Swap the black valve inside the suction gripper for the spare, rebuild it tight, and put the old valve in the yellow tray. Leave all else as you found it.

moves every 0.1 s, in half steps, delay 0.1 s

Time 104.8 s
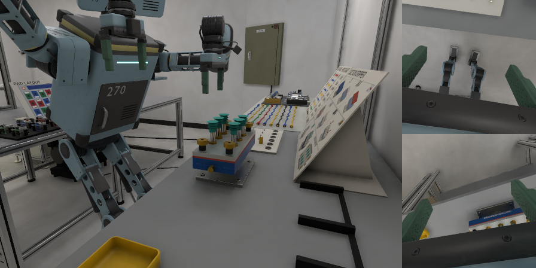C516 R451504423500600500549500587110e378442400 L513525476500600500452500412110e523497547

hold
B501499500
B503495501
B505490503
B507485505
B510480505
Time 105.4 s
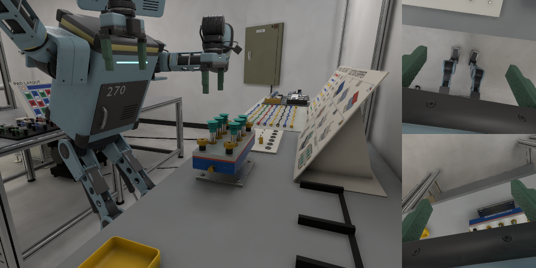C516 R451504421500600499548500588110e379442398 L514525474500600500452500412110e523497545

B513476506
B515473507
B516469509
B518466510
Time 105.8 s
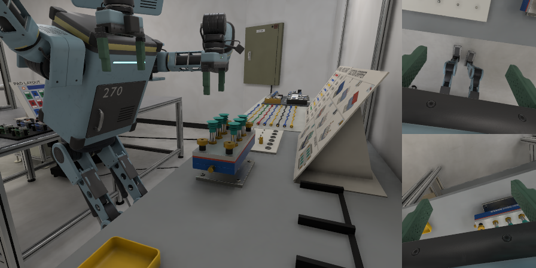C516 R453504411500600500547500588110e381442386 L514525465500600500454500411110e522497536

B519465510
B520464510
B520463510
B520462510
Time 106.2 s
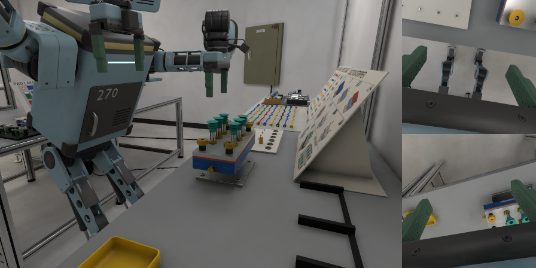C516 R456504395500600500544500590110e385442369 L516525451500600500456500410110e521497523

B519463510
B518465510
B517467509
B516469509
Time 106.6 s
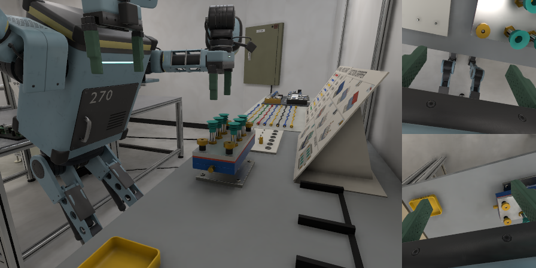C516 R460504379500600500541500591110e389442351 L517525437500600500459500409110e521497509

B515473508
B513476507
B510480505
B508485504
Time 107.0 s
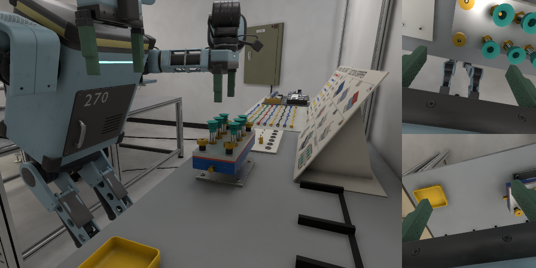C516 R463504367500600500539500592110e393442337 L519525426500600500461500408110e521497498

B506490503
hold
hold
hold
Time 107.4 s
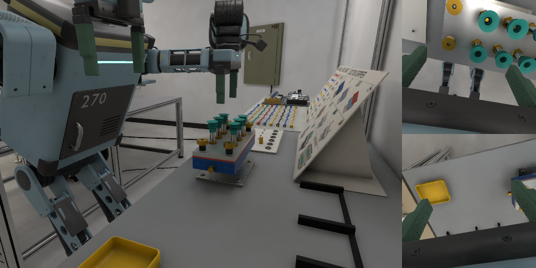C516 R464504362500600500538500592110e395442331 L520525422500600500462500407110e521497494

hold
hold
hold
hold
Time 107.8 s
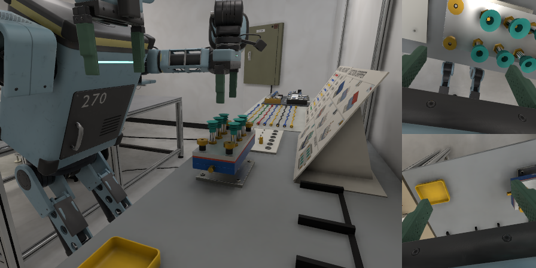C516 R464504363500600500538500592110e395442332 L520525422500600500462500407110e521497494

R497498495500504500500
R493498486500508498500
R491496475499512498500
R487496466499518498500
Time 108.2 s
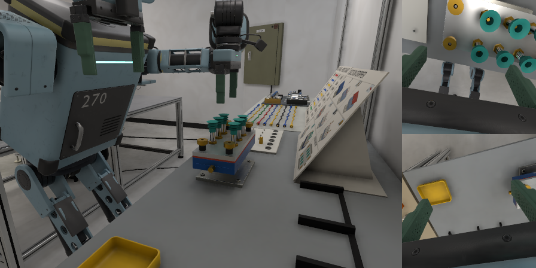C516 R464504361501600500541500591110e393442331 L520525422500600500462500407110e521497494

R483496459499524496500
R476496453499528496500e455516489
R471498448501532496500e451518490
R468500443501536496500e447526488
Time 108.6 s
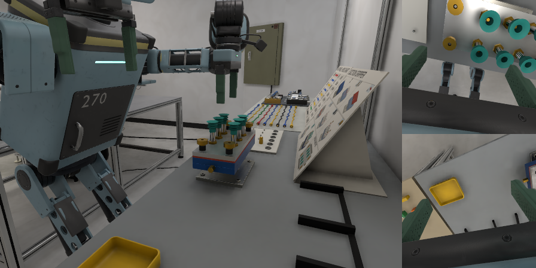C516 R460503353503600499555499583110e386445329 L520525422500600500462500407110e521497494

R464506442503540495500e444536485
R460512443505542495500e443544482
R458516445507542496500e444550483
R459524449507542497500
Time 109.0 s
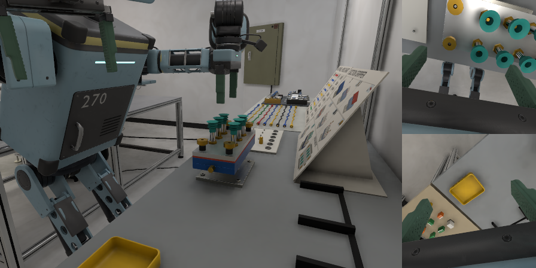C516 R453505341507600501577494564110e374453325 L520525422500600500462500407110e521497494

R463532456509542498500
R467538465513542499500
R472544473514540501500
R480550481514536501500
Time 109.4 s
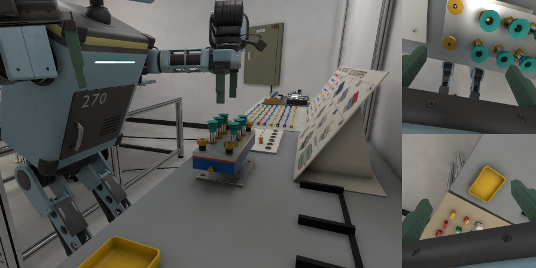C516 R445511331510599506592488537110e364467321 L520525422500600500462500407110e521497494

R490554491514534503500e492582480
R500556502514530503500e503586480
R508556510513526505500e515584481
R518552519513522507500
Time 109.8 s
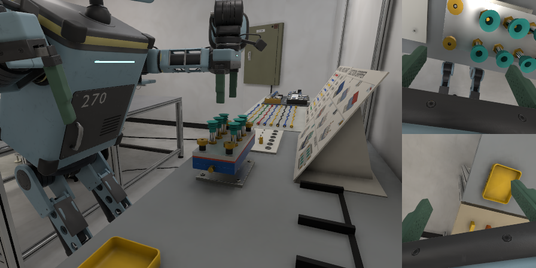C516 R443522329511598514599487511110e361485317 L520525422500600500462500407110e521497494

R527548527510518509500e543576482 Le500498500
R531544532508516508500e551566485
R538536538504512507500e559556487
R540532540500508508500e566548489
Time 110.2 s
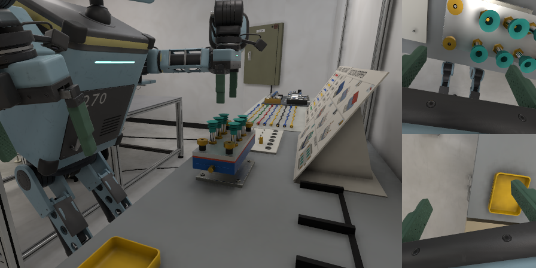C516 R448532335508598520600492496110e370501313 L520525422500600500462500407110e521497494

R541524543498506508500e572536492
R541518543496506507500e571528496
R540512540492504506500e570520498
R538508540490504506500e572512501
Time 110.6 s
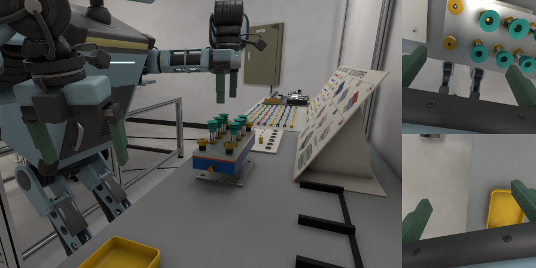C516 R457538344503598519600498490110e385509312 L520525422500600500462500407110e521497494

R534506537489502504500e566504501
R531502532487502501500e561498504
R526500529487502501500e552496504
R523498524489502502500e548492505
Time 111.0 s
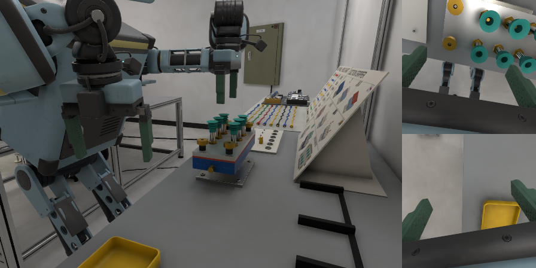C516 R464539352501599510599500488110e399511312 L520525422500600500462500407110e521497494

R520498521489500502500e538492503
R515498516492500500500e534492506
R511498513494500501500e524492504
R508498508496500501500
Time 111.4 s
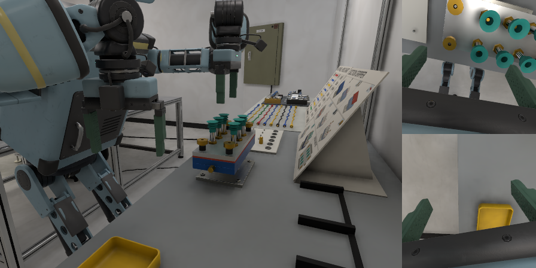C516 R468539356500600502599500488110e408509313 L520525422500600500462500407110e521497494

R505498503
R501500502498500500500
hold
hold
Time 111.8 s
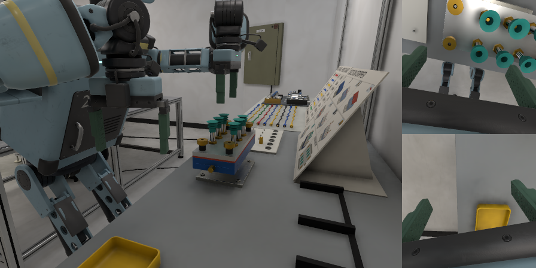C516 R470538358500600500599500487110e411509314 L520525422500600500462500407110e521497494

R503498503500500500460 L504500501500502500460
R521492517502500500460e524484504 L524500504500518500460e502480511
R543482535502500500460e551466510 L550502508500534502460e502464519
R564474550500498500460e573450520 L568510510500542502460e501460521
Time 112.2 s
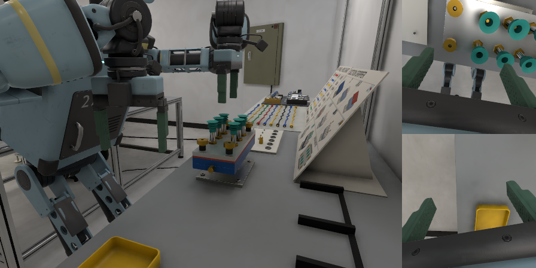C516 R471538359500600500599500487091e413507314 L522525422500600500457500410086e521495495

R576468561500498500460e585438531 L571522511500542500463e502470517
R583466567500498498471e587428539 L552532508498544500500e502492509
R581466566e583438547 L524536504498540500500
R579472564e582456554 L506526501500526498500
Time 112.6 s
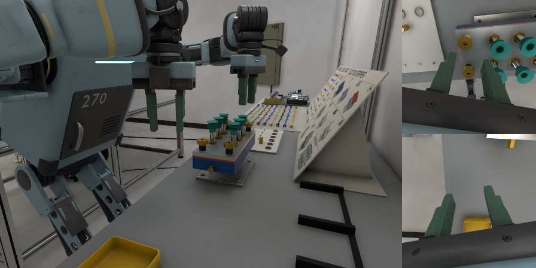C516 R486531372500600500599500489034e430495320 L535529424499600500431500427034e522490498

R574486559
R552510541500498498500 L500498498
R526534521
R507528506
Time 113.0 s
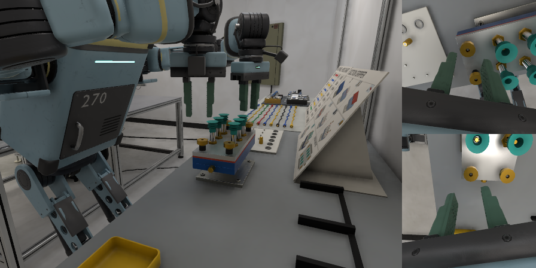C516 R501529384500600500599500490034e445489331 L536532425500600501423500436034e522491499

hold
hold
R500500500
hold
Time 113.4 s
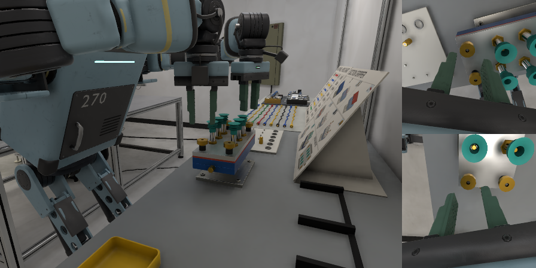C516 R502532385500600500599500490034e446491332 L536532424500600501423500436034e522491498

hold
R500522502500504500500 L502522500500504500500
R499542506500510500500 L503542503500510500500
R499548504500512502500 L503548503500512502500
R501540502500512500500 L502540500498512500500
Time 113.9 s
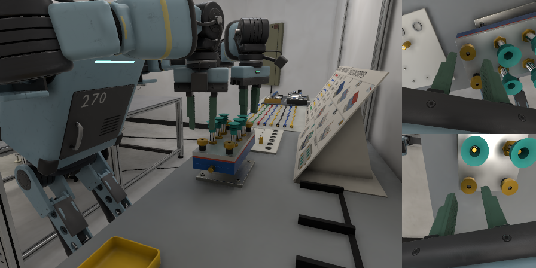C516 R502537385500600500599500487034e446494331 L536537425500600501421501438034e522494499

R500532502500512500500 L498532500498512500500
R498526500500512500500 L498524500500512500500
R500514500500508500500 L500514500
hold
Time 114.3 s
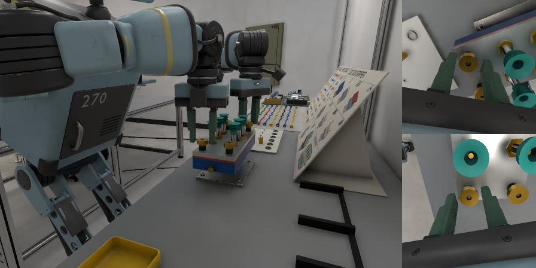C516 R502544386500600500598500478034e446497331 L536544425500600500416500446034e522498500

hold
hold
R500500500500494500466 L500500502500496500466
R500500500500482500500 L500500502500482500500
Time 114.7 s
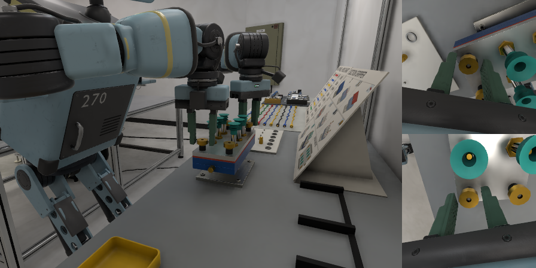C516 R502544386500600500597500477034e446498331 L536545425500600500416500446034e522498500

R500500500500442500500e500496500 L500500502500442500500
R500500500500402498500 L500500500500402500500
R500500500500384498500 L500500500500384500500
R500500500500380498500e503498503 L500500500500380500500
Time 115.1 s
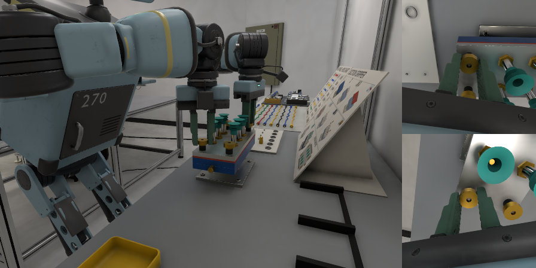C516 R502544386500600500596500527023e446497331 L536545425500600500452500412023e522498500

R500500500500378500500 L500500500500380500500
R500500500500378498500 L500500500500380500500
R500500500500380498500e500500500 L500500500500380502500
R500500500502380499500 L500500502500380502500
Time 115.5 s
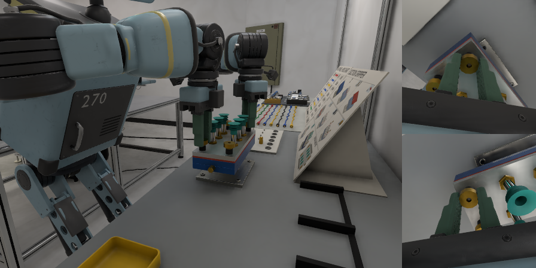C516 R502544386500600500539500592023e446498332 L536544425500600500538500407023e522499500

R500500500502378499500 L500500502502378500500e500496500
R500500500500380498500 L500500502502380500500
R500500500500380498500e500498500 L500500502502380500500
R500500500500380498500 L500500502502378500500
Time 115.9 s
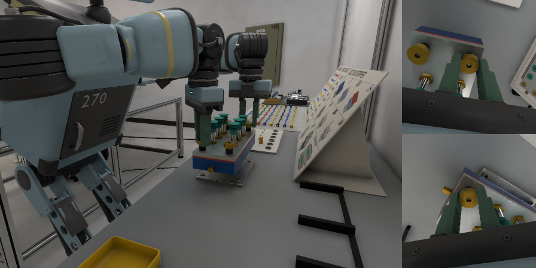C516 R502544386500600500453500588023e446498332 L536544425500600500596500471023e522499500

R500500500500380498500 L500500502500380500500
R500500500502378499500e500498500 L500500502500380502500
R500500500500378500500 L500500502501380502500
R500500500500378498500 L500500502501378502500
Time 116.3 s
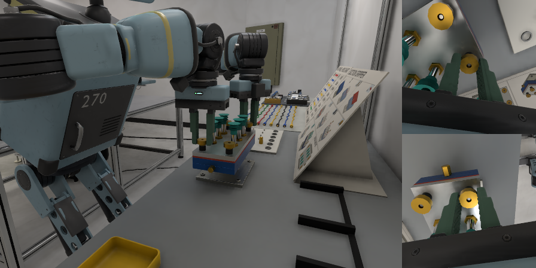C516 R502544386500600500402500519023e446498332 L536544425501600499583500556023e522499500

R500500500500380498500 L500500502501380502500
R500500500500380498500e500496500 L500500502500380500500
R500500500500380498500 L500500502500380500500
R500500500500380498500 L498500501500380502500
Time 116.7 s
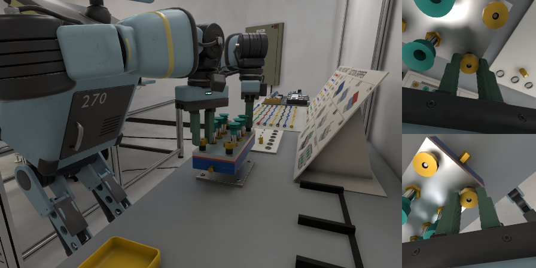C516 R502544386500600499424499436023e447498332 L537544425501600500508500600023e522500500

R500500500502380499500 L498500501500380502500e500498500
R500500500502380499500 L498500501501380502500
R500500500502378499500e497496497 L498500500501378502500
R500500500502388499500 L500500500501388502500
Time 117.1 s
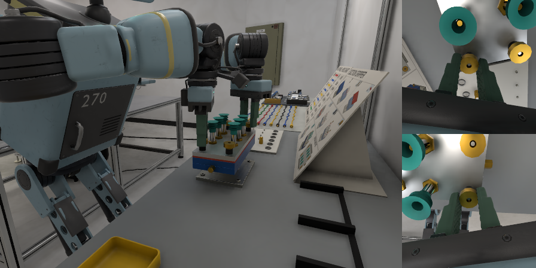C516 R502544386500600499501499400023e447498332 L536544425500600500428500569023e522500500

R500500500502428499500 L500500500500428500500
R500500500502472499500
hold
L500500500500500500500
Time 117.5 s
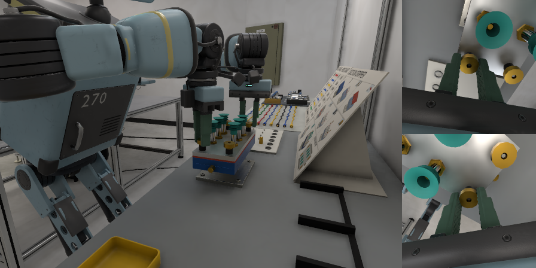C516 R502544386500600500544499410023e446498332 L536544425500600500406500533023e522501500

R500500500502502500515 L500500500500500500515
R500500500502506500511 L500500500500506500511
R500500500500518500500 L500500500500518500500
R500500500500556500500 L500500500500556500500
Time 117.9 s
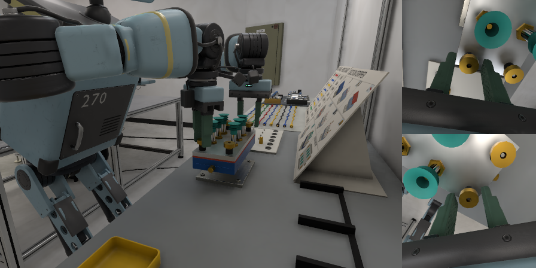C516 R502544386500600500540500409034e446498331 L536544425500600500407500536034e522501500

R500500502500594500500 L500500500500594500500
R500500500500612502500e500494500 L500500500500612500500
R500498500500614502500 L500498500500616500500
R502498500498616500500 L500498500500616500500
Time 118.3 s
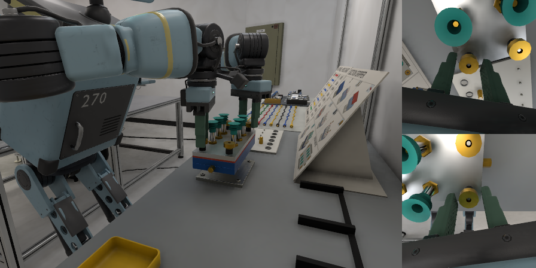C516 R502544386500600500474500403034e446498331 L536544425500600500450500587034e522500500

R500502500498616501500 L498500500500614500500
R500500500500616502500e502498500 L498502500498614500500
R500500500500614500500 L500500500498616500500
R500500500500614500500 L502500500500616500500
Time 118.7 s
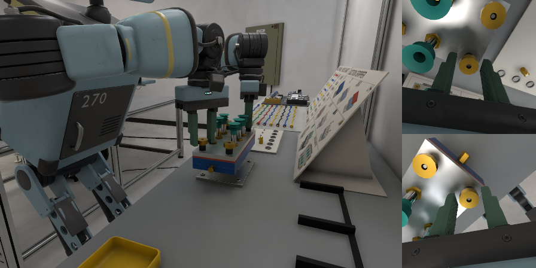C516 R502544386500600500410500456034e446498332 L536545425500600500532500595034e522500500

R500500500500616502500e500496500 L500498500500616500500
R500500500500616502500 L500500500500614500500
R500500500500616502500 L500500500498616500500
R500500500500614502500 L500500500498616500500
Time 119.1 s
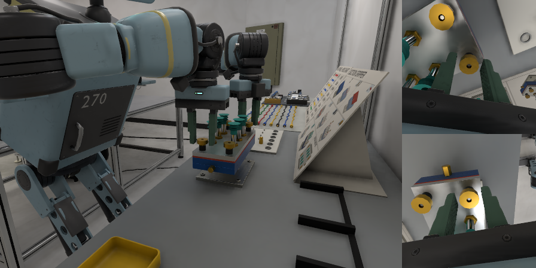C516 R502544386500600500408500539034e446498332 L536544425500600500593500538034e522500500

R500500500500616502500e500496500 L500500500500616500500
R500500500500616500500 L500500500500616500500
R500500500500616500500 L500500500500616500500
R500500500500616502500 L500500500500614500500
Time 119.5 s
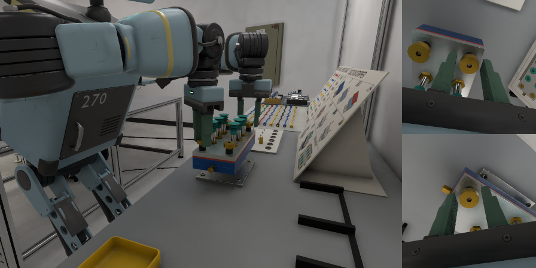C516 R502544386500600500469500595034e446498331 L536544425500600500589500454034e522499500

R500500500500616502500e500494500 L500500500500614500500e500492502
R500500500500614502500 L500500500498616500500
R500500500500616502500 L500500500498616500500
R500500500500616502500 L500502500500616500500
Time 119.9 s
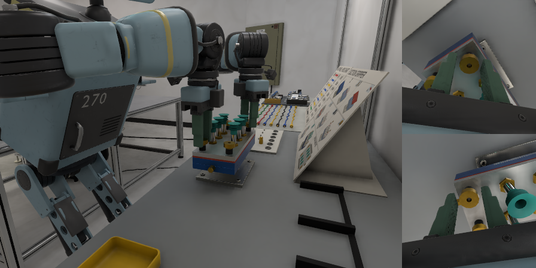C516 R502544386500600500551500586034e446497331 L536544425500600500525500403034e522498500

R500500500500616500500e497496497 L500500500500616500500
R500500500498616500500 L500500500500616500500
R500500500500616502500 L500500500500614500500
R500500500500612502500 L500500500500612500500
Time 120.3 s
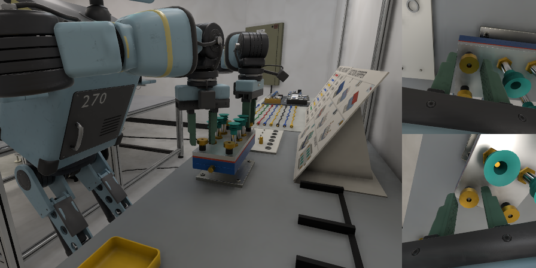C516 R502544386500600500598500518034e446497331 L536544425500600500443500418034e522498500

R500500500500576500500 L500500500500578500500
R500500500500532500500 L500500500500532500500
R500500500e500492500
hold
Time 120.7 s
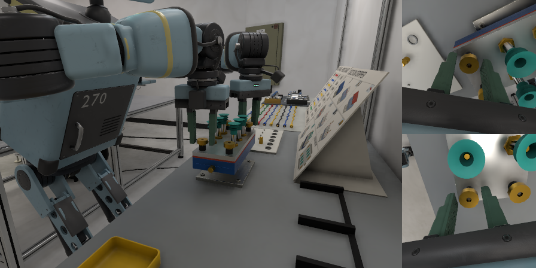C516 R502544386500600500596500472034e446498331 L536544425500600500413500451034e522498500

hold
R500500500500494500466 L500500500500494500466
R500500500500480500500 L500500500500482500500
R500500500500444500500 L500500500500444500500
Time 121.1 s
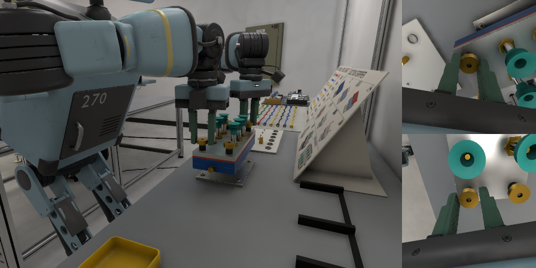C516 R502544386500600500597500476024e446497331 L536544425500600500414500448024e522498500

R500500500500406498500 L500500500500406500500
R500500500500388498500e500498500 L500500500500388500500
R500500500500386498500 L500500500500386500500
R500500500500384498500 L500500500500384500500
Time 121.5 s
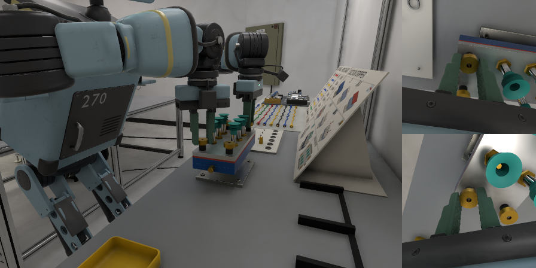C516 R502544386500600500591500542023e446497331 L536544425500600500465500406023e522499500

R500500500500384498500 L500500500502384500500e500494500
R500500500502384499500e500498500 L500500500502384500500
R500500500502384499500 L500500502502384500500
R500500500502384499500 L500500502502384500500
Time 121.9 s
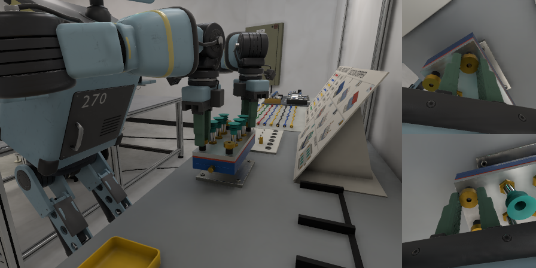C516 R502544386499600500528500596023e447498332 L536544425500600500548500412023e522498500

R500500500502384499500e500500500 L500500502502384500500
R500500500502384499500 L500500502501384502500
R500500500502384499500 L500500502501384502500
R500500500502384499500e497500497 L500500502502384500500
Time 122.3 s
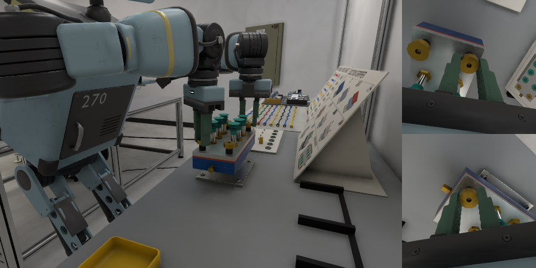C516 R502544386500600499446500584023e447498332 L536544425500600499598500478023e522498500

R500500500502384499500 L500500502502384500500
R500500500500384498500 L500500502501384502500
R500500500500384498500e500500500 L500500502501384502500
R500500500500386498500 L500500502501384502500
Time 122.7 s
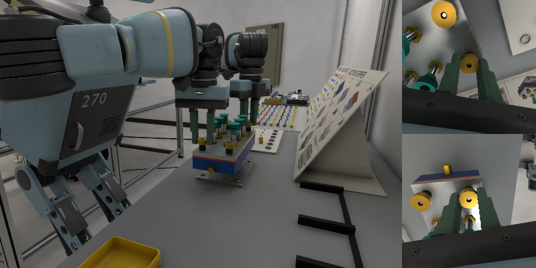C516 R502544386500600500401500514023e446498332 L536544425500600500580500560023e522499500

R500500500500384498500 L500500502500384500500
R500500500500384498500e500498500 L500500502500384500500
R500500500502384499500 L500500502501384502500
R500500500502384499500 L500500502501384502500
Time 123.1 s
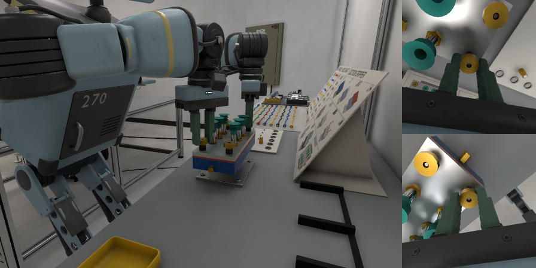C516 R502544386500600499424499435023e447498332 L537544425501600500508500600023e522500500

R500500500502384499500e497500497 L498500501500384500500
R500500500500384498500 L498500501500384500500
R500500500502384499500 L498500501502384500500
R500500500502388499500 L500500500501388502500
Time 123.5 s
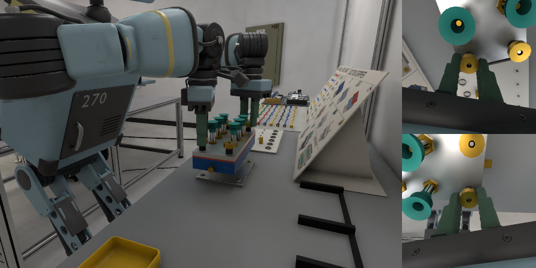C516 R502544386500600499499499400023e447498332 L536544425501600500430500571023e522500500

R500500500502422499500e497498497 L500500500500422502500
R500500500502468499500 L500500500500468500500
hold
hold
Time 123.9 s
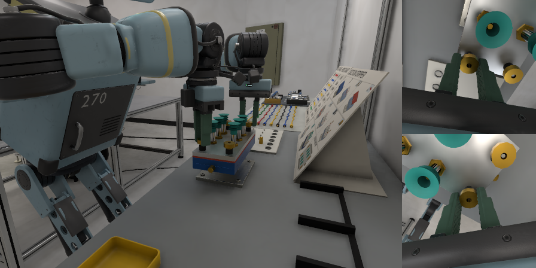C516 R502544386500600500543500410023e446498332 L536544425500600500406500533023e522501500

R500500500500506500514 L500500500500506500514
R500500500500518500511 L500500500500520500511
R500500500500556500500 L500500500500556500500
R500500500500594500500 L500500500500592500500
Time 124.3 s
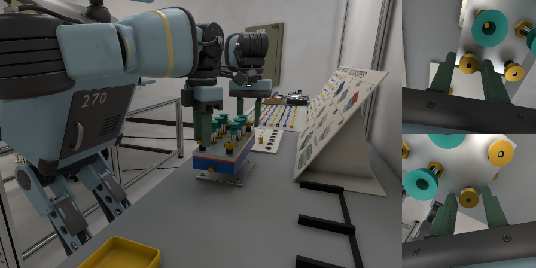C516 R502544386500600499533499406034e446498332 L536544425500600500410500544034e522501500

R500500500500610500500e500498500 L500500500500610500500
R500500500500616500500 L500500500500616500500
R500498500500616500500 L500500500500616500500
R500500500500616502500e500498500 L498500500500616500500
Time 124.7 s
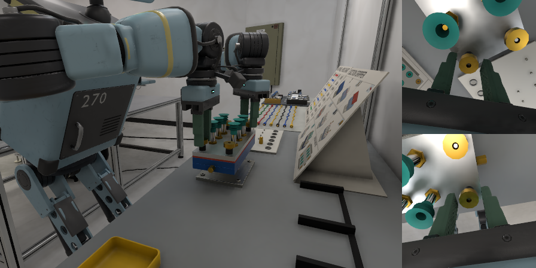C516 R502544386501600500454500411034e446498331 L536544425500600500469500595034e522500500

R500500500500616502500 L498500500498616500500
R500500500500616502500 L500500500498616500500
R500500502500616502500e500498500 L502500500500616500500
R500500500500614500500 L500500500500616500500
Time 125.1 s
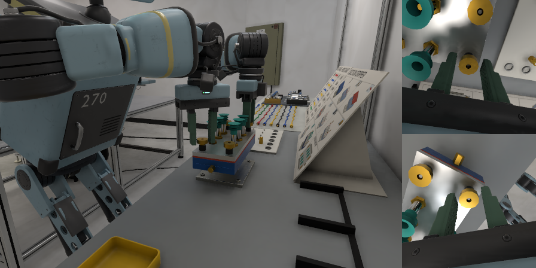C516 R502544386500600500403500477034e446498332 L536544425500600500552500585034e522500500

R500500500500614500500 L498500500498616500500
R500502500500616502500e500498500 L500500500498616500500
R500500500500616502500 L502500500500614500500
R500498500500614502500 L502500500500614500500
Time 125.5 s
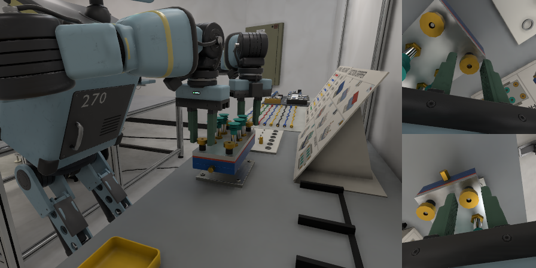C516 R502544386500600500418500558034e446498332 L536544425500600500599500517034e522499500

R500500500500616502500 L500500500500616500500
R500500500500616502500e499496498 L500500500498616500500
R500500500500616502500 L500500500500614500500e500492500
R500500500500616502500 L500500500500614500500
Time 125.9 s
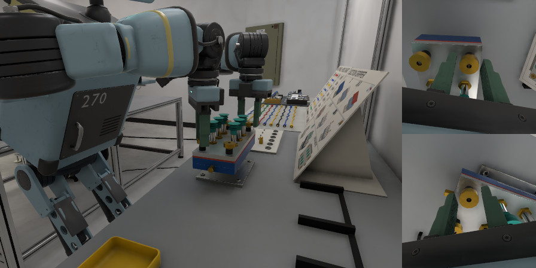C516 R502544386500600500490500599034e446498332 L536544425500600500578500437034e522499500

R500498500500614500500 L500498498498616500500
R500502500500614500500 L498502500500616500500
R500500500498616501500e499496498 L500500500500616500500
R500500500500616502500 L500500500500616500500
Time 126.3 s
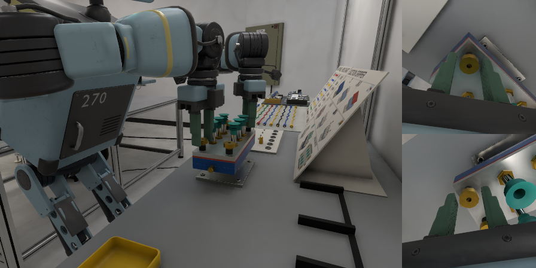C516 R502544386500600501568500573034e446498331 L536544425500600500504500400034e522498500

R500500500500616502500 L500500502500616500500
R500498500500616500500 L500498500498616500500
R500500500500612500500e500496500 L500500500500612500500
R500500500500576500500 L500500500500576500500
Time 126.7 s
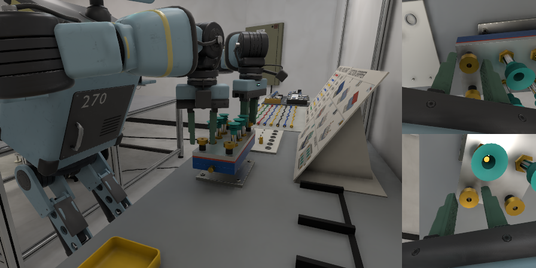C516 R502544386500600500600500497034e446498331 L536544425500600500427500432034e522498500

R500500500500532500500 L500500500500532500500
L500500500500506500500
hold
R500500500500500502466 L500500500500500500466
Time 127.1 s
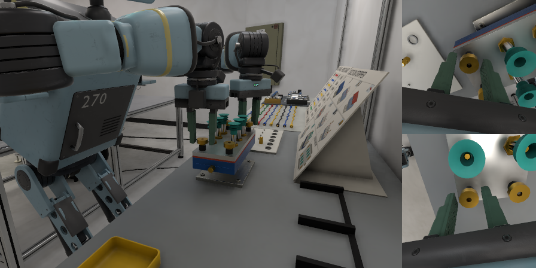C516 R502544386501600500596500473034e446497331 L536544425500600500413500451034e522498500

R500500500500496500500 L500500500500494500500
R500500500500488500500 L500500500500486500500
R500500500500452500500 L500500500500452500500
R500500500500412498500 L500500500500414500500
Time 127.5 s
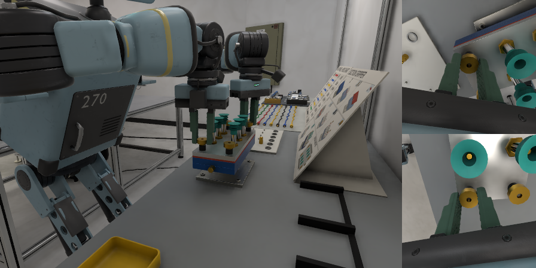C516 R502544386500600500598500481023e446497331 L536544425500600500417500444023e522498500

R500500500500390498500e500498500 L500500500500392500500
R500500500500386498500 L500500500500384500500e500494500
R500500500500384498500 L500500500502384500500
R500500500500384498500 L500500500502384500500
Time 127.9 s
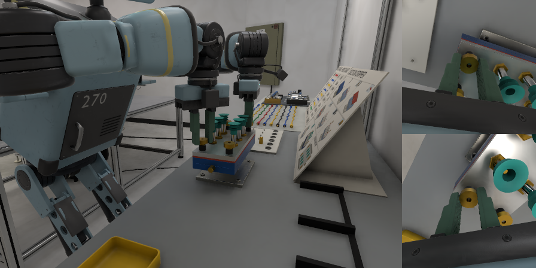C516 R502544386500600500583500556023e446497331 L536544425500600500482500402023e522498500

R500500500500384498500 L500500500500384500500
R500500500502384499500e500498500 L500500502500384500500
R500500500502384499500 L500500502500384500500
R500500500502386499500 L500500502500384500500
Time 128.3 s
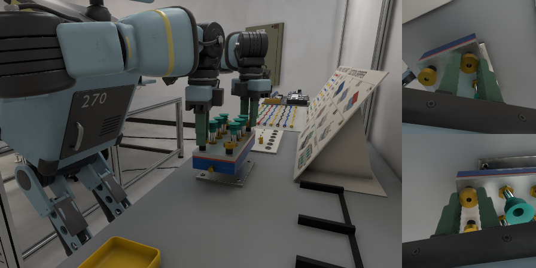C516 R502544386499600500511500599023e447497332 L536544425500600500562500422023e522498500

R500500500502384499500e500500500 L500500502501384502500
R500500500502384499500 L500500502501386502500
R500500500502386499500 L500500502502386500500
R500500500502384499500e500500500 L500500502502384500500
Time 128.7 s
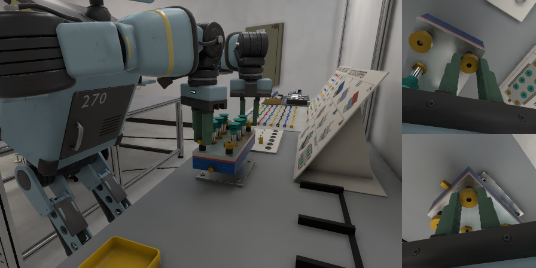C516 R502544386500600500433500574023e447497332 L536544425500600500600500495023e522499500

R500500500500384498500 L500500502502384500500
R500500500500384498500 L500500502501384502500
R500500500500384498500e500500500 L500500502501384502500
R500500500500384498500 L500500502500384500500
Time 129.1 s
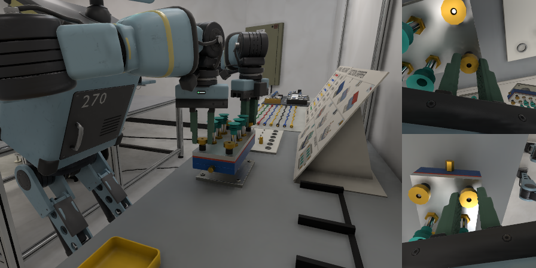C516 R502544386500600500400500498023e447498332 L536544425500600500569500572023e522499500

R500500500500384498500 L500500502500384500500
R500500500502384499500e499500498 L500500502500384502500e500498500
R500500500502384499500 L500500502500384502500
R500500500502384499500 L498500501501384502500
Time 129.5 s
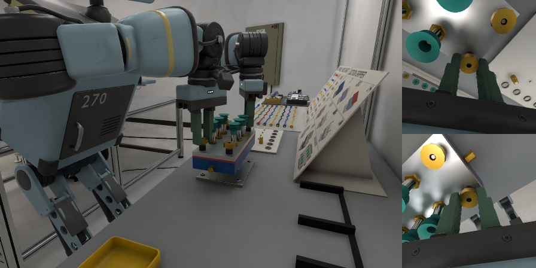C516 R502544386500600500436499423023e447498332 L537544425501600500491500600023e522500500

R500500500500384498500e497500497 L498500501501384502500
R500500500502384499500 L498500501501384502500
R500500500502386499500 L500500500502386500500
R500500500502414499500 L500500500502414500500
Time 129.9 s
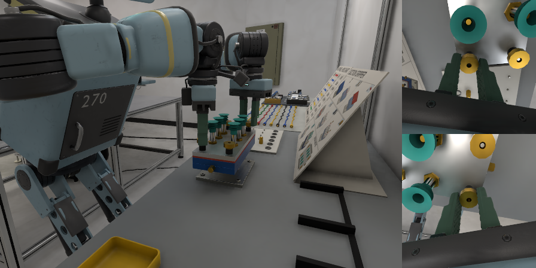C516 R502544386500600499516499401023e447498332 L536544425500600500419500558023e522500500

R500500500502460499500e497496497 L500500500500460502500
hold
hold
R500500500500506500515 L500500500500506500514
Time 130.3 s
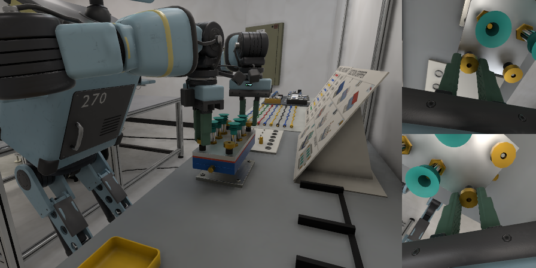C516 R502544386500600500543500410023e446498332 L536544425500600500406500533023e522500500

R500500500500518500511 L500500500500518500511
R500500500502556500500 L500500500500556500500
R500500500500594500500 L500500500500594500500
R500500500500612502500e500498500 L500500500500610500500
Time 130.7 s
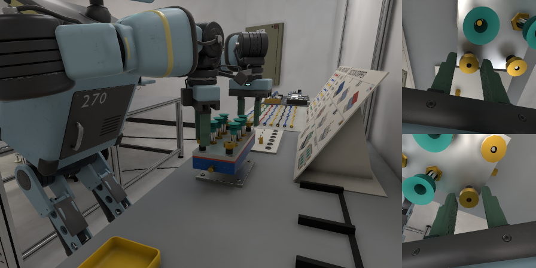C516 R502544386500600500516500401034e446498331 L536544425500600500419500559034e522500500

R500500502500614502500 L500500500500614500500
R500500500500614500500 L500500500500616500500
R500500500500616500500e500498500 L498500500500616500500
R500500500500616502500 L498500500500616500500
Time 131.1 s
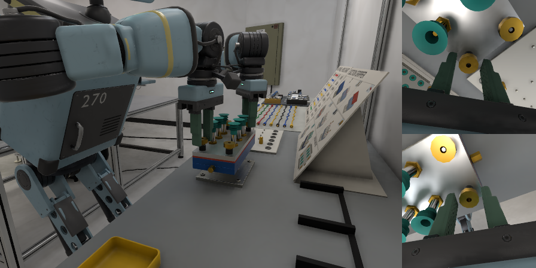C516 R502544386500600500437500423034e446498331 L537544425500600500490500600034e522500500

R500500500500616502500 L500500500500616500500
R500500500500616502500e503498503 L500500500498616500500
R500500500498616501500 L500500500498616500500
R500500500498616501500 L500500500500616500500
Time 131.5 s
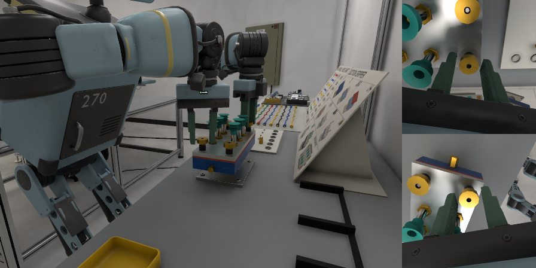C516 R502544386500600500400500497034e446498331 L536544425500600500569500573034e522499500

R500500500500614500500e500498500 L500500500500614500500
R500500500500616500500 L500500500500616500500
R500500500500616502500 L500500500500616500500
R500500500500616502500e500496500 L500500500498616500500
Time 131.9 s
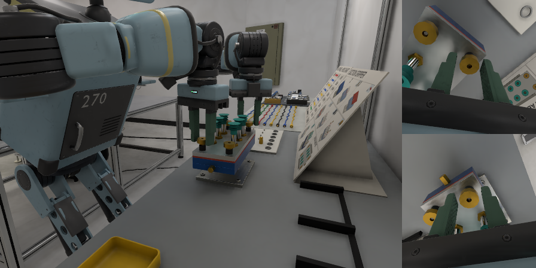C516 R502544386500600500432500574034e446498332 L536544425500600500600500496034e522499500

R500500500500616502500 L502500500498616500500
R500500500500616500500 L502500500500616500500
R500500500500614500500 L500500500500614500500
R500500500500616502500e500496500 L498500500500616500500
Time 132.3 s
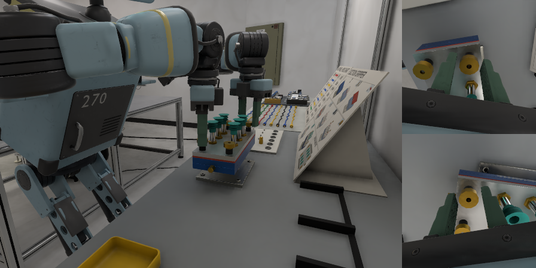C516 R502544386500600500511500599034e446498332 L536544425500600500563500422034e522499500

R500500500500616502500 L500500500500616500500
R500500500500616500500 L500500500500616500500
R500500500500616500500e500496500 L500500500500616500500
R500500500500614502500 L500500500498614500500
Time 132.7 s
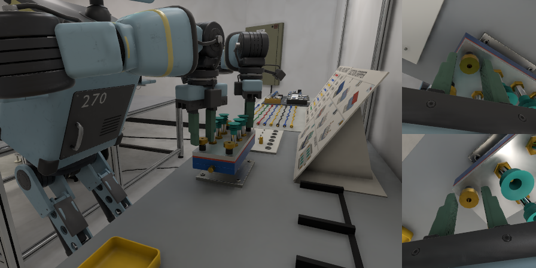C516 R502544386500600500582500557034e446498331 L536544425500600500482500402034e522499500

R500500500500616502500 L500500500498616500500
R500500500500614500500 L500500500500614500500
R500500500500578500500 L500500500500578500500
R500500500500532500500 L500500500500532500500
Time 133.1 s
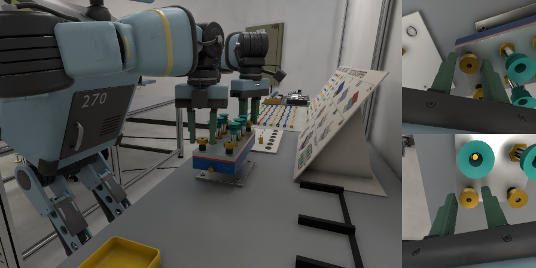C516 R502544386500600500598500479034e446497331 L536544425500600500416500446034e522498500

hold
hold
hold
R500500500500494500466e500492500 L500500500500494500466
R500500500500482500500 L500500500500482500500e500492500
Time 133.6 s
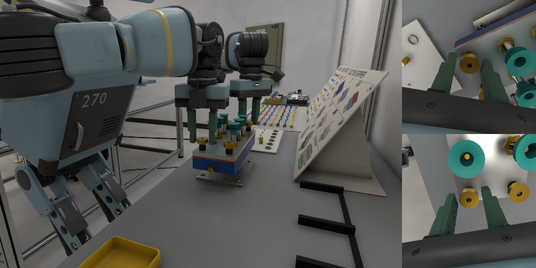C516 R502544386500600500596500473034e446498331 L536544425500600500413500451034e522498500

R500498500500444500500 L500500500500444500500
R500498500500406500500 L500498500500406500500
R500498500500388498500 L500498500500388500500
R500498500500384498500e500498500 L500498500502384500500
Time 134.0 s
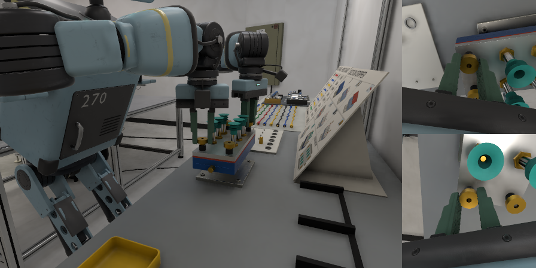C516 R502544386500600500599500511023e446497332 L536544425500600500437500422023e522498500

R500498500500384498500 L500498500502384500500
R500498500500384498500 L500498500500384500500
R500498500500386498500e500498500 L500498500500384500500
R500498500502384499500 L500498502500384500500
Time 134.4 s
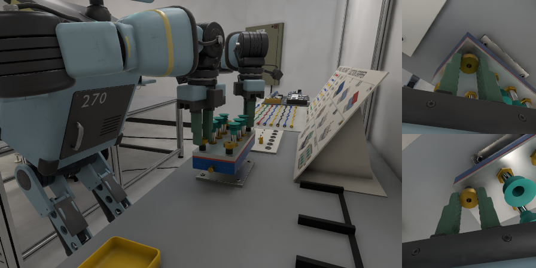C516 R502544386500600500557500582023e446498332 L536544425500600500518500402023e522498500

R500498500502384499500 L500498502500384500500
R500498500502384499500e500500500 L500498502502384500500
R500498500502384499500 L500498502502384500500
R500500500502384499500 L500498502500384500500
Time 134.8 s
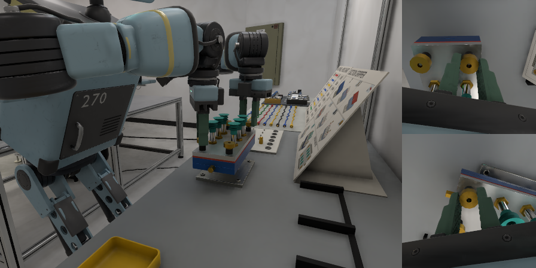C516 R502544386499600500475500597023e446497332 L536544425500600500586500449023e522499500

R500500500502386499500e500498500 L500500502500386500500
R500500500502386499500 L500498502501386502500
R500500500502384499500 L500498502501384502500e500496500
R500500500500384498500 L500498502500384502500
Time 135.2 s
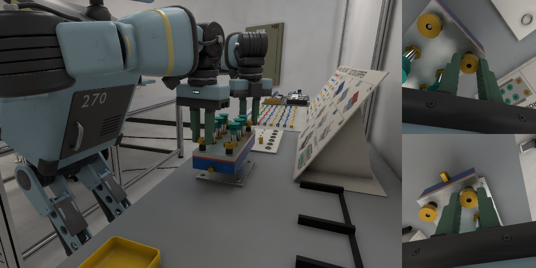C516 R502544386500600500411500545023e446497332 L536544425500600500595500531023e522499500

R500500500500384498500e500498500 L500498502500384500500
R500498500500384498500 L500498502501384502500
R500500500500384498500 L500498502501384502500
R500500500500384498500 L500498502502384500500
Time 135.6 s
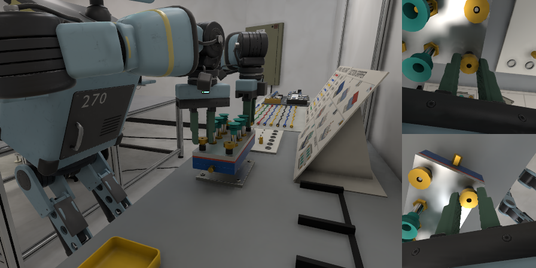C516 R502544386500600500407500462023e446498332 L537544425500600500539500592023e522499500

R500500500502384499500e500498500 L500500502500384500500
R500500500502384499500 L498498501500384500500
R500500500502384499500 L498498501502384500500
R500498500502384499500e497500497 L498498500501384502500
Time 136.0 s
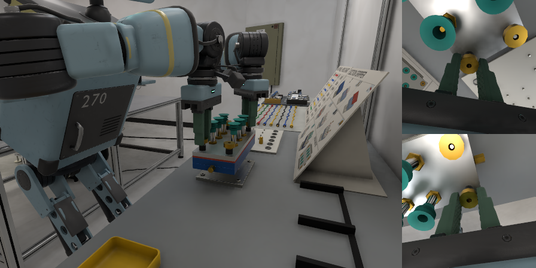C516 R502544386500600499468499405023e447498332 L537544425501600500456500590023e522500500

R500498500502388499500 L500498500501388502500
R500500500502422499500 L500498500500422500500
R500500500502468499500 L500500500500468500500
hold
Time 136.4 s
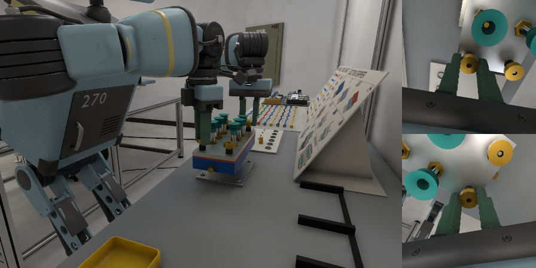C516 R502544386500600499541499409023e447498332 L536544425500600500407500536023e522501500

hold
R500500500500506500515 L500500500500506500514
R500500500500518500511 L500500500500518500511
R500500500502556500500 L500500500500556500500
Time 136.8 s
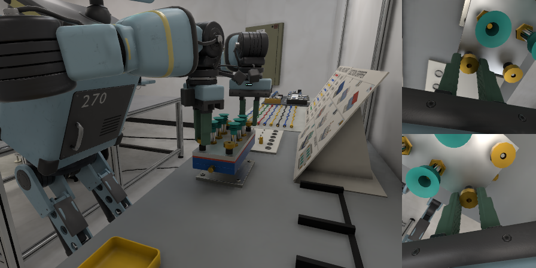C516 R502544386500600499542499409024e446498332 L536544425500600500406500534030e522501500

R500500500502594500500e500494500 L500500500500594500500
R500500500500612500500 L500500500500612500500
R500498500498616501500 L500500500500616500500
R498500500500616502500 L498500500500616500500
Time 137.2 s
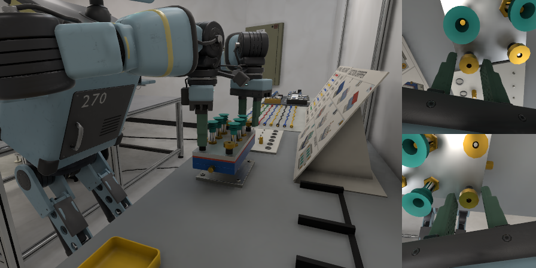C516 R502544386501600500485500401034e446498331 L537544425500600500441500581034e522500500

R500500500500614502500e500496500 L498500500500614500500
R500500500500614502500 L500500500500616500500
R500498500500616500500 L500498500498616500500
R500500500500616500500 L500500500498616500500
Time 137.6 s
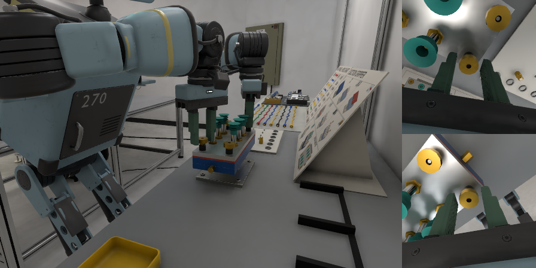C516 R502543386500600500415500447034e446498332 L536544425500600500522500597034e522500500

R500500500500616502500e503496503 L500500500498616500500
R500500500500616502500 L500500500500616500500
R500500500500614502500 L500500500500614500500
R500500500500614502500e500496500 L500500500500614500500e500490502
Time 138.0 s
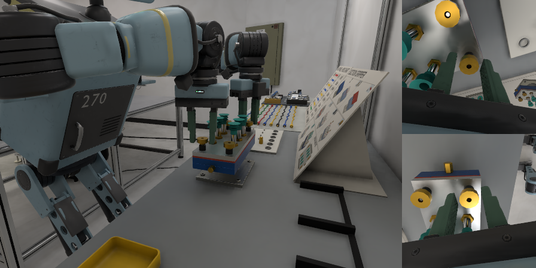C516 R502543386500600500404500529034e446498331 L536544425500600500588500547034e522499500

R500500500500616502500 L500500500498614500500
R500500500500616502500 L502498500498616500500
R500502500500616502500 L500500500500616500500
R500500500500616502500e500494500 L500500500500616500500
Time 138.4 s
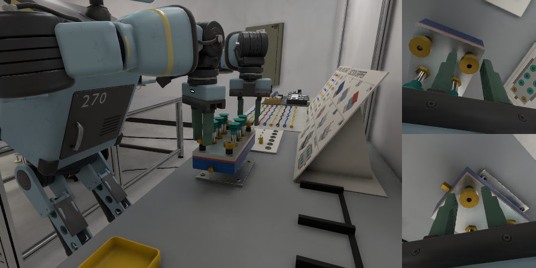C516 R502543386500600500459500591034e446498331 L536544425500600500594500465034e522498500

R500500500500616502500 L500500500500616500500
R500498500498614500500 L500500500500616500500
R500500502498614500500 L500500500500614500500
R500500500500616502500e500496500 L500500500500614500500
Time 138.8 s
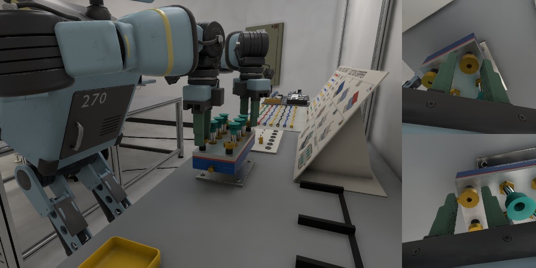C516 R502543386500600500542500591034e446497331 L536544425500600500534500406034e522498500

R500500500501616502500 L500500500498616500500
R500500500500616500500 L500500500498616500500
R500500500500616500500 L500500500500616500500
R500500500500612502500e500494500 L500500500500614500500
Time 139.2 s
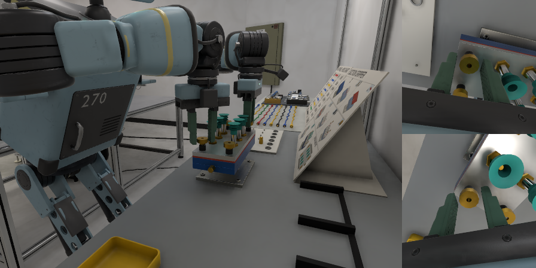C516 R502544386500600500596500528034e446497331 L536544425500600500452500412034e522498500

R500500500500576502500 L500500500500578500500
R500500500500532500500
R500500500 L500500500500506500500
hold
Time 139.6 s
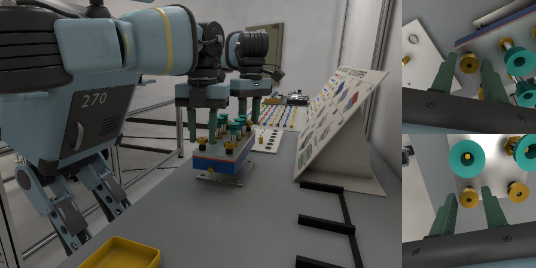C516 R502544386500600500596500473034e446496331 L536544425500600500413500451034e522498500

hold
R500500500500494500466 L500500500500494500466
R500500500500482500500 L500500500500480500500
R500500500500444500500 L500500500500444500500
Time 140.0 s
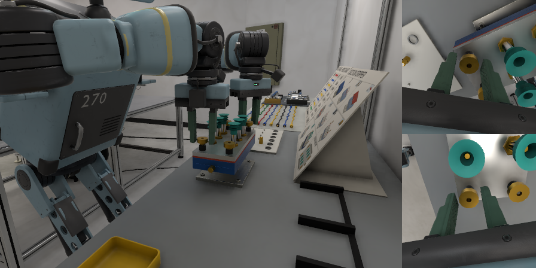C516 R502544386500600501597500474025e446496331 L536544425500600500413500450033e522498500

R500500500500406498500 L500500500500406500500
R500500500500388498500e500498500 L500500500500388500500
R500500500500384498500 L500500500502384500500
R500500500500384498500 L500500500502384500500
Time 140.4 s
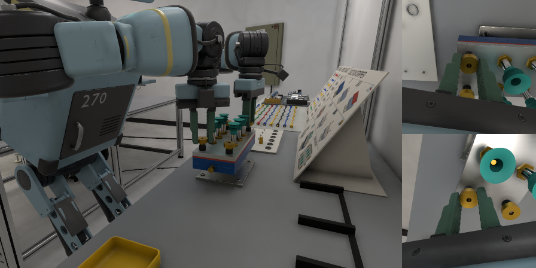C516 R502544386500600500595500532023e446497331 L536543425500600500456500410023e522498500

R500500500500384498500 L500500500500384500500e501496502
R500500500500384498500e500498500 L500500502500384500500
R500500500502386499500 L500500502500386500500
R500500500502384499500 L500500502502384500500
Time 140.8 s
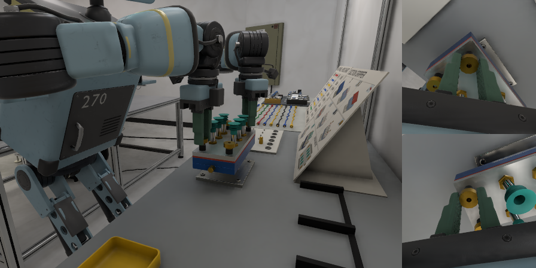C516 R502544386499600500538501592023e447497332 L536543425500600500539500408023e522498500

R500500500502384499500e500500500 L500500500502384500500
R500500500502384499500 L500500500500384500500
R500500500502384499500 L500500502500384500500
R500500500502384499500e500500500 L500500502502384500500
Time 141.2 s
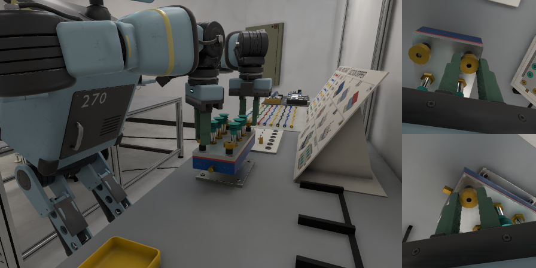C516 R502543386499600499455500589023e447497332 L536543425500600499595500469023e522498500

R500500500502384499500 L500500502501384502500
R500500500502384499500 L500500502500384502500
R500498500500384498500e500498500 L500500502500384500500
R500498500500384498500 L500498502502384500500
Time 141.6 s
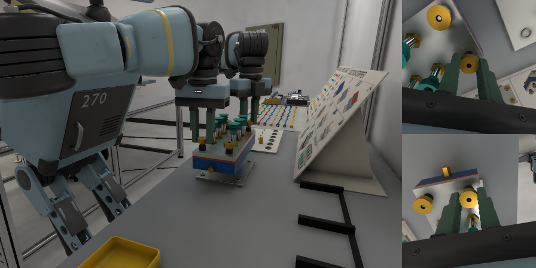C516 R502543386500600500403500525023e446498332 L536543425500600499586500551023e522499500

R500496500500384498500 L500498502501384502500
R500496500500384498500e500498500 L500496500500384500500
R500498500500384498500 L500496500500384500500
R500498500500392500500 L500496500500392500500
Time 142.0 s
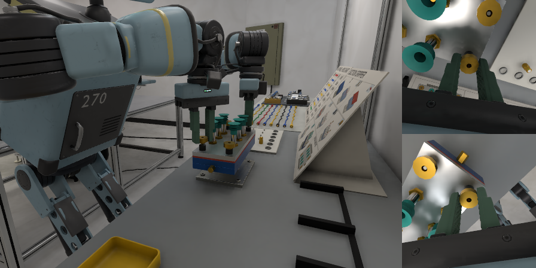C516 R502543386500600500418500443023e446498332 L536543425500600500518500598023e522499500

R500498500500430500500 L500500500502430500500
L500500500
L500500500500496500500
hold
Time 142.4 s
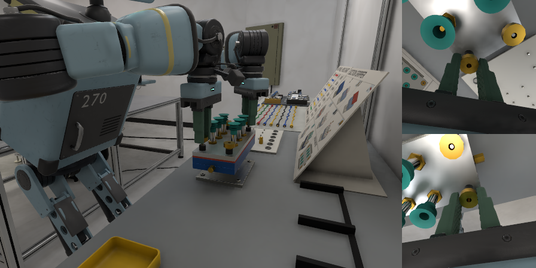C516 R502543386500600500457500410023e447498332 L536543425500600501466500594023e522499500

hold
R500484500500530500500e500486500 L500484500500544500500
R497470495500560500500e497478497 L501470504500586500500
R488466474500572500500e479480483 L510464525500604500500
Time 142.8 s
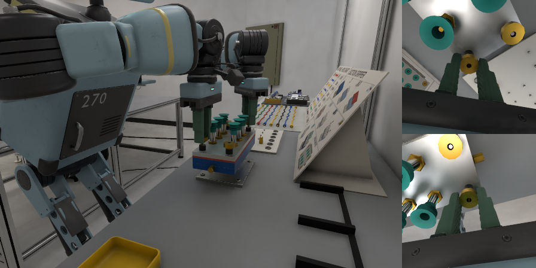C516 R502542386500600500450500414023e446497332 L537542425500600500477500597023e522499500

R477476449500572502500e464488471 L521474550500602500500
R470490427500574502500e444496458 L530486571500602500500
R466508420500572502500 L536500583500604500500
R470540429500572502500 L537518585500604502500
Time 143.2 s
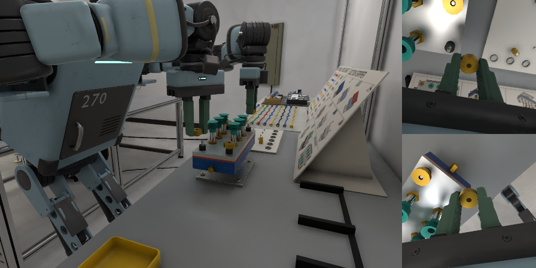C516 R498536376500600500412500452023e439494326 L540536435501600500551500586023e523496508

R478568447500572500500 L533536578500604500500
R487588470500572500500 L523562557500604500500
R495594488500572502500 L514580534500604500500e494530534
R499592498500562502500 L506592516500604500500e496530516
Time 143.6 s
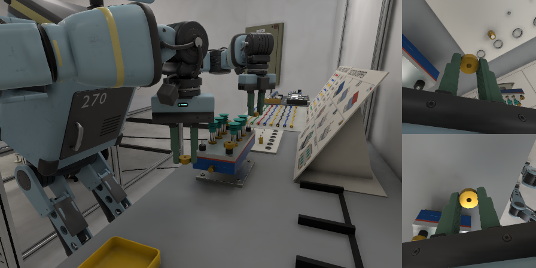C516 R493549364500600500400500504023e429501320 L547544450500600500596500527023e522500522

R500582500498548500500 L503590505500596500500
R498564500498526500500 L500578500500562500500
R500542500e500512502 L500562500498524500500
R500528500 L500544500
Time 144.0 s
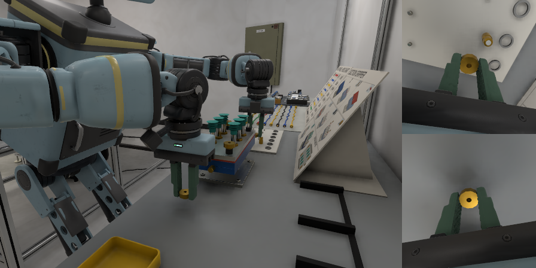C516 R493567364500600499408500538023e429509320 L548562453500600501593501464023e521507524

R500520500500500500500 L500528500
L500512500
hold
R500506500
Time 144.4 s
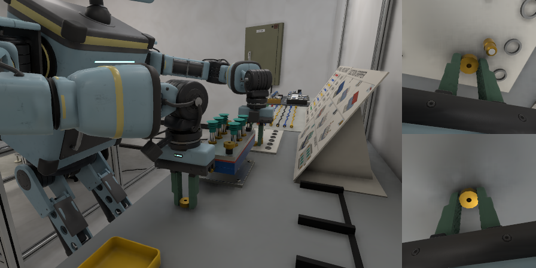C516 R493570364500600499408500539023e429510321 L548568453500600500592500462023e521510525

hold
R500506500500500500515 L500504500500500500514
R500506500500500500511 L500504500500500500511
hold
hold
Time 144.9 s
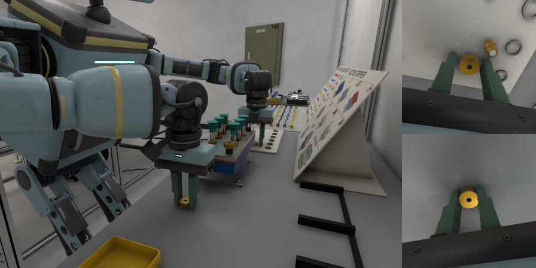C516 R493570364500600500408500539023e429510320 L548569453500600500592500462034e520510525

hold
hold
R500496500 L500496500
R500470500500504500500 L500476500
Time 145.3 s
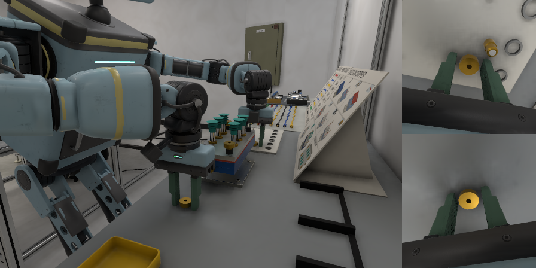C516 R493571364500600499408500539034e429510320 L548569453500600500592500462034e520510525

R502440500500516500500 L500452500500506500500
R502428500500550500500 L500434500500532500500
R500432500501586502500e502472499 L498430500500560500500
R502432500500604500500e504470499 L497426495500578500500
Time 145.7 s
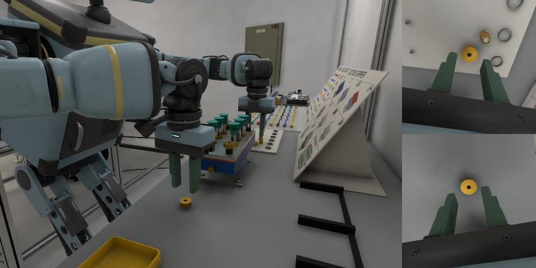C516 R493559364500600500421500561034e429506320 L548558453500600499585500448034e521506525

R505434503500608500500e508470502 L494426492500584500500
R509436506500608502500e513474505 L484432488502586500500
R516436510500608502500e524472512 L476436480500586500500
R527444517500608502500e529474515 L462450470500588500500
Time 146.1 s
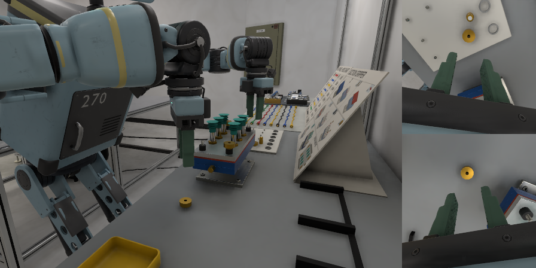C516 R494545365500600500488500599034e430500320 L545543450500600500539500408034e522499524

R536454523500608500500e540476524 L453462462500588500500
R544468529500608500500e544480529 L447478456500588500500
R552480533500608500500e549486534 L443490456500586500500
R555492536501608502500e552492539 L441498455500586500500
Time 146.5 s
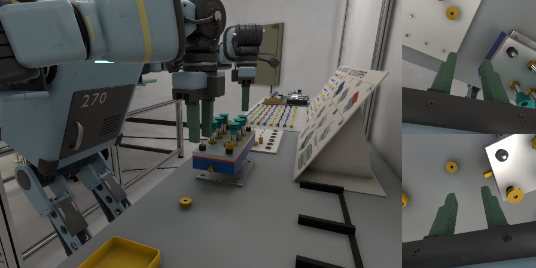C516 R502536370500600500563500578034e438495325 L535536442500600500475500403034e522495518

R555498536500608500500e550494541 L443500456500586500500
R552504533500608500500e546496540 L450508459500586500500
R547512528500606500500e539500536 L457518465500582500500
R531524518500594500500e524508522 L474528479500564502500
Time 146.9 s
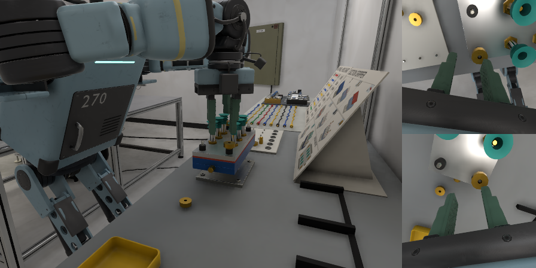C516 R514536378499600501600500509034e449493334 L524537433500600500422500437034e523495510

R514534510498576500500 L492532492500542502500
R503538503500546500500 L498532500500520500500
R502530500 L500524500
R500518498 L500514500
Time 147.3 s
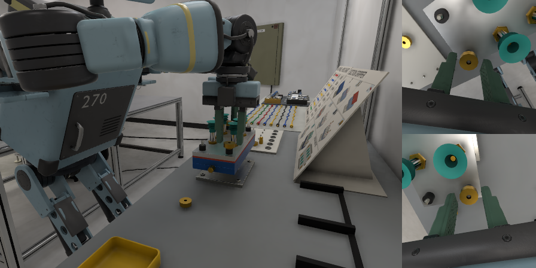C516 R517543380500600500593500464034e452496337 L522543431500600500408500460034e523499507

L500506500
hold
hold
R498500501500494500466 L502500500500494500466
R498500501500482500500 L502500500500482500500
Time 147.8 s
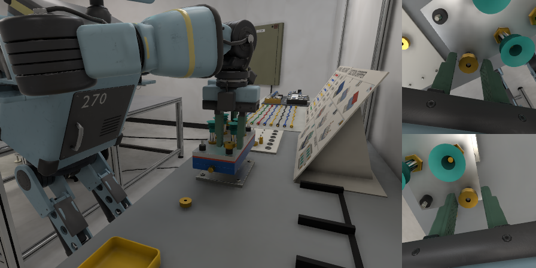C516 R517544380500600501593500464034e452497337 L521544431500600500408500460034e523500507

R498500501500444500500 L500500502500444500500
R500500500500404500500e498496500 L500500500500404500500
R500500500500384498500 L500500500500384500500
R500500500500380498500 L500500500500380500500
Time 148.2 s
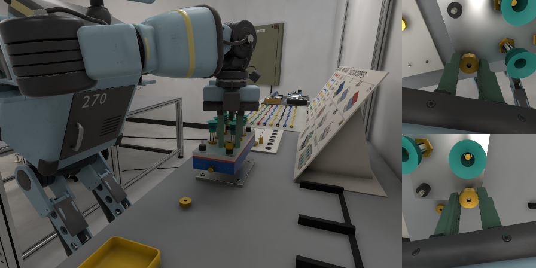C516 R516544380500600500600500503024e452497337 L522544431500600500431500428025e523500507

R500500500500380498500e500498500 L500500502500380500500
R500500500500380498500 L500500502500380500500
R500500500500382498500 L500500502502380500500
R500500500500382498500e499498498 L500498502501382502500e500496500
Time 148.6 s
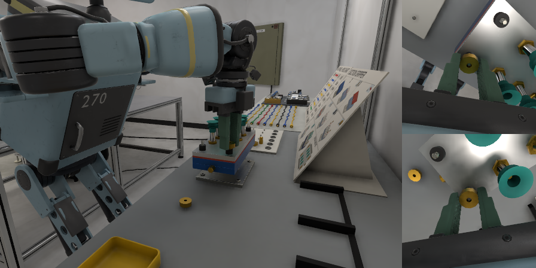C516 R516544380499600500561500579024e452497337 L522544431500600500512500401025e523500508

R500500500502382499500 L500498502500382502500
R500500500502382499500 L500498502502380500500
R500500500502380499500e497500497 L500500502502380500500
R500500500502380499500 L500500502502380500500
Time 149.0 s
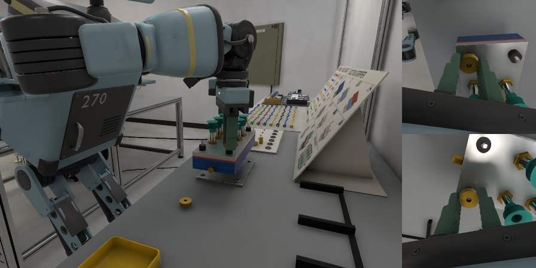C516 R516544380499600499479500598024e452497337 L522544431500600499584500446025e523500508

R500500502502382499500 L500500502502382500500
R500500502500380498500e497498497 L500500502501380502500
R500500502500380498500 L500500502501380502500
R500500500500380500500 L500498502501380502500
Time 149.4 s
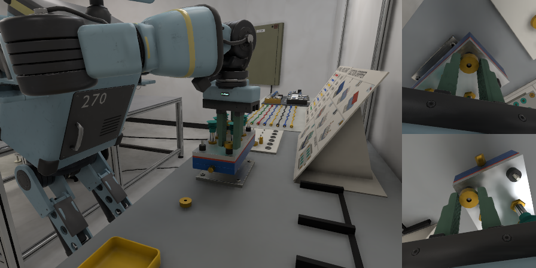C516 R516544380500600500411500546024e452497337 L522544431501600500595500530025e523501507

R500500500500382500500e500498500 L500500502500382500500
R500500500500382498500 L500500502500382500500e500496500
R500500502500380498500 L500500502500382502500
R500500502500380498500 L500500502500382502500
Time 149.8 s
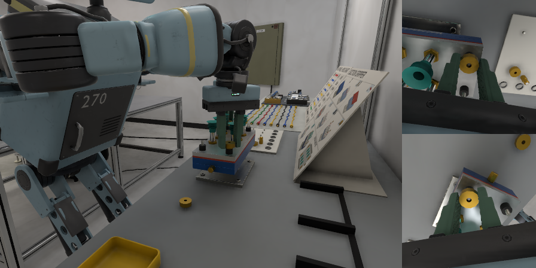C516 R517544380500600499408500461024e452496337 L522544431501600500537500593025e523501507

R500500502500380498500e497500497 L500498502501380502500
R500500502502380499500 L498498501502380500500
R500500502502380499500 L498500501502380500500
R500500502502390499500e497498497 L498500501502390500500
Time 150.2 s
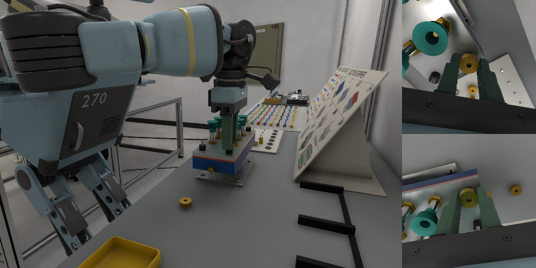C516 R517544380500600499472499404024e452497337 L522544431500600500452500588025e523501507

R500500502502430499500 L500500502500430500500
hold
L500500502500496500500
R500500500502500500500
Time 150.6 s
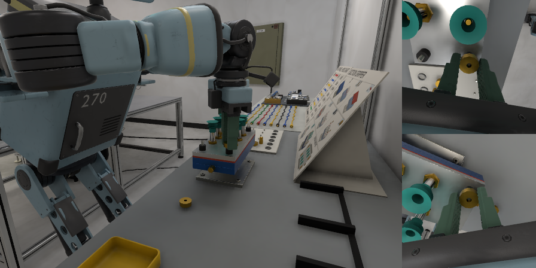C516 R517544380500600499525499403024e452496337 L522544431501600500414500551025e523501507

hold
hold
R500500502502506500515 L500500502500506500514
R500500502502518500509 L500500502500518500509
R500500500502556500500 L500500500500556500500
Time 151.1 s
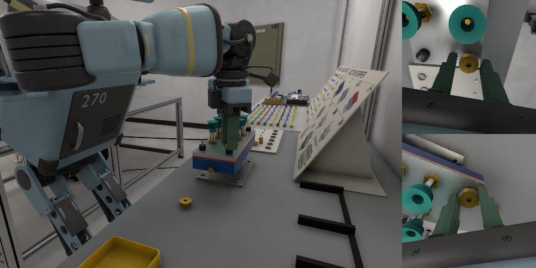C516 R516544380500600500522500402033e452496337 L522544431500600500416500554037e523501507

R500500498500594500500 L500500498500594500500
R500500500500612500500e502498500 L500500498500612500500
R500500500500614502500 L500500500500616500500e500492498
R500498500500616502500 L500500500500616500500
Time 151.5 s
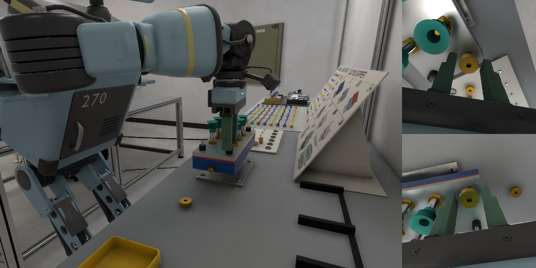C516 R517544380500600500456500410033e452497337 L522544431500600500468500595034e523501507

R500500500500616502500 L500498500498616500500
R498502500500616500500 L498500500498616500500
R500500500500616500500e502496500 L500500500500616500500
R500500500500616502500 L500500500500616500500
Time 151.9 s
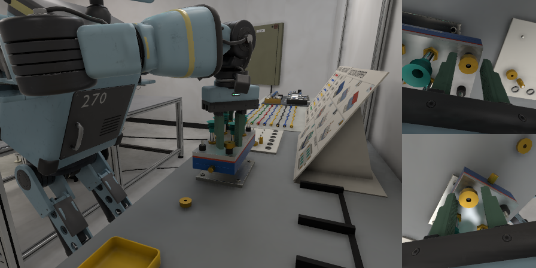C516 R516544380500600500403500475033e452497337 L522544431500600500551500586034e523501508

R500500500500614502500 L500500500500614500500
R500500500500616502500 L500500500498616500500
R500500500500616500500e500496500 L500500500498616500500
R500500500500614500500 L500500500500614500500
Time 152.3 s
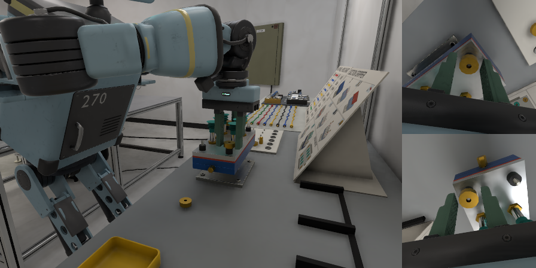C516 R516544380500600500418500557033e452497337 L522544431500600500598500518034e523501507

R500498500500614502500 L500500500500614500500
R500500500500616502500 L500500500500616500500
R500500500500616502500e500496500 L500500500500616500500e501492502
R500502500500614502500 L500500500500614500500
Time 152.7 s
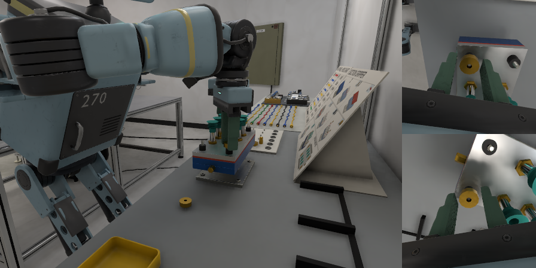C516 R516544380500600500488500599033e452497337 L522544431500600500578500438034e523501508

R500500500500616500500 L500500500500616500500
R500500502500616500500 L500498500498616500500
R500500500500616500500e497496497 L500500500498616500500
R500500500500616502500 L500500500500616500500
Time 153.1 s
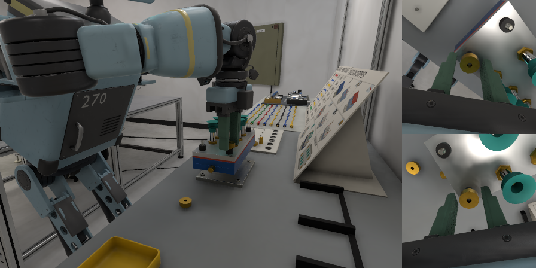C516 R516544380500600500567500574033e452498337 L522544431500600500505500400034e523500508

R500498500500616502500 L500502500500616500500
R500500500500616502500 L500502500500616500500
R500500500500614500500e497498497 L502500500500614500500
R500500500500612500500 L500498500500612500500
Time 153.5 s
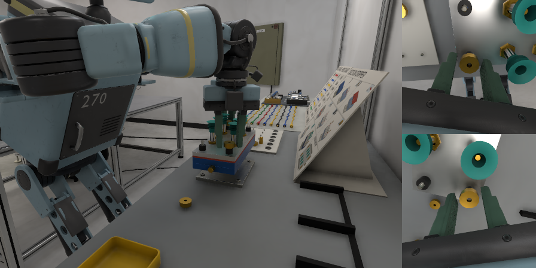C516 R516544380500600500600500498033e452498337 L522544431500600500428500431034e523500508

R500500500500578500500 L500500500500578500500
hold
R500500500500506500500 L500500500500506500500
hold
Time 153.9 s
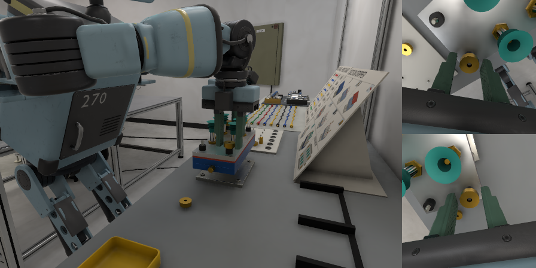C516 R516544380500600500589500455033e452497337 L522544431500600500405500469034e523500507

R500500500500500500466 L500500500500500500466
R500500500500494500500 L500500500500494500500
R500500500500486500500 L500500500500486500500
R500500502500452500500 L500500500500452500500
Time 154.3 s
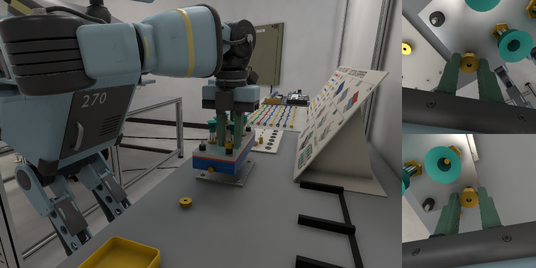C516 R517544380500600500590500457024e452497337 L522544431500600500406500467024e523500507

R500500500500412500500e500496500 L500500500500412500500
R500500500500390498500 L500500500500390500500e500494500
R500500500500386498500 L500500500502386500500
R500500500500386498500 L500500500502386500500
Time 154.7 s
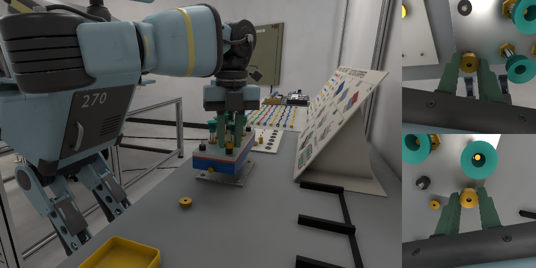C516 R516544380500600500598500519024e452497337 L521544431500600500444500417024e523500508

R500500500500384498500 L502500500502386500500
R500500500500384498500e502496500 L502500500500384500500
R500500500500384498500 L501500502502382500500
R500500500500384498500 L501500502502384500500
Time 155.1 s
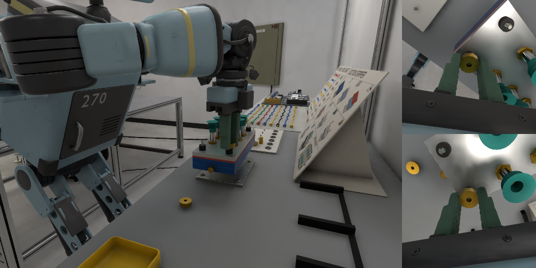C516 R516544380500600500550500587024e452497337 L521544431499600499525500403024e523500508

R500500500500384498500e497498497 L501500502502384499500
R500500500500384498500 L501500502502384500500
R500500500502384500500 L501500502502384500500e500494500
R500500500502384500500 L501500502502384500500
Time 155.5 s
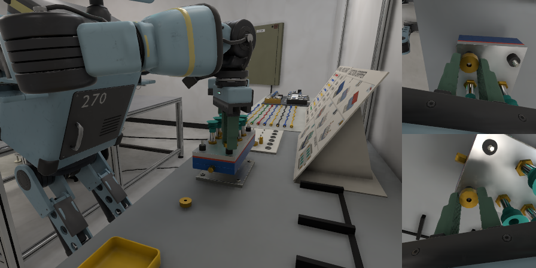C516 R516544380500600500467500595024e452497337 L522544431500600499590500456024e523501508

R500500500500384498500e499498498 L499500504502384500500
R500500502500384498500 L499500504502384500500
R500500502500386500500 L499500504501384502500
R500500500500384500500e498498500 L499500504501384502500
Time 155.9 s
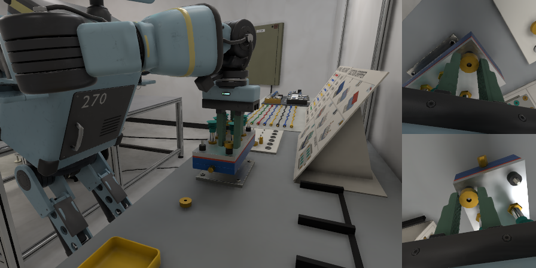C516 R516544380500600500407500537024e452497337 L522544431501600499592499539024e523500508

R500500500500384498500 L499500504501386502500
R500500500500384498500 L497500503501386502500
R500500502500384498500e497498497 L497500503501384502500
R500500502500386498500 L498500501501384502500
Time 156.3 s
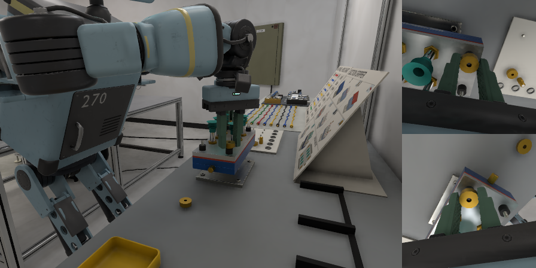C516 R517544380500600500411500454024e452497337 L522544431501600500531500595024e523501507

R500500502500386498500 L498500501501384502500
R500500502500384498500e498498500 L498500501500384502500e501496502
R500500500500384498500 L498500501500386500500
R500500500500386498500 L498500501502386500500
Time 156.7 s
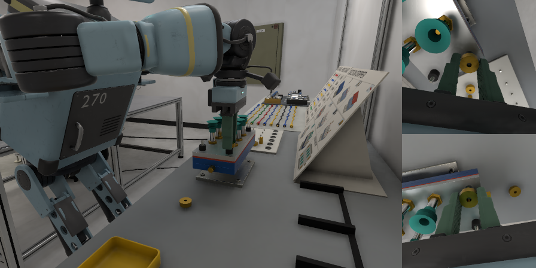C516 R516544380500600500476500403023e452497337 L522544431500600500449500586024e523501507

R500500500500414498500 L498500501501414502500
R500500502502458499500 L498500500500460502500
hold
hold
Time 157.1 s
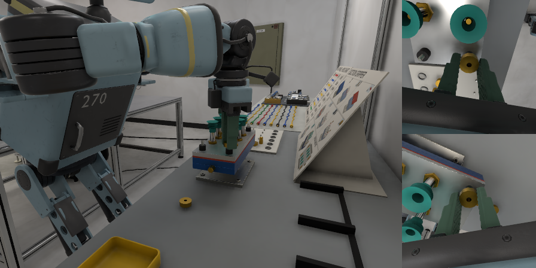C516 R516544380500600500525500403023e452497337 L522544431500600500414500551024e523501507

R500500502500502500514 L498500500500500500514
R500500502500506500511 L498500500500506500510
R500500500502518500500 L500500500500518500500
R500500498502556500500e497494497 L502500500500556500500
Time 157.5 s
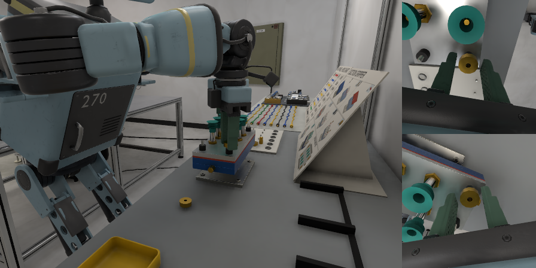C516 R516544380500600499522499402034e452497337 L522544431500600500416500554034e523501507

R500500498500594500500 L500500500500594500500
R500498500500612500500 L500500500500612500500
R500502500500616502500 L500500500500616500500
R500500500500616502500e500496500 L500500500500616500500
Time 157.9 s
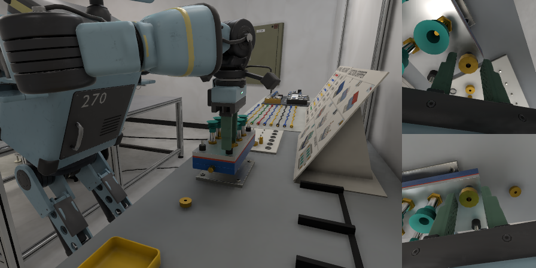C516 R516544380500600500456500410034e452497337 L522544431500600500468500595034e523501507

R500500500500616502500 L500500500500616500500
R500498500500616500500 L500500500500616500500
R500500500500616502500 L500500500498614500500
R500500500500616502500e501496502 L500500500498614500500e501492504
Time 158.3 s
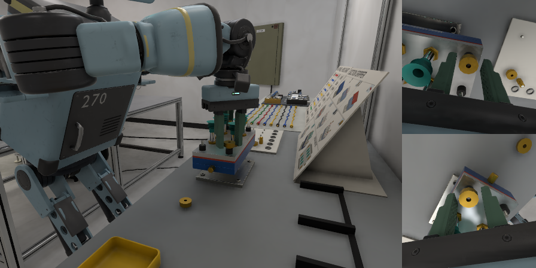C516 R516544380500600500403500474034e452497337 L522544431500600500551500586034e523501507

R500502500500616502500 L500500500500616500500
R500500500500616500500 L500498500500616500500
R500502500500616502500 L500502500500616500500
R500500500500616502500e503496503 L500500500498616500500
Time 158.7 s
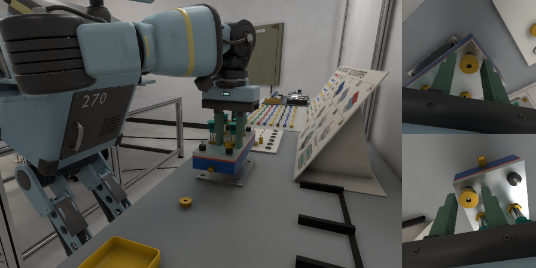C516 R516544380500600500417500556034e452497337 L522544431500600500598500519034e523500507

R500500500500614502500 L500500500498616500500
R500498500500616500500 L500500500500616500500
R500500500500616500500e502498500 L500502500500616500500
R500500500500616502500 L500500500500616500500
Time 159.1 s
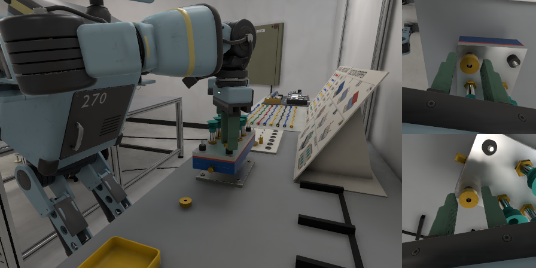C516 R516544380500600500488500599034e452497337 L522544431500600500578500438034e523500507

R500500500500614502500 L500500500500614500500
R500500502500614502500 L500498500500614500500
R500500500500616500500e498496500 L500500500500616500500e501494504
R500500500500616500500 L500500500498616500500
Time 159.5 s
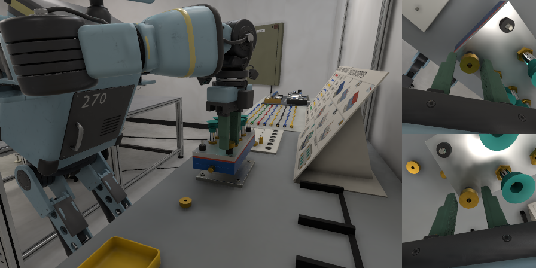C516 R516544380500600500567500574034e452497337 L522544431500600500505500400034e523500507

R500500500500616500500 L500500500500616500500
R500502500500616502500 L500500500500616500500
R500500500500616502500e500496500 L500500500500616500500
R500500500500612500500 L500500500500612500500
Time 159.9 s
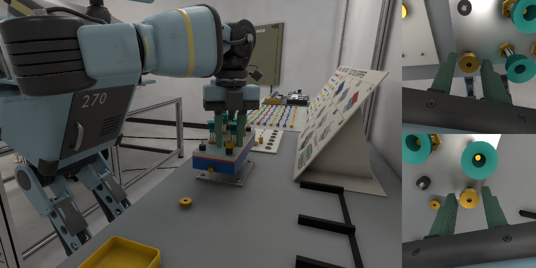C516 R516544380500600500600500498034e452498337 L522544431500600500428500431034e523500507

R500498500500578500500 L500500500500578500500
R500500500500532500500 L500500500500532500500
hold
hold
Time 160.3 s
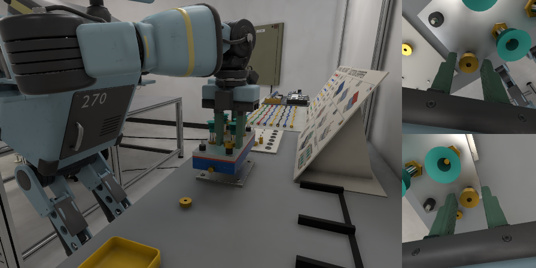C516 R516544380500600500589500454034e452497337 L522544431500600500405500470034e523500507

R500500500500494500466 L500500500500494500466
R500500500500480500500 L500500500500480500500
R500500500500444500500 L500500500500444500500
R498500500500406500500e500496500 L500500500500406500500
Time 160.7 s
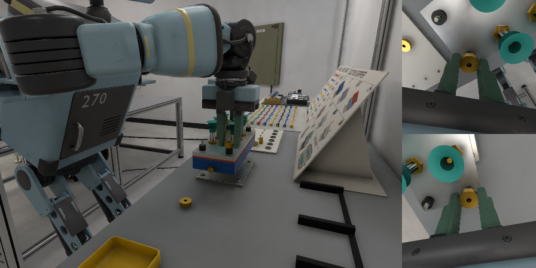C516 R517544380500600500594500465023e452497337 L522544431500600500409500459024e523500507

R500500500500388500500 L500500500500388500500
R500500500500384498500 L500500500500384500500e500494500
R500500500500384498500 L500500500500384500500
R500500500500384498500e497496497 L502500500500384500500
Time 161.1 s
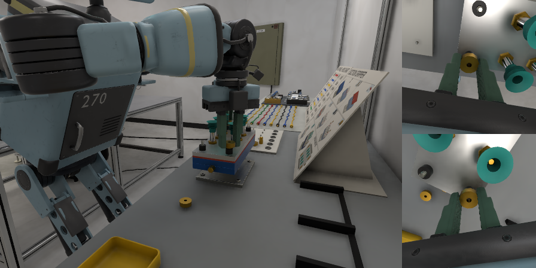C516 R516544380500600500590500543023e452497337 L521544431500600500467500406023e523500507

R500500500500384498500 L502500500502384500500
R500500500502384499500 L501500502502384500500
R500500500502384499500 L501500502500384500500
R500500500500386498500e497496497 L501500502500384500500
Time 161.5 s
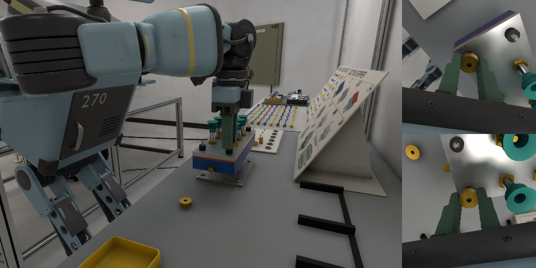C516 R516544380500600500526500597023e452497337 L521544431500600500549500413023e523500507

R500500500500386498500 L501500502502384500500
R500500500500384498500 L501500502502384500500
R500500500500384500500e500498500 L500500502500384500500
R500500502500384500500 L499500504500386502500e500496500
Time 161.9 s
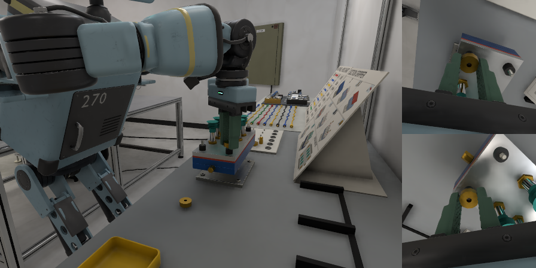C516 R516544380500600500444500583023e452497337 L522544431501600500598499480023e523500507

R500500502500384498500 L499500504501386502500
R500500502502384499500 L499500504501384502500
R500500502500384498500 L499500504501384502500
R500500502500384498500e502496500 L499500504501384502500
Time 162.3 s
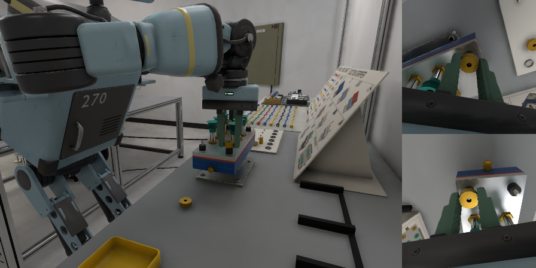C516 R516544380500600500401500513023e452497337 L522544431501600500579500561023e523500507

R500500502500386498500 L497500503501384502500
R500500502500384498500 L497500503502384500500
R500500502500384498500e497500497 L498500501502384500500
R500500502500384498500 L498500501501384502500
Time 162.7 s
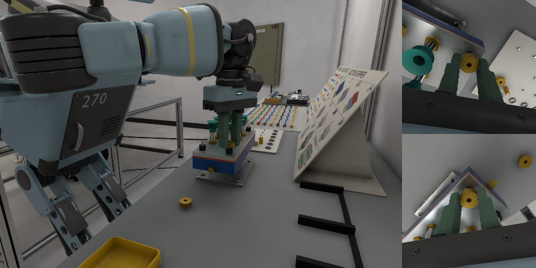C516 R517544380500600499425499434023e452497337 L522544431501600500506500600023e523501507

R500500502502384499500 L498500501501384502500e500496500
R500500502502384499500 L498500501502384500500
R500500502502386499500e497498497 L498500501502388500500
R498500501502422499500 L498500501500424502500
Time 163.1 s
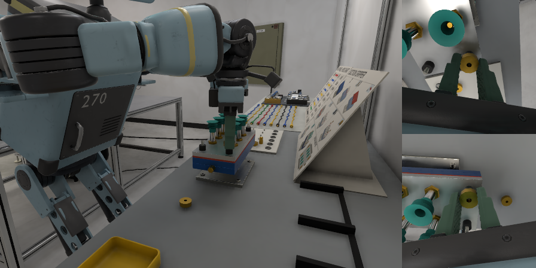C516 R517544380500600499501499400023e452497337 L522544431501600500429500570023e523500507

R498500501502468499500 L498500500500468502500
hold
hold
R498500501502508500514 L498500500500506500515
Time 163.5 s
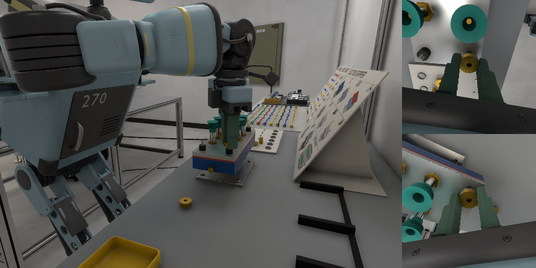C516 R517544380501600500526499403023e452496337 L522544431500600500414500551023e523500507

R498500501502520500511 L498500500500520500511
R498500501500556500500 L498500500500556500500
R500498498500594502500 L500500500500592500500
R502500499500612502500e503496503 L502500500500612500500
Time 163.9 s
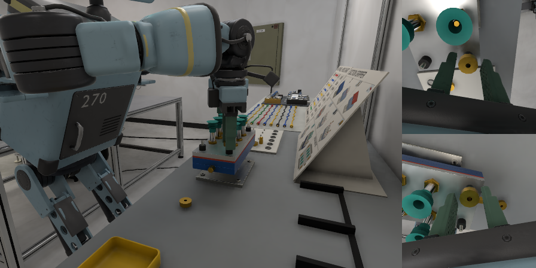C516 R516544380501600500497500400034e452497337 L521544431501600500432500574034e523500507

R502500500500616500500 L502500500500616500500
R500500500500616500500 L500500500500616500500
R498500500500616502500e498500500 L500498500500616500500
R500500500500616502500 L500500500500616500500
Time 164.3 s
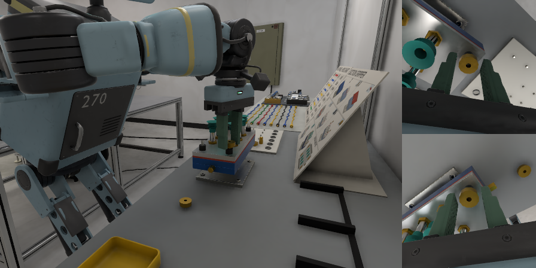C516 R516544380500600500423500436034e452497337 L522544431500600500510500599034e523501507

R502498500500616500500 L500500500500616500500
R500502500500616500500e502500500 L500502500500616500500
R500500500500616502500 L500500500498614500500
R500500500500616502500 L500500500498616500500e501494504
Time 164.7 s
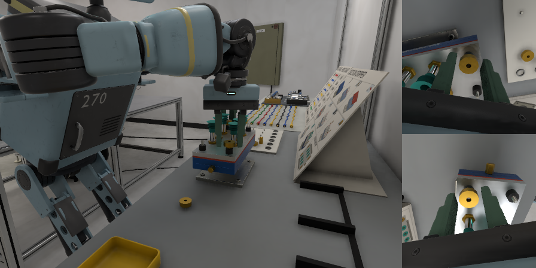C516 R516544380500600500401500517034e452497337 L522544431500600500582500557034e523500507

R500500500500614502500 L500500500500616500500
R500500500500614500500e500496500 L500500500500616500500
R500500500500616500500 L500500500500616500500
R500498500500616500500 L500500500498616500500
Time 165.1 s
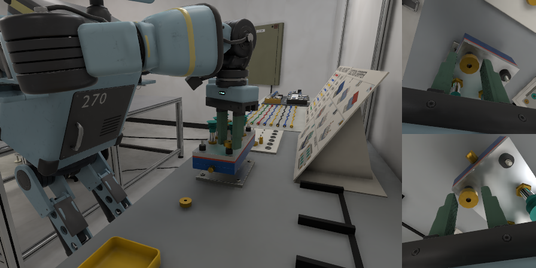C516 R517544380500600500448500585034e452497337 L522544431500600500597500476034e523500507

R498502500500616502500e500500500 L500502500500614500500
R500500500500616502500 L500500500500614500500
R500500500500616500500 L500500500500616500500
R500500500500616500500e499498498 L500500500500616500500
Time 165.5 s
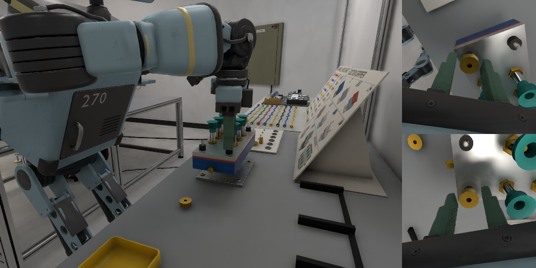C516 R516544380500600500530500595034e452497337 L522544431500600500546500411034e523500507

R500500500500616502500 L500500500500616500500
R500500500500614502500 L500500500500614500500
R500500500500616500500 L500498500500616500500
R500500500500616500500e499498498 L500500500500616500500e500494502
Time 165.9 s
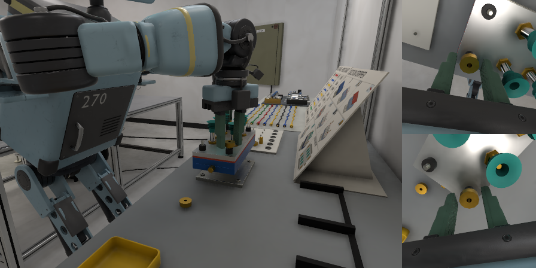C516 R516544380500600500592500540034e452497337 L522544431500600500463500407034e523500507

R500500500500616500500 L500500500500616500500
R500500500500612500500 L500500500500612500500
R500500500500576500500 L500500500500576500500
R500500500500532500500 L500500500500532500500
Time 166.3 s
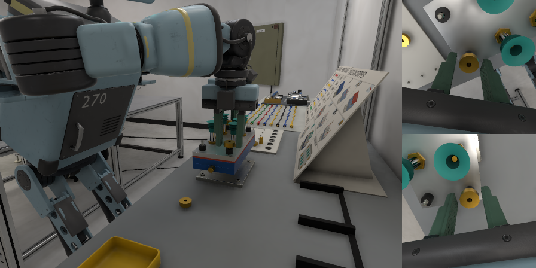C516 R516544380500600500592500460034e452497337 L522544431500600500407500464034e523499507

R500500500
hold
R500500500500498500466 L500500500500498500466
R500500500500494500500 L500500500500494500500
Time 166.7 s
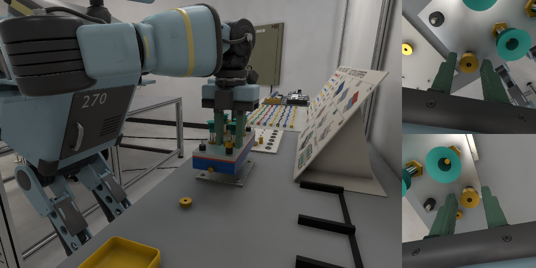C516 R516544380500600500589500454034e452498337 L522544431500600500405500470034e523499507

R500500500500486500500e500492500 L500500500500488500500
R500500500500454500500 L500500500500454500500
R500500500500414500500 L500500500500412500500
R500500500500390500500 L500500500500390500500
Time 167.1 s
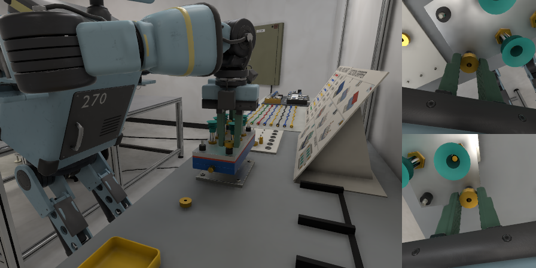C516 R517544380500600500597500477023e452497337 L522544431500600500415500448023e523499507

R500500500500384500500e498496500 L500500500500384500500
R500500500500384498500 L500500500500384500500
R500500500500384498500 L502500500500384500500
R500500500500384498500e500498500 L502500500500384500500e501494504
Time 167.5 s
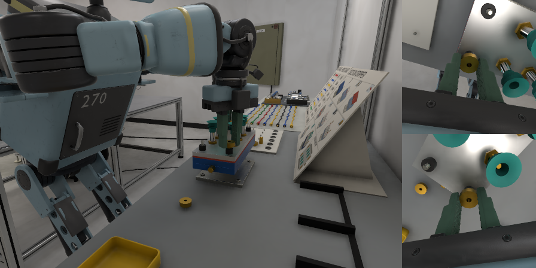C516 R516544380500600500581500558023e452497337 L521544431500600500483500401023e523500507

R500500500500384498500 L501500502500384500500
R500500500502384499500 L501500502500384500500
R500500500502384499500e497500497 L501500502500384502500
R500500500500384498500 L501500502500384502500
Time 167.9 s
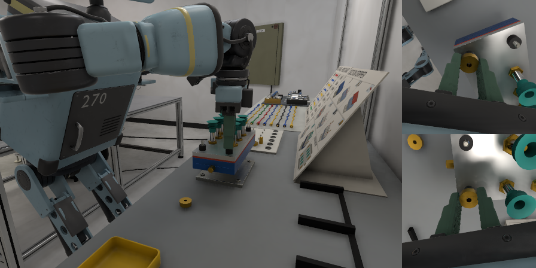C516 R516544380500600500509500600023e452497337 L522544431500600500563500422023e523499507

R500500500500386498500 L501500502502384500500
R500500500500384498500e502498500 L501500502502384500500
R500500500500384498500 L499500504502384500500
R500500502500384498500 L499500504502384500500
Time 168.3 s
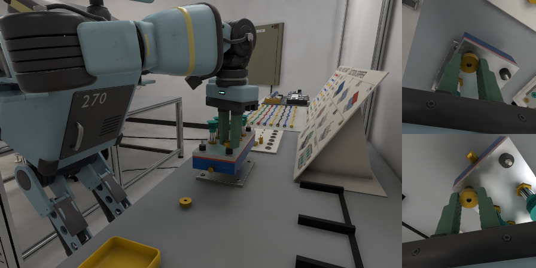C516 R516544380500600500431500573023e452497337 L522544431500600499600500497023e523500507

R500500502500384500500e498498500 L499500504501384502500
R500500502500384500500 L499500504501384502500
R500500502500384498500 L499500504501384502500
R500500502500384498500e499500498 L497500503501384502500e500496500
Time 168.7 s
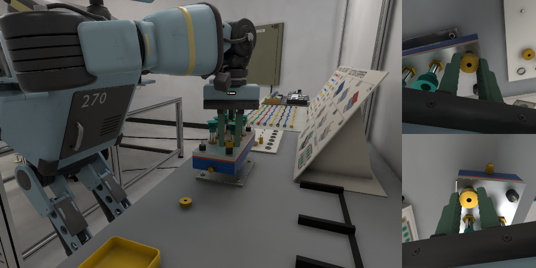C516 R516544380500600499400500496023e452496337 L522544431501600499568500573023e523500507

R500500502500384498500 L497500503501384502500
R500500502502384499500 L498500501501384502500
R500500502502384499500e497498497 L498500501501384502500
R500500502502384499500 L498500501500386502500
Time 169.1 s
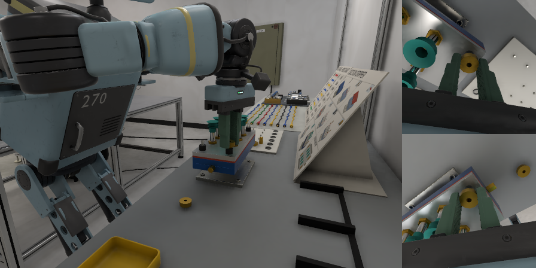C516 R517544380500600499438499422023e452497337 L522543431501600500489500599023e523500507

R500500502502384499500 L498500501500386502500
R500500502502384499500 L498500501501384502500
R500500502502414499500e499498498 L498500501502412500500
R500500502502460499500 L498500500500460500500
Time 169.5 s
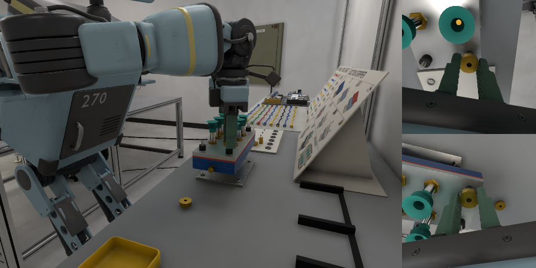C516 R517543380500600499516499401023e452497337 L522543431500600500419500559023e523500507

L498500500500490502500
hold
R500500502502500500515 L498500500500500500515
R500500502502504500511 L498500500500504500511
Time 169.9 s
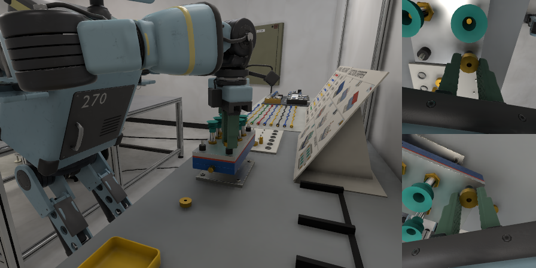C516 R517544380500600499525499403023e452496337 L522543431500600500414500551023e523501507

R500500500500510498500 L498500500500510500500
R500500498500540500500 L500500500500540502500
R498500500500580500500 L500500500500582500500
R500500500500606500500 L502500500500608500500e500492500
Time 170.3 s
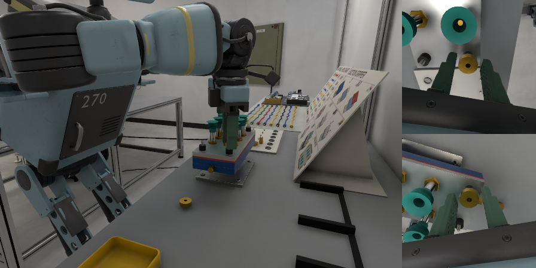C516 R516543380500600500504500400034e452496337 L521543431500600500427500568034e523501507

R500500500500614500500 L502500500500614500500
R500500500500616502500e498496500 L500498500500616500500
R500500500500616502500 L500500500500614500500
R500498500500618500500 L500500500498616500500
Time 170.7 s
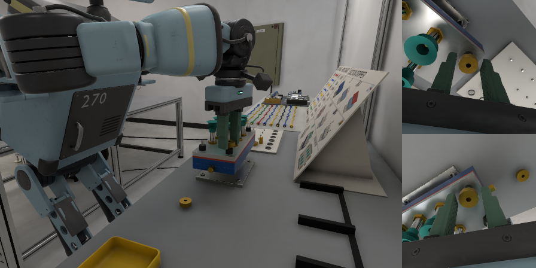C516 R516544380500600499429500430034e452497337 L522543431500600500502500600034e523500507

R500500500500616500500e500498500 L500502500498616500500
R500500500500616502500 L500500500498616500500
R500500500500616502500 L500500500500616500500
R500502500500614502500e500500500 L500500500500616500500
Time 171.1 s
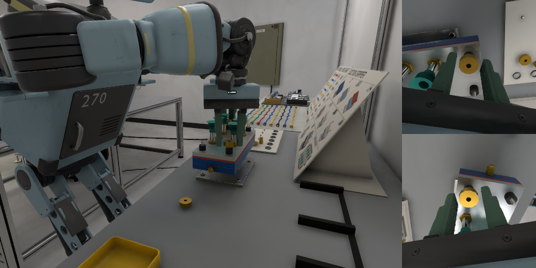C516 R516543380500600499400500509034e452496337 L522543431500600500577500564034e523500508

R500500500500614500500 L500500500500616500500
R500498500500616500500 L500500500498616500500
R500500500500616502500e500498500 L500500500498614500500e500494502
R500500500500616502500 L500500500500614500500
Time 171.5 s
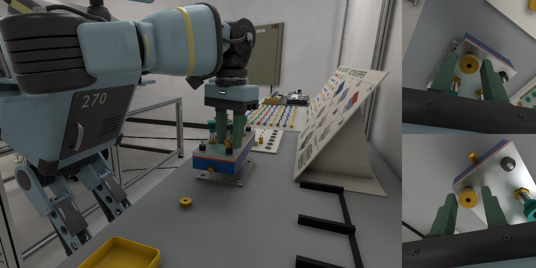C516 R516543380500600500441500581034e452497337 L522544431500600500599500484034e523500507

R500500500500616500500 L500498500500616500500
R500502500500616500500e497500497 L500500500500616500500
R500500500500614500500 L500500500498616500500
R500498500500614502500 L500500500498616500500
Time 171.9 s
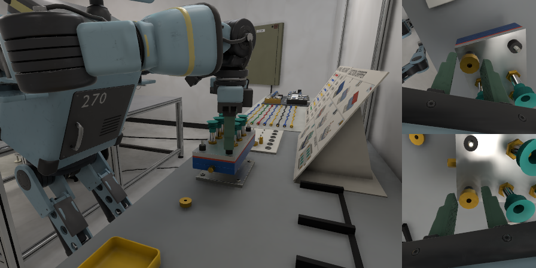C516 R516544380500600500522500598034e452497337 L522543431500600500553500415034e523500507

R500500500501616502500e500500500 L500502500500616500500
R500500500500616500500 L500500500500614500500
R500500500500616500500 L500500500500616500500
R500500500500614502500e500500500 L500500500500614500500
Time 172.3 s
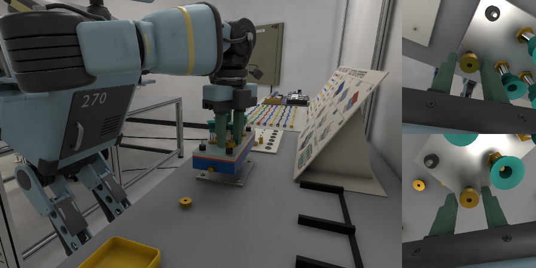C516 R516543380500600500588500547034e452497337 L522543431500600500471500404034e523500508

R500500500500616502500 L500500500500614500500
R500500500500616500500 L500500500500616500500
R500500500500594500500e498498500 L500500500500596500500e501492502
R500500500500550500500 L500500500500550500500
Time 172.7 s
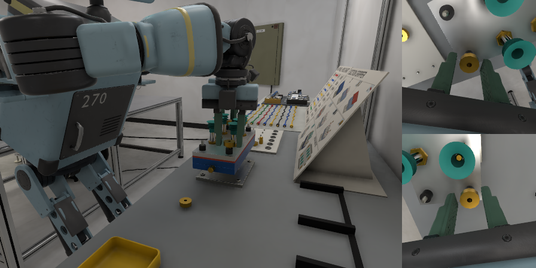C516 R516543380500600500594500466034e452497337 L522543431500600500409500458034e523500507

hold
hold
hold
R500500500500494500466 L500500500500494500466
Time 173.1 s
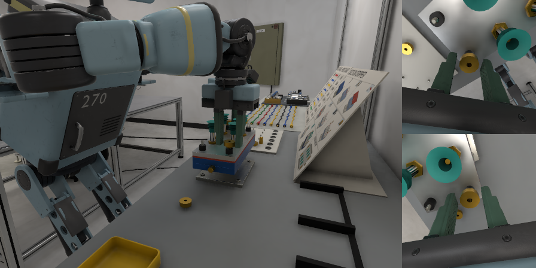C516 R516543380500600500589500454034e452497337 L522543431500600500405500470034e523499507

R500500500500482500500 L500500500500482500500
R500500500500444500500 L500500500500444500500
R498500500500406500500 L500500500500406500500
R498500500500388500500e500496500 L500500500500388500500
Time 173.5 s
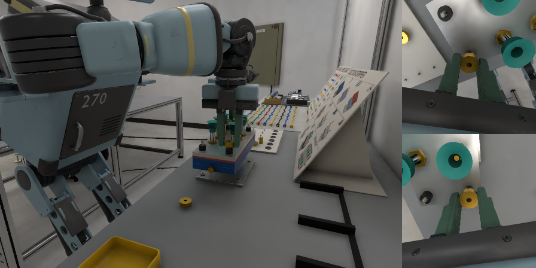C516 R517543380500600500598500481023e452497337 L522543431500600500417500444023e523499507

R500500500500384500500 L500500500500384500500
R500500500500382498500 L500500500500382500500
R500500500500384498500e500498500 L502500500502384500500
R500500500500384498500 L502500500502384500500
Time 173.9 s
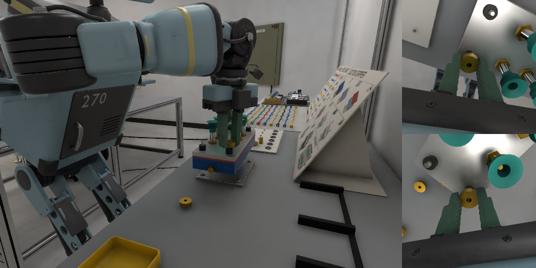C516 R516543380500600500578500562023e452497337 L521543431500600500488500401023e523500508

R500500500500386498500 L501500502500384500500
R500500500500384498500e502498500 L501500502502384500500
R500500500500384498500 L501500502502384500500
R500500500502384499500 L501500502502384500500
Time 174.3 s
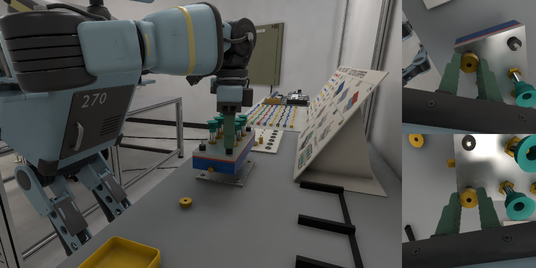C516 R516543380500600500505500600023e452496337 L522543431500600499567500425023e523500507

R500500500502384499500e498500500 L501500502502384500500e500494498
R500500500500384498500 L500500502502384500500
R500500502500384498500 L499500504502384500500
R500500502500384500500e500498500 L499500504502384500500
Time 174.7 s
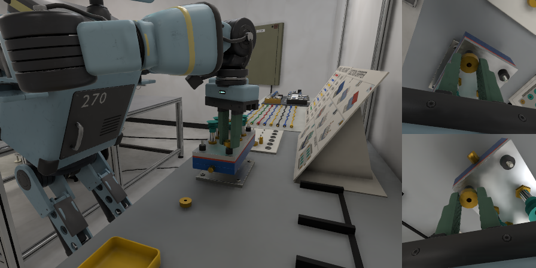C516 R516543380500600500428500569023e452496337 L522543431500600499600500502023e523500508

R500498502500384500500 L499498504501384502500
R500498502502384499500 L499498504501384502500
R500496502502384499500e497498497 L499498504501384502500
R500496502500384498500 L497496503501384502500
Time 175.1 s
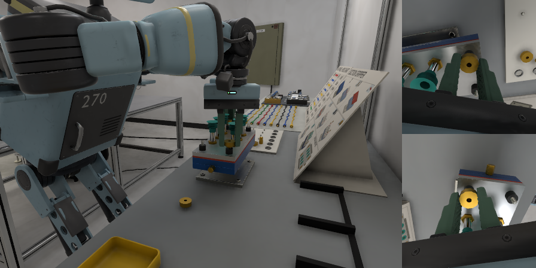C516 R517543380500600500400500491023e452497337 L522543431501600499565500576023e523500507

R500496500500384498500 L498496501501384502500
R500498500500392500500e500498500 L498498501502392500500e500492498
R500498500500432500500 L500498502502432500500
L500498502500474500500
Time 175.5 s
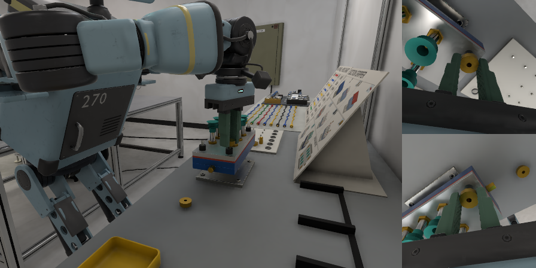C516 R517543380500600500436500423023e452496337 L522543431500600500491500600023e523500507

R500500500500496500500
hold
hold
R496478499500530500500 L500480502500546500500
R492458492500558500500 L503464507500590500500
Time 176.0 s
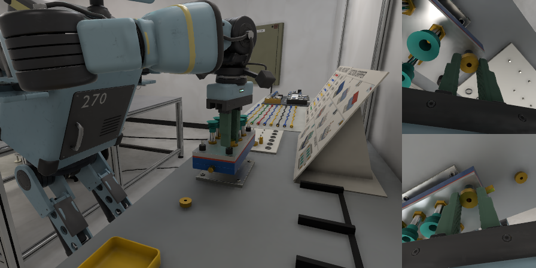C516 R517543380500600500440500420023e452496337 L522543431500600500486500599023e523499508

R470462464500566500500 L516464535500606500500
R445482436500564500500e443492447 L532480563500604500500
R434498423500562502500e426498439 L541494578500600500500
R433506420500562502500e425502445 L542504582500598500500
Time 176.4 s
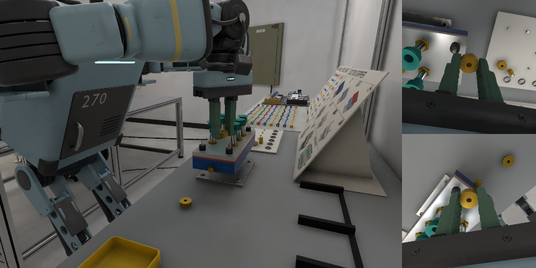C516 R510536372501600500411501454023e445494331 L525537438500600500553500585023e523497514

R439530428500562502500e425514451 L541526578500596500500
R450562441500562502500 L534556566500598500500
R467588457500564502500 L526578547500602500500
R483606477500566502500 L513596524500606500500
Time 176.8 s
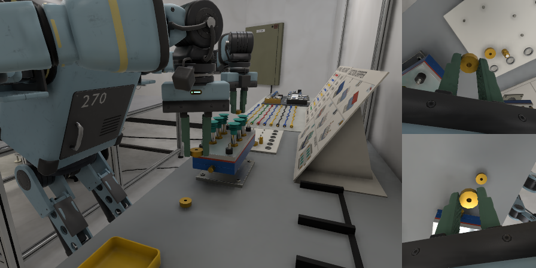C516 R498543357500600500400500498023e430497320 L533542455500600500596500528023e521500529

R494608492500558500500 L504600507500596500500
R500592500500536500500e498536501 L500588502498560500500e495530505
R500566500500514500500e500520502 L500566500498526500500
R500542502e501514502 L500542500
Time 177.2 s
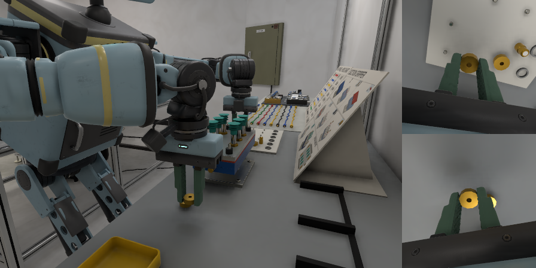C516 R496564354500600500407500537023e426506319 L535562458500600500594501465023e519509533

R500524500 L500524500
R500510500 L498510500500500500500
hold
hold
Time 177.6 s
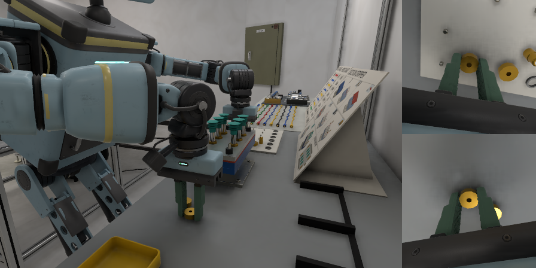C516 R496570354500600500408500538023e427508319 L535568458500600500593500462023e518511533

R500502500500502500514 L500502500500500500514
R500502500500502500507 L500502500500500500507
R500502500500500500500
hold
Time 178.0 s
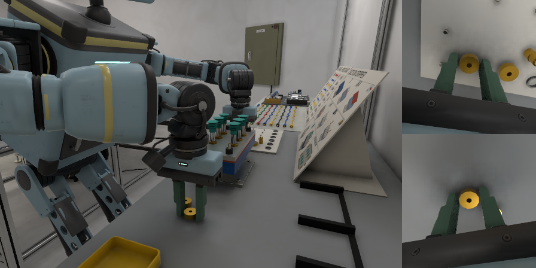C516 R496571354500600500408500539030e427508319 L535569458500600500592500462030e518511533

R500498500 L500498500
R500474500 L500474500
R500442500 L500442498
R501410502 L501412496
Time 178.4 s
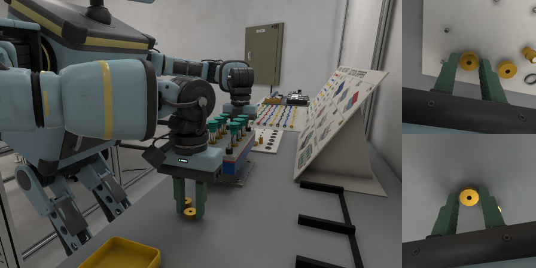C516 R496567354500600500408500539030e426508319 L535565458500600500592500462030e519510533

R501392504 L499396494
R506386520e517448506 L502392476
R509396541e528450513 L501402453
R516422572e547462526 L502430422
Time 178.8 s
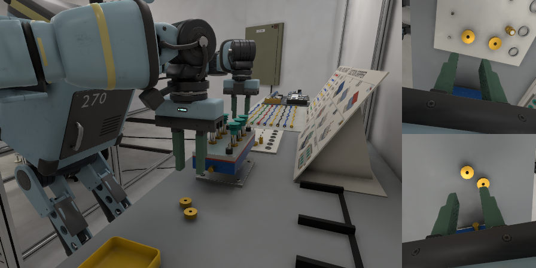C516 R496544357500600499408500539030e428499319 L535543454500600499592500462030e520502531

R519456595e563478538 L503464400
R524484608e569490545 L506490390
R522506608e568502549 L505510392
R516532578e547512536 L502532422
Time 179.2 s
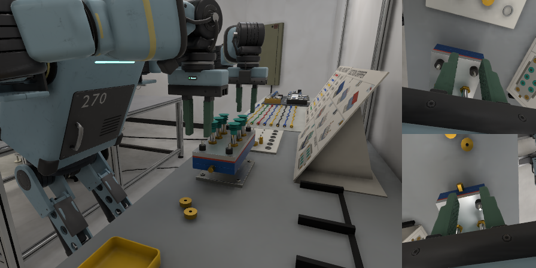C516 R500536377500600499408500539030e440493326 L536536433499600500592501462030e523496510

R509552541 L500550459
R503552515 L501552488
R501540504 L500540498
R500522500 L502522500
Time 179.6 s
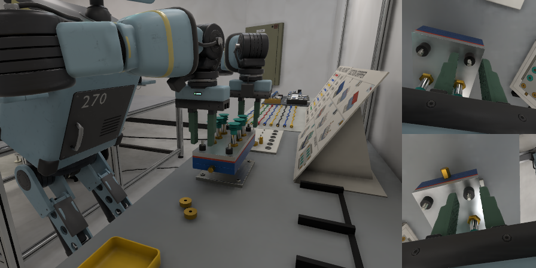C516 R502546386500600499408500539030e446497332 L536545425500600500592500462030e522500500

hold
hold
hold
R500500500500500500470 L500500500500500500470
hold
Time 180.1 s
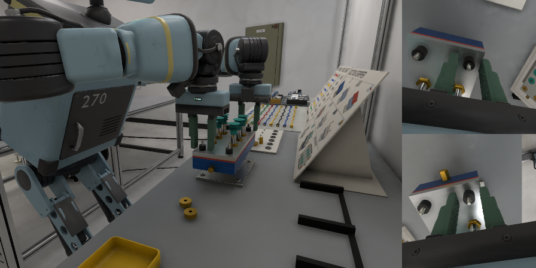C516 R502547386500600500408500539030e446499331 L536547425500600500592500462030e522501500

hold
hold
hold
hold
R498484500 L500484500
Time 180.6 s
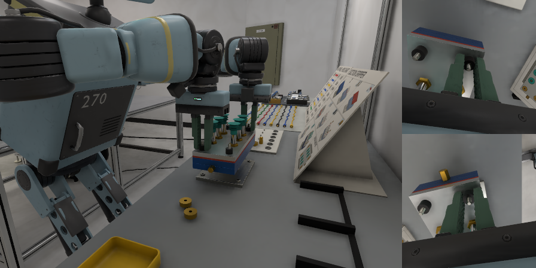C516 R502547386500600500408500539014e446499331 L536547425500600500592500462015e522501500

R498468500 L500466500
R497452495 L501450506
R491450486 L505448522
R470462454 L514462561
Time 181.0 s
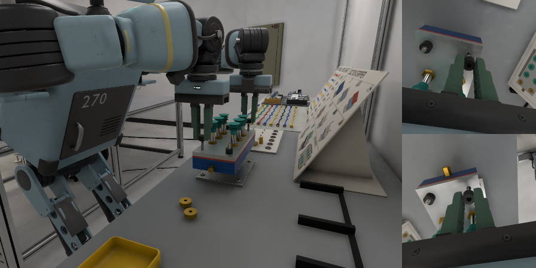C516 R501540385500600499408500539014e446496331 L537540426500600499592500462015e522498500

R449480422e428490448 L522484598
R438500405e411502442 L526500617
R440520406e408510447 L525508619
R450556424e423526461 L524538606
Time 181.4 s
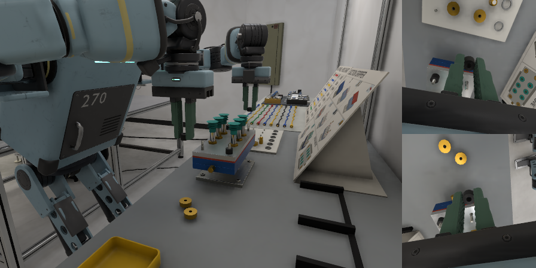C516 R491537368500600500408501539014e433494322 L541536447500600499592499462015e522496517

R465584447e444536476 L521568585
R482606471e466544488 L512598552
R495610488e484542496 L505610522
R499596498 L501602504
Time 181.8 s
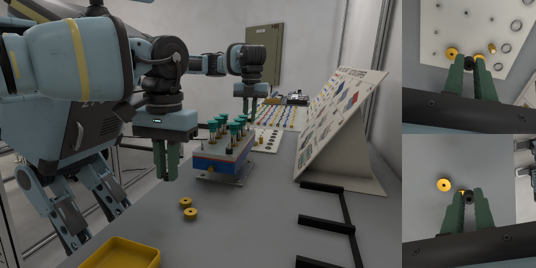C516 R485556359500600500408500539014e420501316 L544552462500600500592500462015e519503534

R500572500 L500578500
R500546502 L500550500
R500528502 L500530500
R500512500 L500514500
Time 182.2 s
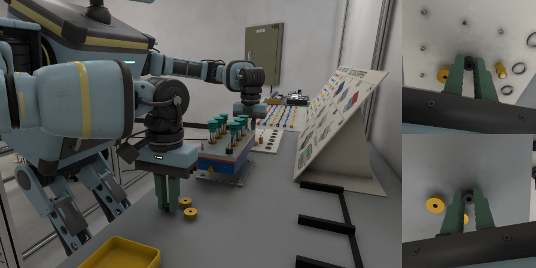C516 R485570359500600500408500539014e420508316 L545567463500600500592500462015e518511535

R500504500
hold
hold
R500502500500500500514 L500502500500500500515
L500502500500500500513
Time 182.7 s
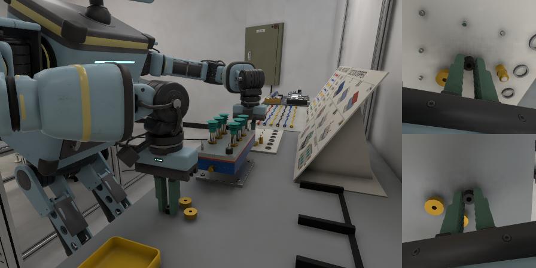C516 R485570359500600500408500539014e420508316 L544568463500600500592500462016e518511535

hold
hold
R500480500 L500480500
R500448500 L500448500
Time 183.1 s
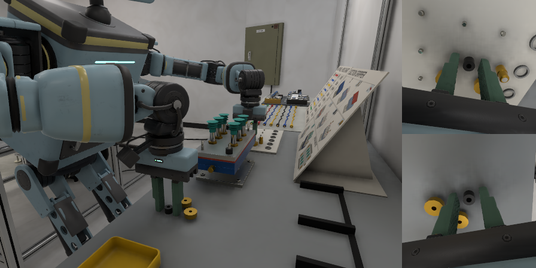C516 R485570359500600500408500539028e420509316 L544568463500600500592500462028e518511535

R502412500 L499414498
R505390503 L496392493e508448494
R520384513 L485390478
R541392526e553448521 L467398455
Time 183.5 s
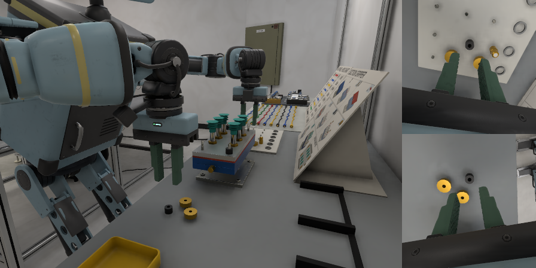C516 R486551359501600499408501539028e420502316 L544549461500600500593500462028e519504535

R566420542 L450428433
R589452556 L436458413
R602480565 L429486403
R606498566 L429502403
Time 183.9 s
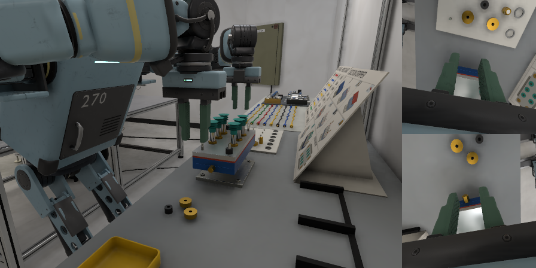C516 R501536369500600499408500539028e435494323 L532536446500600500592500462028e522497523

R587522556e573502563 L441522420
R554550533e542516539 L464546452
R523558514e519526517 L482556479
R507550504e503524503 L494546492
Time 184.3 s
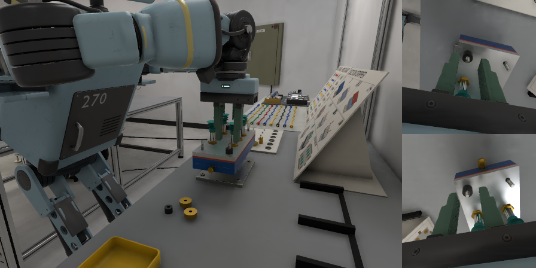C516 R516542380499600499408499539028e451495336 L522542432500600500593500462028e523499508

R502530500 L499528498
hold
R500502500 L501502502
hold
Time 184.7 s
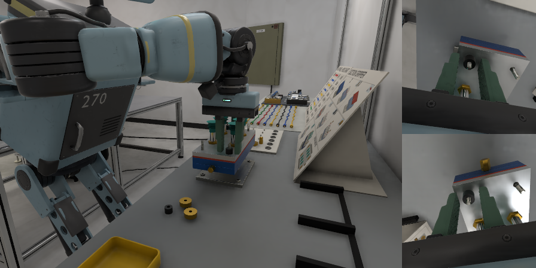C516 R516547380500600499408500539028e452498337 L522547431500600500592500462028e523502507

hold
hold
R500500500500500500471 L500500500500500500472
hold
hold
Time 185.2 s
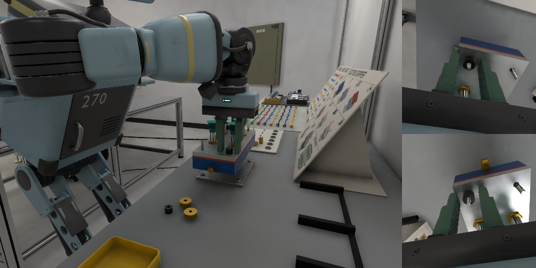C516 R516547380500600500408500539020e452498337 L522547431500600500592500462028e523503508

hold
hold
hold
R500484500 L500486500
R498468500 L500468500
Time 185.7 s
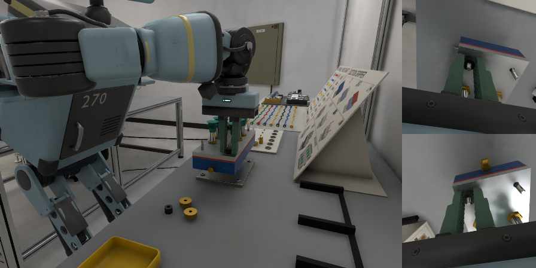C516 R516547380500600499408500539014e452498337 L522547431500600500592500462015e523503508

R497454497 L501454502
R488452489 L505452512
R463462465 L520464546e500476541
R437478438 L532478580
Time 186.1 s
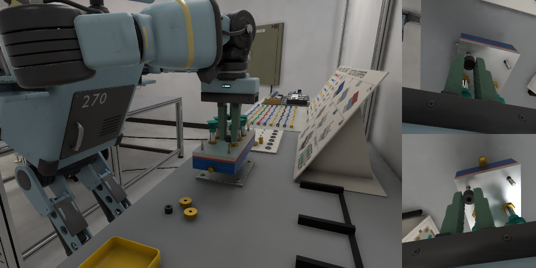C516 R515539379500600499408500539014e451494336 L522539432500600500592500462015e523498508

R420492423 L540490600
R417500419e407504435 L543498605
R417510419e403506442 L545508605
R420524421e406508453 L543520603
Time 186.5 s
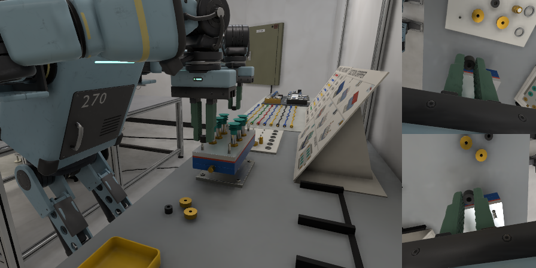C516 R500536364501600499408501539014e435494323 L530536452500600499592499462015e521497527

R438556440 L534550582
R458588459 L525582559
R480610479 L515604532
R494610492 L505604512
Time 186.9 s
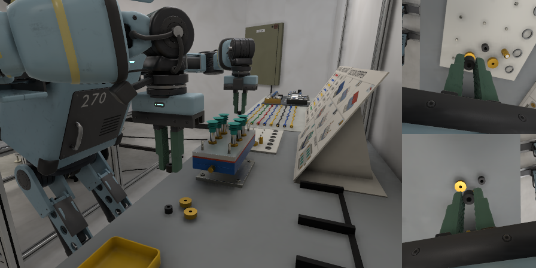C516 R487547350500600500408500539014e418499315 L537546470500600500592500462015e516502543

R500592500 L500588502
R500568500 L500566500
R500542500e503512503 L500542500
R500528500e502504500 L500526500
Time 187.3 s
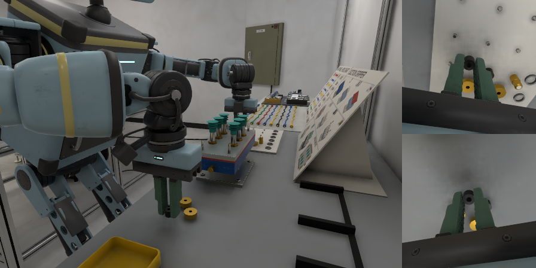C516 R487567349500600500408500539014e417507315 L538565471500600500592500462015e514510545

R500512500 L500512500e500498500
hold
hold
hold
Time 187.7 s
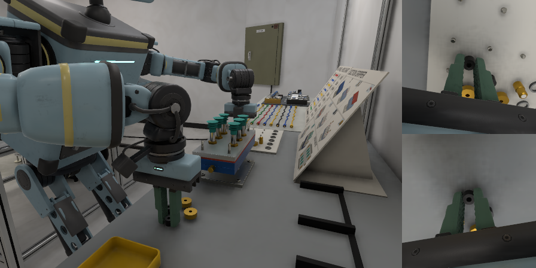C516 R486570349500600500408500539014e417507315 L538568471500600500592500462015e514510545

R500502500500500500515 L500502500500500500514
R500502500500500500513
hold
L500500500
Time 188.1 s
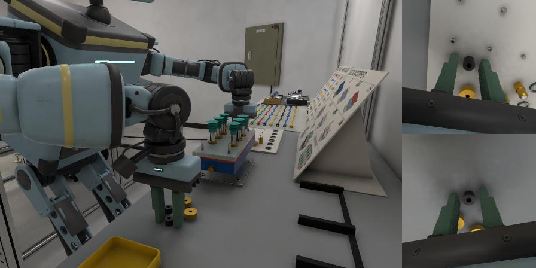C516 R486571349500600500408500539027e417508315 L538569471500600500592500462029e514510545

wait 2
R502466500500500500540 L500472500500500500495
R502430500500500500540 L503446497
R500400500500500500540 L518432484
R501386502502500500540 L538436468500500500505
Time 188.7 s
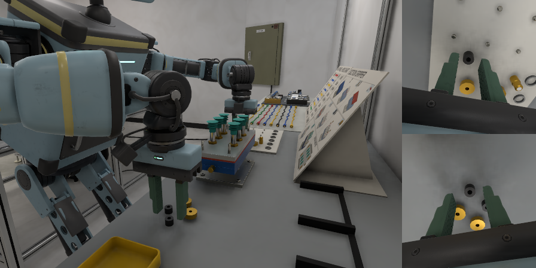C516 R487563349500600500408501539046e416505315 L538563471500600500592500462029e515508545

R509380513502500500540 L559458452
R519388531500500502535e540448514 L569486444
R535414560 L559504452
R550438582 L542508469
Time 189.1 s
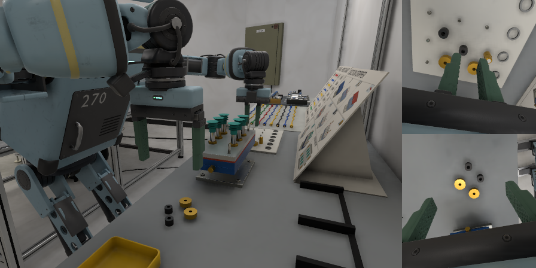C516 R488539352500600500408500539104e420496316 L549554462500600500592500462024e519505533

R559468598 L522506485
R561488605 L508504494
R561498607e590490564
R561500605e582490569
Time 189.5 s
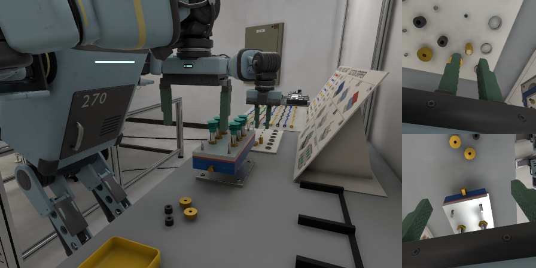C516 R500530372499600499408500539110e439491326 L555555458500600500592500462024e521505527

R563500605500498498500e579490576
R562506603e575494584
R554532591e559510574
R544562576e547528563
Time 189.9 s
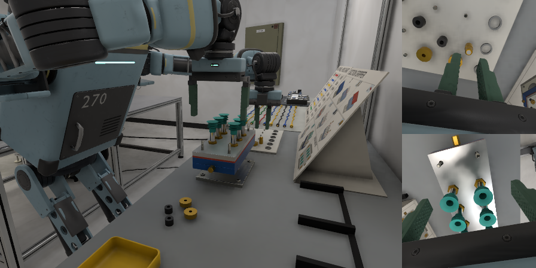C516 R512531395500600499408500538110e456489343 L555555458500600500592500462024e521506527

R527578543e528538538
R510574517e509538513
R502558500
R499538498
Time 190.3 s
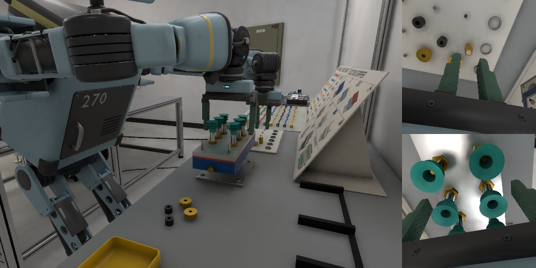C516 R518545406500600499408500538110e463496352 L555555458500600500592500462024e521505527

R499520498
hold
R500502500
hold
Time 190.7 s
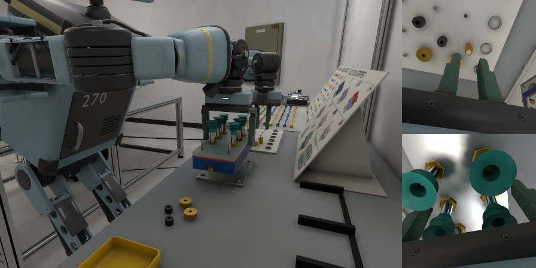C516 R518550406500600500407500538110e463499351 L555555458500600500592500462024e521505527

hold
hold
R500500500500500500479
hold
hold
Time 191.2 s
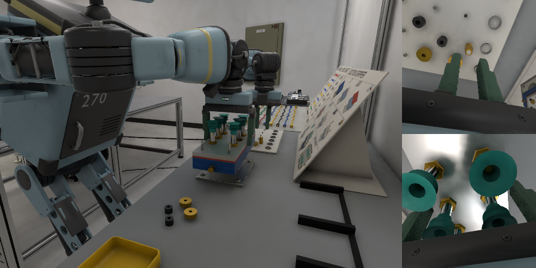C516 R518550406500600500407500538100e463499351 L555555458500600500592500462024e521505527

hold
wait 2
R500484500 L500516500
R500470500 L500532500
R500458500 L498536501
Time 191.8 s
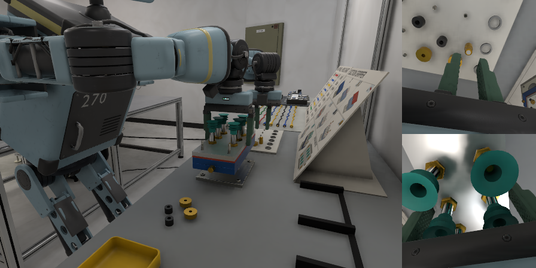C516 R518550406500600500407500538100e463499351 L555556458500600499592500462024e521506527

R500456502500500500500 L498528501
R500448502 L500522502
R500450500 L500518500
R500466500 L500510500
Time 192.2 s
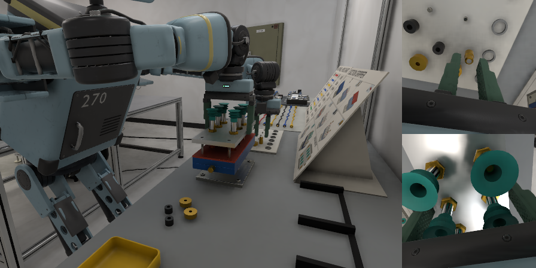C516 R518541406500600500407500538100e463495352 L555563458500600500592500462024e520509527

hold
hold
hold
hold
R498496465e487494478
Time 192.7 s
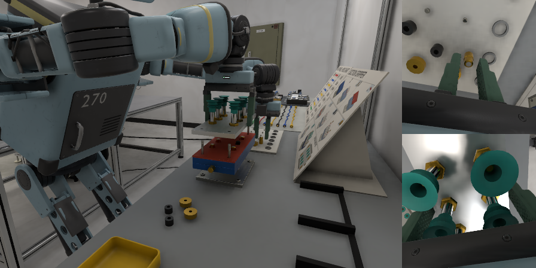C516 R518538406500600500407500538100e463493352 L555564458500600500592500462024e520509527

R495494427e470496454
R491492391e454496436
R487492380e448500434
R489492374e445500438
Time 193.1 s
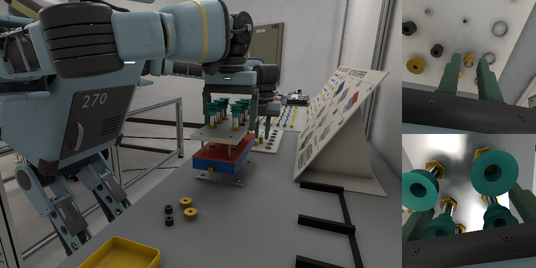C516 R518537393500600500407500538100e458492344 L555564458500600500592500462024e520510527

R489496374e449502447
R489492372e446498450
R489494372e451498457 Le500494498
R489500374e455502465
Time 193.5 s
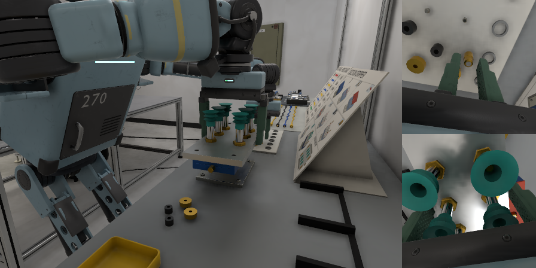C516 R516537365500600500407500538100e446493332 L555564458500600499592500462024e520510527

R489506380e463502473 L500496500500500500500
R490546405e470522479
R495580435e480536487
R495612468e489550493
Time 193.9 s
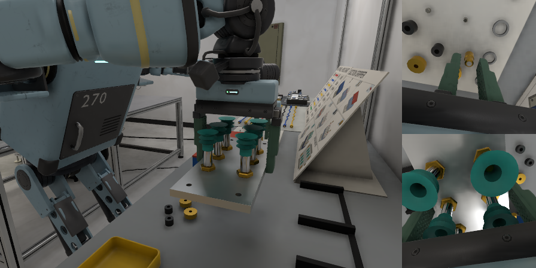C516 R514541340500600500407500538100e438495325 L555564458500600500592500462024e520509527

R500612490e496546499
R500596502e499544504
R499568504e501532504
R499540504e500516502
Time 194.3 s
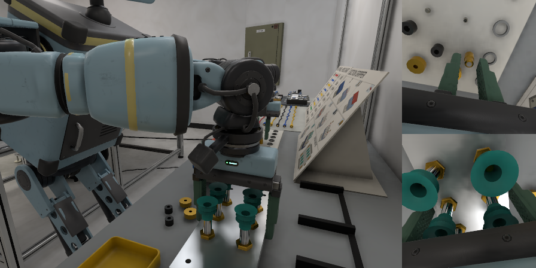C516 R514564336499600500407499538100e437505325 L555564458500600500592500462024e520509527

R497528503e500512502
R501508502e500504502
R500502502
hold
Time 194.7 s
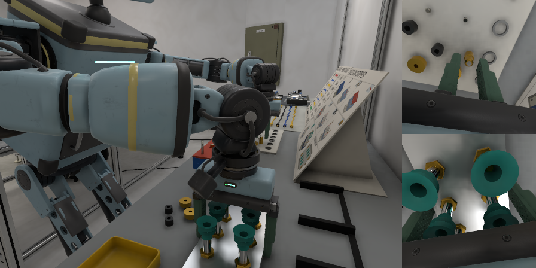C516 R514571336500600500407500538100e437508325 L555564458500600500592500462024e520509527

hold
R500506502500500500514 L500500500500500500476
hold
hold
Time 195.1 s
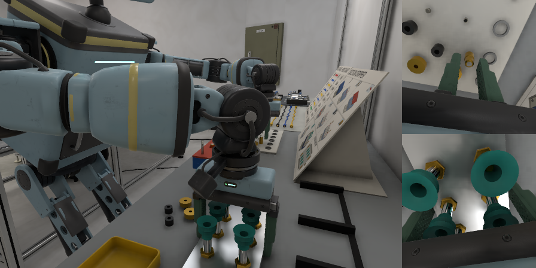C516 R514571336500600500407500538101e437508325 L555564458500600500592500462020e520509527

hold
hold
hold
R500468498 L502468499
R500428500 L502432499
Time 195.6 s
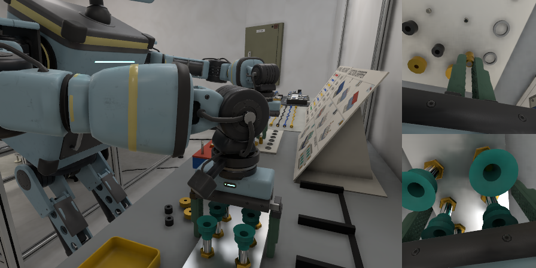C516 R514571336500600500407500538110e437508325 L555564458500600500592500462010e520509527

R501392502 L500402500
R500380510e502444499 L498396501
R506382534e513442507 L500408500
R511402564e528452519 L500432500
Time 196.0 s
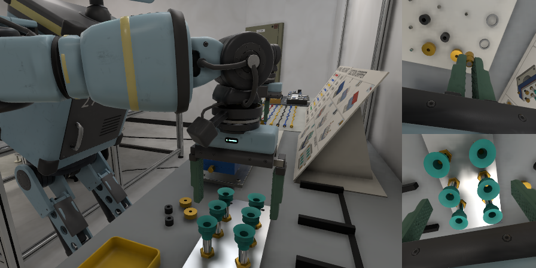C516 R514551337500600500407500538110e437500324 L555546458500600499592500462010e521501527

R519438595e537472527 L502464500
R524468617e548484538
R523492627e555496546
R523494627e554494550
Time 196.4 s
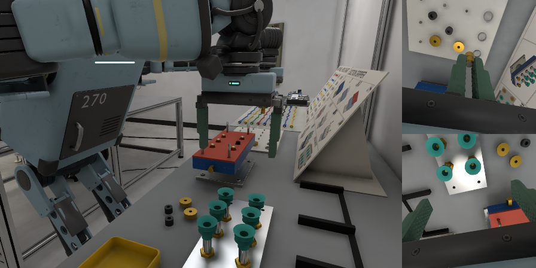C516 R517537356500600499408500538110e444493330 L555537458500600500592500462010e521497526

R521502626e556498557
R523500629e555496562
R523500629e557498571
R521504618e551500572
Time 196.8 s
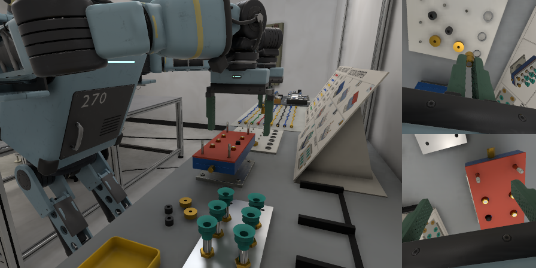C516 R521536383500600499408500538110e456491342 L555537458500600500592500462010e521497526

R518520589502502500500e536506556
R510536552
R503530523
hold
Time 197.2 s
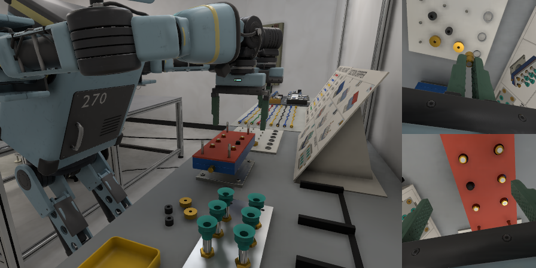C516 R525540403499600500408500539110e464493354 L555537458500600500592500462010e521497526

hold
hold
R500500500500500500460
R500500498500500500460
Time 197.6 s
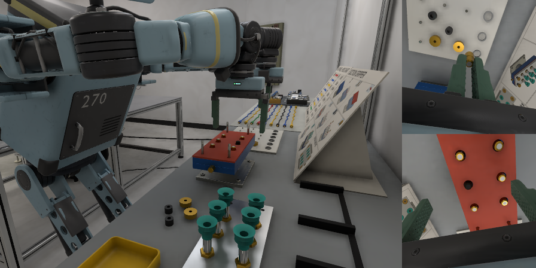C516 R525541404500600500408500539110e464494355 L555537458500600500592500462010e521497526

R500500498500500500460
R500500500500500500460
R500500500500500500460
R500500500500500500460
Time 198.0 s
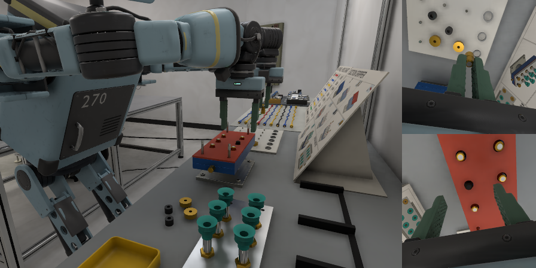C516 R525541403500600500408500539058e464494355 L555537458500600500592500462010e521497526

R500500500500500500473
hold
hold
hold
R500504500
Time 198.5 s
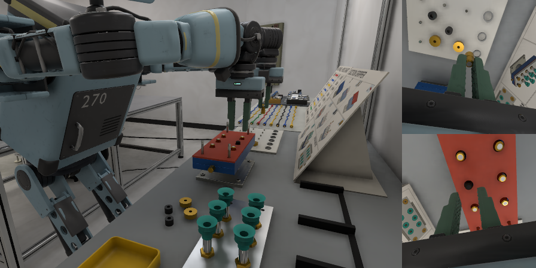C516 R525541403500600500408500539024e464494355 L555537458500600500592500462010e521497526

R500524500
R499544498
R500544498
R500532498
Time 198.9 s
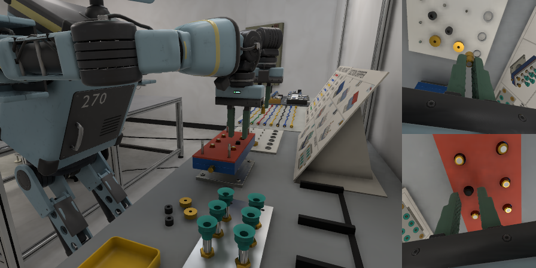C516 R525547403500600500408500539024e464496354 L555537458500600500592500462010e521497526

R500516500
hold
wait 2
R500500500500500500476
hold
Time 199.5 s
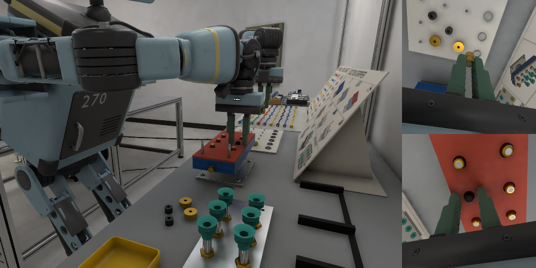C516 R525550403500600500408500539024e464499354 L555537458500600500592500462010e521497526

hold
hold
hold
hold
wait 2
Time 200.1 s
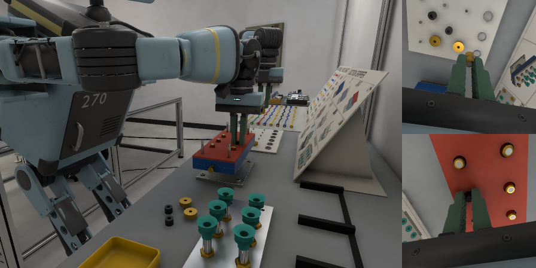C516 R525550403500600500408500539010e464499354 L555537458500600500592500462010e521497526

R500484500
R500464500
R499442498
R493432488
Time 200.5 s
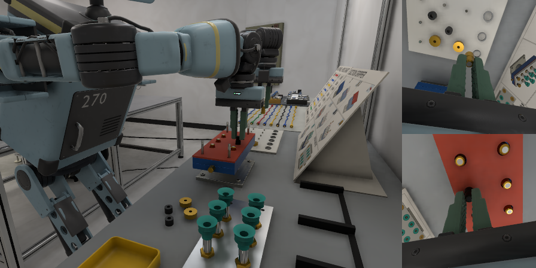C516 R525545403500600500408500539010e464497354 L555537458500600500592500462010e521497526

R471440456e473466459
R451456422e451474429 L499498498
R437476403 L491486486
R434492396 L485476470
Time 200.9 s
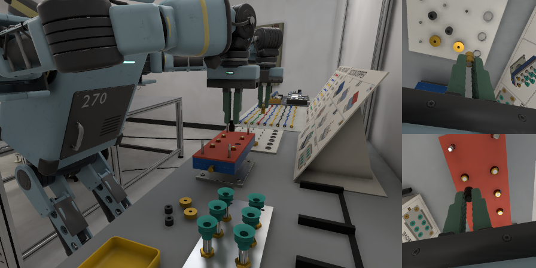C516 R518534392500600500408501539010e459491346 L555536458500600500592500462010e521497526

R433502394 L473482448
R433500394e417504427 L463494432
R432500396e411498434 L457500422
R432500396 L455500420
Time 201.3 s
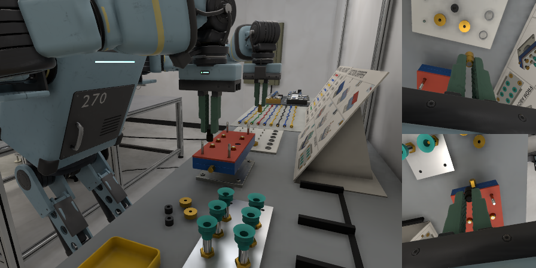C516 R504533369500600500408500539010e442492328 L548534446500600500592500462010e522495518

R432500396 L455498420
R433502394 L457500420
R433500394 L458500418
R433502394 L456500418
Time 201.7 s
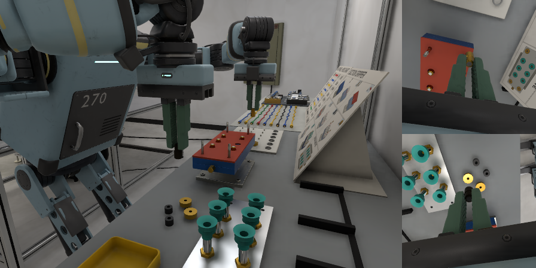C516 R490533346500600500408500539010e422493316 L539533428500600500592500462010e522495503

R434510396e407500478 L456500418
R437524401e415506484 L457500420
R448554418e429518489 L458502424
R458582436e444526495 L463508432e478494437
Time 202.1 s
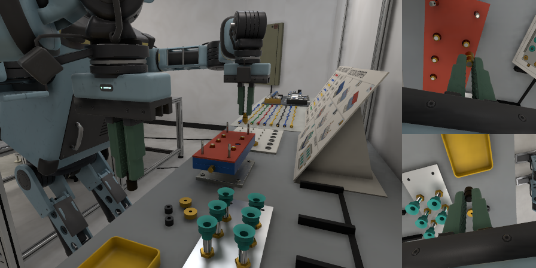C516 R476537324500600500408500539010e402494311 L530534411500600500592500462010e519494487

R476580463 L476516453
R491566486 L489528479
R499540498498500500500 L497526497
hold
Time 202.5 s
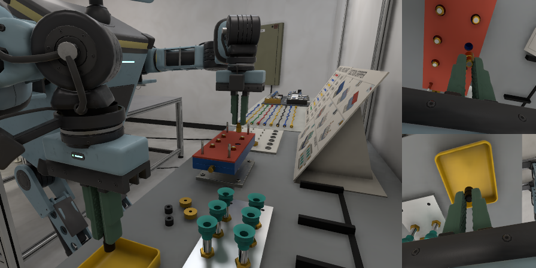C516 R472553317499600500408499539010e395499311 L526538402500600500592500462010e516495478

R500500500
L500500500
R500504500 L502506500
R500524502 L500526502
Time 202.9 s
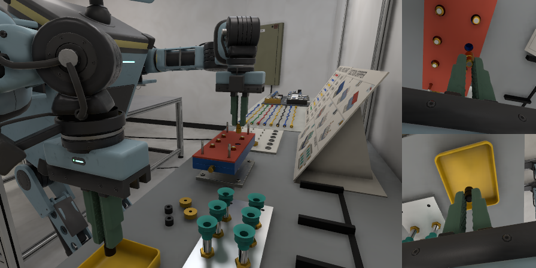C516 R472554317500600500408500539010e394500311 L526538402500600500592500462010e516495478

R500546502 L498546501
R502548500 L498546501
R500538498 L500534500
R500528500 L500526500
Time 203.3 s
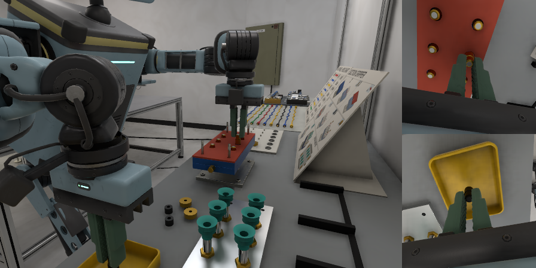C516 R472562317500600500408500539010e395502311 L525546403500600500592500462010e517499479

R500520500 L500526500
R500512500 L500516500
L500506500
hold
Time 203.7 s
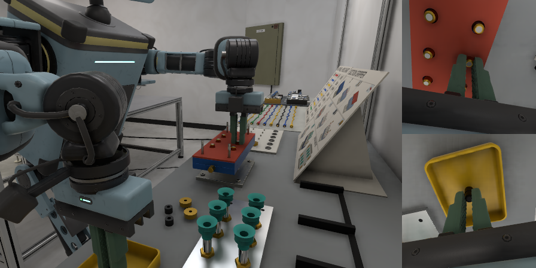C516 R472565317500600500408500539010e395503311 L526550402500600500592500462010e517501479

hold
R500504500500500500515 L500504500500500500514
R500504500500500500514
hold
hold
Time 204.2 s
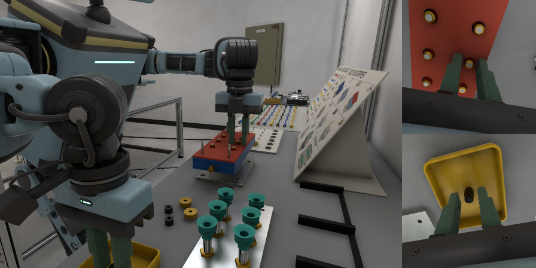C516 R472566317500600500408500539024e395504311 L526551403500600500592500462024e517502479

hold
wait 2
R500462500500500500540 L501462504500500500504
R505426503500500500540 L505428515
R537420517500500500540e539474501 L518426554
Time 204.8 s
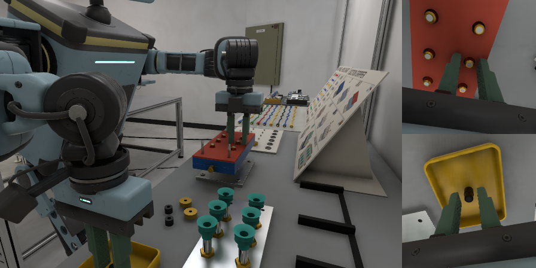C516 R472563317500600500408500539025e394503311 L526548403500600500592500462026e517500479

R574442534500498500540 L531452594
R606466546500498500540 L544478617
R618488551500500502540 L544494626
R619500551500500502527 L542502627
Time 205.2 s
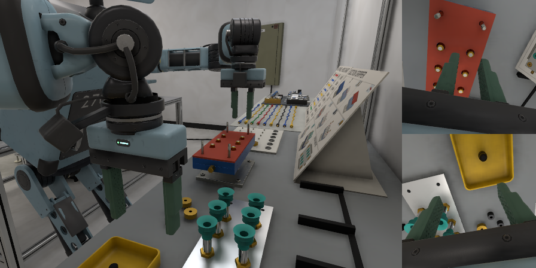C516 R486550323500600500408500538082e408499312 L531536420501600499592499462028e521496495

R616502550 L540502627
R595504541 L538512624
R569508529e565494536 L538530618
R536506515e530496520 L531564594
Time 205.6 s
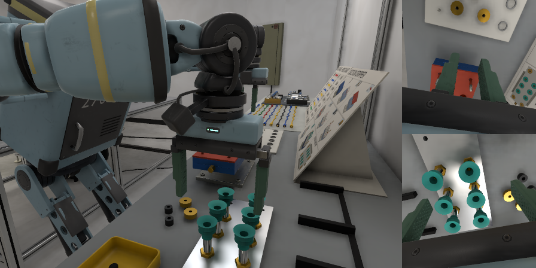C516 R509550334499600500408499538109e433500322 L540538447500600499592499462028e522498521

L521590567
R500502498500500498500 L510592535
L505576514
L501542502
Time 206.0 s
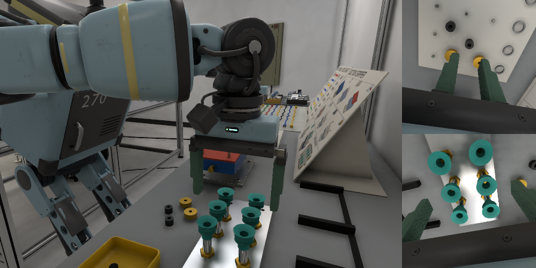C516 R514551336500600500408500538109e437500324 L544554462500600499592500462028e519505535

L500514500
hold
hold
R499532498 L500500500
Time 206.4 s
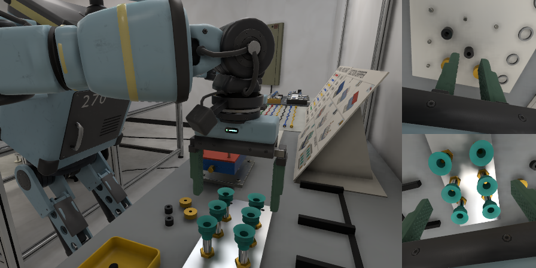C516 R514551336500600500408500538109e437500324 L544559463500600500592500462028e518508535

R499564498
R499580498
R500572500
R500556500
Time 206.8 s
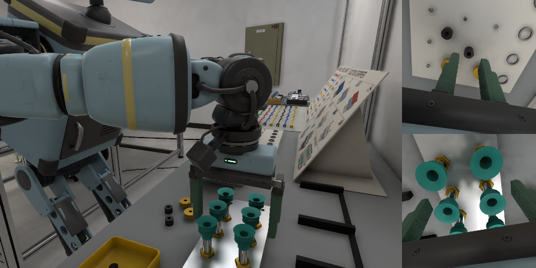C516 R514564336500600500408500538109e437505324 L544559463500600500592500462028e518508535

R500536500
R500518500
hold
hold
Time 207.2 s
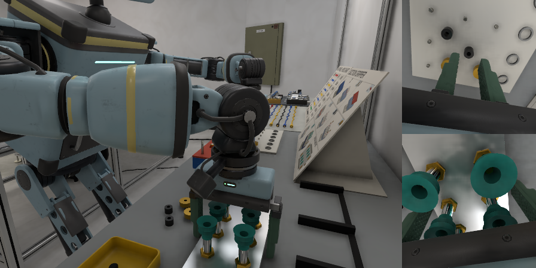C516 R514570336500600500408500538109e437509325 L544559463500600500592500462028e518508535

hold
R500500500500500500479
hold
hold
hold
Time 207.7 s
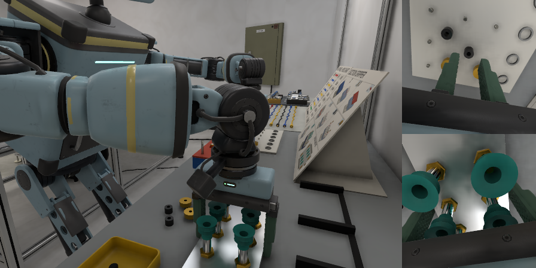C516 R514570336500600500408500538100e437509325 L545559463500600500592500462028e518508535

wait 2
R500474500e500482498
R500444500e499470496
R502404500e499454494
R501384506e501450496
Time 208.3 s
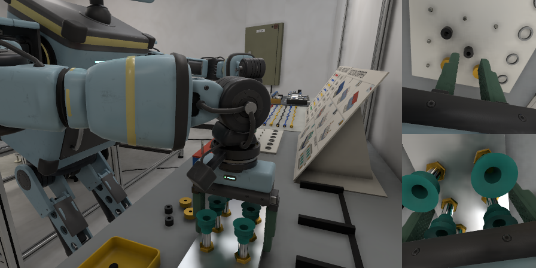C516 R514566336500600500408500538100e437506325 L545559462500600500592500462028e518507535

R504374517e508446502
R506384536e512450509
R508422572e523466516
R510458603e530482521
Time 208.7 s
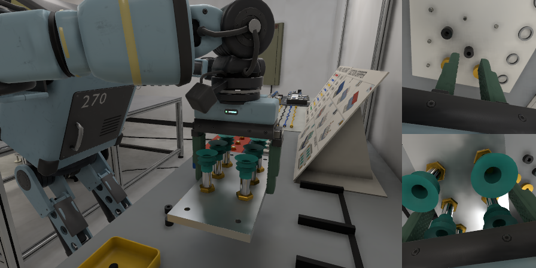C516 R514542339500600500408500538100e438496325 L544559463500600500592500462028e518508535

R510488622e540496530
R512488624e541494534
R510496624e544496539
R508498621e551498547
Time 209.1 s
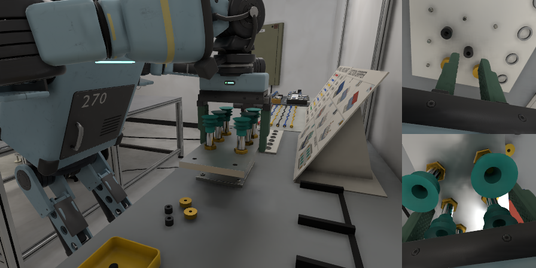C516 R516537363500600499408501538100e445493331 L545559463500600500592500462028e518507535

R510494622e553498554
R511494620e550496557
R508496615e546496558
R508498605e545496562
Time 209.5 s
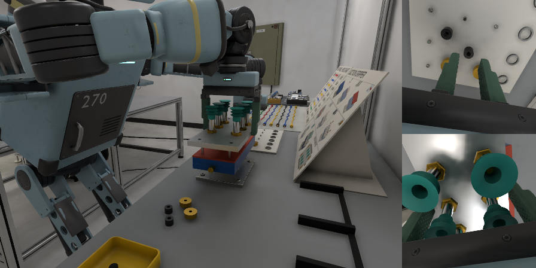C516 R517537389500600499408500538100e456493342 L545560463500600500592500462028e518508535

R505510573e531504544
R503518538e517508525
R499514512e503506505
R500500502
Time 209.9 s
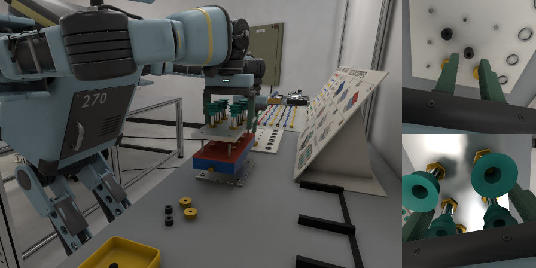C516 R518540405500600499408500538100e463494351 L545560463500600500592500462028e518508535

hold
hold
hold
hold
R500506498
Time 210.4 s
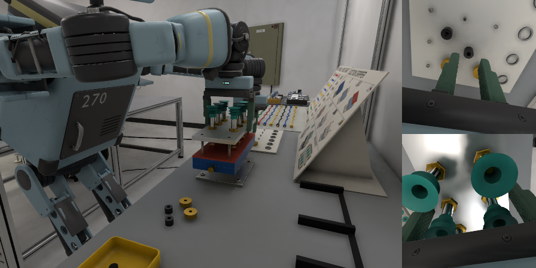C516 R518541406500600500408500538100e463494351 L545559463500600500592500462028e518508535

R500518498500498500500
R499524498
R498520500
R500510500
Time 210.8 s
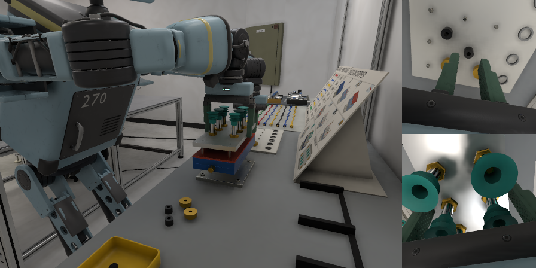C516 R518545405500600500407500537100e463496351 L545559463500600500592500462028e518508535

hold
hold
hold
R500494500
R500488500
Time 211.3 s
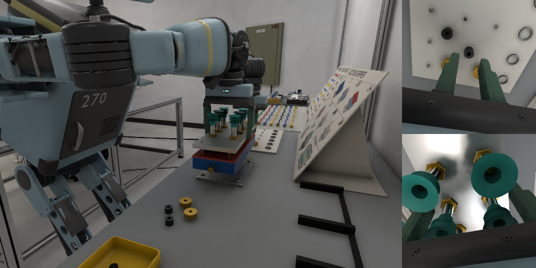C516 R518545405500600500407500537100e463497351 L544559463500600500592500462028e518508535

hold
R500490500500500500500
hold
hold
hold
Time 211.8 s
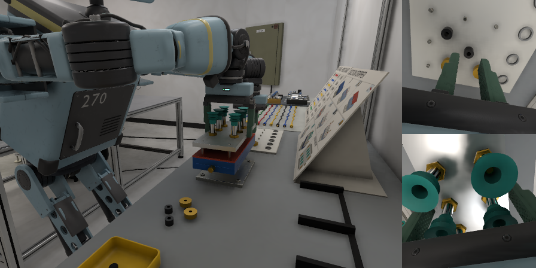C516 R519544405500600500407500538100e463497351 L545559463500600500592500462028e518508535

hold
R500502502
R500508502
R500506502
hold
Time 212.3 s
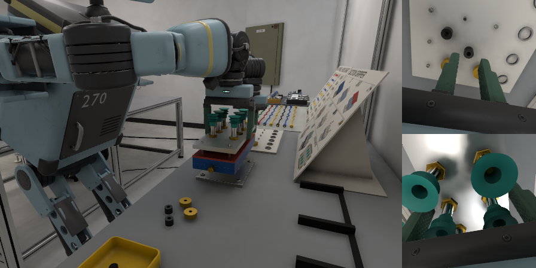C516 R519546406500600500407500537100e463497351 L545559463500600500592500462028e518508535

hold
R498506500
R498514500
R500518500
R500512502
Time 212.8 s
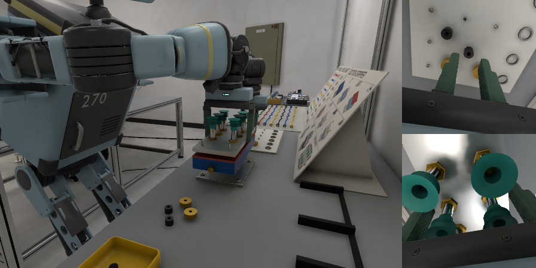C516 R518548405500600500407500538100e463499351 L545559463500600500592500462028e518508535

R500506502
hold
hold
hold
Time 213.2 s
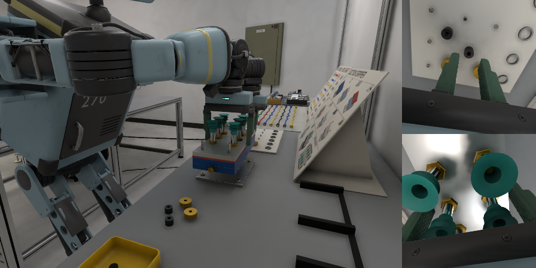C516 R518550406500600500407500537100e463500351 L544559463500600500592500462028e518508535

R500504500500502500514
hold
hold
hold
R500480500
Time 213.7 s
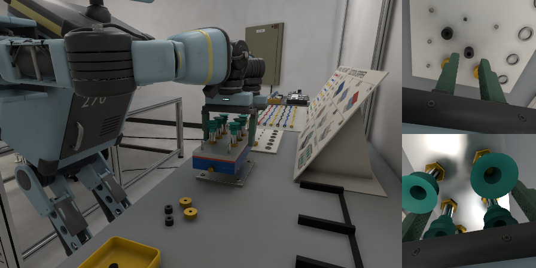C516 R519550406500600500408501538110e463500351 L544559463500600500592500462028e518508535

R500446500e500466500
R492418492
R479406475
R461424448
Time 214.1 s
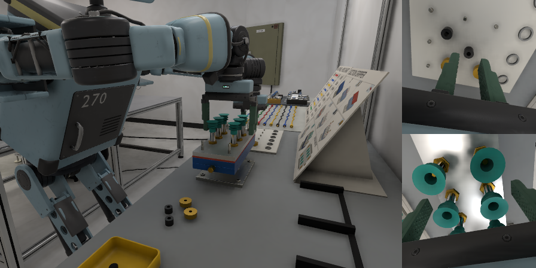C516 R518541405500600499408501538110e462494351 L545559463500600500592500462028e518508535

R441462418
R427492400501500502500e423500410
R422500397e412504411
R422504397e404508418
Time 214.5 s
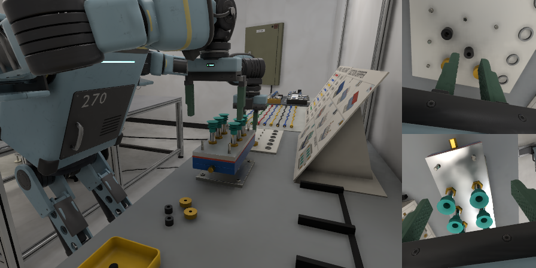C516 R507530389500600500408501538110e451490337 L544560463500600500592500462028e518508535

R424510398e402512427
R430530405e404522438
R439558418e413532453
R455588438e428540466
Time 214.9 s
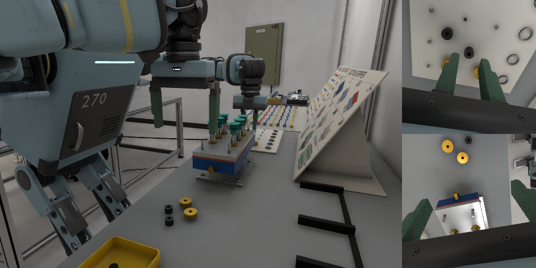C516 R491533368500600500408500538110e431493321 L544560463500600500592500462028e518508535

R473610465e457546484
R489610487e479544493
R497590497
R500556500
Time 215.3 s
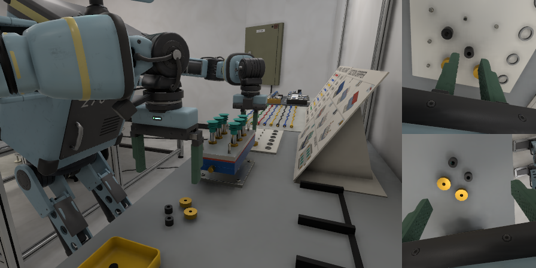C516 R485554359500600500408500538110e420502316 L544560463500600500592500462028e518508535

R500524500
hold
hold
hold
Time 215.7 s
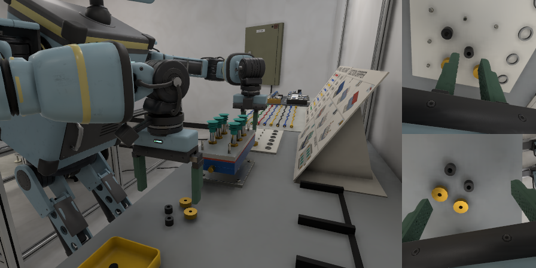C516 R485562359500600500408500538110e420506316 L544559463500600500592500462028e518508535

hold
R500498500500500500460
R500498500500500500460
R500500500500500500460
R500500500500500500460
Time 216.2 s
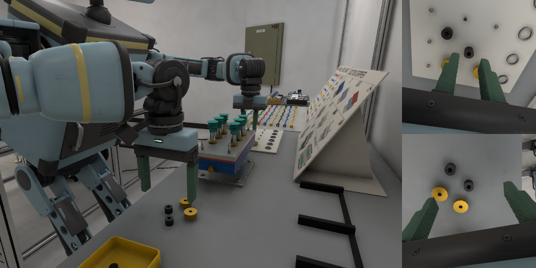C516 R485561359500600500408500538084e420506316 L544559463500600500592500462028e518508535

R500500500500500500460
R500500500500500500465
hold
hold
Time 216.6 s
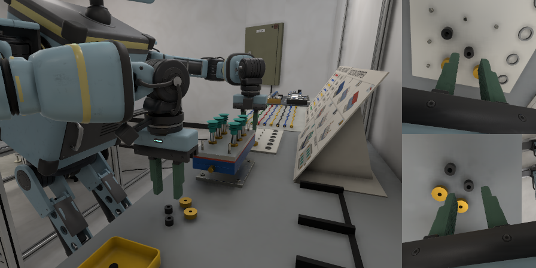C516 R485561359500600500408500538028e420506316 L544559463500600500592500462028e518508535

R500504500 L500504500
R499524498 L500524500
R499544498 L500544498
R499544498 L500544498
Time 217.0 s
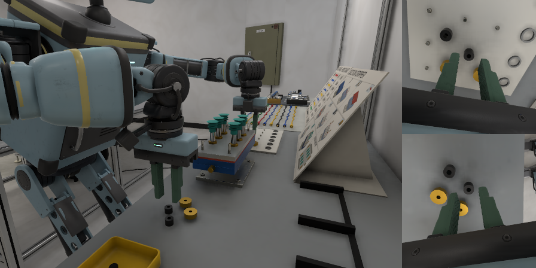C516 R485565359499600500408499538028e420506316 L544563463500600500592500462028e518509535

R500532500 L500532500
R500516500
L500504500
hold
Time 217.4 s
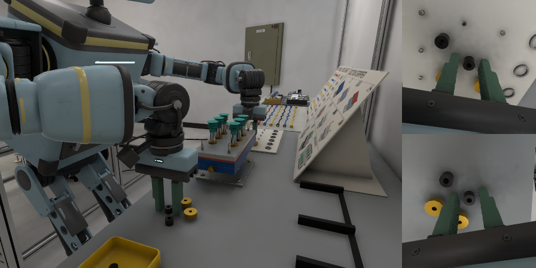C516 R485571359500600500408500538028e419510316 L544568462500600500592500462028e518512535

hold
R500500500500500500472 L500500500500500500472
hold
hold
hold
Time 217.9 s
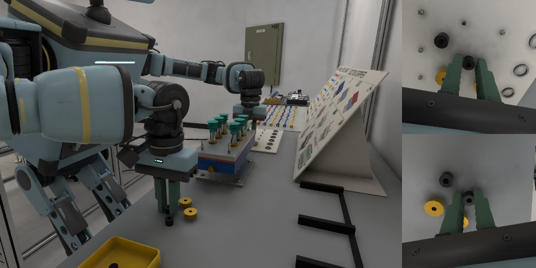C516 R485571358500600500408500538015e419510316 L545568462500600500592500462016e518512535

hold
hold
R500470500 L500470500e501482502
R502436500 L500434500e503466503
R501408502 L500402498e507454497
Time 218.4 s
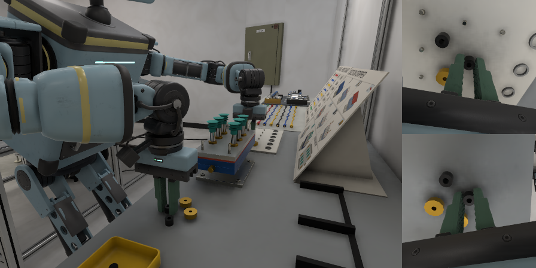C516 R485569358500600500408500538015e419509316 L544566462500600500592500462015e518511535

R501398504 L498392491e509452488
R509392514 L493392468
R522398530 L487406443
R537422554e561460527 L481436417
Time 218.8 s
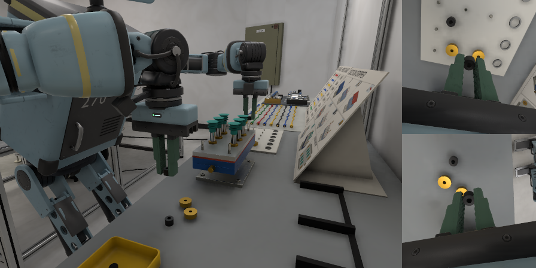C516 R485547360500600500408500538015e421500316 L544544459500600499592499462015e520501532

R550448576e577466539 L479462398
R556474585 L475484387
R556492585 L475498389
R545504570 L480504411
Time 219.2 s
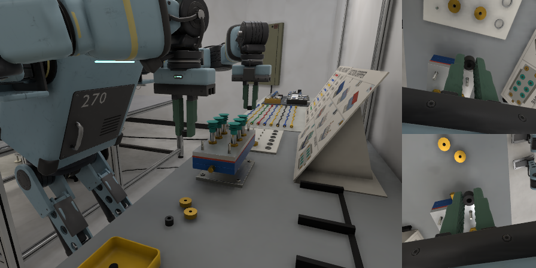C516 R495535374499600500408499538015e437494324 L540535439500600500592500462015e523495512

R531508551 L486506439
R516506526 L493506470
L498504491
hold
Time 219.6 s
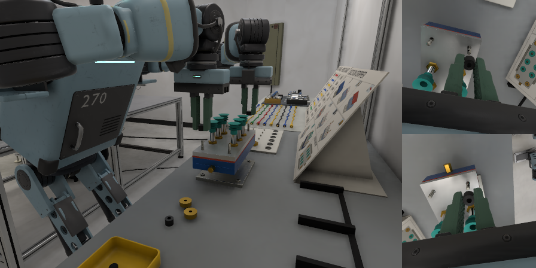C516 R501536386499600500408500538015e447494332 L536536425500600500592500462015e522495499

hold
hold
R500522498 L500522500
R501544496 L500542500
R500546498 L500544500
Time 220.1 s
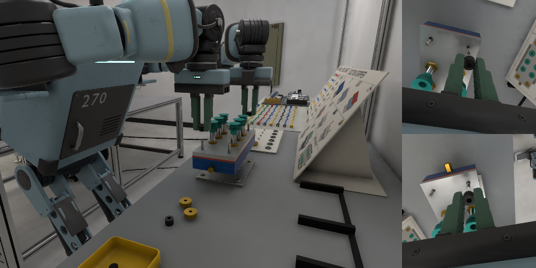C516 R502537386500600500408500538015e447495332 L536537425500600500592500462015e522496499

R500534498 L500534500
R500530500e500508500 L500528502
R500528500 L500526502
R500518500 L500518500
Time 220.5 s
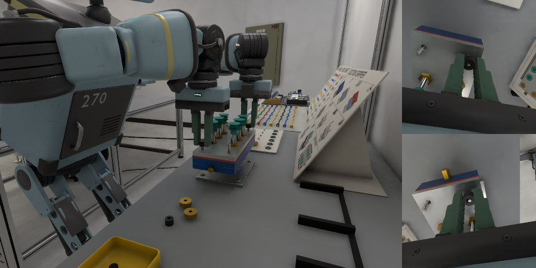C516 R502546385500600500408500538015e446499331 L536545425500600500592500462015e522500500

hold
hold
hold
R500502500500500500515 L500502500500500500515
R500502500500500500513 L500502500500500500513
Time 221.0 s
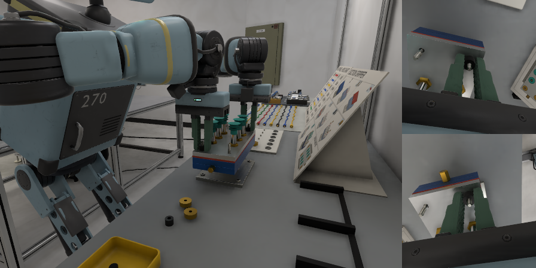C516 R502548385500600500408500538015e446500331 L536547425500600500592500462015e522501500

hold
hold
R500482498 L502480500
R500450498 L501446502
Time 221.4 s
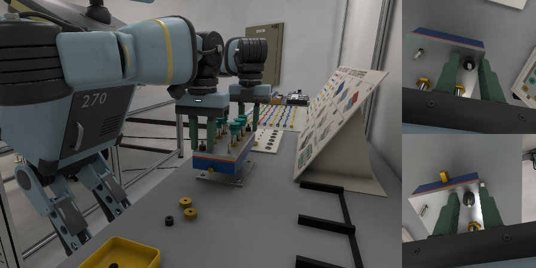C516 R502548385500600500408500538027e446500331 L536548425500600500592500462028e522502500

R491434477 L501432531
R471446440 L502450577
R458470410 L506476612
R451490394e414496445 L507492627
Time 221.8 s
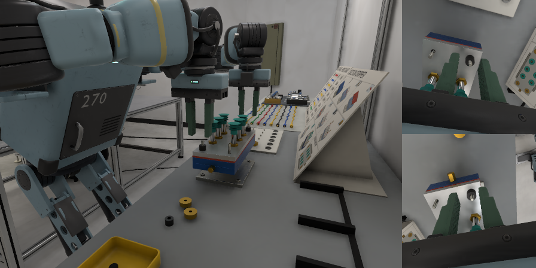C516 R499537379500600500408500538028e442495328 L537537433500600499592499462028e523497507

R451514394e411504450 L504508629
R456540399e417516460 L503526626
R464568419 L503554608
R476594447 L504586579
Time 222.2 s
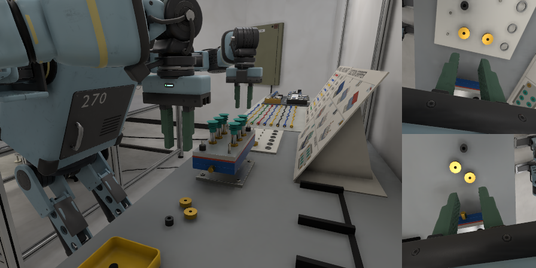C516 R490539357500600500408500538028e424496317 L538538459501600499592499462028e520499533

R488600472 L501598548e478536548
R495584488 L501588523e489526520
R499552498 L501558506
R500524500 L500526500
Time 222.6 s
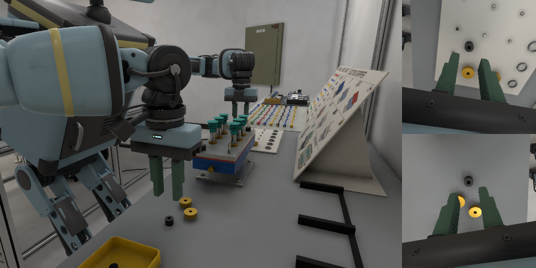C516 R486559349500600500408499538028e416504315 L538556471500600500592500462028e515506545

hold
hold
hold
R500524500 L500524500
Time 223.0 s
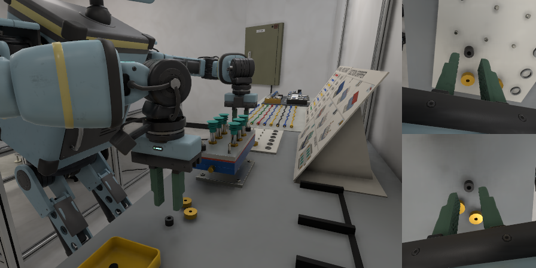C516 R486562349500600500408500538028e416506315 L538559471500600500592500462028e515507545

R498544500 L500546500
R499546498 L500546500
R500530498 L500530500
R500516500 L500516500
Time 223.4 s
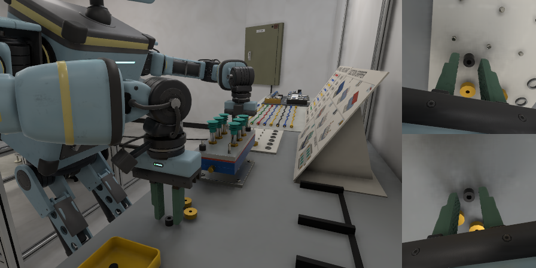C516 R486569349499600500408499538028e416508315 L538567471500600500592500462028e514510545

hold
hold
R500500500500502500472 L500500500500500500472
hold
hold
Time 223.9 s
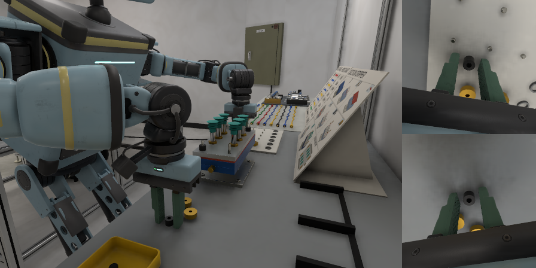C516 R486571349500600500408500539028e416509315 L538568471500600500592500462024e514511545

hold
hold
hold
R500464500e500478498 L500464500
R502424500 L500426500
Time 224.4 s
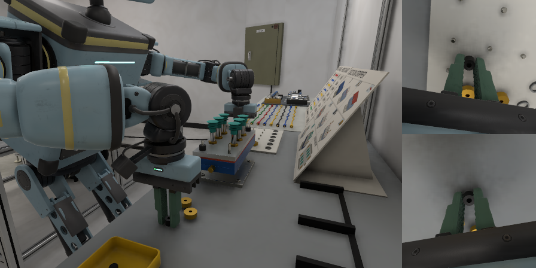C516 R486571349500600500408500539015e416509315 L538568471500600500592500462015e514511545

R503392503 L497396495
R508386510 L493388486
R528386527 L485392459
R549402546e564456524 L474410434
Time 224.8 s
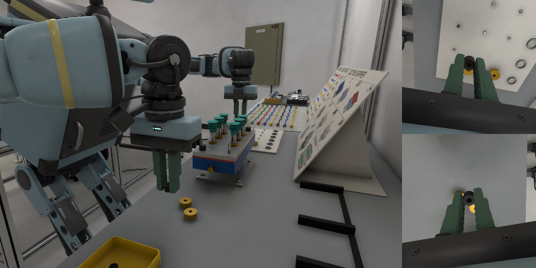C516 R487550350500600500408500539015e417501315 L537549470500600499592499462015e516503544

R569436566e587464539 L462442409
R584466580e602476555 L456470393
R590488587 L453492386
R589498585 L455498388500500500500e511488392
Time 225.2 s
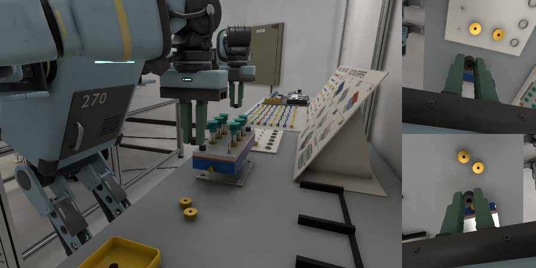C516 R500535363499600500408499539014e435494323 L530535452500600500592500462015e521497526

R572506570 L462504409
R552508549 L474506436
R527506527 L485506468
hold
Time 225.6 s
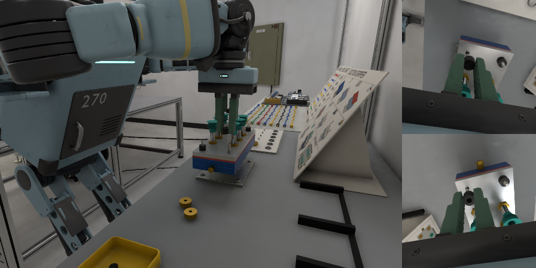C516 R515535379499600500408499539015e451493337 L522535432500600500592500462015e523496508

R502502500 L500500500
hold
hold
L500500500
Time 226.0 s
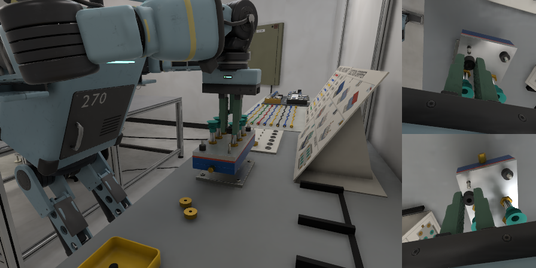C516 R517536380500600500408500539015e452494338 L522536431500600500592500462015e523496507

hold
R498512500 L500512500
R499532498 L500532500
R501544496 L500544500
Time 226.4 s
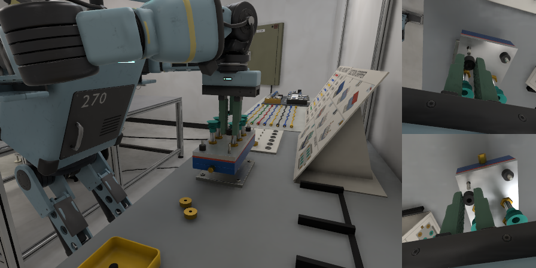C516 R516538380500600500408500539015e452494337 L522537431500600500592500462015e523497507

R500538498 L500540500
R500532500 L500532500
R500528500 L500528502
R500522500 L500522500
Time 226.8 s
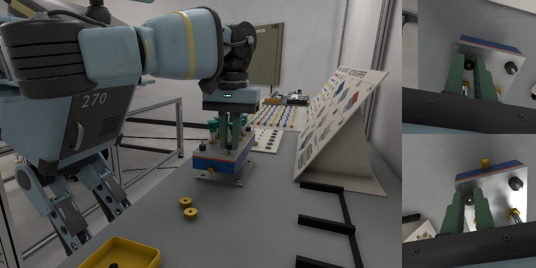C516 R517546379500600500408500539014e452498337 L522546431500600500592500462015e523501507

R500510500 L500510500
hold
hold
hold
R500502500500498500519 L500502500500500500519
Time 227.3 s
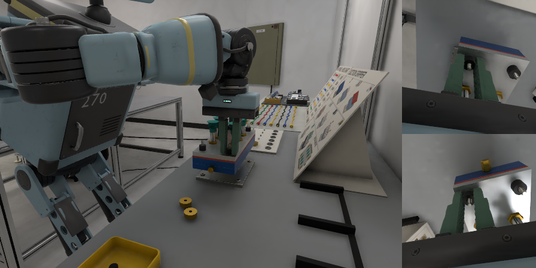C516 R517548379500600500408500539014e452500337 L522547431500600500592500462015e523502508

hold
R500502500500500500500
hold
R499480498e499482498 L502478500
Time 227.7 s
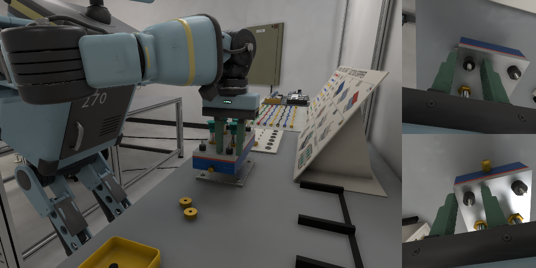C516 R517548379500600500408500539033e452500337 L522548431500600500592500462034e523502508

R499446498 L503442503
R477432486 L526432521
R437448462 L564452550
R409484441 L592484573
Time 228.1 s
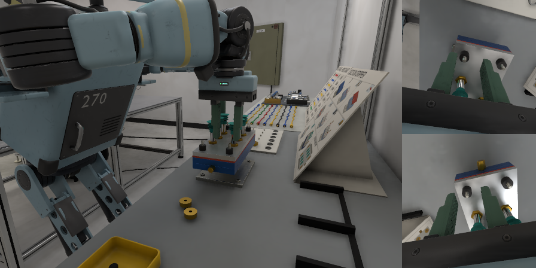C516 R513538377500600500408500538033e450495335 L526537434500600500592499462034e523498509

R403520440 L598512579
R419562450e422528449 L586548570
R448598467e444540468 L564586552
R473606483e467542484 L538602530
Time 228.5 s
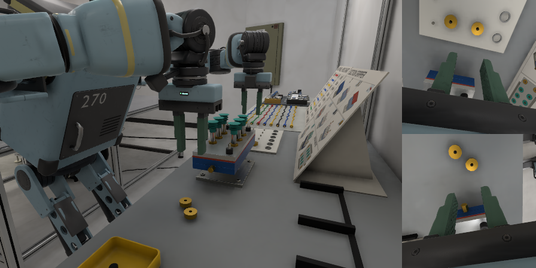C516 R495545365500600500408500539033e433498322 L544543450500600500592500462034e522499522

R489590495 L518592512
R498558500 L503560503
R500526500 L500526500
L498506500
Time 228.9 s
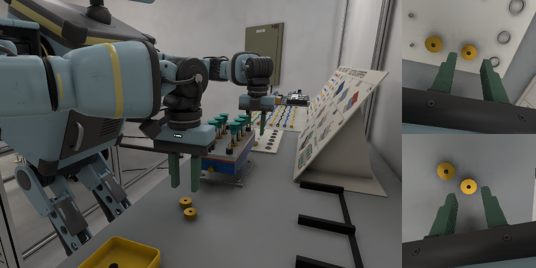C516 R493561364500600500408500538033e429505320 L548559453500600500592500462034e521507525

hold
hold
R498524500 L500524500
R499546498 L500544498
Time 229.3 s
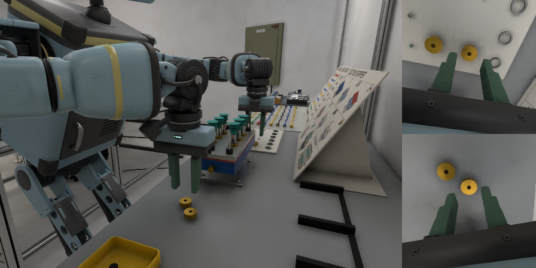C516 R493562364500600500408500538033e429506320 L548560453500600500592500462034e521508525

R499548498 L499546498
R500530500 L500530498
R500516500 L500516502
hold
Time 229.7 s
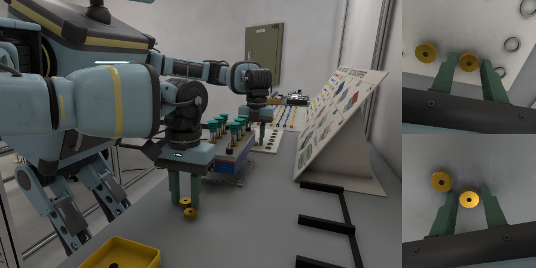C516 R493570364500600500408500539033e428510320 L548568452500600500592500462034e520512524

L500500500
hold
R500500502500500500466 L500500500500500500466
hold
R500500500
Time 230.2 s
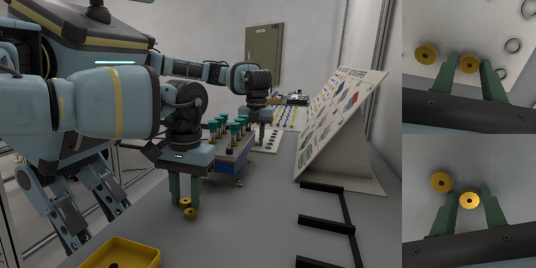C516 R493570364500600500408500539031e428510320 L548568452500600500592500462025e520512525

hold
hold
hold
R500474500 L500466500500492500500e504478501
R500446500500494500500 L500432500500478500500
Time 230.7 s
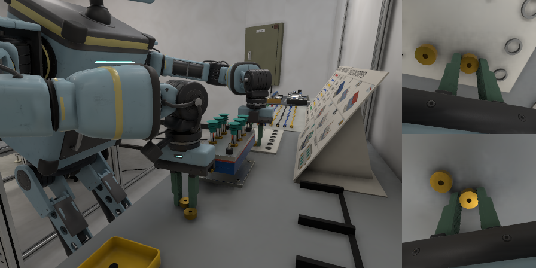C516 R493570364500600500408500538023e428510320 L548568453500600500592500462023e520512525

R500428500500466500500 L500416500500442500500
R500426502500436500500e504464499 L500422500500404502500
R502424500500418500500e504458499 L499422496500386502500
R501424502500412500500e502460499 L498424491502386500500
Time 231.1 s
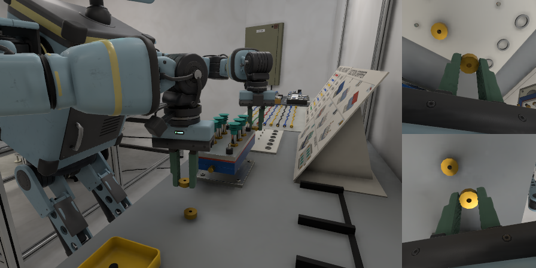C516 R493557364500600500401500515023e429504320 L548553453500600499600500502023e521505525

R503428507500412500500e506466501 L494428482502388500500
R505428512500414498500 L488432472500388500500
R511436521500416498500 L483448459500390500500
R515442532500418500500 L480462448502392500500e502454455
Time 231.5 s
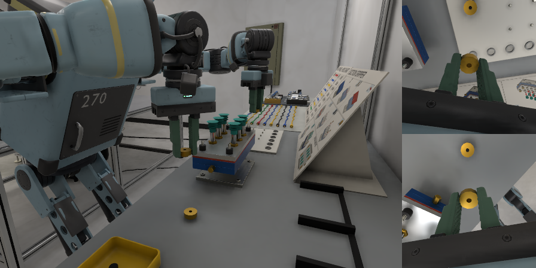C516 R493541365500600500412500453023e430496320 L546537449500600500565500576023e522498521

R520458546500418500500 L476476439502394500500e497420454
R523474557500416500500 L473488434500392500500e491400453
R524490561500416498500e546494531 L472496438498388500500e489420450
R523500557500414500500e544496533 L476502445500386500500e489462450
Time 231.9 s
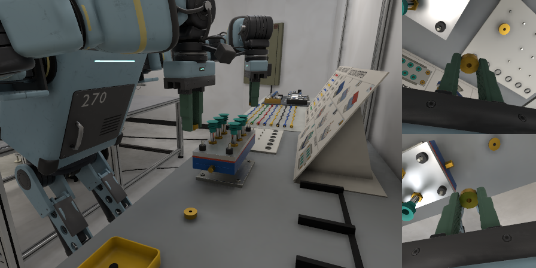C516 R497532374500600499456500410023e439492326 L541531436501600500492500600023e522483510

R522496546500414498500 L481496450500388500500e492482455
R514510534502412500500 L486510466500386502500e496494466
R509508521502430499500 L491508477500410500500e494490480
R504502509500466498500 L496502491500456500500e498496491
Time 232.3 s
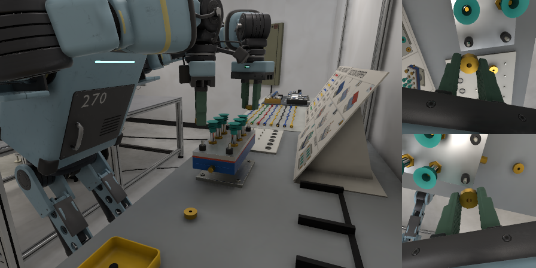C516 R501532385500600500518500402023e446492332 L537532426500600500420500561023e520478501

R500500502 L498500500500488500500e500500500
hold
hold
hold
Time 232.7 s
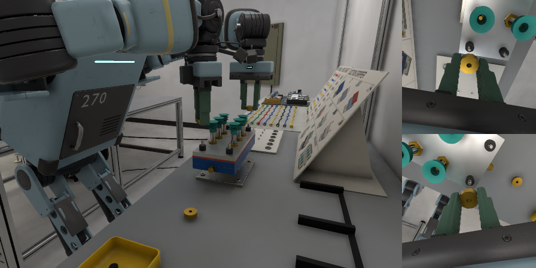C516 R502532386501600500533500406023e447493332 L537532425500600500410500543023e520477500

R500524500 L500522500
R500544500 L498544501
R500548498 L500548502
R500534498 L502534500
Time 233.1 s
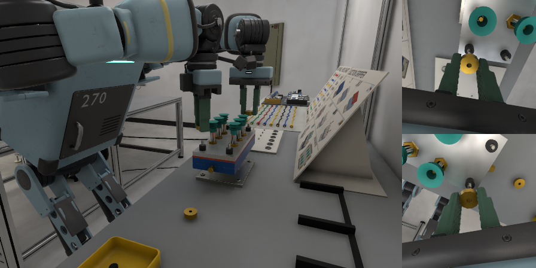C516 R502537386500600500533500406023e447495332 L536537425500600500410500544023e520479500

R498526500 L500526500
R500520500 L498520501
R500512500 L498512500
L500504500
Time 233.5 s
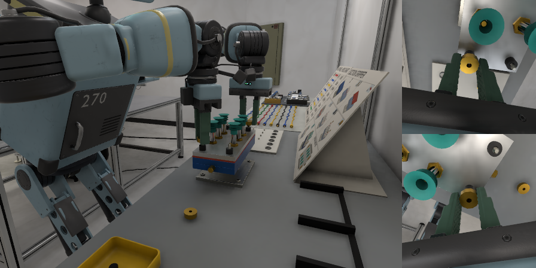C516 R502543386501600500533500406023e446499332 L536543425500600500410500543023e521482500

hold
hold
R500504500500548502500 L500504500500550500500
R500504500500598502500 L500504500500598500500
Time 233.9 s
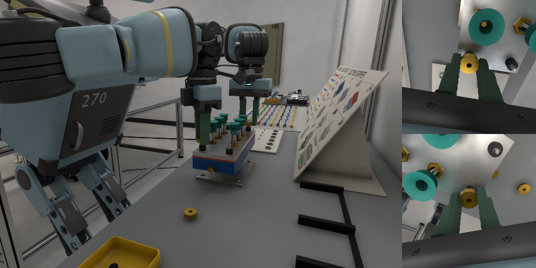C516 R502544386501600500529500404023e446499332 L537543425500600500412500547023e521482500

R500504500500620502500e499498498 L500504500500618500500
R500504500500622502500 L500504500500620500500
R500504500500622502500 L500504502500622500500
R500504500500620502500 L500504502500622500500e501506504
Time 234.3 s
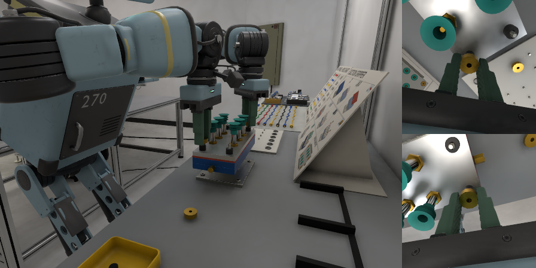C516 R502544386501600500447500415023e446499331 L537543425501600500477500597023e521485500

R500504500500622502500 L498504501500622500500
R500504500500622502500e500498500 L498504501500620500500
R500504500500622502500 L500504502500620502500
R500504500501622502500 L500504502500622502500
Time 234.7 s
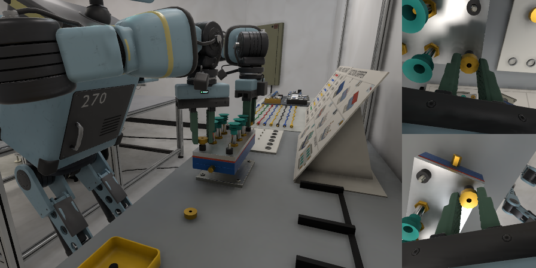C516 R502544386501600499401501488023e446499332 L537544425501600500561500579023e521486500

R500504500501622502500e500500500 L500504502500622500500
R500504500501620502500 L499504504500620500500
R500504500500620502500 L499504504500620500500e501504504
R500504500501620504500 L499504504500620500500
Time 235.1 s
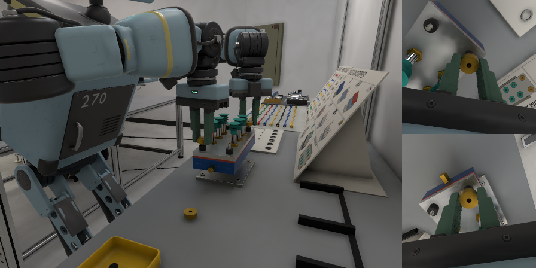C516 R502544386501600500428501569023e446499331 L536544425500600500600500503023e522488501

R500504500501622502500 L501504504500620500500
R500504500500622502500e500498500 L501504502500622500500
R500504500500622502500 L501504502500620500500
R500504500500622502500 L501504502500620500500
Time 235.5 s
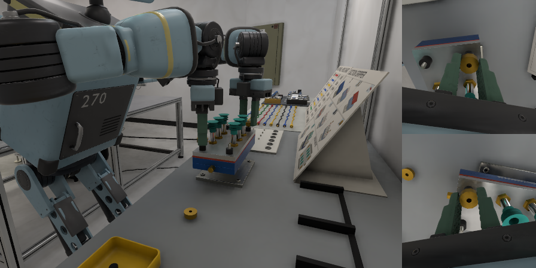C516 R502544386501600500508500600023e446499332 L536544425500600500566500425023e522489501

R500504500501622502500e500500500 L501504502500622500500
R500504500501622502500 L501504502500622500500
R500504500501622502500 L501504502500620500500e500498500
R500504500500620502500 L501504502500620500500
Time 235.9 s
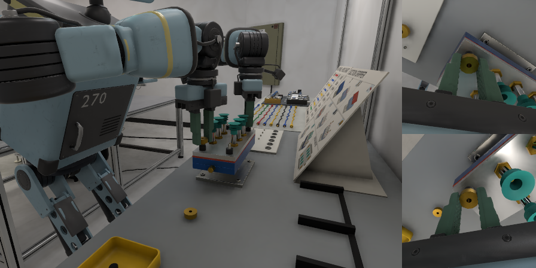C516 R502544386501600500582499557023e446499331 L536544425500600500484500401023e522491500

R500504500500622502500 L502504500498622500500
R500504500501614502500e500498500 L502504500498614500500
R500504500501572502500 L502504500500572500500
R500504500500528502500 L502504500500526500500
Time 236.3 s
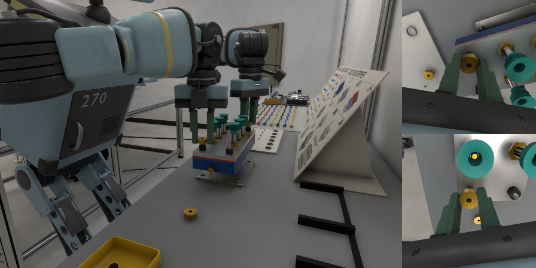C516 R502544386501600500598499478023e446499331 L536544425500600500416500445023e522491501

hold
hold
R500504500500496502515 L502504500500496500515
R500504500500492502511 L502504500500492500511
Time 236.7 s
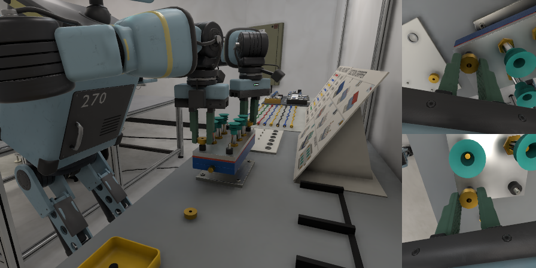C516 R502544386501600500596499473023e446499331 L536544425500600500414500449023e522491501

R500502500500488502500 L500504500500490500500
R500498500500480500500 L500500500500480500500
R500498500502446500500 L500500500500444500500
R500500500502408500500 L500500500500408500500
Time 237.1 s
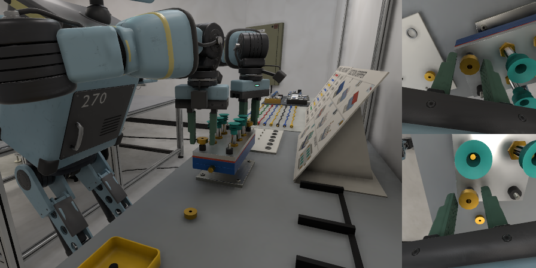C516 R502544386500600500599500487034e446499332 L537544425500600500422500437034e522491501

R500500500500390498500e500498500 L500500500500390500500
R500500500500386498500 L500500500500386500500
R500500500500384498500 L500500500500384500500e500492502
R500502500500380500500 L500500500500382500500
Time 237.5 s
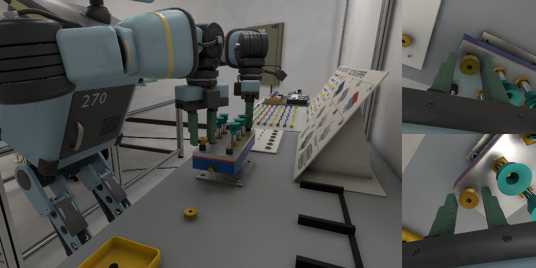C516 R502544386500600500578500563034e446499332 L536544425500600500491500400034e522491501

R500500500500378500500e500496500 L500500500500378500500
R500500500500380498500 L500500500500380500500
R500500500500380498500 L500500500500380500500
R500502500500380500500e500498500 L500500500500378502500
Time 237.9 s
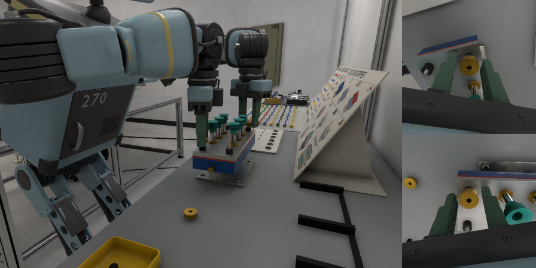C516 R502544386500600500500500600034e446499332 L537544425500600500572500431034e522490501

R500500500500380500500 L500500500500380500500
R500500500500378500500 L500500500500380500500e499486498
R500500500500378498500 L498500500500380500500
R500500500502380499500 L500500500500378500500
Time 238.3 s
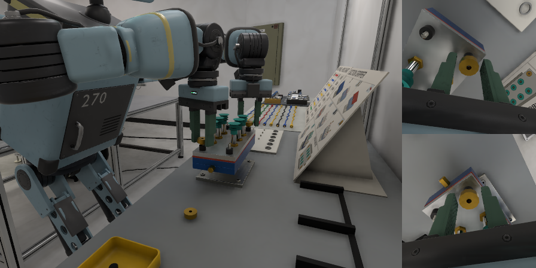C516 R502544386500600499422500563034e447499332 L536544425500600500599500512034e522488501

R500502500500380500500e502498500 L500502500502380500500
R500500500500380500500 L502500500500380500500
R500500500500380498500 L500500500500380500500
R500498500500380498500e499498498 L500498500500380500500e496488499
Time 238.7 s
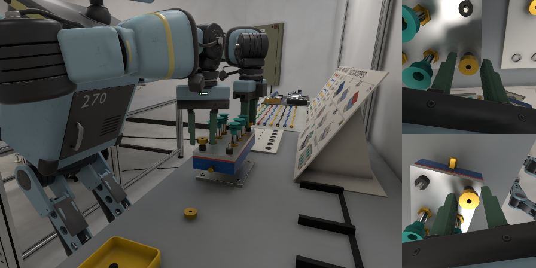C516 R502544386500600500402500479034e447499332 L537544425500600500553500585034e522487501

R500500500500380498500 L500500500500378500500
R500500500500380498500 L500500500500380500500
R500500500500380500500e500498500 L500500500500380500500
R500500500500384500500 L500500500502384500500
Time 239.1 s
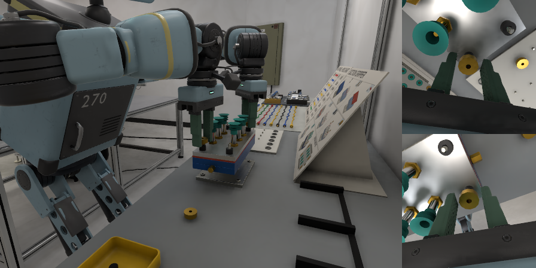C516 R502544386501600500455500411034e446499332 L536544425501600500467500594034e521485501

R500500500500386498500 L500500500501386502500
R500500500502386499500e499500498 L500500500500386500500e496486499
R500500500500414500500 L500500500500414500500
R500500500500460500500 L500500502500460500500
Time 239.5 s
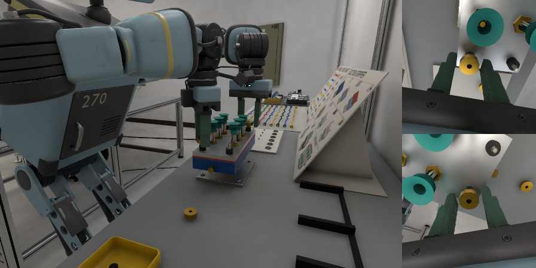C516 R502544386500600500535500406034e446499331 L537544425500600500408500539034e521483500

L500500500
hold
R500500498500502500466 L500500500500502500466
R500500498500504500500 L500500500500504500500
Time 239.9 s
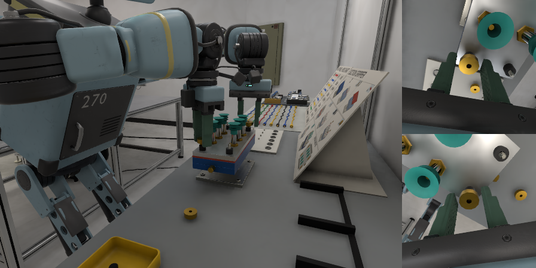C516 R502544386500600500544500410034e446499332 L536544425500600500405500531034e521482500

R500500500500506500500 L500500500500506500500
R500500500500510500500 L500500500500510500500
R500500500500514500500 L500500500500514500500
R500500500500540500500 L500500500500540500500
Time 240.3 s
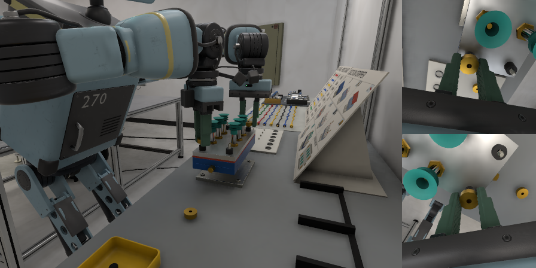C516 R502544386500600500539500408023e446499331 L537544425500600500407500536023e521482500

R500500500500580502500 L500500500500580500500
R500500500500606502500e500496500 L500500500500606500500
R500500500498616501500 L498500500500616500500
R500500500498620501500 L498500500500620500500
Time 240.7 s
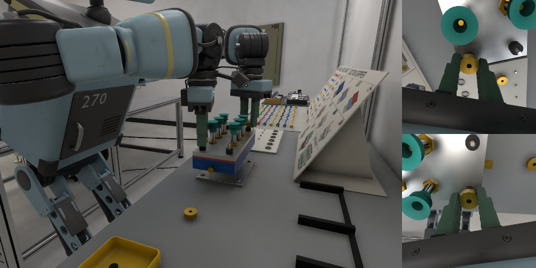C516 R502544386500600500479500402023e446499331 L537544425500600500444500583023e521484500

R500500500500622502500 L498500501500622500500
R500500500500620502500e500496500 L498500501500622500500e500502502
R500500500500622502500 L498500501500622500500
R500500500500620502500 L498500501500620500500
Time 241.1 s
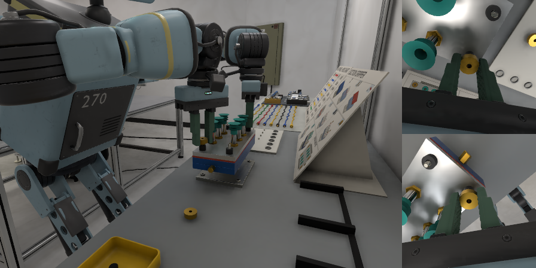C516 R502544386500600500411501455023e446499331 L537544425500600500530500596023e521486500

R500500500500620502500 L498500501500620500500
R500500500499622504500e503496503 L497500503500620502500
R500500500499622504500 L499500504500620502500
R500500500500620502500 L499500504500620500500
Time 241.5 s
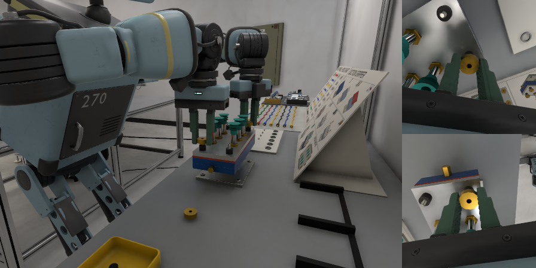C516 R502544386500600500409500541023e446499331 L537544425500600500593500538023e522488500

R500500500500620502500 L499500504500620500500
R500500500500620502500e502496500 L499500504500620502500e499504504
R500500500500620502500 L501500504500622500500
R500500500500620502500 L501500504500620500500
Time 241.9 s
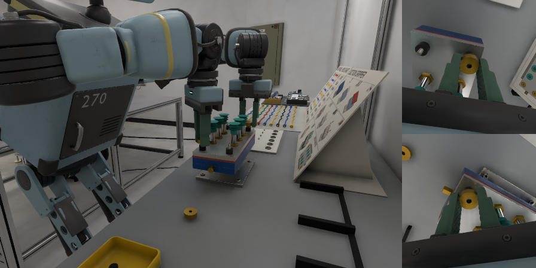C516 R502544386500600500475500597023e446499332 L536544425500600500587500451023e522489500

R500500500500622502500 L501500504500620500500
R500500500501620502500e500496500 L501500502500618500500
R500500500501616502500 L501500502500618500500
R500500500500616502500 L503500503500616500500e500498502
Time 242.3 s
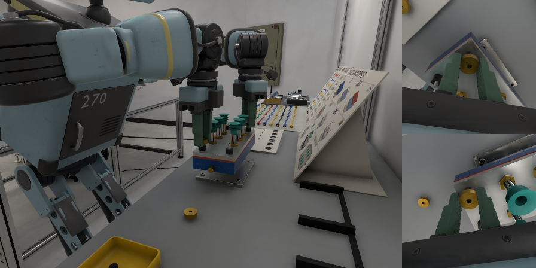C516 R502544386500600500559500581023e446499332 L536544425500600500518500402023e522491501

R500500500500616502500 L503500503500616500500
R500500498500614502500 L502500500500614500500
R500500498500616502500 L502500500500614500500
R500500498500602502500e499496498 L502500500498600500500
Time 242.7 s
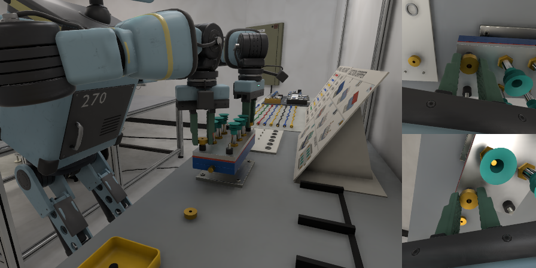C516 R502544386501600500600499509023e446500331 L536544425500600500438500422023e522491501

R500500498500558502500 L502500500500558500500
L502500500500520500500
R500500498500502502500
hold
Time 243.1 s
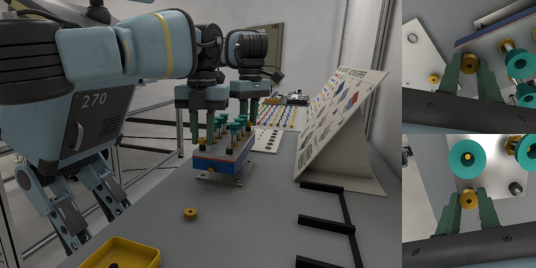C516 R502544386501600500596499473023e446499331 L536544425500600500414500450023e522492501

R500500498500498502514 L502500500500498500515
R500500498500496502511 L502500500500494500511
R500500500500492502500 L500500500500490500500
R500500502500488500500 L498500500500488500500
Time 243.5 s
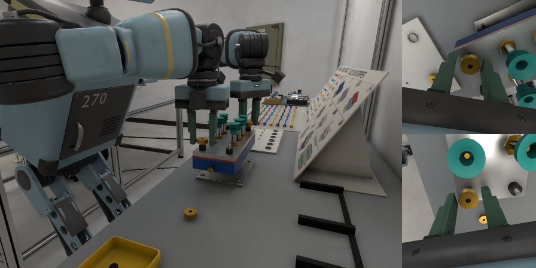C516 R502544386500600500597500474034e446499331 L537544425500600500415500447034e522492501

R500500500500472500500 L498500500500476500500
R500500500500436500500 L500500500500438500500
R500500500500402500500 L500500500500402500500e500494502
R500500500502388500500 L500500500500388500500
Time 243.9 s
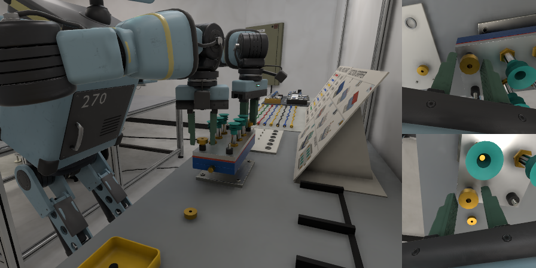C516 R502544386500600500600500508034e446500332 L536544425500600500437500422034e522492501

R500500500502384500500e500496500 L500500500500384500500
R500500502500382498500 L500502498500382502500
R500500500500380498500 L500500498500380500500e499490498
R500500500500380498500 L500500500500380500500
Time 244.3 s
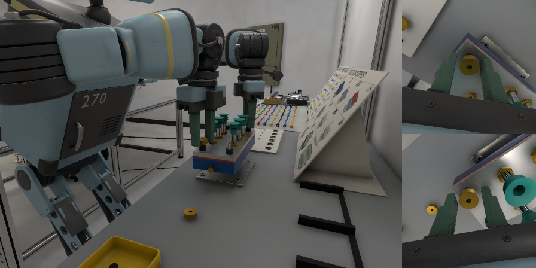C516 R502544386500600500558500581034e446499332 L536545425500600500518500402034e522491501

R500500500500380498500 L500498500500380500500
R498502500500380500500e502498500 L500502502500380500500
R500500500500380500500 L500500500500380500500
R500500500500380500500 L500500500500378500500e500492502
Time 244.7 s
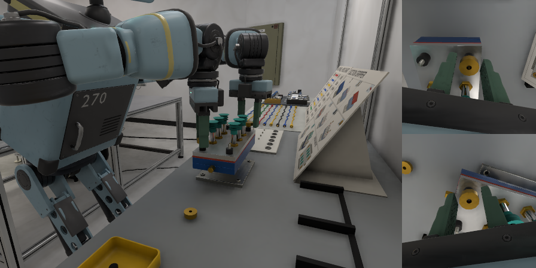C516 R502545386500600500474500597034e446499332 L536545425500600500588500452034e522490501

R500498500500380498500 L500498500500380500500
R500500500500378498500e497496497 L500500500500380500500
R500500500500378498500 L500498500500378500500
R500500500500378500500 L500500500500378500500
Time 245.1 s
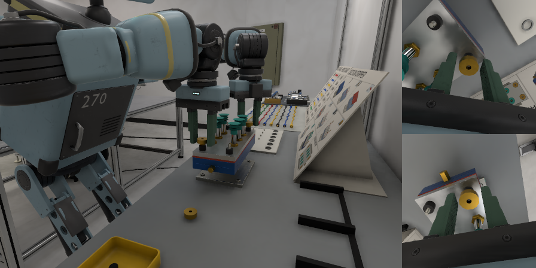C516 R502544386500600500408500540034e446499332 L536544425500600500593500538034e522488501

R500500500500380500500e500498500 L500502500502380500500
R502500500500380498500 L500500500500380500500
R500500500500378498500 L500500500500378500500e498486500
R500500500500380500500 L500500500500380502500
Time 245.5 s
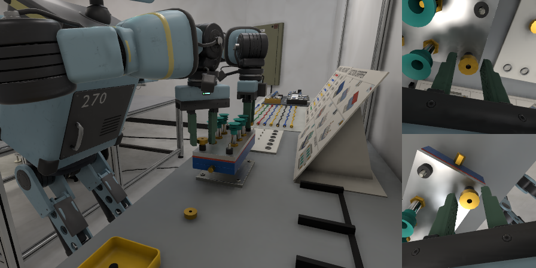C516 R502544386500600500411500454034e446499332 L536544425501600500528500596034e522487501

R500500500500382500500e500496500 L500500500500380500500
R500500500500382498500 L500500500500382500500
R500500500502384499500 L500500500502384500500
R500500500500384500500 L500500500502384500500
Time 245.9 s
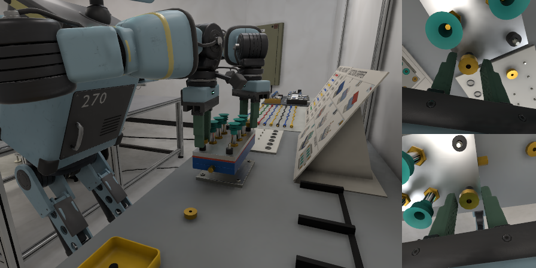C516 R502544386501600500479500402034e446499332 L536544425500600500444500583034e521485501

R500500500500388500500e500496500 L500500500500388500500
R500500500500424498500 L500500500500424500500
R500500500500468498500 L500500500500468500500
L500500500
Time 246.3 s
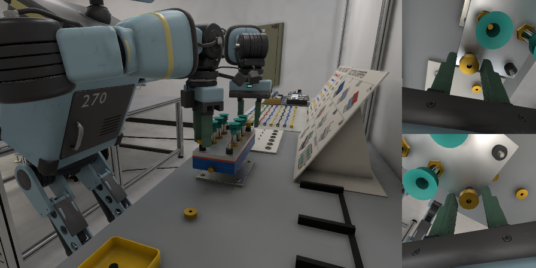C516 R502544386501600500543500410034e446499332 L537545425500600500405500531034e521483500

hold
hold
hold
R500500500500504500466 L500500500500504500466
R500500500500508500500 L500500500500508500500
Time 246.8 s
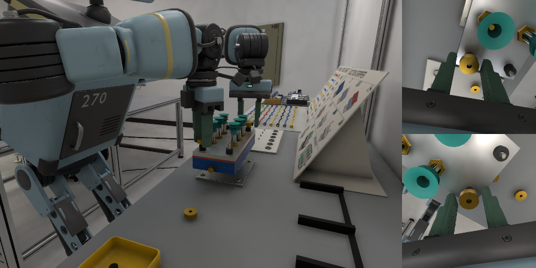C516 R502544386501600500543500410033e446499331 L537544425500600500405500531034e521483500

R500500500500512502500 L500500500500512500500
R500500500500520502500 L500500500500520500500
R500500500500556500500 L500500500500556500500
R500500500500592500500 L500500500500594500500e500502498
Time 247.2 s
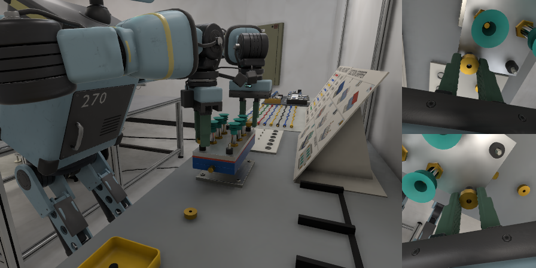C516 R502544386500600500530500405023e446499332 L537544425500600500410500544023e521484500

R500500500500612502500 L500500500500612500500
R500500500500620502500e499496498 L498500500500618500500
R500500500500622502500 L498500500500620500500
R500500500500622502500 L498500501500622500500
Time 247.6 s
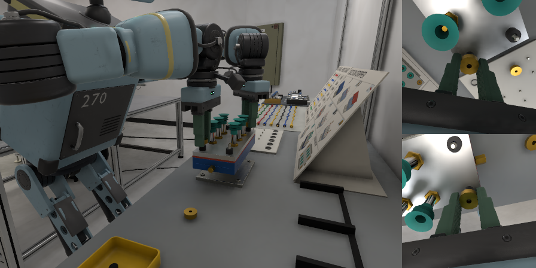C516 R502545386500600500450500413023e446499332 L537544425500600500472500596023e521485500

R500500500500620502500 L498500501500622500500
R500500500500620502500e500496500 L498500501500620500500e501504502
R500500500498622501500 L498500501500622500500
R500500500498620501500 L498500501500622500500
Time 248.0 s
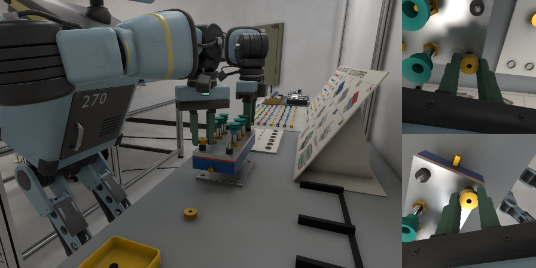C516 R502545386500600500401500484023e446499331 L537545425501600500557500582023e522487500

R500500500500620502500 L499500504500620502500
R500500500500622502500e500496500 L499500504500620502500
R500500500500622502500 L499500504500620500500
R500500500500622502500 L499500504500622500500e501504506
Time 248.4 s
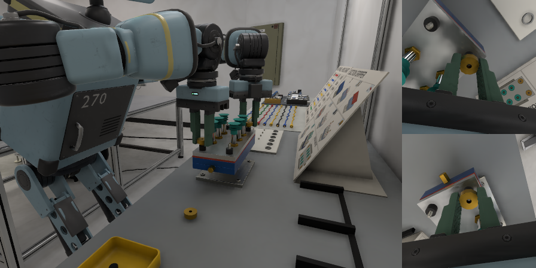C516 R502545386501600500426501567023e446499331 L536545425500600500600500507023e522489500

R500500500501620504500 L501500504500620500500
R500500500501620502500 L501500504500620500500
R500500500500620502500e498496500 L501500504500620500500
R500500500500622502500 L501500502500622500500
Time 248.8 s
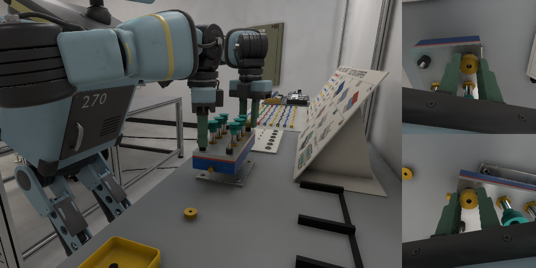C516 R502545386500600500506500600023e446500332 L536545425500600500568500427023e522490500

R500500500500618502500 L501500502500618500500
R500500500500616502500 L501500502500614500500
R500500500500614502500e500496500 L501500502500614500500e501500502
R500500500500614502500 L501500502500616500500
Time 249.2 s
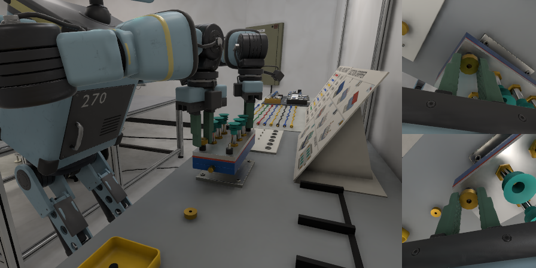C516 R502545386500600500580500560023e446500332 L536545425500600500488500401023e522491501

R500500500500616502500 L502500500500616500500
R500500500500616502500 L502500500500614500500
R500500500500586502500e500496500 L502500500500584500500
R500500500500540502500 L502500500500540500500
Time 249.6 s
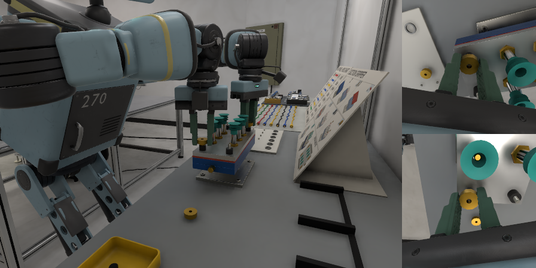C516 R502545386501600500598499482023e446500331 L536545425500600500419500441023e522492501

hold
hold
R500500500500498502514 L502500500500498502515
R500500500500496502511 L502500500500496502511
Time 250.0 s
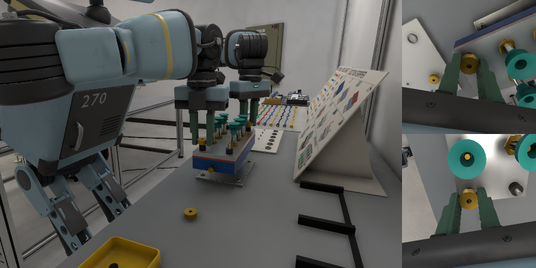C516 R502545386501600500596499473023e446499331 L536545425500600500414500450023e522492501

R500500500500492502500 L500500500500492500500
R500500500500488500500 L498500500500488500500
R500500500500480500500 L498500500500480500500
R500500500500444500500 L500500500500444500500
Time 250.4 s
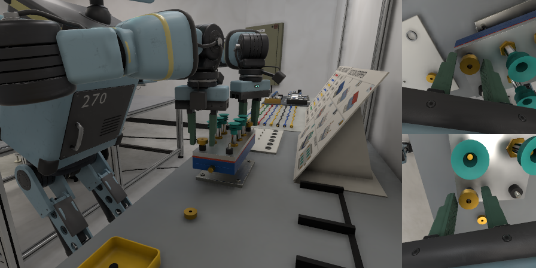C516 R502545386500600500598500480034e446499331 L536545425500600500417500444034e522492501

R500500500502408500500 L500500500500406500500e500492500
R500500500502390500500 L500500500500388500500
R500500500500386498500e500496500 L500500500500386500500
R500500500500382498500 L500500500500384500500
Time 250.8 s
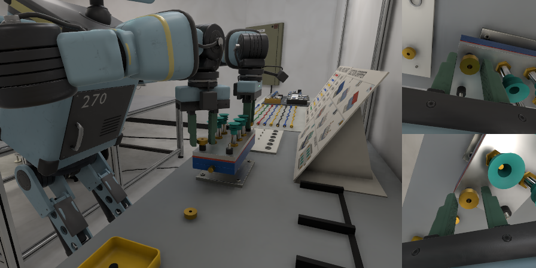C516 R502545386500600500590500545034e446500332 L536545425500600500471500404034e522491501

R500500500500380498500 L500500500500382500500
R500500500500380500500e500498500 L500500500500380500500
R500500500500380500500 L500500500500380500500
R500500500500380498500 L500500500500380500500
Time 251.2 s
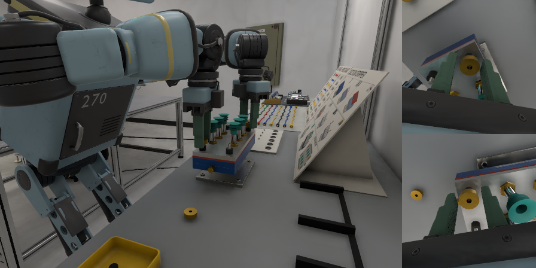C516 R502545386500600500522500598034e446500332 L536545425500600500555500416034e522491501

R500500500500380498500e500498500 L500500500500380500500e500490502
R500500500500378500500 L500498498500378500500
R500500500500378500500 L500498500500378502500
R500500500500380498500e500498500 L500502500500380502500
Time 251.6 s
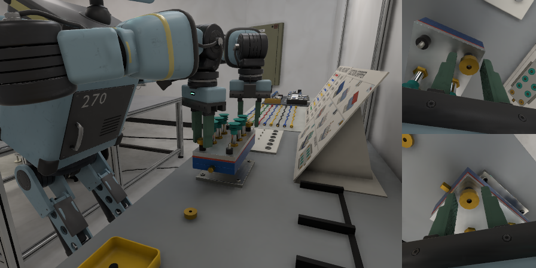C516 R502545386500600500438500579034e447499332 L536545425500600500600500490034e522489501

R500500500500380498500 L502500500500380500500
R500500500500380500500 L500500500502380500500
R500500500500378500500e500498500 L500500500502378500500e499486498
R500500500502380499500 L500500500500378500500
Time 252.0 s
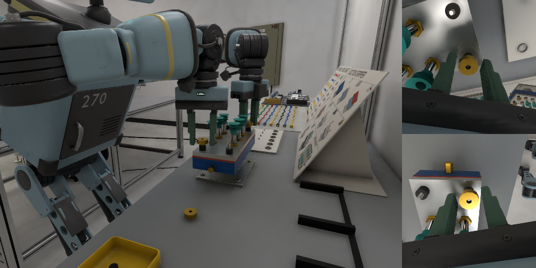C516 R502545386500600499400500502034e447500332 L536545425500600500571500571034e522488501

R500498500502380499500 L500498500500378500500
R500500500500380498500e500496500 L500500500502380500500
R500500500500378498500 L500500500502380500500
R500500500500380498500 L500500500500382500500
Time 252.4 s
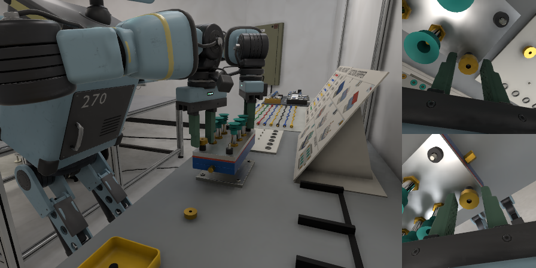C516 R502545386500600500436500423034e446499332 L537545425500600500489500599034e521486500

R500500500500382498500 L500500500500382500500
R500500500500386498500e500496500 L500500500500384500500
R500500500500386500500 L500500500500386500500
R500500500500414500500 L500500500500416500500e498490500
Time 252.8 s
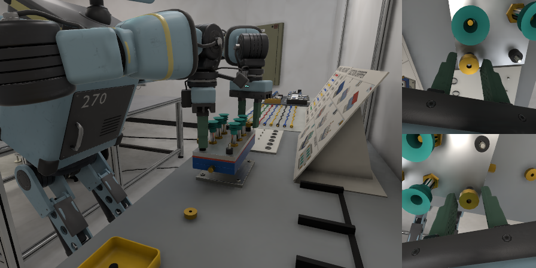C516 R502545386500600500517500401034e446499331 L537545425500600500417500556034e521485500

R500500500500460500500 L500500500500462500500
L500500500500490500500
hold
R500500500500502500466 L500500500500500500466
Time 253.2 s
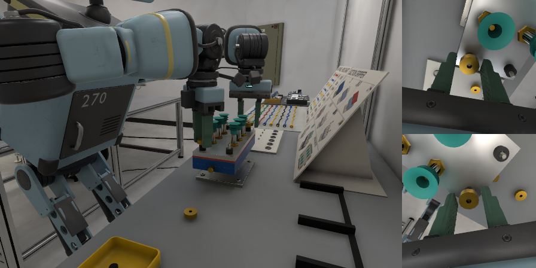C516 R502545386500600500544500410034e446499332 L537545425500600500405500531034e521483500

R500500500500504500500 L500500500500504500500
R500500500500506500500 L500500500500506500500
R500500500500510500500 L500500500500510500500
R500500500500514500500 L500500500500514500500
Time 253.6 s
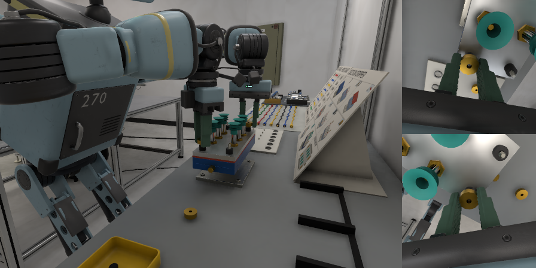C516 R502545386500600500541500409023e446499332 L537545425500600500406500533023e521483500

R500500500500540500500 L500500500500540500500
R500500500500580500500 L500500500500580500500
R500500500500606500500e499496498 L500500500500606500500
R500500500500616502500 L500500500500618500500e500502498
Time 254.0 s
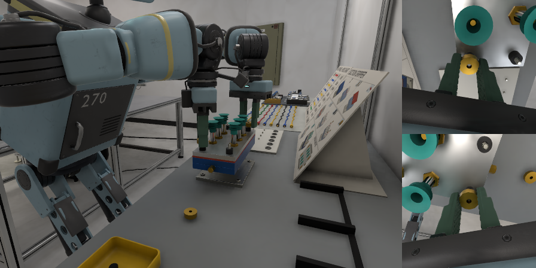C516 R502545386500600500500500400023e446500332 L537545425500600500428500569023e521484500

R500500500500620502500 L498500500500620500500
R500500500500622502500 L498500501500620500500
R500500500500622502500 L498500501500622500500
R500500500500620502500 L498500501500622500500
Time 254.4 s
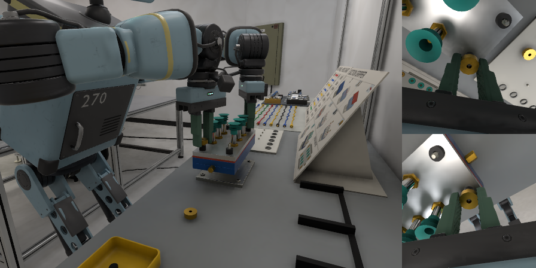C516 R502545386500600500423501436023e446499331 L537545425500600500507500600023e521486500

R500500500500620502500e503496503 L498500501500620500500
R500500500499620504500 L498500501500620500500
R500500500499622504500 L499500504500622500500
R500500500499622504500 L499500504500622500500
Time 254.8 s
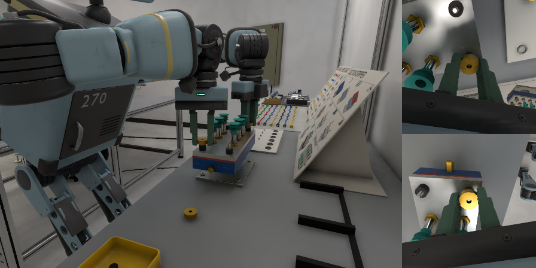C516 R502545386500600500402500520023e446499331 L537545425500600500582500557023e522488500

R500500500500620502500e503496503 L499500504500620500500
R500500500500620502500 L499500504500620500500
R500500500500620502500 L499500504500620502500e501502506
R500500500499622504500 L501500504500620502500
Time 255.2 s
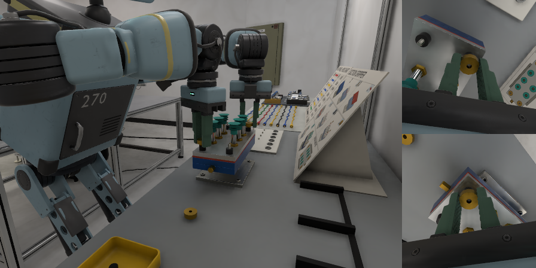C516 R502545386501600500453500589023e446499331 L536545425500600500596500472023e522490500

R500500500499622504500e500496500 L501500504500620500500
R500500500500620502500 L501500504500620500500
R500500500500620502500 L501500502500620500500
R500500500500616502500 L501500502500616500500
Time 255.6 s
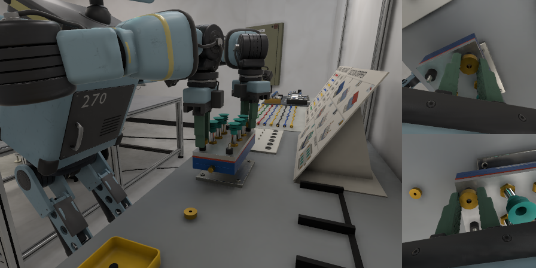C516 R502545386500600500540500592023e446499332 L536545425500600500538500408023e522490501

R500500500500616502500e500498500 L501500502500616500500
R500500500500614502500 L501500502500614500500
R500500500500616502500 L502500500498614500500
R500500500500614502500e500498500 L502500500498614500500e500498502
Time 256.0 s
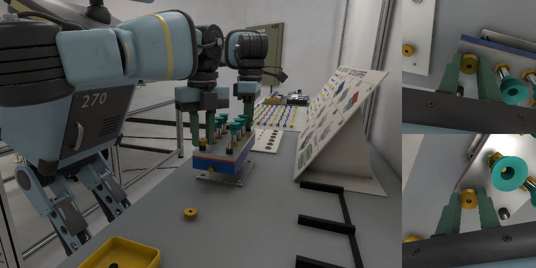C516 R502545386500600501595499530023e446500331 L536545425500600500455500410023e522492500

R500500500500600502500 L502500500500602500500
R500500500500558502500 L502500500500558500500
R500500500500520502500 L502500500500520500500
hold
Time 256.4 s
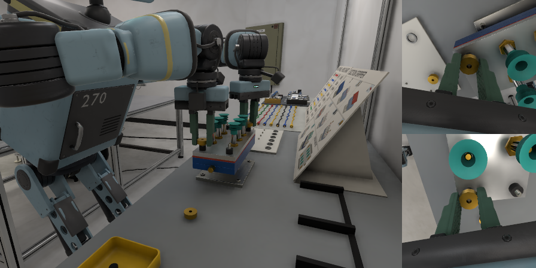C516 R502545386501600500596499473023e446500331 L536545425500600500414500449023e522492501

hold
R500500500500496502514 L502500500500494500515
R500500500500492502511 L502500500500490500511
R500500500500488502500 L500500500500488500500
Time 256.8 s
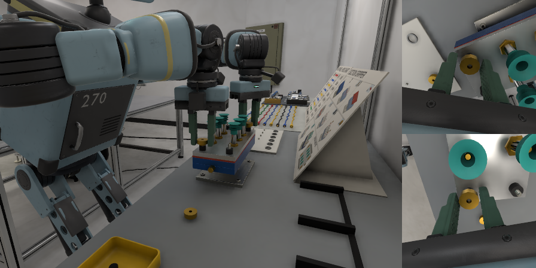C516 R502545386501600500597499475035e446500331 L537545425500600501415500448038e522492501

R500500500500480500500 L498500500500480500500
R500500500500444500500 L498500500500444500500
R500500500500408500500e499496498 L500500500500408500500
R500500500502390500500 L500500500500390500500
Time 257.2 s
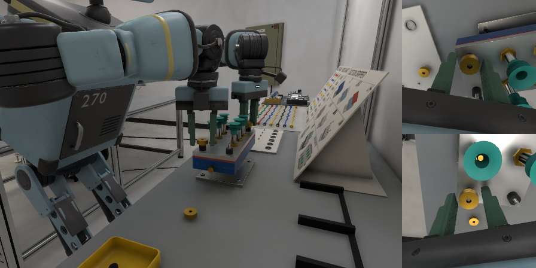C516 R502545386500600500600500505034e446500332 L536545425500600500434500425034e522492501

R500500500502386499500 L500500500500386500500e500494502
R500498500500382498500 L500498498500382500500
R500500500500380498500 L500500500500380500500
R500502500500380500500e503496503 L500502500500380500500
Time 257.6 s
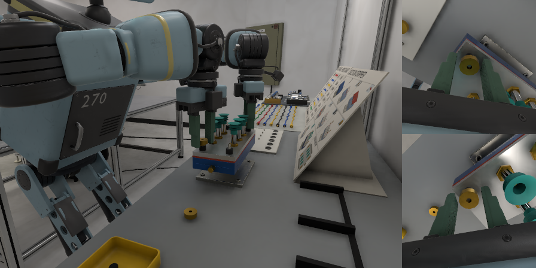C516 R502545386500600500562500578034e446500331 L536545425500600500514500401034e522491501

R500500500500380500500 L500500500500380500500
R500498500500378498500 L500498500500378500500e500492502
R500500500500378498500 L500500500500378500500
R500500500500380498500e500496500 L500500500500380500500
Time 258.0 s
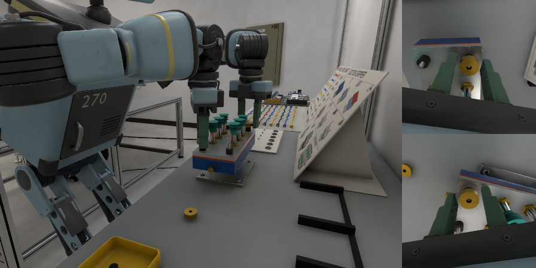C516 R502545386500600500478500598034e446500332 L537545425500600500586500448034e522490501

R500500500500380500500 L500500500500380500500
R500500500500380500500 L500500500500380500500
R500500500500380500500e500498500 L500500500500380500500e498490500
R500500500500380498500 L500500500500380500500
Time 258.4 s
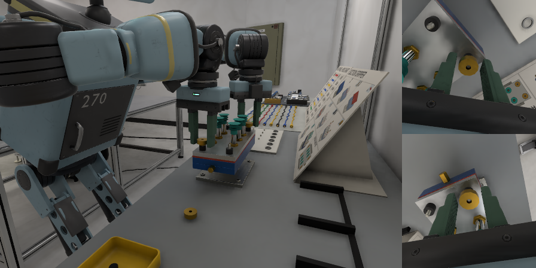C516 R502545386500600500410500544034e447500332 L536545425500600500594500534034e522489501

R500500500502380499500 L500500500500380500500
R500502500502380499500e499498498 L500502500500380500500
R500500500500380498500 L500498500500380500500e499486498
R500498500500378498500 L500498500500378500500
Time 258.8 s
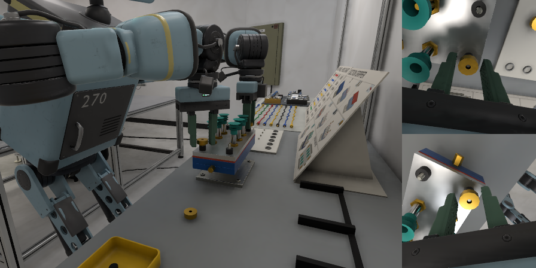C516 R502545386500600500409500458034e446499331 L537545425501600500533500594034e522488501

R500498500500378498500 L500498500500378500500
R500502500500382500500 L500502500501382502500
R500500500500384498500e500498500 L500500500500384502500
R500500500500386498500 L500500500500386500500
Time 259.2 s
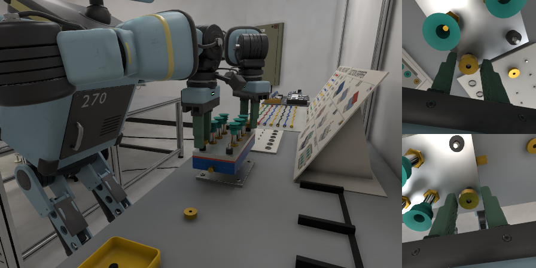C516 R502545386500600500475500403034e446500332 L537545425500600500448500585034e521486500

R500500500500386498500 L500500500502386500500
R500500500500414500500 L500500500502414500500
R500500500500460500500 L500500500500460500500
R500500500
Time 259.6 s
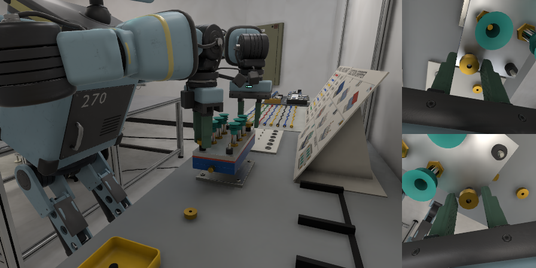C516 R502545386500600500543500409034e446500332 L536545425500600500405500532034e521484500

hold
R500500500500500500466 L500500500500500500466
R500500500500502500500 L500500500500502500500
R500500500500506500500 L500500500500506500500
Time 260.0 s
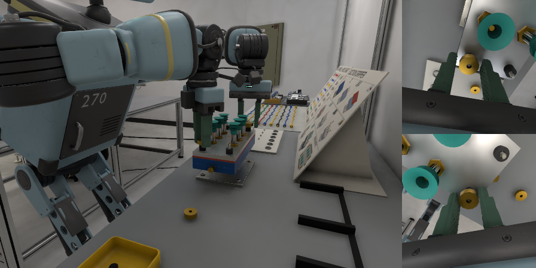C516 R502545386500600500544500410024e446500332 L536545425500600500405500531026e521484500

R500500500500512500500 L500500500500510500500
R500500500500514500500e499494498 L500500500500514500500
R500500500500538500500 L500500500500538500500e500498502
R500500500500576500500 L500500500500576500500
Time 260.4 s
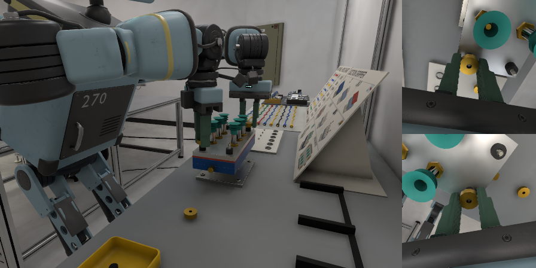C516 R502545386500600500535500406023e446499331 L536545425500600500408500540023e521484500

R500500500500600502500 L500500500500602500500
R500500500500606502500 L500500500500608500500
R500500500500608502500e500496500 L500500502500608500500
R500500500500610502500 L500500502500608500500
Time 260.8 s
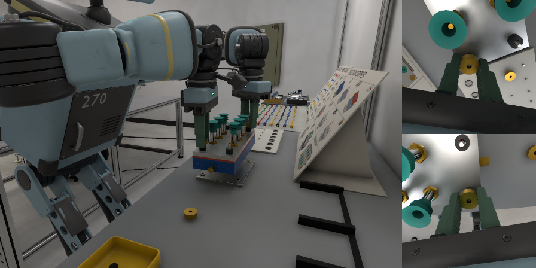C516 R502545386500600500464500407023e446500331 L537545425500600500458500591023e521486500

R500500500500608502500 L500500502498610500500
R500500500500608502500 L500500502498610500500e501504502
R500500500500608502500 L500500502500608500500
R500500498500610502500e500496500 L500500502500608500500
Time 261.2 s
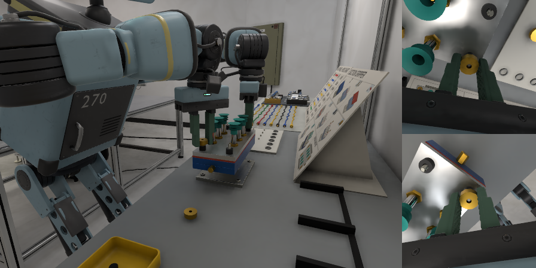C516 R502545386501600500408501461023e446500331 L537545425500600500537500593023e522487500

R500500500499608504500 L500500502500610500500
R500500500499608504500 L500500502500608500500
R500500500500608502500 L500500502500608500500
R500500500500608502500e500496500 L499500504500610500500
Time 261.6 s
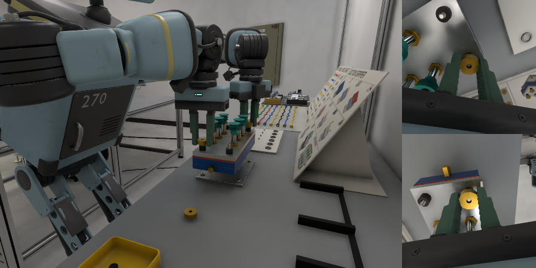C516 R502545386500600500408500539023e446500331 L536545425500600500592500538023e522489500

R500500500500608502500 L499500504500610500500
R500500500499610504500 L499500504500610502500e501502506
R500500500499608504500 L501500502500608502500
R500500500500610502500e500498500 L501500502500608500500
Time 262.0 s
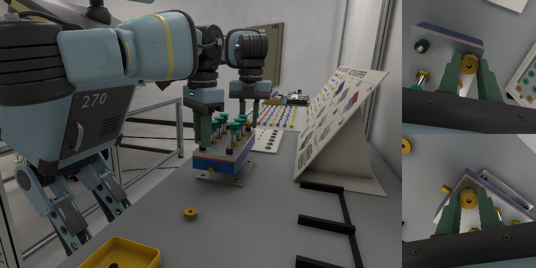C516 R502545386500600500464500593023e446500332 L536545425500600500591500459023e522490500

R500500500500596500500 L501500502500596500500
R500500500500574500500 L501500502500576500500
R500500500500548502500 L501500502500548500500
R500500500500524500500 L501500502500522500500
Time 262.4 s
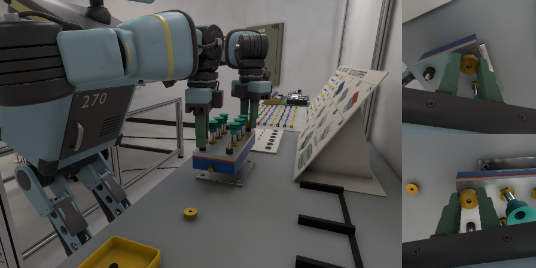C516 R502545386500600500525500597023e446500332 L536545425500600500551500414023e522491501

L501500502500508500500
hold
R500500500502504500514 L501500502500504500515
R500500500502502500511 L501500502500502500511
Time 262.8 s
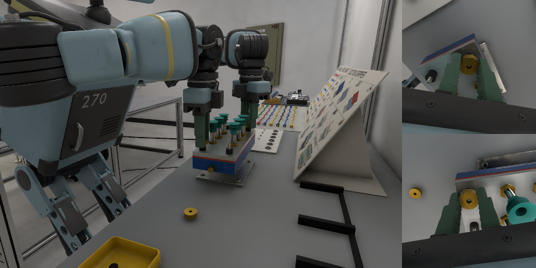C516 R502545386500600500530500596023e446500332 L536545425500600500547500412023e522491501

R500500500500502500500
hold
R500500500
R501478496500494500500 L500478502500498500500
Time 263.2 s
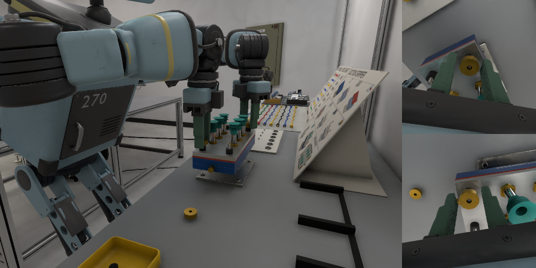C516 R502545386500600500531500595034e446500332 L537545425500600500546500411034e522491501

R500444492500484500500 L500444508500494500500
R492440463500462500500 L499442537500482500500
R482470420500436500500e452484462 L495470581500470500500
R477502390500420500500e432500449 L497498608500462500500e497494608
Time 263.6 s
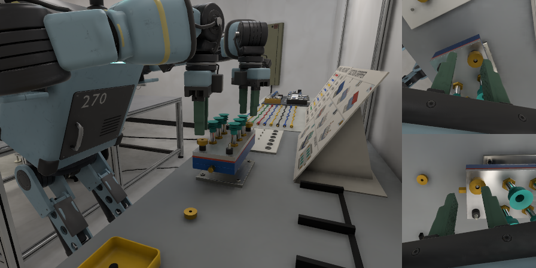C516 R501536380500600500510500599034e445496330 L536536431500600500554500416034e522487504

R477524390500416498500e429514454 L496518612500460500500e494502612
R480548403500414500500e435524462 L496540602502458500500
R486582429500410500500e454536477 L498576578501458502500
R492606457500406500500e470544487 L498600551500456502500
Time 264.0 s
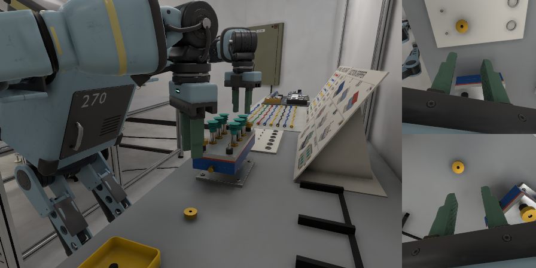C516 R497543358500600500450500587034e431498321 L535542453501600500577499436034e521488527

R496596481500404498500e483536494 L498592524500456500500
R497572493499416498500 L500568508502460500500
R500534500499452498500 L500532500500478500500
hold
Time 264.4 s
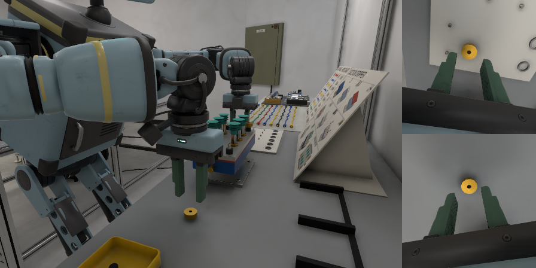C516 R496561354500600500409500541034e426506319 L535559458500600500592500461034e520496533

hold
hold
hold
R500524500 L500524498
R498546500 L502546499
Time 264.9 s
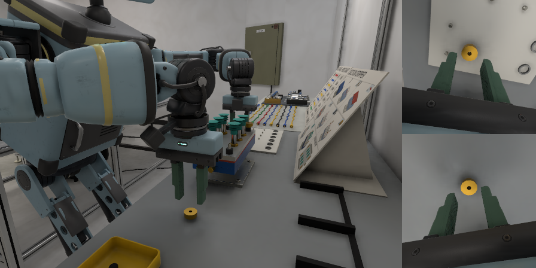C516 R496561354500600500408500539034e426507319 L535559458500600500592500462034e520497533

R498546500 L502546500
R500530500 L500530500
R500516500 L498516500
hold
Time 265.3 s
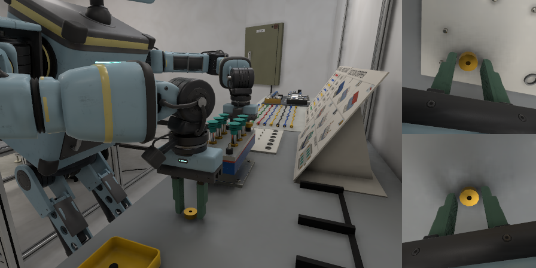C516 R496570354500600500408500539034e426510319 L535568458500600500592500461034e520501532

hold
R500500500500500500466 L500500500500500500466
hold
hold
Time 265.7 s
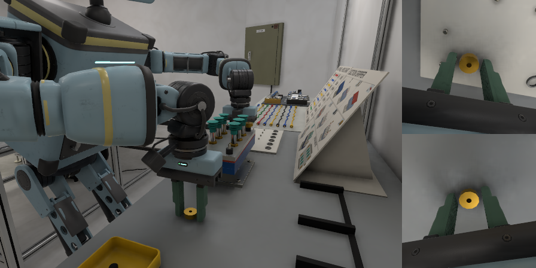C516 R496570354500600500408500539030e426511319 L535568458500600500592500461029e520501532

hold
hold
hold
R500476500 L502466500500494500500
R500450500500496500500 L502434500500482500500
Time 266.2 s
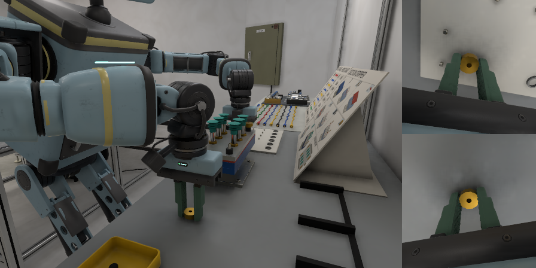C516 R496570354500600500408500539023e426511319 L535568458500600500592500462023e520501532

R500428500500472500500 L500418500500448500500e499458504
R500420500500444500500 L498424500502412500500e498456500
R502414500500426500500 L499422498502394500500
R505412505500420500500 L498422491500390500500
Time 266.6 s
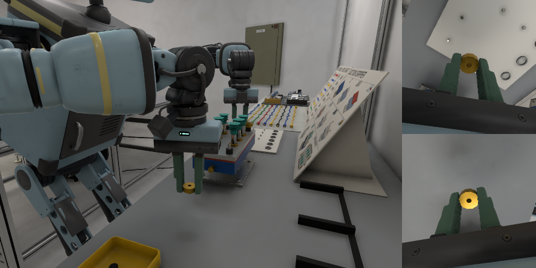C516 R496554354501600500401501512023e426505319 L535551458501600500600500508023e519494533

R511418513500418500500 L492430484500390502500
R519418523500418500500 L486430472500390500500e502458474
R530434536500420500500e544466523 L477446458502392500500e505460460
R542452549500420500500e554470531 L472460446502394500500e506464450
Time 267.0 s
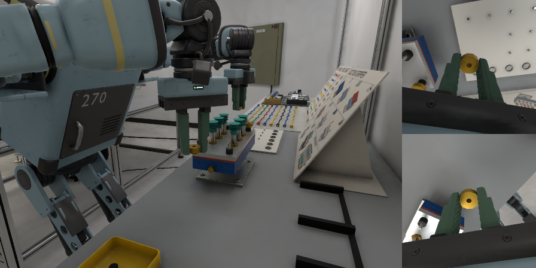C516 R499537358500600500412500453023e430497320 L533536453500600500563500578023e520486530

R550470557500420498500e561480539 L469476439500396500500e501454443
R553488562500420498500e562492543 L468490437500396500500e498452438
R551496561500420498500e559496547 L468498437500392500500
R550500559500418498500e556498548 L471502442500390500500
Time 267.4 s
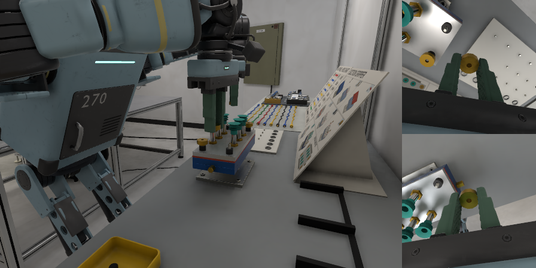C516 R509531370500600500453500412023e443493329 L526532440500600500490500600023e520476518

R540504547500418498500e542500539 L478502456500390500500
R527508533500420498500e528502527 L483506469500392500500
R514504518500446498500 L490504483500426500500
R504502507500478500500 L497502493500470500500
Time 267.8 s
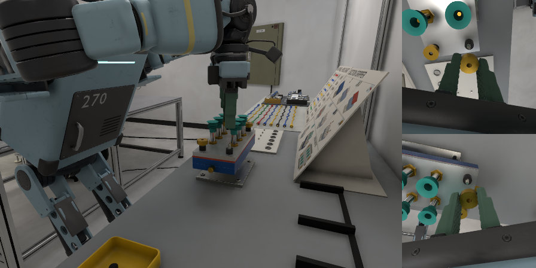C516 R516532379500600500509500400023e452493337 L522533431500600501423500564023e519472508

hold
R500500500
hold
hold
R500522500 L500522500
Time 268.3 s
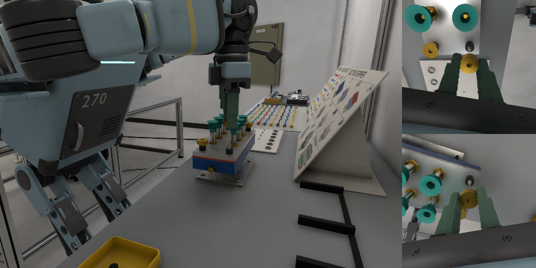C516 R517533380500600500514500401023e453493338 L522533431500600501420500559023e519472507

R500544500 L500544502
R500548498 L500548500
R502536499 L500536500
R500528500 L500526500498500500500
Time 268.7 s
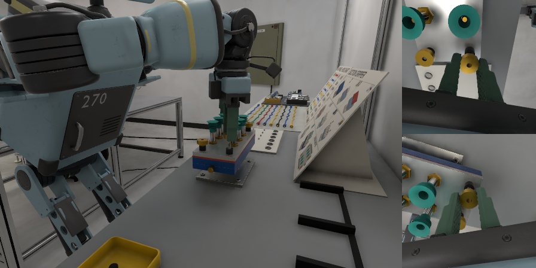C516 R517540380500600500514500401023e452496337 L522541431500600501420500560023e520475507

R498520500 L500520502
R500512500 L500512500
hold
hold
R500504500500548500500 L500504500500548500500
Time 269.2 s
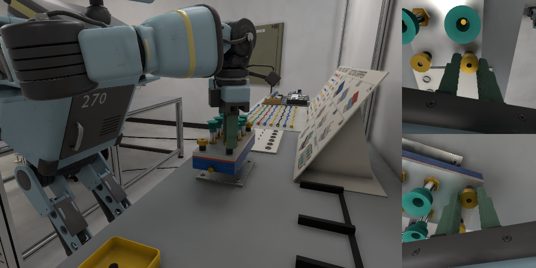C516 R517544380500600500514500401023e452499337 L522543431500600500420500559023e520478507

R500504500500598500500e497500497 L500504500500598500500
R500504500500618502500 L500504500500618500500
R500504500500620502500 L500504500500620500500
R500504500500622502500e500502500 L500504500500622500500e501512502
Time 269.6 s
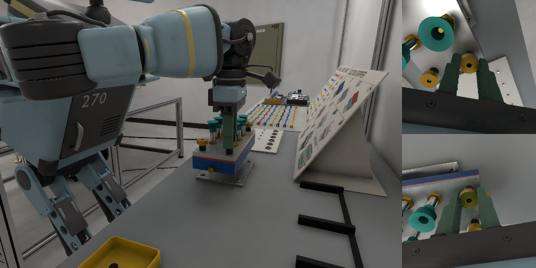C516 R517544380500600500459500409023e452499337 L522544431500600500463500593023e521480507

R500504500500622502500 L500504500498622500500
R500504500500622502500 L500504500498622500500
R500504500500622502500e503502503 L500504502500620500500
R500504500500622502500 L500504502500622500500
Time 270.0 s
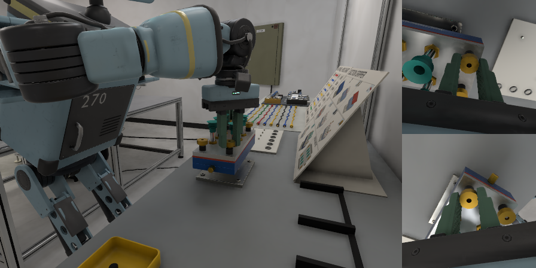C516 R517544380501600500403501474023e452500337 L522544431501600500549500587023e521482508

R500504500500622502500 L500504502500622500500e501508502
R500504500501622502500 L501504502500622500500
R500504500501620502500 L501504502500620500500
R502504500501622502500e500502500 L501504502500620500500
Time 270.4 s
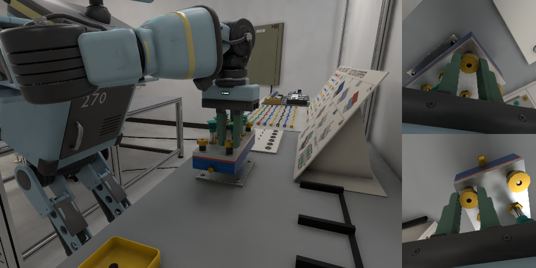C516 R516544380501600500419501558023e452500337 L522544431500600500598500518023e522484508

R502504500501622502500 L501504502500620500500
R502504500501622502500 L501504502500622500500e501506504
R502504500501620502500 L503504503500620500500
R502504499501622502500e500502500 L503504503500622500500
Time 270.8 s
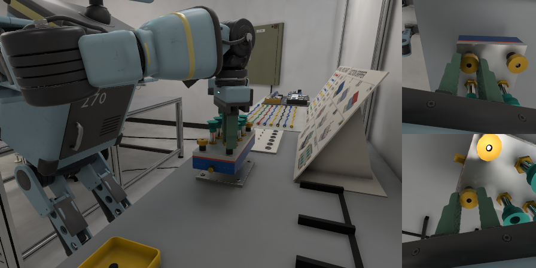C516 R516544380501600500494500600023e452501337 L522544431500600500576500436023e522487508

R502504499501620502500 L503504503500620500500
R502504499501622502500 L504504501500622500500
R502504499500622502500 L504504501500622500500e501506504
R502504499500622502500e500502500 L504504501500620500500
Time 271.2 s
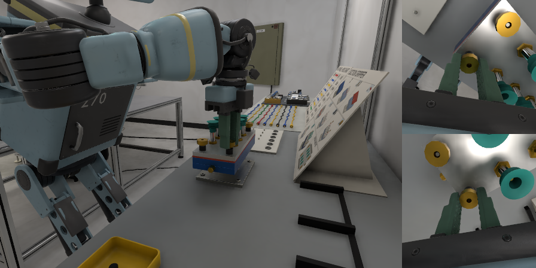C516 R516544380500600500573500568023e452501337 L521544431500600500498500400023e522489508

R502504499500622502500 L504504501500620500500
R500504498500622502500 L504504501500620500500
R500504498500614502500 L504504499500612500500
R500504498500572502500 L502504499500572500500
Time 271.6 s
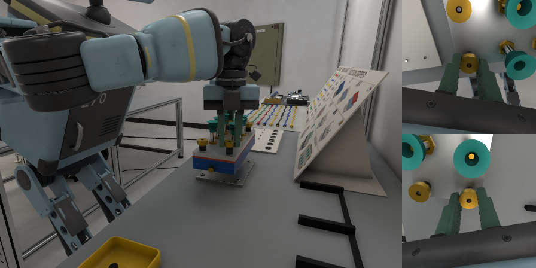C516 R517544380501600500599499486023e452502337 L522544431500600500422500438023e522490508

R500504498500528502500 L502504499500528500500
hold
hold
R500504498500496502515 L502504499500496500515
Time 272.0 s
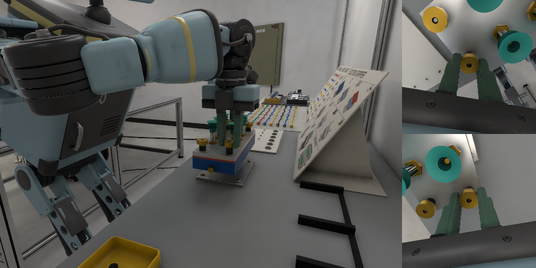C516 R517544380501600500589499455023e452503337 L522544431500600500406500466023e523491508

R500504498500492502511 L502504499500492500511
R500502500500488500500e502492500 L502504499500488500500
R500500500500480500500 L500500500500480500500
R500498500500442500500 L500498500500442500500e499490504
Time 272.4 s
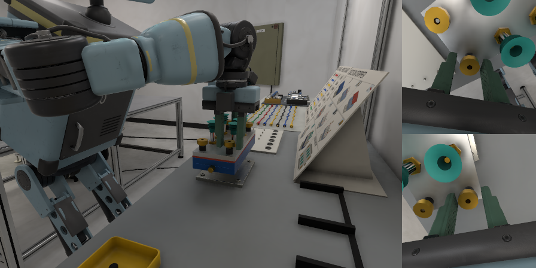C516 R517544380500600500592500460034e452503337 L522544431500600501408500461034e523491508

R500500500502402500500 L500500500500404500500
R500500500502384500500 L500500500500384500500
R500502500500382498500e502496500 L500502500500380500500
R500500500500380498500 L500500500500380500500
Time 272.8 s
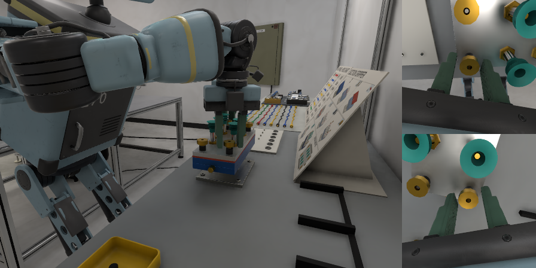C516 R517544380500600501598500520034e452502337 L522544431500600500447500415034e522490508

R500498500500378498500 L500500500500378500500e499490504
R500500500500380498500 L500500500500380500500
R500500500500378500500e500492500 L500500500500378500500
R500500500500378500500 L500500500500378500500
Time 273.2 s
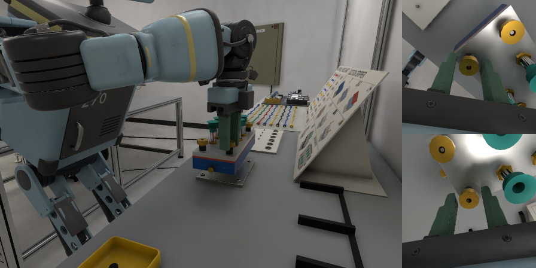C516 R517544380500600500547500588034e452502337 L522544431500600500532500405034e522488508

R500500500500380498500 L500500500500380500500e498486500
R500502500500380498500 L500500500500380500500
R500500500500378500500e500494500 L500500500500380500500
R500500500500378500500 L500500500500380500500
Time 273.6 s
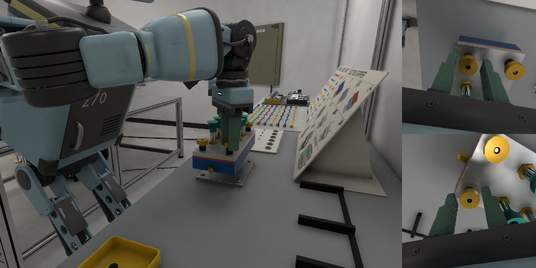C516 R517544380500600500460500592034e452501337 L522544431500600500594500466034e522486508

R500500500500380498500 L500500500500378500500
R500500500500380498500e499494498 L500500500500378500500e496486499
R500500500500380498500 L500500500500380500500
R500498500500380498500 L500498500500380500500
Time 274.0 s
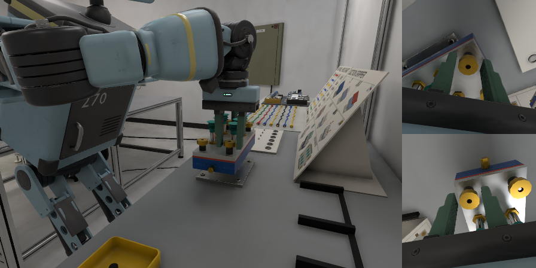C516 R517544380500600500404500526034e452500337 L522544431500600500585500552034e522484508

R500500500500380500500 L500500500500380500500
R500500500500380500500e500494500 L500502500502380500500e497486497
R500500500500380498500 L500500500502380500500
R500500500500378498500 L500500500500380500500
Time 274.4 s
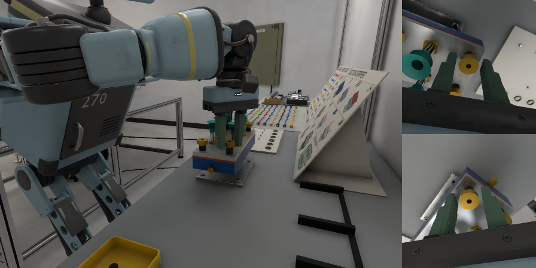C516 R517544380499600500419499442034e452499337 L522544431500600500514500599034e521482508

R500502500500380498500e500496500 L498500500500380500500
R502500500500382498500 L500500500500380500500
R500498500500390498500 L500500500500388500500
R498502500500428500500 L500502500500428500500
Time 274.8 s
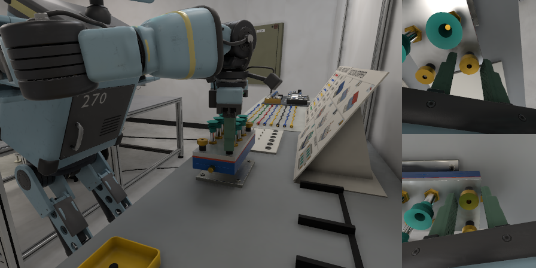C516 R517544380500600500493500400034e452499337 L522544431500600500432500573034e521479507

R500500500500470500500 L500500500500472500500
hold
hold
R500500500500504500466 L500500500500504500466
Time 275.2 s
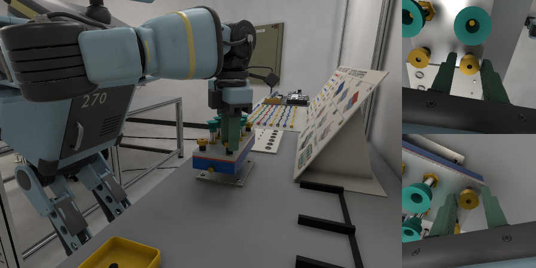C516 R517544380500600500526500403034e452499337 L522544431500600500412500547034e521478507

R500500500500508500500 L500500500500508500500
R500500500500512500500 L500500500500512500500e498492500
R500500498500522500500 L502500500500520500500
R500500498500558500500 L502500500500558500500
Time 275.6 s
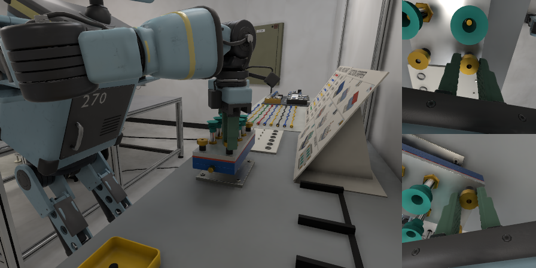C516 R517544380500600500521500402023e452499337 L522544431500600500415500552023e520478507

R500500498500598502500e499498498 L502500500500598500500
R500500500500618502500 L500500500500616500500
R500500500500620502500 L500500500500620500500
R500500500500620502500e498500500 L500500500500620500500e501508502
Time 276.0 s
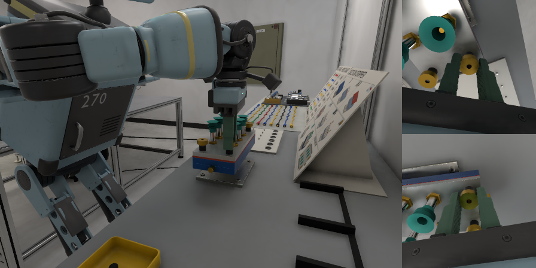C516 R517544380500600500461500408023e452499337 L522544431500600500460500592023e521480507

R500500500500620502500 L500500500500622500500
R500500500500620502500 L500500500500620500500
R500500500500622502500e500500500 L500500500500622502500
R500500500500620502500 L500500502500620502500
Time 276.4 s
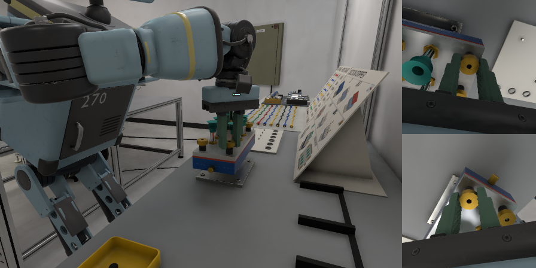C516 R517544380500600500404500473023e452500337 L522544431500600500546500589023e521483508

R500500500500620502500 L501500502498620500500e501508502
R500500500500620502500 L501500502498620500500
R500500500500620502500 L501500502498620500500
R502500500501622504500e501500502 L501500502500622500500
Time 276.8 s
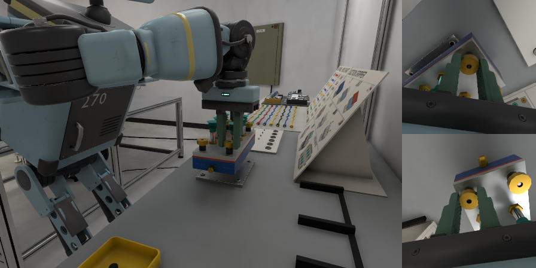C516 R516544380501600500418501557023e452500337 L522544431500600500598500520023e522485508

R502500500501622502500 L501500502500620500500
R502500500500622502500 L501500502500620500500e500502500
R502500500500620502500 L501500502500620500500
R502500499500620502500 L503500503500620500500
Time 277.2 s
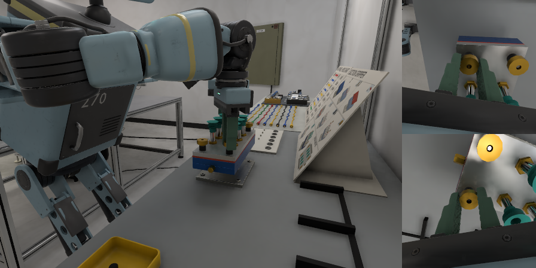C516 R516544380500600500494500600023e452501337 L522544431500600500577500436023e522487508

R502500499500622500500e502504500 L504500501500622500500
R502500499500622500500 L504500501500622500500
R502500499500620502500 L504500501500620500500e500500500
R502500499500622502500 L504500501500620500500
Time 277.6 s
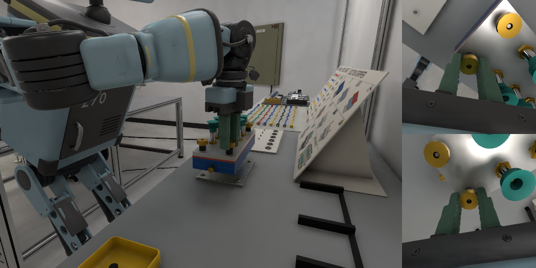C516 R516544380500600500573500568023e452502337 L521545431500600500499500400023e522489508

R502500499500620502500e500500500 L504500501500620500500
R500500498500620502500 L504500501498620500500
R500500498500614502500 L504500499498612500500
R500500498500572502500 L502500499500572500500
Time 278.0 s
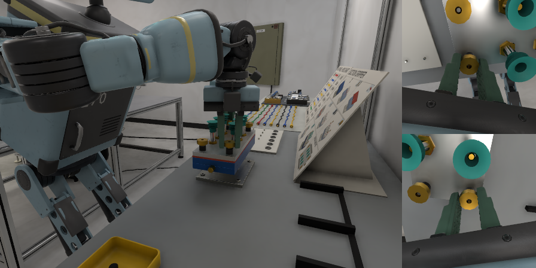C516 R517544380500600501599500486023e452503337 L522545431500600500422500438023e522490508

R500500498500526502500 L502500499500526500500
hold
hold
R500500498500496502515 L502500499500496500515
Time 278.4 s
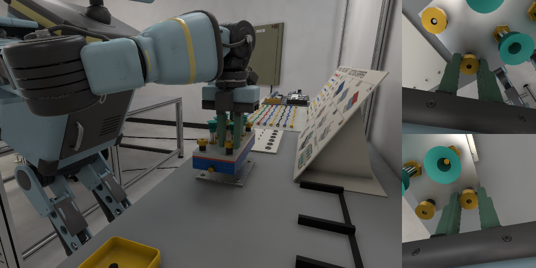C516 R517544380501600500589499455023e452503337 L522545431500600500406500466023e523491508

R500500498500492502511 L502500499500492500511
R500500500500488500500 L502500499500488500500
R500500502500478500500 L500500500500478500500
R500500500500442500500e500492500 L500500502500442500500e500492502
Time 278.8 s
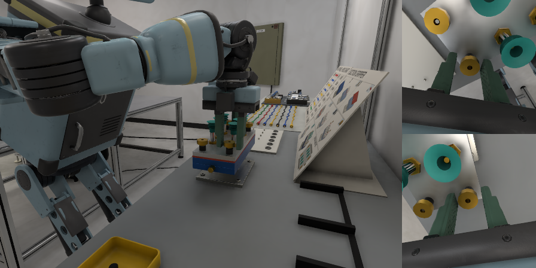C516 R517544380500600500591500459034e452503337 L522545431500600500408500462034e523491508

R500500500500402500500 L500500500500402500500
R500500500500384500500 L500498500500382500500
R500502500500380500500e502494500 L498500500500380500500
R500500500500380498500 L500500500500380500500e499488504
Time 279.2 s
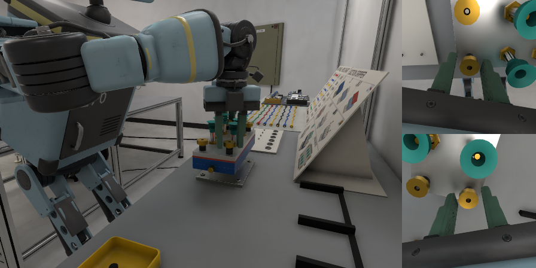C516 R517544380500600500598500520034e452502338 L522545431500600500447500415034e522490508

R500500500500380498500 L500500500500380502500
R500500500500378500500 L500498500500380500500
R500500500500378500500e500496500 L500502500502380500500
R500498500502380499500 L500500500500378500500
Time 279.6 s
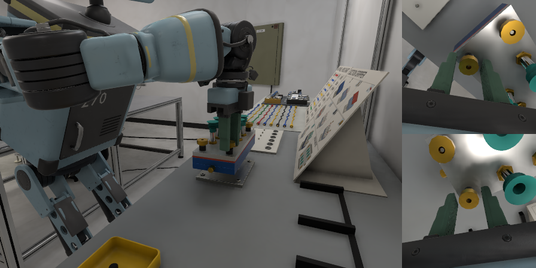C516 R517545380500600500546500589034e452501337 L522544431500600500532500405034e522488508

R500500500500380498500 L500500500500378500500e499490504
R500502500500380500500e500494500 L500500500500380500500
R500500500500380500500 L500500500500380500500
R500498500500380498500 L500498500500380500500
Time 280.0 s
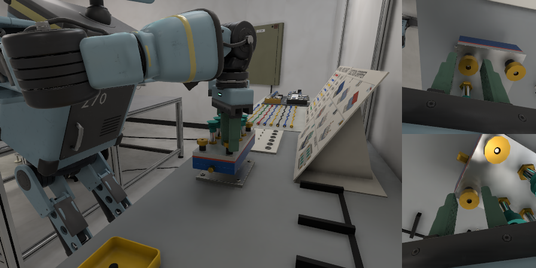C516 R517545380500600500460500592034e452501337 L522545431500600500594500466034e522486508

R500500500500380498500e500496500 L500500500500380500500
R500500500500378498500 L500500500500380500500
R500500500500380498500 L500500500500380500500e498488500
R500502500500380500500 L500502500502378500500
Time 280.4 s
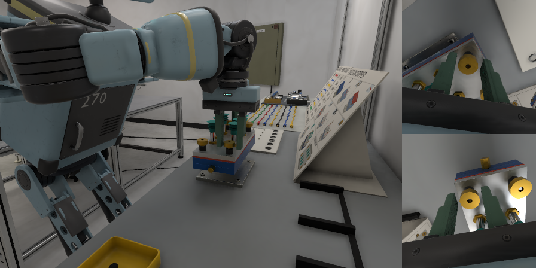C516 R517544380500600500404500527034e452500337 L522544431500600500586500551034e522485508

R500500500500380498500e502494500 L500500500502378500500e499484498
R500500500500378498500 L500500500500380500500
R500498500500378498500 L500498500500380500500
R500498500500380498500e500496500 L500498500500380500500
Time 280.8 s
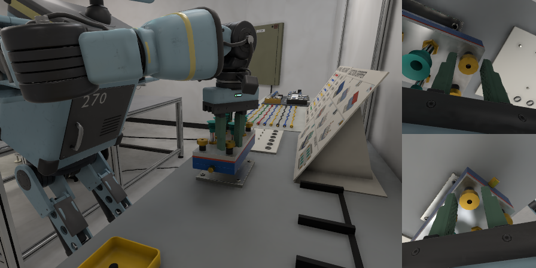C516 R517545380500600500419500442034e452499337 L522545431500600500513500599034e521482508

R500500500500380498500 L500500500500378500500
R500500500500382498500 L500502500500382500500e497484497
R500502500500390500500 L500502500502390500500
R500500500500428500500 L500498500502428500500
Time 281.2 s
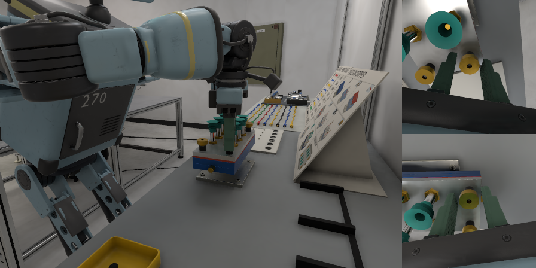C516 R517544380500600500493500400034e452499337 L522545431500600500432500573034e521479507

R500500500500470500500 L500500500500470500500
hold
hold
R500500500500504500466 L500500500500506502466
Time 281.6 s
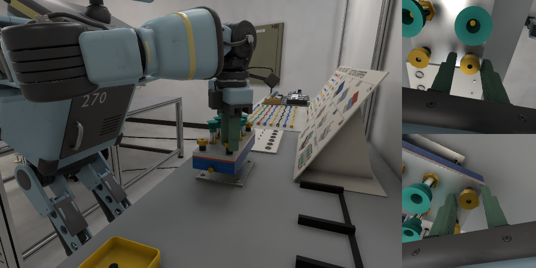C516 R517544380500600500526500403034e452499337 L522545431500600500412500547034e521478507

R500500500500508500500 L500500500500510502500
R500500500500512500500 L500500500500512500500
R500500498500522500500 L500500498500520498500
R500500498500558500500e499494498 L500500498500558500500
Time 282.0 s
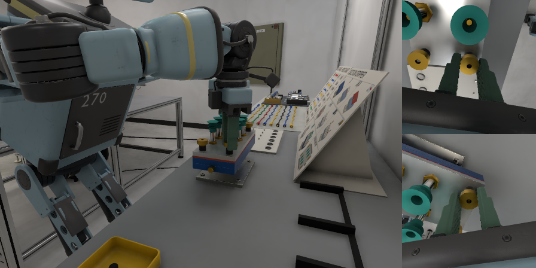C516 R517544380500600500521500402023e452499337 L522545431500600500415500552023e521478507

R500500498500598500500 L500500500498598500500
R500500500500616502500 L500500500498616500500e503508503
R500500500500620502500 L500500500498620500500
R500500500500620502500e500500500 L500500500498620500500
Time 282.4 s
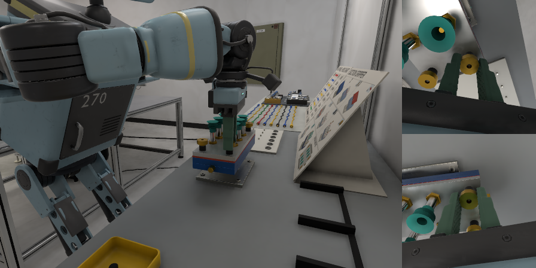C516 R517544380500600500461500408023e452499337 L522545431500600500460500592023e521480507

R500500500500620502500 L500500500498620500500
R500500500500622502500 L500500500498622500500
R500500500500622502500e501500502 L500500500498620500500e503508503
R500500500500620502500 L500500502498620500500
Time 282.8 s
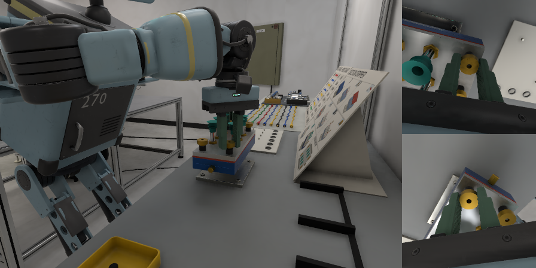C516 R517544380501600500404501473023e452500337 L522545431500600500546500589023e522483508

R500500500499620504500 L500500502500622502500
R500500500499620504500 L501500502500622500500
R500500500500622502500e501500502 L501500502500620500500e504508501
R502500500500622502500 L501500502500620500500
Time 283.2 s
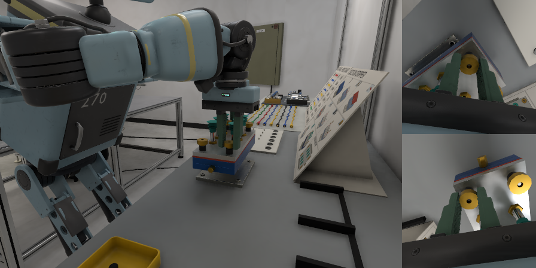C516 R516544380500600500418500557023e452501337 L522545431500600500598500520023e522486508

R502500500501622502500 L501500502500620500500
R502500500501622502500e500502500 L501500502500622500500
R502500500500620502500 L503500503500620500500e501506504
R502502499500620502500 L503500503500620500500
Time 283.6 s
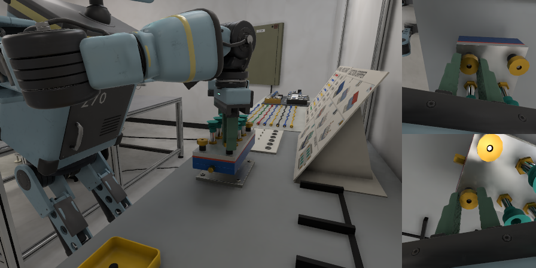C516 R516544380500600500494500600023e452501337 L522545431500600500577500436023e522488508

R502502499500620502500 L503500503500620502500
R502502499500622502500e498502500 L504500501500620502500e500504502
R502500499500622500500 L504500501500620500500
R502502499500620502500 L504500501498620500500
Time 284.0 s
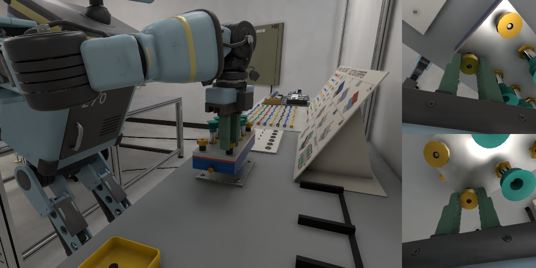C516 R516545380500600500574500568023e452502337 L521545431500600500499500400023e522489508

R500502498500620502500 L504500501498622500500
R500502498500620502500e500502500 L504500499498620500500e502502500
R500502498500614502500 L504500499498612500500
R500502498500572502500 L504500499498572500500
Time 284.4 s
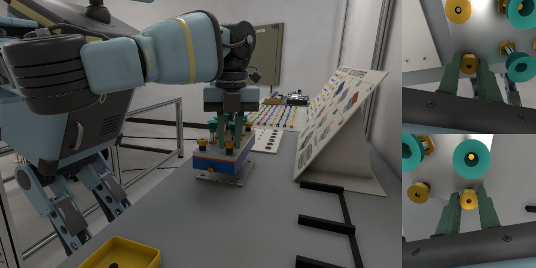C516 R517545380500600501599500486023e452503337 L522545431500600501422500438023e522490508

R500500498500526502500
hold
hold
R500500498500496502515 L502500499500496500514
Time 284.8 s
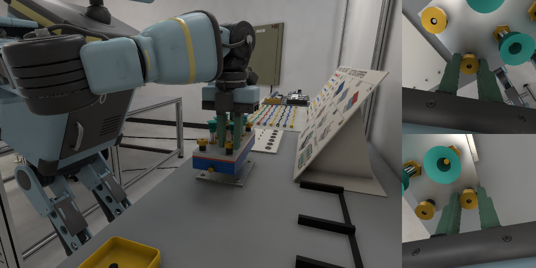C516 R517545380501600501589499455023e452503337 L522545431500600501406500466023e523491508

R500500498500492502511 L502500499500492500511
R500500500500488502500 L500500498498488500500
R500500502500478500500 L500500500498478500500
R500500502500442500500 L500500502500442500500
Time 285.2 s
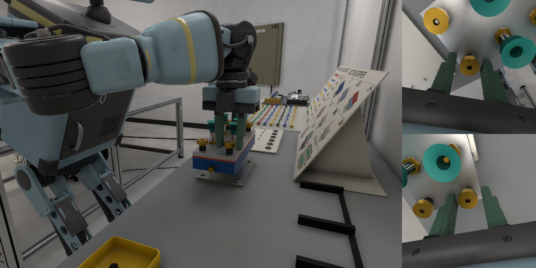C516 R517545379500600500591500459034e452503337 L522545431500600500408500461034e523491508

R500500500500402500500e500494500 L500500500500402500500
R500500500500382498500 L500500500500382500500
R500500500500380498500 L500500500500380500500e500490502
R500502500500380500500e500494500 L500500500500380502500
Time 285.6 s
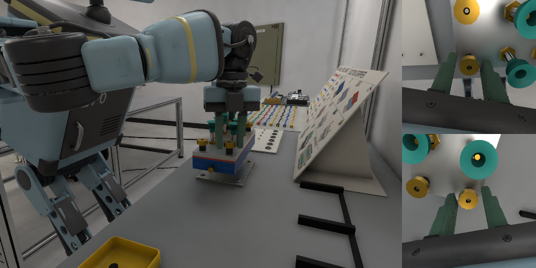C516 R517544380500600500598500520034e452502337 L522545431500600500447500415034e522490508

R500500500500380500500 L500498500500380502500
R500498500500380498500 L502498500502380500500
R500502500500380500500e500498500 L500502500502380500500
R500500498500380500500 L500500500500380500500
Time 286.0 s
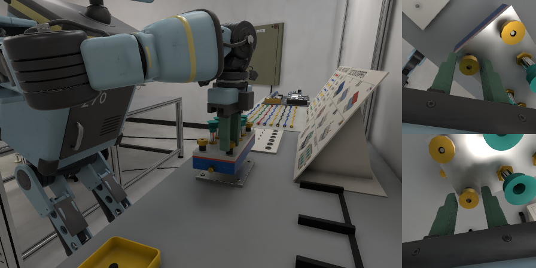C516 R517545380500600500546500589034e452502337 L522545431500600500533500406034e522488508

R500498500500378500500e500492500 L500500500500380500500e500488502
R500500500500378498500 L500500500500378500500
R500500500500380498500 L500500500500380500500
R500502500500380500500e500494500 L500500500502380500500
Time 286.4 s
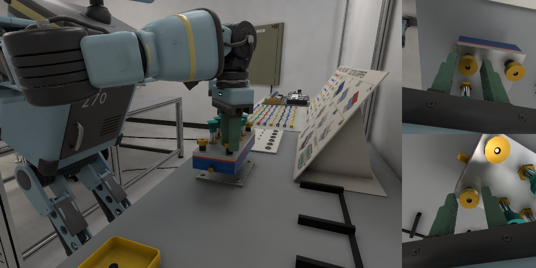C516 R517545380500600500460500592034e452501337 L522545431500600500594500466034e522486508

R500500500500380500500 L500500500502380500500
R500498500500380500500 L500500500500378500500e498486500
R500500500500380498500 L500500500500380500500
R500500500500380498500e497494497 L500498500500380500500
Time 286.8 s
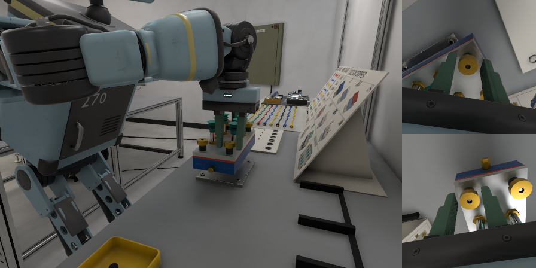C516 R517545380500600500404500527034e452500337 L522545431500600500585500552034e522485508

R500500500500380498500 L500500500500380500500
R500500500500378500500 L500502500502378500500
R500502500500378500500 L500502500502378500500
R502500500500380498500e502494500 L500498500500380500500e497484497
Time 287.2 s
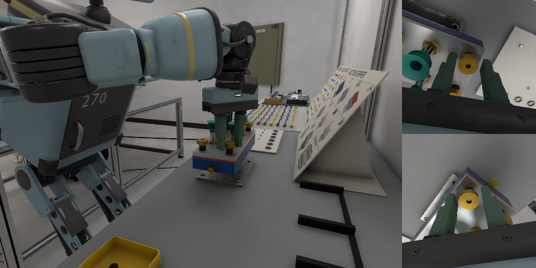C516 R517545380500600500419500442034e452500337 L522545431500600500513500599034e521483508

R500500500500380498500 L498500500500380500500
R498498500500382498500 L498500500502382500500
R500498500500390500500 L500500500502390500500
R500500500500428500500e500494500 L502498500500428500500
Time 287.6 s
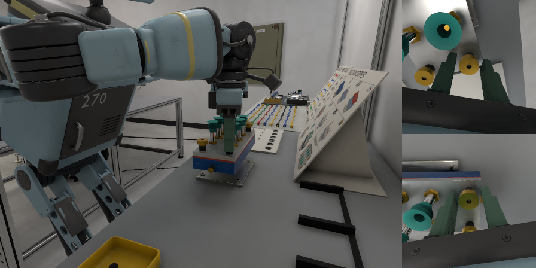C516 R517545380501600500493500400034e452499337 L522545431500600500432500573034e521480507

R500500500500472500500 L500500500500472500500
R500500500
hold
hold
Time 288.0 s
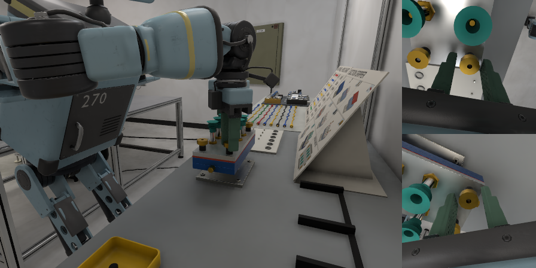C516 R517545380500600500526500403034e452498337 L522545431500600500412500547034e521479507

hold
R500500500500504500466 L500500500500504500466
R500500500500508500500 L500500500500508500500
R500500500500510500500 L500500500500512500500
R500500500500520500500 L502500500500520500500
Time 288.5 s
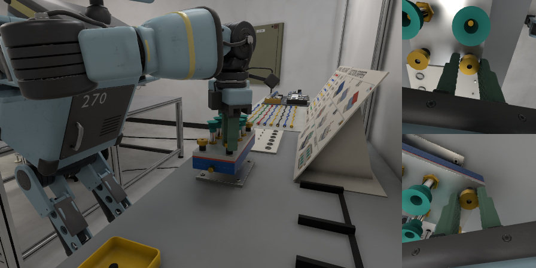C516 R517545380500600500523500403023e452499337 L522545431500600500414500550024e521479507

R500500500500558500500 L502500500500558500500
R500500498500598500500 L502500500498596500500e503506503
R500500500500616502500 L502500500498616500500
R500500500500620502500e500498500 L500500500498620500500
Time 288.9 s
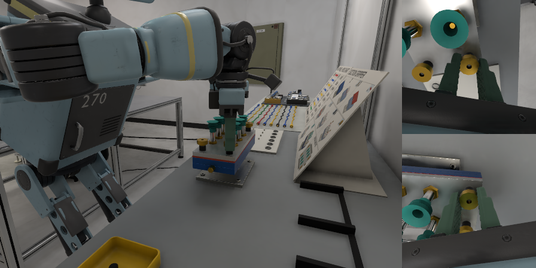C516 R517545380501600500482500402023e452499337 L522545431500600500441500580023e521480507

R500500500500620502500 L500500500498620500500
R500500500500622502500 L500500500498622500500
R500500500500622502500 L500500500498622500500e501508502
R500500500500622502500 L500500500498622500500
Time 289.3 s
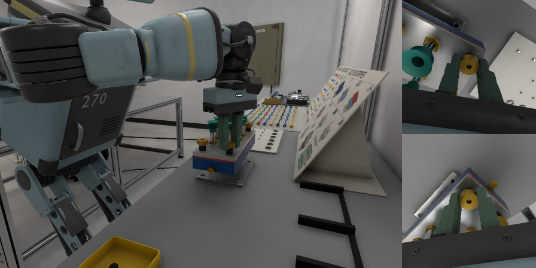C516 R517545380500600500412500452023e452500337 L522545431500600500525499597023e522483507

R500500500500620502500e503498503 L500500500498620500500
R500500500500620502500 L501500502498620501500
R500500500500620502500 L501500502500620502500
R500500500500620502500e501500502 L501500502500620500500e501504502
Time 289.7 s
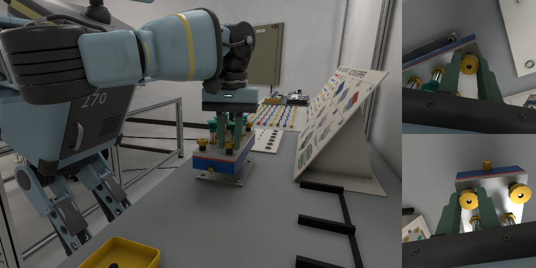C516 R516545380501600500407501538023e452500337 L522545431500600500591500541023e522485508

R502500500501620502500 L501500502500620500500
R502500500501622502500 L501500502500620500500
R502500500501622502500e500502500 L501500502500622500500
R502500500501620502500 L501500502500620500500
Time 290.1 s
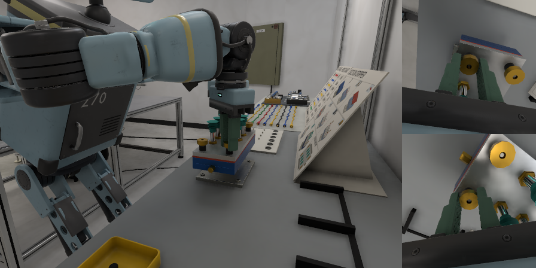C516 R516545380500600500472500596023e452501337 L522545431500600500589500455023e522487508

R502500499500620502500 L504500501500620500500e501506504
R502500499500620502500 L504500501500620500500
R502500499500622502500e498504500 L504500501500620500500
R502500499500622502500 L504500501498620501500
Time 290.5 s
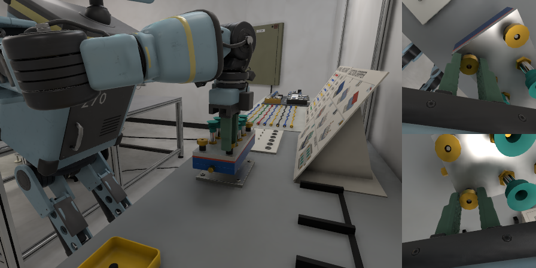C516 R516545380500600500556500583023e452502337 L522545431500600500521500402023e522489508

R502500499500620502500 L504500501498620501500e500500500
R502500499500620502500 L504500501500620500500
R500500498500620502500e500500500 L504500501498620500500
R500500498500614502500 L504500501498614500500
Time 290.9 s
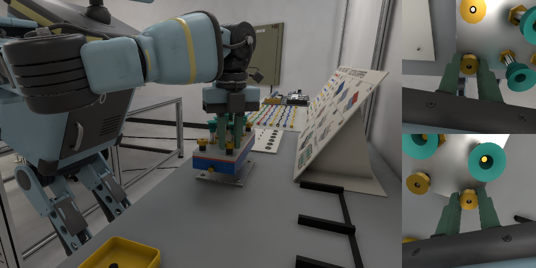C516 R517545380500600501600500508023e452503337 L522545431500600500437500422023e522490508

R500500498500572502500 L502500499498572500500
hold
R500500498500504502500
hold
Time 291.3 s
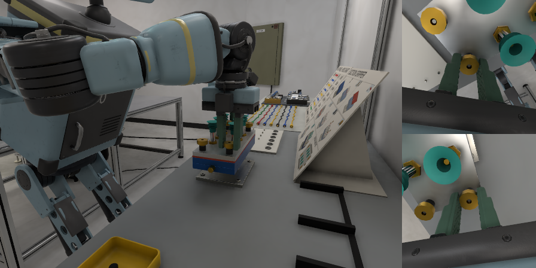C516 R517545380501600501590500455023e452503337 L522545431500600500406500466023e523491508

R500500498500500502515 L502500499500498500515
R500500498500496502511 L502500499500496500511
R500500500500492502500 L502500500500492500500
R500500502500488500500 L500500500498488500500
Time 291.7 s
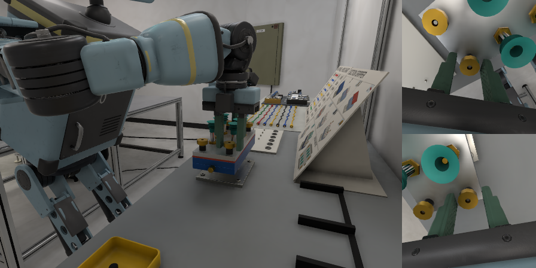C516 R517545379500600500590500457034e452503337 L522545431500600501407500464034e523491508

R500500502500478500500 L500498500498480500500
R500500500500442500500 L500500500500442500500
R500500500500404500500e502492500 L500500500502402500500
R500500500500384498500 L500500500502384500500
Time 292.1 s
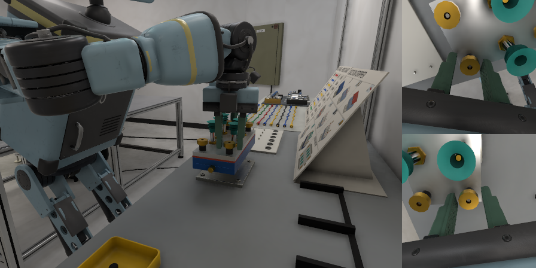C516 R517545380500600500599500487034e452503338 L522545431500600500423500437034e523491508

R500500498500380498500 L500500500500380500500e499488504
R500500500500378498500 L500500500500380500500
R500500500500378500500e500492500 L498500500500380500500
R500500500500380500500 L500500500500378500500
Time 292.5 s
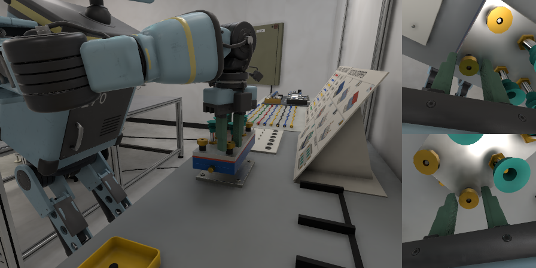C516 R517545380500600500573500568034e452502337 L522545431500600500499500400034e522489508

R500498500500380500500 L500500500500378500500
R500500500500380500500e500494500 L500500500500380500500
R500500500500378498500 L500500500500380500500
R500500500500378498500 L500498500500380500500e498484500
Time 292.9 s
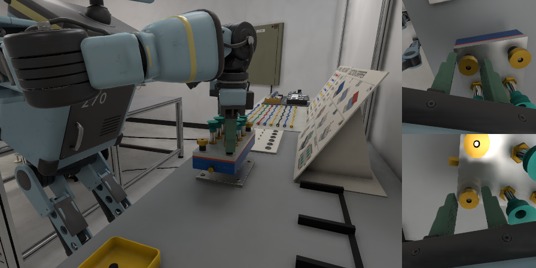C516 R517545380500600500493500600034e452501337 L522545431500600500578500437034e522488508

R500500500500380500500 L500500500500380500500
R500500500500380500500e500494500 L500500500500378500500
R500500500500380500500 L500500500500380502500
R500500500500380498500 L500500500500380502500
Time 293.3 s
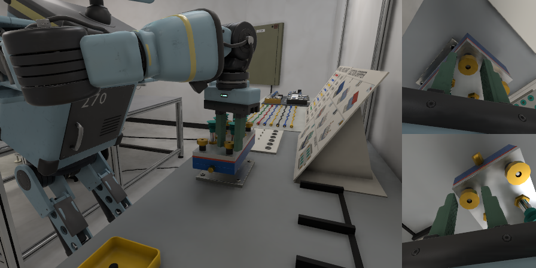C516 R517545380500600500418500557034e452500337 L522545431500600500598500521034e522486508

R500500500500380498500e499496498 L500500500502378500500
R500500500500380498500 L500500500502378500500e497482495
R500500500500378500500 L500500500500380500500
R500500500500378500500 L500500500500380500500
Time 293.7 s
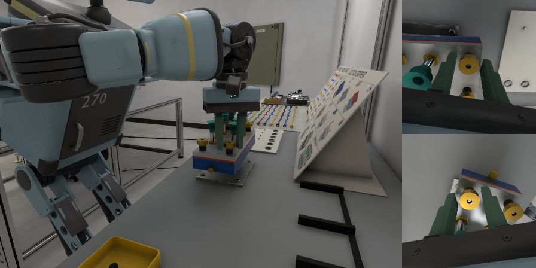C516 R517545380500600500404500472034e452500337 L522545431500600500545500589034e522484508

R500500500500380498500e497496497 L500500500502380500500
R500500500500380498500 L500500500502380500500
R500500500500380498500 L500500500500380500500
R500500500500382500500 L500500500500380500500
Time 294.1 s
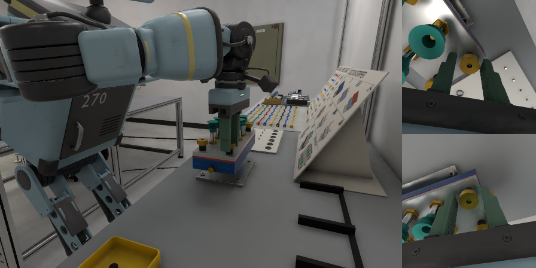C516 R517545380500600500462500408034e452499337 L522545431500600500459500591034e521481507

R500498500500390500500e500494500 L500498500502388500500
R500500500500428500500 L500500500502428500500
R500500500500470498500 L500500500500472500500
hold
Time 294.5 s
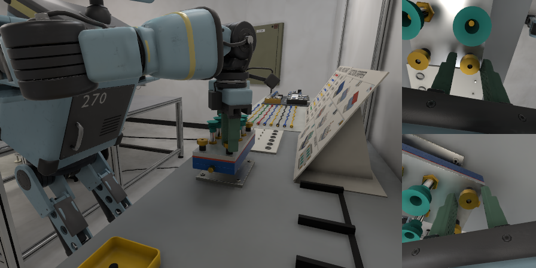C516 R517545380500600500525500403034e452499337 L522545431500600500412500548034e521479507

R500500500
R500500500500502500466 L500500500500502500466
R500500500500504500500 L500500500500504500500
R500500500500508502500 L500500500500508500500
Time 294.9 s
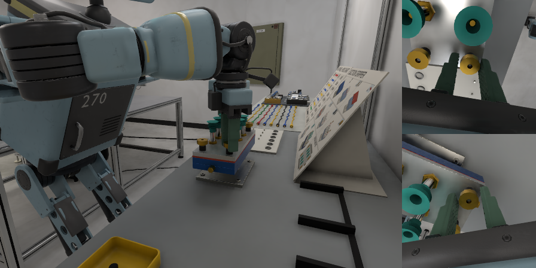C516 R517545380501600500526500403025e452499337 L522545431500600500412500548024e521479507

R500500498500512502500 L502500500500512500500
R500500498500518500500 L502500500500518500500
R500500498500548500500 L500500500500548500500e502500500
R500500498500586500500 L500500500500584500500
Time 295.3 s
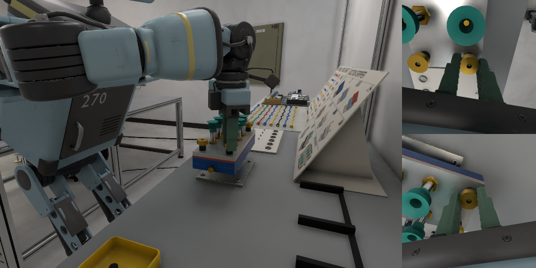C516 R517545380500600500513500401023e452499337 L522545431500600500419500559023e521480507

R500500498500604502500 L500500500498604500500
R500500498500610502500e500498500 L500500500498610500500
R500500498500610502500 L500500500498610500500
R500500498500610502500 L500500500498610500500e501504504
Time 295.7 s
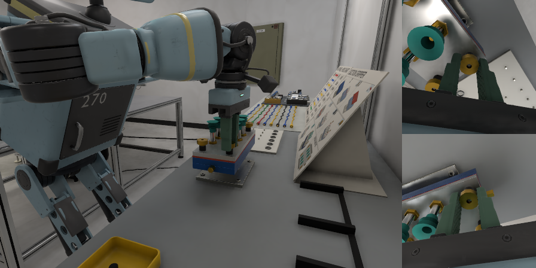C516 R517545380500600500442500419023e452499337 L522545431500600500481500598023e521482507

R500500498500610502500 L500500500498610500500
R500500498500610502500 L500500500498610500500
R500500500500610502500e500498500 L500500502498608500500
R500500500500610502500 L500500502500608500500
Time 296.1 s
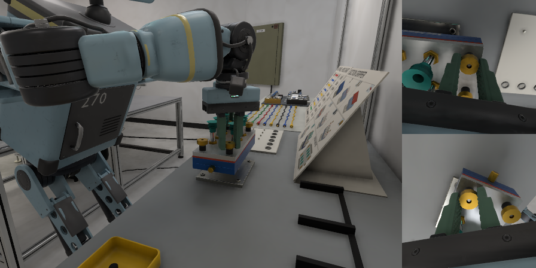C516 R517545380500600500401500485023e452500337 L522545431500600500558500581023e522484508

R500500500500610502500 L500500502500610500500
R500500498499608504500 L501500502500610500500e501506504
R500500500499608504500 L501500502500610500500
R500500500500608502500e503498503 L501500502500608500500
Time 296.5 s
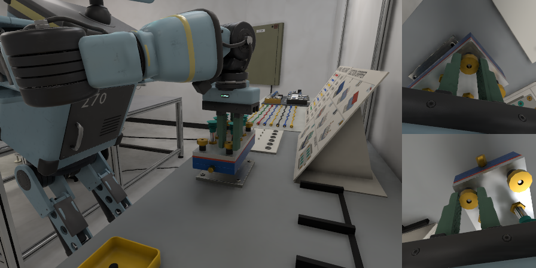C516 R516545380500600500421500561023e452501337 L522545431500600500599500514023e522486508

R500500500500608502500 L501500502500608500500
R500500500500608502500 L501500502500608500500
R500500500500608502500 L503500503500608500500e501506504
R500500500501606502500e500498500 L503500503500606500500
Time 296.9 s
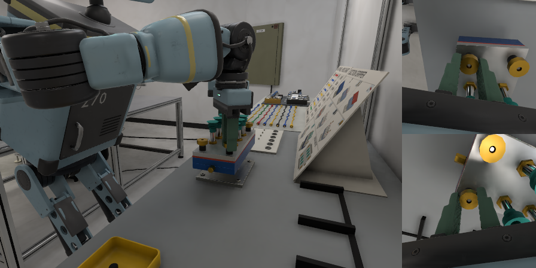C516 R516545380500600500489500599023e452501337 L522545431500600500579500439023e522488508

R502500499501590502500 L503500503500590500500
R500500498500570502500 L504500501500568500500
R502500499500540500500 L504500501500540500500
R502500499500516500500
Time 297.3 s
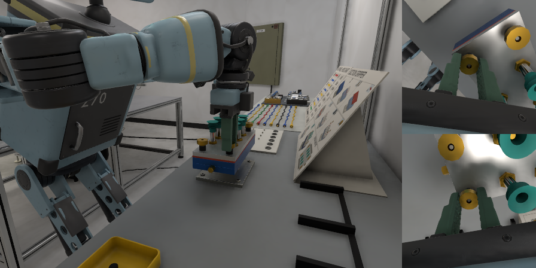C516 R516545380500600500545500589023e452501337 L522545431500600500532500405023e522489508

hold
hold
R500500498500504500515 L504500501500502500514
R500500498500502500513 L504500501500502500513
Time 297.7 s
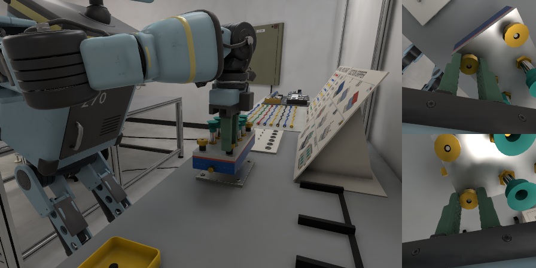C516 R517545380500600500547500588023e452501337 L522545431500600500529500404023e522489508

hold
R500500502
R500486502 L498488500
R500456502 L500464500
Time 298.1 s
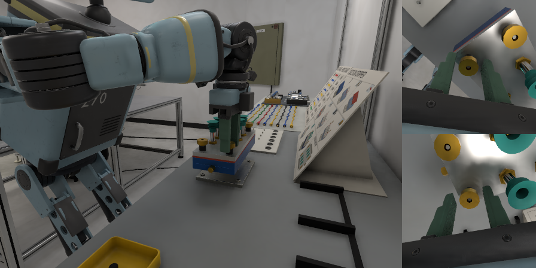C516 R517545380500600500548500588038e452501337 L522545431500600500529500404036e522489508

R492426498 L501438504
R471408491e483438484 L500418516
R446408483e459418466 L498414534e495452532
R420424473e437430452 L497420555
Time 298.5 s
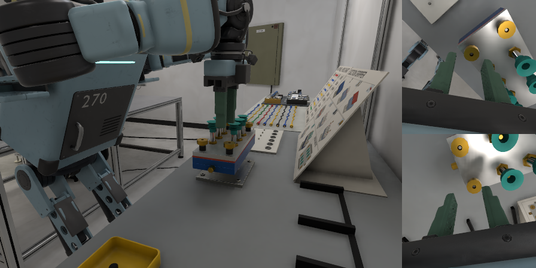C516 R513529378500600500548500588036e451494336 L522531434500600500529500404036e522483509

R403442469e423456445 L500432570
R399454468e416462447 L500444578e493488539
R408460470e422468457 L501456572e488492567
R427468477e438480469 L501466558e485482556
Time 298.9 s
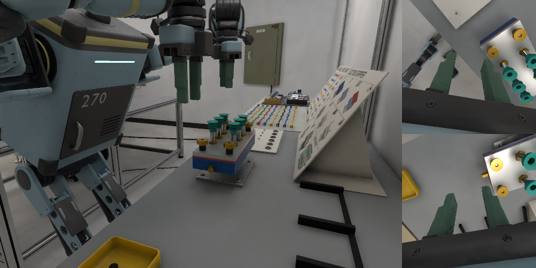C516 R493517371501600500548500588036e436482325 L522517448500600500529500404036e519477522

R450482486501500502500 L501478539e490490535
R477492493
hold
hold
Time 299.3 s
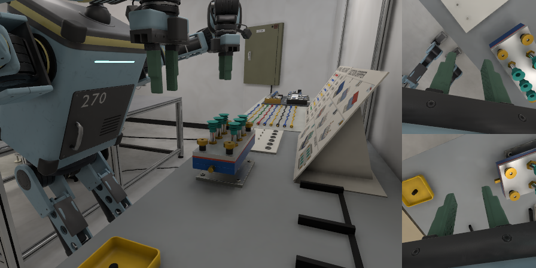C516 R484513369500600500548500588036e426479321 L522513455500600500529500404036e517475530

R500500500 L500500500
hold
hold
hold
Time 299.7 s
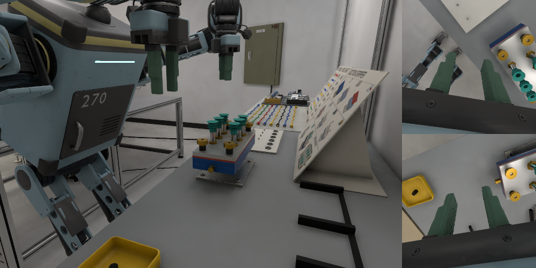C516 R484513368500600500548500588036e426479321 L522513455500600500529500404036e517475530

hold
hold
hold
hold
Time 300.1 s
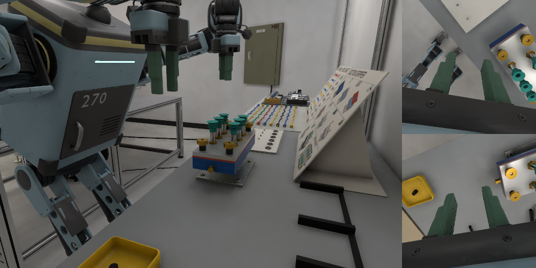C516 R484513368500600500548500588036e426479321 L522513455500600500529500404036e517475530

hold
hold
hold
hold
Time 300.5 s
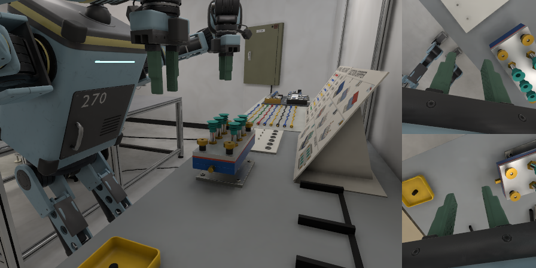C516 R484513368500600500548500588036e426479321 L522513455500600500529500404036e517475530

done
